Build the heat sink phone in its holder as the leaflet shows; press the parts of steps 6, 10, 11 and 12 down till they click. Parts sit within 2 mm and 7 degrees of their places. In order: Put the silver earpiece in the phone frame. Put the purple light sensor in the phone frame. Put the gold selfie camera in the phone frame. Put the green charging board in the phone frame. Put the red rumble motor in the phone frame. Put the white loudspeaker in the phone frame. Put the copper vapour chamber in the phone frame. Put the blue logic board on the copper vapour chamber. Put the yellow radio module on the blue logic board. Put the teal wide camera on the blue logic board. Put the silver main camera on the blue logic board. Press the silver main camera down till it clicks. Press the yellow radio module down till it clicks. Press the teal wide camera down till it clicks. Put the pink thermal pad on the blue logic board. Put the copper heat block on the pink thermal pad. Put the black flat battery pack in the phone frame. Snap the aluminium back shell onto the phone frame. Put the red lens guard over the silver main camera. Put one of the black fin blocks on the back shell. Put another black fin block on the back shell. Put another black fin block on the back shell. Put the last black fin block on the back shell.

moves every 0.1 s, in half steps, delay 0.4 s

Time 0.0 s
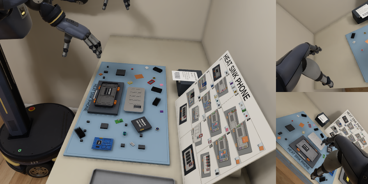C540 R452595417500600500598500518096t515488623i521606624m504606625r487607622l472604602e357537376 L475586519500600500402500482096t515512623i521394624m504394625r487393622l472396602e420587570

hold
R500494500 L500494500
R500480500e500482500 L500480500e500482500
R500464500e500464500 L500464500e500464500
R498452502e500456500 L498452500e500454500
R498448502e500456500 L498450502e500452498
R500450502e500456500 L500452502e500454500
R500462500e500456500 L500462500e500460502
R500480500e502466500 L500478500e498474502
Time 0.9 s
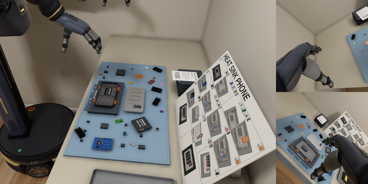C540 R452589416500600500598500518096t515488623i521606624m504606625r487607622l472604602e357533376 L475580519500600500402500482096t515512623i521394624m504394625r487393622l472396602e421583570

hold
hold
hold
hold
hold
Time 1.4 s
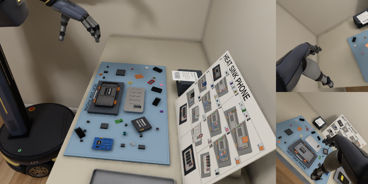C540 R452580417500600500598500518096t515488623i521606624m504606625r487607622l472604602e357522376 L475570519500600500402500481096t515512623i521394624m504394625r487393622l472396602e420572570

B500500498
B500500493
B500500485
B500500476
R498500496 B500500469
L498498496 B500500462
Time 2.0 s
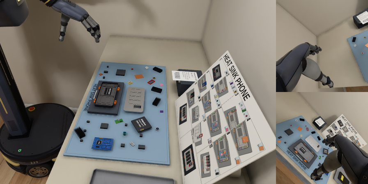C540 R452580417500600500598500518096t515488623i521606624m504606625r487607622l472604602e357522376 L475571519500600500402500482096t515512623i521394624m504394625r487393622l472396602e420572570

B500500455
B500500448
R498498500 L500500500 B500500442
B500500436
R498500500 B500500431
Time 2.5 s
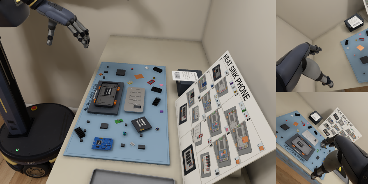C540 R443580405500600500600500509096t515488623i521606624m504606625r487607622l472604602e345522374 L476571506500600500400500491096t515512623i521394624m504394625r487393622l472396602e426572562

R498500500 B500500427
R498500500 B500500424
B500500421
L498500500 B500500418
B500500416
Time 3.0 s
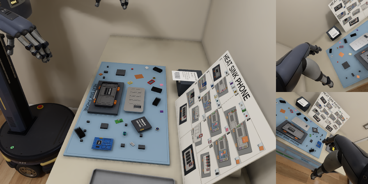C540 R419580383500600500599500486096t515488623i521606624m504606625r487607622l472604602e315522375 L473571474500600500401500513096t515512623i521394624m504394625r487393622l472396602e437572539

B500500416
L500498500 B500500416
B500500417
B500500418
B500500421
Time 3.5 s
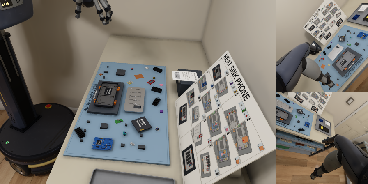C540 R379580363500600500591500458096t515488623i521606624m504606625r487607622l472604602e278522386 L458571433500600500409500542096t515512623i521394624m504394625r487393622l472396602e443572507

B500500424
B500500428
B500500432
B500500437
L502500502 B500500443
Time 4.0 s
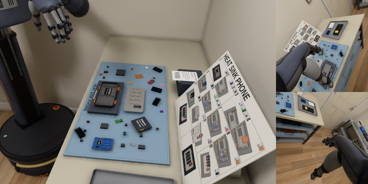C540 R334580356500600500573500432096t515488623i521606624m504606625r487607622l472604602e245522408 L430571398500600500426500568096t515512623i521394624m504394625r487393622l472396602e438572473

B500500450
B500500457
B500500463
R504500500 B500500470
L502500502 B500500478
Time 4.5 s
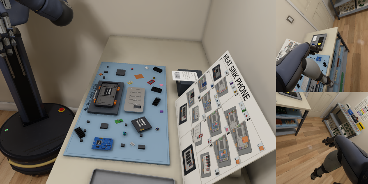C540 R297580360500600500554500416096t515488623i521606624m504606625r487607622l472604602e224522433 L401570378500600500445500584096t515512623i521394624m504394625r487393622l472396602e428572448

B500500487
R504498500 L504500500 B500500494
B505500499
L504500500 B516500501
B529500501
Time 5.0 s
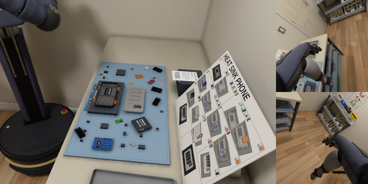C540 R279580366500600500543500410096t515488623i521606624m504606625r487607622l472604602e216522447 L384570370500600500457500590096t515512623i521394624m504394625r487393622l472396602e420572436

B540500500
B549500500
B557500500
B562500499
B564500499
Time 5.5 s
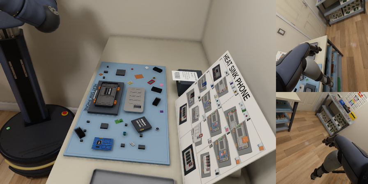C540 R281579362500600499542499409096t515488623i521606624m504606625r487607622l472604602e218522443 L386570365500600499458501591096t515512623i521394624m504394625r487393622l472396602e422572430

B565500500
B563500500
R500500500 B558500499
B551500499
B542500500
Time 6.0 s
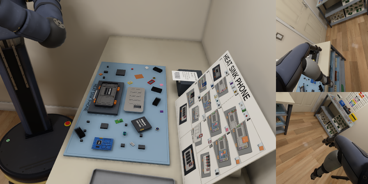C540 R294580333500600500542500409096t515488623i521606624m504606625r487607622l472604602e231522415 L399570336500600500458500591096t515512623i521394624m504394625r487393622l472396602e435572402

B531500500
B520500500
hold
B501500505
B499500514
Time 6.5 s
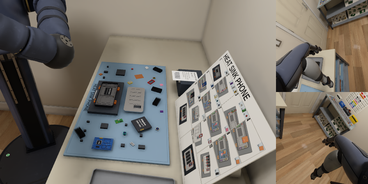C540 R306580306500600500542500409096t515488623i521606624m504606625r487607622l472604602e243522388 L412571308500600500458500591096t515512623i521394624m504394625r487393622l472396602e447572375

B499500525
B500500534
R506502496 L506502498 B500500543
R504500498 B500500551
R502498502 B500500558
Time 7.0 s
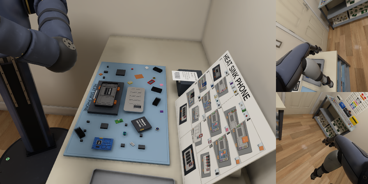C540 R310580301500600500543500410096t515488623i521606624m504606625r487607622l472604602e246522382 L415570306500600500457500590096t515512623i521394624m504394625r487393622l472396602e450572372

L502498504 B500500564
B500500570
R504500500 B500500574
B500500578
B500500580
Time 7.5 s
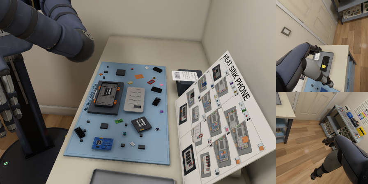C540 R334580294500600500558500418096t515488623i521606624m504606625r487607622l472604602e258522363 L437570316500600500442500581096t515512623i521394624m504394625r487393622l472396602e461572387

L500500502 B500500582
B500500582
B500500581
B500500578
B500500575
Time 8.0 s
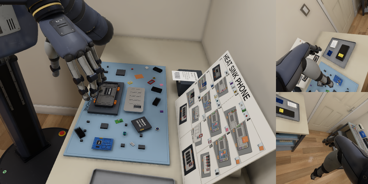C540 R376580292500600500578500438096t515488623i521606624m504606625r487607622l472604602e283522336 L469571342500600500422500562096t515512623i521394624m504394625r487393622l472396602e471572417

B500500570
B500500565
B500500558
B500500551
R498500498 L498498498 B500500543
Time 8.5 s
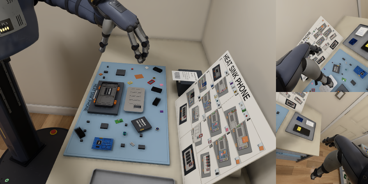C540 R419580302500600500593500464096t515488623i521606624m504606625r487607622l472604602e317522317 L493571377500600500407500536096t515512623i521394624m504394625r487393622l472396602e473572450

B500500535
B500500525
L498500498 B500500515
R496500498 B500500506
hold
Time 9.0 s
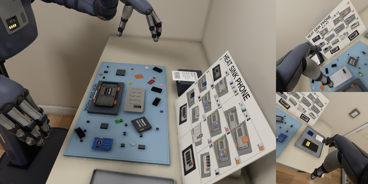C540 R446580317500600500599500484096t515488623i521606624m504606625r487607622l472604602e343522310 L503571406500600500401500516096t515512623i521394624m504394625r487393622l472396602e468572472

hold
L500500500
hold
hold
hold
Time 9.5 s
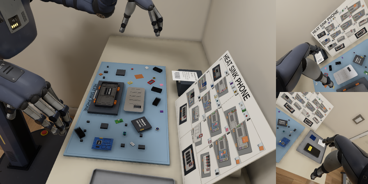C540 R452580321500600500599500489096t515488623i521606624m504606625r487607622l472604602e349522309 L504570413500600500401500511096t515512623i521394624m504394625r487393622l472396602e466572477

hold
Li499500500m500507500r500502500
Li497500500m500533494r500520501l501508504
Li495500500m501555473r501552487l503537506
Lm502549457r502561457l507561486
Li497500500m502526462r502539448l506552460
Lr502512463l504524456
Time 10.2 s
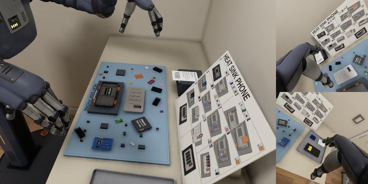C540 R452580321500600500599500489096t515488623i521606624m504606625r487607622l472604602e349522310 L504570413500600500401500511096t515512623i521394624m504396625r487394622l472396602e466572477

Lm500502493r501501489l500503472
Lm500500495r500500498l500500492
Lr500500497l500499496
Ri499500500m500493500r500499500 Lr500500498l500500498
Ri497500500m500467494r500480501l501492504 Lm500500499r500500498
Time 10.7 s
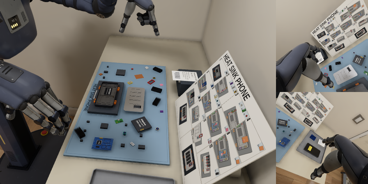C540 R452580321500600500599500489096t515488623i521606624m504606625r487607622l472604602e349522309 L504570413500600500401500511072t515512623i515395624m506456580r490460571l479462571e466572477

Ri495500500m501445473r501448487l503463506 Lr500500499
Rm502451457r502438457l507439486
Ri497500500m502474462r502461448l506448460
Rm501493480r502488463l504476456
Rm500498493r501499488l500497472
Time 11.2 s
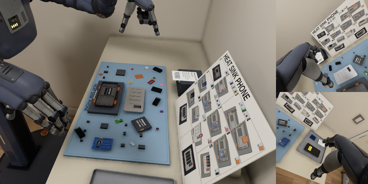C540 R452580321500600500599500489096t515488623i520606624m504593625r487600622l472602603e349522309 L504571413500600500401500511072t515512623i515395624m506456575r490460567l478461560e466572477

Rm500500495r500500498l500500492
Rr500500498l501500498 L500502506t500496501i500508501
Rr500501497l500500498 L494514534500500502500t500488501i500516500e507502545
Rr500500498l500500498 L487528567500500504500i500515497e510504587
Rr500500499l500500499 L483542597500502504500t500489499i500514488e505502623
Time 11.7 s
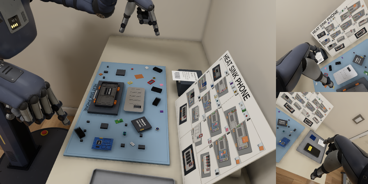C540 R452580321500600500599500489072t515488623i515605624m506544578r490540569l479538563e349522310 L504571413500600500401500511072t515512623i515395624m506456574r490460567l478461560e466572477

Rr500500499 L480554611502502506500t500490494i501512484e496496644
Rl500501500 L478560613501502508500t500487486i501510488e483484653
L478560611501502508500t500489484i501510494e469474652
L478562611499500508500t501489489i501509499e454488643
L478564611499500508500t501489495i501505500e443512620
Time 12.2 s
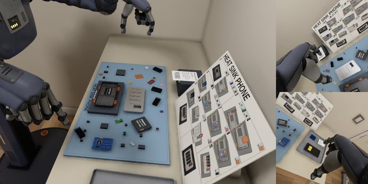C540 R452580320500600500599500489072t515488623i515605624m506544575r490540567l479538560e349522309 L502576425499600500401499511049t515499624i515415620m506456574r490460567l478461560e467573494

L478566609501502508500t501490498i500505500e434524608
L480566607502502506500t500495499i500502499
L478566607502502506500t500496498i501509496m500500498r500500498l501499498
L479566603502502506500t500499500i500502500m501500500r500500499l501500500
L484556583500500506500t501498500m500500501
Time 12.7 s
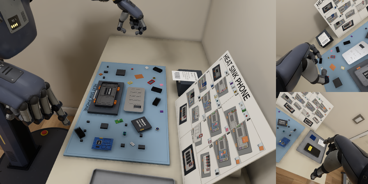C540 R452580321500600500599500489072t515488623i515605624m506544575r490540566l478539560e349522309 L495593455492600501401492512022t516480607i517431608m506456574r490460567l478461560e458571532

L488544559500500504500t501498499i500502500m500500501l500500501
L494526532t501490497i502510496m500500497r500499498l500499498
Lt500500501i500498501m499500500r500500501l500500501
Li499495502m500500501r500500501l500500501
hold
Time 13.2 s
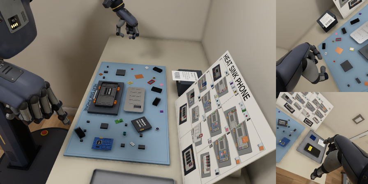C540 R452580321500600500599500489072t515488623i515605624m506544575r490540566l478539560e349522309 L490610482487599501402487514012t517473606i518436607m507457574r490460566l479461559e436575556

hold
R500502502
R502506502500498502500e504510494
R506514504e511524487
R512522507502496504500e518534479
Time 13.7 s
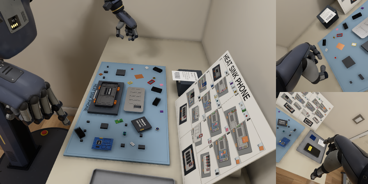C540 R452580321500600500599500489072t515488623i515605624m506544575r490540566l478539560e349522309 L489613486486599502402486514011t517471606i518435608m506457574r490460566l479461560e432575559

R513530509502494506500e526546474
R517536513502494506500e532554472
R521540518502494506500e538562473
R525544522500494506500e546574473
R530546526500494506500e552580476
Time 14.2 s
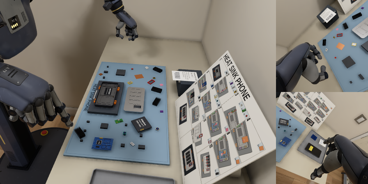C540 R453583322498600501600502491072t515488623i515605624m506544575r490540566l478539560e352526307 L489613486486599502402486514011t517472607i517435608m506457574r490460566l479461560e433575559

R534548532500494506500e560586480
R536548537500494506500
R537544543498494504500
R539542547498496504500
R539540551498496502500
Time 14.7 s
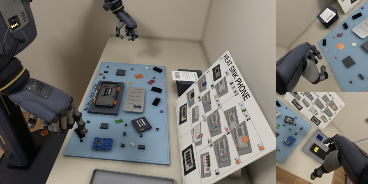C540 R459594327492600501600508497072t515488623i515605624m506544575r490540566l478539560e363544300 L489613486486599502402486514011t517472607i517435608m506457574r490460566l479461560e433575559

R538534555500498502500
R534530557500498502500e568580529
R532524556498500502500e566578535
R528520554e561568538
R527514550e553556538
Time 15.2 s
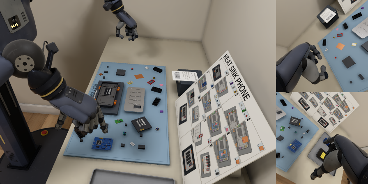C540 R469606338488599500599512501072t515488623i515605624m506544575r490540566l478539560e381569300 L489613486486599502402486514011t517472607i517435608m506457574r490460566l479461560e433575559

R521512546500502500500e545548537
R517506539e540538535
R514504533e530528528
R508502525500500500500e523520522
R505502514
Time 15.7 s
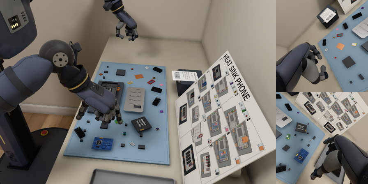C540 R477612353487599499599513501072t515488623i515605624m506544575r490540566l478539560e398588309 L489614486486599502402486514011t517472607i517435608m506457574r490460566l479461560e433575559

hold
hold
hold
R502504500502498500500t500506501i500489501
R508508501502494498500t500512501i500484500
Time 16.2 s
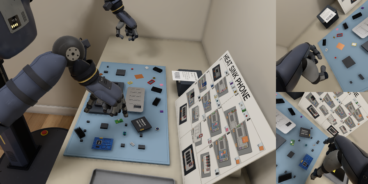C540 R481613361486599499599514500072t515488623i515605624m506544575r490540566l478539560e405595315 L489614486486599502402486514011t517472607i517435608m506457574r490460566l479461560e433575559

R512512499502490498500t500512501i500485496
R512514497502488498500t500511498i500486485
R512516497502486496500t500511492i501488484
R514518497502488496500t500513483i501490489
R514518499502488496500t500510485i501490496
R514518499502488498500t501511490i502489499
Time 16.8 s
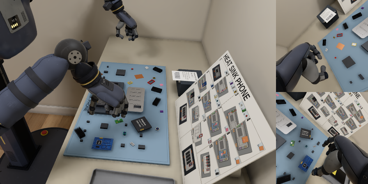C540 R482615361487599500599513505053t515499624i515589623m506544575r490540566l478539560e405596316 L489613486486599502402486514011t517472607i517435608m506457574r490460566l479461560e433575559

R512518499502486498500t501510497i501488500
R512520497502488496500t502511499i501495500
R514520497502488496500t501509500i500496500
R514518497502488498500
R514518499502488498500t500502500i500499500
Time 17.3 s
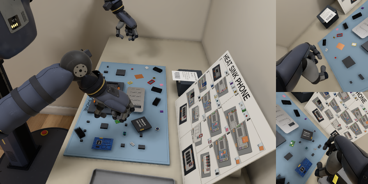C540 R486620360489599501598510517024t516517607i517569608m506544575r490540566l478539560e404597316 L489613486486599502402486514011t517472607i517435608m506457574r490460566l479461560e433575559

R514520499502488496500t500501498i501493497m500500498r500500499l501500499
R512520499502486496500t500500499i500499500m500500499r499500500
R512518499504486498500t500503499i500497499r499500500
R514520497504488498500t501510497i501492497m500500498r500500498l500500498
R514520497502488498500t500501500i500499500m500500501r501500500l500500501
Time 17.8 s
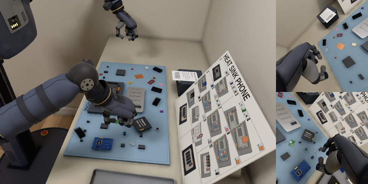C540 R490625360491600502596508528008t517530607i518562608m506544575r490540566l478539560e404598317 L489613486486599502402486514011t517472607i517435608m506457574r490460566l479461560e433575559

R512520499502488498500t500499502i499504502l500500501
R514520499502488496500
R514520497502488498500t500499501
R514520497504488498500
R514520499504488498500
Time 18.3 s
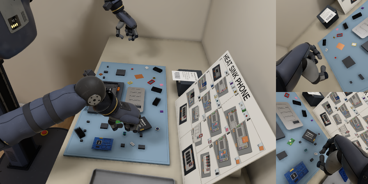C540 R494631359493600503591505540000t518536604i519555605m506544572r490540565l479539559e404600318 L489613486486599502402486514011t517472607i517435608m506457574r490460566l479461560e433575559

R514522499502486498500
R514520497502486498500
R512522497504488498500
R512522497504488498500
R514522499502488498500
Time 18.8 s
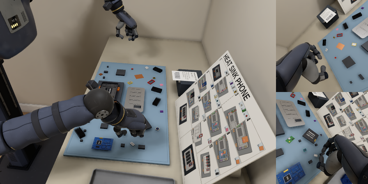C540 R498636359494600506586502551004t518533606i518561608m506544574r491540566l479539560e406602320 L489613486486599502402486514011t517472607i517435608m506457574r490460566l479461560e433575559

R512520499502490498500
R508516499502494498500
hold
R500502500500498500500
R500500500
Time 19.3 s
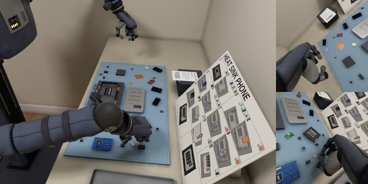C540 R502642358495600508579500561004t518533606i518561608m506544574r491540566l479539560e410603323 L489613486486599502402486514011t517472607i517435608m506457574r490460566l479461560e433575559

hold
R500502502
R495516508500496500500
R491530511500492498500
R493534510498494498500
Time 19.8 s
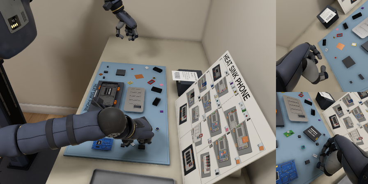C540 R503644358495600508577499564004t518533606i518561608m506544574r491540566l479539560e411604324 L489613486486599502402486514011t517472607i517435608m506457574r490460566l479461560e433575559

R496528506498496500500
R498520502
R500514500
hold
hold
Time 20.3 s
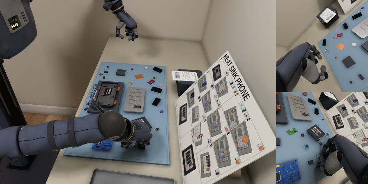C540 R502649360496600508575498566004t518533606i518561608m506544574r491540566l479539560e410605325 L489613486486599502402486514011t517472607i517435608m506457574r490460566l479461560e433575559

hold
hold
Rt500504500i501496500
Rt500505500i501495500
Ri501495500
Ri500495500
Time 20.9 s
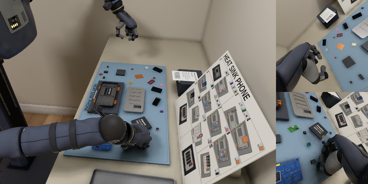C540 R501653360495600507574499567004t518533606i518561608m506544574r491540566l479539560e410606326 L489613486486599502402486514011t517472607i517435608m506457574r490460566l479461560e433575559

Rt500498499i500498499
Rt500501498i500496497m500500498r499500498l500500498
Rm500500497r500500497
R500498500t501505498i501496498m500500497r500500497l501500497
R500494500502500500500m500500497r500500497
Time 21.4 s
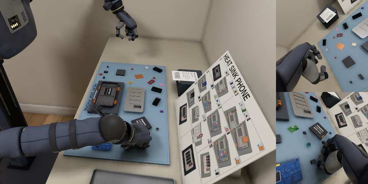C540 R502652360495600507574499567000t518536607i519556609m506544574r491540566l479539560e410606326 L489613486486599502402486514011t517472607i517435608m506457574r490460566l479461560e433575559

R500484500t501506498i501495498m500500497r500500497l501501498
R500476500m500500497r500500497l500500498
R500470500m500500497r500500497l500500498
R498468500
R498478500t500506497m500500497r500501498l500501498
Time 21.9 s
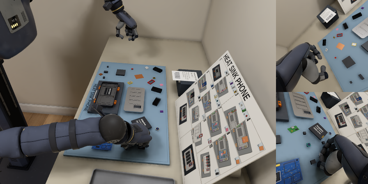C540 R501652360495600508574498567000t518536606i519555608m506544570r490540562l479539556e410606326 L489613486486599502402486514011t517472607i517435608m506457574r490460566l479461560e433575559

hold
Rm500500497r499501498l500501498
hold
R498498504500498500500
R482488527500488500500i501494497m500501499r500502499l500501499
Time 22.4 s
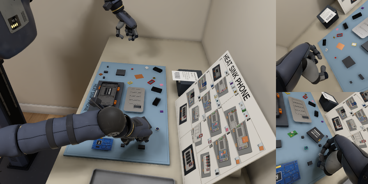C540 R501645360495600508574498567000t518536607i519555608m506544565r491541558l479540553e410604325 L489613486486599502402486514011t517472607i517435608m506457574r490460566l479461560e433575559

R464476554500476500500
R446476578500466500500
R437482594500458500500
R435490600500456500500
R433496600500454502500
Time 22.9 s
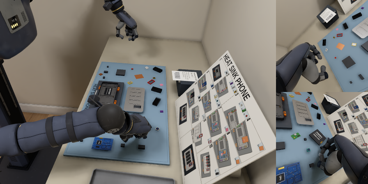C540 R499643364495600508570498571000t517536607i519555609m506544563r490542556l478542551e410604325 L489613486486599502402486514011t517472607i517435608m506457574r490460566l479461560e433575559

R433504600500454502500
R435508596502456502500
R446516578502466502500
R462518555500476502500
R480514531500486500500 L500500500
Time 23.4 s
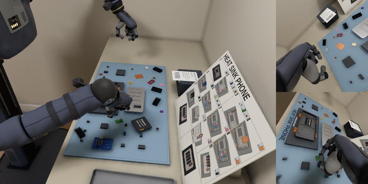C540 R482640389492600504537499593000t517536607i519555609m506545563r490543556l478542551e410607327 L489613486486599502402486514011t517472607i517435608m506457574r490460566l479461560e433575559

hold
hold
hold
R500504500502502502500
R502508500502504500500
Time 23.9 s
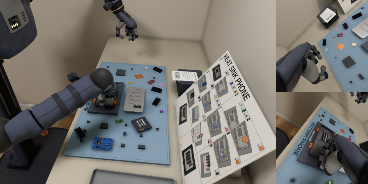C540 R471644405491600502514499599000t517536607i519555609m506545563r490543556l478542551e413611333 L489614486486599502402486514011t517472607i517435608m506457574r490460566l479461560e433575559

R502510500500504500500
R500510500
hold
hold
hold
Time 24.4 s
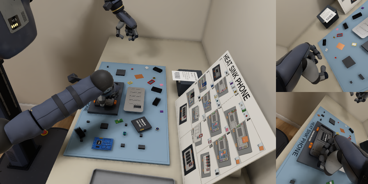C540 R471645405491600504515498599000t517536607i519555609m506545563r490543556l478542551e413611333 L489614486486599502402486514011t517472607i517435608m506457574r490460566l479461560e433575559

Rt501503498i501497498
Rt499500500i500499500
Rt500498500i500502500
Rt500497500i499503500
Rt500495500i499505500
hold
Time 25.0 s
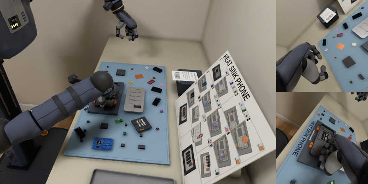C540 R471646405491600503516498599000t517536607i519555609m506545563r490543556l478542551e412612334 L489614486486599502402486514011t517472607i517435608m506457574r490460566l479461560e432575559

Rt500498500m500500501
Rt500502500i500502499m500499505r500499502l500500502
R500496500m500499505l500500503
R500492500m500499505r500497503
R502484498m500500504r500497503l501498503
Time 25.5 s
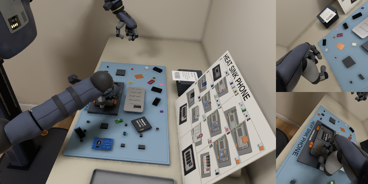C540 R471646405491600503516498599006t517531606i518560609m506545563r490543556l478542551e412612334 L489614486486599502402486514011t517472607i517435608m506457574r490460566l479461560e432575559

R504474498i500499500m500500505r500499506
R508470499m500500504r500501504l500499502
R512472499r500501504l501498503
R510482499m500500502r500500502
R506492498r500500502l501499502
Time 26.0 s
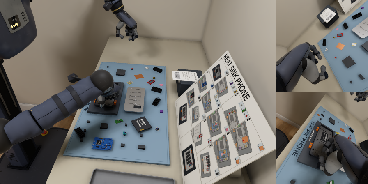C540 R472644405491600503516498599005t517533606i518562608m506543569r490540559l478541554e413611333 L489614486486599502402486514011t517472607i517435608m506457574r490460566l479461560e433575559

hold
Rl500501501
hold
R510498499500508500500t500499500i500501500
R530494498500522500500
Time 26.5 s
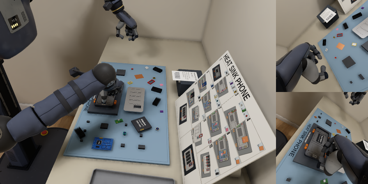C540 R474638404491600503516498599004t517533606i518561608m506543574r490540565l479538558e416609334 L489614486486599502402486514011t517472607i517435608m506457574r490460566l479461560e433575559

R550494496500538500500
R565498495500548500500
R571500495500552498500
R571502495500552498500
R571504493500552498500
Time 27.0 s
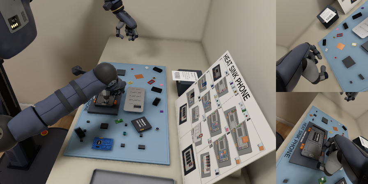C540 R478638404491599504527498596005t517533606i518562608m506543574r490540566l479539559e416609334 L489613486486599502402486514011t517472607i517435608m506457574r490460566l479461560e433575559

R571504493500554498500
R573506493498554498500
R573508495498554500500
R571508495498552500500
R571508495498552498500
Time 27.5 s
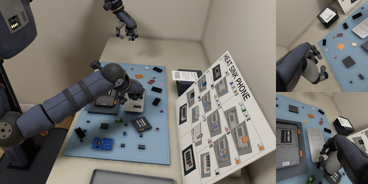C540 R497638403494599508568498573005t517533606i518562608m506543574r490540566l479539559e420610338 L489614486486599502402486514011t517472607i517435608m506457574r490460566l479461560e433575559

R571510495498554498500
R571512495500554498500
R565514495500548498500
R552516496498538498500
R534510498498526498500
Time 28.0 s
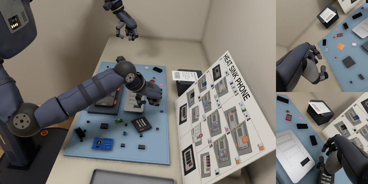C540 R517641401498600509595499532005t517533606i518562608m506543574r490540566l479539559e426611348 L489614486486599502402486514011t517472607i517435608m506457574r490460566l479461560e433575559

hold
hold
hold
R500502500
R500502500
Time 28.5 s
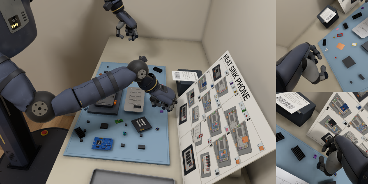C540 R530644400502600510600499498005t517533606i518562608m506543574r490540566l479539559e433609360 L489614486486599502402486514011t517472607i517435608m506457574r490460566l479461560e433575559

R500510502
R500524506500502502500
R499534510
R499532508
R500526504
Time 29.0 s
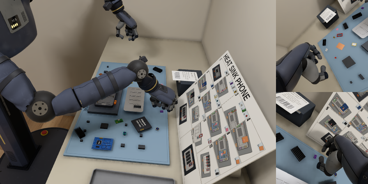C540 R530644400502600509600498498005t517533606i518562608m506543574r490540566l479539559e433610360 L489614486486599502402486514011t517472607i517435608m506457574r490460566l479461560e433575559

R500516502
R500510500
hold
hold
hold
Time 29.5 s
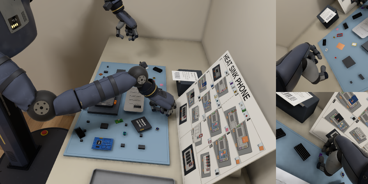C540 R530652402501600509600499497005t517533606i518562608m506543574r490540566l479539559e433611363 L489614486486599502402486514011t517472607i517435608m506457574r490460566l479461560e432575559

hold
Rt500505500i500495500
hold
Ri500495500
Rt500499499i500499499
Rt501501498i501496497m500500498r500500499l500500499
Rt501502498m500500497r500500497l500500497
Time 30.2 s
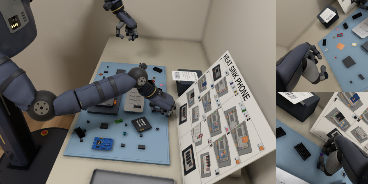C540 R530653402501600509600499497004t517534606i518561608m506543574r490540566l479539559e432611363 L489614486486599502402486514011t517472607i517435608m506457574r490460566l479461560e432575559

R500498500t501504498i501496498m500500497
R498494500498498498500i501496498m500500497r500500497l501501497
R500488498t500505498i500495498m500500497r500500497
R500482498m500500497l501501498
R500472500t500506498i501495498m500500497r500500497l500500498
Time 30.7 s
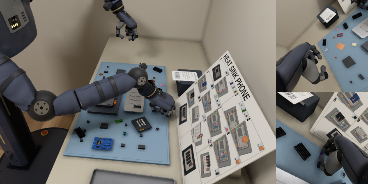C540 R530653402501600509600499497002t518534606i518558607m507543572r490540565l479539558e432611363 L489614486486599502402486514011t517472607i517435608m506457574r490460566l479461560e432575559

R500466502
R500472500m500500497r500501497l500500498
R500486500
hold
R500500500i501494497m500501498r499501499l500501499
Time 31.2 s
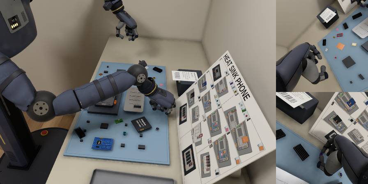C540 R530649401502600508600498498001t517534606i518558608m507543568r490540560l479540554e433611362 L489614486486599502402486514011t517472607i517435608m506457574r490460566l479461560e433575559

hold
R482494501500502500500e493502485
R452482503t501506497m500501499r500501499l500501499
R422478502500504500500
R400480503502506502500
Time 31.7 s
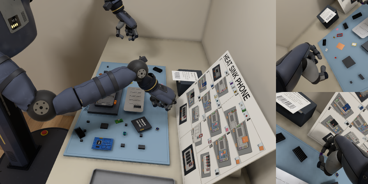C540 R530645401502600508600498498001t517535607i519558608m507544564r490541557l479541552e433610362 L489614486486599502402486514011t517472607i517435608m506457574r490460566l479461560e432575559

R388486502502508502500
R383492504500508502500
R383496504500506502500
R385500504500506502500
R385506504500506502500e434524473
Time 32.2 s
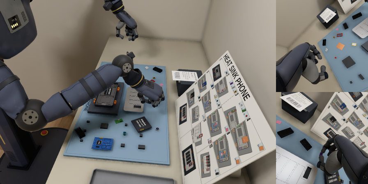C540 R515641402503600509600498494002t518535607i519558608m507545563r490542556l478542551e425615355 L489614486486599502402486514011t517472607i517435608m506457574r490460566l479461560e432575559

R383510506500506502500e432520475
R395514505500506502500
R420518502500506502500
R450518502
R478510500
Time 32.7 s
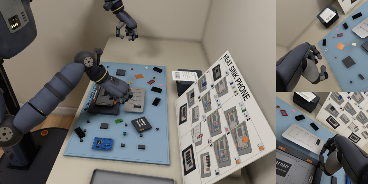C540 R484640403503600509599498488002t518535607i519558608m507545562r490542556l478542551e407624347 L489614486486599502402486514011t517472607i517435608m506457574r490460566l479461560e432575559

hold
R500500500500500502500
hold
hold
R500504500
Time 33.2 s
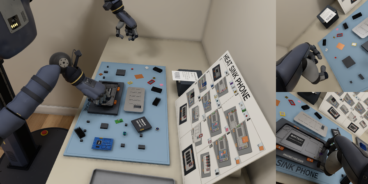C540 R466644404503600509599498484002t518535607i519558608m507545562r490542556l478542551e394627344 L489613486486599502402486514011t517472607i517435608m506457574r490460566l479461560e432575559

R502508502
R500510502
R500510500502500500500
hold
hold
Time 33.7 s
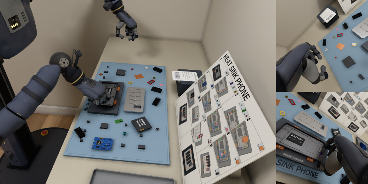C540 R466644404502600509599499484002t518535607i519558608m507545562r490542556l478542551e394627344 L489614486486599502402486514011t517472607i517435608m506457574r490460566l479461560e432575559

hold
Rt500503499i500497499
Rt501500500i500499500
Rt500498500i500502500
Rt500497500i500503500
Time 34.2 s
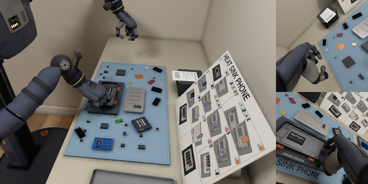C540 R466646404502599510599499484002t518535607i519558608m507545562r490542556l478542551e393627344 L489613486486599502402486514011t517472607i517435608m506457574r490460566l479461560e432575559

Ri500504500m500500501r500500501l500500501
Rt500499500m500499504r500500503l500498503
R500496500r500499502l501498502
R500492500r500500502l501499502
R500484500m500499504r500498503l501499502
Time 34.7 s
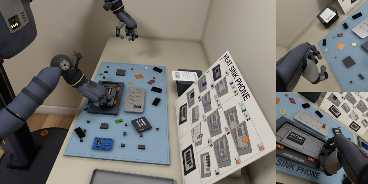C540 R466646404502599510599499484005t518533607i518560608m507545563r490542556l478542551e393627344 L489614486486599502402486514011t517472607i517435608m506457574r490460566l479461560e432575559

R498476496m500499505r500498503l500499504
R499472492m500500505r500498503l500499504
R499472486m500500504r500500502l500500504
R499478488r500500502l501500502
Rm500500502r500500502
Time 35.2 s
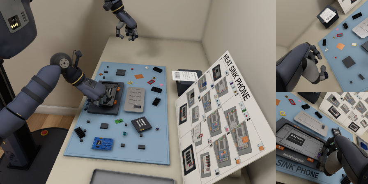C540 R466643404502599510599499484006t518532607i518562608m507544568r490541560l479540555e394627344 L489614486486599502402486514011t517472607i517435608m506457574r490460566l479461560e432575559

Rr500500502l500500501
Rl500500501
Rr500501502
Rt503502501i499503502m500500501
Rt523513502i498519509m499499515r500499505l500500501
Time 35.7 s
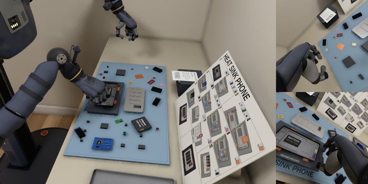C540 R466638402502599510599499484006t518532607i518562608m507543574r490540564l479539559e396626343 L489614486486599502402486514011t517472607i517435608m506457574r490460566l479461560e432575559

Rt541530495i501553506m497529545r498508533l499500516
Rt542545482i506568491m497581543r494550553l493522540
Rt521551470i507551484m499601512r492594531l483565535
Rt495544471i507523486m501573485r493593494l482579506
Rt488527482i505509492r499553477l487553488
Rt494510492i502501499m500505495l497514492
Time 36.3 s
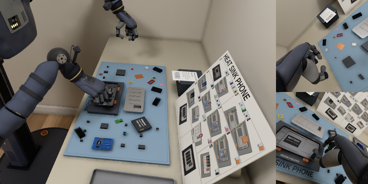C540 R466638402502600510599499484012t552552607i517601619m504557611r490542590l478538571e396626343 L489614486486599502402486514011t517472607i517435608m506457574r490460566l479461560e432575559

Rt498494505i494479517m499479512r501495504l499501499
Rt495478513i490445528m499432515r502455521l502483509
Rt484464512i493421520m501405481r505412503l511443506
Rt471456502i498433505m503427454r507414464l517428478
Rt473464494i501463497m502469454r506450447l513448462
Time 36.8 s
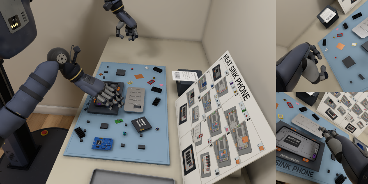C540 R466638402502599510599499484024t558603574i526638602m504646609r482643600l460615592e396626343 L489614486486599502402486514011t517472607i517435608m506457574r490460566l479461560e432575559

Rt482477495l509483468
Rt492491497i500496499
Rt496498498i500496499l501500494
R498500500497500492500t497499498r500500499l500500495
R496502504493498481500t499499498
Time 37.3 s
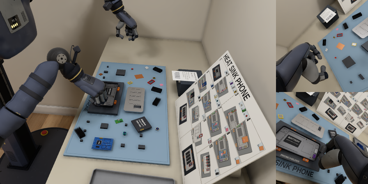C540 R466638402502599510599499484000t529550584i517552626m506544577r490541572l476539570e396626343 L489614486486599502402486514011t517472607i517435608m506457574r490460566l479461560e432575559

R494504506492498471500t499499499
R494504506491498463500e459500481
R491504507489498457500
R491504507489496457500
R491506507489496457500
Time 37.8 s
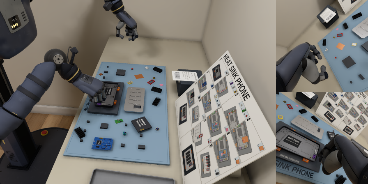C540 R466639402511599507598490485000t522544581i517548625m506544574r490541566l478539560e394626342 L489614486486599502402486514011t517472607i517435608m506457574r490460566l479461560e432575559

R494506506489496457500
R493506508491496461500e463498491
R496506506492498467500e474496494
R498504504496500478500
hold
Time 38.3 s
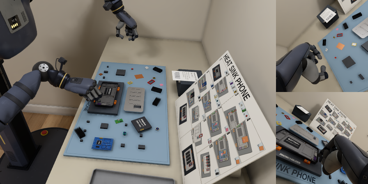C540 R465639404548588498587452491000t521544581i517548625m506544574r490541566l478539560e381626339 L489614486486599502402486514011t517472607i517435608m506457574r490460566l479461560e433575559

R500500500
hold
hold
R500510498500498502500
R500518498
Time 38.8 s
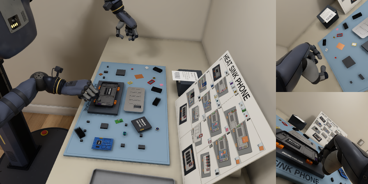C540 R465640405565576495576435494000t521544581i517548625m506544574r490541566l478539560e375626338 L489614486486599502402486514011t517472607i517435608m506457574r490460566l479461560e432575559

R500516498
R500512498
hold
R500502498
R502500496
R502500494
R502496496
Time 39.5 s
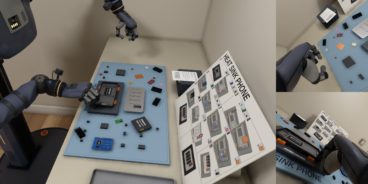C540 R465643404564577495576436495000t521544581i517548625m506544574r490541566l478539560e374626337 L489614486486599502402486514011t517472607i517435608m506457574r490460566l479461560e432575559

R502490496502500504500
R504478496502502522500
R506470496503502544500e554504508
R509466493504500560500e579500512
R509470489505498567500e593496517
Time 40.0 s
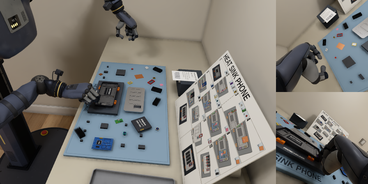C540 R465643404564577495577436495000t521544581i517547624m506544574r490541566l478539560e374625337 L489614486486599502402486514011t517472607i517435608m506457574r490460566l479461560e432575559

R507478488506498563500e589494522
R505486490504498552500
R500492496502498532500
R498496500501500512500
hold
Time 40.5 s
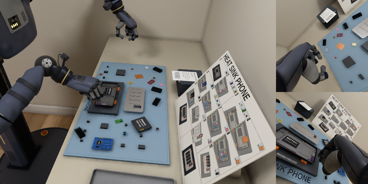C540 R466637402528596498596471493000t521544581i517548624m506544574r490541566l478539560e389625339 L489614486486599502402486514011t517472607i517435608m506457574r490460566l479461560e433575559

R500500500
R500502500500500498500
R498504502499500484500
R496508506496500468500
R491512509497502456500
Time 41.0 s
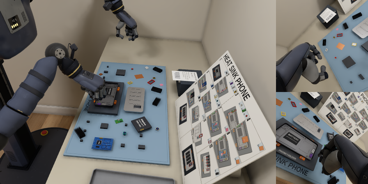C540 R465635401504600500600497493000t521544581i517548625m506544574r490541566l478539560e399624342 L489613486486599502402486514011t517472607i517435608m506457574r490460566l479461560e433575559

R491514509498502450500
R491516511496500446500e425500483
R491518511496500446500e433500487
R491516511497500454500e446502496
R493514508496500466500
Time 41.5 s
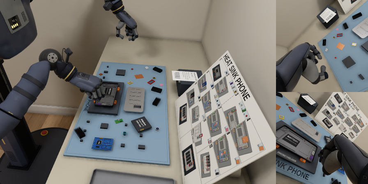C540 R466636401524597498597476493000t521544581i517548625m506544574r490541566l478539560e391626340 L489614486486599502402486514011t517472607i517435608m506457574r490460566l479461560e433575559

R498508504497500482500
R500504502500500494500
hold
hold
R500510500500498500500
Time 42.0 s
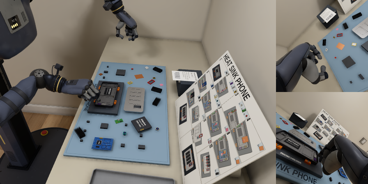C540 R465639404562578495578438494000t521544581i517548624m506544574r490541566l478539560e375626338 L489613486486599502402486514011t517472607i517435608m506457574r490460566l479461560e433575559

R500518498
R500518498
R500510500
R502506502
R502502502
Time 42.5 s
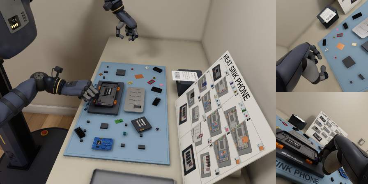C540 R465641404564576495576436494000t521544581i517548624m506544574r490541566l478539560e374626338 L489614486486599502402486514011t517472607i517435608m506457574r490460566l479461560e433575559

R502500504
hold
R502496502
R502488500500500504500
R504478498500502522500
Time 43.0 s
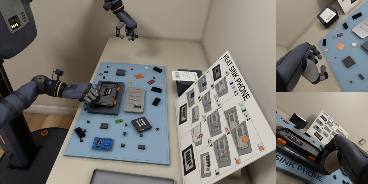C540 R465643404564576496576435495000t521544581i517548625m506544574r490541566l478539560e374626338 L489613486486599502402486514011t517472607i517435608m506457574r490460566l479461560e433575559

R508470497503502544500e551502510
R509468493506500561500e577500513
R509470489505498567500e591498520
R507478488504498562500e588496526
R505486490504498552500e574494525
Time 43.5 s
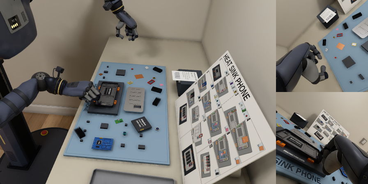C540 R466641405559581495580441494000t521544581i517548625m506544574r490541566l478539560e376627339 L489613486486599502402486514011t517472607i517435608m506457574r490460566l479461560e433575559

R500492494502498532500
R498496498501500512500
hold
R500500500
R502498496500498500500 L504502498t500496500i500504500
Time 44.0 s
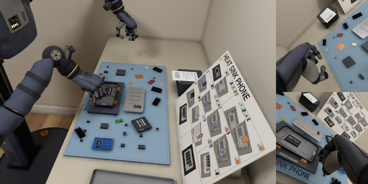C540 R466635402509600499599491493000t521544581i517548625m506544574r490541566l478539560e397626344 L489614486486599502402486514011t517472607i517435608m506457574r490460566l479461560e433575559

R510486469504490502500 L527514486498496498500t501495498i501505498m500500499r500500499l500500499
R516474437508480505500 L550530471496492494500t500497500i500503500m499500500r499500500l501500500
R525470408512472507500 L567546459495490492500t500495498i501505498m500500499r500500499l500500499
R528470390515466509500 L577558453495488492500t501489495i502511495m500500497r500500497l500500498
R530472382515462511500 L580564451493488489500t500501500i500501500m500500501r500500501l500500501
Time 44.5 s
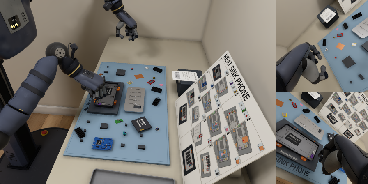C540 R466635402504600500600496494000t521544581i517548625m506544574r490541566l478539560e399626345 L489614486486599502402486514010t517471607i518436608m506457574r490460566l479461560e433575558

R530476386515464511500 L577568455493488489500i499495503r500500501l500500501
R525484406513470509500 L577570457495488490500t499506503
R519494429510478507500 L573570459495488488500
R511500463504488504500 L559560466497492490500
R503502488502496502500 L542546475497494492500
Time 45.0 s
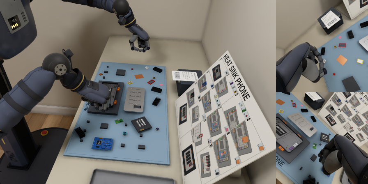C540 R472628378495599510598503520000t521544581i517548625m506544574r490541566l478539560e392611323 L507626475493600496400493505000t518462603i519445604m506457572r490460564l479461558e442585546

L521526487
hold
hold
hold
L503516492
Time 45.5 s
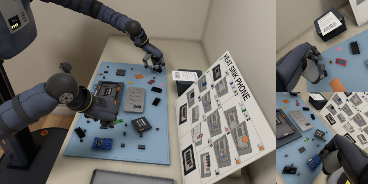C540 R476626362487598515593506537000t521544581i517548625m506544574r490541566l478539560e391604316 L525643465500600492400500497005t517467606i518439608m506457574r490460566l478461559e448595532

L503530484500504500500
L501534486
L500528494
L498522498
L500514500498500498500
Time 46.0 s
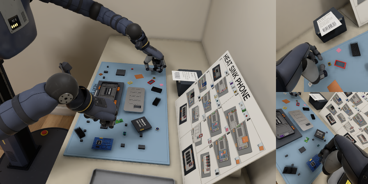C540 R476626362487598515593506537000t521544581i517548625m506544574r490541566l478539560e391604316 L526645464502600491400501496005t517467606i518439608m506457574r490460566l478461559e448596530

L500506500
L500500502500500500500
hold
L500500500
Lt500496500i500504500
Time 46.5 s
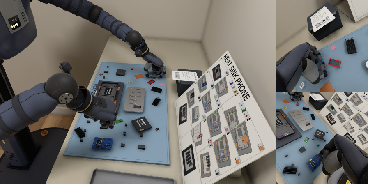C540 R476626362487598515593506537000t521544581i517548625m506544574r490541566l478539560e391604316 L526652462502600491400502498005t517467606i518439608m506457574r490460566l478461559e448599528

Lt500495500i500505500
Li501505500
Lt500500501
Lt501500499i501503498m500500499
Lt501498497i501505496m500500497r500500497l501500498
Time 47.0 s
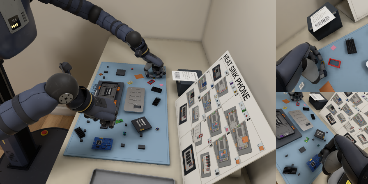C540 R476626362487598515593506537000t521544581i517548625m506544574r490541566l478539560e391604316 L526652462502600491400502498002t517466606i518440608m506457574r490460566l478461559e448599528

Lt501496497
L500496500t500494497i500505498m500500497r500500497l501499497
L500492500m500500497r500500497
L500484500m500500497r500500497l501500498
L500478500m500500497r500500497l500500498
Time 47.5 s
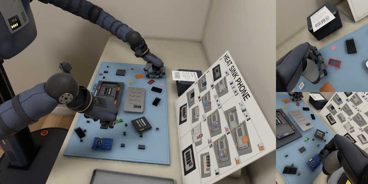C540 R476626362487598515593506537000t521544581i517548625m506544574r490541566l478539560e391604316 L526652462502600491400502498001t518466606i519443607m506457572r490460564l479461558e448599528

L500470502e507482509
L500468500m500500497r500499497l500500498
L500478500
Lm500500497l500499498
L500498500
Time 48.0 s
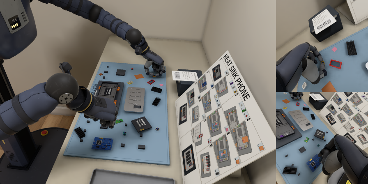C540 R476626362487598515593506537000t521544581i517548625m506544574r490541566l478539560e391604316 L526649462502600491400502498001t517466606i518443608m506457568r490460560l479460554e448598528

Lm500499498r499499499
L496498496
L480490477500502500500m500499499r500499499l500499499
L457482453
L441480432500502500500
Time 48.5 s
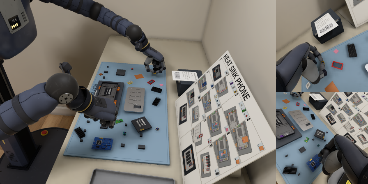C540 R476626362487598515593506537000t521544581i517548625m506544574r490541566l478539560e391604316 L526645462502600491400502498001t517466606i518443608m506457564r490459557l478459552e449595530

L432484419500504500500t501494497r500499499
L426488413e511514457
L424494412502502502500
L426496415502502502500
L426500415500504502500
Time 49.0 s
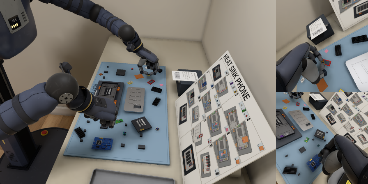C540 R476626362487598515593506537000t521544581i517548625m506544574r490541566l478539560e391604316 L516641451502600491400502500002t517465606i518443608m506455563r490458556l478458551e449597527

L426500413500504500500
L426502413500504500500e503518428
L426508415e501516426
L428512417500502502500
L441516432500502502500
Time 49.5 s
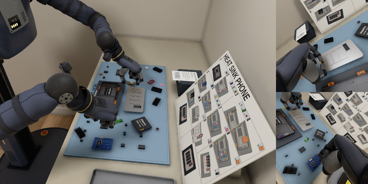C540 R476626362487598515593506537000t521544581i517548625m506544574r490541566l478539560e391604316 L496640428501600491400501503002t517465606i518443608m506455563r490457556l478458551e451602513

L457516451500502500500
R500498502 L478510474
L492504493
hold
hold
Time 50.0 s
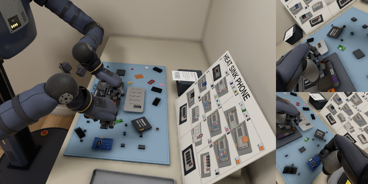C540 R476626362487598515593506537000t521544581i517548625m506544574r490541566l478539560e391604316 L478643407500600491400501505002t518465606i518443608m506455563r490457556l478458551e451608494

L500504500500498500500
L498510500500494498500
L498512500
L500508500
hold
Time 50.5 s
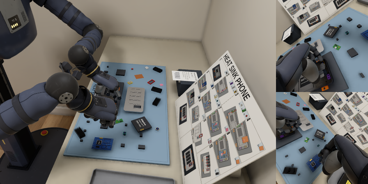C540 R476626362487598515593506537000t521544581i517548625m506544574r490541566l478539560e391604316 L476644405500600491400501505002t518465606i518443608m506455563r490457556l478458551e449609491

R500500500 L500502500
hold
hold
Lt501496498i501504498
Lt500498499i500501499
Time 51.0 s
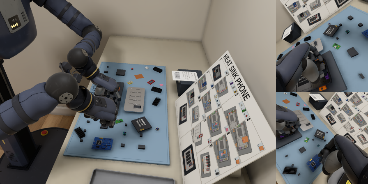C540 R476626362487598515593506537000t521544581i517548625m506544574r490541566l478539560e391604316 L476646405502600491400502502002t518465606i518443608m506455563r490457556l478458551e449610490

Lt500501500i500499500
Lt500502500i500498500
Lt500504501i500497500
Lt500501500i499496500m500501503r500501502l500501502
hold
L502494500i499496501
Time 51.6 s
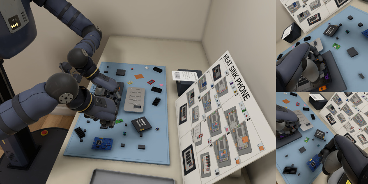C540 R476626362487598515593506537000t521544581i517548625m506544574r490541566l478539560e391604316 L476646405502600491400502502002t518466606i518442608m506455563r490457556l478458551e448610490

L502488502m500500501r500500501
L500478504i500500499m500500503r500500502l501501502
L500472506i500501499m500500505r500501504l501502503
L499472510m500500506l500501502e512488507
L499476514m500500502r500500504l500500502
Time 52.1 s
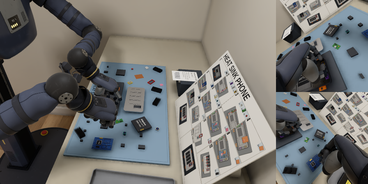C540 R476626362487598515593506537000t521544581i517548625m506544574r490541566l478539560e391604316 L476646405502600491400502502005t518467606i518438608m506456565r490458558l478459553e449610490

L499486510m500500502r499499503
L500494504m500500502r500500502l501500502
L500498500r500500502
Lm500500502l500500502
Lr500501501l500500502
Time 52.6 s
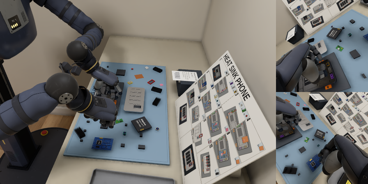C540 R476626362487598515593506537000t521544581i517548625m506544574r490541566l478539560e391604316 L476639407502600491400502502005t518467606i518438608m506457571r490459562l478461556e451608491

Rt500501507i499509502 Lr500501501
Rt498492529i498527504
Rt496468542i498545502l501500500
Rt494449532i499546497
Rt496456513i500530495
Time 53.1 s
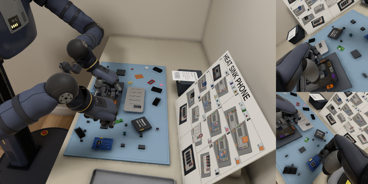C540 R476626362487598515593506537000t521544581i517548625m506544574r490541566l478539560e391604316 L476639407502600491400502502005t518467606i518438608m506457574r490460565l479461559e451608492

Rt498473500
hold
hold
R502502506t500507501i500496501 L504488530498506502500
R505504512498500498500t500515501i500489502 L508478563498512502500
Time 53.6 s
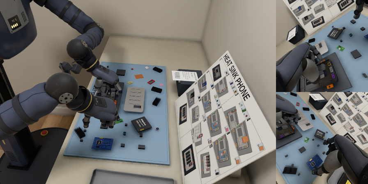C540 R476626362487598515593506537064t515495625i515604624m506544574r490541566l478539560e391604316 L476639407502600491400502502005t518467606i518438608m506457574r490460566l479461559e451608492

R509504517t500515498i500488501 L512474591498516504500e501482606
R509506519498500498500t500511494i500487495 L513474605496520504500e493472624
R507510519498502498500t500511487i500489490 L514476609496522504500e483466633
R507510517498502498500t501510485i501488483 L512478607496522506500
R507510517t501511488i501490487 L512478607498522506500
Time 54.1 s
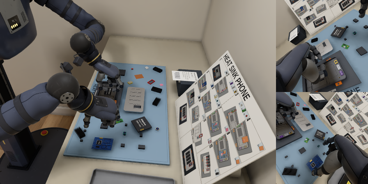C540 R476626364488598515593506537056t515500624i515597626m506544574r490540566l478539560e392604316 L477636415500600490400501508005t518467606i518438608m506457574r490460566l479461559e451607499

R509510517498500498500t501512494i501490493 L512480609498522506500
R509510517i501490499 L514482609496522506500
R507510517498502496500t501510500i501488500 L514484609496522506500
R507510515i501490500 L514486609498522506500e435430592
R507512517i501495500 L513488605498520506500
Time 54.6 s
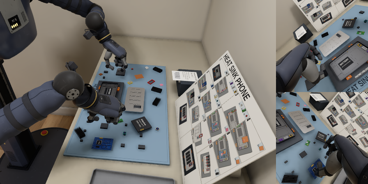C540 R479629368489598514593505536027t516518607i516576608m506544574r490540566l478539560e394607319 L480629445494599487404497528005t518467606i518438608m506457574r490460566l479461559e445598533

R509512517498500498500t500503500i500499500 L512494587498518504500
R509512517t500496499i501497499r500500499 L509500565498514504500
R509512515498500498500t500498500i500499500r500499500 L504502534
R507512515t500499500i500499500 L501500512
R507512515500502498500t500503499i500498499m500500499r500500499l501501499
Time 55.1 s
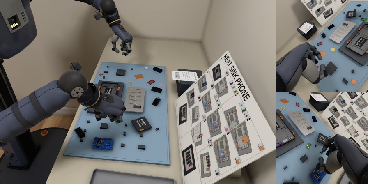C540 R481632373492599513593504535008t517530607i518563608m506544574r490540566l478539560e396609322 L484625473486598486412494546005t518467606i518438608m506457574r490460566l479461559e428581559

R507512515500502496500t500503500i500499500m500500501r500501500l501500500
R507514515t500502499i500498499m500499500r500500499
R507514515498500498500t500502500i500501500m500500501r500500501
R507512515
R507512517498502498500i500501501
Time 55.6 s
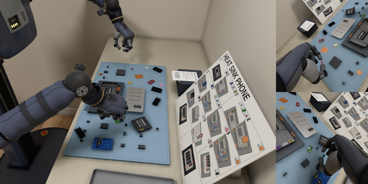C540 R483635377494599512594502535007t517530606i518560607m506544573r490540566l479539559e398611325 L484625480484598486414493551005t518467606i518438608m506457574r490460566l479461559e423577564

R507512517
R507514515498500498500
R507512515498500496500
R507514515
R507514515
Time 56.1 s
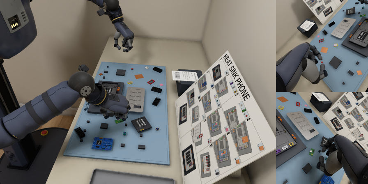C540 R485639381496599510594501534005t517533606i518561608m506544574r490540566l479539560e399614328 L484625480484598486414493550005t518467606i518438608m506457574r490460566l479461559e423577564

R507514513498502498500
R505512510
R502510506
R502504504
R500502502
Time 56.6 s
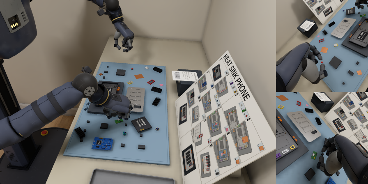C540 R487642385497600509594499534005t517533606i518561608m506544574r490540566l479539560e400616331 L484625480484598486414493550005t518467606i518438608m506457574r490460566l479461559e423577564

R500500500
hold
R500502500
R497514508
R493528514
R495532512500500498500
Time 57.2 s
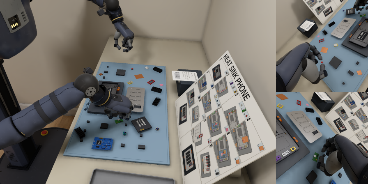C540 R488644386498600509594499533005t517533606i518561608m506544574r490540566l479539560e400617333 L484626480484598486414493550005t518467606i518438608m506457574r490460566l479461559e423577564

R498528506
R498520502
R498514500
hold
R500502500
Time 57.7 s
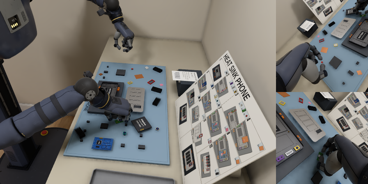C540 R487650388499600509594498533005t517533606i518561608m506544574r490540566l479539560e399619334 L484626480484598486414493550005t518467606i518438608m506457574r490460566l479461559e423577564

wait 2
Rt500504501i500495500
hold
Rt500504500i500495500
Ri501494500
Rt500499500i500497500
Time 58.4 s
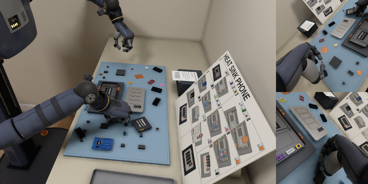C540 R487652388499600509594498533005t517533606i518561608m506544574r490540566l479539560e398620335 L484626480484598486414493550005t518467606i518438608m506457574r490460566l479461559e423577564

Rt501499499i501498498m500500499r500500499
Rt501503497i501496496m500500497r500500497l500501498
Rt501505496i501495496l500500497
R500498500m500500497r500500497l501500497
R500496500502500502500t500507497i501494498m500500497r500500497l501500497
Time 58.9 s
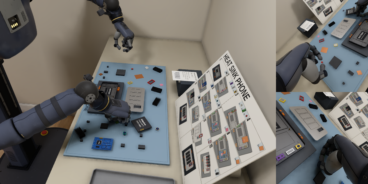C540 R487652388499600509594498533000t517536607i519555609m506544574r490540566l479539560e398620335 L484625480484598486414493550005t518467606i518438608m506457574r490460566l479461559e423577564

R500488500m500500497r500500497
R500480500m500500497r500500497l500500498
R502472500t501507497i501494496m500500497r500500497l500500498
R500466500
R500472500m500500497r499501498l500501498
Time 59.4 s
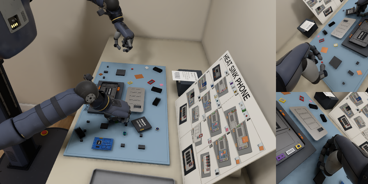C540 R487652388498600509594498533000t518535606i519555608m506544570r491540562l479539556e398620335 L484625480484598486414493550005t518467606i518438608m506457574r490460566l479461559e423577564

hold
R500496500
Rm500501498r500501499l500501499
hold
R497492516500504500500
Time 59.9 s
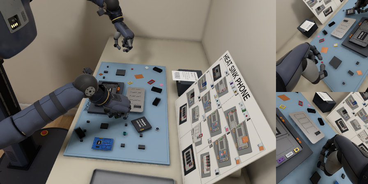C540 R487645388498600509594499533000t517535607i519554608m507544566r490540558l479540553e400618334 L484625480484598486414493550005t518467606i518438608m506457574r490460566l479461559e423577564

R489476543500512500500r500501499l500501499
R481468573498520500500
R473472598498528500500
R470482612498532498500
R468492616500532498500 L500500500
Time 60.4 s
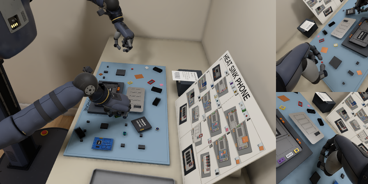C540 R487644390498600510595499532000t517535607i519554608m507545563r490541557l478541551e400619335 L484625480484598486414493550005t518467606i518438608m506457574r490460566l479461559e423577564

R468502616500532500500
R470512614498532500500e527514596
R473522600498528500500e522506580
R481528575498522500500e505508565
R487524545500514500500
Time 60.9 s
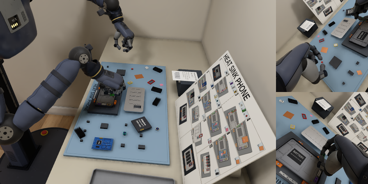C540 R480638415502600509600498507000t517535607i519554608m507545563r490542556l478542551e406627355 L484626480484598486414493550005t518467606i518438608m506457574r490460566l479461559e423577564

R495512518
hold
R500500500
R500500500
R500502500502500498500
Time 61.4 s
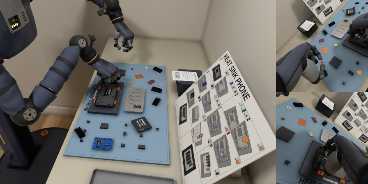C540 R474643438504600508599497484000t517535607i519554608m507545563r490542556l478542551e409630375 L485626480484598486414493550005t518467606i518438608m506457574r490460566l479461559e423577564

R498506500504504496500
R498508500
R500508500502502498500
R500508500
hold
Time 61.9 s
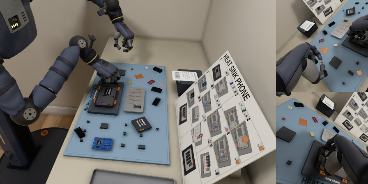C540 R474644439504600508599497484000t517535607i519554608m507545563r490542556l478542551e409630376 L485626480484598486414493550005t518467606i518438608m506457574r490460566l479461559e423577564

R500500498
hold
hold
R500500500t501504498i501497498
Rt500499500i500499500
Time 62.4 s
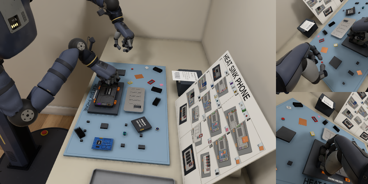C540 R474646439506599510598496482000t517535607i519554608m507545563r490542556l478542551e407631375 L484626480484598486414493550005t518467606i518438608m506457574r490460566l479461559e423577564

Rt500498500i500502500
Rt500497500i500503500
Rt500497500i499507500m500500502r500499501l500499501
Rt500499500i499505500m500499506r500497503
Rt500501500m500498507r500499506l501498505
Rm500499507r500500505l501499504
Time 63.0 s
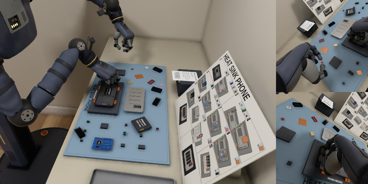C540 R474646439506599510598496482001t518534607i519554608m507545563r490542556l478542551e407631375 L484626480484598486414493550005t518467606i518438608m506457574r490460566l479461559e423577564

R500496500m500500505r500500504l501498504
R500492500m500500502l501498503
R500484498m500500502r500500502
R498476496r500500502l500500502
R497472492r500500502
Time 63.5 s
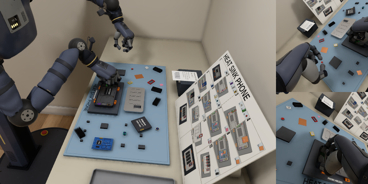C540 R474646439506599510598496482004t517533607i518561608m507543570r490540561l479540555e407631375 L484626480484598486414493550005t518467606i518438608m506457574r490460566l479461559e423577564

R497472488
R499478488l500501501
hold
R500498498
hold
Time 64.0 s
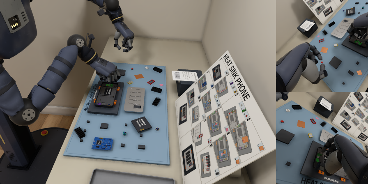C540 R474641438506599510598496482004t518533607i518561608m507543574r490540565l479538558e408631376 L484626480484598486414493550005t518467606i518438608m506457574r490460566l479461559e423577564

hold
R500490468500494502500 L518518503502510494500
R501478436502486502500 L538540505503522490500
R504474408504482504500e492488413 L554560506503528488500
R505476396504478504500e487482399 L560570506503530486500
R506476390504476504500e481476396 L552564508503526486500
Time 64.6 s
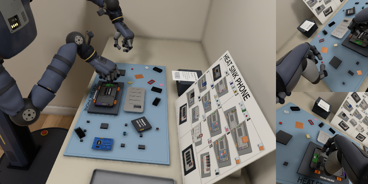C540 R473638436506599510598496482004t518533607i518561608m507543574r490540566l479539559e409630375 L484626480484598486414493550005t518467606i518438608m506457574r490460566l479461559e423577564

R504478390504476506500e473470398 L536550507503520490500
R502478390504476506500e469464402 L518528503500510494500
R502480390504476504500
R504482390504476504500
R504484390502476506500
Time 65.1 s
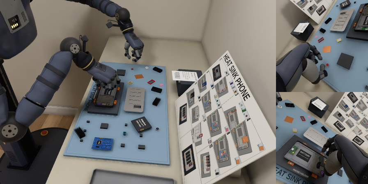C540 R474632413501599513600499499004t518533607i518561608m507543574r490540566l479539559e406627353 L498641482492599492428500569005t518467606i518438608m506457574r490460566l479461559e428584558

R504486390502476506500
R505488394504476506500
R504494410504480504500
R503498434502486502500
R501502464500492502500
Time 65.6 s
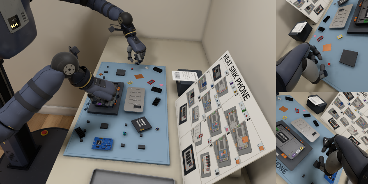C540 R475627383493599515598504522004t518533607i518561608m507543574r490540566l479539559e397615329 L500644482494600493431502572005t518467606i518438608m506457574r490460566l479461559e429585557

hold
hold
hold
hold
hold
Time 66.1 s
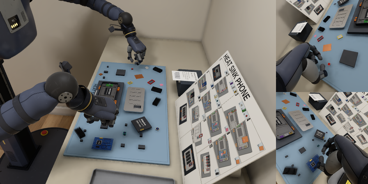C540 R476625362487598515593506537004t518533607i518561608m507543574r490540566l479539559e391607318 L500644482494600493431502572005t518467606i518438608m506457574r490460566l479461559e429585557

L494516496500502500500
L491530489
L491534491
L494528496
L496522498
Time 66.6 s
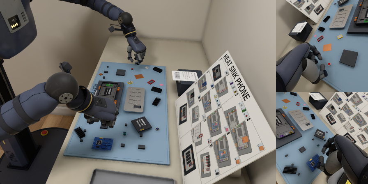C540 R476626362487598515593507537004t518533607i518561608m507543574r490540566l479539559e391606318 L500644482495600493431502572005t518467606i518438608m506457574r490460566l479461559e429585557

L498514498
L500508500
hold
hold
hold
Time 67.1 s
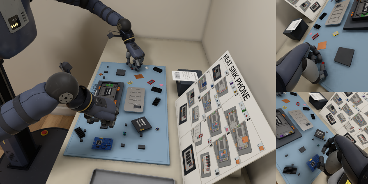C540 R476626362487598515593507537004t518533607i518561608m507543574r490540566l479539559e391607318 L498652481494600493431502573005t518467606i518438608m506457574r490460566l479461559e429588556

Lt500496500i501505500
hold
Li501505500
Lt500498500i500505500
Lt500501499i500502499
Lt500498497i500503497m500500498r500500498l500500498
Lt501496497i501504497m500500497r500500497l501500497
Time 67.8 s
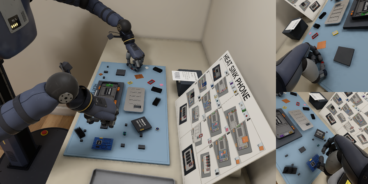C540 R476626362487598515593507537004t518533607i518561608m507543574r490540566l479539559e391607318 L498653481494600493432502573000t518464606i519442608m506457574r490460566l479461559e429589556

Lm500500497r500500497
L500498500t501495498i501505498m500500497r500500497l501499498
L500494500m500500497r500500497l500500498
L500488500t500494498m500500497r500500497l500500498
L498480500m500500497r500500497l500500498
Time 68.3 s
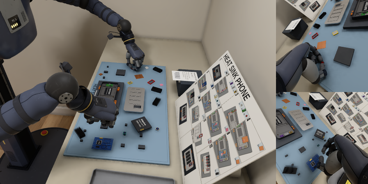C540 R476626362487598515593507537004t518533607i518561608m507543574r490540566l479539559e391607318 L499653481494600493432502573000t518465606i519443607m506457572r490460564l479461558e429589556

L498472500
L500466500i501506497m500500497r500499497l500499498
L502472500
L500486500
Lm500499498r499499499l500499499
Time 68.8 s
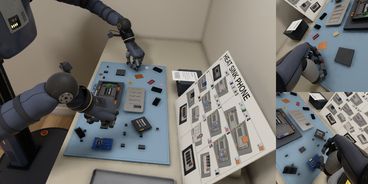C540 R476626362487598515593507537004t518533607i518561608m507543574r490540566l479539559e391607318 L498650481494600493431501573000t518465606i519443608m507457567r490460560l479460554e428588556

L500500500
hold
L497494492m500499499r500498499l500500499
L491486479
L485482463
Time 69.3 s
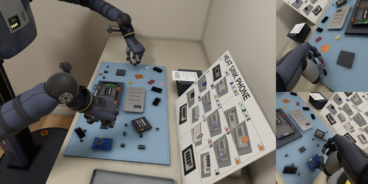C540 R476626362487598515593507537004t518533607i518561608m507543574r490540566l479539559e391607318 L498645481494600493431502573001t517465606i519443608m507456563r490459557l478458552e428586557

L479482452502500498500
L478486446e519506483
L476490442
L476492442
L476494442
L476496444
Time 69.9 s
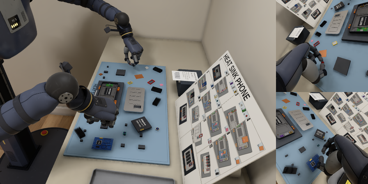C540 R476626362487598515593507537004t518533607i518561608m507543574r490540566l479539559e391607318 L495642474495600493431501573001t517465606i519443608m507455562r490457556l478458551e430587555

L474500444
L474502442
L476504442
L476506444
L476510444502500498500
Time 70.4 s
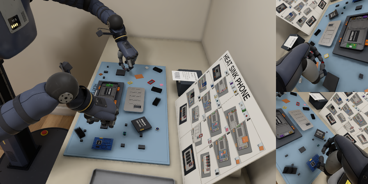C540 R476626362487598515593507537004t518533607i518561608m507543574r490540566l479539559e391607318 L489640458495600493431501573001t517465606i519443608m507455562r490457556l478458551e435591549

L477514450
L483516463
L491512479
L497506492
hold
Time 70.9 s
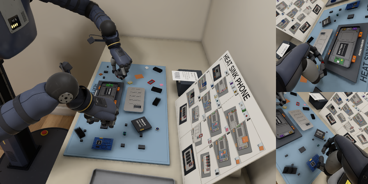C540 R476626362487598515593507537004t518533607i518561608m507543574r490540566l479539559e391607318 L483641443495600494431501573001t517465606i519443608m507455562r490457556l478458551e440598539

L500500500
hold
L500502500
L500506500498500502500
L500510500
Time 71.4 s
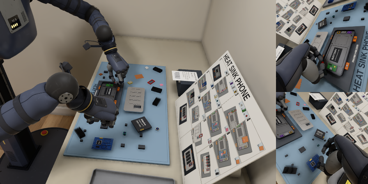C540 R476626362487598515593507537004t518533607i518561608m507543574r490540566l479539559e391607318 L480644438496600494431501573001t517465606i519443608m507455562r490457556l478458551e441601535

L500510500500500502500
L498508500
hold
L500500500
hold
hold
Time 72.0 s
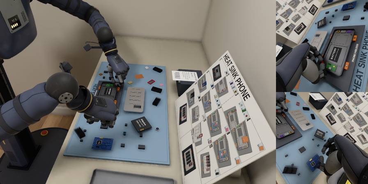C540 R476626362487598515593507537004t518533607i518561608m507543574r490540566l479539559e391607318 L480646437495600494431501573001t517465606i519443608m507455562r490457556l478458551e441602535

Lt500497499i500503499
Lt500501500i500501500
Lt500502500i500498500
Lt500503501i500497500
Lt500502500i499495500m500501502r500501502l500501501
Lm500502507r500502504l500501504
Lm500501506r500500503l500501503
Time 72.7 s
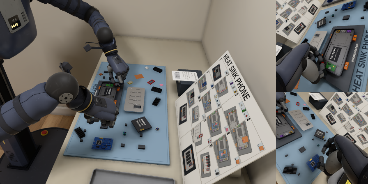C540 R476626362487598515593507537004t518533607i518561608m507543574r490540566l479539559e391607318 L480646437494600494431501573002t517466607i518443608m507455562r490457556l478458551e440602535

Lm500500504r500500503l500500503
L500496500l501500502
L500492500m500500501r500501502
L502484502m500500502r500500502l501500501e508486505
L504476504r500500502l500500502
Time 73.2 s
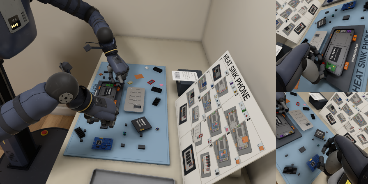C540 R476626362487598515593507537004t518533607i518561608m507543574r490540566l479539559e391607318 L480646437495600494431501573005t517468606i518438608m507456568r490458559l478460554e440602535

L506472506m500500502r500500502
L507472509m500500502r500500502l500500502
L507480509m500500502
L506490504m500500502r500501501
Lm500500502r500501501l500501501
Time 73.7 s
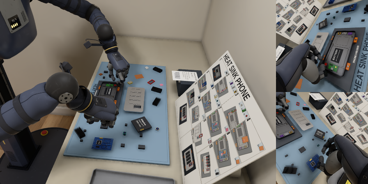C540 R476626362487598515593507537004t518533607i518561608m507543574r490540566l479539559e391606318 L481642438495600494431501573006t517468606i518438608m507456571r490458563l478460557e442600535

Lr500501501
Lr500501501l501501501
L509498513500502500500t500502500i500498499
L528496536500504500500r500500501
L548496560500506500500
L561498574498508500500
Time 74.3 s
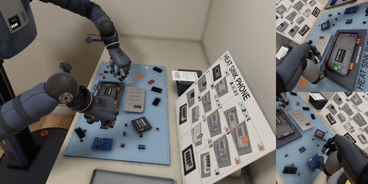C540 R476626362487598515593507537004t518533607i518561608m507543574r490540566l479539559e391607318 L482638439495600494431501573006t517468606i518438608m507457574r490459565l478461559e443598536

L566502583498508500500
L566506585500508500500
L566508583500508500500
L568510583500508500500
L568512583500508500500
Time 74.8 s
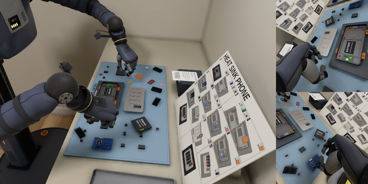C540 R476626362487598515593507537004t518533607i518561608m507543574r490540566l479539559e391607318 L491638450494600494435501576008t517470606i518436607m507457574r490460566l479461560e441593543

L566516583500508500500
L559518572500508500500
L544518557500506500500
L530512536
hold
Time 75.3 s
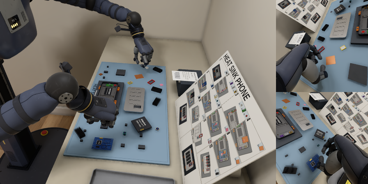C540 R476626362487598515593507537004t518533607i518561608m507543574r490540566l479539559e391607318 L509640473493600494441501580008t517470606i518436607m507457574r490460566l479461560e439588547

L502500502
hold
hold
L494516496500502500500
L489532491
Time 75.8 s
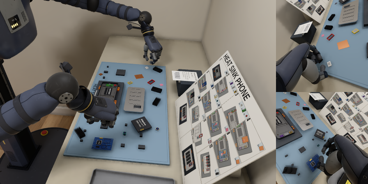C540 R476626362487598515593507537004t518533607i518561608m507543574r490540566l479539559e391607318 L520644486493600493444501583008t517470606i518436607m507457574r490460566l479461560e441589545

L489536491
L492528495500502498500
L498522500
L500514500500500500500
L500506500
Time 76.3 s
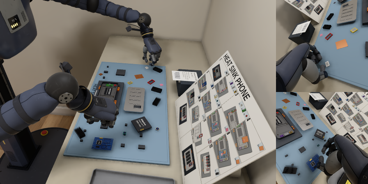C540 R476626362487598515593507537004t518533607i518561608m507543574r490540566l479539559e391607318 L519647485493600494445501583008t517470606i518436607m507457574r490460566l479461560e441590544

hold
hold
hold
hold
Lt500496500i500504500
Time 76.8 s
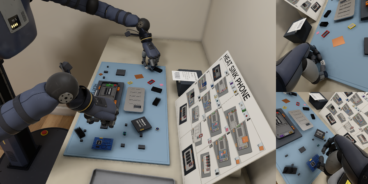C540 R476626362487598515593507537004t518533607i518561608m507543574r490540566l479539559e391607318 L518652484493600494445502584008t517470606i518436607m507457574r490460566l479461560e440592544

Lt500495500
Li500504500
Lt500501500i500501500
Lt501500499i501503499m500500499r500500499l500500499
Lt501497497i501505497m500500497r500500497l500500497
Ll501500497
L500498500t500494498i501505498m500500497r500500497
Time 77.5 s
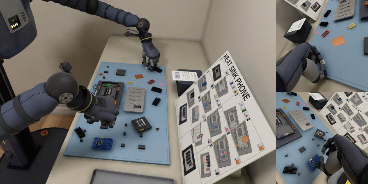C540 R476626362487598515593507537004t518533607i518561608m507543574r490540566l479539559e391607318 L518652485493600494445502584004t517467607i518439608m507457574r490460566l479461560e440592544

L500494500m500500497r500500497l501499497
L500484500m500500497
L500476500m500500497r500500497l500500498e501484510
L500468500m500500497r500500497l500500498
L500468500
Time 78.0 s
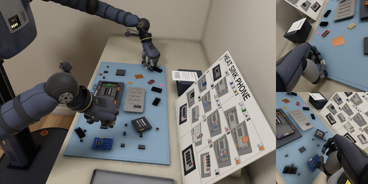C540 R476626362487598515593507537004t518533607i518561608m507543574r490540566l479539559e391607318 L518652485493600494445501584005t518467606i518440608m507457570r490460562l479461556e440592544

L500478500m500500497r500499498l500499498
hold
hold
Lm500499499r499499499l500499499
L496498496
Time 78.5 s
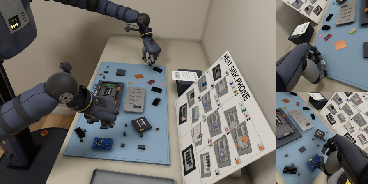C540 R476626362487598515593507537004t518533607i518561608m507543574r490540566l479539559e391607318 L518645485494600494445502584004t518467607i519440608m507456566r490460558l479460553e441589546

L474490476500508500500
L449480454500518498500m500499499r500499499
L428480435500526498500
L415484422500530500500
L412490418500532500500
L412494418500532500500
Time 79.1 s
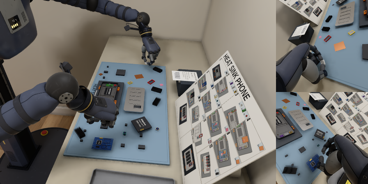C540 R476626362487598515593507537004t518533607i518561608m507543574r490540566l479539559e391607318 L516644483493600494447502585005t518467607i519440608m507456563r490458557l478458551e440589546

L410498417498532500500e511508483
L410500415498534500500
L410504415498534500500
L413510420498532500500
L428516435500526500500
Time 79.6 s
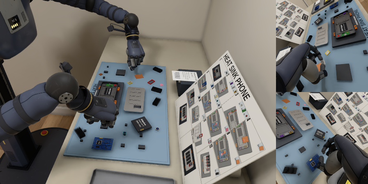C540 R476626362487598515593507537004t518533607i518561608m507543574r490540566l479539559e391607318 L494640463493600496472502596005t518467607i519440608m507455562r490458556l478458551e439590546

L449516452500518500500
L472512476
L490504493
hold
hold
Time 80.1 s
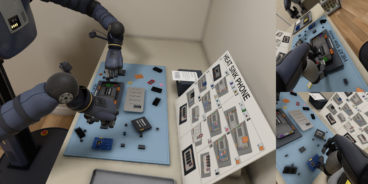C540 R476626362487598515593507537004t518533607i518561608m507543574r490540566l479539559e391607318 L471642441493600497501503600005t518467607i519440608m507455562r490458556l478458551e443595538

L500504500498502502500
L500508500496504502500
L500510500
L500508500
hold
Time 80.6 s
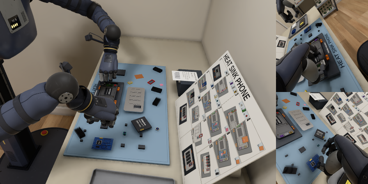C540 R476626362487598515593507537004t518533607i518561608m507543574r490540566l479539559e391607318 L467644438493600497504503600005t518467607i519440608m507455562r490458556l478458551e444597536

hold
hold
Lt500497499i500503499
Lt500501500i500501500
Lt500502500i500498500
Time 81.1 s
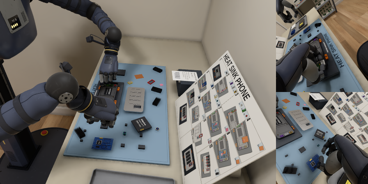C540 R476626362487598515593507537004t518533607i518561608m507543574r490540566l479539559e391607318 L467646438492600496506505600005t518467607i519440608m507455562r490458556l478458551e443598536

Lt500503501i500497500
Lt500502500i500496500m500500501r500500501l500500501
Lm500501505r500500503l500501503
L500498500r500500503l500500503
L500492500i499500500m500501507r500501504l500500503
L502484500m500500506r500500504l501502505
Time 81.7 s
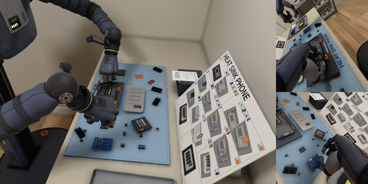C540 R476626362487598515593507537004t518533607i518561608m507543574r490540566l479539559e391607318 L467646438492600496506505600008t517469607i519438608m507455562r490458556l478458551e443598536

L504476500m500501505l501502504
L508472501m500500503r500500502
L512472501r500500502l500500502
L512480499
L506490498r500500502
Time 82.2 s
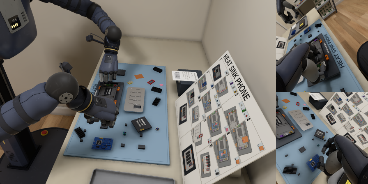C540 R476626362487598515593507537004t518533607i518561608m507543574r490540566l479539559e391607318 L467644438492600496506505600009t517470607i518436608m507456571r490458561l478460556e443597536

Lr500501501
hold
Lr500501501
Lt504498501i500497501m499500502
Lt524486502i498481509m499500515r500501507l500500501
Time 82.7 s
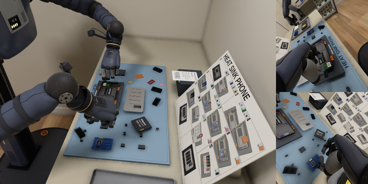C540 R476626362487598515593507537004t518533607i518561608m507543574r490540566l479539559e391607318 L470638438492600496506505600009t517470607i518436608m507456573r490458565l478461559e445595536

Lt542469495i498453508m497471546r498493532l499500516
Lt542453481i506434492m497419543r494453553l493478540
Lt521447470i509448484m499400512r490409532l483435535
Lt496455471i509472482m501427484r490408496l482421507
Li505489490r500445477l487447488
Lt492491493i501499499m501494495l497486492
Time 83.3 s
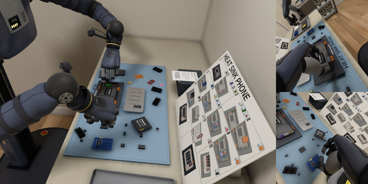C540 R476626362487598515593507537004t518533607i518561608m507543574r490540566l479539559e391607318 L470638438492600496506505600014t553450607i515400619m504443611r490458590l478462571e445595536

Lt497507506i495522518m500520512r503504504l499499499
Lt494522513i491555530m499568516r503545521l502517509
Lt484535512i493579521m501595483r506588503l511557506
Lt472543502i497565507m502575456r507586463l517573478
Lt472537494i500535498m503533458r504549447l513552462
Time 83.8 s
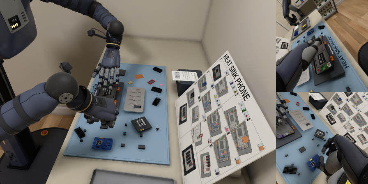C540 R476626362487598515593507537004t518533607i518561608m507543574r490540566l479539559e391607318 L470638438492600496506505600026t558397574i525360601m504353608r482358600l460385592e445595536

Lt482522494i500512498r502513464l509517468
Lt491510496m500502493l503502487
Lt497502498m500500495l501500494
L500500502494498500500t498502499i501504499l500500495
L498502504482494499500i501504499
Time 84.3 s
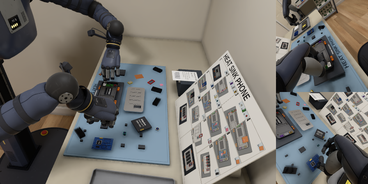C540 R476626362487598515593507537004t518533607i518561608m507543574r490540566l479539559e391607318 L470638438492600496506505600000t527450583i516445626m506456580r490459573l476461570e445595536

L495502508470492498500
L493504510462490497500
L495504510460490495500
L495504508458490495500
L495504508458488495500
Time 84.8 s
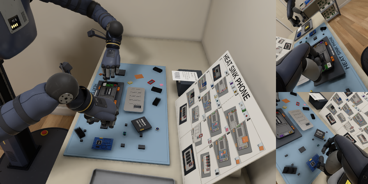C540 R476626362487598515593507537004t518533607i518561608m507543574r490540566l479539559e391607318 L470638438493599487503513599000t521455580i517452625m506457574r490460566l478462560e443596538

L493506508458488493500
L495508508464490493500
L496506504470492494500
L498504502480494497500e466524496
hold
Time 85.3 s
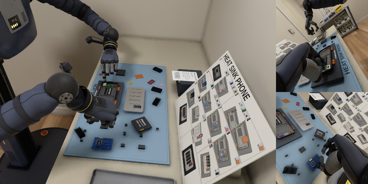C540 R476626362487598515593507537004t518533607i518561608m507543574r490540566l479539559e391607318 L469639439500587451495549587000t521456580i518452625m506457574r490460566l478462559e427603547

hold
hold
L498510500
L498518500
L500518500
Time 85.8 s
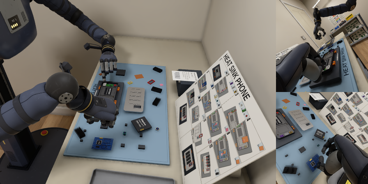C540 R476626362487598515593507537004t518533607i518561608m507543574r490540566l479539559e391607318 L468639439506576436493564576000t521456580i518452625m506457574r490460566l478462559e415610548

L500512500
L496506500
L494502502
L492502501
L494500502
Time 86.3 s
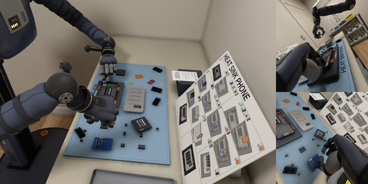C540 R476626362487598515593507537004t518533607i518561608m507543574r490540566l479539559e391607318 L468643439506576436493564576000t521456580i518452625m506457574r490460566l478462559e414611547

L496494500
L498488498504502500500i499501500
L498480496522502502500
L500472494540500503500
L506468494550500506500i500499500
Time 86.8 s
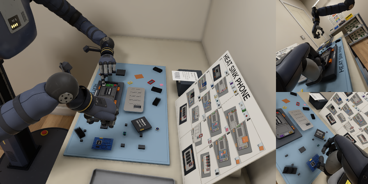C540 R476626362487598515593507537004t518533607i518561608m507543574r490540566l479539559e391607318 L467643439506577436493564576000t521456580i517452625m506457574r490460566l478462559e413611547

L511472493556500506500
L515478493558498506500
L515482493554498506500
L512488495542498505500
L506494498522500502500
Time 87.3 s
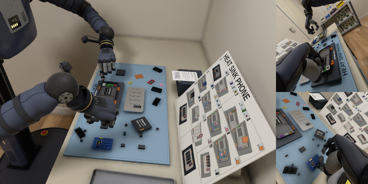C540 R476626362487598515593507537004t518533607i518561608m507543574r490540566l479539559e391607318 L467637439503592462493539592000t521456580i517452624m506457574r490460566l478462559e427599550

hold
R498498502
L498500500500500500500
hold
L500500498
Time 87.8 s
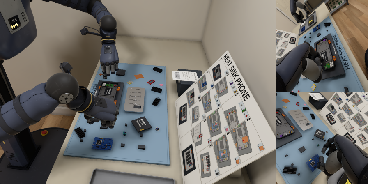C540 R476626362487598515593507537004t518533607i518561608m507543574r490540566l479539559e391607318 L470635439500600496491504600000t521456580i517452624m506457574r490460566l478462559e444592540

hold
hold
Lt500500506i499493502
Lt498507527i498475505
Lt496530541i498456502
Lt495548534i499454497l501499500
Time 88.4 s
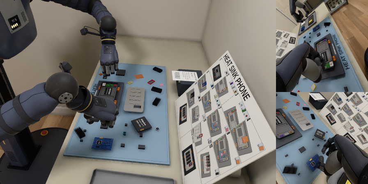C540 R475626362487598515593507537004t518533607i518561608m507543574r490540566l479539559e391607318 L470635439500600497491503600000t521456580i517452624m506457574r490460566l478462559e444592540

Lt496548515i500468495
Lt498527501
Lt499512498
hold
hold
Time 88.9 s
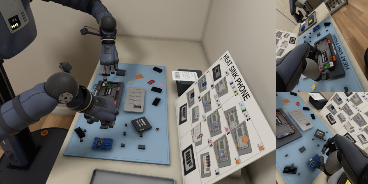C540 R475626362487598515593507537004t518533607i518561608m507543574r490540566l479539559e391607318 L470635439500600496491504600048t517493625i515403626m506457574r490460566l478461559e444592540

hold
L502500502t500498501i500501501
L511498509500498500500t500486501i500509501
L523496516500496502500t500484500i500511501
L535498520500494502500t500488500i500514495
L540502525502492502500i500513489
L540506527502492504500i501514483
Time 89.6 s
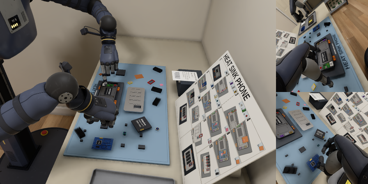C540 R475626362487598515593507537004t518533607i518561608m507543574r490540566l479539559e391607318 L470635439500600496491504600069t515511623i515397624m506457574r490460566l479461559e444592540

L540506527502494504500t500501497i501511488
L540506527500494502500t501494493i501509494
L542508527500494502500t501489485i500503499
L540510527502492502500t500490484i500502500
L540508525502492502500t500491489i500501500
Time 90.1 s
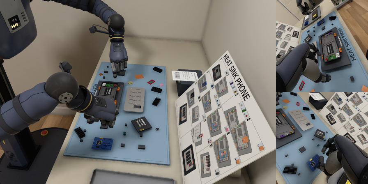C540 R475626362487598515593507537004t518533607i518561608m507543574r490540566l479539559e391607318 L479635446497600497485502599042t515496624i516421610m506457574r490460566l479461559e443590541

L540510525500494502500t499502502i500502500
L540510525500494502500t500499501i501504499m500500498r500500498l500500499
L540512527502494502500t501498498i500499500m500499500r500499500l501500500
L540512527502494502500t501496496i500500499m500500499r500500499
L538512527500492504500t500495497i500504499m500500497r500500497l500500498
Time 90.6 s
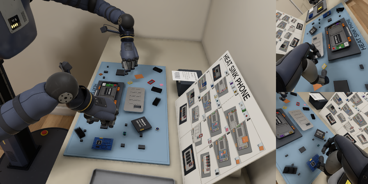C540 R475626362487598515593507537004t518533607i518561608m507543574r490540566l479539559e391607318 L491637453495600498479501598025t516482607i517427608m506457574r490460566l479461559e443590542

L538512525500492504500t500500499i500501500m500500501r500500501l500500501e508494495
L540516525502494502500t500498499i500501500m500500501r500500501l500501500
L538516525502494500500t500499500i499497501m500500502r500500502l500500501
L529516520500494502500
L521512516
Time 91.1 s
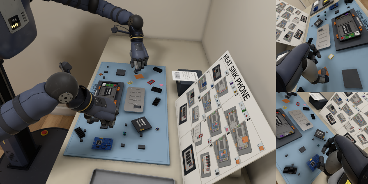C540 R475626362487598515593507537004t518533607i518561608m507543574r490540566l479539559e391607318 L501641460492600497472500596020t516479606i517431607m506456572r490460564l479461558e444590541

L511508509500498500500i500499500
hold
hold
hold
L492514495502498500500
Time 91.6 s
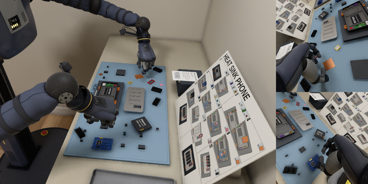C540 R475626362487598515593507537004t518533607i518561608m507543574r490540566l479539559e391607318 L509644465491600497468499595021t516478606i517428608m506457574r490460566l478461559e446590538

L486528493502496500500
L488534495
L494528500
L498522500
L500514500
L500510500
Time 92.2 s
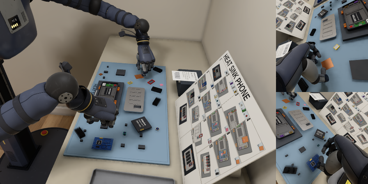C540 R475626362487598515593507537004t518533607i518561608m507543574r490540566l479539559e391607318 L508648465491600498467499594021t516478606i517428608m506457574r490460566l478461559e446591538

L500508500
hold
hold
Lt501496500i500503501
Li500504501
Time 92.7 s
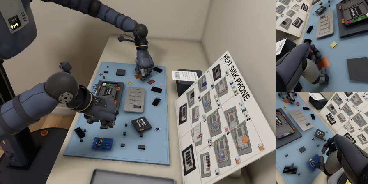C540 R476626362487598515593507537004t518533607i518561608m507543574r490540566l479539559e391607318 L507653464491600498466499594021t516478606i517428607m506457574r490460566l478461559e445593537

hold
Lt500497500i500505500
Lt500501500i500502500
Lt500498499i501504499m500500498r500500498l500500499
Lt500495498i501506497m500500497r500500497l501500497
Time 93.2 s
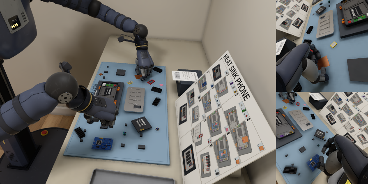C540 R475626362487598515593507537004t518533607i518561608m507543574r490540566l479539559e391607318 L508653464491600498466499594017t517475606i517430607m506457574r490460566l478461559e445594537

Li501506498m500500497r500500497
Lt501494498i501507498m500500497r500500497l501499497
L498498502m500500497r500500497
L498492502m500500497r500500497l500500498
L500482502t500494498m500500497r500500497l500500498
L500474500
L500468500m500500497r500499497l500499498
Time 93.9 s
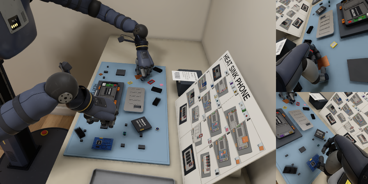C540 R475626362487598515593507537004t518533607i518561608m507543574r490540566l479539559e391607318 L508653464491600498466499594017t517475606i517431607m506456570r490460562l479460556e445594537

L500466500
L500478500
Lm500499498r499499499l500499499
hold
hold
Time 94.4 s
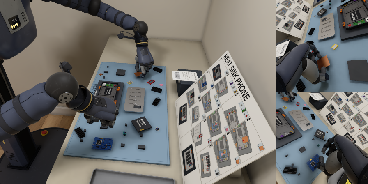C540 R475626362487598515593507537004t518533607i518561608m507543574r490540566l479539559e391607318 L507648464491600498466499594017t518476606i517431608m506456566r490460558l479460553e445592538

L484486477500504500500r500498499
L463472449498510498500
L449470424498516498500e513494487
L440478414498518498500
L436486407498520498500
L436494407498520498500
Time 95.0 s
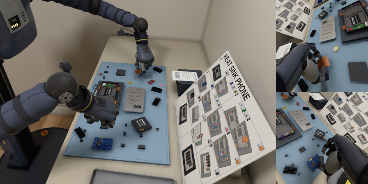C540 R476626362487598515593507537004t518533607i518561608m507543574r490540566l479539559e391607318 L506644463491600498467499594018t518476606i517431608m506455563r490458556l478458551e446591539

L437498405498520498500
L435502405498520498500
L434508407496518500500
L438516411496518500500
L451522428498516498500e510516449
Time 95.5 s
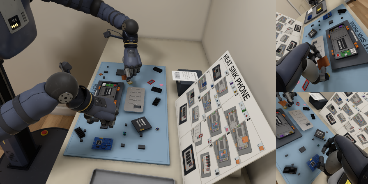C540 R475626362487598515593507537004t518533607i518561608m507543574r490540566l479539559e391607318 L491639440493600498483501599018t518476606i517431608m506455563r490457556l478458551e450592531

L465524449498510498500e507512460
L482516475498504500500
L493506491
hold
hold
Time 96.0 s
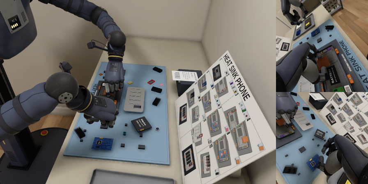C540 R475626362487598515593507537004t518533607i518561608m507543574r490540566l479539559e391607318 L474642416494600497501503600018t518476606i517431608m506455563r490457556l478458551e454597516

L502504502496502500500
L502508502494504500500
L500510502
L498508500
L500506500
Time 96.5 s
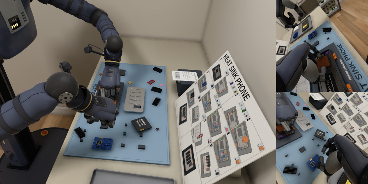C540 R475626362487598515593507537004t518533607i518561608m507543574r490540566l479539559e391607318 L472644413494600497502504600018t518476606i517431608m506455563r490457556l478458551e454598514

L500502500
hold
hold
Lt499495498i501505498
Lt499498500i500502500
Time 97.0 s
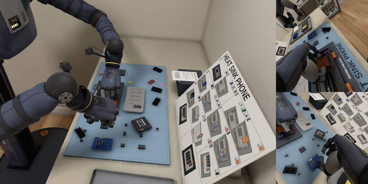C540 R475626362487598515593507537004t518533607i518561608m507543574r490540566l479539559e391607318 L472646413494600494504506600018t518476606i517431608m506455563r490457556l478458551e453600514

Lt500501500i500499500
Lt500503500i499498500
Li500497500
Lm500501504r500502504l501502502
Lm500502507r500501503l500501503
L500494500m500501507r500502507l500502506
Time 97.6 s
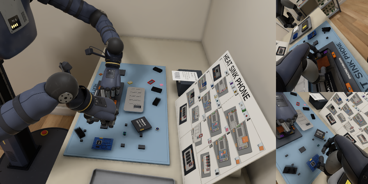C540 R475626362487598515593507537004t518533607i518561608m507543574r490540566l479539559e391607318 L472647413494600494504506600018t517476607i517431608m506455563r490457556l478458551e453600514

L500488500m500500506r500501505
L502478500m500499504r500500504l500500503
L506472500r500500502l501500502
L510472499m500500502r500500502
L512476499
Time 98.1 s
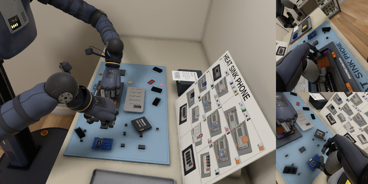C540 R475626362487598515593507537004t518533607i518561608m507543574r490540566l479539559e391607318 L472646413494600494504506600021t517478606i517428608m506457569r490459560l478460555e453600514

L508486499l500500501
L504494500
Lr500501501
hold
R500502500500502500500t500497500i500503500 L502498506500498500500
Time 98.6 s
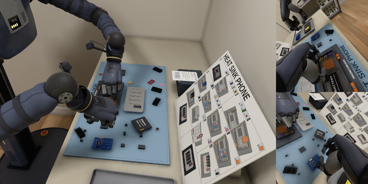C540 R475626362487598515593507537004t518533607i518561608m507543574r490540566l479539559e391607318 L474640413494600494504506600021t517478606i517428608m506457574r490459565l479461559e455597514

R496512496498512498500 L506488534502486502500
R493524489496524494500 L509476567504470504500
R489534487495534492500 L513470597504456506500
R487540487493538491500 L514468613503448508500
R489546487492540493500e456530521 L518470620505446508500
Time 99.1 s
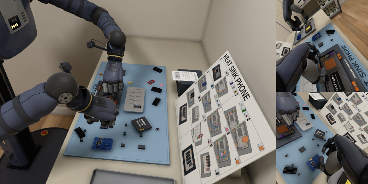C540 R476626362487598515593507535006t518532606i518563608m507543574r490540566l479539559e391607318 L475639414494600494502506600021t517478606i517428608m506457574r490460566l478461560e455596514

R491546485492540493500e460532527 L518474618505446510500
R491540487492534493500e468528526 L520478618503446510500
R493530489492524495500 L518480620501446510500
R496516496496512498500 L518482620501446510500
L516484615501448510500e437450566
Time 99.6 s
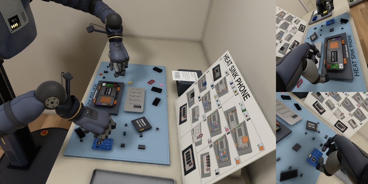C540 R473637358498599512600501503008t517530607i518564608m507543574r490540566l479539559e380612320 L479631442490599494459501591021t517478606i517428608m506457574r490460566l478461560e446591538

L515490595499456508500
L511496571500468506500
L505500538500482504500
hold
hold
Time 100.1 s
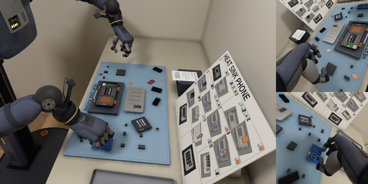C540 R472642356503600508599498488008t517530607i518564608m507543574r490540566l479539559e375616324 L483626473485598489421495561021t517478606i517428608m506457574r490460566l478461560e429580559

hold
R499516508500502500500
R499532516
R499536514
R500530506
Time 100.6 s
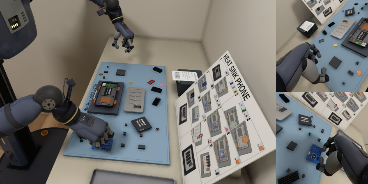C540 R472642356503600508599498488008t517530607i518564608m507543574r490540566l479539559e375616324 L484625480484598486414494551021t517478606i517428608m506457574r490460566l478461560e423576564

R500520502 L500500500
R500514500
hold
hold
hold
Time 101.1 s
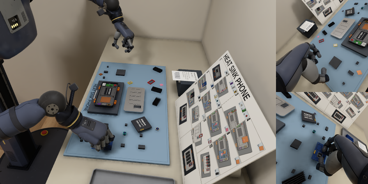C540 R472649359503600508599498487008t517530607i518564608m507543574r490540566l479539559e374619327 L484625480485598486414494551021t517478606i517428608m506457574r490460566l478461560e423576564

Rt500505500i500495500
hold
Ri501495500
Rt500499499i500498499
Rt501502498i501496497m500500499r500501499l500500499
Rt501505497i501494496m500500497r500500497l500500497
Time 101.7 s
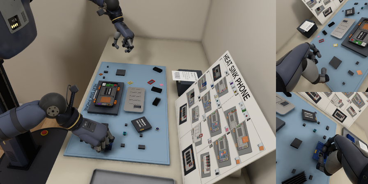C540 R472650359503600508599498487005t517532607i518561608m507543574r490540566l479539559e373619328 L484625480485598486414494551021t517478606i517428608m506457574r490460566l478461560e423576564

Rt500507497i501494497l501500497
R500496500502500500500t500508497i501493497m500500497r500500497
R500488500m500500497r500500497l501501498
R500480498m500500497l500500498
R500472500500498500500m500500497r500500497l500500498
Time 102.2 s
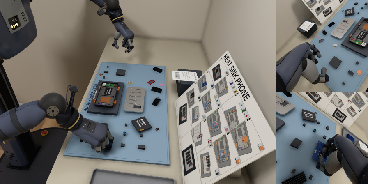C540 R472650359503600508599498487005t518532607i518560608m507543572r490540564l479539557e373619328 L484625480485598486414494551021t517478606i517428608m506457574r490460566l478461560e423576564

R500466500t501508496m500500497l500500498
R500472500m500500497r500501497l500501498
R500486500
Rm500501498l500501498
Rr499501499
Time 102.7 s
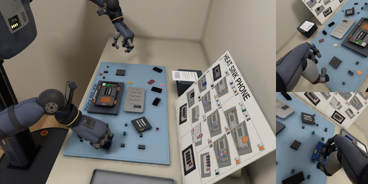C540 R472646359502600509599499488004t517532607i518560608m507543567r491540560l479539554e374618327 L484625480485598486414494551021t517478606i517428608m506457574r490460566l478461560e423576564

hold
R499490516
R497472544500502502500m500501499r500501499l500501500
R495464578
R495470606500500502500
R493482622500500504500
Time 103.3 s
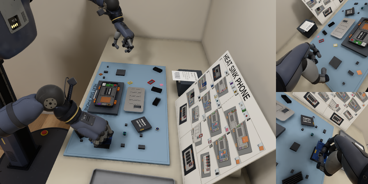C540 R472643359503600509599499488005t518532607i518560608m507544564r490541557l478541551e376617326 L484625480485598486414494551021t517478606i517428608m506457574r490460566l478461560e423576564

R491494626500502504500
R491508624
R491520622500500502500
R491530606500500502500
R493536578
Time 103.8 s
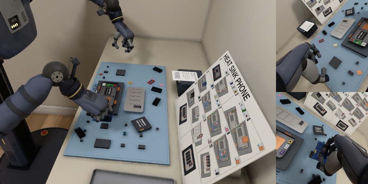C540 R471636381501600509599501487005t518532607i518560608m507545563r490542556l478542551e388624337 L484625480485598486414494551021t517478606i517428608m506457574r490460566l478461560e423576564

R497532546502500502500
R499516518
hold
hold
hold
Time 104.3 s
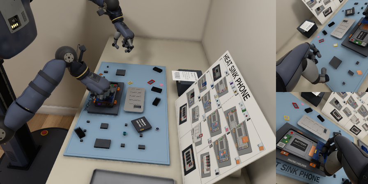C540 R469642410499600508599502486005t518532607i518560608m507545563r490542556l478542551e396632357 L484625480485598486414494551021t517478606i517428608m506457574r490460566l478461560e423576564

R500504500500500498500
R500510500500500496500
R498512500500500496500
R498510500
hold
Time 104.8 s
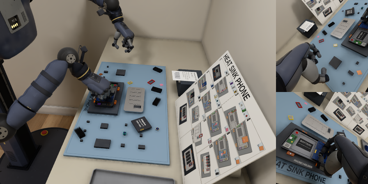C540 R468644412498600509599503486005t518532607i518560608m507545563r490542556l478542551e395632359 L484625480485598486414494551021t517478606i517428608m506457574r490460566l478461560e423576564

R500502500
hold
hold
Rt501504498i501496498
Rt499500500i500499500
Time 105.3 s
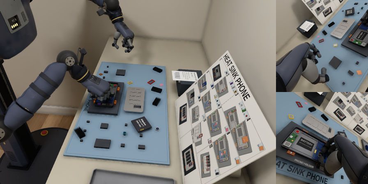C540 R468646412500600510599501486005t518532607i518560608m507545563r490542556l478542551e393633358 L484625480485598486414494551021t517478606i517428608m506457574r490460566l478461560e423576564

Rt500498500i500502500
Rt500497500i500503500
Rt500497500i499504500
hold
Rt500498500i500501500
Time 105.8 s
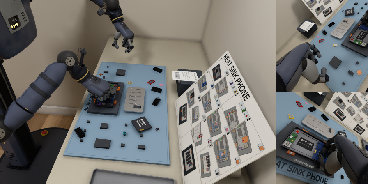C540 R468646412500600510599501486006t517532607i518560609m507545563r490542556l478542551e393633358 L484625480485598486414494551021t517478606i517428608m506457574r490460566l478461560e423576564

hold
R500498500
R500492500t500499501
R500482498t500500501i500501500m500500501r500500501l500500501
R498474496t500501500m500499505r500500503l501498503
R499472492i500500499m500498507r500499503l500499503
R499474488t500501499m500498508r500498507l500498505
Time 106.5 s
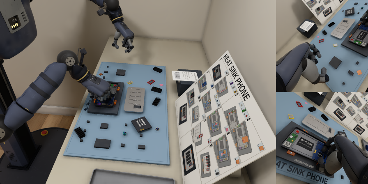C540 R468646412500600510599501486011t518528606i518564609m507545563r490542556l478542551e393633358 L484625480485598486414494551021t517478606i517428608m506457574r490460566l478461560e423576564

R499480488m500500506r500499505l500499503
R498490494r500499504l500500503
Rr500500502l501500502
R500500500m499500501r500500502
hold
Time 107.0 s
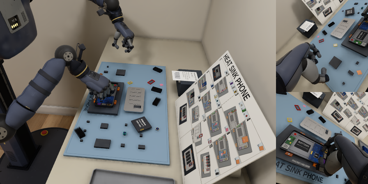C540 R468640411501600510599501486010t518529607i518564608m507543570r490541561l478540555e396632358 L484625480485598486414494551021t517478606i517428608m506457574r490460566l478461560e423576564

R503492484500496500500m500500501l500500501e504492478 L507506486502504498500t500495500i500505500
R507478456502486500500 L519516461502514494500
R511470429504478502500 L530528438503524492500i500505500
R517468407506472504500 L538540422503528490500t500498500i501505500
R517466397508468505500 L538550418503530490500
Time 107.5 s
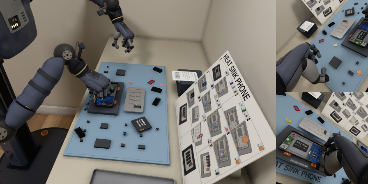C540 R468639410500600510599501486009t518529606i518564608m506544574r490540566l479539559e396632358 L485626480485598486415494552021t517478606i517428608m506457574r490460566l478461560e423576564

R517468395508468505500 L538554420501530488500t500498500
R515472395506468504500 L533552430501526490500t500497500
R515474395506466504500 L524544448501518492500t500501500i500501500
R515480407506470504500 L514530469500512494500t500499499i500503499m500500499r500499499l500500499
R513488425504476504500 L507514488t501498500i499500500m500499500r500499500l501500500
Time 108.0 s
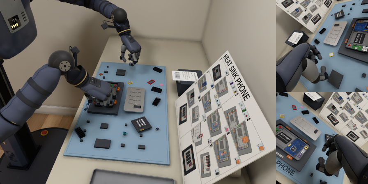C540 R472631388495599513599504510010t518529606i518564608m506544574r490540566l478539559e395624339 L494636462489599492429498570012t517473607i518436608m506457574r490460566l478461560e436586552

R507496452502484502500 Lt500498499i500501499
R503500480 L500500502t500499500i500499500m500500501
hold
hold
hold
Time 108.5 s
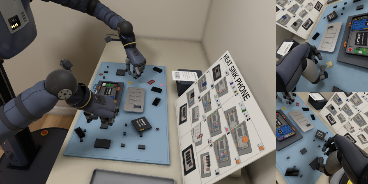C540 R475626363487598515593507536010t518529606i518564608m506544574r490540566l478539559e392611322 L499644452493600494438501579008t518470606i518437608m506456574r490459566l479461559e443593541

hold
L492516495
L489530491498498500500
L489534491
L494528496
L498522498
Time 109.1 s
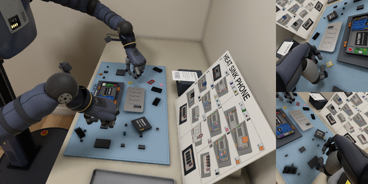C540 R476626362487598515593506537010t518529606i518564608m506544574r490540566l478539559e392610321 L498644452494600493438501578008t517469606i518437608m506457575r490459566l479461560e442593541

L500514500
hold
hold
L500500500
hold
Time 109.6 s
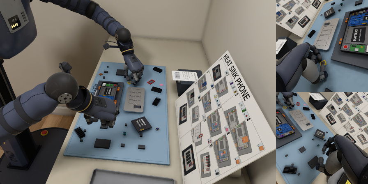C540 R476626362487598515593506537010t518529606i518564608m506544574r490540566l478539559e392610321 L497652450494599492437502578008t517469606i518437608m506457575r490459566l479461560e441597539

Lt500496500i500504500
Lt500495500i500505500
Li500505500
Lt501500500i500501500
Lt501500499i501503498m500500499r500500499l500500499
Lt501497498i501505497m500500497r500500497l500500497
Lt500496497
L500498500502498498500t500494498i501506498m500500497r500500497l501500497
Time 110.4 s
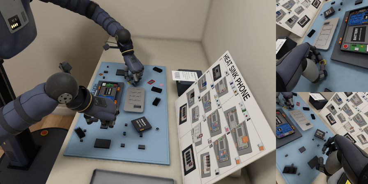C540 R476626362487598515593506537010t518529606i518564608m506544574r490540566l478539559e392610321 L497652450494600492437502578004t517467607i518440608m506457574r490459566l479461560e441597539

L500494500m500500497r500500497
L500484500m500500497r500500497l500500498
L500476500t500494497m500500497r500500497l500500498
L500468500e508482507
L500468500m500500497r500499497l500499498
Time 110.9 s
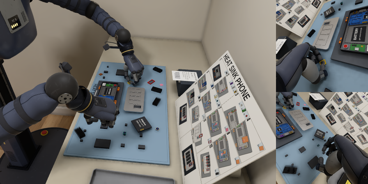C540 R476626362487598515593507537010t518529606i518564608m506544574r490540566l478539559e392610321 L497652451494600493437502578004t518467606i518440608m506457571r490459563l479461557e441597539

L500478500
Lm500500497l500499498
Lm500499498r499499498
hold
L496498496500504500500
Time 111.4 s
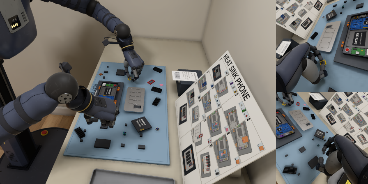C540 R476626362487598515593507537010t518529606i518564608m506544574r490540566l478539559e392610321 L497646451495600493437502577004t518467607i519441608m506457567r491459559l479460553e442594540

L484484473500516500500m500499499r500499499l500499499
L468470444500530500500
L452470416502544500500
L441482402502554500500
L437496395500558500500
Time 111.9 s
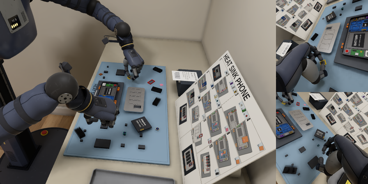C540 R476626362487598515593507537010t518529606i518564608m506544574r490540566l478539559e392610321 L496644450494600493439502579004t518467607i519441608m506456564r490458556l478459551e442594540

L439508397500556500500
L450518416500544498500
L464526441500532498500
L482518473500516500500
L494506494
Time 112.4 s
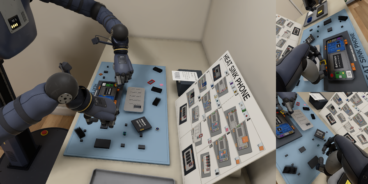C540 R476626362487598515593507537010t518529606i518564608m506544574r490540566l478539559e392610321 L482640426492600497480501598005t518467607i519441608m506455563r490457556l478458551e451594527

hold
L500500500
hold
L498504498498500498500
L498508500
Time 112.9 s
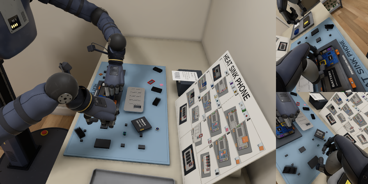C540 R476626362487598515593506537010t518529606i518564608m506544574r490540566l478539559e392610321 L476644415493600499499501600005t518467607i519441608m506455563r490457556l478458551e455597514

L500510502500502498500
L502510502
L500506500
hold
hold
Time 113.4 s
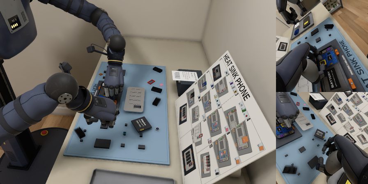C540 R476626362487598515593506537010t518529606i518564608m506544574r490540566l478539559e392610321 L475645415494600499499501600005t518467607i519441608m506455563r490457556l478458551e454598514

Lt500496498i500504498
Lt500499499i500501499
Lt500501500i500499500
Lt500503500i500498500
Lt500504500i500497500
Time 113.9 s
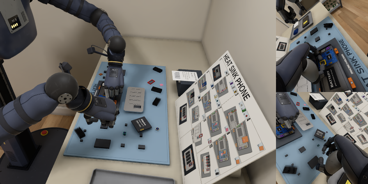C540 R476626362487598515593507537010t518529606i518564608m506544574r490540566l478539559e392610321 L475646415494600499500501600005t518467607i518441608m506455563r490457556l478458551e454598514

Lt500501500i500496500m500501505r500502503l500501501
L500498500i500498500m500502507r500502506l501502505
L500494500m500502508r500501504l500501504
L500488500m500500506r500499505l501501506
L502480500r500500505e508486503
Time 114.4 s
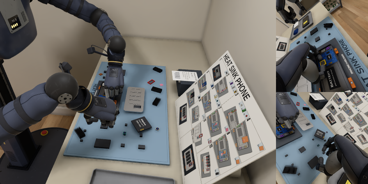C540 R476626362487598515593506537010t518529606i518564608m506544574r490540566l478539559e392610321 L475646415494600499500501600009t518470606i518438608m506455563r490457556l478458551e454598514

L506472500i500500499m500499502l501501504
L510472501m500500501l500500502
L514474501m500500501r500501501l500500501
hold
L502494498
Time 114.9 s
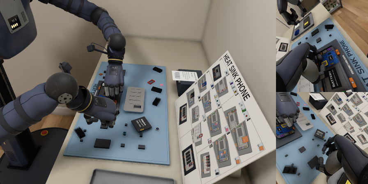C540 R476626362487598515593506537010t518529606i518564608m506544574r490540566l478539559e392610321 L476643415494600499500501600008t518469607i518437608m506456573r490459564l479461558e455597514

hold
L500500500
R502500500500502500500t500503500i500497500 L502498506500496500500
R514510505498510498500t500502499i500498499 L504488534500484502500
R529524510496520496500t500503500i500497500 L507476567502470504500
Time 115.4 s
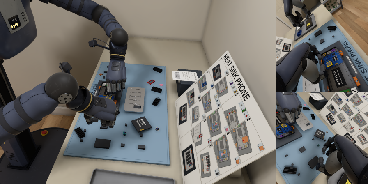C540 R476626362487598515593507537010t518529606i518564608m506544574r490540566l478539559e392610321 L478638415494600499500501600008t518469607i518437607m506456574r490460566l479461559e456594514

R541536517495526492500t500501500i500498500 L509470593502458506500
R549544519495532492500t500501501i500499501 L512470609501452508500
R551552518493534491500t500501499i500498499 L512474615501448508500
R551554516493534491500t500499500i500499500 L512476615501448508500
R543548515492528493500t500500501i500501500 L512478613501448508500e442462590
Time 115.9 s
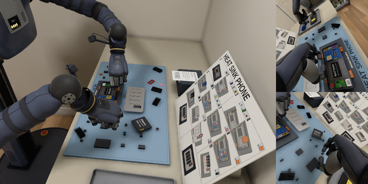C540 R480629363491599514596505528006t518532606i518562607m506544574r490540566l478539559e393612323 L479635424492600499484500599008t518469607i518436607m506456574r490460566l479461559e454593521

R531538512494520494500t500500501i500501501 L512480613499448508500
R516522505496512496500 L512482615499448508500
R504508502 L510486611499450508500
R500500500 L509490593497458508500
L507498569498468506500
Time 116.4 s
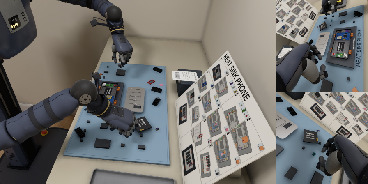C540 R493642368500600510600500500005t518532607i518561608m506544574r490540566l478539559e397620334 L482628455487599494440497580008t518469607i518436607m506456574r490460566l479461559e441586547

L505500536500482502500
hold
L500500500
hold
R500502500
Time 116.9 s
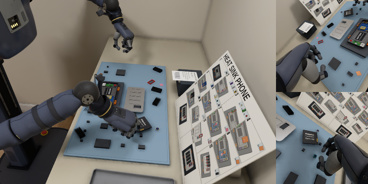C540 R494644368502600509600498496005t518533607i518561608m506544574r490540566l478539559e398622337 L484626479485598486414494551008t518469607i518436607m506456574r490460566l479461559e424576563

R500516506500506500500
R501530512500512500500
R501532510500512500500
R500528506500508500500
R500522502
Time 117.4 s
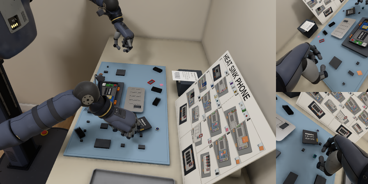C540 R494645368502600509600498496005t518533607i518561608m506544574r490540566l478539559e398622337 L484626480485598486414494551008t518469607i518436607m506456574r490460566l479461559e423576564

R500516500
R500514500
hold
hold
Rt501498503
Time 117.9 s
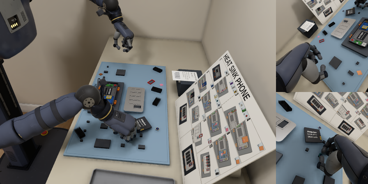C540 R494651370503600509599498489004t517534605i518561608m506544574r490540566l478539559e396624341 L484625480486598486414494551008t518469607i518436607m506456574r490460566l479461559e423576564

Ri500495500
hold
Rt500498502i500494499
Ri501494499
hold
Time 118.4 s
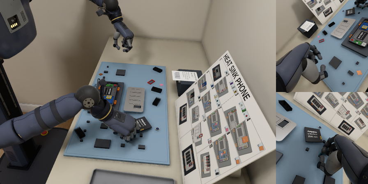C540 R494651370503600509599498489003t517534604i518561608m506544574r490540566l478539559e396625341 L484626480485598486414494551008t518469607i518436607m506456574r490460566l479461559e423576564

Rt500500502i500499499
Rt501502501i501498498m500500498r500500498l501500499
Rt501504500i501496497m500500497r500500497l501500497
R502512498m500500497r500500497
R504514498500500502500i501494497m500500497r500500497l501500497
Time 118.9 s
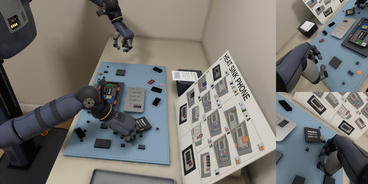C540 R494651370503600509599498489000t517534604i519554608m507544574r490540566l478539559e396625341 L484626480485598486414494551008t518469607i518436607m506456574r490460566l479461559e423576564

R504516498m500500497r500500497
R504508500m500500497r500500497l500500498
R504496500
R504482500m500500497r500501497l500500498
R502470500
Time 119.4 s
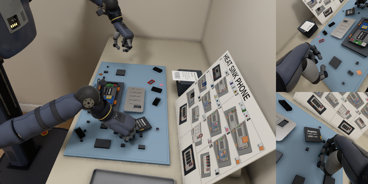C540 R494651370503600509599498489000t518536604i519556608m507544570r490540562l479540556e396624341 L484625480486598486414494551008t518469607i518436607m506456574r490460566l479461559e423576564

R498476500t500503499m500500497l500501498
R498490500m500500497r499501498
hold
hold
R484490531m500501499r500502499l500501499
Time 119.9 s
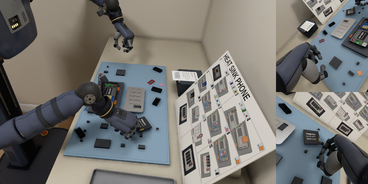C540 R495647370502600509599499489000t518535605i519555608m507544566r491541558l479540553e398624341 L485626480485598486414494551008t518469607i518436607m506456574r490460566l479461559e423576564

R463478564
R447476591
R440480606500498500500
R438488612
R438496606
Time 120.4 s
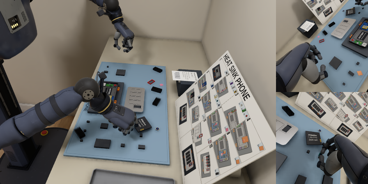C540 R492645374502600509599499489000t518535606i519555608m507544563r490543556l478541551e398624341 L485626480485598486414494551008t518469607i518436607m506456574r490460566l479461559e423576564

R450502589502498500500
R461508565
R480508535
R493504512
Rt500504497
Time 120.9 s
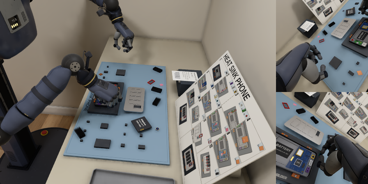C540 R477641402503600509599498489000t518535606i519555608m507545563r490543556l478542551e395631354 L484626480485598486414494551008t518469607i518436607m506456574r490460566l479461559e423576564

hold
hold
R500504500
R502510500500498500500
R500512500
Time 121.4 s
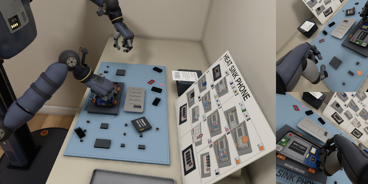C540 R473643408502600509600499490000t518535605i519555608m507545563r490543556l478542551e393633359 L484626480485598486414494551008t518469607i518436607m506456574r490460566l479461559e423576564

R500510500
hold
hold
hold
R500498500
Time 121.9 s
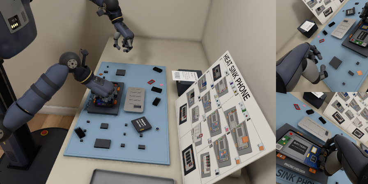C540 R473645408502600510600499491000t518536605i519555608m507545563r490543556l478542551e393633358 L484626480485598486414494551008t518469607i518436607m506456574r490460566l479461559e423576564

R500496500500498500500
R500498500
R500502500
hold
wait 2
Rt500502499i500497499
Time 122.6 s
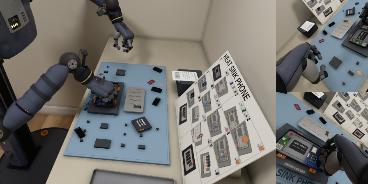C540 R473644409502600510600499492000t518536605i519555608m507545563r490543556l478542551e393633358 L484626480485598486414494551008t518469607i518436607m506456574r490460566l479461559e423576564

Rt500499500i500499500
Rt500498500i500502500
Rt500497501i500503500
Ri499507500m500499503r500499502l500499501
Rt500500501m500499507r500497503l501497503
Ri499503499m500498507r500499505l501498505
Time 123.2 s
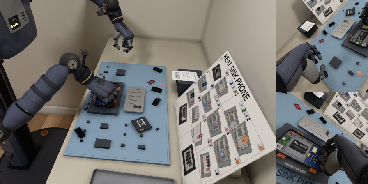C540 R473645409502600510600499492000t518535605i519555609m507545563r490543556l478542551e393633358 L484626480485598486414494551008t518469607i518436607m506456574r490460566l479461559e423576564

Rm500500506r500499503
R500496500m500500505r500500502l500500502
R500492500m500500502r500499505l500501503
R500484498m500500502l500500504
R498476496r500499503l500500502
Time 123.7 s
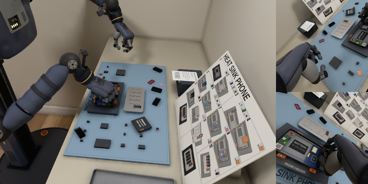C540 R473645409502600510600499492004t518533606i518561608m507543569r490541559l479539554e393633358 L484626480485598486414494551008t518469607i518436607m506456574r490460566l479461559e423576564

R499472492r500500501l500500501
R499472488r500500501l501500501
R499480488i500499500
hold
R500498498
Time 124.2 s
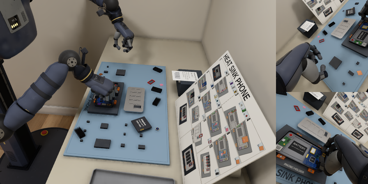C540 R473642408502600509600499492004t518533606i518562608m507543573r490540565l478539559e394632358 L484626480485598486414494551008t518469607i518436607m506456574r490460566l479461559e423576564

hold
hold
R527498486500484500500t500499500i500501500
R556498468500468500500
R581500454500456500500
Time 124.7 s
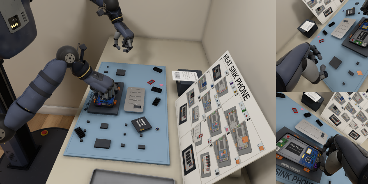C540 R473637406502600510600499492004t518533606i518561608m507543574r490540566l479539560e396632358 L484626480485598486414494551008t518469607i518436607m506456574r490460566l479461559e423576564

R592504450500448500500
R596506447500444500500
R598508447502444500500
R598508447502446498500
R596512447502448498500
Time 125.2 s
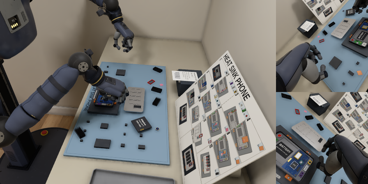C540 R485638399499600509598499517005t518533606i518562608m507543574r490540566l479539560e402627351 L484626480485598486414494551008t518469607i518436607m506456574r490460566l479461559e423576564

R590514450502450498500
R583514456500454498500
R573516461500460496500
R560516468500466496500
R542512477500476498500
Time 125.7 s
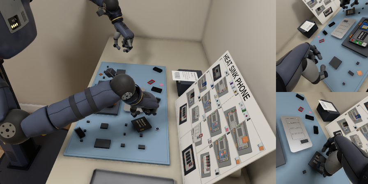C540 R511640385494599508578500563005t518533606i518562608m507543574r490540566l479539560e421613343 L484626480485598486414494551008t518469607i518436607m506456574r490460566l479461559e423576564

R519506489
hold
hold
hold
R494516504498498500500
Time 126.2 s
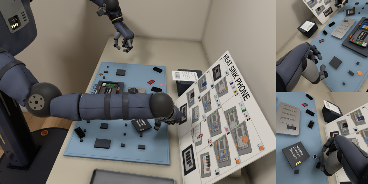C540 R527644377493599507555498583005t518533606i518562608m507543574r490540566l479539560e441596352 L485626480485598486414494551008t518469607i518436607m506456574r490460566l479461559e423576564

R487530509498496498500
R487534507
R492528501
R498520502
R500516502
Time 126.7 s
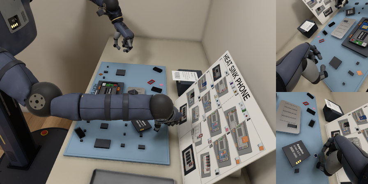C540 R526647377493600506554499584005t518533606i518562608m507543574r490540566l479539560e441596353 L484626480485598486414494551008t518469607i518436607m506456574r490460566l479461559e423576564

hold
hold
hold
hold
Rt500505500i501495500
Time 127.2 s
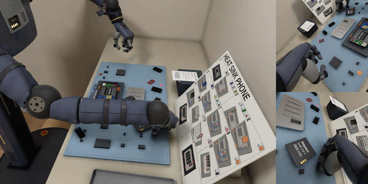C540 R525653378494600506554499584005t518533606i518562608m507543574r490540566l479539560e439599354 L484626480485598486414494551008t518469607i518436607m506456574r490460566l479461559e423576564

hold
Ri500495500
Rt500499499i500499499
Rt500502498i500496497m500500499r500500498l500500498
Ri501496497m500500497r500500497
Rt500505498i501495498r500500497l501500497
R500496500m500500497r500500497
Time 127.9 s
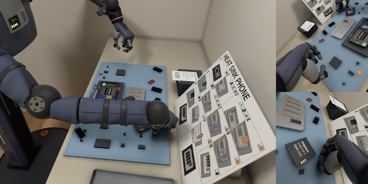C540 R525652378494600506554499584001t518535607i518559609m507543574r490540566l479539560e439599354 L484626480485598486414494551008t518469607i518436607m506456574r490460566l479461559e423576564

R500490500502500502500m500500497r500500497l501500497
R500480498t500506497i501494497m500500497r500500497
R500472500500500500500m500500497r500500497l500500498
R500466500m500500497r500500497l500500498
R498472500
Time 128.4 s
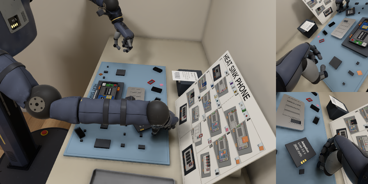C540 R524652378494600506554499584001t518534606i518558608m507543571r490540563l479539557e439599354 L484626480485598486414494551008t518469607i518436607m506456574r490460566l479461559e423576564

R500486500m500500497r500501498l500501498
hold
hold
R500498500m500501499r499501499l500501499
R485492509500496500500
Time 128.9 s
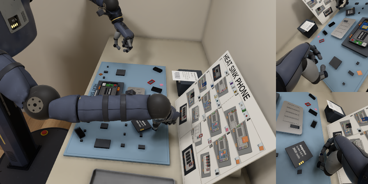C540 R524646378493600506554499584001t518534606i518558608m507543566r491540558l479539553e439598352 L484626480485598486414494551008t518469607i518436607m506456574r490460566l479461559e423576564

R458482527500490500500
R429478545500482500500m500501499r500502499l500501499
R408480560502476502500
R397488567502474502500
R393494569500474502500
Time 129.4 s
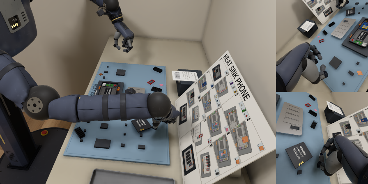C540 R524644379493600506553499585002t518534606i518558608m507544563r490541557l478541551e438599351 L485626480485598486414494551008t518469607i518436607m506456574r490460566l479461559e423576564

R393500569500474502500
R395506569502472502500
R405512561502474504500
R426518549500480504500
R454516531500488502500
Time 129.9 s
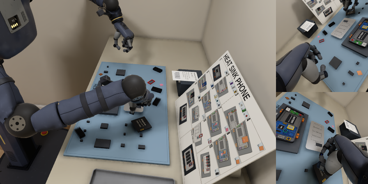C540 R500640394492600504534499594002t518534606i518558608m507545562r490543556l478542551e425610346 L484626480485598486414494551008t518469607i518436607m506456574r490460566l479461559e423576564

R479510515
hold
hold
hold
R502504500502500502500
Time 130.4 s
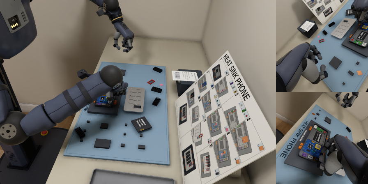C540 R478643408491600502516499599002t518534606i518558608m507545562r490543556l478542550e416617346 L484626480485598486414494551008t518469607i518436607m506456574r490460566l479461559e423576564

R502508500502500504500
R500508500
R500508500
R500506500
hold
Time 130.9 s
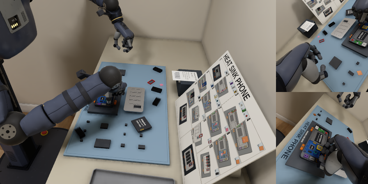C540 R477644409490599503515499599002t518534606i518558608m507545562r490543556l478542550e416618346 L484626480485598486414494551008t518469607i518436607m506456574r490460566l479461559e423576564

hold
Rt501504498i501496498
Rt500502499i500498499
Rt500499500i500501500
Rt500497500i500502500
Rt500497501i500503500
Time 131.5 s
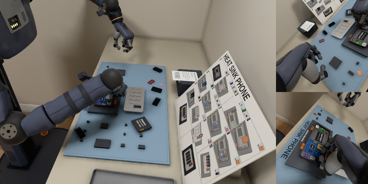C540 R477646409488599503515499599002t518534606i518558608m507545562r490543556l478542550e416618347 L484626480485598486414494551008t518469607i518436607m506456574r490460566l479461559e423576564

Rt500499500i500503500m500499504r500499504l500498503
Rm500498507l500499503
R500494500m500499508r500497504l501498506
R500488500m499500506r500499505l501499503
R502478498m499500505r500499505l500500502
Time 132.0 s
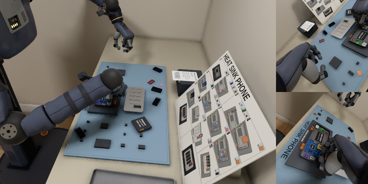C540 R477646409488599503515499599005t518532606i518560608m507545562r490543556l478542550e416618347 L484626480485598486414494551008t518469607i518436607m506456574r490460566l479461559e423576564

R506472498r500500504l500500502
R512472499m500500502
R514476499
R508486499r500500501l500500502
R502494498
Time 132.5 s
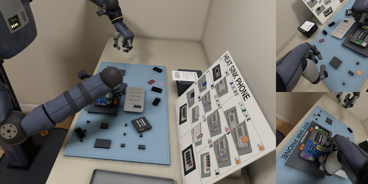C540 R477643409488599503515499599005t518532606i518562608m506543572r490540563l478540556e417617346 L484626480485598486414494551008t518469607i518436607m506456574r490460566l479461559e423576564

hold
hold
Ri499500500
Rt512506502i499505503m500499504r500500501l501499500
Rt534521500i499536510m499509530r499500517l501499506
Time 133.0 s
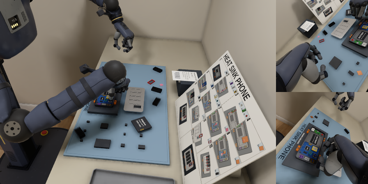C540 R480638408488599503515499599005t518532606i518562608m506543574r490540566l478540559e420615347 L484626480485598486414494551008t518469607i518436607m506456574r490460566l479461559e423576564

Rt544538489i501561502m497551551r496527548l497506528
Rt533550475i508566486m498596530r493579545l487541543
Rt507551468i508543480m500592498r494597513l478574523
Rt488536476i507519486r496573482l486573495
Rt492515487i503504496r500522488l495533489
Rt500498501i498490509m500499500r500503498l500509493
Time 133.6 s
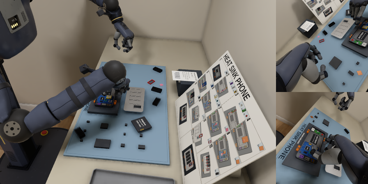C540 R480638408488599503515499599018t560560603i517612616m504573622r488552605l480542581e420615346 L484626480485598486414494551008t518469607i518436607m506456574r490460566l479461559e423576564

Rt499484510i491461526m499458517r501475514l501494505
Rt489471515i491429527m500412501r504432510l506465512
Rt476461508i496425514m502410464r506410475l515430494
Rt468458498i500447500m502446454r505435450l516435465
Rt477472493i501477496m502485471r503474458l505464460
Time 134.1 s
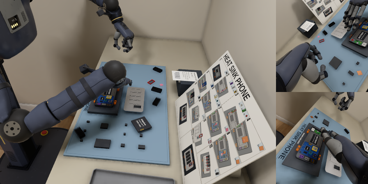C540 R480638408488599503515499599024t561600576i524635606m504643611r483636606l459615592e420615346 L484626480485598486414494551008t518469607i518436607m506456574r490460566l479461559e423576564

Rt487487494i500497499r501496483l505494476
Rt494497496i500498500m500499494r501499494l503500492
R500500500502500498500t497497498i500496499m500500495r500501496l501500496
R498500498512502495500t498497499i500497499
R494502496525504492500i500498499
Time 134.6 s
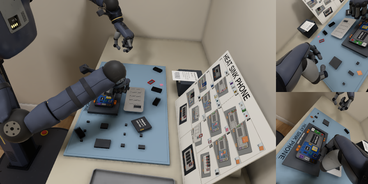C540 R480638408488599503515499599000t526548583i517551625m506544580r490540571l476538566e420615346 L484626480485598486414494551008t518469607i518436607m506456574r490460566l479461559e423576564

R492502493533508488500
R492502493539508487500
R493502491541508485500i500502501
R492504493541508485500i500502501
R492504493541508483500
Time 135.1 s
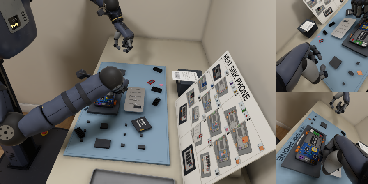C540 R479638408493599516517486598000t521544580i517546624m506544574r490541567l478538560e416617345 L484626480485598486414494551008t518469607i518436607m506456574r490460566l479461559e423576564

R492506493539508483500
R492506495533508486500
R494504498525506492500
R498502500512502495500
hold
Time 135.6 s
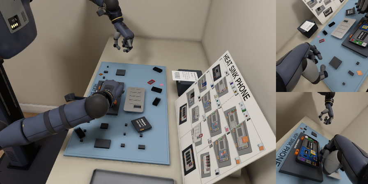C540 R478639408510585551519448583000t521544580i518548625m506544574r490541567l478538560e399626345 L484626480485598486414494551008t518469607i518436607m506456574r490460566l479461559e423576564

R500500500500500500500
hold
R500502500
R500508500
R500516502
R498516502
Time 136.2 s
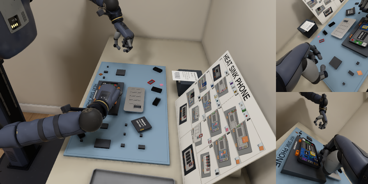C540 R477639408516576563518435574000t521544580i518548625m506544574r490541567l478538560e392629349 L484626480485598486414494551008t518469607i518436607m506456574r490460566l479461559e423576564

R498512500
R500506500500494500500
R500502500500488502500
R500500500500486502500
R500500500500486500500
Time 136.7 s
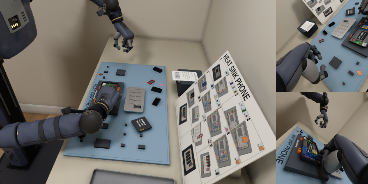C540 R477642408516576563518435574000t521544580i518548625m506544574r490541567l478538560e391630349 L484626480485598486414494551008t518469607i518436607m506456574r490460566l479461559e423576564

R498496500
R498490502496496500500i499499500
R500478504476498502500
R504468506455500507500
R508466507441500510500i500501500
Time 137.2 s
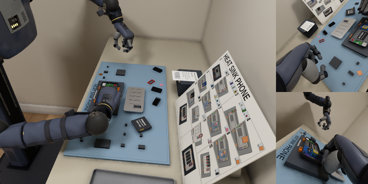C540 R477642408509576564511435575000t521544580i517548625m506544574r490541567l478538560e396629349 L485626480485598486414494551008t518469607i518436607m506456574r490460566l479461559e423576564

R513470509435500509500
R516476507439502508500
R514484505449502506500i500502501
R508492503470500504500i500502501
hold
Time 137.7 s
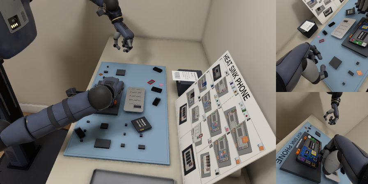C540 R478636408504594534512466593000t521544580i518546624m506544574r490541567l478538560e404623343 L484626480485598486414494551008t518469607i518436607m506456574r490460566l479461559e423576564

hold
R496504498510506499500
R494510498518514495500
R490516497525520494500
R490516497529522492500
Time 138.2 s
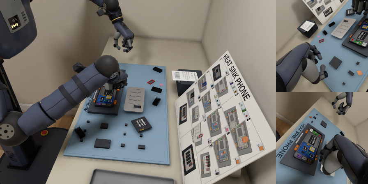C540 R480634408500600504514496599000t521544580i518547624m506544574r490541567l478538560e418615343 L484626480485598486414494551008t518469607i518436607m506456574r490460566l479461559e423576564

R490518495531522490500e424538503
R490518495531522490500
R490516497525520492500
R492510499519514493500
R496506500510508495500
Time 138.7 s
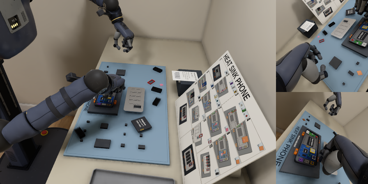C540 R478637408508597523528476593000t521544580i518547624m506544574r490541567l478538560e406620341 L484626480485598486414494551008t518469607i518436607m506456574r490460566l479461559e423576564

hold
hold
hold
R500506500498498502500
R502510500
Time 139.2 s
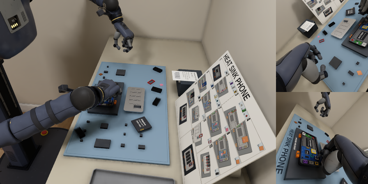C540 R477640408518591538537458583000t521544580i518547624m506544574r490541567l478538560e391627343 L484626480485598486414494551008t518469607i518436607m506456574r490460566l479461559e423576564

R502512500
R500512500
R498514500
R498518500i499501500
R500526500
R500532500
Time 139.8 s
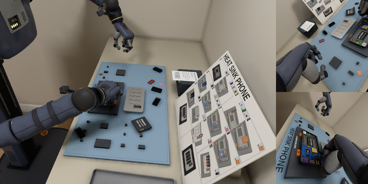C540 R477641408517591537537459584000t521544580i518547624m506544574r490541567l478538560e392627343 L484626480485598486414494551008t518469607i518436607m506456574r490460566l479461559e423576564

R498532500i499502501
R498528500i500501500
R500514500i500501500
R500500500i500499500
R500488502i499503501
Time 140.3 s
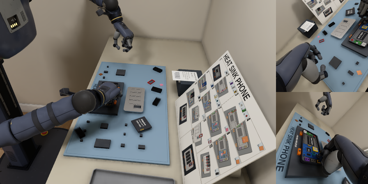C540 R478643408518591538537458583000t521544580i517547624m506544574r490541567l478538560e391627343 L484625480486598486414494551008t518469607i518436607m506456574r490460566l479461559e423576564

R498482502i499502501
R484484501i500498499
R472494500
R478504500
R492508499
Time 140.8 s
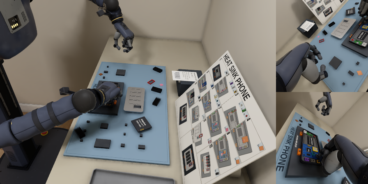C540 R477642408517591537537459584000t521544580i517550625m506544574r490541567l478538560e391627343 L485626480485598486414494551008t518469607i518436607m506456574r490460566l479461559e423576564

R500510500i500502501
R502512500
R500516500
R498520500
R498528500
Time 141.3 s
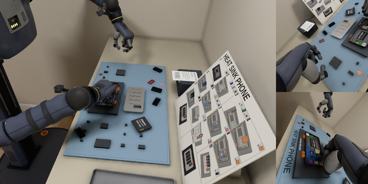C540 R473641408517591537537459584000t521544580i518545624m506544574r490541567l478538560e388627341 L484625480485598486414494551008t518469607i518436607m506456574r490460566l479461559e423576564

R500534500i500499500
R500536500
R500532500
R502518500i500497499
R502504502
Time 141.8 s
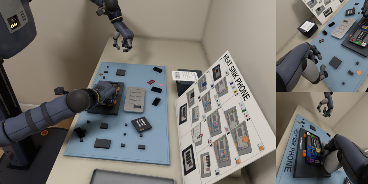C540 R473642408518591538537458583000t521544580i517549625m506544574r490541567l478538560e387627342 L484625480486598486414494551008t518469607i518436607m506456574r490460566l479461559e423576564

R502492502i500496499
R502486504i500497499
R508486525
R513494543i500501500
R512502533
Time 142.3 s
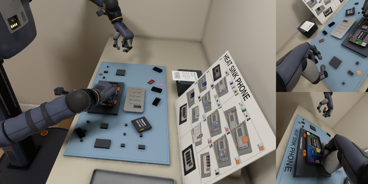C540 R473642408517591538537459583000t521544580i517549625m506544574r490541567l478538560e388627341 L484626480485598486414494551008t518469607i518436607m506456574r490460566l479461559e423576564

R505508512
R500512500
R498512498
R500514498
R500520500
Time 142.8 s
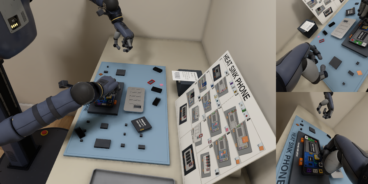C540 R475640415517591537537459584000t521544580i518545624m506544574r490541567l478538560e392628345 L484626480485598486414494551008t518469607i518436607m506456574r490460566l479461559e423576564

R500526500i500501500e491508511
R500532500
R500534500i499504501
R500530500
R500516500
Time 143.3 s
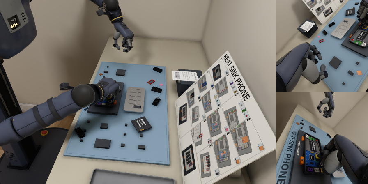C540 R476642414517591537537459583000t521544580i518545624m506544574r490541567l478538560e391628345 L484625480485598486414494551008t518469607i518436607m506456574r490460566l479461559e423576564

R502502502i499502501
R502490502i499502501
R500482502498500502500i499504501
R500474502488500505500
R500474500477502510500i500501500
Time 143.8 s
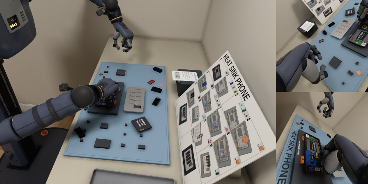C540 R475643414518591538537458583000t521544580i517546624m506544574r490541567l478538560e391629346 L484626480486598486414494551008t518469607i518436607m506456574r490460566l479461559e423576564

R501478490479516509500
R501484480487530507500
R498486470491542507500i500502501
R497488464491548507500
R497490462491552507500e475514514
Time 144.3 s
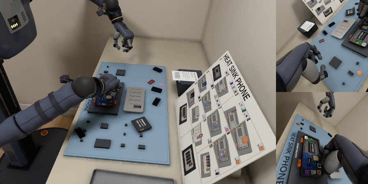C540 R475638414513595529539468587000t521544580i517546624m506544574r490541567l478538560e396627345 L484625480485598486414494551008t518469607i518436607m506456574r490460566l479461559e423576564

R499492462491552509500e480516523
R499494464491552509500
R499496464491552511500
R499496462493552512500
R501496462495552512500
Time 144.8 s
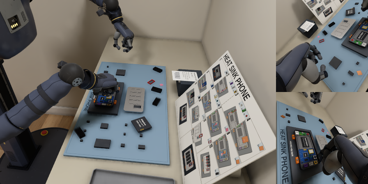C540 R475635406514598514571480567000t521544580i518547624m506544574r490541567l478538560e392628345 L484626480485598486414494551008t518469607i518436607m506456574r490460566l479461559e423576564

R501500462495552514500
R501500462497550514500
R500502468499542510500
R500504476499530508500
R499504488498516506500
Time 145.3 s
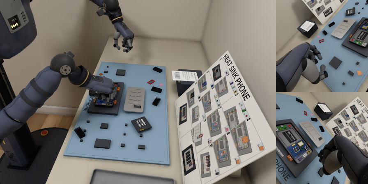C540 R475633395508600503596491527000t521544580i518548625m506544574r490541567l478538560e391631352 L484626480485598486414494551008t518469607i518436607m506456574r490460566l479461559e423576564

R500502496498506502500
hold
hold
R496502526499500486500
R490506553496500470500
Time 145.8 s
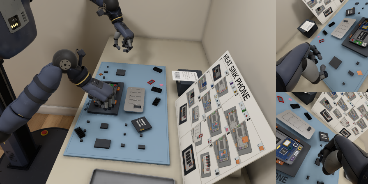C540 R474634387500600501600500493000t521544580i518548625m506544574r490541567l478538560e393632357 L484626480485598486414494551008t518469607i518436607m506456574r490460566l479461559e423576564

R483514575495500460500
R482522581495500454500
R485526571497500460500
R488524553498498470500
R494516530499498482500
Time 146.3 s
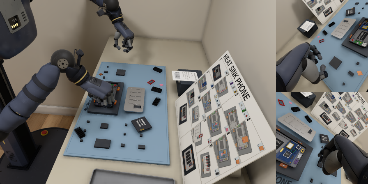C540 R474635393510599499599489493000t521544580i518548625m506544574r490541567l478538560e388634359 L485626480485598486414494551008t518469607i518436607m506456574r490460566l479461559e423576564

hold
hold
hold
R500504498
R500510498502502500500
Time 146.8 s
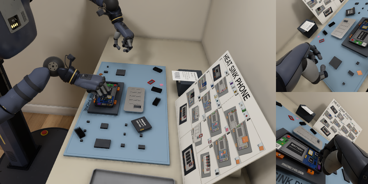C540 R472639409540591496591459494000t521544580i518548625m506544574r490541567l478538560e371637365 L484626480485598486414494551008t518469607i518436607m506456574r490460566l479461559e423576564

R500512498
R500512498
R502516498
R502520500
R500524500
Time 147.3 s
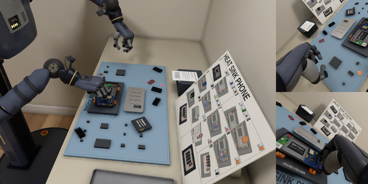C540 R472641408541591497591459493000t521544580i518548625m506544574r490541567l478538560e370636365 L484626480485598486414494551008t518469607i518436607m506456574r490460566l479461559e423576564

R498532500i499500500
R500532500
R502530496
R506530498
R508530501
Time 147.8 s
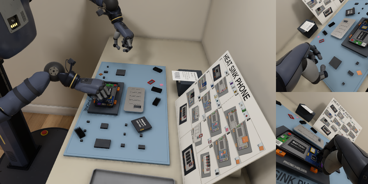C540 R472643408542591497590458493000t521544580i517548625m506544574r490541567l478538560e369636365 L484625480486598486414494551008t518469607i518436607m506456574r490460566l479461559e423576564

R504530504
R500530506
R498530504
R498528502
R502510500i500497499
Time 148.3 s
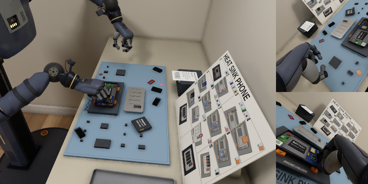C540 R472643408543590497590457493000t521544580i517548624m506544574r490541567l478538560e368636364 L484625480486598486414494551008t518469607i518436607m506456574r490460566l479461559e423576564

R506492500
R506482500i501495498
R500476502500500504500e518500499
R498474502501500514500i500501500e538500505
R502474496502500524500i500501500e562500502
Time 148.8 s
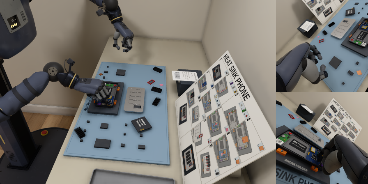C540 R472643408542591497591458493000t521544580i517550625m506544574r490541567l478538560e368636365 L484626480485598486414494551008t518469607i518436607m506456574r490460566l479461559e423576564

R506476472502500528500i500499500e563496490
R506476446502500528500i500499500
R503480422502500530500
R504484412502498532500i500502501e550480447
R503492422502498528500e542478445
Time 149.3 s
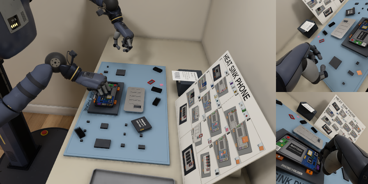C540 R472637408530595498595470492000t521544580i518546624m506544574r490541567l478538560e377637366 L484626480485598486414494551008t518469607i518436607m506456574r490460566l479461559e423576564

R504498440500500522500e527482462
R502502468501502512500e513492483
R501500490500500504500e504498496
hold
hold
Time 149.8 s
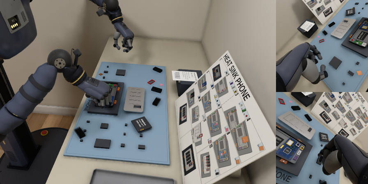C540 R472634388504600500600496493000t521544580i517548625m506544574r490541567l478538560e390633355 L484626480485598486414494551008t518469607i518436607m506456574r490460566l479461559e423576564

R498504528499500486500
R496506560498502470500
R494514582497502458500
R494522590497500454500
R492526580497500460500
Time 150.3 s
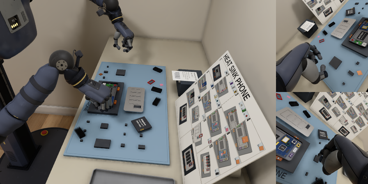C540 R472634386501600500600499493000t521544580i518548625m506544574r490541567l478538560e391632353 L484626480485598486414494551008t518469607i518436607m506456574r490460566l479461559e423576564

R494524560498500470500
R498516532499498482500
hold
hold
hold
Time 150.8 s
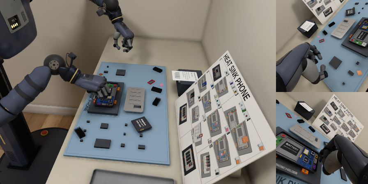C540 R472638406536593497593464492000t521544580i518548625m506544574r490541567l478538560e376636363 L484626480485598486414494551008t518469607i518436607m506456574r490460566l479461559e423576564

R500506498
R498512498
R498514498e499498492
R498512498
R498514498498500500500
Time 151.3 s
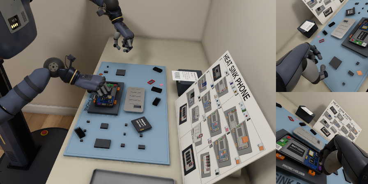C540 R472640409541591497591459493000t521544580i518548625m506544574r490541567l478538560e372636364 L484626480485598486414494551008t518469607i518436607m506456574r490460566l479461559e423576564

R498520498
R498528500
R498536500
R500538498
R504538494i500497499
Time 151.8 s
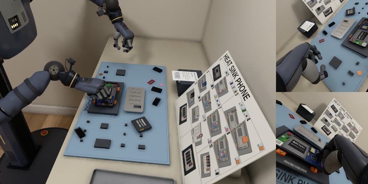C540 R472643408541591496591459494000t521544580i517549625m506544574r490541567l478538560e371636363 L484626480485598486414494551008t518469607i518436607m506456574r490460566l479461559e423576564

R506536496i500496499
R508536499i500495499
R506536500
R502538502i501496499
R500538502
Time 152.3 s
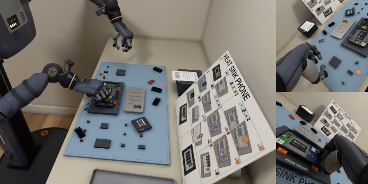C540 R471644408544590497589456494000t521544580i517550625m506544574r490541567l478538560e369636362 L484625480486598486414495551008t518469607i518436607m506456574r490460566l479461559e423576564

R498534500
R502514498i501493498
R506494498
R508482501500500506500i501491497
R504476502500500504500
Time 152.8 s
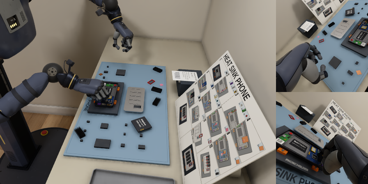C540 R471644408544590497589456493000t521544580i517551626m506544574r490541567l478538560e369636363 L484625480486598486414495551008t518469607i518436607m506456574r490460566l479461559e423576564

R502472502501500514500i500499500e539500511
R504472496502500526500i500502501e557500514
R508474472502500528500e556498502
R506478446502500526500i500502501e545494483
R503482422502500530500i499502501e544488467
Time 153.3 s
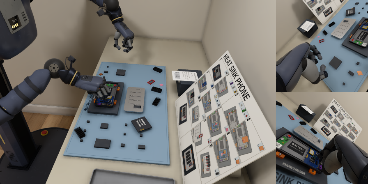C540 R472640409539592497592461494000t521544580i518544623m506544574r490541567l478538560e372637364 L484626480485598486414494551008t518469607i518436607m506456574r490460566l479461559e423576564

R502484410502500532500
R503492422502500528500
R504500442502500522500
R502502468501500514500
hold
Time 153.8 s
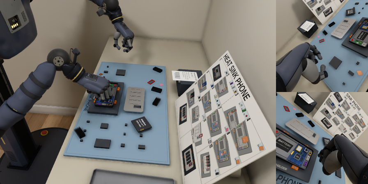C540 R472635396514599499599486493000t521544580i517547624m506544574r490541567l478538560e385635362 L484625480485598486414494551008t518469607i518436607m506456574r490460566l479461559e423576564

hold
hold
R498500522497502482500
R495500546497502464500
R488504563497500452500
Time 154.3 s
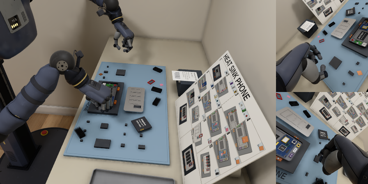C540 R472634385500600500600500493000t521544580i517548625m506544574r490541567l478538560e391633356 L484626480485598486414494551008t518469607i518436607m506456574r490460566l479461559e423576564

R485510569496500446500
R487516573496500442500
R489520573496500442500e401502537
R490524563495500452500e421498535
R492522550497498464500e450496523
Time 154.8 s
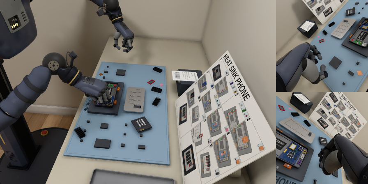C540 R472635395527596497596473492000t521544580i517548625m506544574r490541567l478538560e380635359 L484626480485598486414494551008t518469607i518436607m506456574r490460566l479461559e423576564

R496514528499498480500e477496508
hold
hold
hold
R500510500
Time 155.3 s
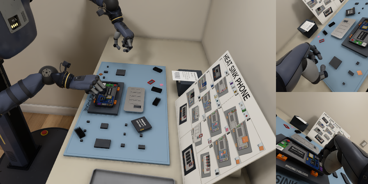C540 R471639411564577494577436494000t521544580i517548625m506544574r490541567l478538560e359636367 L484626480485598486414494551008t518469607i518436607m506456574r490460566l479461559e423576564

R500518500500498500500
R500518500
R500512498500498500500
R503506492500492500500
R503502486500486502500i500499500
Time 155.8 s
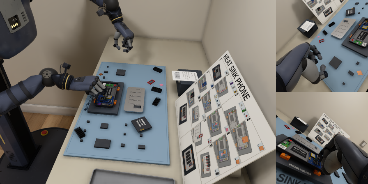C540 R471640411565576495576435494000t521544580i517548625m506544574r490541567l478538560e358635367 L484626480485598486414494551008t518469607i518436607m506456574r490460566l479461559e423576564

R503502480500482502500
R505502480500482500500
R503498488
R502490496500496504500
R506476500500500522500
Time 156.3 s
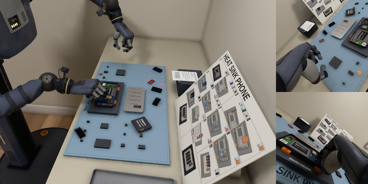C540 R471642410564576500576436500000t521544580i517548625m506544574r490541567l478538560e358634362 L484626480485598486414494551008t518469607i518436607m506456574r490460566l479461559e423576564

R508468499499502544500i500501500
R511468493496500560500
R511472491495498568500e638498510
R509478491495498564500i500502501
R505484490496498554500i500502501
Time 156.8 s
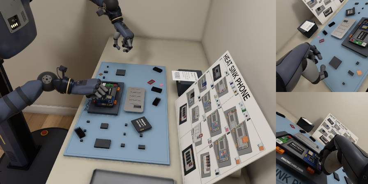C540 R472639408556583504583444505000t521544580i517546624m506544574r490541567l478538560e364632353 L484626480485598486414494551008t518469607i518436607m506456574r490460566l479461559e423576564

R502492494498500532500
R500496498499500512500
hold
hold
R498502504501504488500
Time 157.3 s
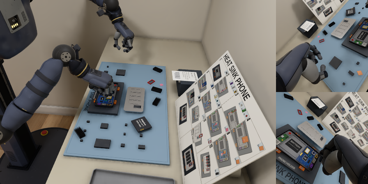C540 R473634405506600500600494507000t521544580i518547624m506544574r490541567l478538560e395632356 L485626480485598486414494551008t518469607i518436607m506456574r490460566l479461559e423576564

R495506508502506476500
R491508507500508466500
R491510509501508460500
R491512511501508458500
R493514512501508458500
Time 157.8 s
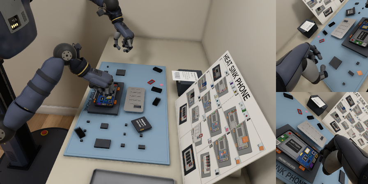C540 R473634406510600500599490505000t521544580i518547624m506544574r490541567l478538560e396631357 L485626480485598486414494551008t518469607i518436607m506456574r490460566l479461559e423576564

R493514514499510458500
R491514513499510458500e431502511
R493512512499506464500e447500510
R495512508498504474500
R498508504
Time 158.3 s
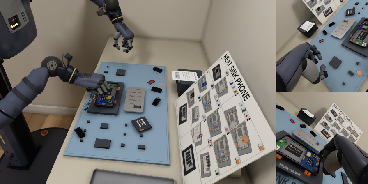C540 R472637408545589499589455498000t521544580i518547624m506544574r490541567l478538560e377634355 L484626480485598486414494551008t518469607i518436607m506456574r490460566l479461559e423576564

R500502500500502496500
R500500498
hold
R500502500
R500508500
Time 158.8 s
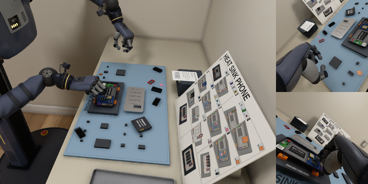C540 R471639410564577495576436495000t521544580i518547624m506544574r490541567l478538560e365634358 L484626480485598486414494551008t518469607i518436607m506456574r490460566l479461559e423576564

R500516500498498500500
R500518500
R500512498
R500506494500492500500
R501502488500484500500i499501500
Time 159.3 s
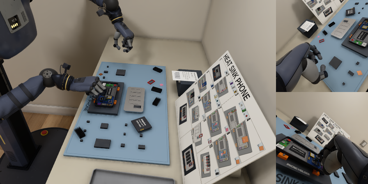C540 R471640410564576495576436494000t521544580i518547624m506544574r490541567l478538560e364634359 L484626480485598486414494551008t518469607i518436607m506456574r490460566l479461559e423576564

R503500486500480500500
R505500486500480500500
R503496490500486500500
R502490496502496504500
R506478498500500522500
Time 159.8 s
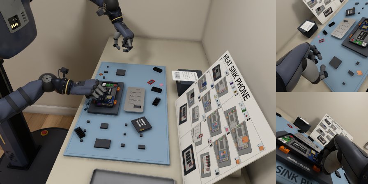C540 R472642409565576500576435501000t521544580i517547624m506544574r490541567l478538560e364633354 L484626480485598486414494551008t518469607i518436607m506456574r490460566l479461559e423576564

R508470499497500544500i500502501e589496486
R508468495494500562500e619494496
R509472491493500568500e627492513
R509478491495498564500
R507484492496498554500
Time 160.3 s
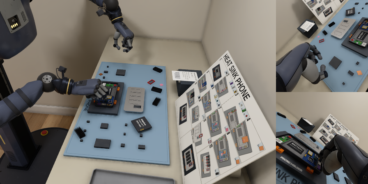C540 R473639407556583505583444507000t521544580i517546624m506544574r490541567l478538560e369630345 L484626480485598486414494551008t518469607i518436607m506456574r490460566l479461559e423576564

R502490494498498532500
R500496498499500512500
hold
hold
R498502502501504488500
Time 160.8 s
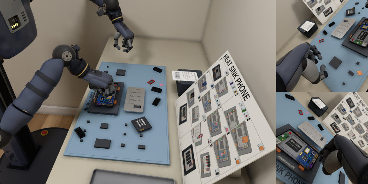C540 R473634405506600500599494509000t521544580i517548625m506544574r490541567l478538560e399627348 L485626480485598486414494551008t518469607i518436607m506456574r490460566l479461559e423576564

R496506506502506474500
R491508507503508464500
R491510509503510460500
R491512509501510458500
R491514509499510458500
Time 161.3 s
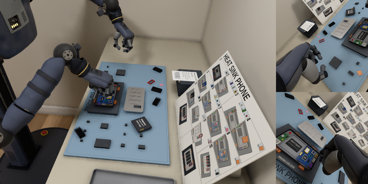C540 R473634405510600500599490507000t521544580i517548625m506544574r490541567l478538560e400627349 L485626480485598486414494551008t518469607i518436607m506456574r490460566l479461559e423576564

R491514509499510458500e433508505
R493514512499510460500e439508512
R493514510498508466500e451506515
R495512508500506474500
R498506504499504484500
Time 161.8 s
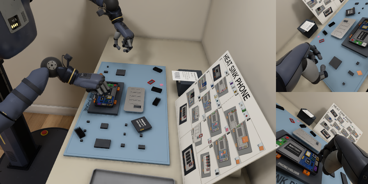C540 R472637407545589499589455499000t521544580i517548625m506544574r490541567l478538560e382631348 L484626480485598486414494551008t518469607i518436607m506456574r490460566l479461559e423576564

hold
hold
hold
R500508498
R500518498500498502500
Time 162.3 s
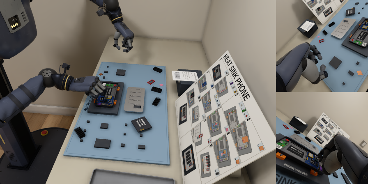C540 R471639409565576495576435494000t521544580i517548625m506544574r490541567l478538560e370633351 L484626480485598486414494551008t518469607i518436607m506456574r490460566l479461559e423576564

R500518498
R500512498
R502506496500494500500
R502502494500488500500
R505500492500484500500
R505500492500484500500
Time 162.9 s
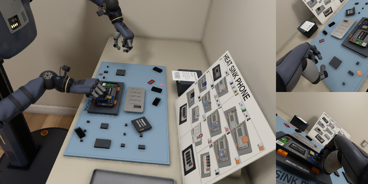C540 R472642409564577495576436495000t521544580i517548625m506544574r490541567l478538560e370632351 L484626480485598486414494551008t518469607i518436607m506456574r490460566l479461559e423576564

R502496494500490500500i500499500
R502488496500498504500
R506478498500500524500
R508470499499500544500e578496498
R510468495498500560500e606494505
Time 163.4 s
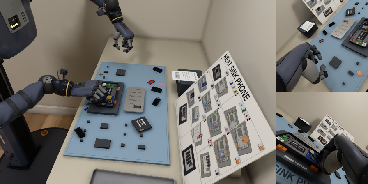C540 R472642408564577502576436503000t521544580i517549625m506544574r490541567l478538560e371629344 L484626480485598486414494551008t518469607i518436607m506456574r490460566l479461559e423576564

R509472491497500568500e617490518
R507478490497498564500
R505484490496498554500
R502490494498498532500
hold
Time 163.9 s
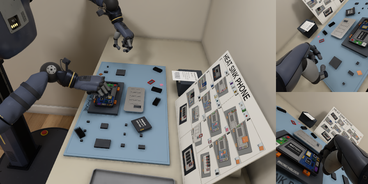C540 R473637407540591502591460504000t521544580i518547624m506544574r490541567l478538560e385628343 L484626480485598486414494551008t518469607i518436607m506456574r490460566l479461559e423576564

hold
hold
R498504502501504488500
R498508506502506476500
R493510508500506466500
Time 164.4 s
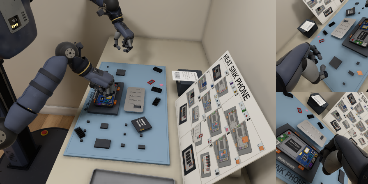C540 R473634405504600500600496506000t521544580i518547624m506544574r490541567l478538560e403625347 L485626480485598486414494551008t518469607i518436607m506456574r490460566l479461559e423576564

R492510505501508460500
R491510507501508458500
R493512510499508458500
R493514510499508458500e438508502
R493516510499508458500e442506504
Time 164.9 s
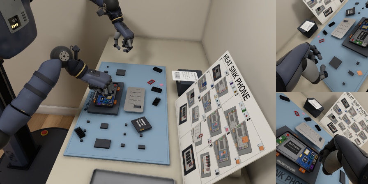C540 R473635406519598500598481502000t521544580i518547624m506544574r490541567l478538560e396627346 L485626480485598486414494551008t518469607i518436607m506456574r490460566l479461559e423576564

R493514508499506464500e453506507
R496510506498504474500
R498506502499504486500
hold
hold
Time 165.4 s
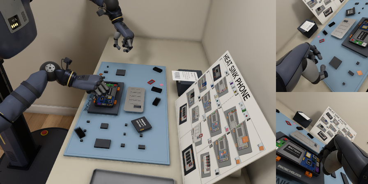C540 R472638408554584497584445495000t521544580i518547624m506544574r490541567l478538560e379630346 L484626480485598486414494551008t518469607i518436607m506456574r490460566l479461559e423576564

hold
R500508500498498500500
R500518500
R500518500
R500512500500498500500
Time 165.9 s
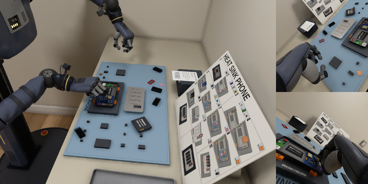C540 R472639408564576495576436494000t521544580i518547624m506544574r490541567l478538560e375631347 L484626480485598486414494551008t518469607i518436607m506456574r490460566l479461559e423576564

R500506500500492500500
R500502500500486500500
R500502500500482500500
R500500500500482500500i499501500
R500496500500488500500
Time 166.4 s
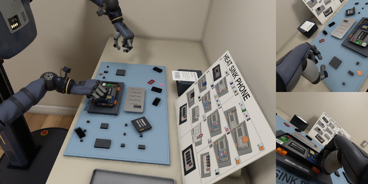C540 R472642408565576496576435496000t521544580i518547624m506544574r490541567l478538560e374631347 L484626480485598486414494551008t518469607i518436607m506456574r490460566l479461559e423576564

R500490500500496504500i499502501
R504478500500500524500
R508468499499502546500i500502501e574494499
R510466495496500560500i500499500e602488505
R511472489495498566500e611484516
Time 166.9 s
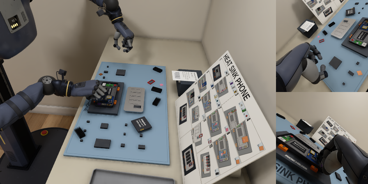C540 R472642409564576504576436506000t521544580i517546624m506544574r490541567l478538560e375627340 L484626480485598486414494551008t518469607i518436607m506456574r490460566l479461559e423576564

R509478489495498564500e603484521
R505484492496498554500
R502492496498500532500
R500498498499500512500
hold
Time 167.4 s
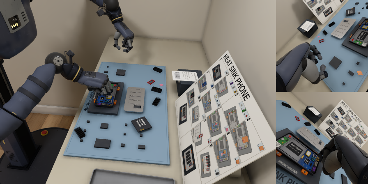C540 R473635407523597501597476507000t521544580i517548624m506544574r490541567l478538560e394625341 L485626480485598486414494551008t518469607i518436607m506456574r490460566l479461559e423576564

hold
R498508502501500486500
R496514506502500472500
R491520507505500462500
R491522507505500458500
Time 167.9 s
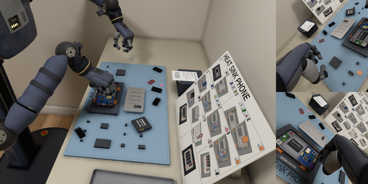C540 R473634406504600500600496507000t521544580i517548624m506544574r490541567l478538560e406623344 L484626480485598486414494551008t518469607i518436607m506456574r490460566l479461559e423576564

R491520507503500462500
R495516508502500472500
R498510506501500484500
hold
hold
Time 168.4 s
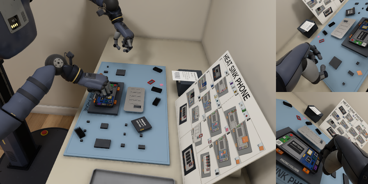C540 R472638408532595502595468507000t521544580i517548624m506544574r490541567l478538560e393625341 L484626480485598486414494551008t518469607i518436607m506456574r490460566l479461559e423576564

R500500498
hold
R500506500
R500512500
R500514500
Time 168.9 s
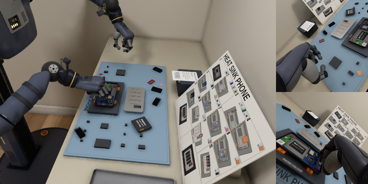C540 R472640408541591503591459507000t521544580i517548624m506544574r490541567l478538560e386627340 L484626480485598486414494551008t518469607i518436607m506456574r490460566l479461559e423576564

R500512500
R500514500e500498496
R500520500
R498528500
R498532500
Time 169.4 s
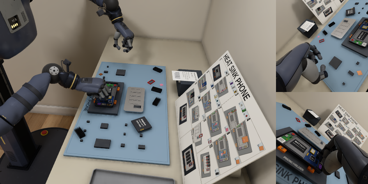C540 R472642408541591503591459507000t521544580i517548624m506544574r490541567l478538560e385627340 L484626480485598486414494551008t518469607i518436607m506456574r490460566l479461559e423576564

R500532498
R500530498
R500516498
R500500498
R502490498
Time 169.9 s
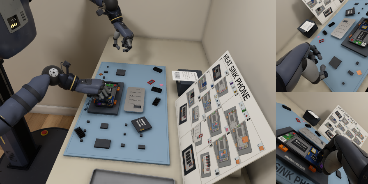C540 R472643409543590504590457506000t521544580i517550625m506544574r490541567l478538560e384626340 L484625480486598486414494551008t518469607i518436607m506456574r490460566l479461559e423576564

R502484500500500506500i501497499
R504476500499500514500
R504472496498500524500i500499500
R504474474498504528500i499501500
R504476446498510528500e536476478
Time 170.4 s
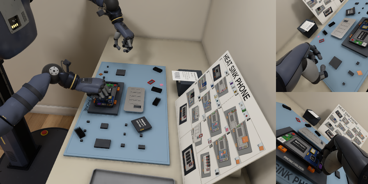C540 R472642408541591503591459507000t521544580i517548625m506544574r490541567l478538560e385627340 L485626480485598486414494551008t518469607i518436607m506456574r490460566l479461559e423576564

R503480422498514530500
R502484412500516532500i500502501
R503492422502514530500i500502501
R504498442500510522500
R502502470499506512500
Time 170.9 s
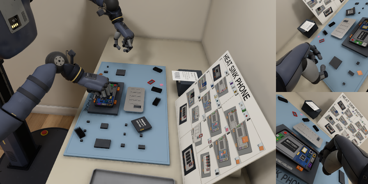C540 R473635401520598500598480502000t521544580i518545624m506544574r490541567l478538560e395624339 L485626480485598486414494551008t518469607i518436607m506456574r490460566l479461559e423576564

R501500490
hold
hold
R498504528499500486500
R496506558498500470500
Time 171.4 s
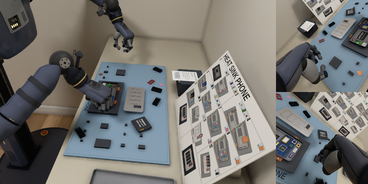C540 R472634385500600500600500493000t521544580i518547624m506544574r490541567l478538560e397618332 L485626480485598486414494551008t518469607i518436607m506456574r490460566l479461559e423576564

R492514582497500458500
R492522590495500454500e466540550
R492526580497500460500
R494524558498500470500
R496516530499500484500
hold
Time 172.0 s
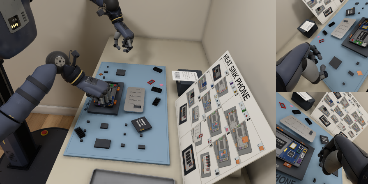C540 R473635395519598498598481493000t521544580i518547624m506544574r490541567l478538560e394623338 L484626480485598486414494551008t518469607i518436607m506456574r490460566l479461559e423576564

R500500500
hold
R500500500
R502506500500500498500
R502510500
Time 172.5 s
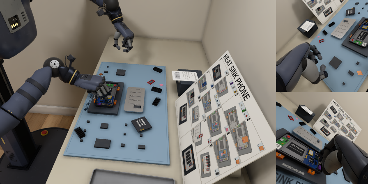C540 R472640408541591496591459493000t521544580i518547624m506544574r490541567l478538560e388629346 L484626480485598486414494551008t518469607i518436607m506456574r490460566l479461559e423576564

R500510498
R500508498500498500500
R502506498500494500500
R502506498500490500500
R500512500500492500500
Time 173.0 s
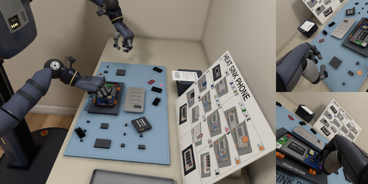C540 R472641408541591497591459493000t521544580i518547624m506544574r490541567l478538560e388629345 L484626480485598486414494551008t518469607i518436607m506456574r490460566l479461559e423576564

R500520500i499501500
R500528500
R500536498
R502536498i499501501
R504536496i499502501
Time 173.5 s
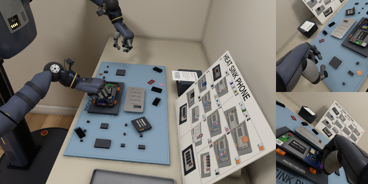C540 R473642408542591499591458498000t521544580i517548625m506544574r490541567l478538560e387628343 L484626480485598486414494551008t518469607i518436607m506456574r490460566l479461559e423576564

R502534494i499500500
R500534494i500501500
R498534496i500499500
R498534498
R500534500
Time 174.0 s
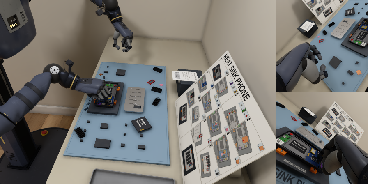C540 R473643408544590500590456498000t521544580i517549625m506544574r490541567l478538560e386628343 L484625480486598486414495551008t518469607i518436607m506456574r490460566l479461559e423576564

R504530502i500497499
R506516500e510498497
R504498496i500496499
R502488496i501496499
R500482498500500504500i500497499
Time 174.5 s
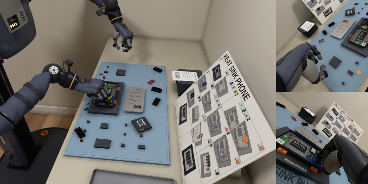C540 R472643409544590500590456498000t521544580i517551625m506544574r490541567l478538560e385628343 L484625480486598486414494551008t518469607i518436607m506456574r490460566l479461559e423576564

R500474500501506514500
R502472496500510524500i500501500
R504474476502508528500
R504478448502502528500
R504482420502500530500
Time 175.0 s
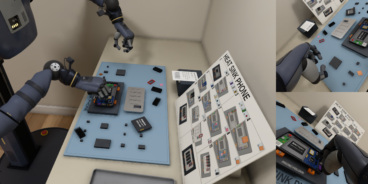C540 R472640408540592499592460498000t521544580i517546624m506544574r490541567l478538560e388627342 L485626480485598486414494551008t518469607i518436607m506456574r490460566l479461559e423576564

R502486408502500532500i500502501
R502490420502500528500e512464449
R502498444502500522500e507472462
R502502470
R501502490500500504500
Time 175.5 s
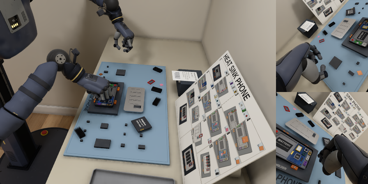C540 R472635395514599499599486493000t521544580i518545624m506544574r490541567l478538560e396624341 L484626480485598486414494551008t518469607i518436607m506456574r490460566l479461559e423576564

hold
hold
hold
hold
R503488480504490502500 L527504484500510498500
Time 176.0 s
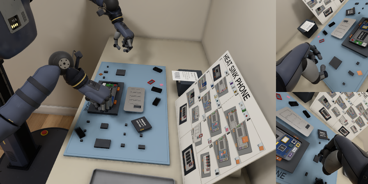C540 R472634385501600500600499493000t521544580i518547624m506544574r490541567l478538560e397619332 L484626480485598486414494551008t518469607i518436607m506456574r490460566l479461559e423576564

R505474460510478505500 L557510466502522496500
R510470443514470505500 L580518451502530496500
R511474433514466507500 L590524444502534494500
R511478431516464507500 L592528444501534492500e576526423
R511480435516466507500 L590530446501534492500
R508488446512472507500 L592532448501534492500
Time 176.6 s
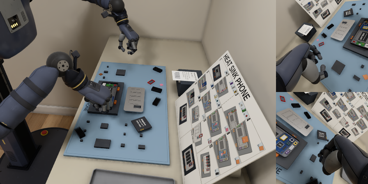C540 R473630380498600504600502504000t521544580i518547624m506544574r490541567l478538560e395615328 L492627475486598489420495560008t518469607i518436607m506456574r490460566l479461559e429579560

R507494460508478507500 L592534446499534492500
R504500478506488504500 L588534450499532492500
L581536454499530492500
L569534461499526492500
L552530468500520494500
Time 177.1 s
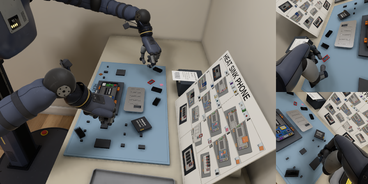C540 R475626364489598514594506533000t521544580i518547624m506544574r490541567l478538560e390603315 L517635461488599494443498582008t518469607i518436607m506456574r490460566l479461559e448586538

L533520482500512496500
L525514494r500498503
Lr500497504
hold
R508504499 Lr500496505
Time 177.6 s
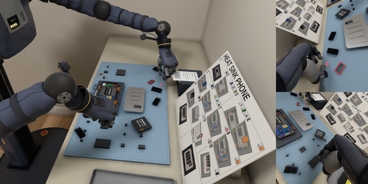C540 R474625362488598515593506537000t521544580i518547624m506544574r490541567l478538560e390602314 L534643450492600495464502593008t518469607i518436607m506456574r490463562l479461559e461587509

Lr500496505
R508502499 Lr500496505
R510504499 L510508501r500496505
R510506499 Lr500496505
R510506499 Lr500496506
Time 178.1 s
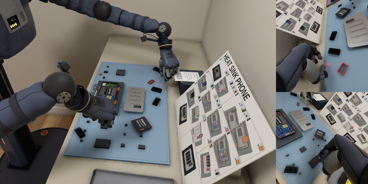C540 R475625362487598515593506537000t521544580i518547624m506544574r490541567l478538560e390602314 L535643449495600494466504594008t518469607i518436607m506456574r490462562l478461560e461588507

R508504499 Lr500496506l501501500
Lr500495506
Lr500495506
Ll501500499
hold
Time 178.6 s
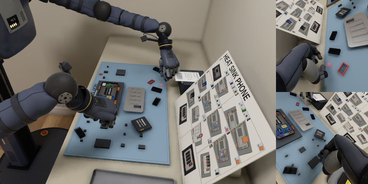C540 R476626362488598515593506537000t521544580i518547624m506544574r490541567l478538560e391602315 L535643449495600494466504594008t518469607i518436607m506456574r490461564l478461560e462587506

hold
L504528500503496508500
L500546498503494510500r500498504
L498558498503496512500r500498504
L496568500r500498503l501499500
L496572504
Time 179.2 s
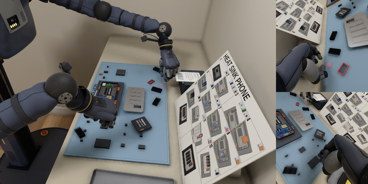C540 R476626362487598515593506537000t521544580i518547624m506544574r490541567l478538560e391602315 L535644449495600494466503594008t518469607i518436607m506456574r490459567l479461560e462587506

L496576506507500521500r500498502l501499500
L494578506l501499501
L516514499500500502500r500498502
L518516497498502504500l501498501
R520506507 L518514499r500498501l502499501
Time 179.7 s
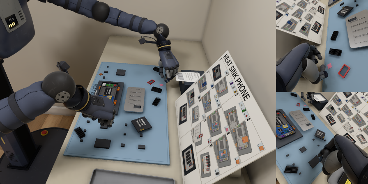C540 R474625362488598515593506537000t521544580i518547624m506544574r490541567l478538560e391602315 L536644448500600493463507593008t518469607i518436607m506456574r490459568l479462558e461589506

L501502508499496514500l501500500
hold
R494498498 L496496498r500501499
Lr500502498
hold
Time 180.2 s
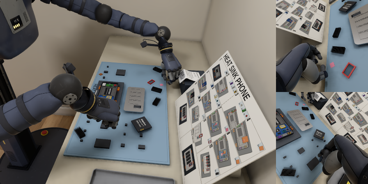C540 R477627363487598515593507537000t521544580i518547624m506544574r490541567l478538560e391602315 L539647448503600493463507593008t518469607i518436607m506456574r490457569l480460560e460591508

hold
Lr500501499
Lr500501499
Lr500501499
L502502502
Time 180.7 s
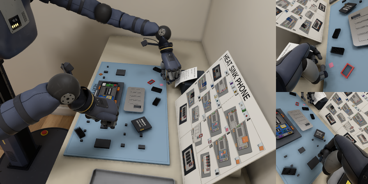C540 R477626362487598515593507537000t521544580i518547624m506544574r490541567l478538560e391602315 L539647448500600493462506592008t518469607i518436607m506456574r490459568l480461559e461590506

hold
hold
hold
hold
hold
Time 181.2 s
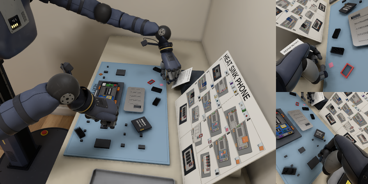C540 R476626362487598515593507537000t521544580i518547624m506544574r490541567l478538560e391602315 L538647448500600493462506592008t518469607i518436607m506456574r490460567l480461559e461589506

hold
hold
hold
hold
hold
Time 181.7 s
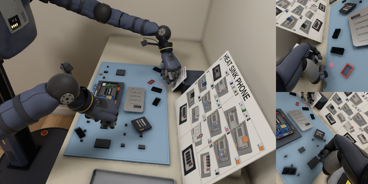C540 R476626362487598515593506537000t521544580i518547624m506544574r490541567l478538560e391602315 L538646448500600493462506592008t518469607i518436607m506456574r490460567l480461559e461589506

hold
L486484501
L472470502500498500500
L480470505496488498500
L498476504488476493500
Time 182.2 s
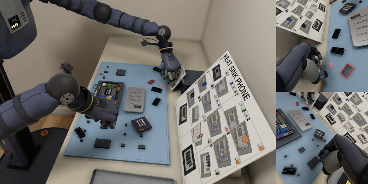C540 R476626362487598515593506537000t521544580i518547624m506544574r490541567l478538560e391602315 L538646448500600493462506592008t518469607i518436607m506456574r490460567l480461559e461589506

L508480505485466491500e479508549
L510478505483462489500
L508476503481460487500
L506478502483458485500
L506478500485458483500
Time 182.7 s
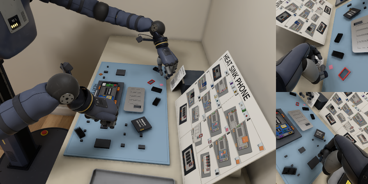C540 R476626362487598515593506537000t521544580i518547624m506544574r490541567l478538560e391602315 L536640448504599489451512587008t518469607i518436607m506456574r490460567l480461559e458591516

L506478498485460483500
L506478498487460481500
L508478501489458479500
L508478499489458479500
L510480499492458477500
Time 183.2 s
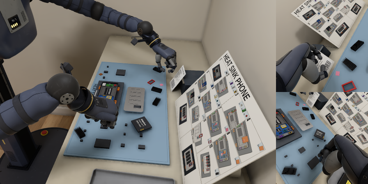C540 R476626362487598515593506537000t521544580i518547624m506544574r490541567l478538560e391602315 L538634449524595479427532560008t518469607i518436607m506456574r490460567l480461559e451594527

L510480499494458477500
L508482499496458478500
L506486498499464482500
L504490498501472486500
R500500500 L504496500501484492500
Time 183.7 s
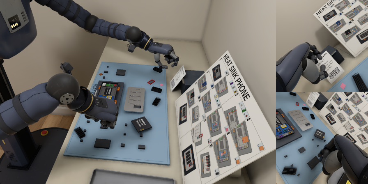C540 R476626362487598515593506537000t521544580i518547624m506544574r490541567l478538560e391602315 L541627448549586484419552526008t518469607i518436607m506456574r490460567l480461559e443609521

hold
hold
hold
hold
hold
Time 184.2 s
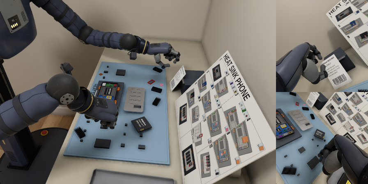C540 R476626362487598515593506537000t521544580i518547624m506544574r490541567l478538560e391602315 L543624449562578496422562506008t518469607i518436607m506456574r490460567l480461559e437619508

Lt504499501i499496503m500500501
Lt524487502i498478509m499498517r500501504l500500501
Lt542469495i501454509m498473545r498491534l500501513
Lt542453481i506438494m497421543r494449553l492482539
Lt520447470i510446480m499402512r492404529l480440538
Lt496455471m500422480r495413498l479419509
Lt488474483i504488489
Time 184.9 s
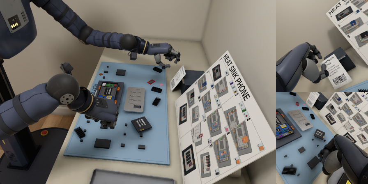C540 R476626362487598515593506537000t521544580i518547624m506544574r490541567l478538560e391602315 L543624449562578496422562506009t526467609i517429612m506457579r490460568l480461560e437619507

Lt494492494i500500501m501491491l499480489
Lt497507507i494522519m500518513r501506504l501497496
Lt494522513i491555530m500572519r502543517l503518511
Lt483535512i492580522m501600486r505586497l511559508
Lt471543501i497564507m502578455r506583460l516575480
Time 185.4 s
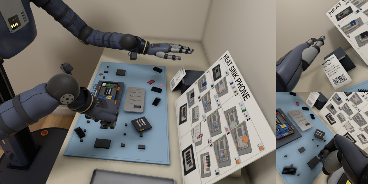C540 R476626362487598515593506537000t521544580i518547624m506544574r490541567l478538560e391602315 L543624449562578496422562506030t561399575i526358598m504349605r483364606l458384592e437619507

Lt473534493m502533456r505547451l513553459
Lt482523495r502512470l509518464
Lt493509497i500504499m500501494
Lt496505498i500501500m500500497r500500494l501500495
L510504501i500502500
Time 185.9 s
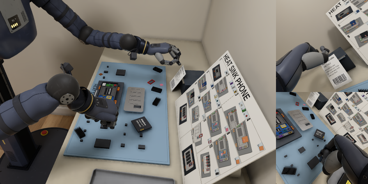C540 R476626362487598515593506537000t521544580i518547624m506544574r490541567l478538560e391602315 L543624449562578496422562506000t541432588i516436628m505451596r488449601l469444597e437619507

L526512500i500503499
L536520501i500505499
L536522501
L524518502i500502499
Li500501500
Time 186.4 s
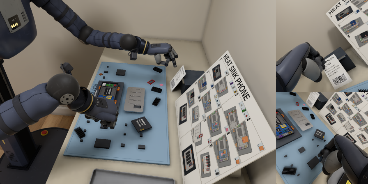C540 R476626362487598515593506537000t521544580i518547624m506544574r490541567l478538560e391602315 L544624449562578496422562506000t522455581i517447626m506456574r490460567l478461560e438619507

L502500500
L500498500i500501500
Li500501500
L504502500
L512504499
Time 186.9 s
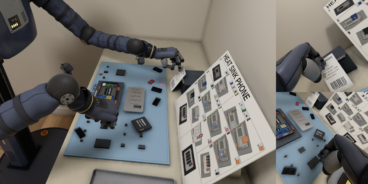C540 R476626362487598515593506537000t521544580i518547624m506544574r490541567l478538560e391602315 L551629449562578496422562506000t521456580i517452624m506456574r490460567l478461560e440617504

L514502499
L512502499
L508502499
L508500501
L506500500
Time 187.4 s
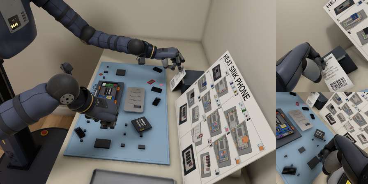C540 R476626362487598515593506537000t521544580i518547624m506544574r490541567l478538560e391602315 L552629449562578496422562506000t521456580i517453624m506456574r490460567l478461560e441617503

L506500500
L506502498
L506502498
L506504500
L506504502
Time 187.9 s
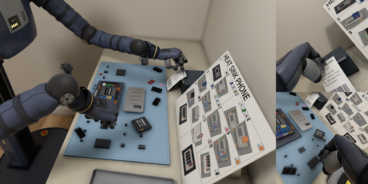C540 R476626362487598515593506537000t521544580i518547624m506544574r490541567l478538560e391602315 L555630448562578496422562506000t521456580i517453624m506456574r490460567l478461560e442616501

L506504500
L504504500
L504506500
L504506500
L502506500
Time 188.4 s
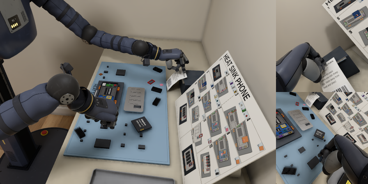C540 R476626362487598515593506537000t521544580i518547624m506544574r490541567l478538560e391602315 L557630448562578496422562506000t521456580i517453624m506456574r490460567l478461560e443615500

L500506500
hold
hold
Li500498501
hold
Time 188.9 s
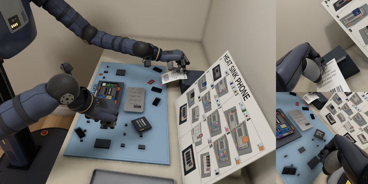C540 R476626362487598515593506537000t521544580i518547624m506544574r490541567l478538560e391602315 L558632448562578496422562506000t521456580i517453624m506456574r490460567l478461560e444615499

hold
hold
hold
L502502500i500501500
L504502500
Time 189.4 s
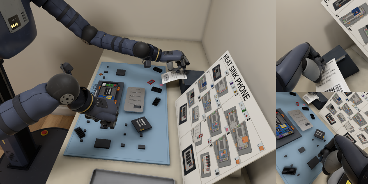C540 R476626362487598515593506537000t521544580i518547624m506544574r490541567l478538560e391602315 L558632448562578496422562506000t521456580i517452625m506456574r490460567l478461560e443615499

L508502499
L510502499
hold
L504502500i499498501
hold
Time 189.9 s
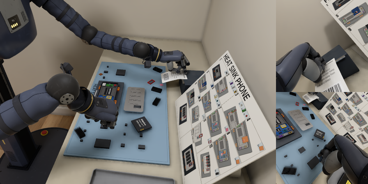C540 R476626362487598515593506537000t521544580i518547624m506544574r490541567l478538560e391602315 L558633448562578496422562506000t521456580i518453624m506456574r490460567l478461560e444615499

hold
hold
hold
L496500502i500501500
L494502502
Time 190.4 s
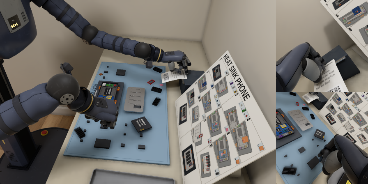C540 R476626362487598515593506537000t521544580i518547624m506544574r490541567l478538560e391602315 L559633448562578496422562506000t521456580i517452624m506456574r490460567l478461560e444614498

L496504502i500501500
L498506500
L498506500
hold
Li500503499
hold
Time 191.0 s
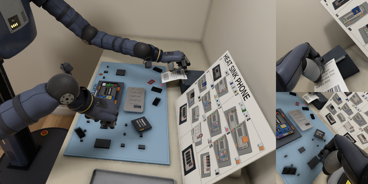C540 R476626362487598515593506537000t521544580i518547624m506544574r490541567l478538560e391602315 L559633448562578496422562506000t521456580i517451625m506456574r490460567l478461560e444615498

Li500504499
L502504500i501504499
L506504500i501505498
L508504501
L508504501i500504499
Li500502500
Li500502500
L502506500
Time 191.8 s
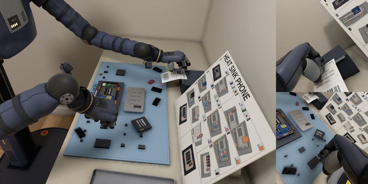C540 R476626362487598515593506537000t521544580i518547624m506544574r490541567l478538560e391602315 L559633448562578496422562506000t521456580i517452625m506456574r490460567l478461560e444615498

hold
Li500502499
hold
Li500503499
hold
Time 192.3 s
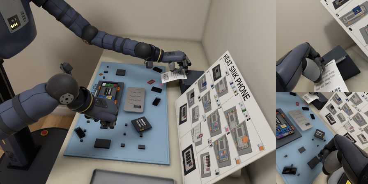C540 R476626362487598515593506537000t521544580i518547624m506544574r490541567l478538560e391602315 L560633448562578496422562506000t521456580i517454624m506456574r490460567l478461560e444614498

Li500502499
L500504500i500499500e502498506
L496502500e501498508
L494500502i500502500
L490500501i500501500
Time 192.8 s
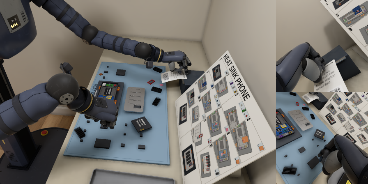C540 R476626362487598515593506537000t521544580i518547624m506544574r490541567l478538560e391602315 L560633448562578496422562506000t521456580i518454624m506456574r490460567l478461560e445614498

L488498501i500502499
L488498501i500501499
L492500501
Li499498501
Li499496501
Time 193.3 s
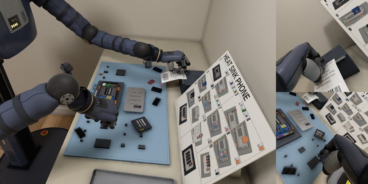C540 R476626362487598515593506537000t521544580i518547624m506544574r490541567l478538560e391602315 L558633448562578496422562506000t521456580i517452625m506456574r490460567l478461560e444614499

L500500500i499498500
Li500502499
L500502500
L500504500i500499500
L502506500
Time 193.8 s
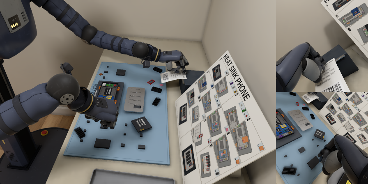C540 R476626362487598515593506537000t521544580i518547624m506544574r490541567l478538560e391602315 L557633448562578496422562506000t521456580i517451625m506456574r490460567l478461560e443615500

L506504498
L508504499
L508504499
L508504501
hold
hold
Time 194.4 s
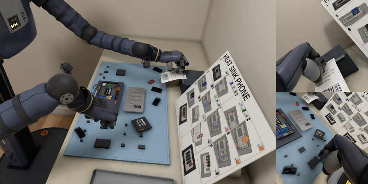C540 R476626362487598515593506537000t521544580i518547624m506544574r490541567l478538560e391602315 L557633448562578496422562506000t521456580i518454624m506456574r490460567l478461560e443615500

Li499497501
L508504499
L512504499i499496501
L512504499
L506504500i499496501
hold
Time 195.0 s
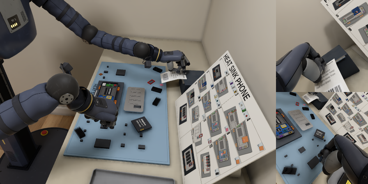C540 R476626362487598515593506537000t521544580i518547624m506544574r490541567l478538560e391602315 L558633448562578496422562506000t521456580i518455624m506456574r490460567l478461560e444614499

Li499495502
Li499495502
L498502500i499494502
L492500501
L488500503500504502500
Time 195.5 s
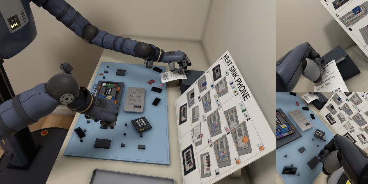C540 R476626362487598515593506537000t521544580i518547624m506544574r490541567l478538560e391602315 L560633448562578496422562506000t521456580i518454624m506456574r490460567l478461560e445614498

R502498506500500498500 L488498503500510506500
R514488531497496490500 L490496503499516510500
R530482562493492481500 L492496503499520514500i500501500
R544486589492488473500 L498498504501522518500i501504499
R553494606490486469500 L504500502501526520500
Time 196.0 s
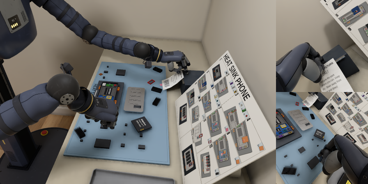C540 R476626362487598515593506537000t521544580i518547624m506544574r490541567l478538560e391602315 L558633448561579495422562507000t521456580i516448626m506456574r490460567l478461560e444614500

R554502610490486465500 L506498502501528520500
R554506610493486463500 L504498502502528522500i500503499
R554512610495484464500 L502500502504528522500i500503499
R554518610495484464500 L504500502505526520500
R555522608497486464500 L504500502505524520500i500503499
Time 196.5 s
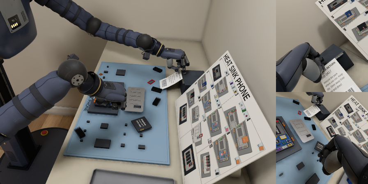C540 R486623380504599509589492544000t521544580i518547624m506544574r490541567l478538560e401608323 L556633448549586485417551522000t521456580i517450625m506456574r490460567l478461560e449607510

R553524608497486464500 L504500502505524520500i500504499
R553530606499486464500 L502500500505520516500
R553534606501486464500 L500502498503516512500e515478481
R553540604500486466500 L500502498502510506500i500503499
R551544598500486466500
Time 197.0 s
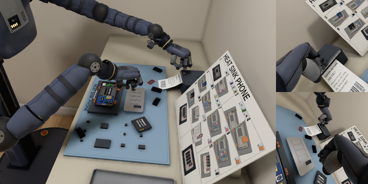C540 R502627409535593507576468557000t521544580i518547624m506544574r490541567l478538560e412618342 L557632449527594480417534544000t521456580i517451625m506456574r490460567l478461560e458591514

R541546579502488472500
R526542556501492480500
R514528527
hold
R500502498502500498500
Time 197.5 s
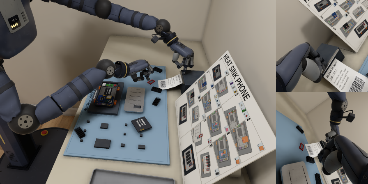C540 R517635438561578512554448566000t521544580i518547624m506544574r490541567l478538560e417624363 L557632449517596479420526555000t521456580i517452625m506456574r490460567l478461560e461586511

hold
R500500498500500500500
hold
R498496494500500502500 L498500498
R488480473499504508500 L492486499
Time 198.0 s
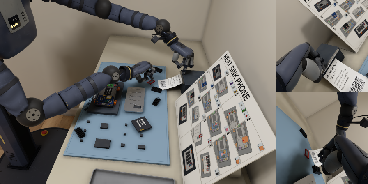C540 R521640446568572515546442567000t521544580i518547624m506544574r490541567l478538560e417625370 L557632449517596479420526555000t521456580i517453624m506456574r490460567l478461560e461586511

R474460448499508516500 L488474501
R459450421498510526500 L492476501i500499500
R451452404500512532500 L494488500502502500500i500498501
R447460394500514534500 L492494495508512499500i500498501
R445466392501516536500 L486496495514522495500
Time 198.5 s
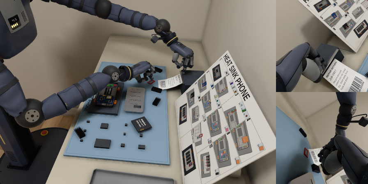C540 R520639443566574514548443567000t521544580i518547624m506544574r490541567l478538560e417625367 L557632449516596479420525555000t521456580i517454624m506456574r490460567l478461560e461586512

R445470392501516538500 L476500496521530493500
R445474392501514538500 L470504498525536490500
R446478390503514536500 L470506498527538488500
R444484388505514536500 L470510496525538486500
R444490388507516537500 L470512496523540484500
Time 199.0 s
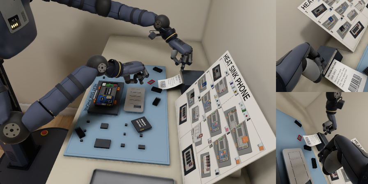C540 R506628418545589508569460560000t521544580i518547624m506544574r490541567l478538560e413621348 L554628449517597484426523563000t521456580i518453624m506456574r490460567l478461560e461584514

R446492388507516537500 L468514498523540484500
R446500388507514539500 L468514498521538481500
R446506390509514537500 L468516500520538479500e490502523
R456516409508512529500 L468520500516538477500e488504527
R469522434507510521500 L470520500514536477500
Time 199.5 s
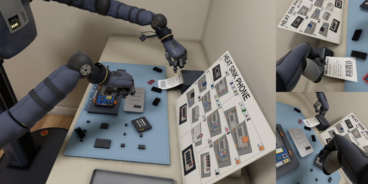C540 R490623388515599508586483548000t521544580i518547624m506544574r490541567l478538560e405611328 L546630448526597499455513588000t521456580i518452625m506456574r490460567l478461560e460584517

R484516467 L474522500511530481500
R495506490500502504500 L482520501507524484500
L490512501505514492500
R500500500
L500500500500500500500
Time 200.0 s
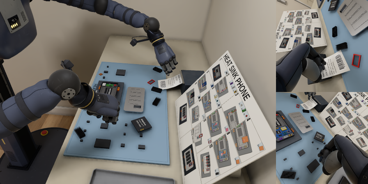C540 R477625363489598515593505537000t521544580i518547624m506544574r490541567l478538560e392602315 L538635448546589503490501599000t521456580i518452625m506456574r490460567l478461560e458585523

hold
hold
hold
hold
R496498502
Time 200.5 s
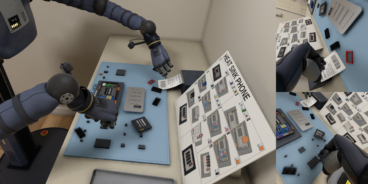C540 R476626362487598515593506536000t521544580i518547624m506544574r490541567l478538560e391601314 L536637448552585501501498600000t521456580i518452625m506456574r490460567l478461560e456587525

R494498502
R496498502
hold
hold
hold
Lt500500503i499496501m500500501
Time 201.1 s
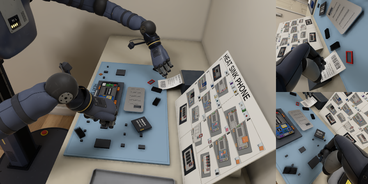C540 R475626362487598515593506536000t521544580i518547624m506544574r490541567l478538560e390601314 L536637448552585501501498600000t521456580i518452625m506456574r490460567l478461560e456587525

Lt499503520i499481504m500499513
Lt496521539i501466504m499488534
Lt495545538i503454499m499458546
Lt496548521i505463496m501445534l501500500
Lt498533504i506477495m502453514
Lt499517499m501475502
hold
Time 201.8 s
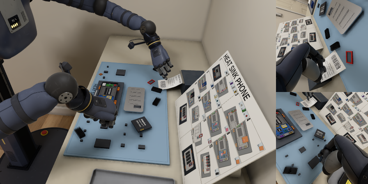C540 R475626362487598515593506536000t521544580i518547624m506544574r490541567l478538560e390601314 L536637448552585501501498600001t520460603i517433629m505455591r490460567l478461560e456587525

hold
hold
hold
hold
hold
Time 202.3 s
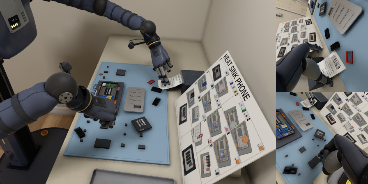C540 R475626362487598515593506536000t521544580i518547624m506544574r490541567l478538560e390601314 L536637448552585501501498600096t515512623i524394624m506394626r490460567l478461560e456587525

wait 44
L510516499t500495502i500505502
L520532497t500496502i500504502m500505500
L522540498
L522536500
L516528499
L512520501
L506510500
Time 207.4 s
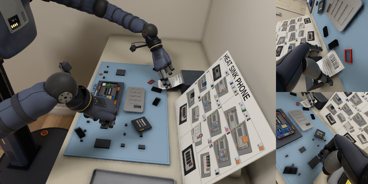C540 R475626362487598515593506536000t521544580i518547624m506544574r490541567l478538560e390601314 L539642448552585501501498600096t515508624i524398625m506397626r490460567l478461560e457588522

hold
hold
hold
Lt500497500i500502500m500503500
L500500500t500489500i500510500m500511500
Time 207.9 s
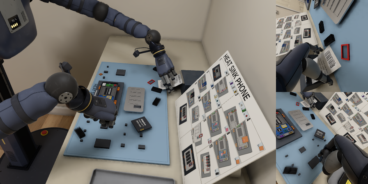C540 R475626362487598515593506536000t521544580i518547624m506544574r490541567l478538560e390601314 L542648448552585501501498600094t515508624i524398626m506399626r490460567l478461560e457591517

Lt500489500i500510500m500511500
Lt500495499i500508499m500504499
Lt500497500i500502500m500503500
Lt500498500i500499500r500500499
Lt500494500i499500500m500504500r500500497l500499498
Lt500498500i500500499m500501500r500500499l500499500
Lt500496500i500502500m500502500r500500499l501500499
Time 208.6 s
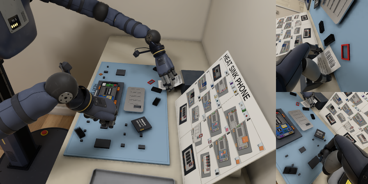C540 R475626362487598515593506536000t521544580i518547624m506544574r490541567l478538560e390601314 L542648448552585501501498600073t515497624i524410626m506409625r490460567l478461560e457591517

Li500503500r500499498l501500498
Lt500499500m500501500
Lt500501500i500501500m500499500
L496496502
L492492503t500502500r500500501l500500501
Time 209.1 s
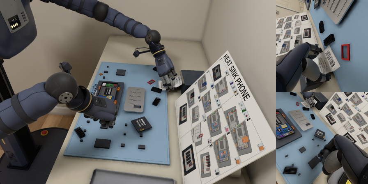C540 R475626362487598515593506536000t521544580i518547624m506544574r490541567l478538560e390601314 L542648448552585501501498600067t516493624i523410625m506412625r490460565l478461559e457591517

L488488505
L484484505
L482478503
L482474503i500499500r500500501
L486466499500500502500l500500501
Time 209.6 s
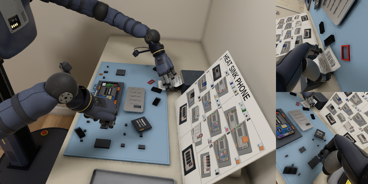C540 R475626362487598515593506536000t521544580i518547624m506544574r490541567l478538560e390601314 L542647448552585501501498600065t515493624i523412625m506412626r490459563l479461557e457591518

L494458500500500504500
L500454498500500506500
L504454496500500506500t500502500m500499500r500500501l501500501e512472499
L508462497500500504500
L512470497500500504500
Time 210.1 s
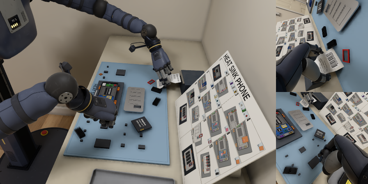C540 R475626362487598515593506536000t521544580i518547624m506544574r490541567l478538560e390601314 L537641449552585501501498600067t515493624i523412625m506412626r490459564l478461558e456589523

L508484499
L502492498
hold
hold
L502510502502500504500t500504500i500495500m500496500
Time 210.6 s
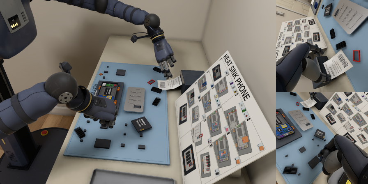C540 R475626362487598515593506536000t521544580i518547624m506544574r490541567l478538560e390601314 L539630448548588501501498600069t515495624i523412625m506411626r490459566l479461559e459583523

L504522502502500506500t500513500i500487500m500487500
L506528500499498508500t500513500i500490501m500487500
L506532500499498510500i500493499
L506532500501498510500
L506532500501498510500
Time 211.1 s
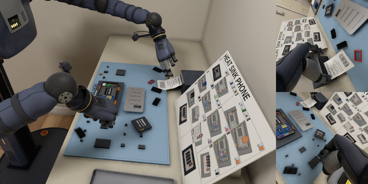C540 R475626362487598515593506536000t521544580i518547624m506544574r490541567l478538560e390601314 L539630448546589501501498600075t515498625i523408626m506409626r490459566l479461559e459582522

L506526500499500508500i500499500
L506522500500500504500
L508524501500498502500
L510528501
L510530501500500500500
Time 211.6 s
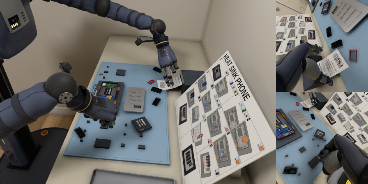C540 R475626362487598515593506536000t521544580i518547624m506544574r490541567l478538560e390601314 L540639448538592502500498600096t515509624i523398625m506397626r490459566l479461559e460585516

L510528501
L508520499
L506514500
hold
hold
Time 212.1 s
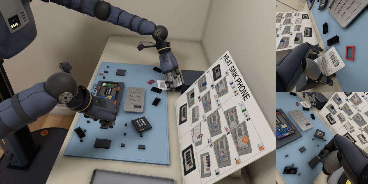C540 R475626362487598515593506536000t521544580i518547624m506544574r490541567l478538560e390601314 L543646448536593502500498600096t515509624i523398625m506397626r490459566l479461559e461588510

hold
L500500500t500490500i500509500m500508500
Lt500487500i500513500m500511500
Lt500488500i500511500m500511500
Lt500488500i500511500m500512500
Lt500499500i501500500m500512500
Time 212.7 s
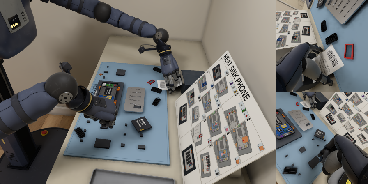C540 R475626362487598515593506536000t521544580i518547624m506544574r490541567l478538560e390601314 L544649448537593502500498600096t515509624i523398625m506397626r490459566l479461559e461589507

Li500497500m500512500
Lt500499500i500500499m500504500
Lt500492500i500505500m500498499
Lt500497500i500502500m500504500
Lt500492500i500508500
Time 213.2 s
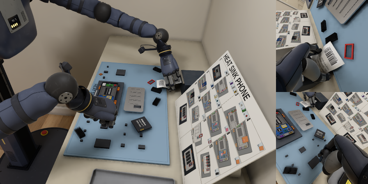C540 R475626362487598515593506536000t521544580i518547624m506544574r490541567l478538560e390601314 L544649448537593502500498600062t515492625i524414626m506416626r490459566l479461559e461589507

Lt500491500i500512500
Lt500499500i500501500m500501500
Lt500495499i500501500m500505499
Lt499498500i500504500m500502500
Lt500496500i500505500
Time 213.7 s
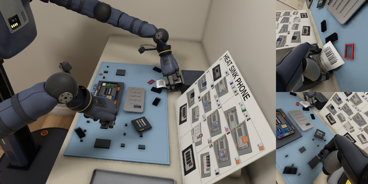C540 R475626362487598515593506536000t521544580i518547624m506544574r490541567l478538560e390601314 L544649448537593502500498600054t515489624i524416625m506424626r490459566l479461559e461589507

Lt499500500i500501500
Lt500495499i500501499m500502499
Lt500499500i500502500m500499500
Lt500497500m500501500
Lt500494499i500504500m500503499r500500498l500500498
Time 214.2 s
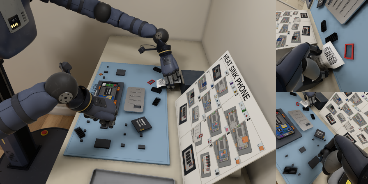C540 R475626362487598515593506536000t521544580i518547624m506544574r490541567l478538560e390601314 L544649448537593502500498600040t515481624i524425625m506427625r490459566l479461559e461589507

Lt501491499i499505500m500504499r500500497
Lt500495499i500503499m500502499r500500497l501500497
Lt500500501m500499500r500500497
Lt500503501i500498500r500500497l500500498
Lt500504501m500498501r500499498l500499498
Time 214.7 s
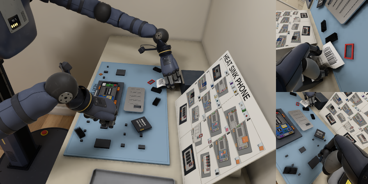C540 R475626362487598515593506536000t521544580i518547624m506544574r490541567l478538560e390601314 L544649448537593502500498600034t515477624i524427625m506429625r490459565l479461559e461589507

Lt500503500r500499500l500499500
Lt500503500i500499500m500498500r500500501l500500501
L500498500r500500502l500501502
L498492502t500502500
L494486502r500500502l500500502
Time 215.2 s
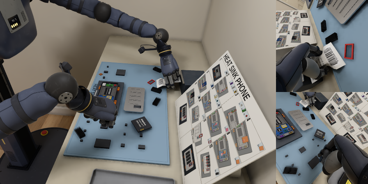C540 R475626362487598515593506536000t521544580i518547624m506544574r490541567l478538560e390601314 L544649448537593502500498600031t515474624i523429625m506429625r490459561l479460555e461589507

L490480501i500499500
L486474501
L484468501r500500501e500484530
L484462501
L486454501
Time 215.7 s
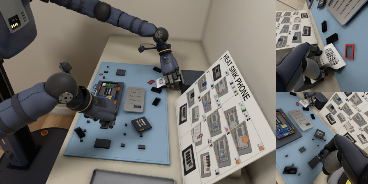C540 R475626362487598515593506536000t521544580i518547624m506544574r490541567l478538560e390601314 L543647448537593502499498600035t515478624i523428625m506427625r490459563l479461557e461588509

L490450501
L496444500
L500444498
L504450496
L506466498l501501501
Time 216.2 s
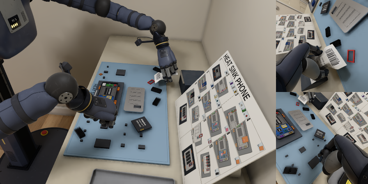C540 R475626362487598515593506536000t521544580i518547624m506544574r490541567l478538560e390601314 L539638449537593502499498600036t515478624i523427625m506427625r490459564l478460558e460585516

L502486498
hold
L500500500
hold
R505498508500494494500 L496490500498502504500
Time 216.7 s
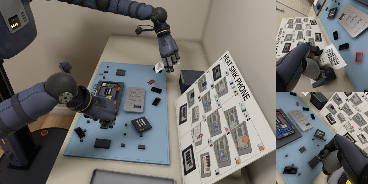C540 R475626362487598515593506536000t521544580i518547624m506544574r490541567l478538560e390601314 L540625448537593502499498600036t515478624i523427625m506427625r490459564l479461558e462579518

R516496523501484484500 L488474501493502510500
R527496538502476474500 L482458505489502515500
R535498549502470466500 L475448506485502519500
R537502551505468462500 L474442506482504521500e501480514
R537506551509466463500 L474442506482504523500
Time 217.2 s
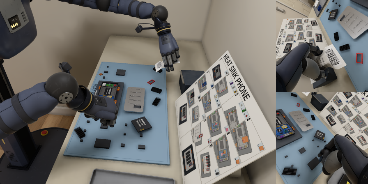C540 R477626364490598515592503539000t521544580i518547624m506544574r490541567l478538560e391601314 L539623448535594501500499600036t515478624i523427625m506427625r490459564l479461559e462579518

R539508551511466465500 L472442506482504525500
R541510549513466465500 L470444506482504525500
R541510549516468465500 L472446506482504525500
R539514549518468465500e522540552 L472448506482506525500
R541516547520466467500 L474454504484504521500
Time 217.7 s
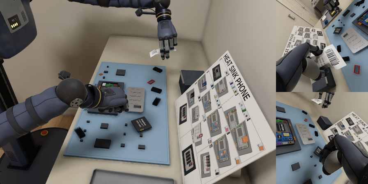C540 R487626377516597521573474563000t521544580i518547624m506544574r490541567l478538560e393608320 L531609449517598486502514599036t515478624i523427625m506427625r490459564l479461559e462575521

R541520547522466469500 L480466503489504517500
R539520543520470471500 L488480503493502512500
R532520534518476477500
R519514521511484485500 L498498500498500502500
R507504511504492494500
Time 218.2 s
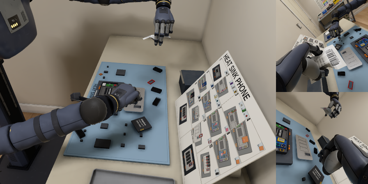C540 R499629391534583544539445574000t521544580i518547624m506544574r490541567l478538560e399617332 L523595450496595470501530596036t515478624i523427625m506427625r490459564l479461559e461573523

hold
R498500500500500500500
hold
hold
L482516505507500490500
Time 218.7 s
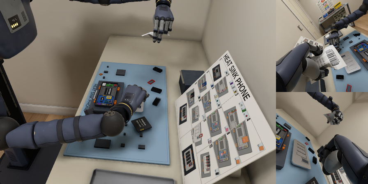C540 R505632398537572559518433572000t521544580i518547624m506544574r490541567l478538560e408621344 L522594450492594468501532595036t515478624i523427625m506427625r490459564l479461559e461573523

L461534509513498481500
R500498500 L447550514518498475500e461516567
L441560516518498471500e455514571
L439566514518498469500
L439568512518498471500
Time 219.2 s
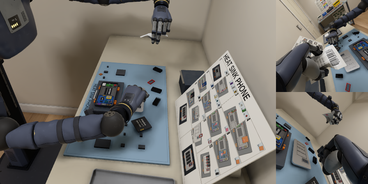C540 R505632398537572559519433572000t521544580i518547624m506544574r490541567l478538560e408621344 L520596450496596471502529596036t515478624i523427625m506427625r490459564l479461559e460574525

L441568512518498471500
L443570514518498471500
L443572514518498471500
L443574512518498473500
L445574512518498473500
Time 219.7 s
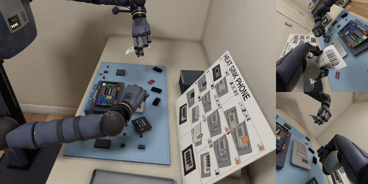C540 R505632398537572559518433572000t521544580i518547624m506544574r490541567l478538560e408621344 L505613455523597488505511599036t515478624i523427625m506427625r490459564l479461559e449578542

L449570512516498473500
L457560509514500479500
L470546506509500485500
L486526503
L496508502502500496500
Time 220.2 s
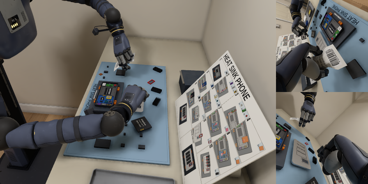C540 R505632398537572559518433572000t521544580i518547624m506544574r490541567l478538560e408621344 L491632459547588505503493600036t515478624i523427625m506427625r490459564l479461559e438583551

hold
hold
L502508500
L504516500
L506520498
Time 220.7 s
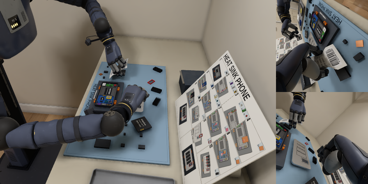C540 R505632398537572558519433572000t521544580i518547624m506544574r490541567l478538560e408621344 L486640460556582510502487599036t515478624i523427625m506427625r490459564l479461559e433588553

L508516497
L510512497
L512510499
L510508501
L506504500
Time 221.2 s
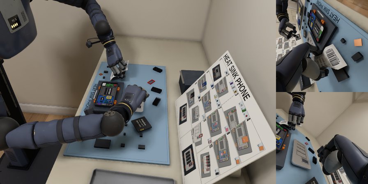C540 R505632398537572558519433572000t521544580i518547624m506544574r490541567l478538560e408621344 L487644460556582510502487599036t515478624i523427625m506427625r490459564l479461559e433589552

hold
hold
L500500500
hold
hold
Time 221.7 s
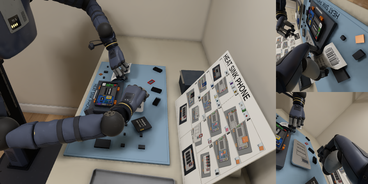C540 R505632398537572558519433572000t521544580i518547624m506544574r490541567l478538560e408621344 L489646460556582510502487599036t515478624i523427625m506427625r490459564l479461559e434590551

L504500500
L506500502
L504500504
L503500510
L503498514
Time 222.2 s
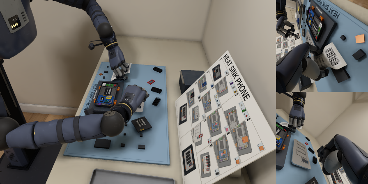C540 R505632398537572558519433572000t521544580i518547624m506544574r490541567l478538560e408621344 L489646460556582510502487599036t515478624i523427625m506427625r490459564l479461559e434591551

L501498516
L501500516
L503500518
L503500518
L503500518
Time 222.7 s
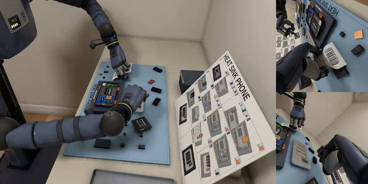C540 R505632398537572558519433572000t521544580i518547624m506544574r490541567l478538560e408621344 L490646462556582510502487599036t515478624i523427625m506427625r490459564l479461559e433589552

L503498518
L503498518
L503498518
L503498518
L503498518
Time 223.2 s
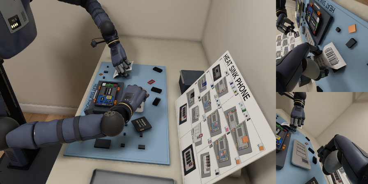C540 R505632398537572558519433572000t521544580i518547624m506544574r490541567l478538560e408621344 L491646467556582510502487599036t515478624i523427625m506427625r490459564l479461559e431587555

L501500518
L501500518
L503500520
L503500518
L501498516
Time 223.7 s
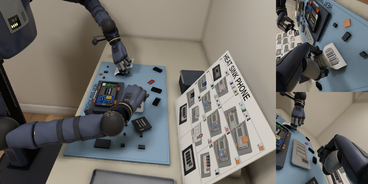C540 R505632398537572558519433572000t521544580i518547624m506544574r490541567l478538560e408621344 L492645472556582510502487599036t515478624i523427625m506427625r490459564l479461559e429584557

L499492512
L499484510
L502476506
L500472504
L500480500
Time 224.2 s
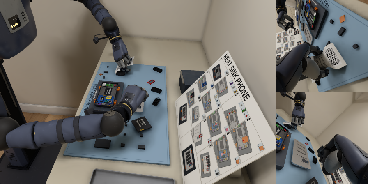C540 R505632398537572558519433572000t521544580i518547624m506544574r490541567l478538560e408621344 L492645477556582510502487599036t515478624i523427625m506427625r490459564l479461559e427582560

L500492500
hold
hold
L504480494493500510500
L509460487484500521500
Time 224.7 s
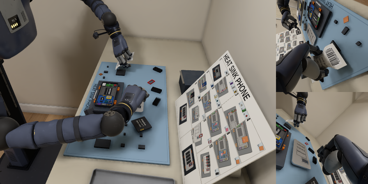C540 R505632398537572558518433572000t521544580i518547624m506544574r490541567l478538560e408621344 L492639478556582510502487599036t515478624i523427625m506427625r490459564l479461559e426579562

L511446481478500527500
L514442479474502530500e521480493
L516438479472502532500
L514440479472502532500
L514444479472502532500
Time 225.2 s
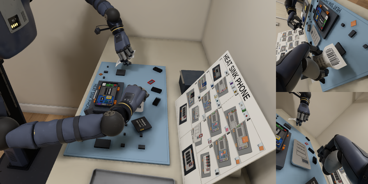C540 R505632398537572558518433572000t521544580i518547624m506544574r490541567l478538560e408621344 L493634476548588503503494600036t515478624i523427625m506427625r490459564l479461559e427577561

L514446479472502530500
L511456483476502524500
L507470486483502519500
L505484492489500511500
hold
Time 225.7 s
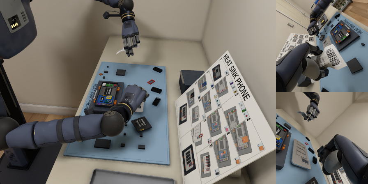C540 R505632398537572558519433572000t521544580i518547624m506544574r490541567l478538560e408621344 L496619469521596479503521598036t515478624i523427625m506427625r490459564l479461559e433575558

hold
hold
Rt500500502i499504501
Rt499498518i498518504
Rt497481538i497538504
Rt495458540i498544501l501500500
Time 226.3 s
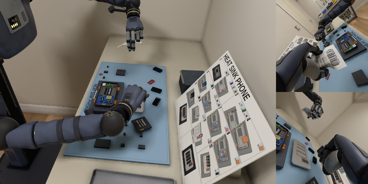C540 R505632398537572558519433572000t521544580i518547624m506544574r490541567l478538560e408621344 L497613466509594468500532595036t515478624i523427625m506427625r490459564l479461559e436577556

Rt496449522i500539495
Rt497464505
Rt499483498i500511497
Rt499494499
Rt500497499
hold
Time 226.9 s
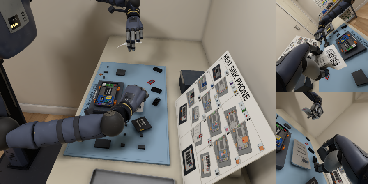C540 R505632398537572558519433572048t516506625i515595627m506544574r490541567l478538560e408621344 L497613466509594468500532595036t515478624i523427625m506427625r490459564l479461559e436577556

R500498504502502506500t500513502i500492502 L500498496500502494500
R501496512503504518500t500514502i500489502 L501492490501508484500
R505492518504504528500t500513501i500488501 L503490482500512476500
R506490523505506536500i500489494 L506490476500514470500
R506490526507506543500i500490490 L506492474498514468500
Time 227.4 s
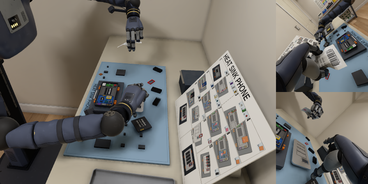C540 R505632398537572558519433572072t515487623i515606624m506544574r490541567l479538560e408621344 L497613466509594468500532595036t515478624i523427625m506427625r490459564l479461559e436577556

R506490528507506543500i501488483 L506492476496516466500e500504498
R506490528507506543500t500500497i501489488 L506492476494516466500
R506492526507506543500t500505493i501490493 L506494476492516465500
R506492526507506541500t501511485i501491499 L506496476492516467500
R506492526507508541500t501510484i501495500 L508496476490514467500
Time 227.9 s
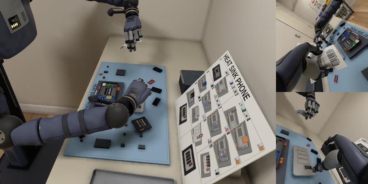C540 R505630403518577561540438567045t515505626i515585620m506544574r490541567l479538560e413618344 L499611462527590466517530594036t515478624i523427625m506427625r490459564l479461559e436578555

R504492526505508542500t501509489i501495500 L508496476488514467500
R504492526505506542500t501509495i501496499 L508498478488516467500
R506492525507506541500t501511499i500497500 L508500478488516469500
R506494526507506541500t500501499i500498499r500500499l500501499 L508500476486516469500
R506494526507506543500t499501499i500495499m500500497r500500497l501501498 L510502479484516469500
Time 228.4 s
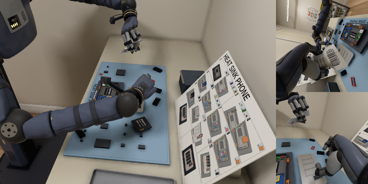C540 R506628411492575566565454561027t516515611i517569608m506544574r490541567l479538560e420615346 L501609455548576455540527588036t515478624i523427625m506427625r490459564l479461559e436582553

R506494526507506543500t500501500i500499500m499500500r500499500l501500500 L510502479482516471500e498540478
R504494526505506542500m500500501 L509504481484514473500
R504492526505508540500t501504500r500500501l500500501 L507504482487510479500
R504494526507508541500t500501500i500499500 L503504488491506487500
R504496526507506541500t500503499i500496499m500500498r500501498l500501498e521484516
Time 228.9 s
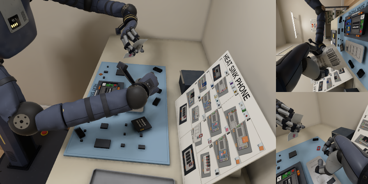C540 R506626418468562571582480554016t517523606i518564607m506544574r490541565l479539559e427611350 L504608448559553439560523577036t515478624i523427625m506427625r490459564l479461559e435592549

R502494526507506543500t500502500i500501500m499500500r500500501l501500500e521484518
R504494526505506542500m500500501r500500501l500500501e519488521
R502496526507506541500m500500501e516492523 L500500500
R502496526507506541500
R502496526505506542500
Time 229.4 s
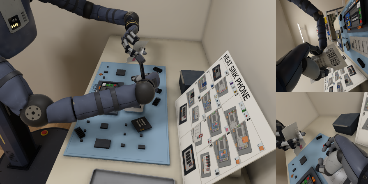C540 R507624426451541577587511549011t517527606i518563607m506543574r490540565l479539559e433608355 L506608444561536429569520570036t515478624i523427625m506427625r490459564l479461559e435599544

R502496528505506542500
R502496524505506536500
R501496518506506530500
R499496512505504520500
hold
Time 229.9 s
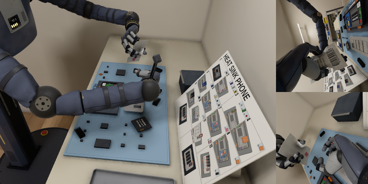C540 R507621433444516582579541546010t517529606i518565608m506543574r490540566l478539560e437605361 L506608444561536429569520570036t515478624i523427625m506427625r490459564l479461559e435599544

hold
hold
hold
R493502512504498504500t500501500i500499500
R484504525509498511500t501500500
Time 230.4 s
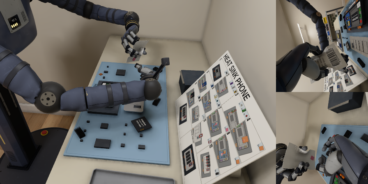C540 R508620437446499584569557545010t517529606i518565608m506543574r490540566l478539560e439604365 L506608444561537429569520570036t515478624i523427625m506427625r490459564l479461559e435599544

R475504536513498515500 L500500500
R473504540515498517500
R477504536513498515500
R484504527509498513500
R491502513506498506500
R496500504t499500500
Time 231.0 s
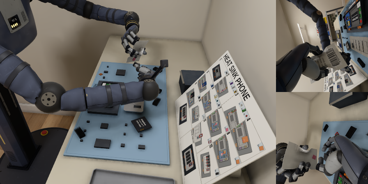C540 R505620442445491583564559549010t518529606i518565608m506543574r490540566l478539560e438607368 L506608444561537429569520570036t515478624i523427625m506427625r490459564l479461559e435599544

hold
hold
R496498506
R493494514
R491494513502500502500
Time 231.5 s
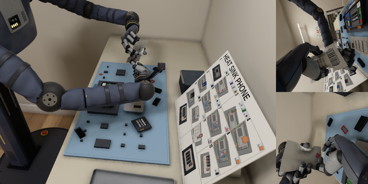C540 R501621448445480581558560555010t518529606i518565608m506543574r490540566l478539560e436610372 L506608444561537429569520570036t515478624i523427625m506427625r490459564l479461559e435599544

R493498512
R493500508500500500500
R496498506
hold
hold
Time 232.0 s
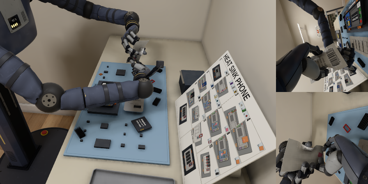C540 R499620450445479581558560555010t517529606i518565608m506543574r490540566l478539560e435610372 L506608444561536429569520570036t515478624i523427625m506427625r490459564l479461559e435599544

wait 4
Rt500505500i500495500
hold
Ri500495500
Ri500497500
Rt500501500
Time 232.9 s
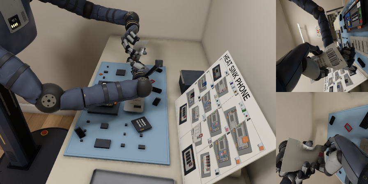C540 R499619451445479581558560555010t517529606i518565608m506543574r490540566l478539560e435611372 L506608444561537429569520570036t515478624i523427625m506427625r490459564l479461559e435599544

Rt500498500
Rt501500499i501496499m500500499r500500498l500500499
Rt500501500i500499500m500501500r500500499
Rt500502499i500498499
Rt500501500i500502500m500500501r500500501l501500500
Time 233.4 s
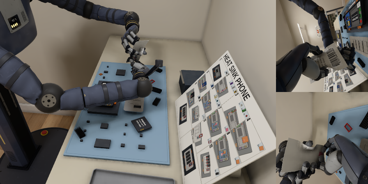C540 R499619451445479581558560555001t517535606i518559608m506543574r490540566l478539560e435611372 L506608444561537429569520570036t515478624i523427625m506427625r490459564l479461559e435599544

Ri500501500
hold
hold
R500500498
R502500496
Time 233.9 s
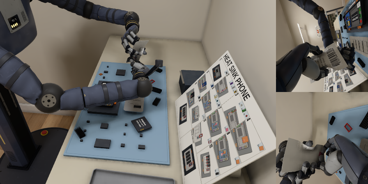C540 R499619451445479581558560555000t518535606i519557607m506544574r490540566l478539559e435611372 L506608444561537429569520570036t515478624i523427625m506427625r490459564l479461559e435599544

R505502492
R505502492
hold
hold
hold
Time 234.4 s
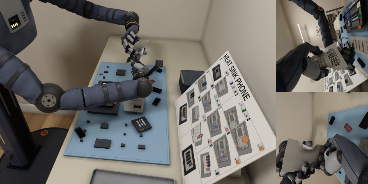C540 R499619451445479581558560555000t518535606i519558608m506543574r490540566l479539559e435611372 L506608444561537429569520570036t515478624i523427625m506427625r490459564l479461559e435599544

Rt500495500i499505500
hold
R502500500
hold
R500498502
R498498502
R496498504
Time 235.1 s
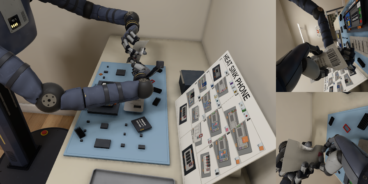C540 R500620450445479581558560555006t518532606i518562608m506543574r490540566l479539559e435611372 L506608444561537429569520570036t515478624i523427625m506427625r490459564l479461559e435599544

R496500506
R496500506
R496498506
hold
hold
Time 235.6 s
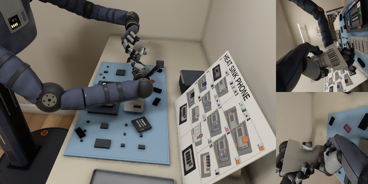C540 R500619450445479581558560555008t518531606i518563608m506543574r490540566l479539559e435611372 L506608444561537429569520570036t515478624i523427625m506427625r490459564l479461559e435599544

hold
Rt500504500i501495500
hold
Rt500504500i501495500
Ri500495500
Rt500502500i500495500
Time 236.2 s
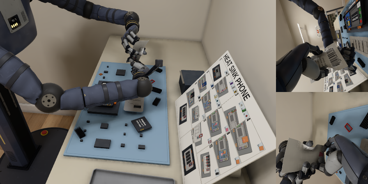C540 R499619451445479581558560555008t518531606i518563608m506543574r490540566l479539559e435611372 L506608444561537429569520570036t515478624i523427625m506427625r490459564l479461559e435599544

Rt500502500i501495500
Rt500502500i501496499
Rt500503500
Rt500503500i500498500
Rt500504500
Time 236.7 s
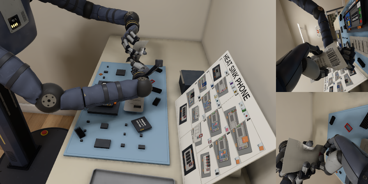C540 R499619451445479581558560555000t518536606i519555608m506543574r490540566l479539559e435611372 L506608444561537429569520570036t515478624i523427625m506427625r490459564l479461559e435599544

Rt500504500
Rt500500499
Rt500503498i500496498m500500498r500500498l500500499
R502502496t500502498i500497498
R507502488t500498500i499504499m500500499r500500499
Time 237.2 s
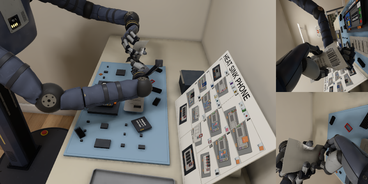C540 R499619451445479581558560555000t518539607i519552608m506543574r490540566l479539559e435611372 L506608444561537429569520570036t515478624i523427625m506427625r490459564l479461559e435599544

R520504473t500493501i499510500m500500501r500500501l500500501
R537508453t500491502i498512500m500500502
R530508438494500494500t500493501i499508500r500500501
R503504432483496481500t500497499
R478500420472492468500i500501500e482500419 L492504503502496498500
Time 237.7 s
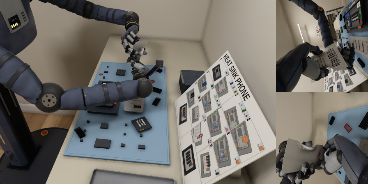C540 R499620450445479581558560555000t517539606i519552608m506543572r490540565l479539558e435611372 L506608444561536429569520570036t515478624i523427625m506427625r490459564l479461559e435599544

R464496409465490461500e471496400 L481510513508486499500
R461498401463490457500e465492397 L470518522512476501500
R461498401461488457500 L462528529514470501500
R461498401461488457500 L460536531516468503500
R461496405463488457500 L462538529516468503500
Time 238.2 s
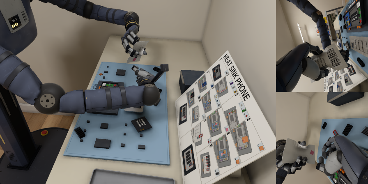C540 R503622434441496581564558550007t517531606i518563607m506543574r490540566l479539559e437606363 L505608444562537430568520571036t515478624i523427625m506427625r490459564l479461559e434599545

R464498413467490462500 L466534526514470503500e487436541
R473500432474492470500 L473526520510478503500
R478500446480492477500 L477520516506482502500
R479500452479492479500 L479524515506484504500
R474500440476492474500 L477530520510480505500l500499499
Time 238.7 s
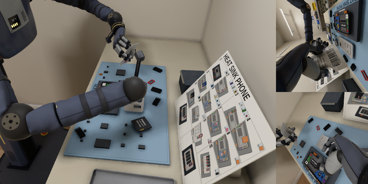C540 R492623407443547567581544538008t517531606i518563608m506543574r490540566l479539559e426603337 L497617453577546455546510588036t515478624i523427625m506427625r490459564l479461559e425588558

R464500419468492466500 L470538526514472505500
R456500407463490457500 L466544530514466505500e431576487
R455502403463488455500 L464546532514464505500e431572481
R460502415467490462500 L468546530514468507500
R469502434472492470500 L476540524512474507500
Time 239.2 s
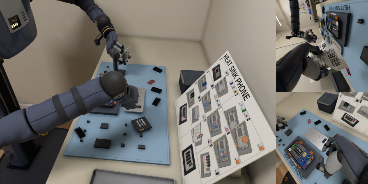C540 R486624390454574549588531535008t517531606i518563608m506543574r490540566l479539559e415598323 L490624458582551473529504596036t515478624i523427625m506427625r490459564l479461559e419588561

R481504457481494481500 L487528515508482505500
R491502479 L496514506
hold
L500500500
hold
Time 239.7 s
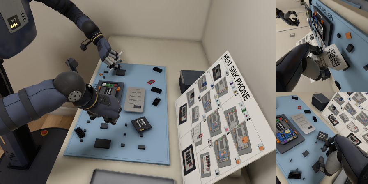C540 R476625365484597519593509537008t517531606i518563608m506543574r490540566l479539559e393588307 L481636467582557503501493600036t515478624i523427625m506427625r490459564l479460558e403604557

L500504500500498500500
L500510498500496500500
L504514498500496500500
L508516499
L510518499
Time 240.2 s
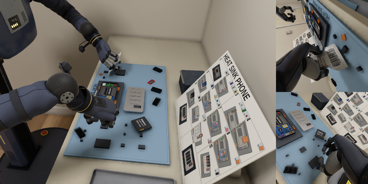C540 R475626362487598516592507538008t517531606i518563608m506543574r490540566l479539559e391586306 L481637468581558507498491600036t515478624i523427625m506427625r490459564l479460558e402606556

L510518499
L510516501t500501500r500501502l500500501
L510514501
L508514501
L506512498l500501501
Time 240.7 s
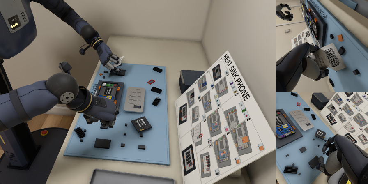C540 R475626362486598516592507538008t517531606i518563608m506543574r490540566l479539559e391586306 L482641468581558509495491600036t515478624i523427625m506427625r490459564l479460558e401609554

L502508498
hold
hold
hold
L504500504500494500500
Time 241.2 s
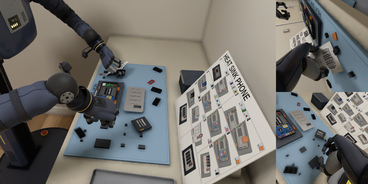C540 R475626362486598516592507538008t517531606i518563608m506543574r490540566l479539559e391586306 L485645467581558509495492600037t515479624i523427625m506427625r490460566l479461559e402610553

L505498508500490500500
L505498508500488500500
L505498510500488500500
L504500506
hold
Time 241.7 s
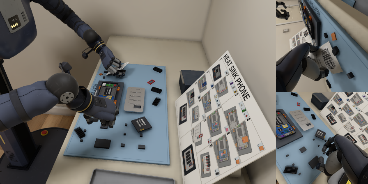C540 R475626362486598516592507538008t517531606i518563608m506543574r490540566l479539559e391586306 L485646468581558510494491599037t515479624i523427625m506427625r490460566l479461560e401611552

hold
hold
Lt500509500i500491500m500490500
L500498500t500518500i500482500m500482500
Lt500524500i500476500m500476500
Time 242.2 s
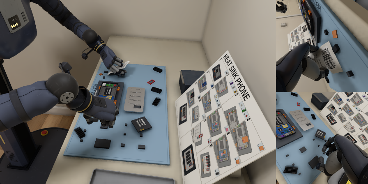C540 R475626362486598516592507538008t517531606i518563608m506543574r490540566l479539559e391586306 L486645470580558516487492599037t515479624i523427625m506427625r490460566l479461560e400613550

Lt500524499i500478499m500477500
Li500487499
hold
Li500498500m500498500
hold
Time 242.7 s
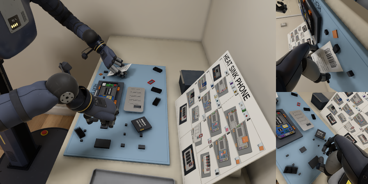C540 R475626362486598516592507538008t517531606i518563608m506543574r490540566l479539559e391586306 L486645470580558516487492599072t515496625i523409625m506409625r490460566l479461560e400613550

hold
hold
hold
hold
hold
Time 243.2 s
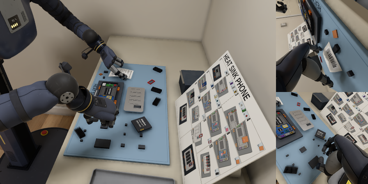C540 R475626362486598516592507538008t517531606i518563608m506543574r490540566l479539559e391586306 L486645470580558516487492599096t515512623i524394624m506395625r490460566l479461560e400613550

L500498498
hold
L500498496
hold
L500498498
L498498498
L498498496
hold
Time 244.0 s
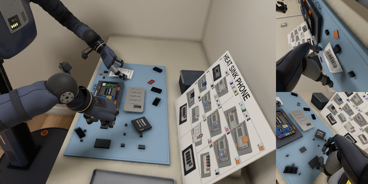C540 R475626362486598516592507538008t517531606i518563608m506543574r490540566l479539559e391586306 L486645469580558516487491599096t515512623i524395624m506394625r490460566l479461560e400613550

L500500498
L500500498
L500500498
L500500498
L500500496
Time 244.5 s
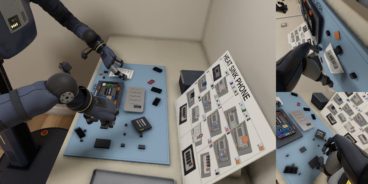C540 R475626362486598516592507538008t517531606i518563608m506543574r490540566l479539559e391586306 L486645469580558516487492599096t515512623i524395624m506394625r490460566l479461560e400614550

hold
L498500498
L498500498
hold
L500500498
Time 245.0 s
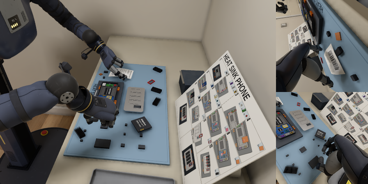C540 R475626362486598516592507538008t517531606i518563608m506543574r490540566l479539559e391586306 L486645468580558516487492599096t515512623i524395624m506394625r490460566l479461560e400614549

hold
hold
hold
L488480501t500493501i500508501m500509500
L478464502t500489501i500512501m500513500
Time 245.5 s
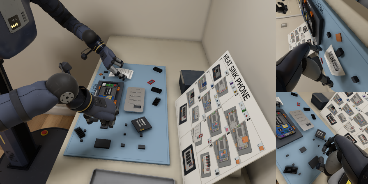C540 R475626362486598516592507538008t517531606i518563608m506543574r490540566l479539559e391586306 L486645467580558516487492599096t515512623i524395624m506394625r490460566l479461560e401615549

L480470505497500508500t500486501i500512500m500513500
L488484505497502516500t500488500i500510500m500512500
L492490505496504524500t500489500i500511500m500512500
L492494505496504528500t500488500i500512500m500512500
L489494507496504528500t500488500i500511500m500510500
L487494507496504528500t500497500i500505500m500505500
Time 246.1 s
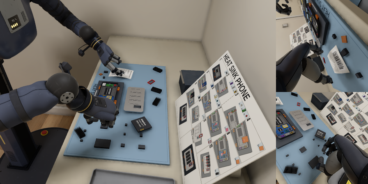C540 R475626362486598516592507538008t517531606i518563608m506543574r490540566l479539559e391586306 L483640468579560515487492599079t515500625i524407626m506407625r490460566l479461560e401612551

L488496505496504530500t500498500i500503500m500503500
L489498507496504530500m500501500
L491498507496504530500t500495499i500504499m500502499r500499498l500500499
L489498507498504530500t500499500i500501500m500501500r499500500l501500500
L490498505498504528500t500495500i500503500m500503500r500500499l500500499
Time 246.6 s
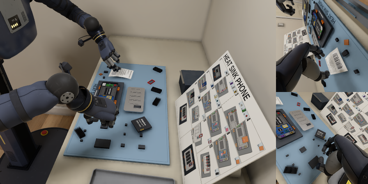C540 R475626362486598516592507538008t517531606i518563608m506543574r490540566l479539559e391586306 L479638469563577510492493599046t515484625i523423626m506423625r490460566l479461560e408604556

L490500505496504528500t500500501i500499500m500499501r500500501l500500501
L489502507498504530500
L489500507498504530500t500501500
L490502505498504528500
L490504505498504528500
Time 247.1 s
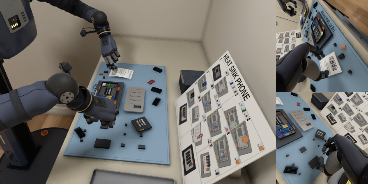C540 R475626362486598516592507538008t517531606i518563608m506543574r490540566l479539559e391586306 L475638471540591506498494600041t515482624i523426625m506426625r490460566l479461559e414599557

L492504503498504524500
L494506504499502518500
L498504502499500510500
hold
hold
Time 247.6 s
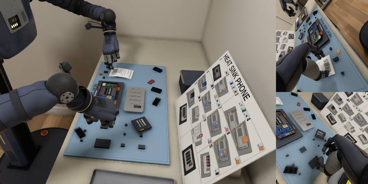C540 R475626362486598516592507538008t517531606i518563608m506543574r490540566l479539559e391586306 L472639472515599503503497600042t515481625i523425625m506424625r490460566l478461560e419598556

L492514501502532526500
L486526499501558548500
L494526496497544538500
L500526498
L498518500502504502500
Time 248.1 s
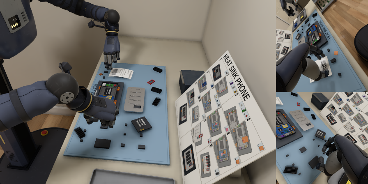C540 R475626362486598516592507538008t517531606i518563608m506543574r490540566l479539559e391586306 L470640473506600502504498600042t515481625i523425625m506424625r490460566l478461560e420598555

L496512502
L500506500500500500500
R502502500 L504506500
L506502498
L506500498
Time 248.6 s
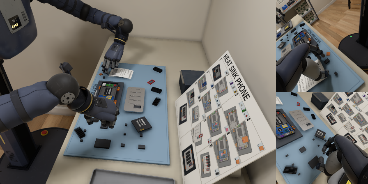C540 R475626362486598516592507538008t517531606i518563608m506543574r490540566l479539559e391586306 L468647472483598504532502595042t515481625i523425625m506424626r490460566l478461560e430602545

L508500501
L510500501
L510500499m500501500
L508500499
hold
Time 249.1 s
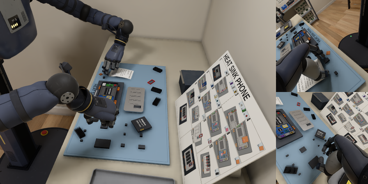C540 R475626363486598516592507538008t517531606i518563608m506543574r490540566l479539559e391587306 L469648472483598504532502595042t515481625i523425625m506424625r490460566l478461560e430603545

L502500500
Lm501500500
hold
hold
hold
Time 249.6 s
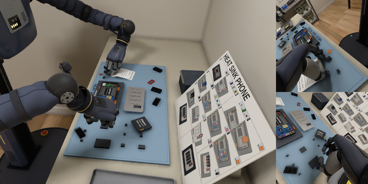C540 R475626363486598516592507538008t517531606i518563608m506543574r490540566l479539559e391587306 L471648472483598504532502595042t515481625i523425625m506425625r490460566l478461560e431603543

L504500500
L508500501m499500500
L508500499
L508500499
L510500499
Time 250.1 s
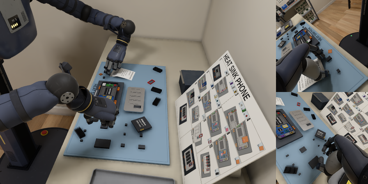C540 R475626363486598516592507538008t517531606i518563608m506543574r490540566l479539559e391587306 L471648472483598504532502595042t515481625i523425625m507425625r490460566l478461560e431603543

L508500501
L504500500
hold
hold
L494498500
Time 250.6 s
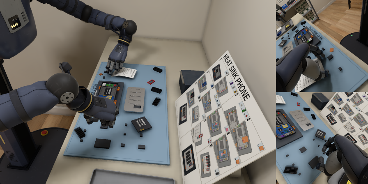C540 R475626363486598516592507538008t517531606i518563608m506543574r490540566l479539559e391587306 L473648472483598504532502595042t515481625i523425625m506425625r490460566l478461560e433603542

L488494501
L488484501
L492478501
L498482500
L500494500
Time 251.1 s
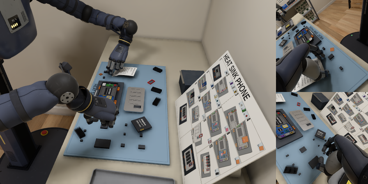C540 R475626363486598516592507538008t517531606i518563608m506543574r490540566l479539559e391587306 L473648472483598504532502595042t515481625i523425625m506425625r490460566l478461560e433603542

hold
hold
L506492498498498494500t500504500i500496500m500496500
L514484497497496488500t500513500i500488500m500488500
L520480495497494484500t500520500i500480500m500480500
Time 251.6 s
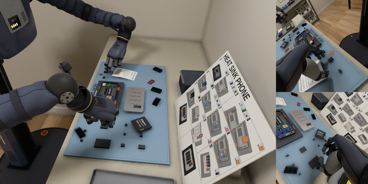C540 R475626363486598516592507538008t517531606i518563608m506543574r490540566l479539559e391587306 L472644472483598504532502595042t515481625i523425625m506425625r490460566l478461560e432602543

L523482494497492484500t500518500i500483500m500483500
L525484494495492482500
L523486494495492480500
L523490494495492480500
L523492494497492482500
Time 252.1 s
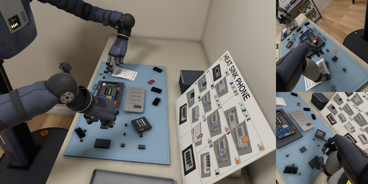C540 R475626363486598516592507538008t517531606i518563608m506543574r490540566l479539559e391587306 L475641471492600501529501596074t515497625i524408626m506409626r490460566l478461560e432601545

L518496495497494484500
L514500497499496488500
L508500499498498494500
hold
hold
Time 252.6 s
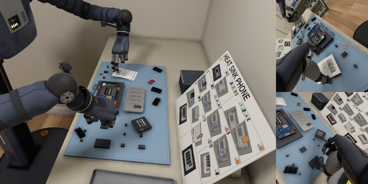C540 R475626363486598516592507538008t517531606i518563608m506543574r490540566l479539559e391587306 L482638469509600498522500598086t515504625i524403625m506403626r490460566l478461560e430600546

L514520497503502510500
L527536492505506518500
L527540492505508518500
L518532495503506514500
L508524499
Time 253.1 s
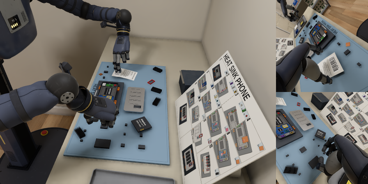C540 R475626363486598516592507538008t517531606i518563608m506543574r490540566l479539559e391587306 L484638469513599498521500598086t515504625i524403625m506403626r490460566l478461560e430601547

L502514500
L498508500
hold
hold
hold
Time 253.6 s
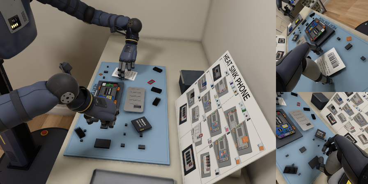C540 R475626362486598516592507538008t517531606i518563608m506543574r490540566l479539559e391587306 L489647468500600500525500597086t515504625i524403625m506403626r490460566l478461560e436603538

Lt500497500i500505500m500504500
Lt500491500
Lt500497500i500505500m500504500
Lt500497500i500504500m500505500
Lt500501500i500501500m501500500
Lt500496500i500502500m500501500r500500499l500500499
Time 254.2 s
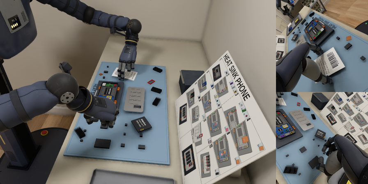C540 R475626363486598516592507538008t517531606i518563608m506543574r490540566l479539559e391587306 L489648468500600500525500597084t515503625i524404625m506404626r490460566l478461560e436604538

Lt500491500i500504500m500503499r500500497l501500497
Lt500488500i500506500m500505499
Lt500502500i500501500m500501500r500500501l500500501
Lt500505499i500498500l500500502
Lt500506499
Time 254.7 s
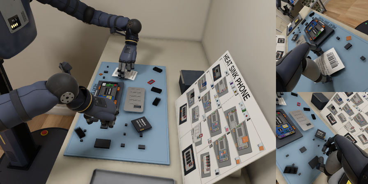C540 R475626363486598516592507538008t517531606i518563608m506543574r490540566l479539559e391587306 L489648468500600500525500597074t515498625i523410625m507408626r490460566l478461560e436604538

Lt500502499
Lt501500500
Lt500499500
hold
hold
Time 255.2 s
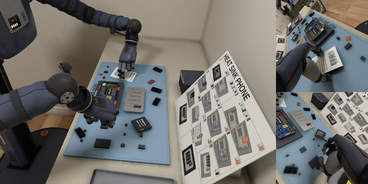C540 R475626363486598516592507538008t517531606i518563608m506543574r490540566l479539559e391587306 L489648468500600500525500597069t515495624i523412625m506411625r490460566l479461559e436604538

Lt500506500i500493500m500494500
Lt500510500i500489500m500490500
hold
hold
hold
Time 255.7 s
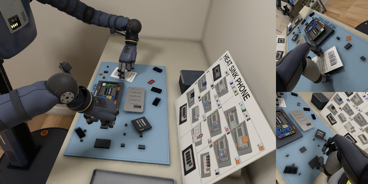C540 R475626363486598516592507538008t517531606i518563608m506543574r490540566l479539559e391587306 L489648468500600500525500597069t515495624i523412625m506411625r490460566l479461560e436604538

hold
hold
hold
L500498500
L500494498
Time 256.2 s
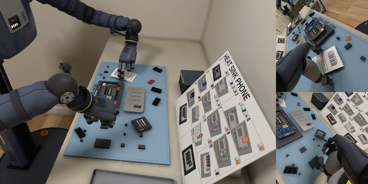C540 R475626363486598516592507538008t517531606i518563608m506543574r490540566l479539559e391587306 L489648468500600500525500597090t515505624i524401625m506401625r490460566l479461560e436604538

L496490498
L486484499
L474482502500502500500
L459486509500508500500
L457492511500510500500
L473498508500506502500
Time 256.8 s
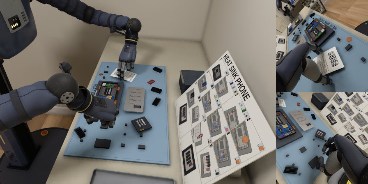C540 R475626363486598516592507538008t517531606i518563608m506543574r490540566l479539559e391587306 L488646467500600500525500597090t515506624i524401625m506401625r490460566l479461560e436603538

hold
L502500500
hold
hold
L492508501500506498500
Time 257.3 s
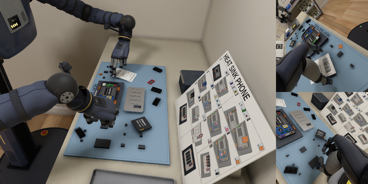C540 R475626363486598516592507538008t517531606i518563608m506543574r490540566l479539559e391587306 L480644469500600500530500595090t515506624i524401625m506401625r490460566l479461560e432602543

L488516503500510498500
L490518501500508500500
L494516502
L496512500
L498506500
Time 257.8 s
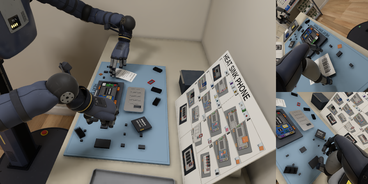C540 R475626363486598516592507538008t517531606i518563608m506543574r490540566l479539559e391587306 L479645469500600500533500594090t515506624i524401625m506401625r490460566l479461560e432603543

hold
L500500500
hold
hold
Lt500493500i500505500m500505500
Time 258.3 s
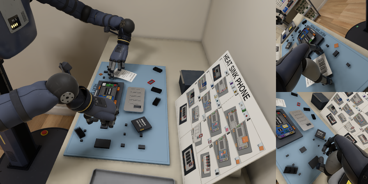C540 R475626363486598516592507538008t517531606i518563608m506543574r490540566l479539559e391587306 L478648469500600500535500594090t515506624i524401625m506401625r490460566l479461560e431604543

hold
Lt500494500i500505500m500505500
Lt500496500i500505500m500505500
Lt500495500i500502500m500502500
Lt500490501i500504501m500504500r500500498l500499498
Lt500487501i500505501m500505500r500500497l501500497
Lt500492500i500504500m500504500r500500497l501500497
Lt500505499i500499499m500499500r500500502l500500502
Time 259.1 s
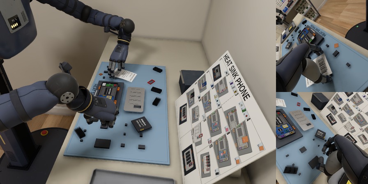C540 R475626363486598516592507538008t517531606i518563608m506543574r490540566l479539559e391587306 L478648469500600500535500594075t515498624i523408625m506407625r490460566l479461560e431604543

Lt500507499r500500502l500500502
Lt500507500r500500502
Lt500502500l500500501
hold
hold
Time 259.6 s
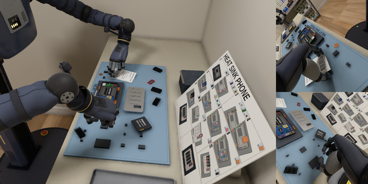C540 R475626363486598516592507538008t517531606i518563608m506543574r490540566l479539559e391587306 L478648470500600500535500594065t515492624i523412626m506412625r490460564l479461557e431604543

L500494500t500502500i500498500m500498500
L500488498
L504482496i500498500m500498500
L510476495
L529474486
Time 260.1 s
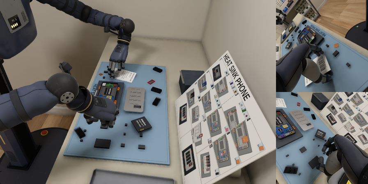C540 R475626363486598516592507538008t517531606i518563608m506543574r490540566l479539559e391587306 L478648469500600500535500594072t515497624i523410625m506410625r490460566l479461560e431604543

L548476477
L560482472500498500500
L560490474
L548498479502498500500
L531500486
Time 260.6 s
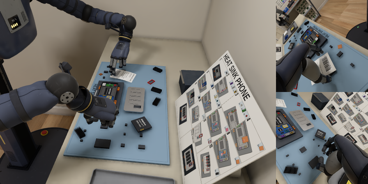C540 R475626363486598516592507538008t517531606i518563608m506543574r490540566l479539559e391587306 L481643468500600500535500594076t515499624i524408625m506408625r490460566l479461560e435602541

L517500493
hold
hold
hold
L498516502498496500500t500498500i500502500m500501500
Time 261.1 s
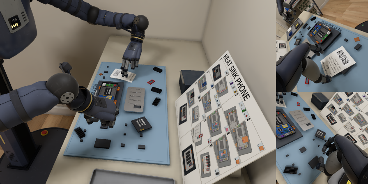C540 R475626362486598516592507538008t517531606i518563608m506543574r490540566l479539559e391587306 L494640462499600501534499594076t515499624i524408625m506408625r490460566l479461560e444601530

L496530504498494500500t500493500i500504500m500503500r500500499l500500499
L496532504t500496500r500500501l501500500
L500526502t500496500r500500501
L500518500t500501500m500502500
L500510500t500501500
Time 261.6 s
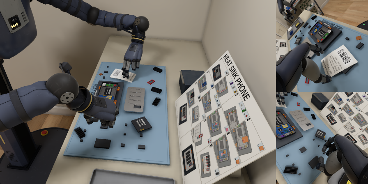C540 R475626362486598516592507538008t517531606i518563608m506543574r490540566l479539559e391587306 L495643462500600500532500595074t515498624i523409625m506408625r490460566l479461560e444602530

L500504500t500501500
L500502500
hold
hold
Lt500495500i500505500m500504500
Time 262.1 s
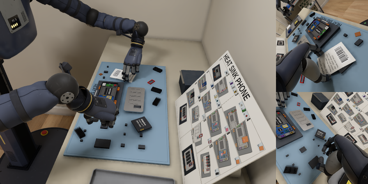C540 R475626362486598516592507538008t517531606i518563608m506543574r490540566l479539559e391587306 L495648462500600500531500595068t515494624i523412625m506412625r490460566l479461560e442604530

Li500506500m500505500
Lt500495500i500506500m500505500
Lt500499500i500501500m500501500
Lt500495500i500502500m500502500r500500499l500500499
Lt500491499i500504500m500504499r500500497l500500498
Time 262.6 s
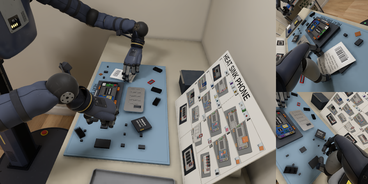C540 R475626363486598516592507538008t517531606i518563608m506543574r490540566l479539559e391587306 L495648462500600500531500595063t515492624i523415625m506414625r490460566l479461560e442604530

Lt500488499i500506500m500506499l500500497
Lt500490499i500505500m500505499r500500497
Lm500504500r500500497l501500497
Lt500501500i500501500m500501500r500500497
Lt500504501i500499500m500499501r500500497l500500498
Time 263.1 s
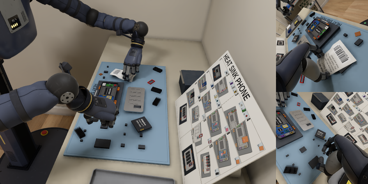C540 R475626363486598516592507538008t517531606i518563608m506543574r490540566l479539559e391587306 L495648462500600500531500595050t515484624i523420625m506419625r490460564l479461558e442604530

Lt500506501i500498500m500498501r499499498l500499499
L498500504500496500500i500497500r499498500
L497500510500492500500t500506500m500498500r499498505l500500505
L497500512500492500500t500506500i500498500m500498500r500501506
L497500512500492500500t500504500m500498500r500501505l500501504
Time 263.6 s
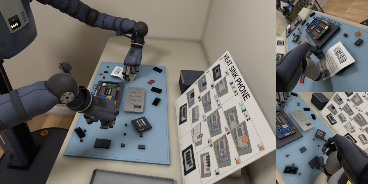C540 R475626363486598516592507538008t517531606i518563608m506543574r490540566l479539559e391587306 L495648462500600500531500595042t515479624i523423625m506423625r491460560l479461554e442604530

L497500512500490500500r500500502
L497502512500490500500i501500500r500500501
L497502512500492500500
L497502512500494500500
L497502510500496500500t500499500
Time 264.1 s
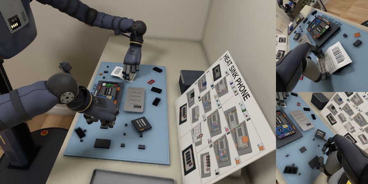C540 R475626363486598516592507538008t517531606i518563608m506543574r490540566l479539559e391587306 L494648464500600500525500597053t515487624i523420625m506420625r490460566l479461559e440604532

hold
Li500503500
Li500504500
hold
Rt512506502i499506504m500500502r500500501
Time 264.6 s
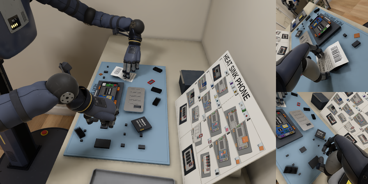C540 R475626362486598516592507538008t517531606i518563608m506543574r490540566l479539559e391587306 L494648467500600499518501598054t515487624i524417625m506420625r490460566l479461559e438604535

Rt535521500i497537510m498512532r499500517l500499506 Li501504500
Rt545539489i503561501m496555551r496526548l496507530
Rt534551475i508564486m498599527r493578545l487542543 Li501505500
Rt507552468i508537484m500594492r494597513l479575522
Rt493535475i507514490m502553476r496573483l486572494
Rt492516487i504506494m501511492r500525487l495532489
Rt494501501i499494506m500493506r500503497l499509493
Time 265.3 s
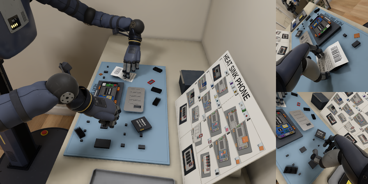C540 R475626362486598516592507538015t552550607i516601618m504558611r489542590l481539571e391587306 L494648467500600499518501598053t515487624i524419625m506420625r490460566l479461559e438604535

Rt495487511i491464524m499454521r501474515l501494504
Rt487472515i491429527m500411501r504431511l507464512
Rt477460508i496422514m502412467r506410476l515430494
Rt470458496i499450501m503447453r505435450l515435466
Rt477470493m502484470l504464461 L500502500i499502500
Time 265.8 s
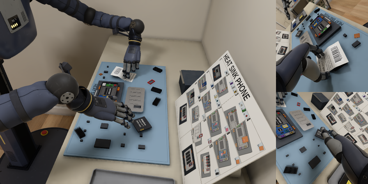C540 R475626362486598516592507538027t561601574i526639601m504647609r483638604l459615592e391587306 L494648467500600499518501598052t515487624i524420625m506420625r490460566l479461559e438604535

Ri500494498r501496483
Rt495495498i501496499m500499494r501499493l504500494 Li499501501
Rt498498499m500500495r500500496l502501495 Li500500501
Ri500499500l501501496 Li500499500
Ri500499500
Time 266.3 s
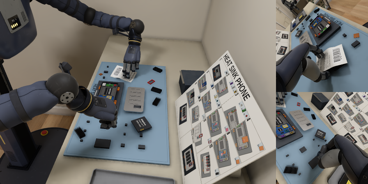C540 R475626363486598516592507538000t529550583i516553626m506544581r489541573l474538569e391587306 L493648467500600499518501598051t515487624i524422625m506420625r490460566l479461559e438604535

Rt499500499 Li500498500
hold
Li500498500
R500500504 Li500497500
R498498532500502494500 L500500500
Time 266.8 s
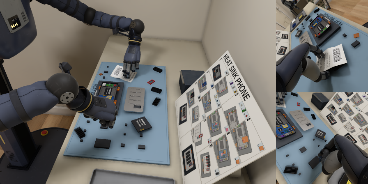C540 R475626363486598516592507538000t522544581i517548625m506543574r490540566l478539560e391587306 L493648467500600499519501598051t515486624i523422626m506420625r490460566l479461559e438604535

R493496568501504488500 L502498500
R491500600501506484500 L508498497
R490504616499508482500 L514498495
R489510624499508480500 L519498493i500501500
R489514624502508478500 L521498493
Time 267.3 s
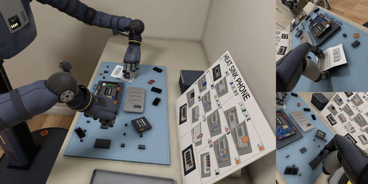C540 R475626365488598516593505537000t521544580i518547624m506543574r490540566l478539560e391587306 L494648467500600499519501598052t515486624i523420626m506420625r490460566l479461559e438604535

R487518621502508478500 L512500497
R487518621499508480500
R489520624499508480500
R489520624500508478500
R489524622498508478500 L500500500
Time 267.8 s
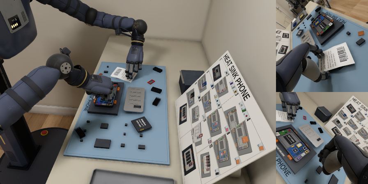C540 R473628395506598517595489531000t521544580i518547624m506543574r490540566l478539560e399603318 L497647465500600499519501598052t515486624i523420626m506420625r490460566l479461559e441604532

R490526620497508480500e506552613
R490526620497506480500e502542608
R490528620498506478500e494534608
R490530620500508478500e490526610
R488534617499508480500e489516605
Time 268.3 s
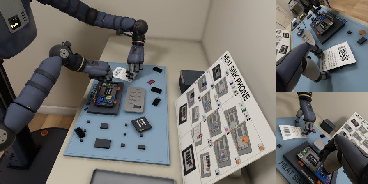C540 R471633429525596515593471524000t521544580i518547624m506543574r490540566l478539560e404624347 L498647465500600500519501598052t515486624i523420626m506420625r490460566l479461559e441604532

R489532597499506484500e490508586
R493528572499504488500
R497518536
R499506510500500496500
hold
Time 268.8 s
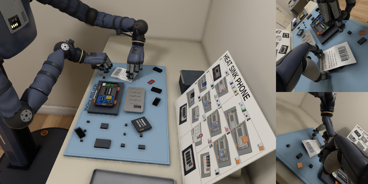C540 R469641461544589511587455518000t521544580i518547624m506543574r490540566l478539560e403633376 L498647465500600500519500598052t515486624i523420626m506420625r490460566l479461559e441604532

hold
R500500500
hold
R506504502e510498501
R516512507e528490500
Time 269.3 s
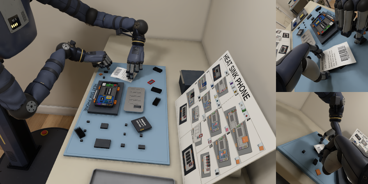C540 R468645471550586509585450517000t521544580i518547624m506543574r490540566l478539560e402633385 L498647465500600499519501598052t515486624i523420626m506420625r490460566l479461559e441604532

R522514508e534486500
R520510503e522490498
R514506497
R512502495
R512500495
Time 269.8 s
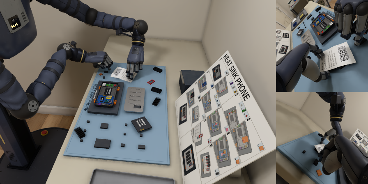C540 R469646471549586510585450517000t521544580i518547624m506543574r490540566l478539560e405632385 L498647465500600499519501598052t515486624i523420626m506420625r490460566l479461559e441604532

R512500495
R510498495
R510496497
R510496497
R510498497
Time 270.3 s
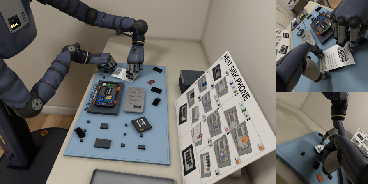C540 R474648471549586510585450517000t521544580i518547624m506543574r490540566l478539560e408631384 L498647465500600499519501598052t515486624i523420626m506420625r490460566l479461559e441604532

R510500495
R510500495
R508500497
R504500498
hold
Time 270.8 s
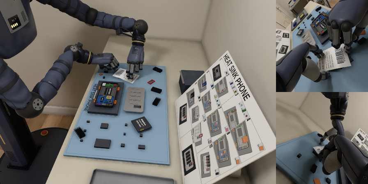C540 R477647470549586510585450517000t521544580i518547624m506543574r490540566l478539560e409630384 L498647465500600499519501598052t515486624i523420626m506420625r490460566l479461559e441604532

hold
R502496500 L500502500
R506492498i499502501 L500504500
R516494495 L500504500
R525498494i500501500 L500506500
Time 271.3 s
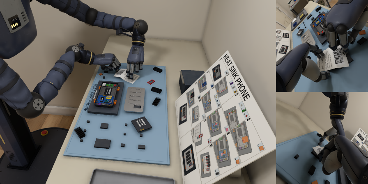C540 R478647469549586510585450517000t521544580i518547624m506543574r490540566l478539560e410630383 L498647465500600499519501598052t515486624i523420626m506420625r490460566l479461559e441604532

R518504495
R506508498
R500510500
Ri499503501
R498506502500500502500
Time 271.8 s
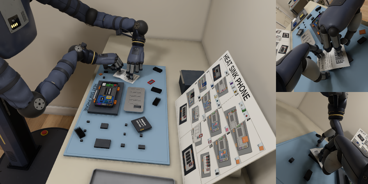C540 R482646469549586510585450517000t521544580i517548624m506543574r490540566l478539560e412629383 L498648465500600499519501598052t515486624i523420626m506420625r490460566l479461559e441604532

R498506504e504498502
R495506508e504498504
R495504510e502500506 Li501499499
R493504510i500498500e504498506
R491504511e510494503
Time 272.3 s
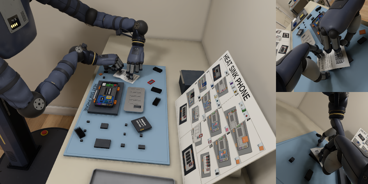C540 R482647469549586510585450517000t521544580i517550625m506543574r490540566l478539560e412629383 L498648465500600499519501598052t515486624i523420626m506420625r490460566l479461559e441604532

R491502511i501496499e514492503
R491502511i501492497e514494503 Li499500501
R493502510i501492497e514494503
R495504508e514492501 Lt500501501
R496504504i501494498e508494501
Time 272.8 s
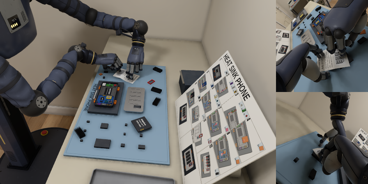C540 R480647471549586510585450517000t521544580i517552626m506543574r490540566l478539560e413628384 L498648465500600499519501598052t515486624i524419625m506420625r490460566l479461559e441604532

Ri501494498 Li500501500
Lt500501500
Ri501497499
Lt500506499i500495500m500496500
R498494502i500498499e508496499 L500498500t500516499i500485500m500485500
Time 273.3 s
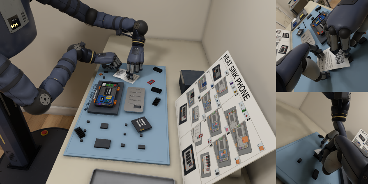C540 R479647472549586510585450517000t521544580i517547624m506543574r490540566l478539560e416626384 L498648465500600499519501598052t515486625i523419626m506419625r490460566l479461559e441604532

R494484498i500499499e515492493 L500490500t500523498i500476498m500476499
R484466477500494504500e514492471 L502482500t500514500i500483499
R471454452497490512500i500501500e510494445 L498478502t500505501i500495500m500494500
R459450429495484516500e505490422 L486482501500508500500t500499501i500503501m500503501
R448454414495480520500i500502501e501486404 L472490504500516500500
R443464404494478522500e495480395 L461494509500522500500
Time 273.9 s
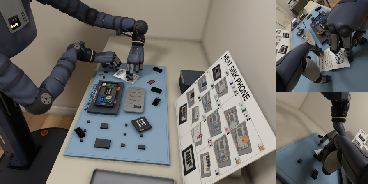C540 R478646472549587510585450517000t521544580i518544623m506543574r490540566l478539560e418626384 L498647465500600499519501598082t515501624i524404625m506405625r490460566l479461559e441604532

R442474406492478522500e491476395 L455496511500526500500t500499500
R451486420493480518500i499502501 L453496511500528500500
R464500441493486514500 L453500511500526500500
R480506469495492508500 L461502511502522500500
L471502508500516502500
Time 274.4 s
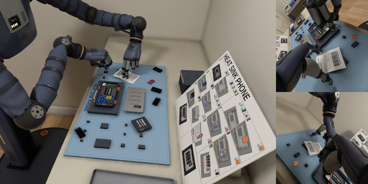C540 R466634453534593513588464532000t521544580i518546624m506543574r490540566l478539560e419623362 L493644467500600499528500596091t515506625i524401626m506400626r490460566l479461559e440603535

R500500500500500502500 L486502503500508502500
L496502502
hold
hold
L496496502500478500500
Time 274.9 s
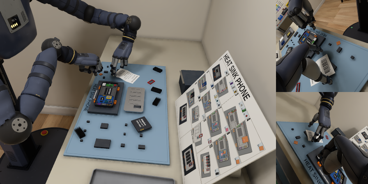C540 R458633440524596512586473543000t521544580i517547624m506543574r490540566l478539560e416619347 L482643469500600500548500588090t515506625i524401626m506400626r490460566l479461559e437602538

L492492505500454500500
L487494509500436500500
L487496509500426500500
L487496509498422500500
L487496507498422500500
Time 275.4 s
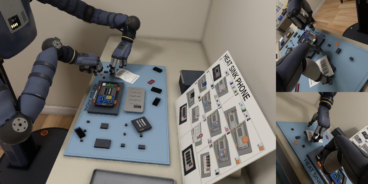C540 R458633440523597512587474543000t521544580i517547624m506543574r490540566l478539560e416619347 L481643469500600500544500590090t515506625i524401626m506400626r490460566l479461559e436602540

L485498507500422500500
R504500502500498498500 L485500507500422500500
R525496510502488494500 L485502509500422500500
R551494520507474488500 L485502509500422500500
R574500527511462483500 L487504507500422500500
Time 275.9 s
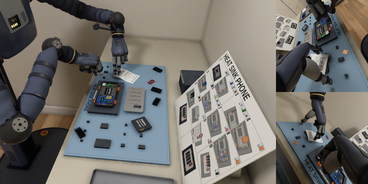C540 R458633440523597512587474543000t521544580i517547624m506543574r490540566l478539560e416618347 L478642472500600500478500598091t515506624i524401626m506400626r490460566l479461559e421601552

R588512532515456481500e532456470 L489506507500424500500
R592520533517454481500e540452479 L491506507500434500500
R592528533519454483500e549448491 L494506506500450500500
R590534534521454483500e566434509 L496506504502474500500
R588538532523458486500
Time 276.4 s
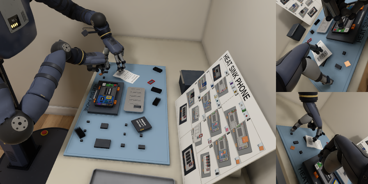C540 R468633445528594520576466555000t521544580i517547624m506543574r490540566l478539560e419614344 L474642474500600499419500559090t515506624i524401626m506400626r490460566l479461559e409605554

R573538523519468489500 L500502500502498502500
R553532514513478493500
R528518506506488496500 L500500500500500500500
hold
hold
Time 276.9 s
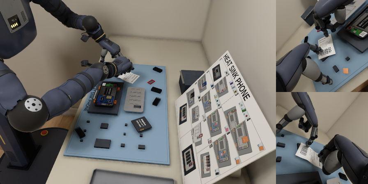C540 R492640455527584547542445573000t521544580i517547624m506543574r490540566l478539560e436597345 L472643475501600499403501526091t515506624i524401626m506400626r490460566l479461559e405613548

hold
L500500500
hold
R500504498 L500498500500500502500t500492500i500508500m500508500
R500512496 L504498498502500506500t500488500i500512500m500511500
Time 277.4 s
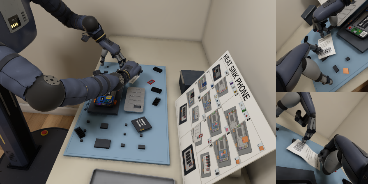C540 R499645458524580555532440573000t521544580i517547624m506543574r490540566l478539560e444589351 L472643475501600500403501525091t515506624i524401626m506400626r490460566l479461559e406614548

R500516498 L508498497503500508500t500489500i500511500m500511500
R500516500 L510498497503498512500t500490500i500510500m500511500
R500514500 L510498497503498512500t500497500i500501500m500502500r500500499
R500510500 L512498497503498512500i500501500m500502500r500500499
R500508500 L510496495503498512500r501500500
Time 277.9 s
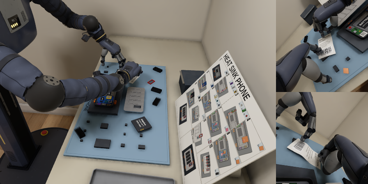C540 R499646457525580555532440573000t521544580i517547624m506543574r490540566l478539560e443589351 L473643475499600500403499525076t515498625i524409626m506408626r490460566l479461559e407614547

R500506500 L510496495503498514500t500497500i500503500m500504500r500500499
L510498497503498514500t500498500m500503500r500500501
R500504500 L512498497503498512500t500498500i500501500r499500500
Ri500502501 L512498497503500510500t500493500i500503500m500504499r500500499l500500499
L508498497501500510500t500499500i500501500m500501500r499500500l500499500
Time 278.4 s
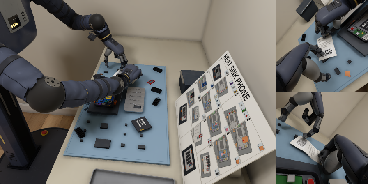C540 R499649457524580555533440573000t521544580i517547624m506543574r490540566l478539560e443591352 L475643475487599503404487523062t515492625i524415626m506415626r490460566l479461559e414615543

L506498498t500495499i500503499m500502499r500500499l500500499
Lt500502500i500499500m500498500r500500501l500500501
Lt500502500i500499500
hold
Ri499500500
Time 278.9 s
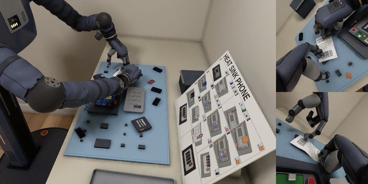C540 R499649457525580555532440573000t521544580i517548625m506543574r490540566l478539560e443591352 L478642474476597505405476522052t515486625i524419626m506420625r490460565l479461559e421615538

L500502502
R500504500 L502506502502500502500
R500506500 L504510502
L502510500
L500508500
hold
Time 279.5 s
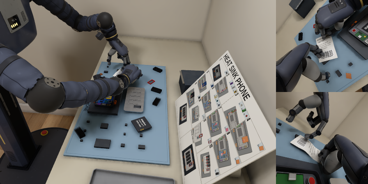C540 R499649457525580555532440573000t521544580i517548625m506543574r490540566l478539560e443591352 L478642474475597505406475521055t515488625i524418625m506419625r490460566l478461560e421615538

L498504500
R502506502 L496504502
L492504501i500499500
L490504501
L488504501
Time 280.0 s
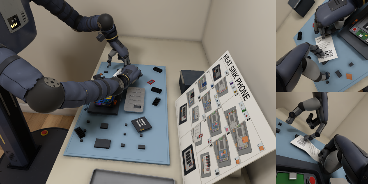C540 R499649457525580555532440573000t521544580i517548625m506543574r490540566l478539560e443591352 L478644474475597506406474521054t515488625i524419625m506418625r490460566l478461560e421615538

L490504501
R500506500 L490504501
L490504501i501501500
Ri500499500 L490504503
L490504503
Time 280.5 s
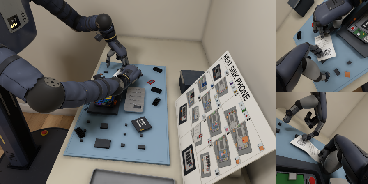C540 R499649457525580555532440573000t521544580i517548625m506543574r490540566l478539560e443591352 L476644474475597506406475521055t515488625i523417625m506418625r490460566l478461560e420615538

L490504501
L490502501
Li500501501
hold
Li499501500
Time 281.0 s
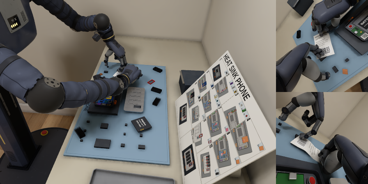C540 R499649457525580555532440573000t521544580i517548625m506543574r490540566l478539560e443592352 L474644474475597505406475521055t515488625i524418625m506418625r490460566l478461560e418616539

hold
Ri500498499
R500502500 L500498500
R500494500i500497499 L500492500
R505484490i500498499 L504488498500502498500
R510476475i500497499 L513490493498508494500
R513478459i500501501 L521496489497516490500i500499500
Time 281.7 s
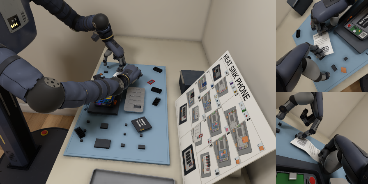C540 R499649457525580555532440573000t521544580i517548625m506543574r490540566l478539560e443592352 L473644474475597506406474521055t515488625i524419625m506418625r490460566l478461560e418616540

R514486449 L529500486495520488500
R511492457 L531502486495522488500
L531506486495522488500
R502500496 L527506488495518488500
L523506492495514490500
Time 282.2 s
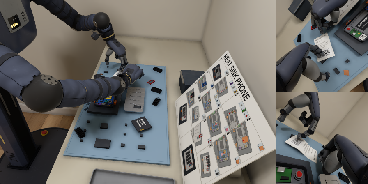C540 R501645451525580555532440573000t521544580i517547624m506543574r490540566l478539560e443587348 L476642473480598506407479529055t515488625i523418625m506418625r490460566l478461560e419615540

L514508495497510492500
L506514496
L500516498
L500512500500500500500
L500508500
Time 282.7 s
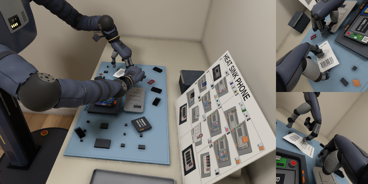C540 R502644447524580555532440573000t521544580i518546624m506543574r490540566l478539560e443584346 L484643469491600504411490545055t515488625i523418625m506418625r490460566l478461560e420614540

L498506500
L498508500
R500500500 Lm500499501
hold
L498506502
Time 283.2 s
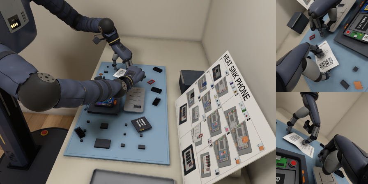C540 R502644447525580555532440573000t521544580i518546624m506543574r490540566l478539560e443584346 L484646469493600504412492547055t515488625i523418625m506419625r490460566l478461560e419615540

Lm501498501
L498500502
L498492502m500497501
L494486502500500500500m500498501
L488484505498500496500m499500500
L479486511496500494500m500501500
L475486512494500494500
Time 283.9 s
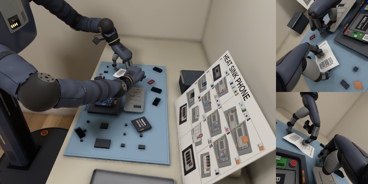C540 R502644447525580555532440573000t521544580i518546624m506543574r490540566l478539560e443584346 L484646469493600504412492547055t515488625i523418625m507419625r490460566l478461560e418615540

L477488512496500494500
L481490511496500494500
L486494505
hold
hold
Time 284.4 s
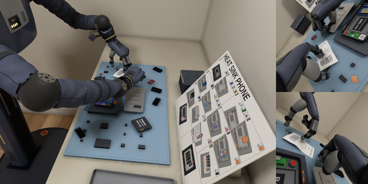C540 R502644447525580555532440573000t521544580i518546624m506543574r490540566l478539560e443584345 L481643471497600502412496547055t515488625i523418625m506418626r490460566l478461560e415613545

hold
L500500500500500498500t500501500i500499500m500501499
Lt500506501i499493501m499512496
L500498500500500500500t500514501i496486501m499530479
Lt500516500i493481499m499534462
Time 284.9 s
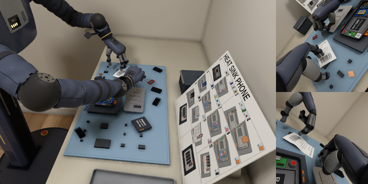C540 R502644447525580555533440573000t521544580i518546624m506543574r490540566l478539560e443584346 L478641472499600500412499547055t515488625i523418625m506418626r490460566l478461560e411612548

Lt500516498m500522458
Lt500511498i498492498m500508474
Li498497499m501503492
Lm501501496
hold
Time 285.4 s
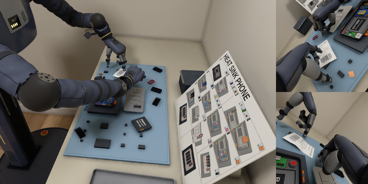C540 R502644447525580555533440573000t521544580i518546624m506543574r490540566l478539560e443584346 L478641472500600500412500547063t515504625i518399626m505453594r490460566l478461560e411612548

R499504520 Lt500489501i499508501
R496512558 Li500511501
R493518568 Lt500487500i500512500
R493520546 Lt500490495i500513491
R497518518 Lt500488489i500514485
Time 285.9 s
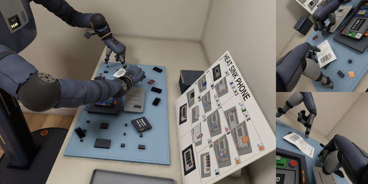C540 R502644447525580555533440573000t521544580i518546624m506543574r490540566l478539560e443584346 L478641472500600500412500547071t515512623i515395624m506457575r490460566l478461560e411612548

R498516502 Lt501489484i501511485
R500510498 Lt500495491i500503493
R504508498i499502501 Lt500496493i500501497
R506506496 Lt499498499i500501500m500500499r500500499l501500499
R508506495 Lt500498498i500501499r501500500l501500500
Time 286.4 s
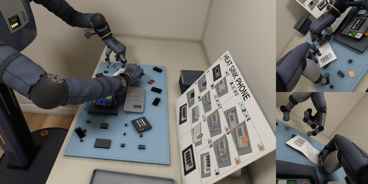C540 R501649458524580555533440573000t521544580i518546624m506543574r490540566l478539560e444590354 L478641472500600500412500547036t515489617i515420613m506457575r490460566l478461560e411612548

R511506493 Lt500499500i500501499r500500499
R511506493i500499500 Lt500500499i500500499r500500501
R508500495 Lt500500499
R506494496
R505486486
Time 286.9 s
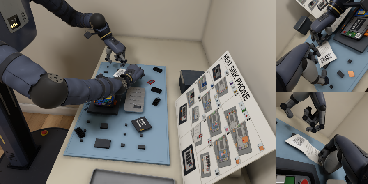C540 R502649458524580555532440573000t521544580i517549625m506543574r490540566l478539560e445590355 L478641472500600500412500547029t516484608i516423608m506457574r490460566l479461559e411612548

R504478466
R502476450
R500482446
R501492460
R501496482
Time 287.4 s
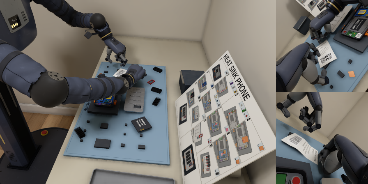C540 R504647455525580555533440573000t521544580i517547624m506543574r490540566l478539560e445588354 L478641472500600500412500547029t516483607i516423608m506457574r490460567l479461560e411612548

R500500496
hold
hold
L520514495496500494500
L539528493493500487500
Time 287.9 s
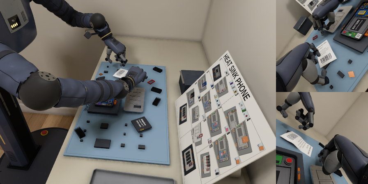C540 R504644445525580555532440573000t521544580i517547624m506543574r490540566l478539560e444583346 L478641472500600500412500547029t516483607i516423608m506457574r490460567l479461560e411612548

L531534492495500490500
L514532495
L504524498
L500516500
L500512498
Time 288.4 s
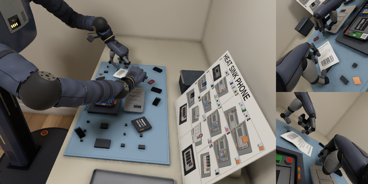C540 R504644445525580555533440573000t521544580i517547624m506543574r490540566l478539560e444583346 L483645471505600497412506547029t516483607i516423608m506457574r490460567l479461560e411613546

L502508498
L504504498
L506502496
L506500496
L506500496
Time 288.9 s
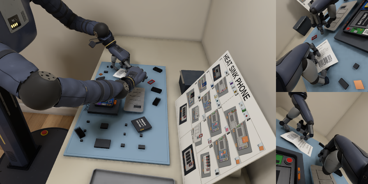C540 R504644445525580555532440573000t521544580i517547624m506543574r490540566l478539560e444583346 L484650470506600497412507547029t516483607i516423608m506457574r490460567l479461560e409615545

L506500496
L508498497
L508500497
L506500496
hold
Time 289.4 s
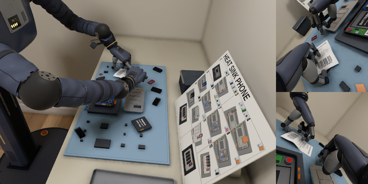C540 R504644445525580555532440573000t521544580i517547624m506543574r490540566l478539560e444583346 L486650470506600497412507547029t516484607i516423608m506457574r490460567l479461560e410616544

hold
hold
L500496500
L502494498
L504490498
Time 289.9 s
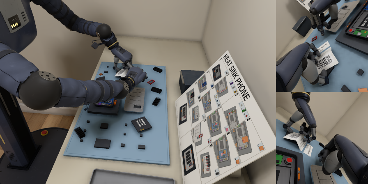C540 R504644445525580555533440573000t521544580i517547624m506543574r490540566l478539560e444583346 L487650469506600497412507547029t516484607i516423608m506457574r490460567l479461560e411616543

L504488498
L502484498
L502484498
L502486498
L502488498
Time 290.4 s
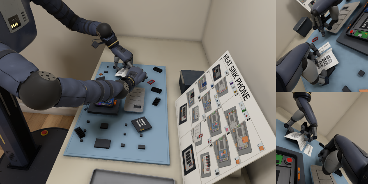C540 R504644445525580555533440573000t521544580i517547624m506543574r490540566l478539560e444583346 L488649469506600497412507547029t516484607i516423608m506457574r490460567l479461560e412616542

hold
hold
hold
R477490490504502498500 L500494500
R453480485506506496500 L502490498
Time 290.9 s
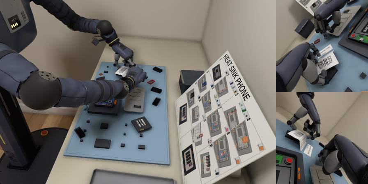C540 R504644445525580555533440573000t521544580i517547624m506543574r490540566l478539560e444583346 L489645468506600497412507547029t516484607i516423608m506457574r490460567l479461560e414615542

R436476495508510495500 L504486496
R429476513510510495500 L502486496
R426482529508508497500 L504486498
R427488537508508497500 L506486498
R431496541506510494500 L508488499
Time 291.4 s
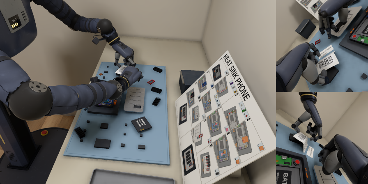C540 R498642444528578556534437570000t521544580i517547624m506543574r490540566l478539560e439586340 L489644468506600497412507547029t516484607i516423608m506457574r490460567l479461560e415615542

R439500542504510496500 L506488496
R459500541
R481502541
R501502538
R512502533
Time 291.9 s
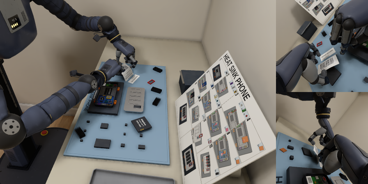C540 R479638452536573559537431563000t521544580i517547624m506543574r490540566l478539560e417611338 L491640467506600497412507547029t516484607i516423608m506457574r490460567l479461560e417615541

R511500519
R504500506
hold
hold
hold
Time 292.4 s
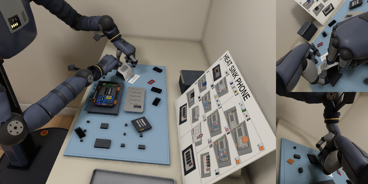C540 R477638462536572559538431562000t521544580i517547624m506543574r490540566l478539560e412621348 L491640467506600497412507547029t516484607i516423608m506457574r490460567l479461560e418615541

R506502500
R512502501
R512502501
R510502499
R506500498
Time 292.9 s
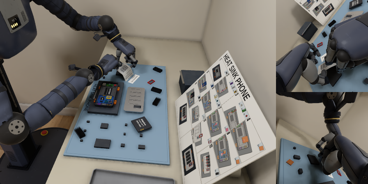C540 R477638462536572559538431562000t521544580i517547624m506543574r490540566l478539560e413621349 L491640467506600497412507547029t516484607i516423608m506457574r490460567l479461560e418615541

R504500496
hold
hold
L498500502
L494500504
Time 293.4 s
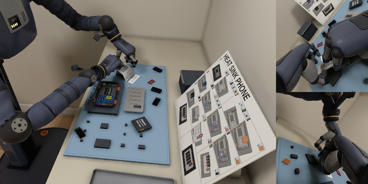C540 R479639462536572559538431562000t521544580i517547624m506543574r490540566l478539560e415620349 L491640467506600497412507547029t516484607i516423608m506457574r490460567l479461560e418615541

L492500503
L490500505
L490500505
L492500503
L496500502
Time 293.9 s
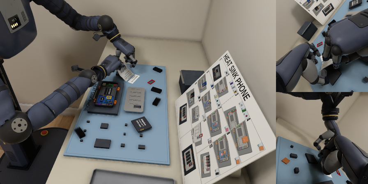C540 R480639462536572559538431562000t521544580i517547624m506543574r490540566l478539560e415619349 L490640468506600497412507547029t516484607i516423608m506457574r490460567l479461560e417615541

hold
L500500500
hold
L500502500
L502508496
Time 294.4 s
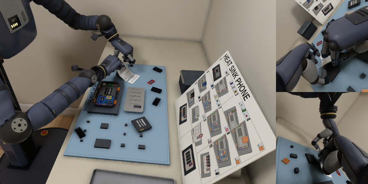C540 R480639462536572559538431562000t521544580i517547624m506543574r490540566l478539560e415619349 L488640469506600497412507547029t516484607i516423608m506457574r490460567l479461560e416614543

L507512492
L513514491
L515510491
L517506491
L517500491
R497498492 L521490489
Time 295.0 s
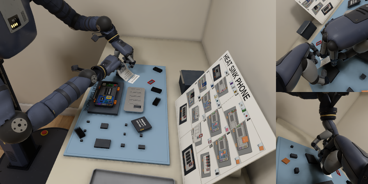C540 R480639462536572559538431562000t521544580i517547624m506543574r490540566l478539560e415619349 L489641468506600497412507547029t516484607i516423608m506457574r490460567l479461560e416615542

R493498483 L527482486
R492496471498498502500 L533478482500500498500
R493492463494496504500 L538480479498500496500
R505492454492494505500 L542488477
R519494451489492507500 L544496475498500496500
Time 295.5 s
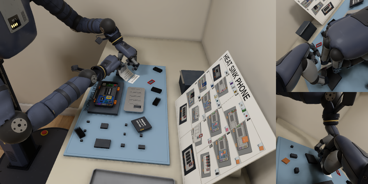C540 R479639461536572559538431562000t521544580i517547624m506543574r490540566l478539560e415619348 L494642465506600497412507547029t516484607i516423608m506457574r490460567l479461560e419616538

R537496453487490507500 L544504479496500496500
R549500457487490507500 L539510481496500496500
R557504464487492507500 L533516482498500494500
R556506470487494507500 L529520486498500494500
R554508476488496505500 L523524488496500496500
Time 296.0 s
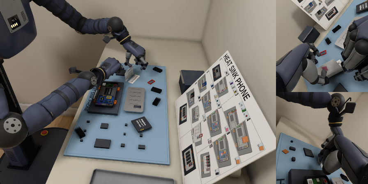C540 R480637451532577556537436567000t521544580i517547624m506543574r490540566l478539560e420608337 L504638460509600496412510547029t516484607i516423608m506457574r490460567l479461560e428616531

R550508479490496505500 L521526489496500496500
R541508487492494503500 L515528491
R533508492494496502500 L510526495
R520506497 L506528496
R512504501 L504530498
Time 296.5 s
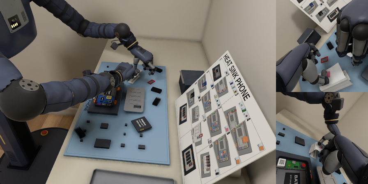C540 R494639441523584548536446576000t521544580i517547624m506543574r490540566l478539560e440579336 L513643455512599493413514546029t516484607i516423608m506457574r490460567l479461560e431617525

R508502501 L504516498
hold
Lt501500500
hold
hold
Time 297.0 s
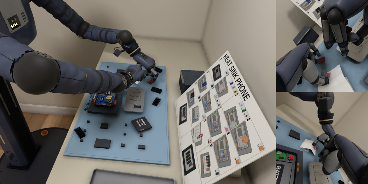C540 R501641439521587546535450579000t521544580i517547624m506543574r490540566l478539560e447568343 L516650453513599493413515547029t516484607i516423608m506457574r490460567l479461560e431619522

hold
hold
R498500502
R493506516504510498500
R490510529506520496500
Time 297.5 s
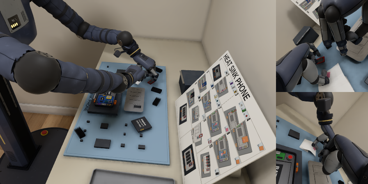C540 R502641439521587545535450579000t521544580i517547624m506543574r490540566l478539560e447568344 L516650454514599493413515546029t516484607i516423608m506457574r490460567l479461560e430619522

R488514531506524498500
R492512531504524496500 Lt500499500
R494514530502526496500 Lt500499500
R496516530502528498500
R500518522502528498500
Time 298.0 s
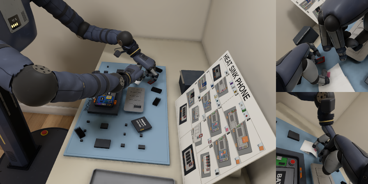C540 R501642443525585546540448575000t521544580i517547624m506543574r490540566l478539560e442580341 L516650454513599493413515546029t517484607i516423608m506457574r490460567l479461560e430619522

R501518512500526498500
R500516506500522500500 Lt499500499
R500514504500516500500
R500512502500508500500i500502501
R500512502500504500500 L500502500t500502500
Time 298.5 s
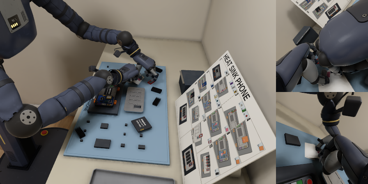C540 R500646450536584541556446563000t521544580i517547624m506543574r490540566l478539560e423615350 L516650454513599493413515546028t516483607i516423608m506457574r490460567l479461560e430619522

L500498500
Ri499501500 L500490500t500501500
L502488500
hold
hold
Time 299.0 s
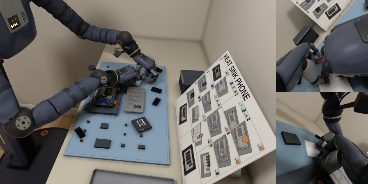C540 R500649450541584536563446555000t521544580i518548624m506543574r490540566l478539560e414624358 L516650453514599493413516546028t516483606i516423608m506457574r490460567l479461560e430619522

Ri500498499
hold
hold
Ri500498500
L498498500t501494500i501506500
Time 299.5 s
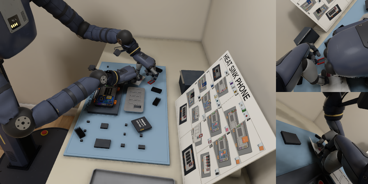C540 R500649450541584536563446555000t521544580i517549625m506543574r490540566l478539560e414624358 L516649453514599493413516546029t516483607i516423608m506457574r490460567l479461560e431618522

Ri500497499 L496496504502506502500t502488500i502512500
Ri500498499 L492494505502510506500i502512500
L489492507499514508500t501492500i500505500
Ri500500499 L487492507499516508500i500503500
Ri500501500 L485494507501518508500t499506499i500503499r500500499l500500499
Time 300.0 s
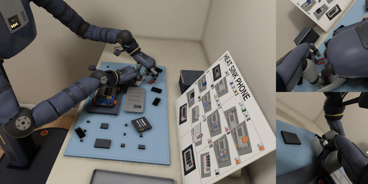C540 R500649450541584535564446555000t521544580i517549625m506543574r490540566l478539560e414624358 L516648453514599493413516546027t516482607i516424608m506457574r490460567l479461560e431618522

Ri499503501 L486496505501518510500t499507500i500501500m500500501l500500499
Ri500497499 L487496507501516510500t500501500l500500499
L487498509499516508500t500498499i500502499m500500499
R500504500i501493498 L487500509499516508500t500496498i501505498m500500497r500500497l500499498
Ri501493497 L487500509501516510500t500496499i501506498m500500497l501500497
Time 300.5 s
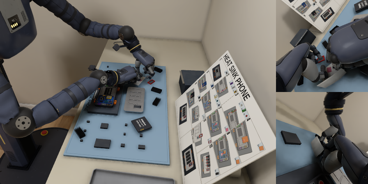C540 R500649450541584536564446555000t521544580i517549624m506543574r490540566l478539560e414624358 L513647455506599492419510558010t517471607i518436608m506457574r490460566l479461560e433615527

Ri501492497 L489498507501514508500t499497500m500500497r500500497l501500497
Ri502491497 L494498506500510504500t498502502i499496502m500500502r500500502l500500502
Ri502490496 Lt498505503m500500502r500500502l500500502
Ri502490496 L500498504502502502500t497506503r500500502
Lt498506502m500499502r500500502l500500502
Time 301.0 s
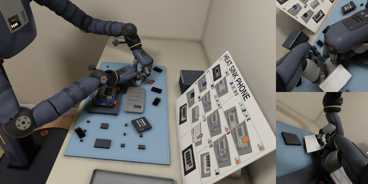C540 R500649451541584536563445555000t521544580i517550625m506543574r490540566l478539560e414624358 L509647457497600493428503569004t519468604i518440606m507457572r490460563l479460557e434612529

L502498502t497506502
Lt497506501l500500501
Ri501493497 Lt500500499
Lt501498499
Ri501492496
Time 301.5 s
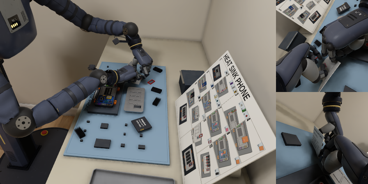C540 R500648451541584536563445555000t521544580i518548624m506543574r490540566l478539560e414624358 L507647457495600493431501573006t519467606i518437608m507457573r490460565l479461559e435611530

hold
hold
Ri500494497
hold
L498504500
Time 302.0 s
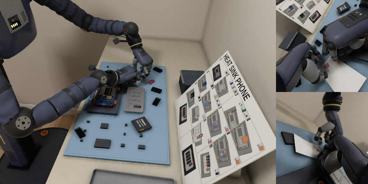C540 R500649450541584536563445555000t521544580i519543623m506543574r490540566l478539560e414624358 L508647457494600493431501573010t517471607i518436608m507456574r490460566l479461560e435611530

Ri499496498 L494514500498498500500
L492522501498496500500
Ri500495498 L496522502
L500518500
L500516498
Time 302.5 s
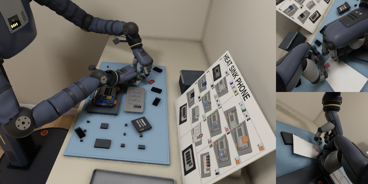C540 R500649450541584536563445555000t521544580i520541622m506543574r490540566l478539560e414624358 L507647457494600493431501573009t517470607i518436608m507456574r490460566l479461560e435611530

Ri500497498 L500512500
Rt500501500i499498498 L502510500
Ri498500499 L502508500
Ri499499500 Lt500499500
hold
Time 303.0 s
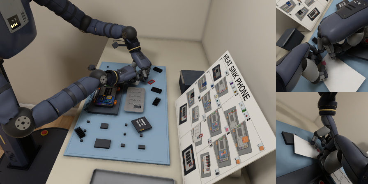C540 R499649450541584536563446555000t521543580i519541622m506543574r490540566l478539560e414624358 L506652457495600492430502571009t517470607i518436608m507456574r490460566l479461560e433613530

Ri499498499 L500506500
hold
Ri499499499 Lt500495500i501505500
Ri497502500
hold
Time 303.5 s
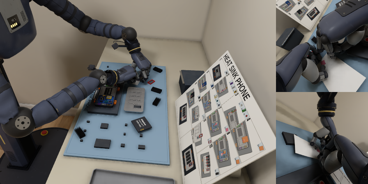C540 R499649450541584536563446555000t521544580i518541622m506543574r490540566l478539560e414624358 L506653457495600492430502571009t518470606i518436608m507456574r490460566l479461560e432613530

Li501506499
Li501506499
Li501506499
Ri498500500 Lt500501499i501507499
hold
Ri498499500 Li500507499
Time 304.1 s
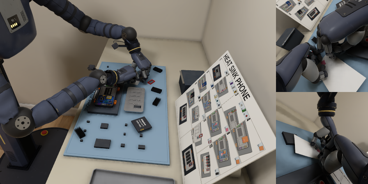C540 R499649450541584536563446555000t521544580i518542622m506543574r490540566l478539560e414624358 L506653457495600492430502571007t518469607i518438609m507456574r490460566l479461560e432613530

Ri499499499 Li500506499
Ri499499499 Li501506499
Lt500499500i500502498
Lt500496499i501505497m500500498r500500498l500500499
Lt500494498i501507496m500500497r500500497l501500497
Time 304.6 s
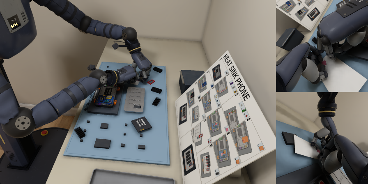C540 R499649450541584536563446555000t521544580i518542622m506543574r490540566l478539560e414624358 L507653457495600492430502571005t517469606i518443609m507456574r490460566l479461560e433613529

Ri499498499 Lt501495498m500500497r500500497
Ri500497499 Lt500496499i501507497m500500497r500500497l501500497
Ri500497499 Lt500497500m500500497r500500497
Ri500497499 Li501505498m500500497r500500497l500500498
Lt500498500i501505498m500500497r500500497l500500498
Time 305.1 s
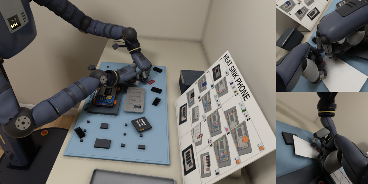C540 R499649450541584536563446555000t521544580i518541621m506543574r490540566l478539560e414624358 L507653457495600492430502571000t518465604i519446607m507456572r490460564l479461558e433613529

Lt500498500i501506498m500500497r500500497l500500498
Ri500498499 Lm500500497l500499498
Lt500497499i501506497m500500497r499499498l500499498
Ri499499499 Li501506497m500500497
L498504502m500499498r500499499l500499499
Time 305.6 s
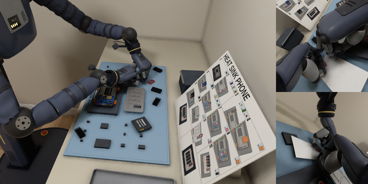C540 R499649450541584536563445555000t521544580i519540621m506543574r490540566l478539560e414624358 L507653457495600492430502571000t518461604i519449607m507456567r491460560l479461554e432613529

Ri499500500 L498500502t501496499i501506497r500499499l500499499
L498494502
L498490500r500498499l500499499
L500488500
Lt500499500i501504498
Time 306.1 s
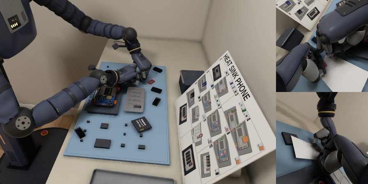C540 R499649450541584536563445555000t521544580i519540621m506543574r490540566l478539560e414624358 L507653457495600492430502571000t517461604i519450607m507455563r490459557l478459552e432613529

Li501503498m500500501r499500501l501501501
Ri499500500 Lm500501502r499500502l501501502
Li500504498m500501503
Ri499501500 Lt500497499i500503498m500500501r500500501
Ri498501500 L500498500i501504497r500500499
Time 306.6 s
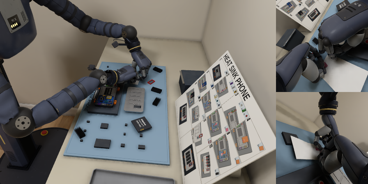C540 R499649450541584536563446555000t521544580i519540621m506543574r490540566l478539560e414624358 L506651457495600492430502571000t518461605i520450608m507455563r490457556l478458551e433613530

Ri498501500 L500492500t501496498m500499498l500500499
L500488500t501495498i501505497r500499498
L502486500t501496498i500504497m500500498r500499498l500499498
L502488500t500499500i499501499r500499499l500500499
Lt500501500i500500499m500501502r500501502l501501501
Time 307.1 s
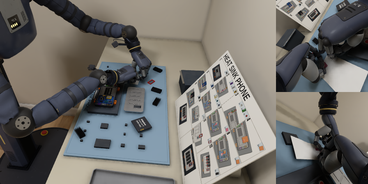C540 R499649450541584536563446555000t521544580i519540621m506543574r490540566l478539560e414624358 L506651457495600492430502571000t517461605i520450608m507455565r490458558l479459553e433613530

Ri499500500 Lm499501504r500501503l501501503
Lr500501503
Lt500499500m500500502l500500502
L500502500500498500500m500500502r500501501
L500502500500492500500t500502500i499497500m500500503r500500502l500500502
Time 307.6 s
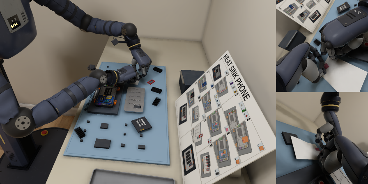C540 R499649450541584536563446555000t521544580i519541621m506543574r490540566l478539560e414624358 L506648457495600492430502571000t517462605i520449607m507456564r490458557l478459552e433612530

Ri499499500 L498502502500486500500t500506502i498490501m500500506r500499503
L498502502500482500500t500508501i498488500m500500506r500500504l501502504
L496504502500480500500m500501503r500501502
L496504502500480500500i499496500m500500502r500500502l501501503
L496504502500480500500r500500502
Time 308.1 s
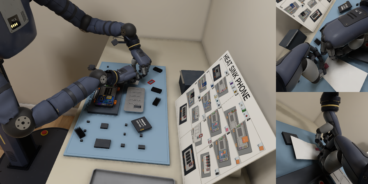C540 R499649450541584536563446555000t521544580i519540621m506543574r490540566l478539560e414624358 L506648457495600492427502569000t517463605i519448607m506456569r490458561l478459555e433612530

Ri499500500 L498502502500480502500l500500501
Ri499501500 L498502502500482500500r500501501
L498502500500486500500
Ri498502500 L498502500500490500500
Ri498503501 L500500500500494500500
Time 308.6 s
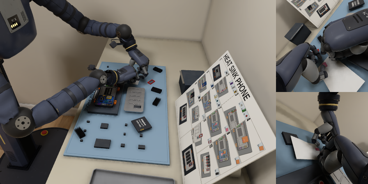C540 R499649450541584536563446555000t521544580i519540621m506543574r490540566l478539560e414624358 L505649458497600491416502554008t517470606i518437608m506457574r490459565l479461559e430615530

hold
Ri498502501
hold
Ri498501500
hold
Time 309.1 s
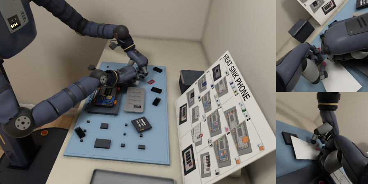C540 R499649450541584536563446555000t521544580i518541621m506543574r490540566l478539560e414624358 L504649458497600491411502545008t517470606i518437608m506456574r490459566l479461560e428617529

Ri499501500 L502502500
Ri499500500
L502502500
hold
Ri499499500
Ri500498499
L500506500
L500514500502500500500
L500518500
Ri500498499 L500516502
L498510502
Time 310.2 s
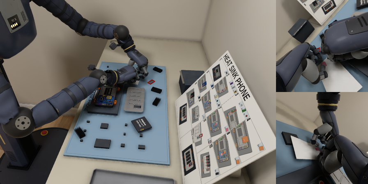C540 R499649450541584536563446555000t521544580i519541621m506543574r490540566l478539560e414624358 L505649458497600491411502545008t517470606i518437608m506456574r490459566l479461560e428617529

Ri500497499 L496506502
L496502502
L498500504
L498498504
L498496502
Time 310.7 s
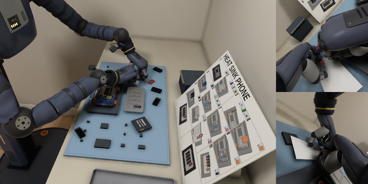C540 R500649450541584536563446555000t521544580i519540621m506543574r490540566l478539560e414624358 L504652459497600492411501545008t517470606i518437608m506456574r490459566l479461560e427618529

Ri500498499 L496494502e503494510
L494494502e501494510
Ri500499499 L494496504
L494498504
L496500504
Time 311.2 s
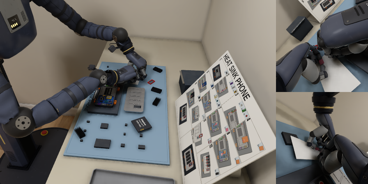C540 R500649450541584536563445555000t521544580i519540621m506543574r490540566l478539560e414624358 L503652459497600492411502545009t517470606i518436608m506456574r490459566l479461560e426618530

L496504502
hold
hold
hold
Ri500498499 L500500502
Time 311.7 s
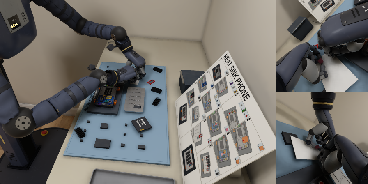C540 R500649450541584536563446555000t521544580i519540621m506543574r490540566l478539560e414624358 L502651460497600491411502545009t517470606i518436608m506456574r490459566l479461560e426617532

L498500506
Ri500497499 L496498506
L496496504
L494494504
L494494504
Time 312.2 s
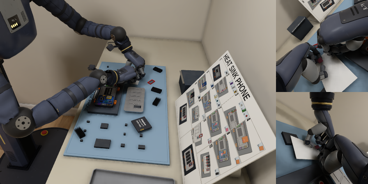C540 R500649450541584536563445555000t521544580i519540621m506543574r490540566l478539560e414624358 L501652461497600492411502545009t517470606i518436608m506456574r490459566l479461560e425617532

L492496505
Ri500498499 L494498506
Ri500499499 L496498504
hold
hold
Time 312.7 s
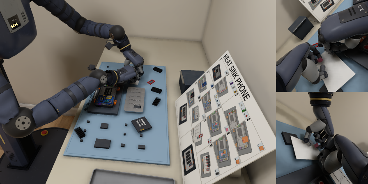C540 R500649450541584536563445555000t521544580i519540621m506543574r490540566l478539560e414624358 L499650462497600491411502545009t517470606i518436608m506456574r490459566l479461560e424616534

hold
L502500498t500495500i500505500
L504500498
L504500498i501505500
L506500498i501505500
Ri500498499 L506500498i501505500
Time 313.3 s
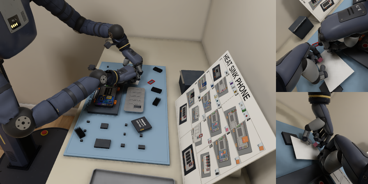C540 R500649450541584536563445555000t521544580i519540621m506543574r490540566l478539560e414624358 L498650462497600491411502545009t517470606i518436608m506456574r490459566l479461560e423616535

L506500496t500498500i500505500
Ri500497499 Lt500498500i500505499
Lt500497500
L502502500t500497500
Lt500496500i500499500
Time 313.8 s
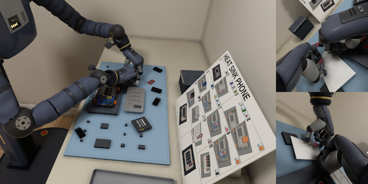C540 R500649450541584536563445555000t521544580i519540621m506543574r490540566l478539560e414624358 L500650462497600491411502545000t517465606i519444608m506456574r490459566l479461560e424616534

Ri500498499 Lt500499499i500502499
Ri500499499 Lt501497497i501505497m500500497r500500498l500499498
Lt502495496i502508495r500500497l501500497
Lt501494496m500500497r500500497l501500497
L500498500i501507496m500500497r500500497l501499497
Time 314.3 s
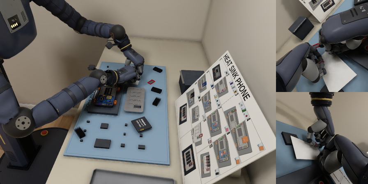C540 R500649450541584536563445555000t521544580i519540621m506543574r490540566l478539560e414624358 L500650462497600492411501545000t517461607i519447608m506456574r490459566l479461560e425616534

L500494500m500500497r500500497l501500497
L500488500m500500497r500500497l500500498
L500484502t501494497m500500497r500500497l500500498
L500484502m500500497l500499498
L500484504m500500497r500499498
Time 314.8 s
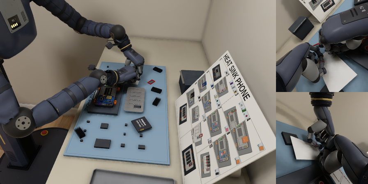C540 R500649450541584536563445555000t521544580i519540621m506543574r490540566l478539560e414624358 L500650462497600491411502545000t518461605i522449607m506456570r490459562l479461556e425616534

Ri500498499 L502484506
L503484508i498507495m500499498r500499498l500499499
L504486506
Ri500498499 L504488506
L504492506t502493497i498508495m500499499r499499499l500499499
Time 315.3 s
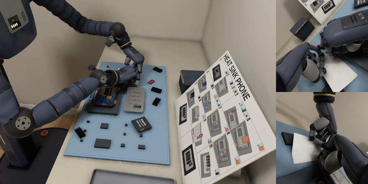C540 R499648451541584536563445555000t521544580i519540621m506543574r490540566l478539560e414624358 L500647461497600492411501545000t518461606i523449608m506456566r490459558l479460552e426615534

L502496504
hold
Ri500497499
Li501507495r500499500
R500504500 L502502502
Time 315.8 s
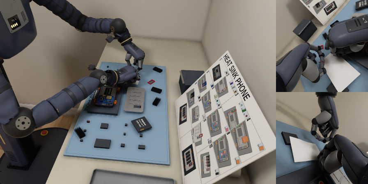C540 R500649450541584536563446555000t521544580i519540621m506543574r490540566l478539560e414624358 L501643463498600491411502545000t518460606i522449607m506455563r490458556l478459551e426614535

R500496500i500498499 L507504515
R500486500 L514508531498500498500i497508495
R500470494i500499499 L519512543496500496500
R499458484 L521514550496500494500
R491456461498502506500i499501500 L520514552i501507495
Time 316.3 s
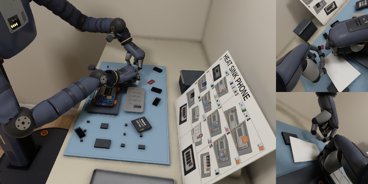C540 R499649450541584536563446555000t521544580i519539621m506543574r490540566l478539560e414624358 L501643464497600491411502545000t518461606i524450608m506454563r490457556l478458551e426614535

R484460439495504512500i499502501 L521514550498500496500
R478464416493508518500 L517512541498500496500
R475464402492510522500 L514510531498498496500
R471466394492510524500 L507516517
R472470392492510524500 L500522504
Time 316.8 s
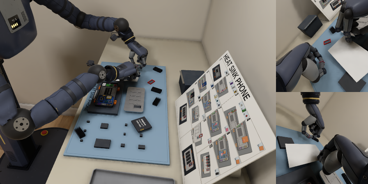C540 R499641446540585535565447555000t521544580i519538620m506543574r490540566l478539560e415622353 L506646475501599489411505545000t518461606i519450608m507455563r490457556l478458551e423611541

R472474390492510526500 L498520500
R472476390492510526500 L500514500
R472476390492510526500 L500508500
R472480390494510526500e467430431 L500506500
R472482390494510526500
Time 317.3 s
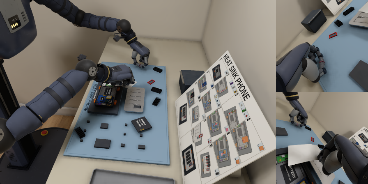C540 R491632420526593526578464552000t521544580i519540621m506543574r490540566l478539560e411611332 L509650482503599488411508544000t518461606i521450608m507455563r490457556l478458551e420611544

R472484388494510526500
R472488388496510526500
R474494392496510526500
R478500410496508522500
R485506433499506516500
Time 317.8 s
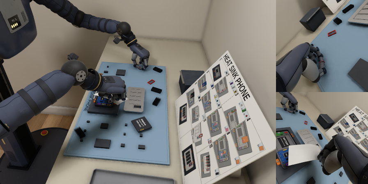C540 R483627390506598518588486545000t521544580i519540621m506543574r490540566l478539560e402594313 L509653482503599488411508544000t518461606i521450608m507455563r490457556l478458551e420611544

R491506463 L500500500
hold
hold
hold
hold
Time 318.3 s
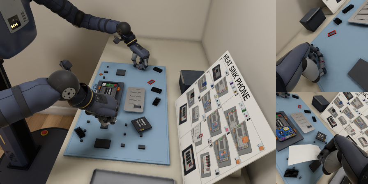C540 R476625364488598516592506538000t521544580i519540621m506543574r490540566l478539560e392581304 L509653482503599488411508544000t518461606i521450608m507455563r490457556l478458551e420611544

hold
L498498500
hold
hold
Lt503492496i500507495
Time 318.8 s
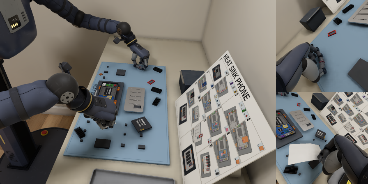C540 R475626363487598516592507538000t521544580i519540621m506543574r490540566l478539560e391581304 L509653482503599488411508544000t518461606i521450608m507455563r490457556l478458551e420611544

hold
hold
L500502500
hold
hold
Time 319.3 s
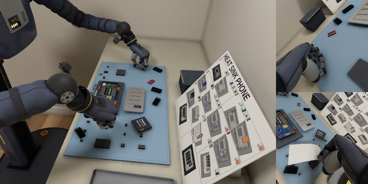C540 R475626363487598516592507538000t521544580i519540621m506543574r490540566l478539560e391581304 L509652482503599488411508544000t518461606i520449608m507455563r490457556l478458551e420611544

hold
L496500502t501496498i501503498
L492500503t499500500i500501500
R500500500 L490500505t500502500i500499500
L490500505t500503500i499497500
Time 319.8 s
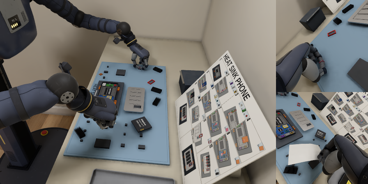C540 R475626363487598516592507538000t521544580i519540621m506543574r490540566l478539560e391581304 L509653482503599488411508544000t519461606i519449608m507455563r490457556l478458551e420611544

L492500505t501504500i500496500
Ri500499500 L492500505t500508500i498490500m500500502r500501502l500501501
L492500505t499514501i498484500m500502507r500500504l501503503
L492500505t498511500m500502507r500501504l500501504
Ri500500499 L492502503t498511501m500501507r500503504l500501503
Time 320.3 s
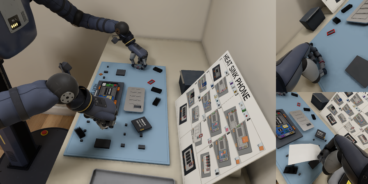C540 R475626363487598516592507538000t521544580i519540621m506543574r490540566l478539560e391581304 L506653483503599488411508544000t519463606i519447608m507455563r490457556l478458551e418611545

L494502504t498509500m500500505r500502504l500501505
Ri499501500 L496502504r500501505
Lr500499503l501500504
Lr500500502
Ri500499500 Lr500500501
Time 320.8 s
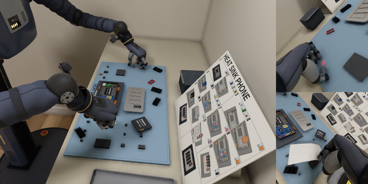C540 R475626363487598516592506538000t521544580i519540621m506543574r490540566l478539560e391581304 L504652484503599488411508544019t517477606i517430608m507457572r490460561l478460555e416610547

Lt500502501
Lt501502501
L498504502t501501501
hold
L498502502t501501500
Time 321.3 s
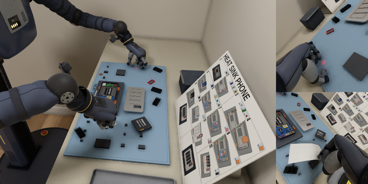C540 R475626363487598516592506538000t521544580i519541621m506543574r490540566l478539560e391581304 L504652484503599488411508544022t516480606i517430608m506456574r490460566l479461560e416610547

L500496502t500501501m500500501
Ri499501500 L500490500
L500488500t500499500
L500494500t500495500
hold
Lt500497500
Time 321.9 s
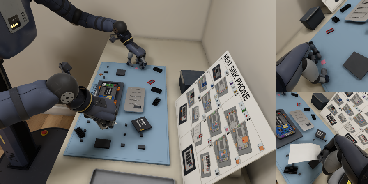C540 R475626363487598516592507538000t521544580i519540621m506543574r490540566l478539560e391581304 L504652484503599489411508545022t517480606i517430608m506456574r490460566l479461560e416610547

L502498500t500497500i501505500
Ri500499500 L504486502502502502500t500497500
L508474507504502506500t500497500i500505500
L510472507503500508500t500497500i500503500
Ri500499499 L508476507504500506500
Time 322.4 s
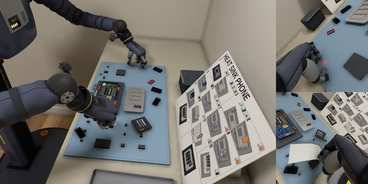C540 R475626363487598516592507538000t521544580i518541621m506543574r490540566l478539560e391581304 L504651484503599488411508544018t517476607i517430608m506456575r490460566l479461560e416609548

L504486504t500497499
L500494502t500500499i500502499m500500499
Ri499501500 Lt501498498i501505498m500500498r500500498l500500498
Lt501500500i500501500m499500500r500500501l500500499
Lt500497499i500502499m500500499r500500499
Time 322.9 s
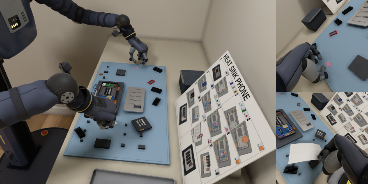C540 R475626363487598516592507538000t521544580i519540621m506543574r490540566l478539560e391581304 L506646486498600491411503545010t517472607i518436608m507456575r490460566l479461560e420607548

Ri500499500 Lt500499501i500497501m500500501r500500501l500500501
L500502498t500500501
Ri500498499 L497516492
L493530485500498502500
L495534488
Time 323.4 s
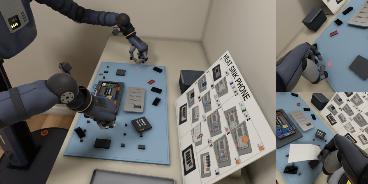C540 R475626363487598516592507538000t521544580i519541621m506543574r490540566l478539560e391581304 L506645486498600491411502545006t518469606i518439607m506457573r490460565l479461559e420607548

L496530494
L498522498
L500514500
Ri500499500 L500508500
L500508500
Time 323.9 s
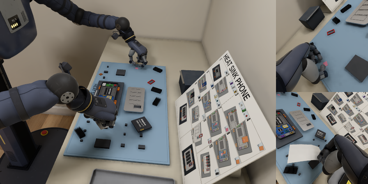C540 R475626363487598516592507538000t521544580i519539620m506543574r490540566l478539560e391581304 L505650484497600491410502545007t518469607i518437608m506457574r490460566l478461559e420609546

hold
L500508500i499500500
Ri500501500
Li499501500
Lt500496500i501504500
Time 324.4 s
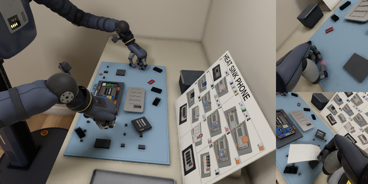C540 R475626363487598516592506538000t521544580i519538620m506543574r490540566l478539560e391581304 L504653484498600491410502544007t518469606i518437608m506457574r490460566l478461559e419610545

Li501505500
Lt500495500i501505500
Li500505500
Lt500501500i499500500
Lt500499499i500502499m500500499r500500499
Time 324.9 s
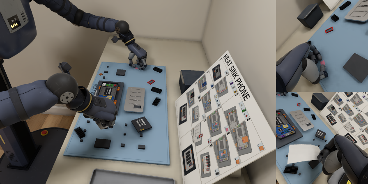C540 R475626363487598516592506538000t521544580i519539620m506543574r490540566l478539560e391581304 L504653484498600491410502545007t518469606i518438608m506457574r490460566l478461559e419610545

Ri500499500 Lt501496498i501504497m500500497r500500497l501500497
Lt501496499i501504498
Li501505498m500500497r500500497
L500502502m500500497r500500497l501499498
L500496502
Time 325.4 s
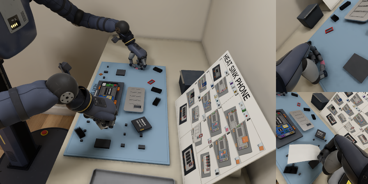C540 R475626363487598516592506538000t521544580i519539620m506543574r490540566l478539560e391581304 L505653483498600491410502545004t517467606i518441608m506457573r490460565l478461559e419610545

Ri499500500 L500486500m500500497r500500497l500500498
Ri499501500 L500474500t500496498m500500497l500500498
L500468500m500500497r500499497l500500498
Ri499501500 L500468500
L500478500m500500497r500499498l500499498
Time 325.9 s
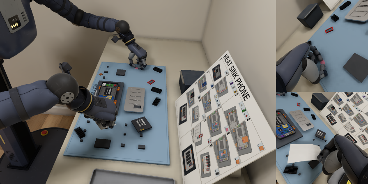C540 R475626363487598516592507538000t521544580i519539620m506543574r490540566l478539560e391581304 L505653484497600491410501545003t518467606i519441608m506456569r490460561l479460555e419610546

hold
hold
Ri500499500 Lm500499499r499499499l500499499
L498498496500502500500
L486488471500514500500
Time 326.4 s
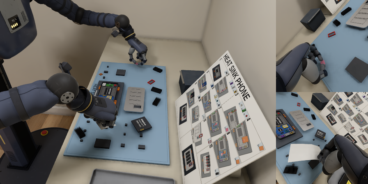C540 R475626363487598516592507538000t521544580i519540621m506543574r490540566l478539560e391581304 L504646484498600491410502545003t518467606i519441608m506456564r490459557l479459552e421608547

L470478442500528500500
L458478417500540498500
L451482400500546498500
L447486394500550500500
Ri499500500 L447490394500552500500
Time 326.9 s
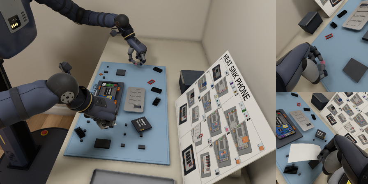C540 R475626363487598516592507538000t521544580i519540621m506543574r490540566l478539560e391581304 L502644480497600491414502551004t518467606i519441608m506455563r490458556l478458551e421608546

Ri499501500 L447494394500552500500
L447496394498550500500
L447500394498550500500
L445504394500550500500
L445508394500550500500
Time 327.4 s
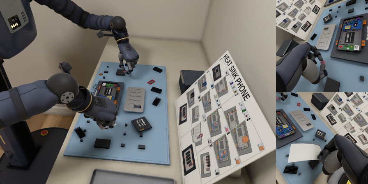C540 R475626363487598516592507538000t521544580i519540621m506543574r490540566l478539560e391581304 L489640453495600494444502583004t518467606i519441608m506455563r490458556l478458551e429610538

L449512398498550500500
Ri500499500 L458516417498540500500
L470518442498528500500
L484512471498516500500
L495504492
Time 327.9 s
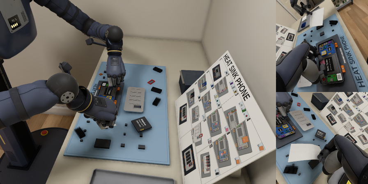C540 R475626363487598516592507538000t521544580i519541621m506543574r490540566l478539560e391581304 L474641424493600497489502599004t518467606i519441608m506455563r490458556l478458551e440613519

hold
hold
hold
Ri499501500
L500500500500498498500
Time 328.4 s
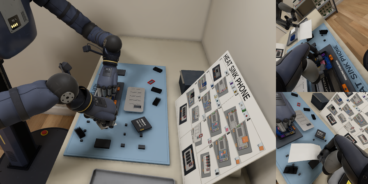C540 R475626363487598516592506538000t521544580i519540621m506543574r490540566l478539560e391581304 L469644413492600497507503600004t518467606i519441608m506455563r490458556l478458551e443614507

L498504498498498496500
L498508496498500496500
L498508498
L500506500
Ri500499500
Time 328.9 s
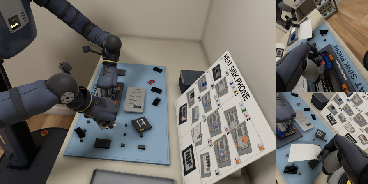C540 R475626363487598516592507538000t521544580i519541621m506543574r490540566l478539560e391581304 L469644413494600497506503600004t518467606i519441608m506455563r490458556l478458551e443614508

L500502500
hold
hold
hold
L500498500
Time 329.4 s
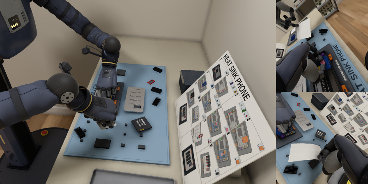C540 R475626363487598516592507538000t521544580i518541621m506543574r490540566l478539560e391581304 L469646413495600496507504600004t518467606i519441608m506455563r490458556l478458551e442615508

Ri499501500 L500496502
L500498502
L500502500t499496497r500499499
hold
hold
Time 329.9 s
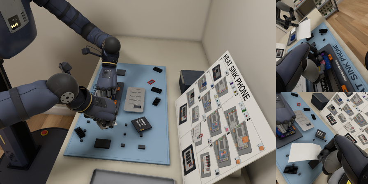C540 R475626363487598516592507538000t521544580i519540621m506543574r490540566l478539560e391581304 L469646413495600496507504600004t518467606i519441608m506455563r490458556l478458551e442615508

hold
Lt500498499i500503499
Ri500499500 Lt501500500i500501500
Lt500502500i500499500
Ri500499499 Lt500504501i500497499
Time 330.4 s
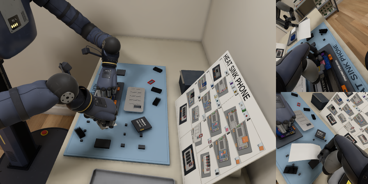C540 R475626363487598516592507538000t521544580i518542622m506543574r490540566l478539560e391581304 L469646413495600496507504600004t517467606i518441608m506455563r490457556l478458551e442615508

Lt500503500i500496500m500500501r500500501
Lt500501500m500501505r500501502l500501501
L500496502t500499500m500501506r500502506l501502505
L500490502t500499500m500500506r500501504l500501504
Ri500499500 L502484500m500500506r500501506l500500504
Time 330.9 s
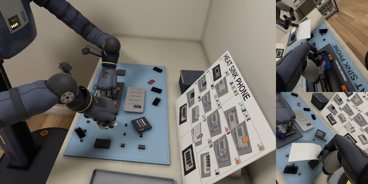C540 R475626363487598516592507538000t521544580i519540621m506543574r490540566l478539560e391581304 L469646413495600496507504600007t517469607i518439608m506455563r490457556l478458551e442615508

L504476498m500500505r500501505l501501504
L508472499
Ri500499499 L512472499r500500502l501501503
L510480501m500500501
L506490500
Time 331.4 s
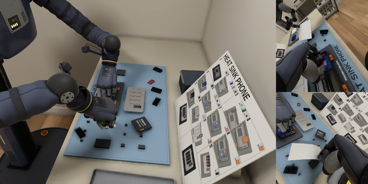C540 R475626363487598516592507538000t521544580i519540621m506543574r490540566l478539560e391581304 L469644413495600496507504600008t518469607i518437608m506456572r490460563l478460556e443614508

hold
hold
Ri500499500
hold
L497498516500492500500
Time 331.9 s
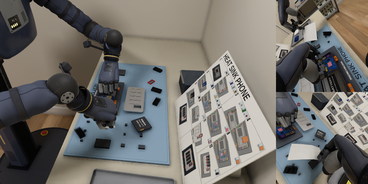C540 R475626363487598516592507538000t521544580i519539620m506543574r490540566l478539560e391581304 L471639413495600496507504600007t518469606i518437608m506457574r490460566l479461560e445612507

L493496544500476500500
L489496573502460500500i499500499
L484500591502452502500
Ri500501500 L481504599500448504500
L483508599500446502500
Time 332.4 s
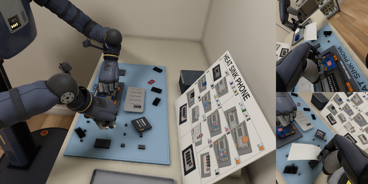C540 R475626362487598516592507538000t521544580i519538620m506543574r490540566l478539560e391581304 L471638415495600496502504600007t518469606i518437608m506457574r490460566l479461560e445612508

L483510599502446502500
L483512599502446504500
L483514599500446504500
L483516601500446502500
Ri500499500 L484518589500452502500
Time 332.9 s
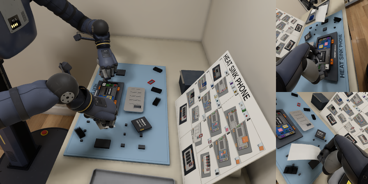C540 R475626363487598516592506538000t521544580i519539620m506543574r490540566l478539560e391581304 L467639440496600494457503590007t518469606i518437607m506457574r490460566l479461560e429614532

L487520571502462502500
L493516546502474502500
L497508520
hold
hold
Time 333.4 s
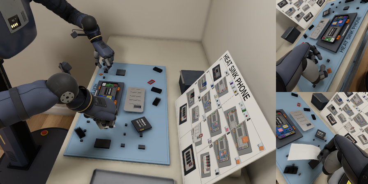C540 R475626363487598516592506538000t521544580i519539620m506543574r490540566l478539560e391581304 L462643465496600491420502560007t518469606i518437607m506457574r490460566l479461560e407609552

L497514492500500500500
L491530487500498500500
Ri499501500 L491534489
L494530496
L498522498
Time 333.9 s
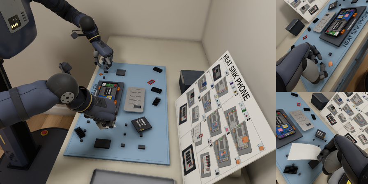C540 R475626363487598516592507538000t521544580i519538620m506543574r490540566l478539560e391581304 L462645469496600492415501553007t518469606i518437607m506457574r490460566l479461560e402607556

L500516500
hold
L500502500
Ri500499500
hold
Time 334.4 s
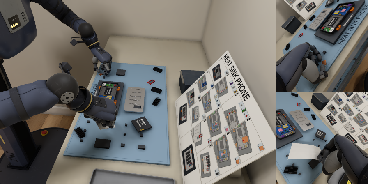C540 R475626363487598516592507538000t521544580i519539620m506543574r490540566l478539560e391581304 L460652467496600492415501553007t518469606i518437607m506457574r490460566l479461560e399610553

hold
hold
Lt500496500i500504500
Lt500495500
Li500505500
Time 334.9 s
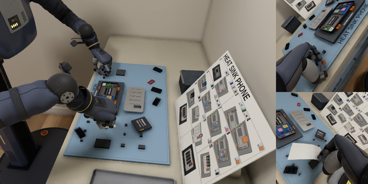C540 R475626363487598516592506538000t521544580i519539620m506543574r490540566l478539560e391581304 L460653467496600492415501552007t517469606i518437607m506457574r490460566l479461560e399610553

Ri499500500 Li501505500
Ri499501500 L500502500t500501499i500502499
Lt501498497i501504497m500500497r500500498l500500498
Lt501496497i501504497r500500497l501500497
L500496500m500500497r500500497
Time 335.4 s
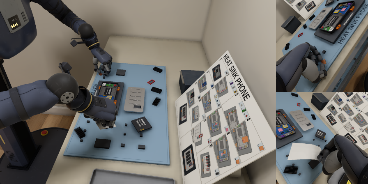C540 R475626363487598516592506538000t521544580i519539620m506543574r490540566l478539560e391581304 L460653467496600492415501552003t517466607i518440608m506457574r490460566l479461560e399610553

L500490500t500495498i501505498m500500497r500500497l501500497
L500482500m500500497r500500497
Ri500499500 L500476500m500500497r500500497l500500498
L500470500t500494498m500500497r500500497l500500498
L500468500
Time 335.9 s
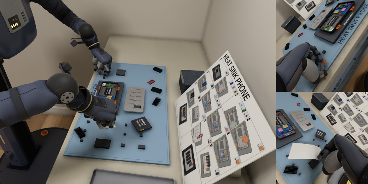C540 R475626363487598516592507538000t521544580i519540621m506543574r490540566l478539560e391581304 L460652467496600492415501553003t518467606i519441607m507456571r490460563l479461557e399610553

L500480500m500500497r500499497l500499498
L500492500
hold
Ri500501500 Li501506497m500499498r500499499l500499499
L500498496500502500500
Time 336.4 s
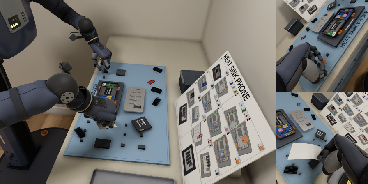C540 R475626363487598516592507538000t521544580i519539621m506543574r490540566l478539560e391581304 L460645467497600492415502552003t518466607i519441608m507456566r490460559l479461553e401609554

Ri499501500 L506488472500514500500
L510478445500528500500r499499499l500499499
L515476423500540500500
Ri500499500 L516480409500548500500
L517486403500552500500
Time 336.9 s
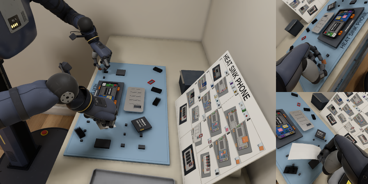C540 R475626363487598516592506538000t521544580i519540621m506543574r490540566l478539560e391581304 L460645466496600492416501554003t518466607i519441608m507455563r490459557l478459551e402609554

L517492403500552498500
L519496403500552498500
L519500403498552500500
L517506403498552500500
L517512407500550500500
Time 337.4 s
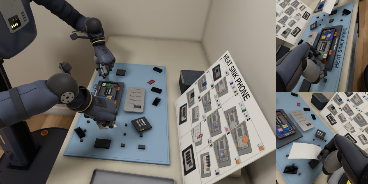C540 R475626363487598516592507538000t521544580i519540621m506543574r490540566l478539560e391581304 L464640444494600495445501583003t518466607i519441608m507455563r490458556l478458551e421614539

L513518423500540500500
Ri500501500 L510520445498528500500
L504514472498516500500
Ri499501500
hold
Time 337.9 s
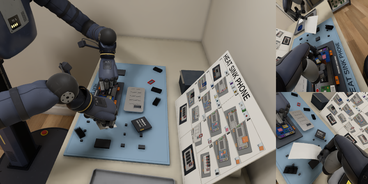C540 R475626363487598516592507538000t521544580i519540621m506543574r490540566l478539560e391581304 L469642418492600499489500599003t518466607i519441608m507455563r490458556l478458551e440614515

hold
Ri500499500 L500500500
hold
Ri500498499
hold
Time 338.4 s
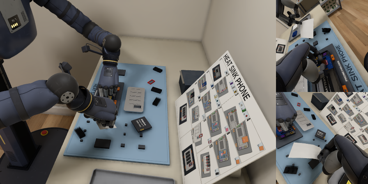C540 R475626363487598516592506538000t521544580i519541621m506543574r490540566l478539560e391581304 L470644413492600499499501600003t518466607i519441608m507455563r490458556l478458551e444613508

hold
hold
hold
L500504500498498498500
L498510498
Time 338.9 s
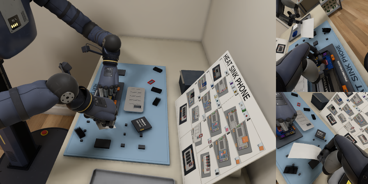C540 R475626363487598516592507538000t521544580i519539620m506543574r490540566l478539560e391581304 L470644413492600499499501600003t518466607i519441608m507455563r490458556l478458551e444613508

L498512500500498498500
L500510500
hold
hold
hold
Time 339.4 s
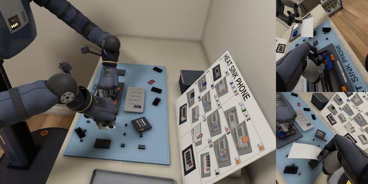C540 R475626363487598516592507538000t521544580i519539620m506543574r490540566l478539560e391581304 L470645413493600498498502600003t518466607i519441608m507455563r490458556l478458551e443614508

Lt500497498i500503499
Lt500500499i500501500
Lt500502500i500498500
Lt500503501i500497500
Lt500502501i500496500m500500501r500500501l500500501
Lt500501500m500501505r500500503l500502504
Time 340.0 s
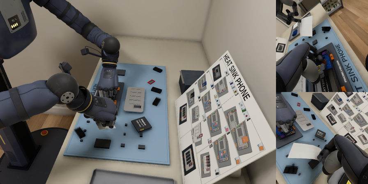C540 R475626363487598516592507538000t521544580i519539620m506543574r490540566l478539560e391581304 L470646413493600498498502600003t518466607i519441608m507455563r490458556l478458551e443614508

Ri500501501 L500496500m500502507r500501503l500501503
L500492500i499500500m500501507r500502506l501502505
L502484500m500500506r500500504l501500503
L504476500r500500503l500499503
L508470501r500500502l500500502
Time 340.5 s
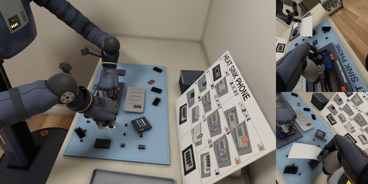C540 R475626363487598516592507538000t521544580i519539620m506543574r490540566l478539560e391581304 L470646413493600498498502600008t518469607i518437608m507456565r490458557l478459552e443614508

Ri499500500 L512472501r500500502
Ri499501500 L512480501m500500501r500500502
Lr500500502l501500501
L502498500
Ll501500501
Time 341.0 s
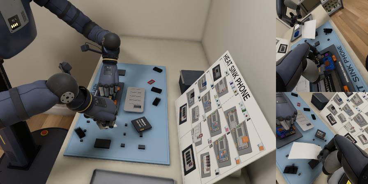C540 R475626363487598516592507538000t521544580i519540621m506543574r490540566l478539560e391581304 L471641413493600498498502600008t518469607i518437608m507457573r490459563l478460558e444613508

Ll500501501
hold
Rt500500502i498510504m500500501
Rt499498517i497524507m499501511
Rt497481538i498539507m499514535
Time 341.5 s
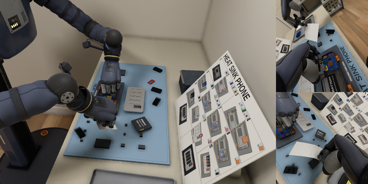C540 R475626363487598516592507538000t521544580i518541621m506543574r490540566l478539560e391581304 L472639413493600498498502600007t518469607i518437608m507457574r490459566l479460559e446611507

Rt495458540i503546501m499537546
Rt495449523i505534498m501557536l501500500
Ri504522496m501542515
Rt499483497i503513496m501527501
Rt500494499i504510497
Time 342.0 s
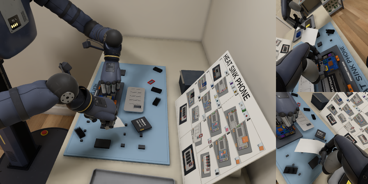C540 R475626363487598516592507538000t520541601i516566628m505545591r490540566l478539560e391581304 L472639413493600498498502600007t518469607i518437608m507457574r490459566l478461560e446611507

Rt500497499i505507497
Ri504506498
hold
R502500502t500506502i500496501m500495501 L500498506500498500500
R514500507498500500500t500515501i498486502m500487500 L506488532500486502500
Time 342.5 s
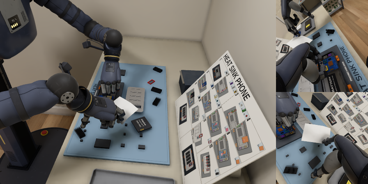C540 R475626363487598516592507538096t515489623i522605625m506604625r490540566l478539560e391581304 L472639413493600498498502600007t518469607i518437608m507457574r490459566l478461560e446611507

R527500514496498498500t500514501i498487502 L513476567502472504500
R536502523494496496500t500509500i499490500m500489500 L519470596502460506500e473498576
R542504527494496496500t500509499i500491499m500488500 L520470612502452506500
R544508525494496494500t500511500i500490500m500488500 L520474618501448508500
R544512523494496494500t500510500i500489500m500494500 L522474618501448508500
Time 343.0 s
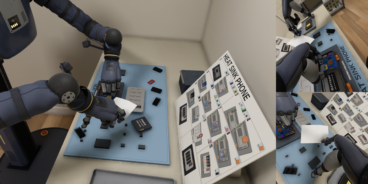C540 R476626363487598515592507538090t515495625i525601626m506600626r490540566l478539560e393582305 L473638415493600498493502600007t518469607i518437608m507457574r490459566l478461560e445611510

R544514523494496494500t500504500i500495500m500495500 L522476618501450508500
R544514525494498494500t500503500i500496500 L522480620501450508500
R544516525494498496500i500499500r500500499 L524482620499448510500
R544514523494496494500t500506499i500496499m500496499r500500497l501500497 L522486616499450508500
R542516523494496494500t500507499i500496499m500496499 L517492597500458506500
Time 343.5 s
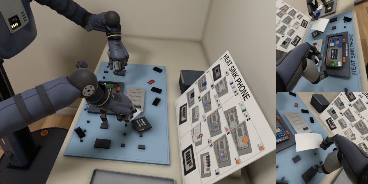C540 R488628369490599510591505541055t515512625i524583626m506582625r490540566l478539560e404588311 L478630444488599495451499587007t518469607i518437608m507457574r490459566l478461560e435609533

R540518523494496494500t500499500i500499500m501500500r500500501l500500501 L513498573500468506500
R543520521494496494500l500500502 L507500539500484504500
R541522521494498494500i500502501m500502501 L503500512
R533520518496498496500
R523516512496498496500
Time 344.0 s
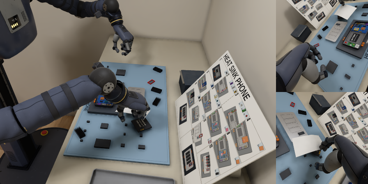C540 R500632375495600505590503544043t515519624i524577625m506576625r490540564l479539557e414593319 L484626475485598488418495557007t518469607i518437608m507457574r490459566l478461560e421600553

R512508505
R502502502
hold
Ri500500499
hold
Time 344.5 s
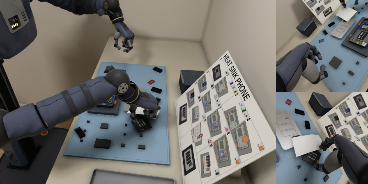C540 R510637380499600500589501546048t515516624i524579626m506578626r490540566l478539559e421596326 L485626480485598486414494551007t518469607i518437608m507457574r490459566l478461560e419598556

hold
hold
Ri500499500
R500504502
R497520508492500497500
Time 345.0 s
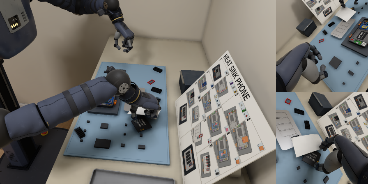C540 R510638380500600500589500546048t515515624i524579625m506578626r490540566l478539559e422596327 L485626480485598486414494551007t518469607i518437608m507457574r490459566l478461560e419598556

R495536514486500493500
R495536512488498493500
R496530506492498495500i500500501
R498524502
R500516500
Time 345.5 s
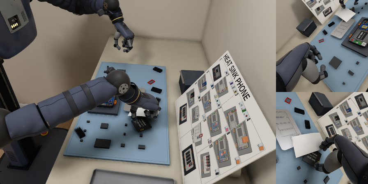C540 R510639381500600498589501546048t515515624i524578625m506578626r490540566l478539559e422597327 L485626480485598486414494551007t518469607i518437608m507457574r490459566l478461560e419598556

R500514498
Ri500501500
hold
hold
Rt501502500
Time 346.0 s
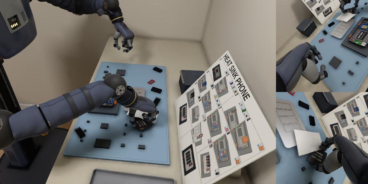C540 R509646383504600492588500547048t515515624i524578626m506578626r490540566l478539559e421599329 L484626480485598486414494551007t518469607i518437608m507457574r490459566l478461560e419598556

Ri500501500
hold
Ri500501500m501501499
Rt500506500i500495500m500495500
Rt500505500
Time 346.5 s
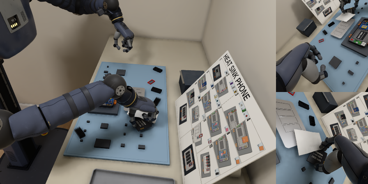C540 R509646383505600492588500547049t515514624i524578626m506578626r490540566l478539559e421599329 L484626480485598486414494551007t518469607i518437608m507457574r490459566l478461560e419598556

Rm500499500
Rt501505500i500495500m500501500
Ri500495500
Ri500494500
Rt501505500
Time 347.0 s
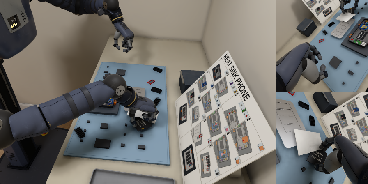C540 R509646383505600492588500547047t514515624i524577626m506576626r490540566l478539559e421599329 L484626480485598486414494551007t518469607i518437608m507457574r490459566l478461560e419598556

hold
hold
Rt501505500i499494499
hold
Rt501502500i499497500m500499500
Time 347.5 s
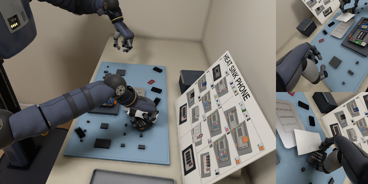C540 R510645383505600492588500547046t514516624i524576626m506577626r490540566l478539559e421599329 L484626480485598486414494551007t518469607i518437608m507457574r490459566l478461560e419598556

Rt501508499i499494499m500496499r500500499l500500499
Rt501515497i499490498m500493498r500500497l501500497
Rt502519497i499489498m500491498
Rm500493498r500500497l501501497
R498514496r500500497
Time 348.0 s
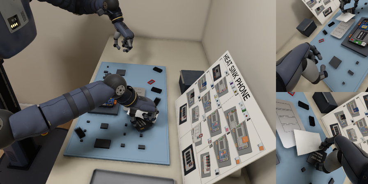C540 R510645383505600492588500547045t514516625i524576626m506577626r490540566l478539559e421599329 L484626480485598486414494551007t518469607i518437608m507457574r490459566l478461560e419598556

R498510498l500500498
R498504498r500500497l500500498
R500496498e502490494
R500484496r500501497l500501498
R500470498
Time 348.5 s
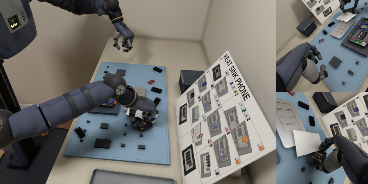C540 R509645383505600492588500547041t514518624i524573625m507575625r490540562l479540556e421599329 L484626480485598486414494551007t518469607i518437608m507457574r490459566l478461560e419598556

R498466500r500501498l500501498
R500478500r500501498
Rl500501499
R500500500r500502499
hold
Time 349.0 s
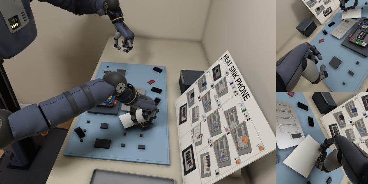C540 R509642382504600492588501547036t515521624i523566624m507579626r490541558l478541553e422597327 L485626480484598486414494551007t518469607i518437608m507457574r490459566l478461560e419598556

hold
R478492529502512500500
R454486559502524502500
R436486582504530502500
R427492595504534500500
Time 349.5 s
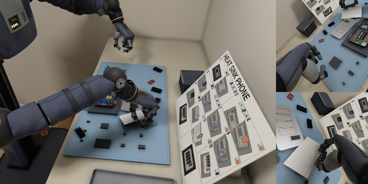C540 R509639382504600492588501547035t515522624i523565624m507579626r490543556l478542551e422596327 L485626480485598486414494551007t518469607i518437608m507457574r490459566l478461560e419598556

R423496599504538500500
R423498599504540500500t500507498i500498500m500492499
R423502599506538500500t500499500i500497500m500497500
R423508599506536502500t499496501i500498500m500499501
R428514585504528504500t496493502i501499500m500502501r500500501l501500501
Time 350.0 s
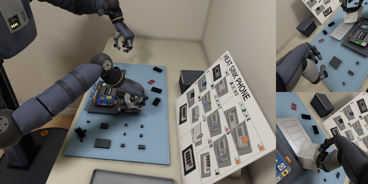C540 R497637398502600494596500527024t516529623i523565624m506572624r490543556l478542551e422602332 L485626480485598486414494551007t518469607i518437608m507457574r490459566l478461560e419598556

R431520565502518506500t496487504i500495500m500503502r500499502l501499502e503528564
R457512541502508504500t498492502i500497500r500499503l501499503
R482508525t499493501i500502500m502494499r500498509l501498507
R502504504500500504500
Rm500501500l500499504
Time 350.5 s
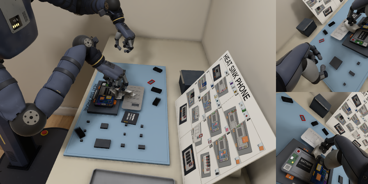C540 R480637422502600498600498492021t517534622i524571625m505570625r490543556l478542551e425615353 L486626480484598487414493551007t518469607i518437608m507457574r490459566l478461560e419598556

hold
hold
Rt500499500i500501500m500501500
Rt500491500i500508500m500508500
Rt500492500
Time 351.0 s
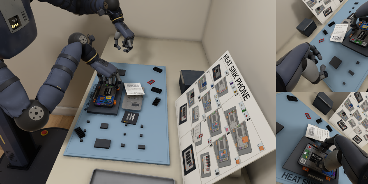C540 R474639427500600499599500488031t515524624i523570625m506570625r490540566l479539559e425617358 L485626480484598486414494551007t518469607i518437608m507457574r490459566l478461560e419598556

R500500500t500494500
hold
hold
R500500500
hold
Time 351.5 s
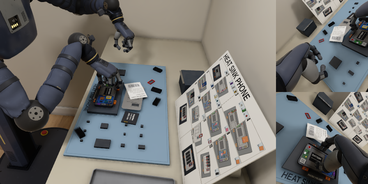C540 R474639427500600499599500488044t515517624i523576625m506576625r490540566l479539559e425617358 L485626480485598486414494551007t518469607i518437608m507457574r490459566l478461560e419598556

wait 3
Lt500501501i500498502m499500501
Lt500508510i498489512m499498514
Lt501521517i499475517m498488534
Lt500532515i503465512m499458546
Lt500531506i506472503m500445533
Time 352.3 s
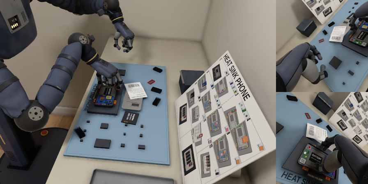C540 R474639427500600499599500488048t515515624i523578625m506578625r490540566l479539559e425617358 L485626480485598486414494551008t518469607i518437608m507457574r490459566l478461560e419598556

Lt498520500i506486499m502454515
Lt497511498i504495499m502474502
hold
Lt499499500i501500500m500498499
R511494483 L505500486500506496500t500489501i500509501m500510499
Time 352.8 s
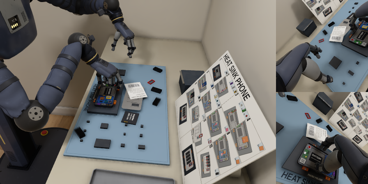C540 R474639427500600499599500488048t515515624i523578625m506578625r490540566l479539559e425617358 L485626480485598486414494551087t518505625i521397625m505410625r490459566l478461560e419598556

R531482454 L513502465501518492500t500496501i500505501m500503500
R549480425500502500500 L520506443501528488500t500493502i500505501m500505500r500500499l501499498
R563486404500504500500 L527512430499534484500t500496500i500504500m500505500r500501500l501500500
R569494397e489468431 L529518426499538482500t500496500i500504500m500505500
R569500397502504498500e485468433 L527522428497538482500i500502499m500503500r500500501
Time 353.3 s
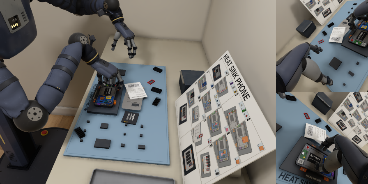C540 R476638425500600499599500488048t515515624i523578625m506578625r490540566l479539559e425616357 L485626478486598487416495554090t515505624i523401626m506400625r490459566l478461560e419599555

R559510408 L527524430495538484500m500502500
R545516429 L527526430493538483500t500494501i500502501m500505500r500499498l500499498
R529514458 L527528432493536483500t500499500i500501500m500501500r500500499l500500499
R511508483 L525532434493536485500t500501499m500499500r500500501l500500501
L522530443493532487500r500500501l500500501
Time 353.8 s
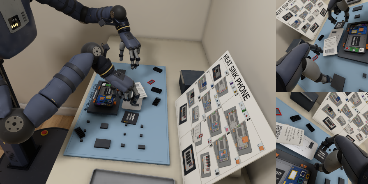C540 R493636399500600500599500485048t515515624i523578625m506578625r490540566l479539559e423609341 L493630459496599489439506579081t515501625i523405625m506405625r490460566l479461560e429605543

L517526455493524489500
L512516473494514494500
L505506490
hold
hold
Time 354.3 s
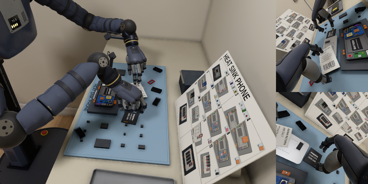C540 R498638391501600500599499485048t515515624i523578625m506578625r490540566l479539559e420607336 L500638442504598483469517593079t515500624i523406625m506406625r490460566l479461560e437610529

hold
R500500500500502500500
L500504500
L500520498
L500532494
L502530494
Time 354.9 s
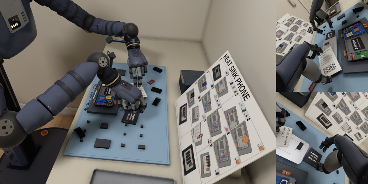C540 R498638392501600500599499485048t515515624i523578625m506578625r490540566l479539559e420607336 L501640440506598481473520594080t515501624i523406625m506406625r490460566l479461560e438611526

L502520494
L501510492
R500498500 L501502490
L503502490498500500500
L503498490494500498500t500498501
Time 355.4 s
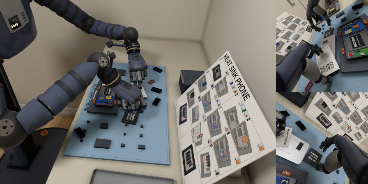C540 R498638392501600500599499484048t515515624i523578625m506578625r490540566l479539559e421607336 L501645439506598481473520594080t515501624i523406625m506406625r490460566l479461560e438612525

L502492494484500495500t500497501
L500486496476500492500t500496501
L500480502470500492500t500499500
L500476502469500492500
L500474502469500490500
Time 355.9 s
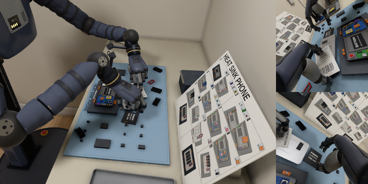C540 R498638392501600500599499484048t515515624i523578625m506578625r490540566l479539559e421607336 L502646437506598480473521594082t515503624i523406625m506406625r490460566l479461560e438613523

L498474504469500490500
L498476506469500492500
L498478506469500492500
L498480506471500490500
L500484506474500492500
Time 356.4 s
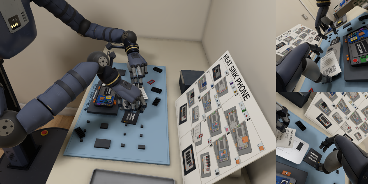C540 R498638392501600500599499484048t515515624i523578625m506578625r490540566l479539559e421607336 L502640435513589456476546585079t515500624i523406625m506406625r490460566l479461560e430617525

L500492504
L500500502496500500500
L500500500
hold
R500500504t500495500i500505500m500505500
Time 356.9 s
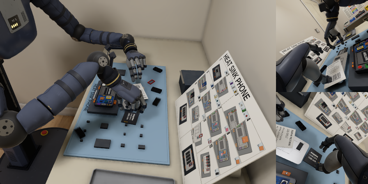C540 R498638392501600500599499484048t515515624i523578625m506578625r490540566l479539559e421607336 L502633436520572433480570569079t515500624i523406625m506406625r490460566l479461560e422624523

R502496524500498500500t500489500i500511500m500511500 L508498501
R505492546500496500500 L514496505
R505494565500494500500 L517502519504500500500
R505500569 L516510529508500503500
R504504560500496500500 L514516527510500503500
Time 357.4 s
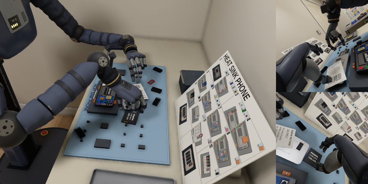C540 R498638392501600500599499484050t515514624i523579625m506579625r490540566l479539559e421607336 L502633436520571432480571568079t515500624i523406625m506406625r490460566l479461560e422624523

R503506544 L511520519508500503500
R503504520500498500500 L508522507506500502500
L504518498506500500500
R500500500 L502512496504500500500
hold
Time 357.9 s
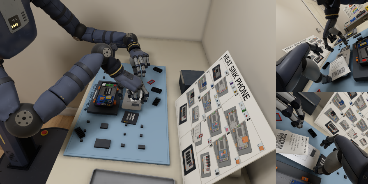C540 R499638407500600500599500488069t515505624i523589625m506589625r490540566l479539559e427609347 L506635441519574435480567571079t515500624i523406625m506406625r490460566l479461560e424622524

hold
R500502500 L500498502
R500512500e500498496
R500524500
R500528500
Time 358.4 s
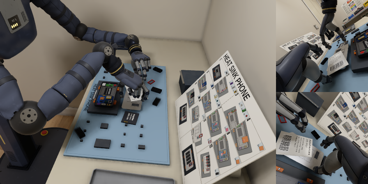C540 R500638410500600500599500489069t515505624i523589625m506589625r490540566l479539559e428610349 L507639442518576438479564574079t515500624i523406625m506406625r490460566l479461560e425622524

R500528502
R500522504
R498518502
hold
hold
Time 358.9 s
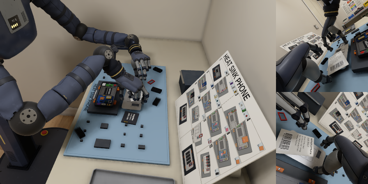C540 R500642410500600500599500489069t515505624i523589625m506589625r490540566l479539559e427610349 L507639442518577438479564574079t515500624i523406625m506406625r490460566l479461560e425622524

hold
Rt500505500i500494500m500496500
Rt500506500m500495500
Ri500493500m500501500
Rt500505500m500501500
Rt500505500i500499500
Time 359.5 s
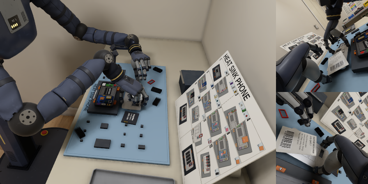C540 R500646410500600500599500489069t515505624i523589625m506589625r490540566l479539559e426612349 L507639442518576438479564574079t515500624i523406625m506406625r490460566l479461560e425622524

Ri500497500m500497500
Rt501511499i500494500m500494499r500500498l500500498
Rt501517499i500491500m500491499r500500497
Rt501518499i499490500l501500497
R500504500r500500497
Rr500500497l501501498
R500500500r500500497l500500498
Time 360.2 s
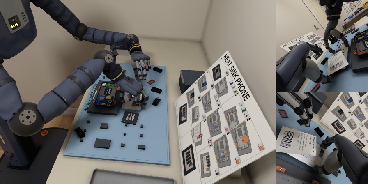C540 R500646410501600500599499489061t515509624i524584625m506587625r490540565l479539559e426612349 L507639442518576438479564574079t515500624i523406625m506406625r490460566l479461560e425622524

R500496498r500500497l500500498
R500490500
R500484500m500492499r500501497l500501498
R500482500
R500482500
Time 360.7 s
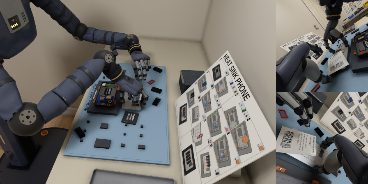C540 R499646410501600500599499488060t514510625i523584625m506586625r490540561l479540555e426612349 L507639442518576438479564574079t515500624i523406625m506406625r490460566l479461560e425622524

R500484500r499501499l500501499
R500486500
hold
R500496500r500501499
hold
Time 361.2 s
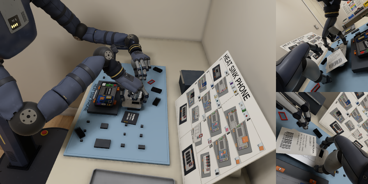C540 R500642410500600500599499489060t514510625i524584626m506586625r491541557l479541552e427611349 L507639442518576438479564574079t515500624i523406625m506406625r490460566l479461560e425622524

hold
L499500490494498498500
L497500482488496497500
L499502482486496497500
L503502484486498495500
L503500488488498495500
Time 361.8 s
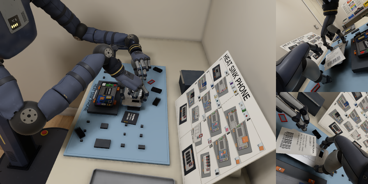C540 R500640410500600500599500489060t514510625i524584626m506586625r490542556l478541551e428610349 L507639442518576438479564574079t515500624i523406625m506406625r490460566l479461560e425622524

L501498492490500497500
L500492498492500497500
L500486500492500497500
R500502500 L498484502492500497500
R500506500 L500486502494500498500
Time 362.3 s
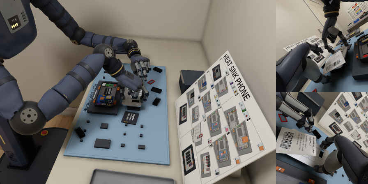C540 R500640410500600500599500489060t514510625i524584626m506586625r490542556l478541551e428610349 L508639438523568431480573565079t515500624i523406625m506406625r490460566l479461560e423625518

R500512500 L500490502496500498500
R500516500 L500490500496500500500
R498518500 L498490498
R498516500 L500490496
R500512500 L500490496
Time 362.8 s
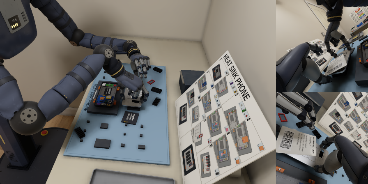C540 R500641410500600500599500489060t514510625i524584626m506586625r490542556l478541551e428610349 L508635438524563426482578560079t515500624i523406625m506406625r490460566l479461560e422627516

R500508500 L502490494
R500504500 L502492494
R500502500
R500502500 L500498498
hold
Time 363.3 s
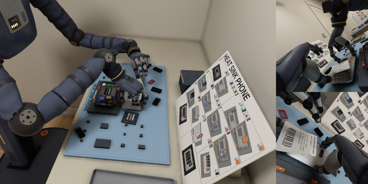C540 R500645410500600500599500489060t514510625i524584626m506586625r490542556l478541551e426612349 L508633437524561425482579559079t515500624i523406625m506406625r490460566l479461560e422627516

hold
L500500500
Lt500496500i500505500m500504500
L500504502t500488500i500512500m500512500
L498506504t500488500i501512500m500512500
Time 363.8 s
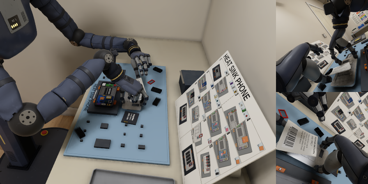C540 R500646410501600500599499489060t514510625i524584626m506586625r490542556l478541551e426612349 L508632436524561425482579559079t515500624i523406625m506406625r490460566l479461560e422626516

L498506506t500489500i500512500m500512500
L500504504t500490500i500512500m500512500
L500504504t500490500i500512500m500512500
L500504504498500498500t500491500i500512500m500512500
L498504504t500490500i500511500m500512500
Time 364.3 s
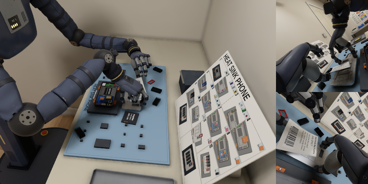C540 R500646410501600500599499489060t514510625i524584626m506586625r490542556l478541551e426612349 L508632437524561425482579559059t515491625i523417625m506416625r490460566l479461560e422626516

L498504502t500489500i500505500m500505500
L500506504t500496500
L500506504t500496499i500504499m500504499r500500499l500500499
L500504504t500497500i500502500m500503500r500501500l501500500
L500504502498500500500t500496499m500501499r500501500
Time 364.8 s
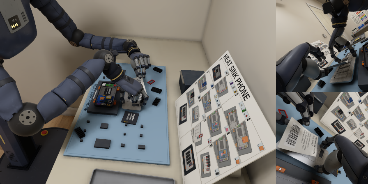C540 R500646410501600500599499489060t514510625i524584626m506586625r490542556l478541551e426612349 L508633438525561424482580558026t515476625i524436626m506435626r490460566l479461560e421627516

L500506504t500491498i499503499m500503499r500500498l500500498
L498506502t499499500i500499500m500499500r500499500l500500501
L498504504i500499500m500499501l500500501
hold
L500504504r500500501
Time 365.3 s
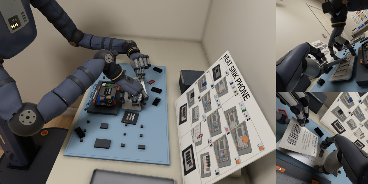C540 R500646410501600500599499489060t514510625i524584626m506586625r490542556l478541551e426612349 L507635439525560424482580558014t516468624i524439625m506439625r490460566l479461559e421627516

L500504504498500500500t500501500
L500504502
L500504502
L500506504
L500506504
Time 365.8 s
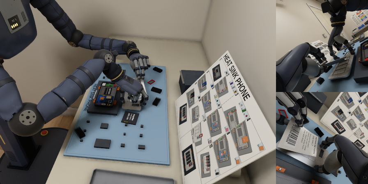C540 R500646410501600500599499489060t514510625i524584626m506586625r490542556l478541551e426612349 L507636439525560424482580557013t515467624i523439625m506439625r490459566l479461560e420628516

L500504502498500500500
hold
hold
hold
Rt502515498i500492499m500493499 L500500502t500496500i500504500m500505500
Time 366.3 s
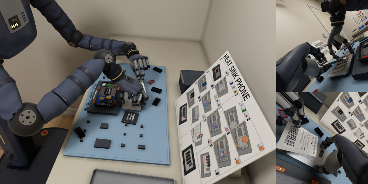C540 R500646410501600500599499489060t514510625i524584626m506586625r490542556l478541551e426612349 L507637440525559423482581557013t515467624i523439625m506439625r490460566l479461560e419628516

Rt502508500i500497500m500496500r500499502l500500502
Rt501499500i500502500m499500500r500498505l500499503 Lt500496500i500504500m500506500
Rt501496500i500504500m500502500r500498509l501498507 L498502500t500496500i500504500m500506500
Ri500505500 Lt500496500i500504500m500506500
Rt501495500 Lt500496500i500505500
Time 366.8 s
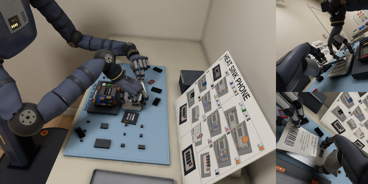C540 R500646410501600500599499489060t514510625i524584626m507586625r490542556l478541551e426612349 L507637440525558423483581556012t515466624i523440625m506440626r490460566l479461560e419628515

Rt501496500i500503500r500500502l500500502 Lt500496500i500504500
Ri500501500r500500501 Lt500497499i500501499m500502498r500500499l500500499
Rt501497500i500499500 Lr500500498l500500498
L500500500r500500497
Rt501497499m499501500 Ll500500498
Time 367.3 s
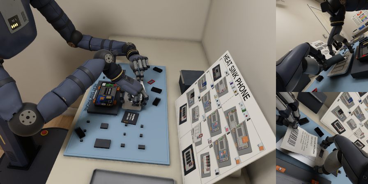C540 R500646410501600500599499489066t514507625i524588626m507588625r490540565l479539559e426612349 L507638441525558423483581556000t515461625i524446626m506448626r490460566l479461560e419628515

hold
R500498500t500502500i500499500m500498500r500500499l500500499 L500502502r500500499
R500496500t500503501r500500498l500500498 Lm500502500
R500490500t500504501i500498500r500500497
R500486500t499500500i500501500m500501500r500500501l500500501
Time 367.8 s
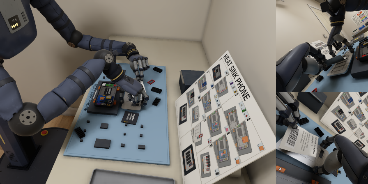C540 R500646410500600500599500489068t515505624i524588625m506588625r490540566l479539560e426612349 L507638441525558423483581556000t515461624i524446625m507448625r490460564l478461558e419628515

R500488500t500499500i500501500
R500494500
Rt500499500
hold
hold
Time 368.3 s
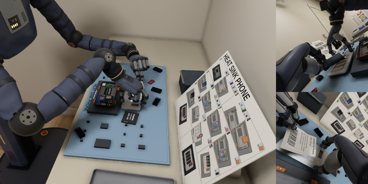C540 R500644410500600500599500489064t515507625i524587625m506587625r490540564l478539558e427611349 L507638441525558423483581556000t515461624i524446625m507449626r490460563l478461557e419628515

R499494488500502500500t500507500i500495500m500495500 L504488498
R498488474t500509500 L506474496e511490511
R497486464500504500500t500504500i500495500m500495500 L506460494
R497488458500504500500t500503500i500495500m500495500e492488469 L507452492
R497488456500506500500t500499500i500499500m500499500e490488467 L509446493500494500500
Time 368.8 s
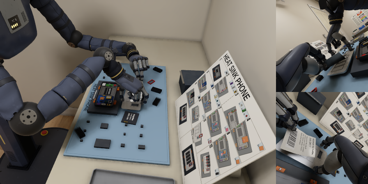C540 R500643410500600500599500489067t515506625i524588625m506588625r490540566l478539560e427611349 L507638441525558423482581556000t515461624i524446625m507449626r490460563l478461557e419628515

R497488456500506500500t500502500i500499500m500499500r500500498l501500499 L512442495500484500500
R495494456i500498500m500498500r500501500l501500500 L516442501500472500500
R495496456500504500500i500498500m500498500r500500499l500500499 L522446508500464500500
R496498466t500502500i500498500m500498500r500500499l500500499 L525456510500460500500
R500500476500504500500t500502500r500499500l500499500 L529468512500458500500
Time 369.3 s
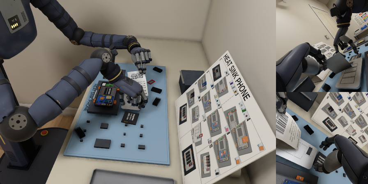C540 R499640400501600500599499484053t515513625i524581625m506581625r490540566l478539560e424609343 L509626439527559424481581555000t515461624i524446625m507449626r490460563l478461557e422626518

R499502486t500501500r500500501l500500501 L529474512500460498500
R499500492l500500501 L531474510498462498500e485524461
L533478510498462498500e471550404
R500500498 L537486513500460500500e469550375
L547490515502452500500e476538360
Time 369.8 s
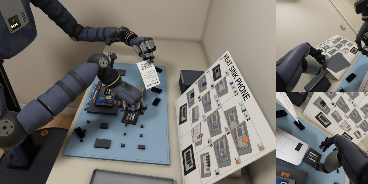C540 R498639390501600500598499481048t515516625i524579626m506579625r490540565l479539559e420608336 L517614442551559438463581546000t515461624i524446625m507449626r490460563l478461557e420623525

L553492518500446502500e482522352
L549496515500450502500e488506361
L537498511502460500500e494496387
L520502505502476500500e497496436
Le498498474
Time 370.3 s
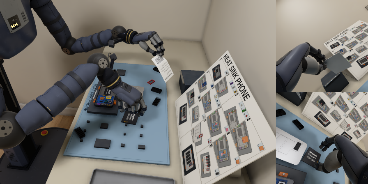C540 R498639390501600500598499481048t515516625i524578626m506578625r490540566l479539560e420607336 L528609446572558462450582528000t515461624i524446625m507449626r490460563l478461557e415632503

L502502502
hold
hold
Lt501497499m499503498e506500528
Le514500553
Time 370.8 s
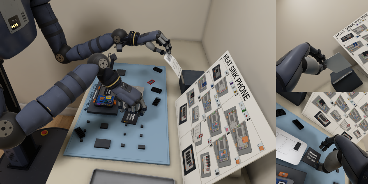C540 R498639390501600500598499481048t515516625i524578626m506578625r490540566l479539560e420608336 L535608449579558480444582515000t515461624i524446625m507449626r490460563l478461557e413633480

Le518500561
Le518496559
Lm500501499e520492560
Le522488560
Le524486560
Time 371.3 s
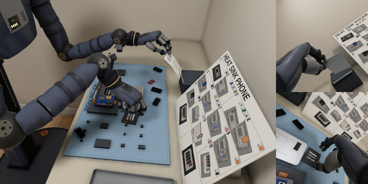C540 R498639390501600500598499481048t515516625i524578626m506578625r490540566l479539560e420607336 L535608449579558480444581515000t515461624i524446625m506449625r490460563l478461557e415633486

Le526482558
L514500501500494502500e528482532
L538500503500482500500e533484488
L558502502500476500500e541482463
L568506501500476500500e549476459
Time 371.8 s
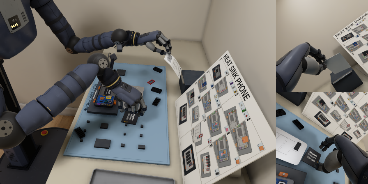C540 R498639390501600500598499481048t515516625i524578626m506578625r490540566l479539560e420608336 L535608449579558480444581515000t515461624i524446625m506449625r490460563l478461557e420630501

L566512501500478498500e545476465
L556520502498482496500e536478468
L538524499498490498500e525484482
L520526497500496498500e516488501
L502530500e505496514
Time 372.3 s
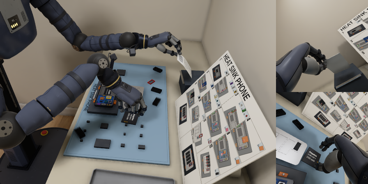C540 R498639390501600500598499481048t515516625i524578626m506578625r490540566l479539560e420607336 L548609450581558494442581505000t515461624i524446625m506449625r490460563l478461557e430625500

L488536503500500498500e494502522
L480542503500500496500e490506525
L480542503500500494500e487508519
L482540501500500494500e483510509
L484534499500500494500
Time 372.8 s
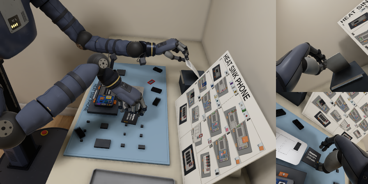C540 R498639390501600500598499481048t515516625i524578626m506578625r490540566l479539560e420607336 L555616450583556499444583501000t515461624i524446625m506449625r490460563l478461557e436621497

L488530499500500494500
L492526501498500494500
L496516502
L500508500500500498500
L500500500
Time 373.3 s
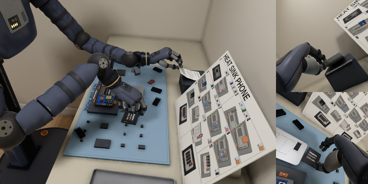C540 R498639390501600500598499481048t515516625i524578626m506578625r490540566l479539560e420607336 L550627451586552499448586502000t515461624i524446625m506449625r490460563l478461557e433624501

hold
hold
hold
hold
L502500502
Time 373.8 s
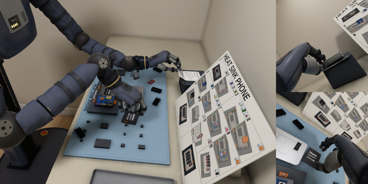C540 R498639390501600500598499481048t515516625i524578626m506578625r490540566l479539560e420607336 L550629451587549499451587501000t515461624i524446625m506449625r490460563l478461557e432624501

hold
L500500502t499498499m500501500
hold
hold
hold
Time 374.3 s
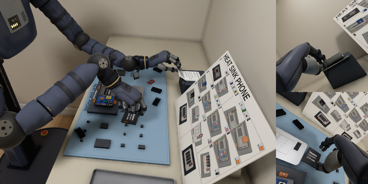C540 R498639390501600500598499481048t515516625i524578626m506578625r490540566l479539560e420607336 L550629451587549499451587501000t516461624i524446625m506449625r490460563l478461557e432624501

L500502502t500499500i500501500m500501500
Lt500501500i500499500m500499500
L502502500t500503500i500497500m500497500
L502502500t500504500i500496500m500496500
L502502500t499505500i500495500m500494500
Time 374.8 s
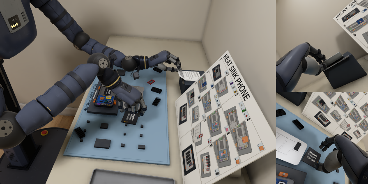C540 R498639390501600500598499481048t515516625i524578626m506578625r490540566l479539560e420607336 L550630451587549499451587501000t516461624i524446625m506448626r490460563l478461557e432624501

L502502500t499515500i500487500m500485500r500500502l500500501
L504502500t499523500i500484501m500481500l500500502
L504502500t499522499i500487500r500500502
L502502498t498516499r500500502
L498504498i500498500l501500501
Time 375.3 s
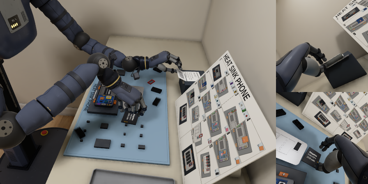C540 R498639390501600500598499481048t515516625i524578626m506578625r490540566l479539560e420607336 L550630451587549499451587501008t516465624i524441625m506443626r490460563l478461557e432624501

L498502500
Lt499500500
L502500500t499497500
Lt500495501
Lt500494501
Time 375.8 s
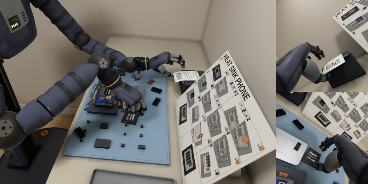C540 R498639390501600500598499481048t515516625i524578626m506578625r490540566l479539560e420607336 L551631451587549499451587501051t515491623i524426625m506425626r490460566l479461559e432624500

Lt501494501
Lt501495500
hold
Lt500497500
hold
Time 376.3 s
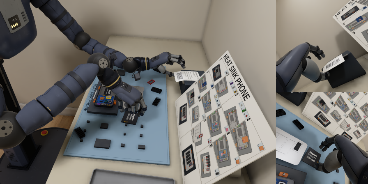C540 R498639390501600500598499481048t515516625i524578626m506578625r490540566l479539560e420607336 L551631451587549499451587501046t514486624i524426625m506425626r490460566l479461560e432624500

hold
hold
hold
L498504500500500504500t501501500
L496506500499500508500
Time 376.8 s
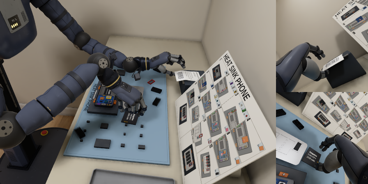C540 R498639390501600500598499481048t515516625i524578626m506578625r490540566l479539560e420607336 L551631451587549499451587501041t515481624i524426625m506425626r490460566l479461560e433624500

L492506499499500508500
L488506499501500510500
L488508503501500510500
L488502503499500508500t499500500
hold
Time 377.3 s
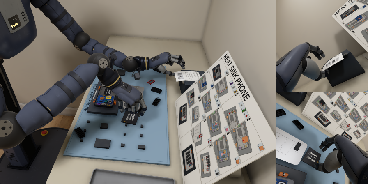C540 R498639390501600500598499481048t515516625i524578626m506578625r490540566l479539560e420607336 L551632451585552499448585501039t515479624i524426625m506425626r490460566l479461560e432624500

L496498500500500502500
hold
hold
L480496505499502508500
L455490511501504516500
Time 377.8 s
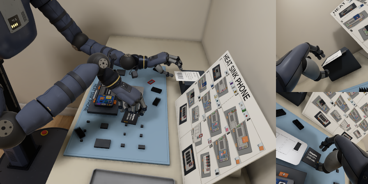C540 R498639390501600500598499481048t515516625i524578626m506578625r490540566l479539560e420607336 L548633451581558499442581501041t515481624i524426625m506425626r490460566l479461560e430625501

L441482518502508526500
L436478522502512532500
L440480524500516532500
L446482526498516528500e502468584
L444482532498518530500
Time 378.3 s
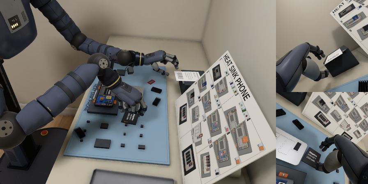C540 R498639390501600500598499481048t515516625i524578626m506578625r490540566l479539560e420607336 L541632453576565498435576503041t515481624i524426625m506425626r490460566l479461560e427627504

L435482538498520534500
L431484539497522536500
L433486539499522536500
L435490540501522536500
L433490539501522536500
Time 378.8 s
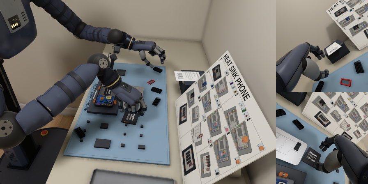C540 R498639390501600500598499481048t515516625i524578626m506578625r490540566l479539560e420607336 L524628460554583488418555513040t515481624i524426625m506425626r490460566l479461560e426620526

L433492539503522536500
L433492539505522536500
L435496540505522536500
L437498538505522536500
L448502530506518530500
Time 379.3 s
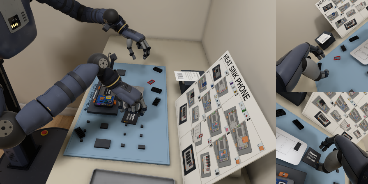C540 R498639390501600500598499481048t515516625i524578626m506578625r490540566l479539560e420607336 L504625470521596481409526532040t515481624i524426625m506425626r490460566l479461560e424605548

L462504523506512523500
L481504513503506512500
hold
L500500502
hold
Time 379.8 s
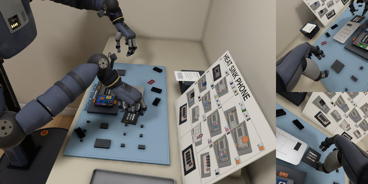C540 R498639390501600500598499481048t515516625i524578626m506578625r490540566l479539560e420607336 L486625479488598485413497550040t515481624i524426625m506425626r490460566l479461560e421591559

hold
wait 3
R500516506500502502500
R499530512500504502500
R499534510500504500500
R500528506
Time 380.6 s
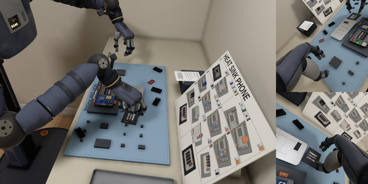C540 R498639390501600500598499481048t515516625i524578626m506578625r490540566l479539560e420607336 L485626480485598486414494551040t515481624i524426625m506425626r490460566l479461560e420589560

R500522502
R500516500
R500508500
hold
hold
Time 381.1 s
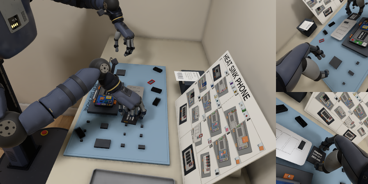C540 R498646392500600500598500479048t515516625i524578626m506578625r490540566l479539560e419610338 L485626480485598486414494551040t515481624i524426625m506425626r490460566l479461560e420589560

Rt500505500i500495500m500495500
hold
Ri500495500m500495500
Rt500505500i500495500m500498500
Rt500501500i500499500m500499500
Rt501507499i500496499m500496499r500500499l500500499
Rt501514497i499493498m500493498r500500497l501500497
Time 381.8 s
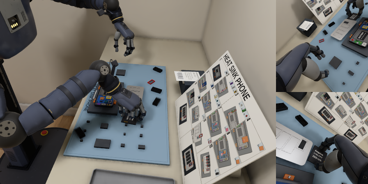C540 R498647392500600500598499478044t515517625i524576626m506576625r490540566l479539560e419611338 L485626480485598486414494551040t515481624i524426625m506425626r490460566l479461560e420589560

Rt501518496i499491498m500491497
Rr500500497l501501497
Rr500500497
R498502500r500500497l500500498
R498498500500500502500r500500497l500500498
R500490500
R500480500r500501497l500501498
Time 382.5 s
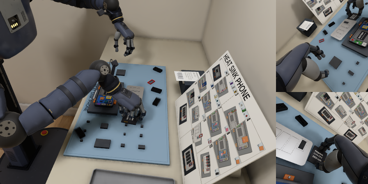C540 R498647392501600500598499478041t515519625i524574625m506576625r490540563l479539556e419611338 L485626480485598486414494551040t515481624i524426625m506425626r490460566l479461560e420589560

R500470500
R500466498
R500472500r499501499l500501498
R500486500
R500496500
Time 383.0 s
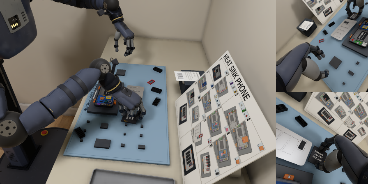C540 R498645392500600500598500478041t514519625i524574625m506576625r490540559l479540553e419610338 L485626480485598486414494551040t515481624i524426625m506425626r490460566l479461560e420589560

Rr500502499e502494496
hold
hold
hold
R480492529500498500500
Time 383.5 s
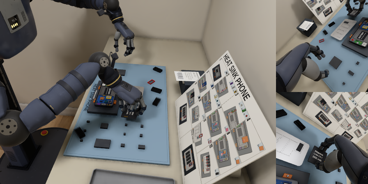C540 R498640392500600500598500478041t513519625i524574625m506576625r490542557l478542551e421609338 L485626480485598486414494551040t515481624i524426625m506425626r490460566l479461560e420589560

R458484561500496500500
R440484586500492500500
R431490597500490500500
R427498601500492502500e512524553
R429504597500492502500e512524559
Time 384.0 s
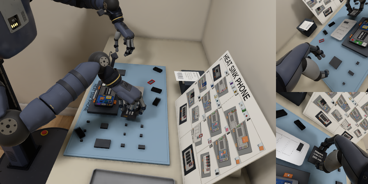C540 R497639394500600500598500479041t513519625i524574625m506576625r490543556l478542551e421608338 L485626480485598486414494551040t515481624i524426625m506425626r490460566l479461560e420589560

R442510580500492500500e506522553
R458512561e501518540
R476508532
R491502509500498502500
hold
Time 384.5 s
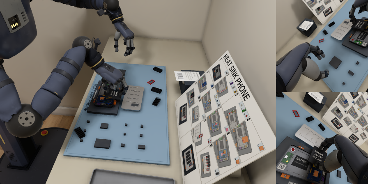C540 R479638419500600500599500486041t513519625i524573625m506576625r490543556l478542551e424615351 L485626480485598486414494551040t515481624i524426625m506425626r490460566l479461560e420589560

hold
hold
L500500500
R500504500
R502512500500500498500
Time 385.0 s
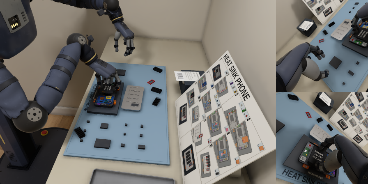C540 R473639427499600499599501489041t513519625i524573625m506576625r490543556l478542551e424617357 L485626480485598486414494551040t515481624i524426625m506425626r490460566l479461560e420589560

R502516500500500496500
R500512500
R498508500
hold
hold
Rt503516497i499493499r500500501l500500501
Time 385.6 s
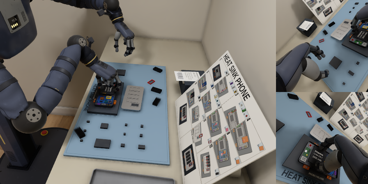C540 R473641427501600499599499489041t513519625i524573625m506576625r490543556l478542551e423617357 L485626480485598486414494551040t515481624i524426625m506425626r490460566l479461560e420589560

Rt502509498i500497499m500495499r500499502
Rt502501500i500501500m500499500r500499505l501498505
Rt501499500i500503500m500501500r500498505l501498507
Rt501498500m499500500
Ri500504500m500500501r500500502l500499504
R500502500t500499500i500504501r500500502l500500502
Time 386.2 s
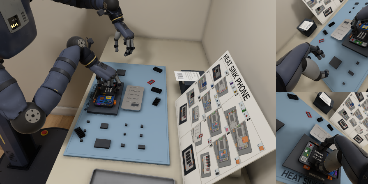C540 R473642427502600500599498489041t514519624i524574625m506576625r490542557l478542552e423618356 L485626480485598486414494551040t515481624i524426625m506425626r490460566l479461560e420589560

R500496500r500500502l500500501
R500486498i500500501r500500502
R500476496i500499500r500500502
R499472492m500500499
R497472488r500499501
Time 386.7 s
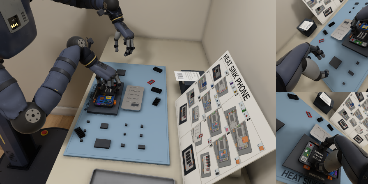C540 R473642427501600499599499489045t515517624i524577625m506576626r490541563l478539559e423618356 L485626480485598486414494551040t515481624i524426625m506425626r490460566l479461560e420589560

R499480488
R498490494
hold
R500500500
hold
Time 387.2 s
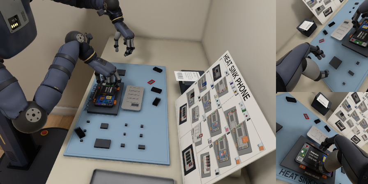C540 R473635425501600500599499489044t515517624i524576626m506576625r490540566l478539559e424616356 L485626480485598486414494551040t515481624i524426625m506425626r490460566l479461560e420589560

Rt505502500i500504500m500501500
Rt530517498i502522498m500513503r500499505l500500501
Rt549539486i502541490m500539501r498509535l500500516
Rt546557468i502553477m499560488r493551554l493522541
Rt517564457i501539478m498557476r493595530l481565535
Rt490551463m498534478r495587498l482576510
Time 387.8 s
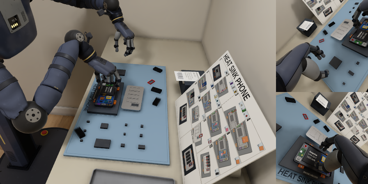C540 R473635425501600500599499489045t519518625i524580626m506577625r490540566l478539559e425616356 L485626480485598486414494551040t515481624i524426625m506425626r490460566l479461560e420589560

Rt484528480i500509492l488556485
Rt490508496i499501500m499502497l497522486
Rt498493506i494479517m499479515r500494504l499505495
Rt495479512i491446528m499432520r502457516l502480512
Rt486466511i492420520m501403487r505415497l510443512
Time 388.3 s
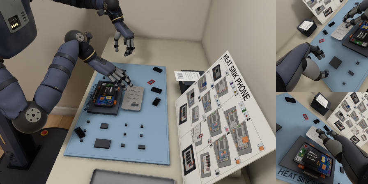C540 R473635425501600500599499489031t563598577i526638602m505650606r483633609l461608597e425616356 L485626480485598486414494551040t515481624i524426625m506425626r490460566l479461560e420589560

Rt473458502i497435507m503424457r507418460l517425482
Rt472463496i501465498m501465453r506453451l514446459
Rt480476493i501490498m501492476r502488470l510480463
Rt492491496i500496499
Rt496497497i500496499r500500494l501500495
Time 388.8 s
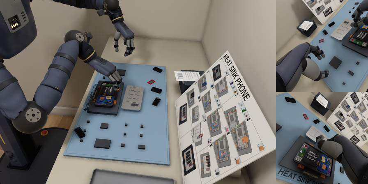C540 R473635425501600500599499489000t547576588i516572629m505561611r486567613l466576603e425616356 L485626480485598486414494551040t515481624i524426625m506425626r490460566l479461560e420589560

R498502500499500492500t498498498i500496499
R496506502498498476500
R492512503497498460500t499499499e479506479
R490514503496498450500
R490516503494498445500
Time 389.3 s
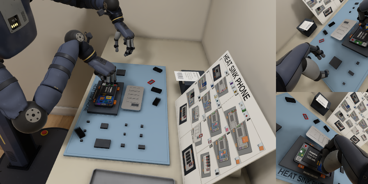C540 R473635425502600499599498489000t523545582i517550625m506543575r490540568l478539560e425616356 L485626480485598486414494551040t515481624i524426625m506425626r490460566l479461560e420589560

R490518505494496443500
R492518505496496448500e475510488
R494514506497498458500
R498510502498498474500
R500504500499500488500
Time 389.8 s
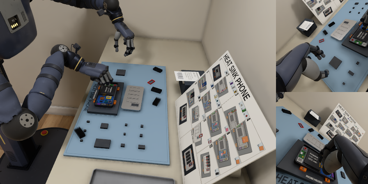C540 R472638425542591495590458492000t521544581i517548625m506543575r490540566l478539560e419618351 L485626480485598486414494551040t515481624i524426625m506425626r490460566l479461560e420589560

R500500500
R500500500500500500500
hold
hold
hold
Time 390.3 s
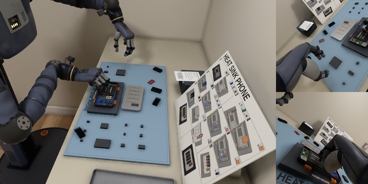C540 R472640426565576494576435494000t521544581i517548625m506543575r490540566l478539560e414620349 L485626480485598486414494551040t515481624i524426625m506425626r490460566l479461560e420589560

R500508500
R500514498
R498516498
R498512500502500500500
R498506502
R498502504
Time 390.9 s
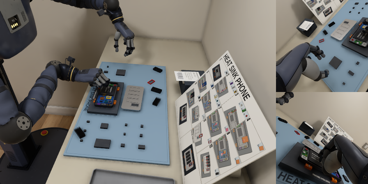C540 R472641426564576494576435494000t521544581i517548625m506543575r490540566l478539560e414621349 L485626480485598486414494551040t515481624i524426625m506425626r490460566l479461560e420589560

R496502504
R496502504i500498499
R498496502
R500490502500500504500i500497499
R504478498500500522500i500498499e518490501
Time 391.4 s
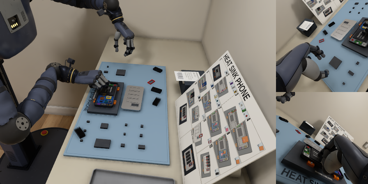C540 R472643426564576495576435494000t521544581i517550625m506543575r490540566l478539560e413621349 L485626480485598486414494551040t515481624i524426625m506425626r490460566l479461560e420589560

R508468497503500544500i500499500e530484504
R509466493506500561500i500501501e536480507
R509470489505500567500e535478511
R507476486506500563500e533480512
R505486488504498552500
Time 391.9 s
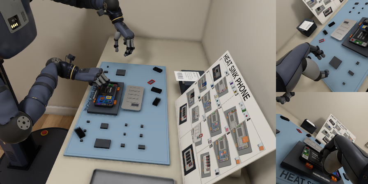C540 R471640427555583495583445494000t521544581i517546624m506543575r490540566l478539560e414621350 L485626480485598486414494551040t515481624i524426625m506425626r490460566l479461560e420590560

R502494494502498530500
R500496498501500510500
hold
hold
hold
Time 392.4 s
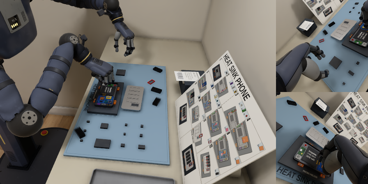C540 R472635424506600500600494493000t521544581i518546624m506543575r490540566l478539560e423616352 L485626480485598486414494551040t515481624i524426625m506425626r490460566l479461560e420589560

hold
R502490470502494502500 L508500470502494498500t500508500i500491500m500492500
R505480436506486504500 L516500439504488494500t500514500i500485500m500486500
R507478406508482505500 L522504411507484492500
R508480392510478505500e448452384 L527510400509480493500
R506480390510476507500e438440383 L527516398509478493500e569546403
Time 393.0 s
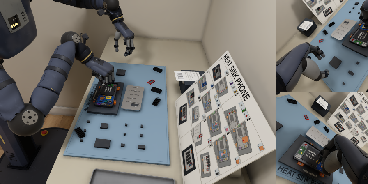C540 R471635424504600500600496492000t521544581i518546624m506543575r490540566l478539560e423616353 L485626480485598486414494551040t515481624i524426625m506425626r490460566l479461560e420589560

R506480390510476507500e431434395 L527518400509478493500
R508482390510478507500e426430407 L527520402509480493500
R508486390510478507500 L527522402508480495500
R508488390510478507500 L527524400510480495500
R508492392508478507500 L525528404511480493500
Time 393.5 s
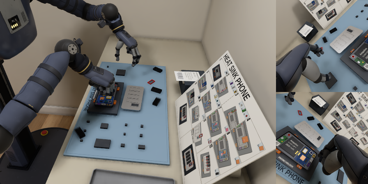C540 R473629400499600507600501510000t521544581i518546624m506543575r490540566l478539560e412605327 L491628458492599490407496537068t514494624i524411626m506411626r490460566l479461560e436602541

R506496410506482506500 L522526421508484495500
R505500434506486504500 L516522445504488496500
R502502466504492502500 L508512472
hold
L500502502
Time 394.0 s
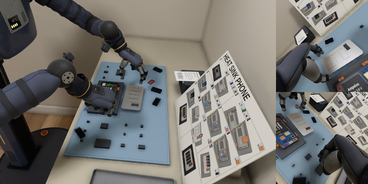C540 R475626371491599513595505530000t521544581i518546624m506543575r490540566l478539560e394587307 L499634432498600498402499518069t515495624i524411625m506411626r490460566l479461560e448608510

hold
L500504500
L499516492
L497530486
L497532488
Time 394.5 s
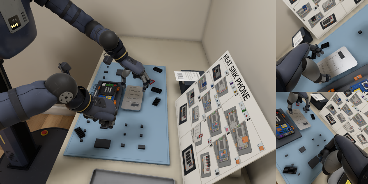C540 R475626362488598515593506537000t521544581i518546624m506543575r490540566l478539560e390583305 L501637424500600500401500513069t515495624i524411625m506411626r490460566l479461560e449609501

L496528494500502498500
L498524498
L500518500500500500500
hold
hold
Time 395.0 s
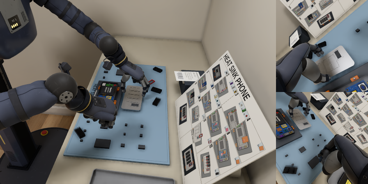C540 R475626362488598515593506537000t521544581i518546624m506543575r490540566l478539560e390583305 L501642422500600500401500513069t515495624i524411625m506411626r490460566l479461560e448611499

Lt501494500
Lt501493500
hold
Lt501497500i500501500m500502500
Lt501491500i499505500m500505499r500500498l500500499
Lt501484499i499509500m500509499r500500497l500500497
Lt501482499i499509500m500509499r500500497
Lr500500497l501500497
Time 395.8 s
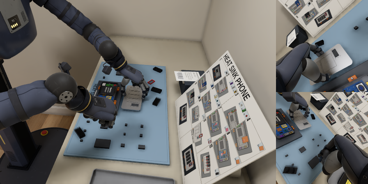C540 R475626362488598515593506537000t521544581i518546624m506543575r490540566l478539560e390583305 L500646422500600500401500513065t515491624i524411625m506411626r490460566l479461560e446612499

Lr500500497
L502500500t501483498r500500497l501499498
L500494502r500500497l500500498e506492502
L500484502
L500474500r500499497l500500498
L500468498
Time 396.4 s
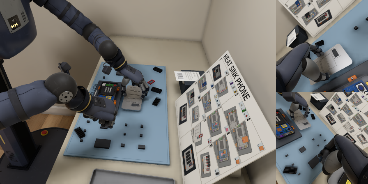C540 R475626362488598515593506537000t521544581i518546624m506543575r490540566l478539560e390583305 L500646421501600500401501513061t515489625i523415625m506413625r490460562l479461556e446612499

L500466500
L500478500r499499499l500499499
L500492500
hold
Lr500499499l500499499
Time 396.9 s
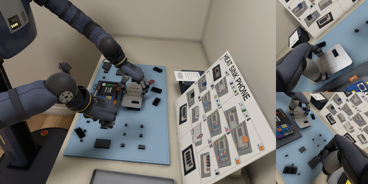C540 R475626362488598515593506537000t521544581i518546624m506543575r490540566l478539560e390583305 L500641422500600500401500513061t515489625i523415626m506412625r491459558l479460553e448610499

L494498500
L466494502500498500500
L432490501500496500500
L404492501500496500500e479522507
L392500500500496500500e474526504
L404508501500496500500e472526500
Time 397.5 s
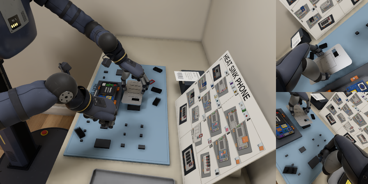C540 R475626362488598515593506537000t521544581i518546624m506543575r490540566l478539560e390583305 L500638422500600500401500513061t514489625i523415626m506412625r490458556l478458551e449609499

L428512501500496502500e476522498
L462508501
hold
L500500500
L500500500
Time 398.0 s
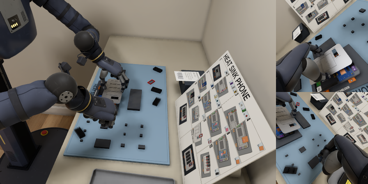C540 R475626362488598515593506537000t521544581i518546624m506543575r490540566l478539560e390583305 L477638422501600500400501510061t514489625i523415626m506412625r490458556l478458551e443615501

hold
L500504500502500498500
L500510500
L502510500
L500510500
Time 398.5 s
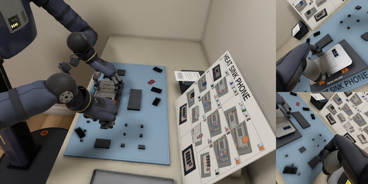C540 R475626362488598515593506537000t521544581i518546624m506543575r490540566l478539560e390583305 L472639422500600500400500509061t514489625i523415626m506412625r490458556l478458551e441617501

hold
hold
hold
L500504500t502479497i500508499m500511498r500499500
L500508500t502471494i499512499m500515497
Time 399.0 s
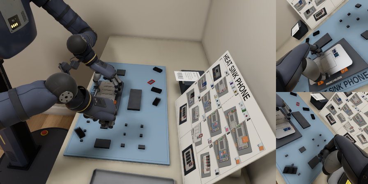C540 R475626362488598515593506537000t521544581i518546624m506543575r490540566l478539560e390583305 L472641422501600501400501509060t515489625i523415626m506413625r490458556l478458551e440618501

L500516500t502470494
L500524500i499513499
L500534502502500500500
L500542502
L500544502t503472496i500511500m500514498
R506502498500500502500 L500540502t503474496i500510499m500513498
L500528504t503476497i500509500m500512499
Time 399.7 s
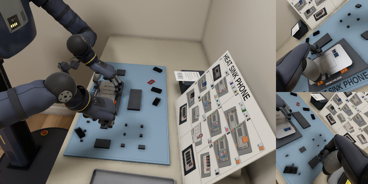C540 R475626362488598515593506537000t521544581i518546624m506543575r490540566l478539560e390583305 L472641422501600500400501508060t514489624i523415625m506413625r490457556l478458551e440618501

L500510504t503477497i500508500m500511499
L500502502t503478498i500507500m500510500
L500494502
L500494502t502478497
Lt502476496i500509499m500512498
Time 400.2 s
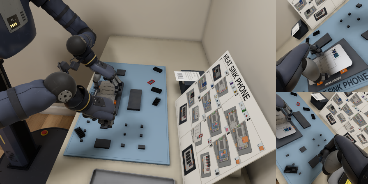C540 R475626362487598515593506537000t521544581i518546624m506543575r490540566l478539560e391583305 L472641422501600501400501508060t513490624i523416625m506413624r490457556l478458551e440618500

L500498500t502474495i499511499m500514497
Lt503471494i499513499m500515497
Lm499516497
Lm499515497
L500496500t503475496i499511500m499514498
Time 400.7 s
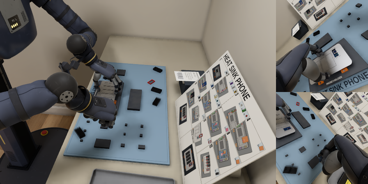C540 R475626362487598515593507537000t521544581i518546624m506543575r490540566l478539560e391583305 L472640422501600501400501508060t514488625i523415626m506412626r490457556l478458551e440618500

L500492500t502477496i500509499m500512498
L500484500t502479497
L500476500t502481497i500508499m500511498e512490495
L500476500t502482498i499507500m499510499
hold
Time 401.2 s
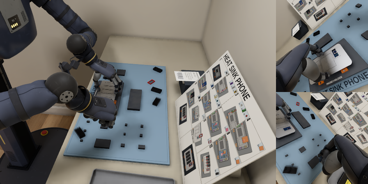C540 R475626362487598515593507537000t521544581i518546624m506543575r490540566l478539560e391583305 L472640422501600501400501508060t514488625i523415626m506412625r490457556l478458551e440618500

Lt502483498
hold
hold
R496500532498502494500 L506488530498506502500
R489500565497504488500 L514478561494512502500
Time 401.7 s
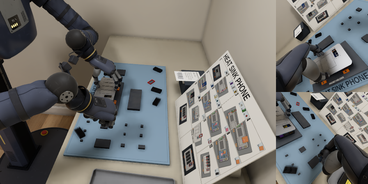C540 R475626362487598515593507537000t521544581i518546624m506543575r490540566l478539560e391583305 L472635422501600501400501508060t514488625i523415625m506412625r490457556l478458551e442616499

R484504591493506485500 L518474587492518503500t501484498i500507500m500509499
R483508603493506483500 L521476600490522505500e483470623
R482514607493506481500 L523478604490522505500
R483520605493506481500 L523480604491522507500
R483522603493508481500 L523482604491524507500
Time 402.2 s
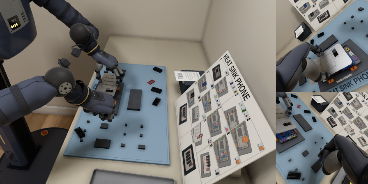C540 R474626371493599514594502535000t521544581i518546624m506543575r490540566l478539560e392585306 L474633430500600499401500514060t515488625i523415626m506412625r490457556l478458551e442615506

R483524601493508481500 L523484604491524507500
R486524583493506483500 L523486604491522507500
R490522559495504488500 L523490602491522507500
R496512530 L520494584494518506500
R499504510 L516500561496512506500
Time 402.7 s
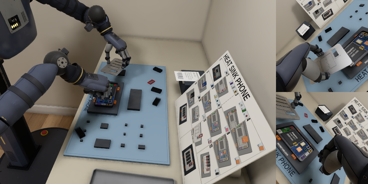C540 R470631399510599507595488529000t521544581i518546624m506543575r490540566l478539560e401603318 L480627458493599491407496536060t514488624i523415626m506412626r490457556l478458551e433605540

L508502533498506504500
R500502498
L500500500
hold
hold
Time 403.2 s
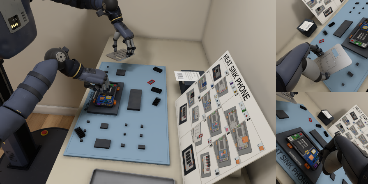C540 R469634410517598504595482527000t521544581i518546624m506543575r490540566l478539560e404614330 L485625480485598487414494550060t514488624i523415626m506412626r490457556l478458551e421590559

hold
hold
L498500498
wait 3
R498504502503500488500
R496508504508500474500
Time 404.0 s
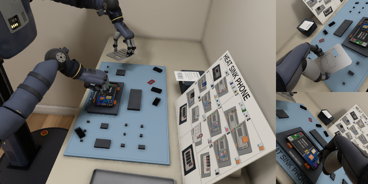C540 R469634410517598504595482527000t521544581i518546624m506543575r490540566l478539560e404614330 L484626480485598487414494551060t514488624i523415626m506412626r490457556l478458551e421589560

R492512503511500465500
R490516503511500461500e429512487
R489516507513500459500e424514495
R491516507513500459500e424518503
R492516505511500465500
R494512504506500474500
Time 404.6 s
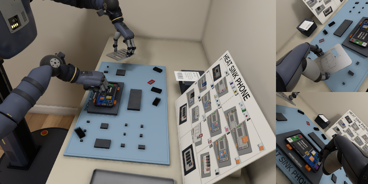C540 R469636410532594508591466525000t521544581i518546624m506543575r490540566l478539560e396616328 L484626480485598487414493551060t514488624i523415626m506412626r490457556l478458551e420590560

R496506502503500486500
L500500500
hold
R502500500
hold
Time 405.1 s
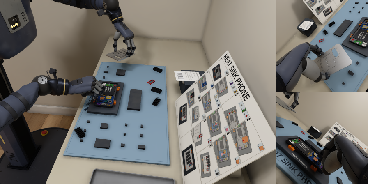C540 R467639412561578517575437521000t521544581i518546624m506543575r490540566l478539560e378620329 L484626480485598487414493550060t514488624i523415626m506412626r490457556l478458551e420590560

R502508500
R502516500
R500518500
R500512498
hold
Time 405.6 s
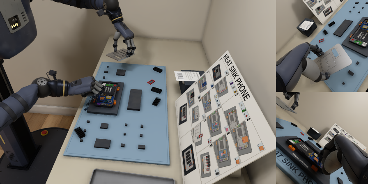C540 R467639412562576517574435521000t521544581i518546624m506543575r490540566l478539560e377620330 L484626480485598487414493550060t514488624i523415626m506412626r490457556l478458551e420590560

R500502500
R500502500i499502501
hold
R500496498
R502488500500500502500
R506478500495500520500e553482484
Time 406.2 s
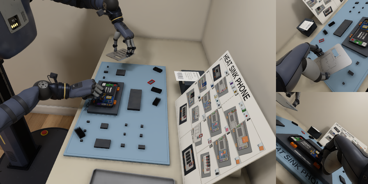C540 R468642412562576517573435521000t521544581i518546624m506543575r490540566l478539560e376621330 L484626480485598487414493550060t514488624i523415626m506412626r490457556l478458551e420590560

R508470501489500541500e591474482
R510470497484500555500e609470492
R508474495484500561500i500499500e612472506
R509478491484498559500e605470513
R509484491486498555500
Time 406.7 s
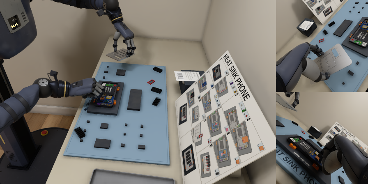C540 R468640412558580516577440521000t521544581i517548625m506543575r490540566l478539560e380620329 L484626480485598487414494550060t514488624i523415626m506412626r490457556l478458551e420590560

R504490494489500537500
hold
R500498500500500504500
hold
R500500500
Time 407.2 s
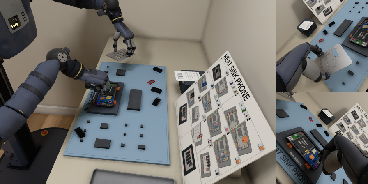C540 R469635409511599503596489527000t521544581i517547624m506543575r490540566l478539560e408612331 L484626480485598487414493550060t514488624i523415626m506412626r490457556l478458551e420590560

hold
R498504502503500488500
R494508504508500472500
R490512503511500461500
R490514503513500453500
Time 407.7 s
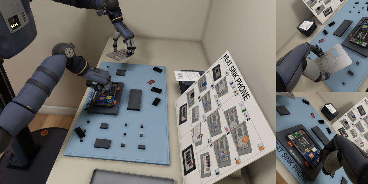C540 R469634409504600501596496527000t521544581i517547624m506543575r490540566l478539560e411611332 L484626480485598487414494550060t514488624i523415626m506412626r490457556l478458551e420590560

R490516505516500447500
R489518507516500445500
R489516507513500453500e416520502
R492514505509500465500
R496510502506500478500
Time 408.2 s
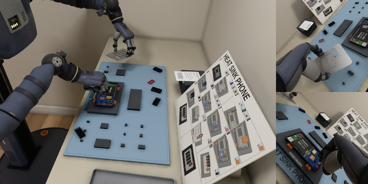C540 R469636410530595508592469525000t521544581i517547624m506543575r490540566l478539560e398615328 L484626480485598487414493550060t514488624i523415626m506412626r490457556l478458551e420590560

R498504500503500490500
R500500500
hold
hold
R500508500
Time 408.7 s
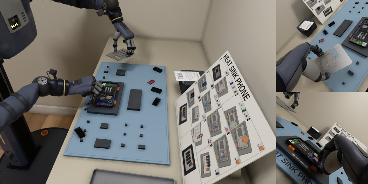C540 R468639412562577517574436521000t521544581i517547624m506543575r490540566l478539560e378619329 L484626480485598487414493550060t514488624i523415626m506412626r490457556l478458551e420590560

R502516500
R502518500500500502500
R502514500
R500508500
R498502500
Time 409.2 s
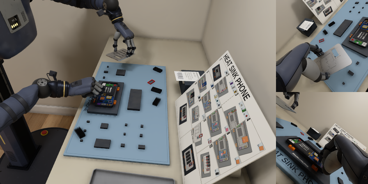C540 R468640412563576517573435521000t521544581i517547624m506543575r490540566l478539560e378620329 L484626480485598487414493550060t514488624i523415626m506412626r490457556l478458551e420590560

R496502502i500501500
hold
R498498502i500501500
R498492502
R504482500497500514500e539486487
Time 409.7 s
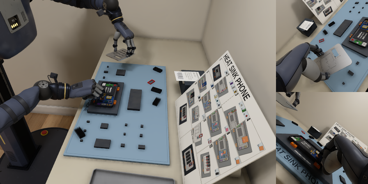C540 R468642412562577517574436521000t521544581i517547624m506543575r490540566l478539560e377620330 L484626480485598487414494550060t514488624i523415626m506412626r490457556l478458551e420590560

R508472499491500535500i500501500e581476484
R510468497486500551500i500501500e603472491
R510472495484498559500i500501500e610470504
R509476493484498561500i500501500e607470514
R509482491484498557500i499503501e597472521
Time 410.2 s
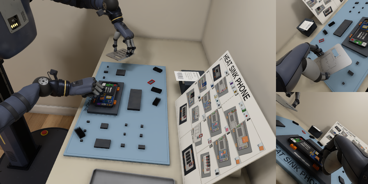C540 R468640412556581516578442521000t521544581i518546624m506543575r490540566l478539560e380620329 L484626480485598487414494550060t514488624i523415626m506412626r490457556l478458551e420590560

R506488494487498543500e571478521
R502494498494500522500i500502501e535488513
Ri500502501
R498500500 L498500500500502500500
R500498500500500500500
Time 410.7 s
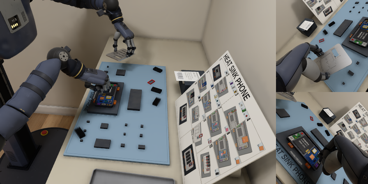C540 R469635410509600503596490527000t521543581i518545624m506543575r490540566l478539560e407612330 L484626480485598487414493550060t514488624i523415626m506412626r490457556l478458551e420590560

hold
hold
R504488470502498502500 L492500469502492498500
R508476438506496504500 L485502435504486494500
R512474413508496507500 L478506408507482492500
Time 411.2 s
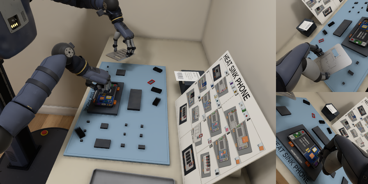C540 R469634410503600501596496527000t521544581i518547624m506543575r490540566l478539560e411610332 L484626480485598487414493551060t514488624i523415626m506412626r490457556l478458551e420589560

R513476399509494509500 L477512398509478493500
R515478395509494511500 L477516394509476493500
R517480395509494511500 L475520394509476493500
R515484395509494511500 L475522396509478493500
R515488397509494509500 L477524396509478493500e539544380
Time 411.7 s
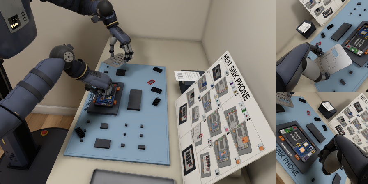C540 R470630396499600505595499530000t521544580i518547624m506543575r490540566l478539560e407604322 L481627466490599489409495541060t514488624i523415626m506412626r490457556l478458551e426597553

R512494413509494509500 L477526396511478493500e531534376
R508500436508496507500 L479528400510478495500e521528377
R504502466 L482528419508482497500
L486524443504488496500
L492512471502494498500
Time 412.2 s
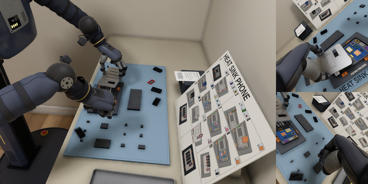C540 R474625368490599513593505536000t521544580i518547624m506543575r490540566l478539560e393587307 L475633437498600496402499520060t514488624i523415626m506412626r490457556l478458551e438613523

L497504492
R500500502
hold
hold
hold
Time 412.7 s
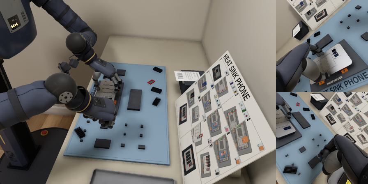C540 R475626362488598515593506537000t521544580i518547624m506543575r490540566l478539560e390584305 L472639421501600501400501508060t514488624i523415626m506412626r490457556l478458551e440618499

hold
L500500502
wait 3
L500502502500498500500
L500508502500496500500
L500510500
L500508500
L500504500
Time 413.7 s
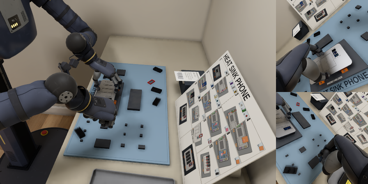C540 R475626362488598515593506537000t521544580i518547624m506543575r490540566l478539560e390584305 L472639422501600501400501508060t514488624i523415626m506412626r490457556l478458551e440618499

hold
L500500500
hold
Lt502480497i499508499m500511498
L500502500t503472495i499512499m500515497
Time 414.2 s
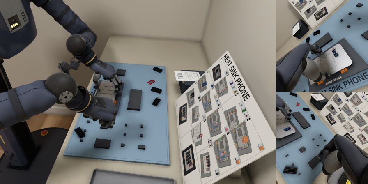C540 R475626362488598515593506537000t521544580i518547624m506543575r490540566l478539560e390584305 L472641422501600501400501507060t514489624i523415626m506412626r490457556l478458551e440618500

L500506500t503470494i499513499m499516497
L500514500
L500522500
L500530502
L500538502t503472495i500512499m500514498
L500538502t503475496i500510500
L500536502t503477497i500509500m500512499
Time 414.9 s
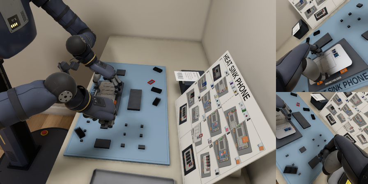C540 R475625362488598515593506537000t521544580i518547624m506543575r490540566l478539560e390584305 L472641422502600501400502507060t514488625i523415625m506412625r490457556l478458551e439619500

L500522502t503479497i500508500m500511499
R506502498 L500508502
L500498502
L500490502t503478497e510492501
hold
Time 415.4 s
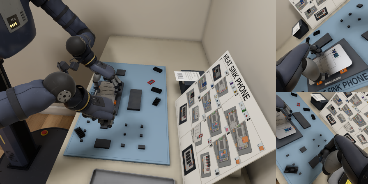C540 R474625363488598515593506537000t521544580i518547624m506543575r490540566l478539560e390584305 L472642422502600500400502506059t513488624i523416626m506413625r490457556l478458551e439619500

L500490500t502476496i499510499m500513498
L500490500t502475496
hold
hold
L500494500t501482498i499507500m500510499r500501502l500501501
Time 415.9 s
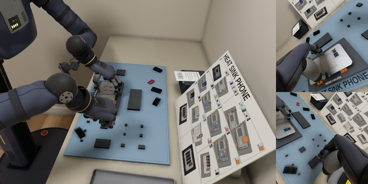C540 R475626362488598515593506537000t521544580i518547624m506543575r490540566l478539560e390584305 L472641422501600501400501507060t515488624i523415626m506412625r490457556l478458551e440618500

L500496500t501495500i500501500m500504500r500502506l501502505
L500492500t500504500i500497500m499500500
L500486500t500506500m500499500r500501507l501501506
L498480504i500497500r500501505
L499476508t500503500r500501503l500500503
L501474512r500500501
L501478514
L499486510
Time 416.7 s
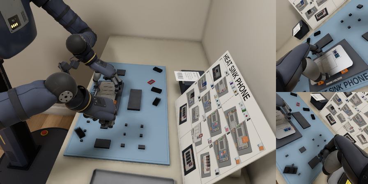C540 R475625362488598515593506537000t521544580i518547624m506543575r490540566l478539560e390584305 L472639422501600501400501507063t515491625i523413626m506413625r490459563l479461556e440618500

hold
hold
hold
hold
hold
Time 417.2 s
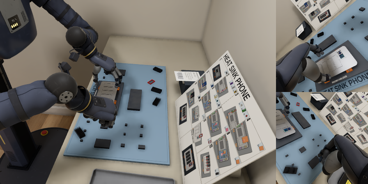C540 R475626362488598515593506537000t521544580i518547624m506543575r490540566l478539560e390584305 L472634424501600501400501507067t515494625i524412626m507412626r490460566l479461559e442616500

Lt500502500i499497500m499505499
Lt500507500i497491500m498522490
Lt500513499i494486499m499537472
Lt500515498i493486498m501535460
Lm503519463
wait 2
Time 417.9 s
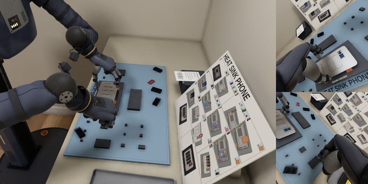C540 R475626362488598515593506537000t521544580i518547624m506543575r490540566l478539560e390584305 L472634424501600501400501507067t515499625i521406626m504429619r490460566l479461559e442616500

Lm500501497
hold
hold
L502500502t500498501i500501500
L513498509500492500500t500486502i499509502
L529498518498484500500t501484499i500512501
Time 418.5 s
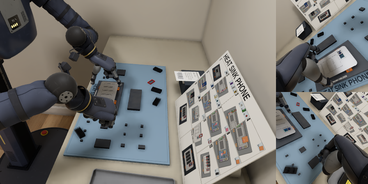C540 R475626362488598515593506537000t521544580i518547624m506543575r490540566l478539560e390584305 L472634424501600501400501507072t515512623i515394624m506457575r490460566l479461559e442616500

L538500527498478500500i500515496
L544504531498474500500t500492493i500512492
L548504531496472500500t500490487i501513483
L548506531496472498500t500490486i501511487
L548508531498472498500t501489489i501509492e506494506
L548508531498472498500t500496497i500503499m500500499r500500499
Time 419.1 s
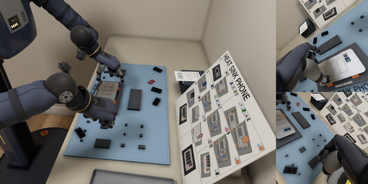C540 R475626362488598515593506537000t521544580i518547624m506543575r490540566l478539560e390584305 L477633428501600500400501496048t515496623i515409624m506457575r490460566l479461559e442616501

L548508531498472498500t500500499i500503500m500499500r499500500
L546510531498474498500t500499499i500502499r500500501
L546508531498474498500t501492497i502508497m500500498r500500499l500500499
L546510531498472498500t501497499i500500499m500501500r501500500l500501500
L548510531496472498500t500497500i500502500m500500499r500500499l501500500
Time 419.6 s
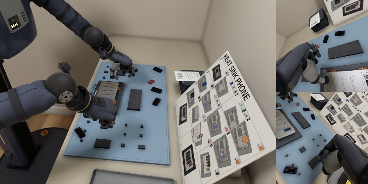C540 R475626362488598515593506537000t521544580i518547624m506543575r490540566l478539560e390584305 L490635436502600498404501471025t516481607i516426608m506457574r490460566l479461559e443615502

L548512531496472498500t500502501i499496502m500500501r500500501l500500501
L546512531498472498500
L546514529498472498500
L546514529498474496500e513488491
L544516529498474496500
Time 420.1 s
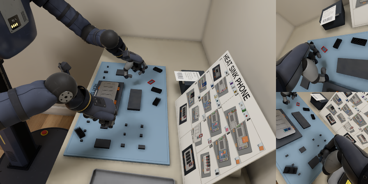C540 R475626362488598515593506537000t521544580i518547624m506543575r490540566l478539560e390584305 L503638445504600496415501447020t517478606i517429607m506457574r491460565l479461559e443615501

L538516527500478498500
L527514518500484498500
L513508509500492498500
hold
hold
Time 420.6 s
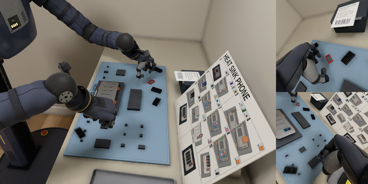C540 R475626362488598515593506537000t521544580i518547624m506543575r490540566l478539560e390584305 L516642453507600495431501427022t517479607i516427608m506457574r490460566l478461560e446612499

hold
L506516496
L511530493
L509532493
L504528496498500500500
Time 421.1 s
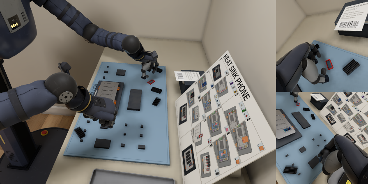C540 R475626362488598515593506537000t521544580i518547624m506543575r490540566l478539560e390584305 L520644455508600496437502422022t517479607i516427608m506457574r490460566l478461560e447612497

L500522498
L500514500
hold
hold
hold
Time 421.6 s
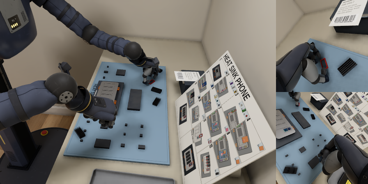C540 R475626362488598515593506537000t521544580i518547624m506543575r490540566l478539560e390584305 L521651454508600495437501422022t517479607i516427608m506457574r490460566l478461560e446613495

Lt501495500i501505500
hold
Lt500496500i500505500
Lt499502499i500501499
Lt499499499i500504498m500500499r500500499l501500499
Lt500497498i501505497m500500497r500500497l501500497
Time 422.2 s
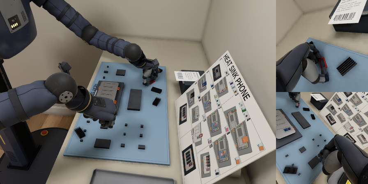C540 R475626362488598515593506537000t521544580i518547624m506543575r490540566l478539560e390584305 L521652454508600495437501422019t517477607i517430608m506457574r490460566l478461560e446613495

Li501504499
L500496500t501495499i501505499m500500497r500500497l501500497
L500488500502500500500m500500497r500500497l501500497
L500480500m500500497r500500497
L498474500t500495498m500500497r500500497l500500498
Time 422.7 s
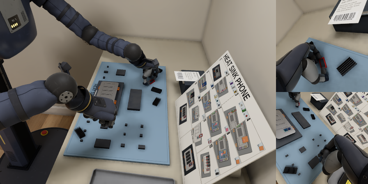C540 R475626362488598515593506537000t521544580i518547624m506543575r490540566l478539560e390584305 L522652454508600495437501422018t517477607i517431608m506456572r490460564l479461558e446613495

L498468500
L500472500m500500497r500499497l500500498
L500486500
Lm500500497l500499498
L500500500m500499498r499499499
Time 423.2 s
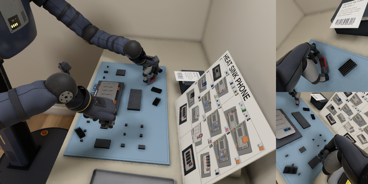C540 R475626362488598515593506537000t521544580i518547624m506543575r490540566l478539560e390584305 L521647454508600496437502422018t518476607i517431608m506456567r491460560l479461554e446612495

hold
L487496489500506500500
L464488467500520500500m500499499r500499499l500499499e493508512
L444486446500532500500e489512513
L429488431500542500500
L419490424500546500500
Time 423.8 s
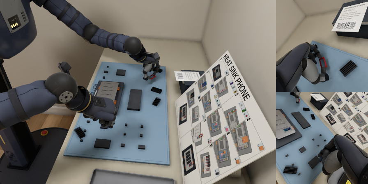C540 R475626362488598515593506537000t521544580i518547624m506543575r490540566l478539560e390584305 L521645454508600496437502422018t518476607i517431608m506456563r490459557l479460552e447611495

L417492424500546500500
L417494424500546500500
L419496422500548500500e490508493
L419500422500548500500e493506489
L419502422500546500500e493506483
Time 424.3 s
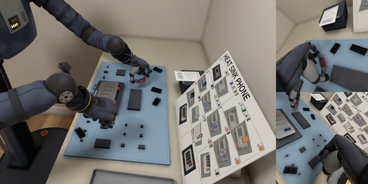C540 R475626362488598515593506537000t521544580i518547624m506543575r490540566l478539560e390584305 L506642439507600494416503445019t518476607i517431608m506455563r490458556l478459551e444615497

L427504431500542502500
L442508446500534502500
L462508465500522500500
L483504485
hold
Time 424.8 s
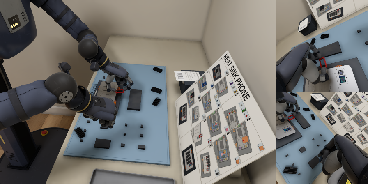C540 R475626362488598515593506537000t521544580i518547624m506543575r490540566l478539560e390584305 L484641418505600492401503486019t518476607i517431608m506455563r490458556l478459551e440618494

L502500500498500502500
hold
hold
L500506500506498502500
L500510500510498503500
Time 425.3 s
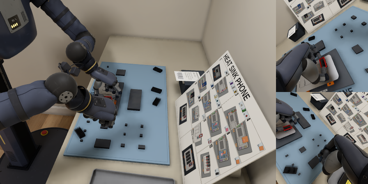C540 R475626362488598515593506537000t521544580i518547624m506543575r490540566l478539560e390584305 L475642410503600492400503503019t518476607i517431608m506455563r490458556l478459551e439619491

L500510498
L500508500502500500500
hold
L500502502
hold
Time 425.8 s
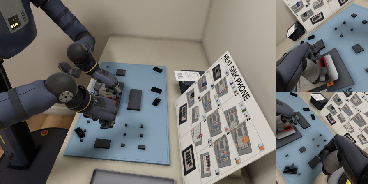C540 R475626362488598515593506537000t521544580i518547624m506543575r490540566l478539560e390584305 L475643410501600495400501502019t518476607i517431608m506455563r490458556l478459551e440619490

hold
L500502500t499494498i501507497m500501501r500499500l500500501
L500506500t500488496i502513494m500501502r500500501
L500514500t501481493i503519490
L500522500m500499500
L500532502502500502500r500499499
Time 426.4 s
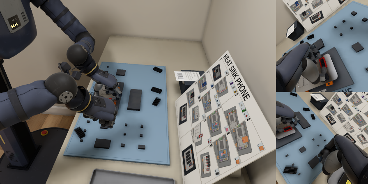C540 R475626362488598515593506537000t521544580i518547624m506543575r490540566l478539560e390584305 L475645410501600496400501503019t518476607i517431608m506455563r490458556l478459551e439619490

L500538502m500500499
L502538502l500499499
L502532502
L502518502
L502504502
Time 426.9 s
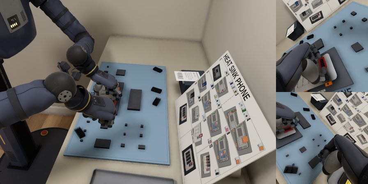C540 R475625362488598515593506537000t521544580i518547624m506543575r490540566l478539560e390584305 L475645409502600495400502503019t517477606i517431607m506455564r490458557l478459552e439619490

L502496502e508494501
L500490502
L500490502
L500490502
hold
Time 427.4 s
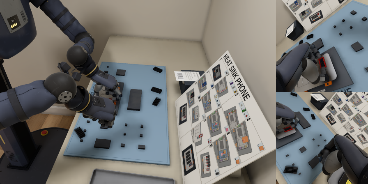C540 R475626362488598515593506537000t521544580i518547624m506543575r490540566l478539560e390584305 L475645409501600496400501503019t517477606i517431607m506455563r490457556l478458551e439619489

hold
L500496502t501490496i502510495
L500498502t500500499i500501500
L500494502t500502500i500498500
L500486502t499503500i499497500
L500478504t499504500i499495500m500500501
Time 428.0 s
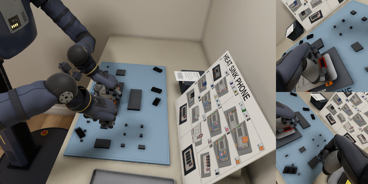C540 R475626362488598515593506537000t521544580i518547624m506543575r490540566l478539560e390584305 L475645409500600497400500503018t517476608i517431609m506455563r490457556l478458551e440619489

L500474506t500501499i500497499m500501505r500500503l500500503
L501472510m500500506r500501504l500501504
L501476514m500500506r500504505l501503506
L499486510m500500506r500502505l501501503
Lr500500504
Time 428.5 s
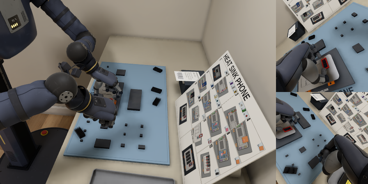C540 R475626362488598515593506537000t521544580i518547624m506543575r490540566l478539560e390584305 L475641410501600496400501502023t516480607i516427609m506455564r490457556l478458551e440618489

Lr500499503l500500502
L500500500m500500501r500500502
L504498504t499503500i499496500
L522496528500506500500t499506501i499495500r500501501
L542494553498512500500l501501501
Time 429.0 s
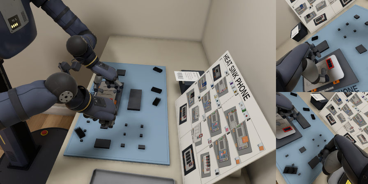C540 R475626362488598515593506537000t521544580i518547624m506543575r490540566l478539560e390584305 L475637412501600496400501502023t517479606i517427608m506456573r490459564l478459556e441617490

L559496574498516500500e512480589
L570500585498518500500e509474599
L574500589498520500500e501472600
L572502591498520502500e495472594
L572504591498520502500e492468586
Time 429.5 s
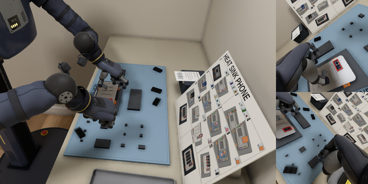C540 R475626362488598515593506537000t521544580i518547624m506543575r490540566l478539560e390584305 L481637420500600496400501508030t516484607i516422608m506456574r490460566l479461559e442616497

L574504589496520500500e491466578
L574506589496520500500
L574508591498518500500
L574508589498518500500
L572510589498520502500
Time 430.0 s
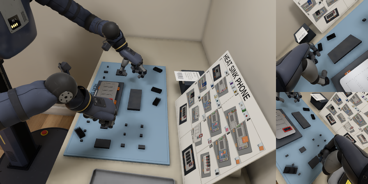C540 R475626362488598515593506537000t521544580i518547624m506543575r490540566l478539560e390584305 L501637444499600495404500527031t516485607i516422608m506456574r490460566l479461559e443609522

L574510589498520502500
L570512587498518500500
L559512572498516498500
L542514553498512500500
L522508528500506500500
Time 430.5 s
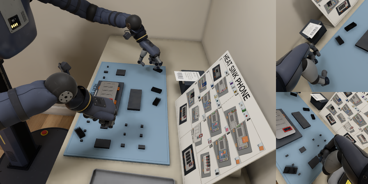C540 R475626362488598515593506537000t521544580i518547624m506543575r490540566l478539560e390584305 L521640468496600493410500544031t516485607i516422608m506456574r490460566l479461559e442600536

hold
hold
hold
L499516492500504500500
L497532486500508500500
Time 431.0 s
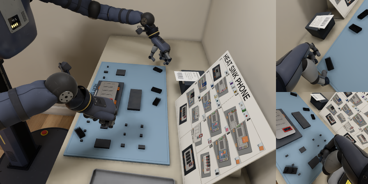C540 R475626362488598515593506537000t521544580i518547624m506543575r490540566l478539560e390584305 L532642482495600492415500553031t516485607i516422608m506456574r490460566l479461559e444596536

L497536488
L496530494500504498500
L498520498
L500512500500500500500
L500506500
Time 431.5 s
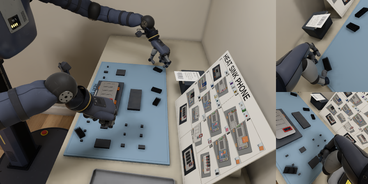C540 R475626362488598515593506537000t521544580i518547624m506543575r490540566l478539560e390584305 L532647480495600492417500556031t516485607i516422608m506456574r490460566l479461559e444597535

hold
hold
hold
Lt500496499i500504500
hold
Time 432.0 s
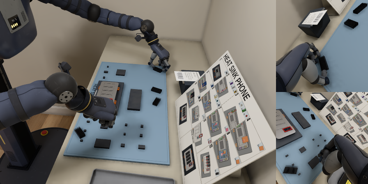C540 R475626362488598515593506537000t521544580i518547624m506543575r490540566l478539560e390584305 L532651480495600492418501557031t516485607i516422608m506456574r490460566l479461559e444599533

Li501505500
Lt501495500i501505500
Lt500499499i500502499
Lt500496499i500504498m500500498r500499498l500500499
Lt500495499i501505498m500500497r500500497l500500498
L498496500t500494499i501506498m500500497l500500497
L498490500t500493498i501507498m500500497r500500497
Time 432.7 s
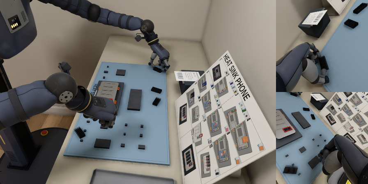C540 R475626362488598515593506537000t521544580i518547624m506543575r490540566l478539560e390584305 L532650480495600492418501557026t516482607i517426608m506456574r490460566l479461559e444599533

L500480500m500500497r500500497l501499498
L500472500t500492498i501508498m500500497l501499498
L500466500i501509497m500500497r500499497l500499498
L500472500t501491498i502510497m500500497l500500498
L500484500
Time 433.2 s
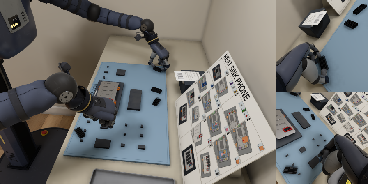C540 R475626362488598515593506537000t521544580i518547624m506543575r490540566l478539560e390584305 L531649480495600492418500557026t516481607i516426608m506456570r491460562l479461556e444599534

Lt501490497i502511496m500500497r499499498l500499498
hold
hold
L475490482500494500500m500499499r500499499l500499499
L451480462500486500500
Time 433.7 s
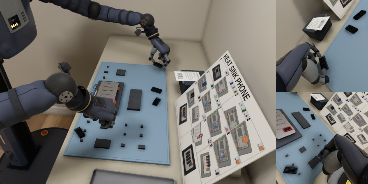C540 R475626362488598515593506537000t521544580i518547624m506543575r490540566l478539560e390584305 L531643480495600492418501557026t517481607i517426608m506456565r491459559l479460553e444596535

L430480447500480500500
L418482438498478500500
L412486436498476500500e477518508
L412490434498476500500e484522497
L412492434498476500500
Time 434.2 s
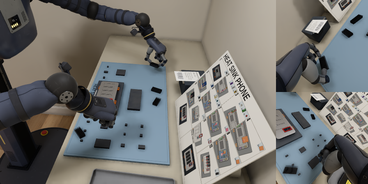C540 R475626362488598515593506537000t521544580i518547624m506543575r490540566l478539560e390584305 L525640475496600492414501551026t517481607i517426608m506455563r490458557l478458551e442597537

L412494434498476500500
L412496434498476500500
L412498434498476500500
L412502434498476500500
L416506436500476500500
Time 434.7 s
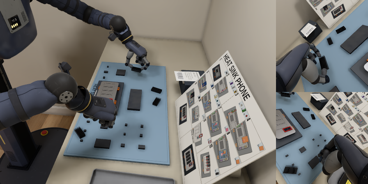C540 R475626362488598515593506537000t521544580i518547624m506543575r490540566l478539560e390584305 L501637457499599490405503531026t517481607i517426608m506455563r490458557l478458551e436603538

L432510445500480500500
L449512460500486500500
L471510480500492500500
hold
hold
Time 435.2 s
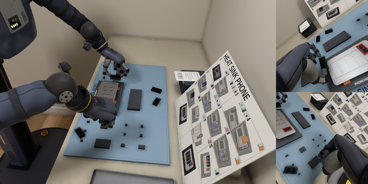C540 R475626362488598515593506537000t521544580i518547624m506543575r490540566l478539560e390584305 L478638440503599488400504509026t517481607i517426608m506455563r490458557l478458551e434616524

hold
L500510500498502504500e499496508
L500520500496500506500t499490497r500499499e495498512
L500520502
L500514502498500502500
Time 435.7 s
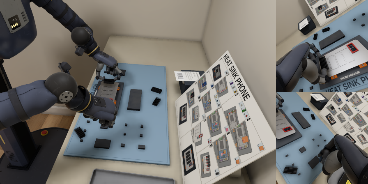C540 R475626362488598515593506537000t521544580i518547624m506543575r490540566l478539560e390584305 L473639436504599488400504503026t517481607i517426608m506455563r490458557l478458551e432620518

hold
hold
hold
L500504500t500488496i502512495
L500508500t501482494i503518492
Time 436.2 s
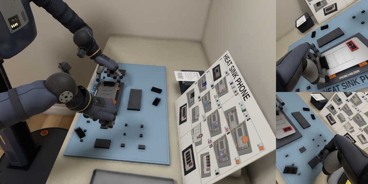C540 R475626362488598515593506537000t521544580i518547624m506543575r490540566l478539560e390584305 L473643436501599486400502503026t516481607i517426608m506455563r490457556l478458551e431620519

L500516500t501481494i503519492
L500524500
L500532498
L502538498
L502540498
L502536500
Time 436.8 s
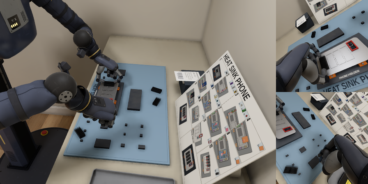C540 R475625362488598515593506537000t521544580i518547624m506543575r490540566l478539560e390584305 L473643436502599485400502503026t516481607i517426608m506455563r490457556l478458551e430620520

L502522500
L502508498
L502500498
L502492500
hold
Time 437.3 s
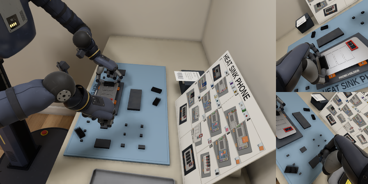C540 R474625363488598515593506537000t521544580i518547624m506543575r490540566l478539560e390584305 L473644436503599484400503504026t516481606i516425607m506455563r490457556l478458551e429620520

L500494498t502480493
hold
hold
L500498498t501484495i502515494
L500500498t501495498i501505498
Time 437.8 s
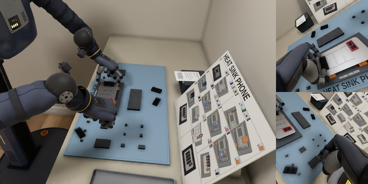C540 R475626362488598515593506537000t521544580i518547624m506543575r490540566l478539560e390584305 L473643436501599486400501503026t516481608i516426608m506455563r490457556l478458551e430620519

L500496500t500501500i500499500
L500490500t500502500i500498500
L500480502t499504500i500496500
L500474506i499496500m500501503r500501502l500501501
L499474512t500502500m500501507r500503503l501502505
L499476514t501500499i500499499m500502507r500501505l500501503e511488511
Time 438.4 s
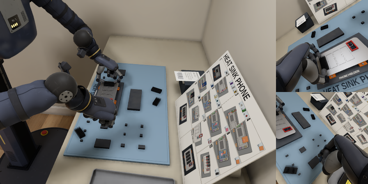C540 R475625362488598515593506537000t521544580i518547624m506543575r490540566l478539560e390584305 L473643436501599485400501503026t516481608i516426608m506455563r490457556l478458551e430620519

L501486510m500500506r500501503l501502503
Lm500500505r500500502l501502503
L500500502r500500502
Lr500500502l500500502
L506500500500502500500r500500502
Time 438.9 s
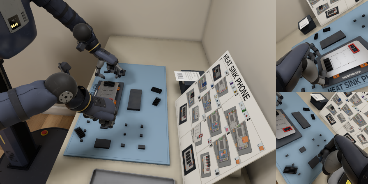C540 R475626362488598515593506537000t521544580i518547624m506543575r490540566l478539560e390584305 L473636438501599485400502503031t516485607i516422608m506457569r490459559l478460555e432618520

L536498501502506500500r500500502l500500501
L570496503502512500500r500500502l500500501
L596500503502518500500r500500502l500500501
L614506504504520500500
L620510504504520500500
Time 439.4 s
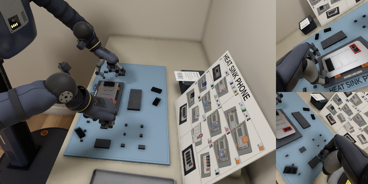C540 R475626362488598515593506537000t521544580i518547624m506543575r490540566l478539560e390584305 L474636438501599486400502504030t516484607i516422607m506457574r490459563l479461558e433618521

L620514502502520498500e541464489
L620518502502520498500
L616520504502520498500
L594520503500516498500
L568520503500512498500
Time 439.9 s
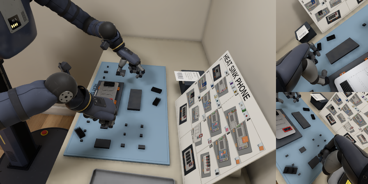C540 R475626362488598515593506537000t521544580i518547624m506543575r490540566l478539560e390584305 L499637439498599489402500519030t516484607i516422607m506457574r490459565l478461559e442611520

L536512501
L512504499500502498500
hold
hold
hold
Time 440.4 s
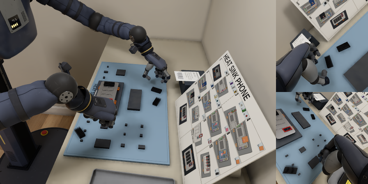C540 R475626362488598515593506537000t521544580i518547624m506543575r490540566l478539560e390584305 L526642440496600491406500535030t516484607i516422607m506457574r490459565l478461559e451603513

L497516490500502500500
L495530480500504500500
L495534482500504500500
L499528492
L500520498
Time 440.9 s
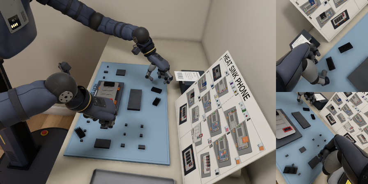C540 R475626362488598515593506537000t521544580i518547624m506543575r490540566l478539560e390584305 L528642440497600492407500536030t516484607i516422607m506457574r490459565l478461559e452603512

L500514502
hold
L500502500
hold
hold
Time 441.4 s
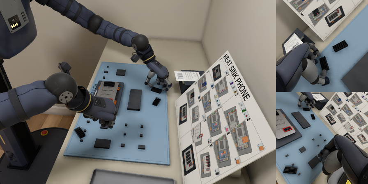C540 R475626362488598515593506537000t521544580i518547624m506543575r490540566l478539560e390584305 L527650437497600492407500538030t516484607i516422607m506457574r490459565l478461559e451605509

Lt500497499i500504500
Lt500495499i500505500
L498500500t500495500i500505500
Lt501496500i501505500
Lt500498499i500503499
Lt500496499i501505498m500500497r500500498l501499498
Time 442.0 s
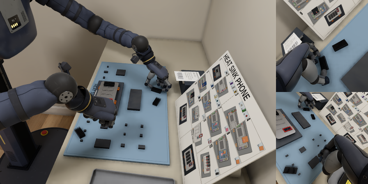C540 R475626362488598515593506537000t521544580i518547624m506543575r490540566l478539560e390584305 L527651437497600492407500538028t516483606i516424607m506457574r490459565l478461559e450605509

Lt500495499i501506498r500500497
L500498500t500494499i501507498m500500497l501500497
L500494500t500493499m500500497r500500497l500500498
L500484500t500492498i501508498m500500497l500500498
L500476500m500500497r500500497l500500498
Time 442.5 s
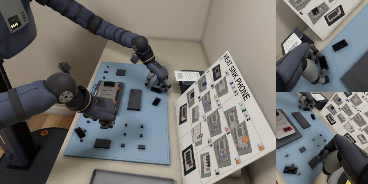C540 R475626362488598515593506537000t521544580i518547624m506543575r490540566l478539560e390584305 L527651437497600492407500538025t517481607i516426608m506456572r490459564l479461558e450605509

L500468500t500491497i501509497m500500497l500499498
L500468502500502500500t500490497i501510497m500500497r499499497l500499498
L500478500
L500492500i502511496m500499498r500499498l500499498
hold
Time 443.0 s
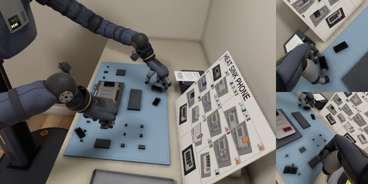C540 R475626362488598515593506537000t521544580i518547624m506543575r490540566l478539560e390584305 L527647437497600492407500538025t516481607i516426608m506456567r491459560l479461554e451605509

hold
L468488496500494500500m500499499r499499499l500499499
L432476491500486498500e482514525
L403474487500480498500e474522526
L385478486502478498500
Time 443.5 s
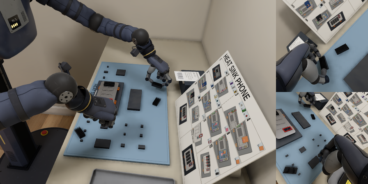C540 R475626362488598515593506537000t521544580i518547624m506543575r490540566l478539560e390584305 L527643437497600492408500538026t517481607i516426608m506455564r490458557l478459552e452603510

L379484483502478498500
L379490483502476498500
L379498483502476500500
L383502484502478500500e472536476
L401510485502482500500e476530476
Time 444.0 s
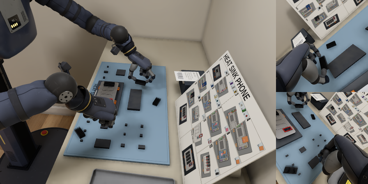C540 R475626362488598515593506537000t521544580i518547624m506543575r490540566l478539560e390584305 L505638434500600492403503524026t517481607i517426608m506455563r489457556l478458551e446608514

L426514491502486500500
L460510495502492500500
hold
hold
hold
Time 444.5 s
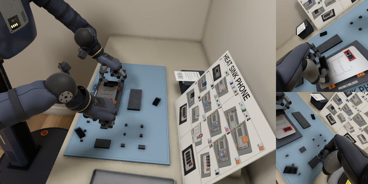C540 R475626362488598515593506537000t521544580i518547624m506543575r490540566l478539560e390584305 L476638430503600493400504505026t517481607i517426608m506455563r489457556l478458551e438618511

L498512500498502500500
L498522500494504498500
L498520502
L500512502
hold
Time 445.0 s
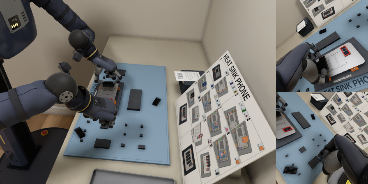C540 R475626362488598515593506537000t521544580i518547624m506543575r490540566l478539560e390584305 L473639429504600493400504503026t517481607i517426608m506455563r489457556l478458551e436620509

hold
hold
hold
L500504500t500485495i502515494
L500508500t501481494i503519492
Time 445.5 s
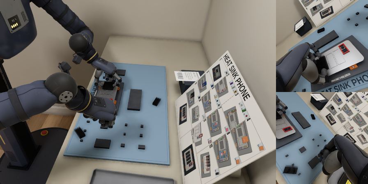C540 R475626362488598515593506537000t521544580i518547624m506543575r490540566l478539560e390584305 L473643429505599491400505504026t517481607i517426608m506455563r489457556l478458551e434621512

L500514500t501480494
L500524500
L500532500
L500538500
L502538500
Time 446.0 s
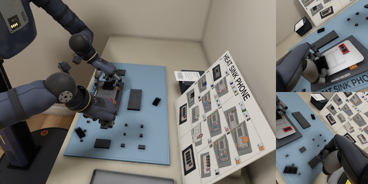C540 R475625362488598515593506537000t521544580i518547624m506543575r490540566l478539560e390584305 L473643429505599491400505504026t517481607i516425608m506455563r489457556l478458551e434621512

L502534500
L502520500
L502506500
L502496500
L500490500e508492499
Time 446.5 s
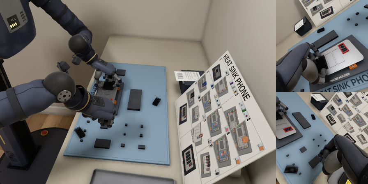C540 R474625363488598515593506537000t521544580i518547624m506543575r490540566l478539560e390584305 L473644429506599490400506504026t516480606i516424606m506455563r489457556l478458551e432621512

L500490500
hold
hold
L500496500t501489496i502510496
L500498500t500500499i500500499
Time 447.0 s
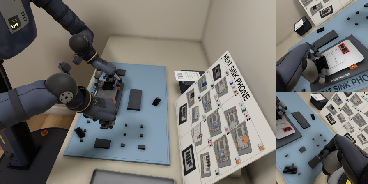C540 R475626362488598515593506537000t521544580i518547624m506543575r490540566l478539560e390584305 L473643429504600491400505505026t516481608i516426608m506455563r489457556l478458551e434621512

L500494500t500502500i500498500
L500488500t499503500i499497500
L500480504t499504500i500495500
L500476506i500498500m500501504r500501504l500500502
L499474512i500499499m500500506l501502505
L499476514t501500499m500500506r501503504l501503504
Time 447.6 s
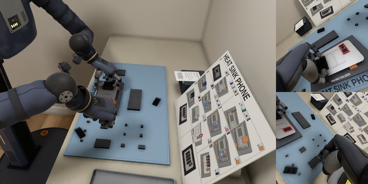C540 R475625362488598515593506537000t521544580i518547624m506543575r490540566l478539560e390584305 L473643429505599491400505504027t516481607i516425608m506455563r489457556l478458551e434620512

L501486510m500500505r500501505l501502504
Lt500499500m500501504r500500505l500500503
L500500500m500501504l500500503
Lr500500502
hold
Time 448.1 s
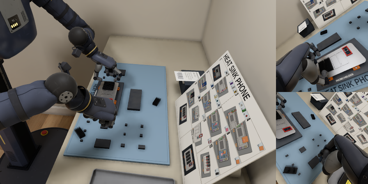C540 R475626362488598515593506537000t521544580i518547624m506543575r490540566l478539560e390584305 L473636431505599491400505504032t516485607i516422608m506455569r490459561l478460555e435619512

Rt499501508i498510503 Ll501500501
Rt498492529i497528505
Rt495468542i497542503
Rt495449532i499544497
Rt497456513i501531495l501500500
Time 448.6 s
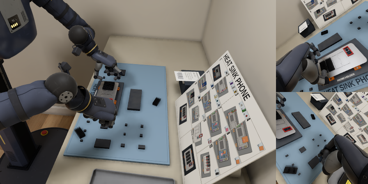C540 R475626362488598515593506537000t521544581i518547624m506543575r490540566l478539560e390584305 L473636432505599491400505504030t516484607i516422607m506456574r490460566l478461559e436619512

Rt499474499
Rt499490498
Ri500503499
hold
R498500500500502500500t500508501i499496501 L502498506
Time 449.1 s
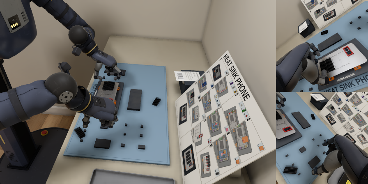C540 R475626362488598515593506537062t516495625i515600625m506543575r490540566l478539560e390584305 L473636432505599491400505504030t516484607i516422607m506456574r490460566l479461560e436619512

R490504501498514500500t500511501i499489501 L508486531498508502500
R482506505498528500500t501513500i500488501 L514476559496518504500
R471510510496538498500t500511496i500487495 L520472586496524506500e490456608
R467514512496546496500t500511489i500487488 L523472600495528508500e481440623
R467516512496548498500t501512486i501489487 L527472606495530510500
R467518510496548498500t501507497i501497499m500500499r500500499l500500499 L527476606495532510500
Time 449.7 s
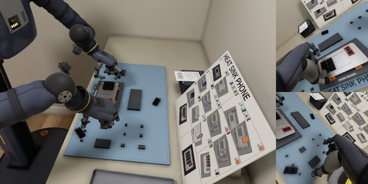C540 R474626362488598515594506533061t515496624i515599625m506543575r490540566l479539560e389583305 L474635434504599490400504507030t516484607i516422607m506456574r490460566l479461560e435618515

R467520510496550498500t500500498i500500496r500500499l500501500 L527480606495532510500
R467520510496550498500t499500497i499500499 L527484602495530510500
R469522510494548500500t499505494i500495497m500500499r500500499l500500499 L522490586495524508500
R469524510494548500500t500500497i501498495m500500501r500500501l501500500 L517498565498518506500
R469524510494550500500t500499501i500499499m500500501r500500501 L510500535500510502500
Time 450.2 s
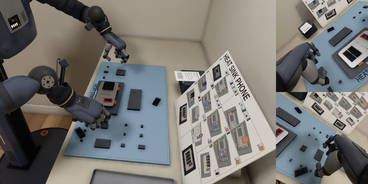C540 R467630365497599515600504492032t516515613i516580614m506543574r490540566l479539559e384584304 L479628460494599487405498532030t516484607i516422607m506456574r490460566l479461560e429602546

R467524510496550502500t500503501i500496499m500500498r500500498l500500499 L503500510500504500500
R467526510496548502500t500499501i500500499m500501500r499500500l500500501e519560545
R467528510494548502500t500503499i500497497m500500499r500500499l500500499e521556546
R473524510494540502500t501506498i501495497m500500497r500500497l500500497e517550543
R481520507496530504500t501499496i500503499m500500501r500500501l500500501
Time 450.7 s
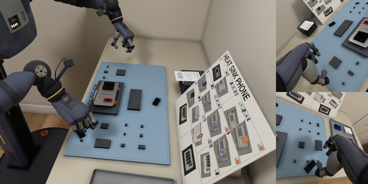C540 R458636367505599511586501449031t515515610i516578610m506543574r490540566l479539559e385598311 L484625480485598487414494550030t516484607i516422607m506456574r490460566l479461560e420588561

R490514503498516504500m500500502l500500502
Rr500500502l500500502
Rr500500501
hold
R502502502
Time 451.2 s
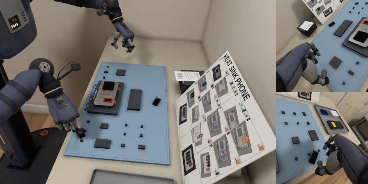C540 R451642369508600505560499420024t516520609i516573607m506544572r490540563l479539557e388611321 L484626480485598486414494551030t516484607i516422607m506456574r490460566l479461560e420588561

R510516507
R517530509
R516534507
R506530504
R500522502502500498500
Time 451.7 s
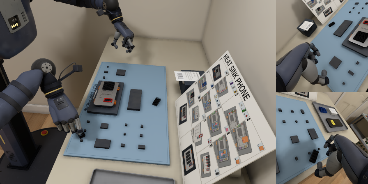C540 R451643369507600504558499418031t516516607i516579608m506544574r490540566l478539560e389612322 L484625480485598486414494551030t516484607i516422607m506456574r490460566l479461560e420588561

R500514500 L498500500
hold
hold
hold
Rt500505499i500495500
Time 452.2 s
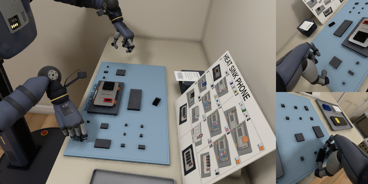C540 R453651371507600505558500419031t516516607i516579608m506544574r490540566l478539560e388614325 L484625480485598486414494551030t516484607i516422607m506456574r490460566l479461560e420588561

hold
Rt500505500i500495500
Rt500501500i500499500
Rt500503500i500496499m500500498r500500498l501500499
Rt500503499m500500497r500500497l501500498
R500500500t501504499i501496499m500500497l501500497
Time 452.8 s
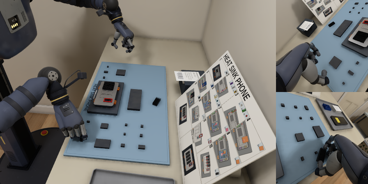C540 R453651371508600505558500419025t516519606i516575608m506544574r490540566l478539560e388614324 L484626480485598486414494551030t516484607i516422607m506456574r490460566l479461560e420588561

R500498500m500500497r500501498
R500490500t500504499r500501498l500501498
R500480500498500500500
R500472500t500505499i501495498m500500499r500501498
R500468500
R500472500t500506499i500493498m500500498r500501498l500500498
R500486500 L500500500
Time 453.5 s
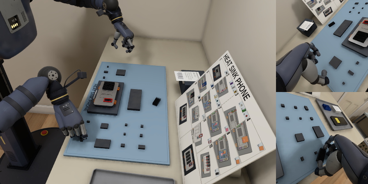C540 R453650371508600505558500419025t517519606i517575608m506544570r490541563l479540556e388614324 L484626480485598486414494551030t516484607i516422607m506456574r490460566l479461560e420588561

Rt500508498i501492498m500500497r500501498
Rr500500498l500501498
Rt500509497i501491497m500501498r500500498
R507492515502492500500e514496501
R517480541502478500500t501510497i502490496m500501498r499501498l500500499e531498510
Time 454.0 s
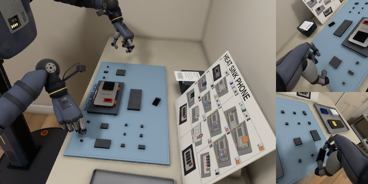C540 R454643371508600504558499418025t516519607i516574608m506544568r490542560l478540554e391614325 L484626480485598486414494551030t516484607i516422607m506456574r490460566l479461560e420588561

R527474568502464500500e546504523
R536476587502452500500e556508532
R539482595502448500500e558506534
R539488597502448498500e556502536
R539494597504448500500e552500536
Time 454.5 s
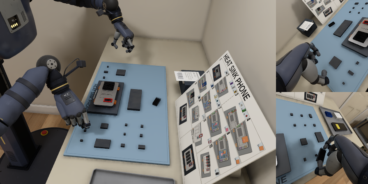C540 R456641377507600506567500425025t517520607i516575608m506545564r490543557l478541552e394614326 L484625480486598487414494551030t516484607i516422607m506456574r490460566l479461560e420588561

R539500597504446500500e550500536
R536506589504452500500e542498533
R529512570504462500500
R519512543504476500500
R507508517
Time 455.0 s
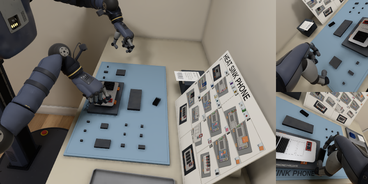C540 R466637403503599510594501465025t517520607i517575608m506545563r490543556l478541551e409615335 L484626480486598487414494551030t516484607i516422607m506456574r490460566l479461560e420588561

R500502502
R500500498500500498500
hold
R500500500
R500506500
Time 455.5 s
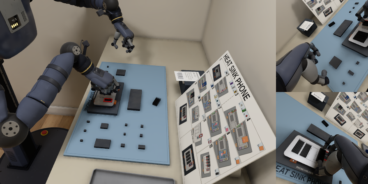C540 R472639416500599512599502488025t517520607i517575608m506545563r490543556l478541551e416615341 L484626480485598486414494551030t516484607i516422607m506456574r490460566l479461560e420588561

R500516500496500502500
R502518498494500502500
R502514500
R500508502
Rt499510497i501490497m500500499l500501499
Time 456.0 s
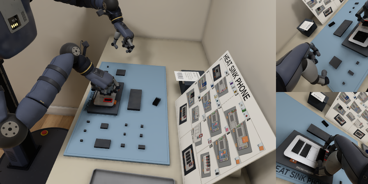C540 R472640416500599511599501489025t517520607i517575608m506545563r490543556l478541551e416615341 L484626480485598486414494551030t516484607i516422607m506456574r490460566l479461560e420588561

hold
hold
hold
R502498498
R502500498
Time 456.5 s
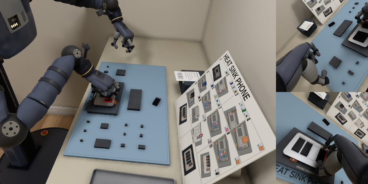C540 R472643416500600509599501489025t517519607i516574608m506545563r490543556l478542551e416616342 L484626480486598486414494551030t516484607i516422607m506456574r490460566l479461560e420588561

R500502498
hold
hold
R500506498t500515495i503485494m500500501l501500501
R500508498t500519493i503481492
R500516500t500520493l501500500
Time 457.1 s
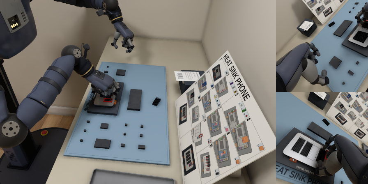C540 R472643416500600509599501489025t517519607i516575608m506545563r489543556l478542551e416616342 L484626480485598486414494551030t516484607i516422607m506456574r490460566l479461560e420588561

R502524500
R500534498m500500499
R500540498t501520494
R502540498
R502536498
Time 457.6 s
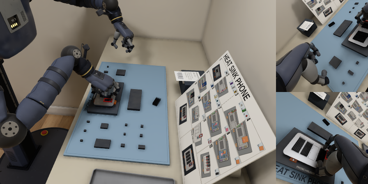C540 R472643416501600509599500489026t517519607i516575607m506545563r489543556l478542551e415616342 L484625480486598486414494551030t516484607i516422607m506456574r490460566l479461560e420588561

R502524498
R502510498
R502500498
R502494498e508494499
R502494500
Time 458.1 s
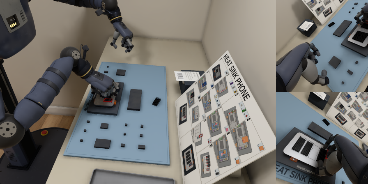C540 R472644416502599510599500489026t517519606i516575606m506545563r489543556l478542551e414616342 L483625480486598486414495551030t516484607i516422607m506456574r490460566l479461560e420588561

R500494500
hold
hold
R500500500t501511497i502490497
R500502500t500500499i500499500
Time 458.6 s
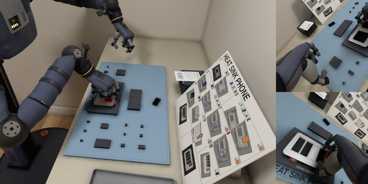C540 R472643416499600509599502489026t517519608i516574608m506545563r489543556l478542551e416616342 L484626480485598486414494551030t516484607i516422607m506456574r490460566l479461560e420588561

R500498498t500498500i500502500
R500490498t498497500i499503500
R500480496t498496501i499504500
R498474494t500497500m500499504r500498502l500499501
R497472490t501499499m500499506r500499504l501498505
R497476488m500500506l500499503
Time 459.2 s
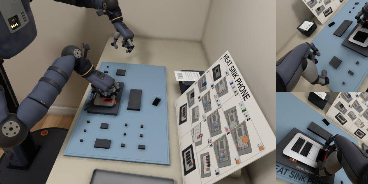C540 R472643416500600509599501489027t517518608i516575608m506545563r489543556l478542551e416615342 L484626480485598486414494551030t516484607i516422607m506456574r490460566l479461560e420588561

R499486492t500501499m500500506r500499507l501499505
Rm500500505l500499504
Rm500499504
Rr500500502l500500502
R504500500500498500500
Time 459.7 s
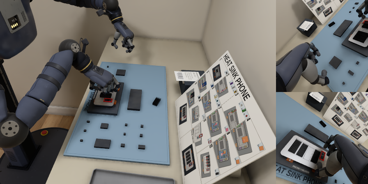C540 R471636413500600509599501489031t516515607i516578608m506544569r490542560l478540555e417614341 L484626480485598486414494551030t516484607i516422607m506456574r490460566l479461560e420588561

R526498500500486500500l501500501
R550496502500470500500
R568498503500458500500
R578502502500452498500e529460482
R584504502502450498500
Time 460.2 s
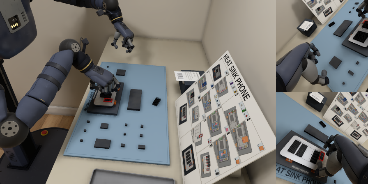C540 R472636413499600509600501491030t516516607i516578608m506543574r490540566l478539559e417613340 L484626480485598486414494551030t516484607i516422607m506456574r490460566l479461560e420588561

R586506502502448498500
R584508504502448498500
R584510504502448498500
R586510504502448498500
R586512502502450498500
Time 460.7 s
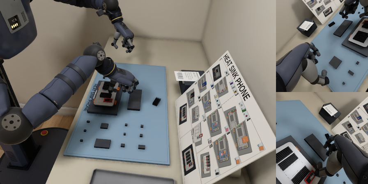C540 R492636414496600508595501531030t516516607i516578608m506543574r490540566l479539559e424605337 L484626480485598486414494551030t516484607i516422607m506456574r490460566l479461560e420588561

R582514502502452498500
R578516503502454498500
R566516505500460498500
R552516504500468498500
R530510500500480498500
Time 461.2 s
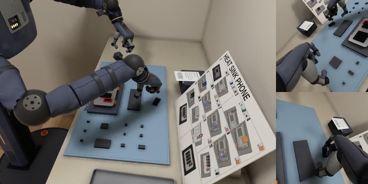C540 R515639415493600506570501571030t516516607i516578608m506543574r490541566l479539559e437596345 L484626480486598487414494551030t516484607i516422607m506456574r490460566l479461560e420588561

R510504499
hold
hold
R500502498
hold
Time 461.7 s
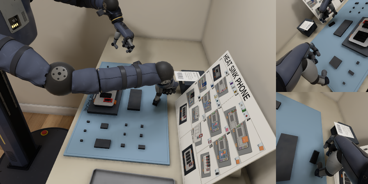C540 R528643416491599505547499588030t516516607i516578608m506543574r490540566l479539559e449588366 L484626480485598486414494551030t516484607i516422607m506456574r490460566l479461560e420588561

R498506502
R492518505
R487530507
R490532505500502498500
R496526504
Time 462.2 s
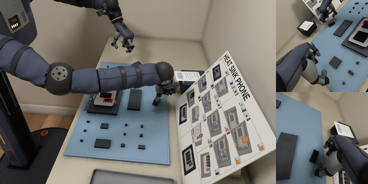C540 R528643415492600505547499588030t516516607i516578608m506543574r490540566l479539559e449588366 L484626480485598486414494551030t516484607i516422607m506456574r490460566l479461560e420588561

R498518500
R500510500
R500506500
hold
hold
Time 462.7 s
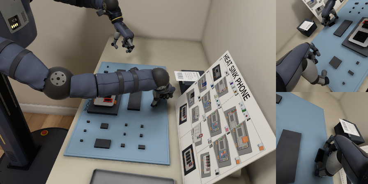C540 R526650417493600505548499588030t516516607i516578608m506543574r490540566l479539559e447592366 L484626480485598486414494551030t516484607i516422607m506456574r490460566l479461560e420588561

hold
Rt500505500i500496500
hold
Ri501495500
Rt500500499i500498499
Rt501503499i501496498m500500499r500500498l500500499
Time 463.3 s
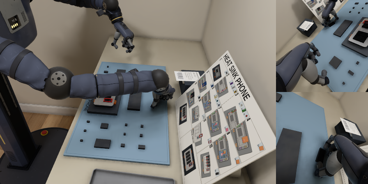C540 R526651417493600505548499588030t516516607i516578608m506543574r490540566l479539559e447593367 L484626480485598486414494551030t516484607i516422607m506456574r490460566l479461560e420588561

Rm500500497r500500497l500500498
R500498500t500504499l500500497
R500496500i500496499m500500497r500500497
R500490500498498502500t500504499i500495499
R500482500t500505499m500501498r500501498l500501498
R500474502500500500500i501494499m500501498r500501498
R500468500t500506499i501493498m500500497r500501498l501501498
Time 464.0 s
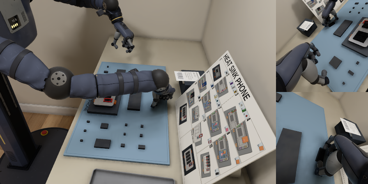C540 R526651417493600505548499588025t516519607i517574607m506543571r490540564l478539557e447592367 L484626480485598486414494551030t516484607i516422607m506456574r490460566l479461560e420588561

R500468498t500507499i501492498r500501498
R500482498t500508498m500500498r500501498l500500498
Rt500509498i501491497m500501498r500501498
hold
Rt501510497i502490496m500501498r500501498l500501499
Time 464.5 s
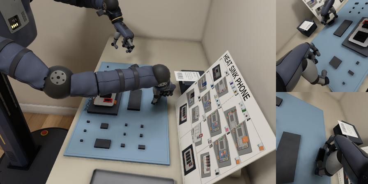C540 R526646417492600504547500588026t516519607i516574608m506544568r490541560l478541555e447591366 L484626480485598486414494551030t516484607i516422607m506456574r490460566l479461560e420588561

R492496501500506500500
R470484502500520502500e478514446
R448478502500534502500e464520419
R429480505500544502500
R419484508502550504500
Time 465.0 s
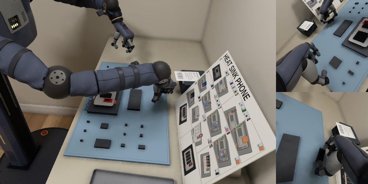C540 R526643417492600504548500588026t517519607i516574608m506545564r490543557l478541552e448590365 L484626480485598486414494551030t516484607i516422607m506456574r490460566l479461560e420588561

R417486510504552504500
R419488510502552504500
R419492510502550504500
R419494510502552502500
R419496508502552502500
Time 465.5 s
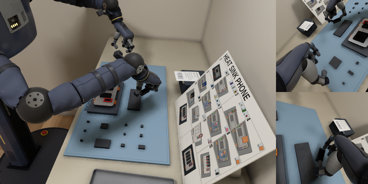C540 R510639418493599507576501565026t517519607i517574608m506545564r490543557l478542552e438595347 L484626480485598486414494551030t516484607i516422607m506456574r490460566l479461560e420588561

R421498508504552504500
R421504508504552504500
R425508509502548502500
R439512506500540502500e484530523
R458510505500528502500
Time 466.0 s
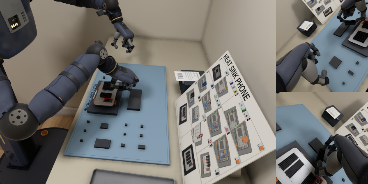C540 R488637420496599512598501522026t517519607i517574608m506545564r490543557l478542552e427604340 L484626480485598486414494551030t516484607i516422607m506456574r490460566l479461560e420588561

R480508503500514502500
hold
hold
hold
R500510500504498500500
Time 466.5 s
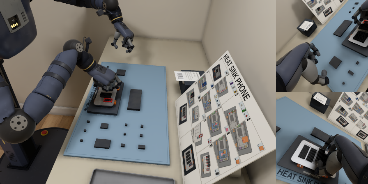C540 R472639422500599516599502487026t517519607i517574608m506545564r490543557l478542552e421613344 L484626480485598486414494551030t516484607i516422607m506456574r490460566l479461560e420588561

R500520498510496501500
R498520496
R498512498
hold
hold
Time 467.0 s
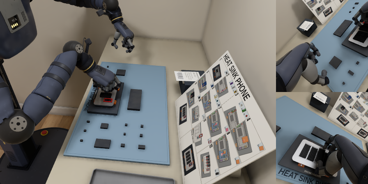C540 R472641422499598518599503487026t517519607i517574608m506545564r490543557l478542552e420613344 L484626480485598486414494551030t516484607i516422607m506456574r490460566l479461560e420588561

R500500500
hold
Rt500512496i502487495m500500499l501500499
R502504500t500518494i503482492
R502506500t500520494i503481492
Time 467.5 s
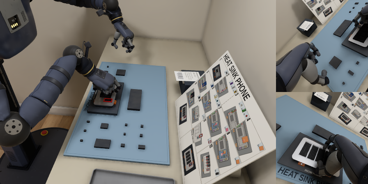C540 R472643422499598520599504488026t517519607i517574608m506545564r490543557l478542552e418614342 L484626480485598486414494551030t516484607i516422607m506456574r490460566l479461560e420588561

R500514500t501520493r500500499
R500522500500500500500
R500532500
R500538500
R502538500
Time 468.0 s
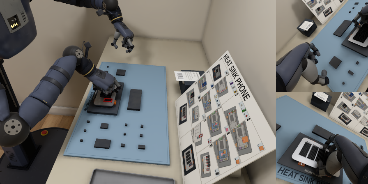C540 R472643422499598520599503488026t516519607i517574608m506545563r490543557l479542551e417614342 L484625480486598486414494551030t516484607i516422607m506456574r490460566l479461560e420588561

R502534500
R502520500
R502506500
R502498500
R502492500
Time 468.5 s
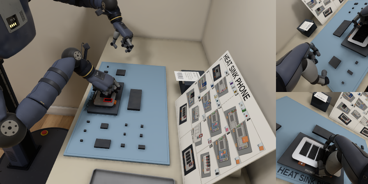C540 R472644422501598521599501488026t517519606i517575606m506545563r490543556l479542551e416615342 L483625480486598487414495551030t516484607i516422607m506456574r490460566l479461560e420588561

R500492502
R500492502
hold
hold
R500498502t501511496i502490496
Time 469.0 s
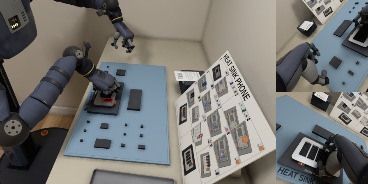C540 R472643421499598520599504488026t517519608i517574608m506545563r490543556l479542551e417615342 L484626480485598486414494551030t516484607i516422607m506456574r490460566l479461560e420588561

R500500500t500500499i500499500
R500496500t500498500i500502500
R500488500t500497500i500503500e508492497
R498480498t499496501i500505500e510490495
R499476492t500498500i500503500m500499505r500498504l500500503e508490495
R499474488t500500499m500498507r500499503l500499503e507490490
R497476486i499500500m500498508r500498507l501498506
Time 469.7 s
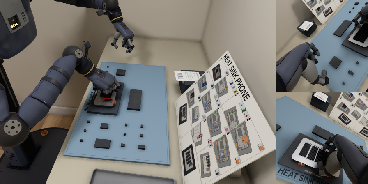C540 R472642422499598520599503488027t516518608i517574608m506545563r490543556l479541551e417615342 L484626480485598486414494551030t516484607i516422607m506456574r490460566l479461560e420588561

R499486490m500500506l500499503
Rr500500504l500500503
R500500500m500501502r500500502l500500502
Rt500500499r500500502
R500498496t500499501i500501501m500500501l500500501
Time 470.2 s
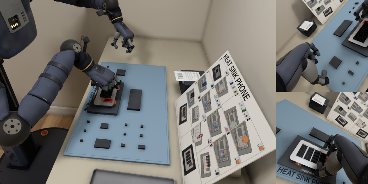C540 R472636419499598520599503488030t516515608i516578608m506543571r490541562l479540556e419612340 L484626480485598486414494551030t516484607i516422607m506456574r490460566l479461560e420588561

R502486466500492500500l500500501
R505472430500482500500
R505468400500474502500
R506470382500470502500
R509472376500468502500l501499501
R509476376500468502500
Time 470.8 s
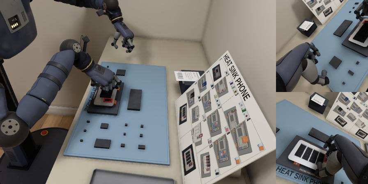C540 R472635417499598520599503490031t516515608i516579609m506544574r490541566l478540558e418610337 L484626480485598486414494551030t516484607i516422607m506456574r490460566l479461560e420588561

R509480374500468502500
R509486378500470502500
R507494398500474502500
R503500424500480502500
R503502460
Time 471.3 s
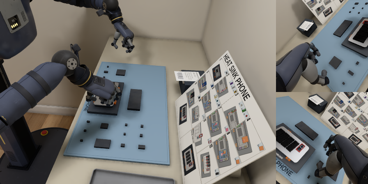C540 R474627386492598518598505517032t516515608i516579609m506544574r490540566l479539560e402592312 L484626480485598486414494551030t516484607i516422607m506456574r490460566l479461560e420588561

R501502488
hold
R498500500500500500500
hold
hold
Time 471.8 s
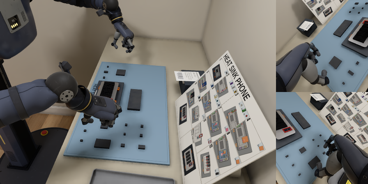C540 R475625362487598516593506537032t516515608i516579609m506544574r490540566l479539560e391580304 L484626480485598486414494551030t516484607i516422607m506456574r490460566l479461560e420588561

hold
hold
hold
hold
hold
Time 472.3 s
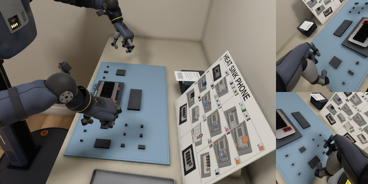C540 R475626362487598516593506537032t516515608i516579609m506544574r490540566l479539560e391579303 L484626480485598487414494551030t516484607i516422607m506456574r490460566l479461560e420588561

hold
hold
hold
hold
hold
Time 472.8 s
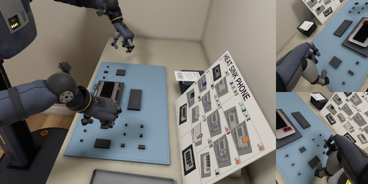C540 R475626362487598516593506537032t516515608i516579609m506544574r490540566l479539560e391580304 L484626480485598486414494551030t516484607i516422607m506456574r490460566l479461560e420588561

hold
hold
hold
hold
hold
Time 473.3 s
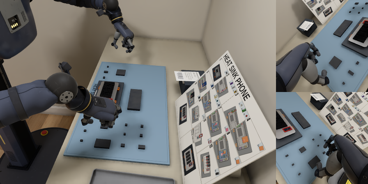C540 R475626362487598516593506537032t516515608i516579609m506544574r490540566l479539560e391580304 L484626480485598486414494551030t516484607i516422607m506456574r490460566l479461560e420588561

done
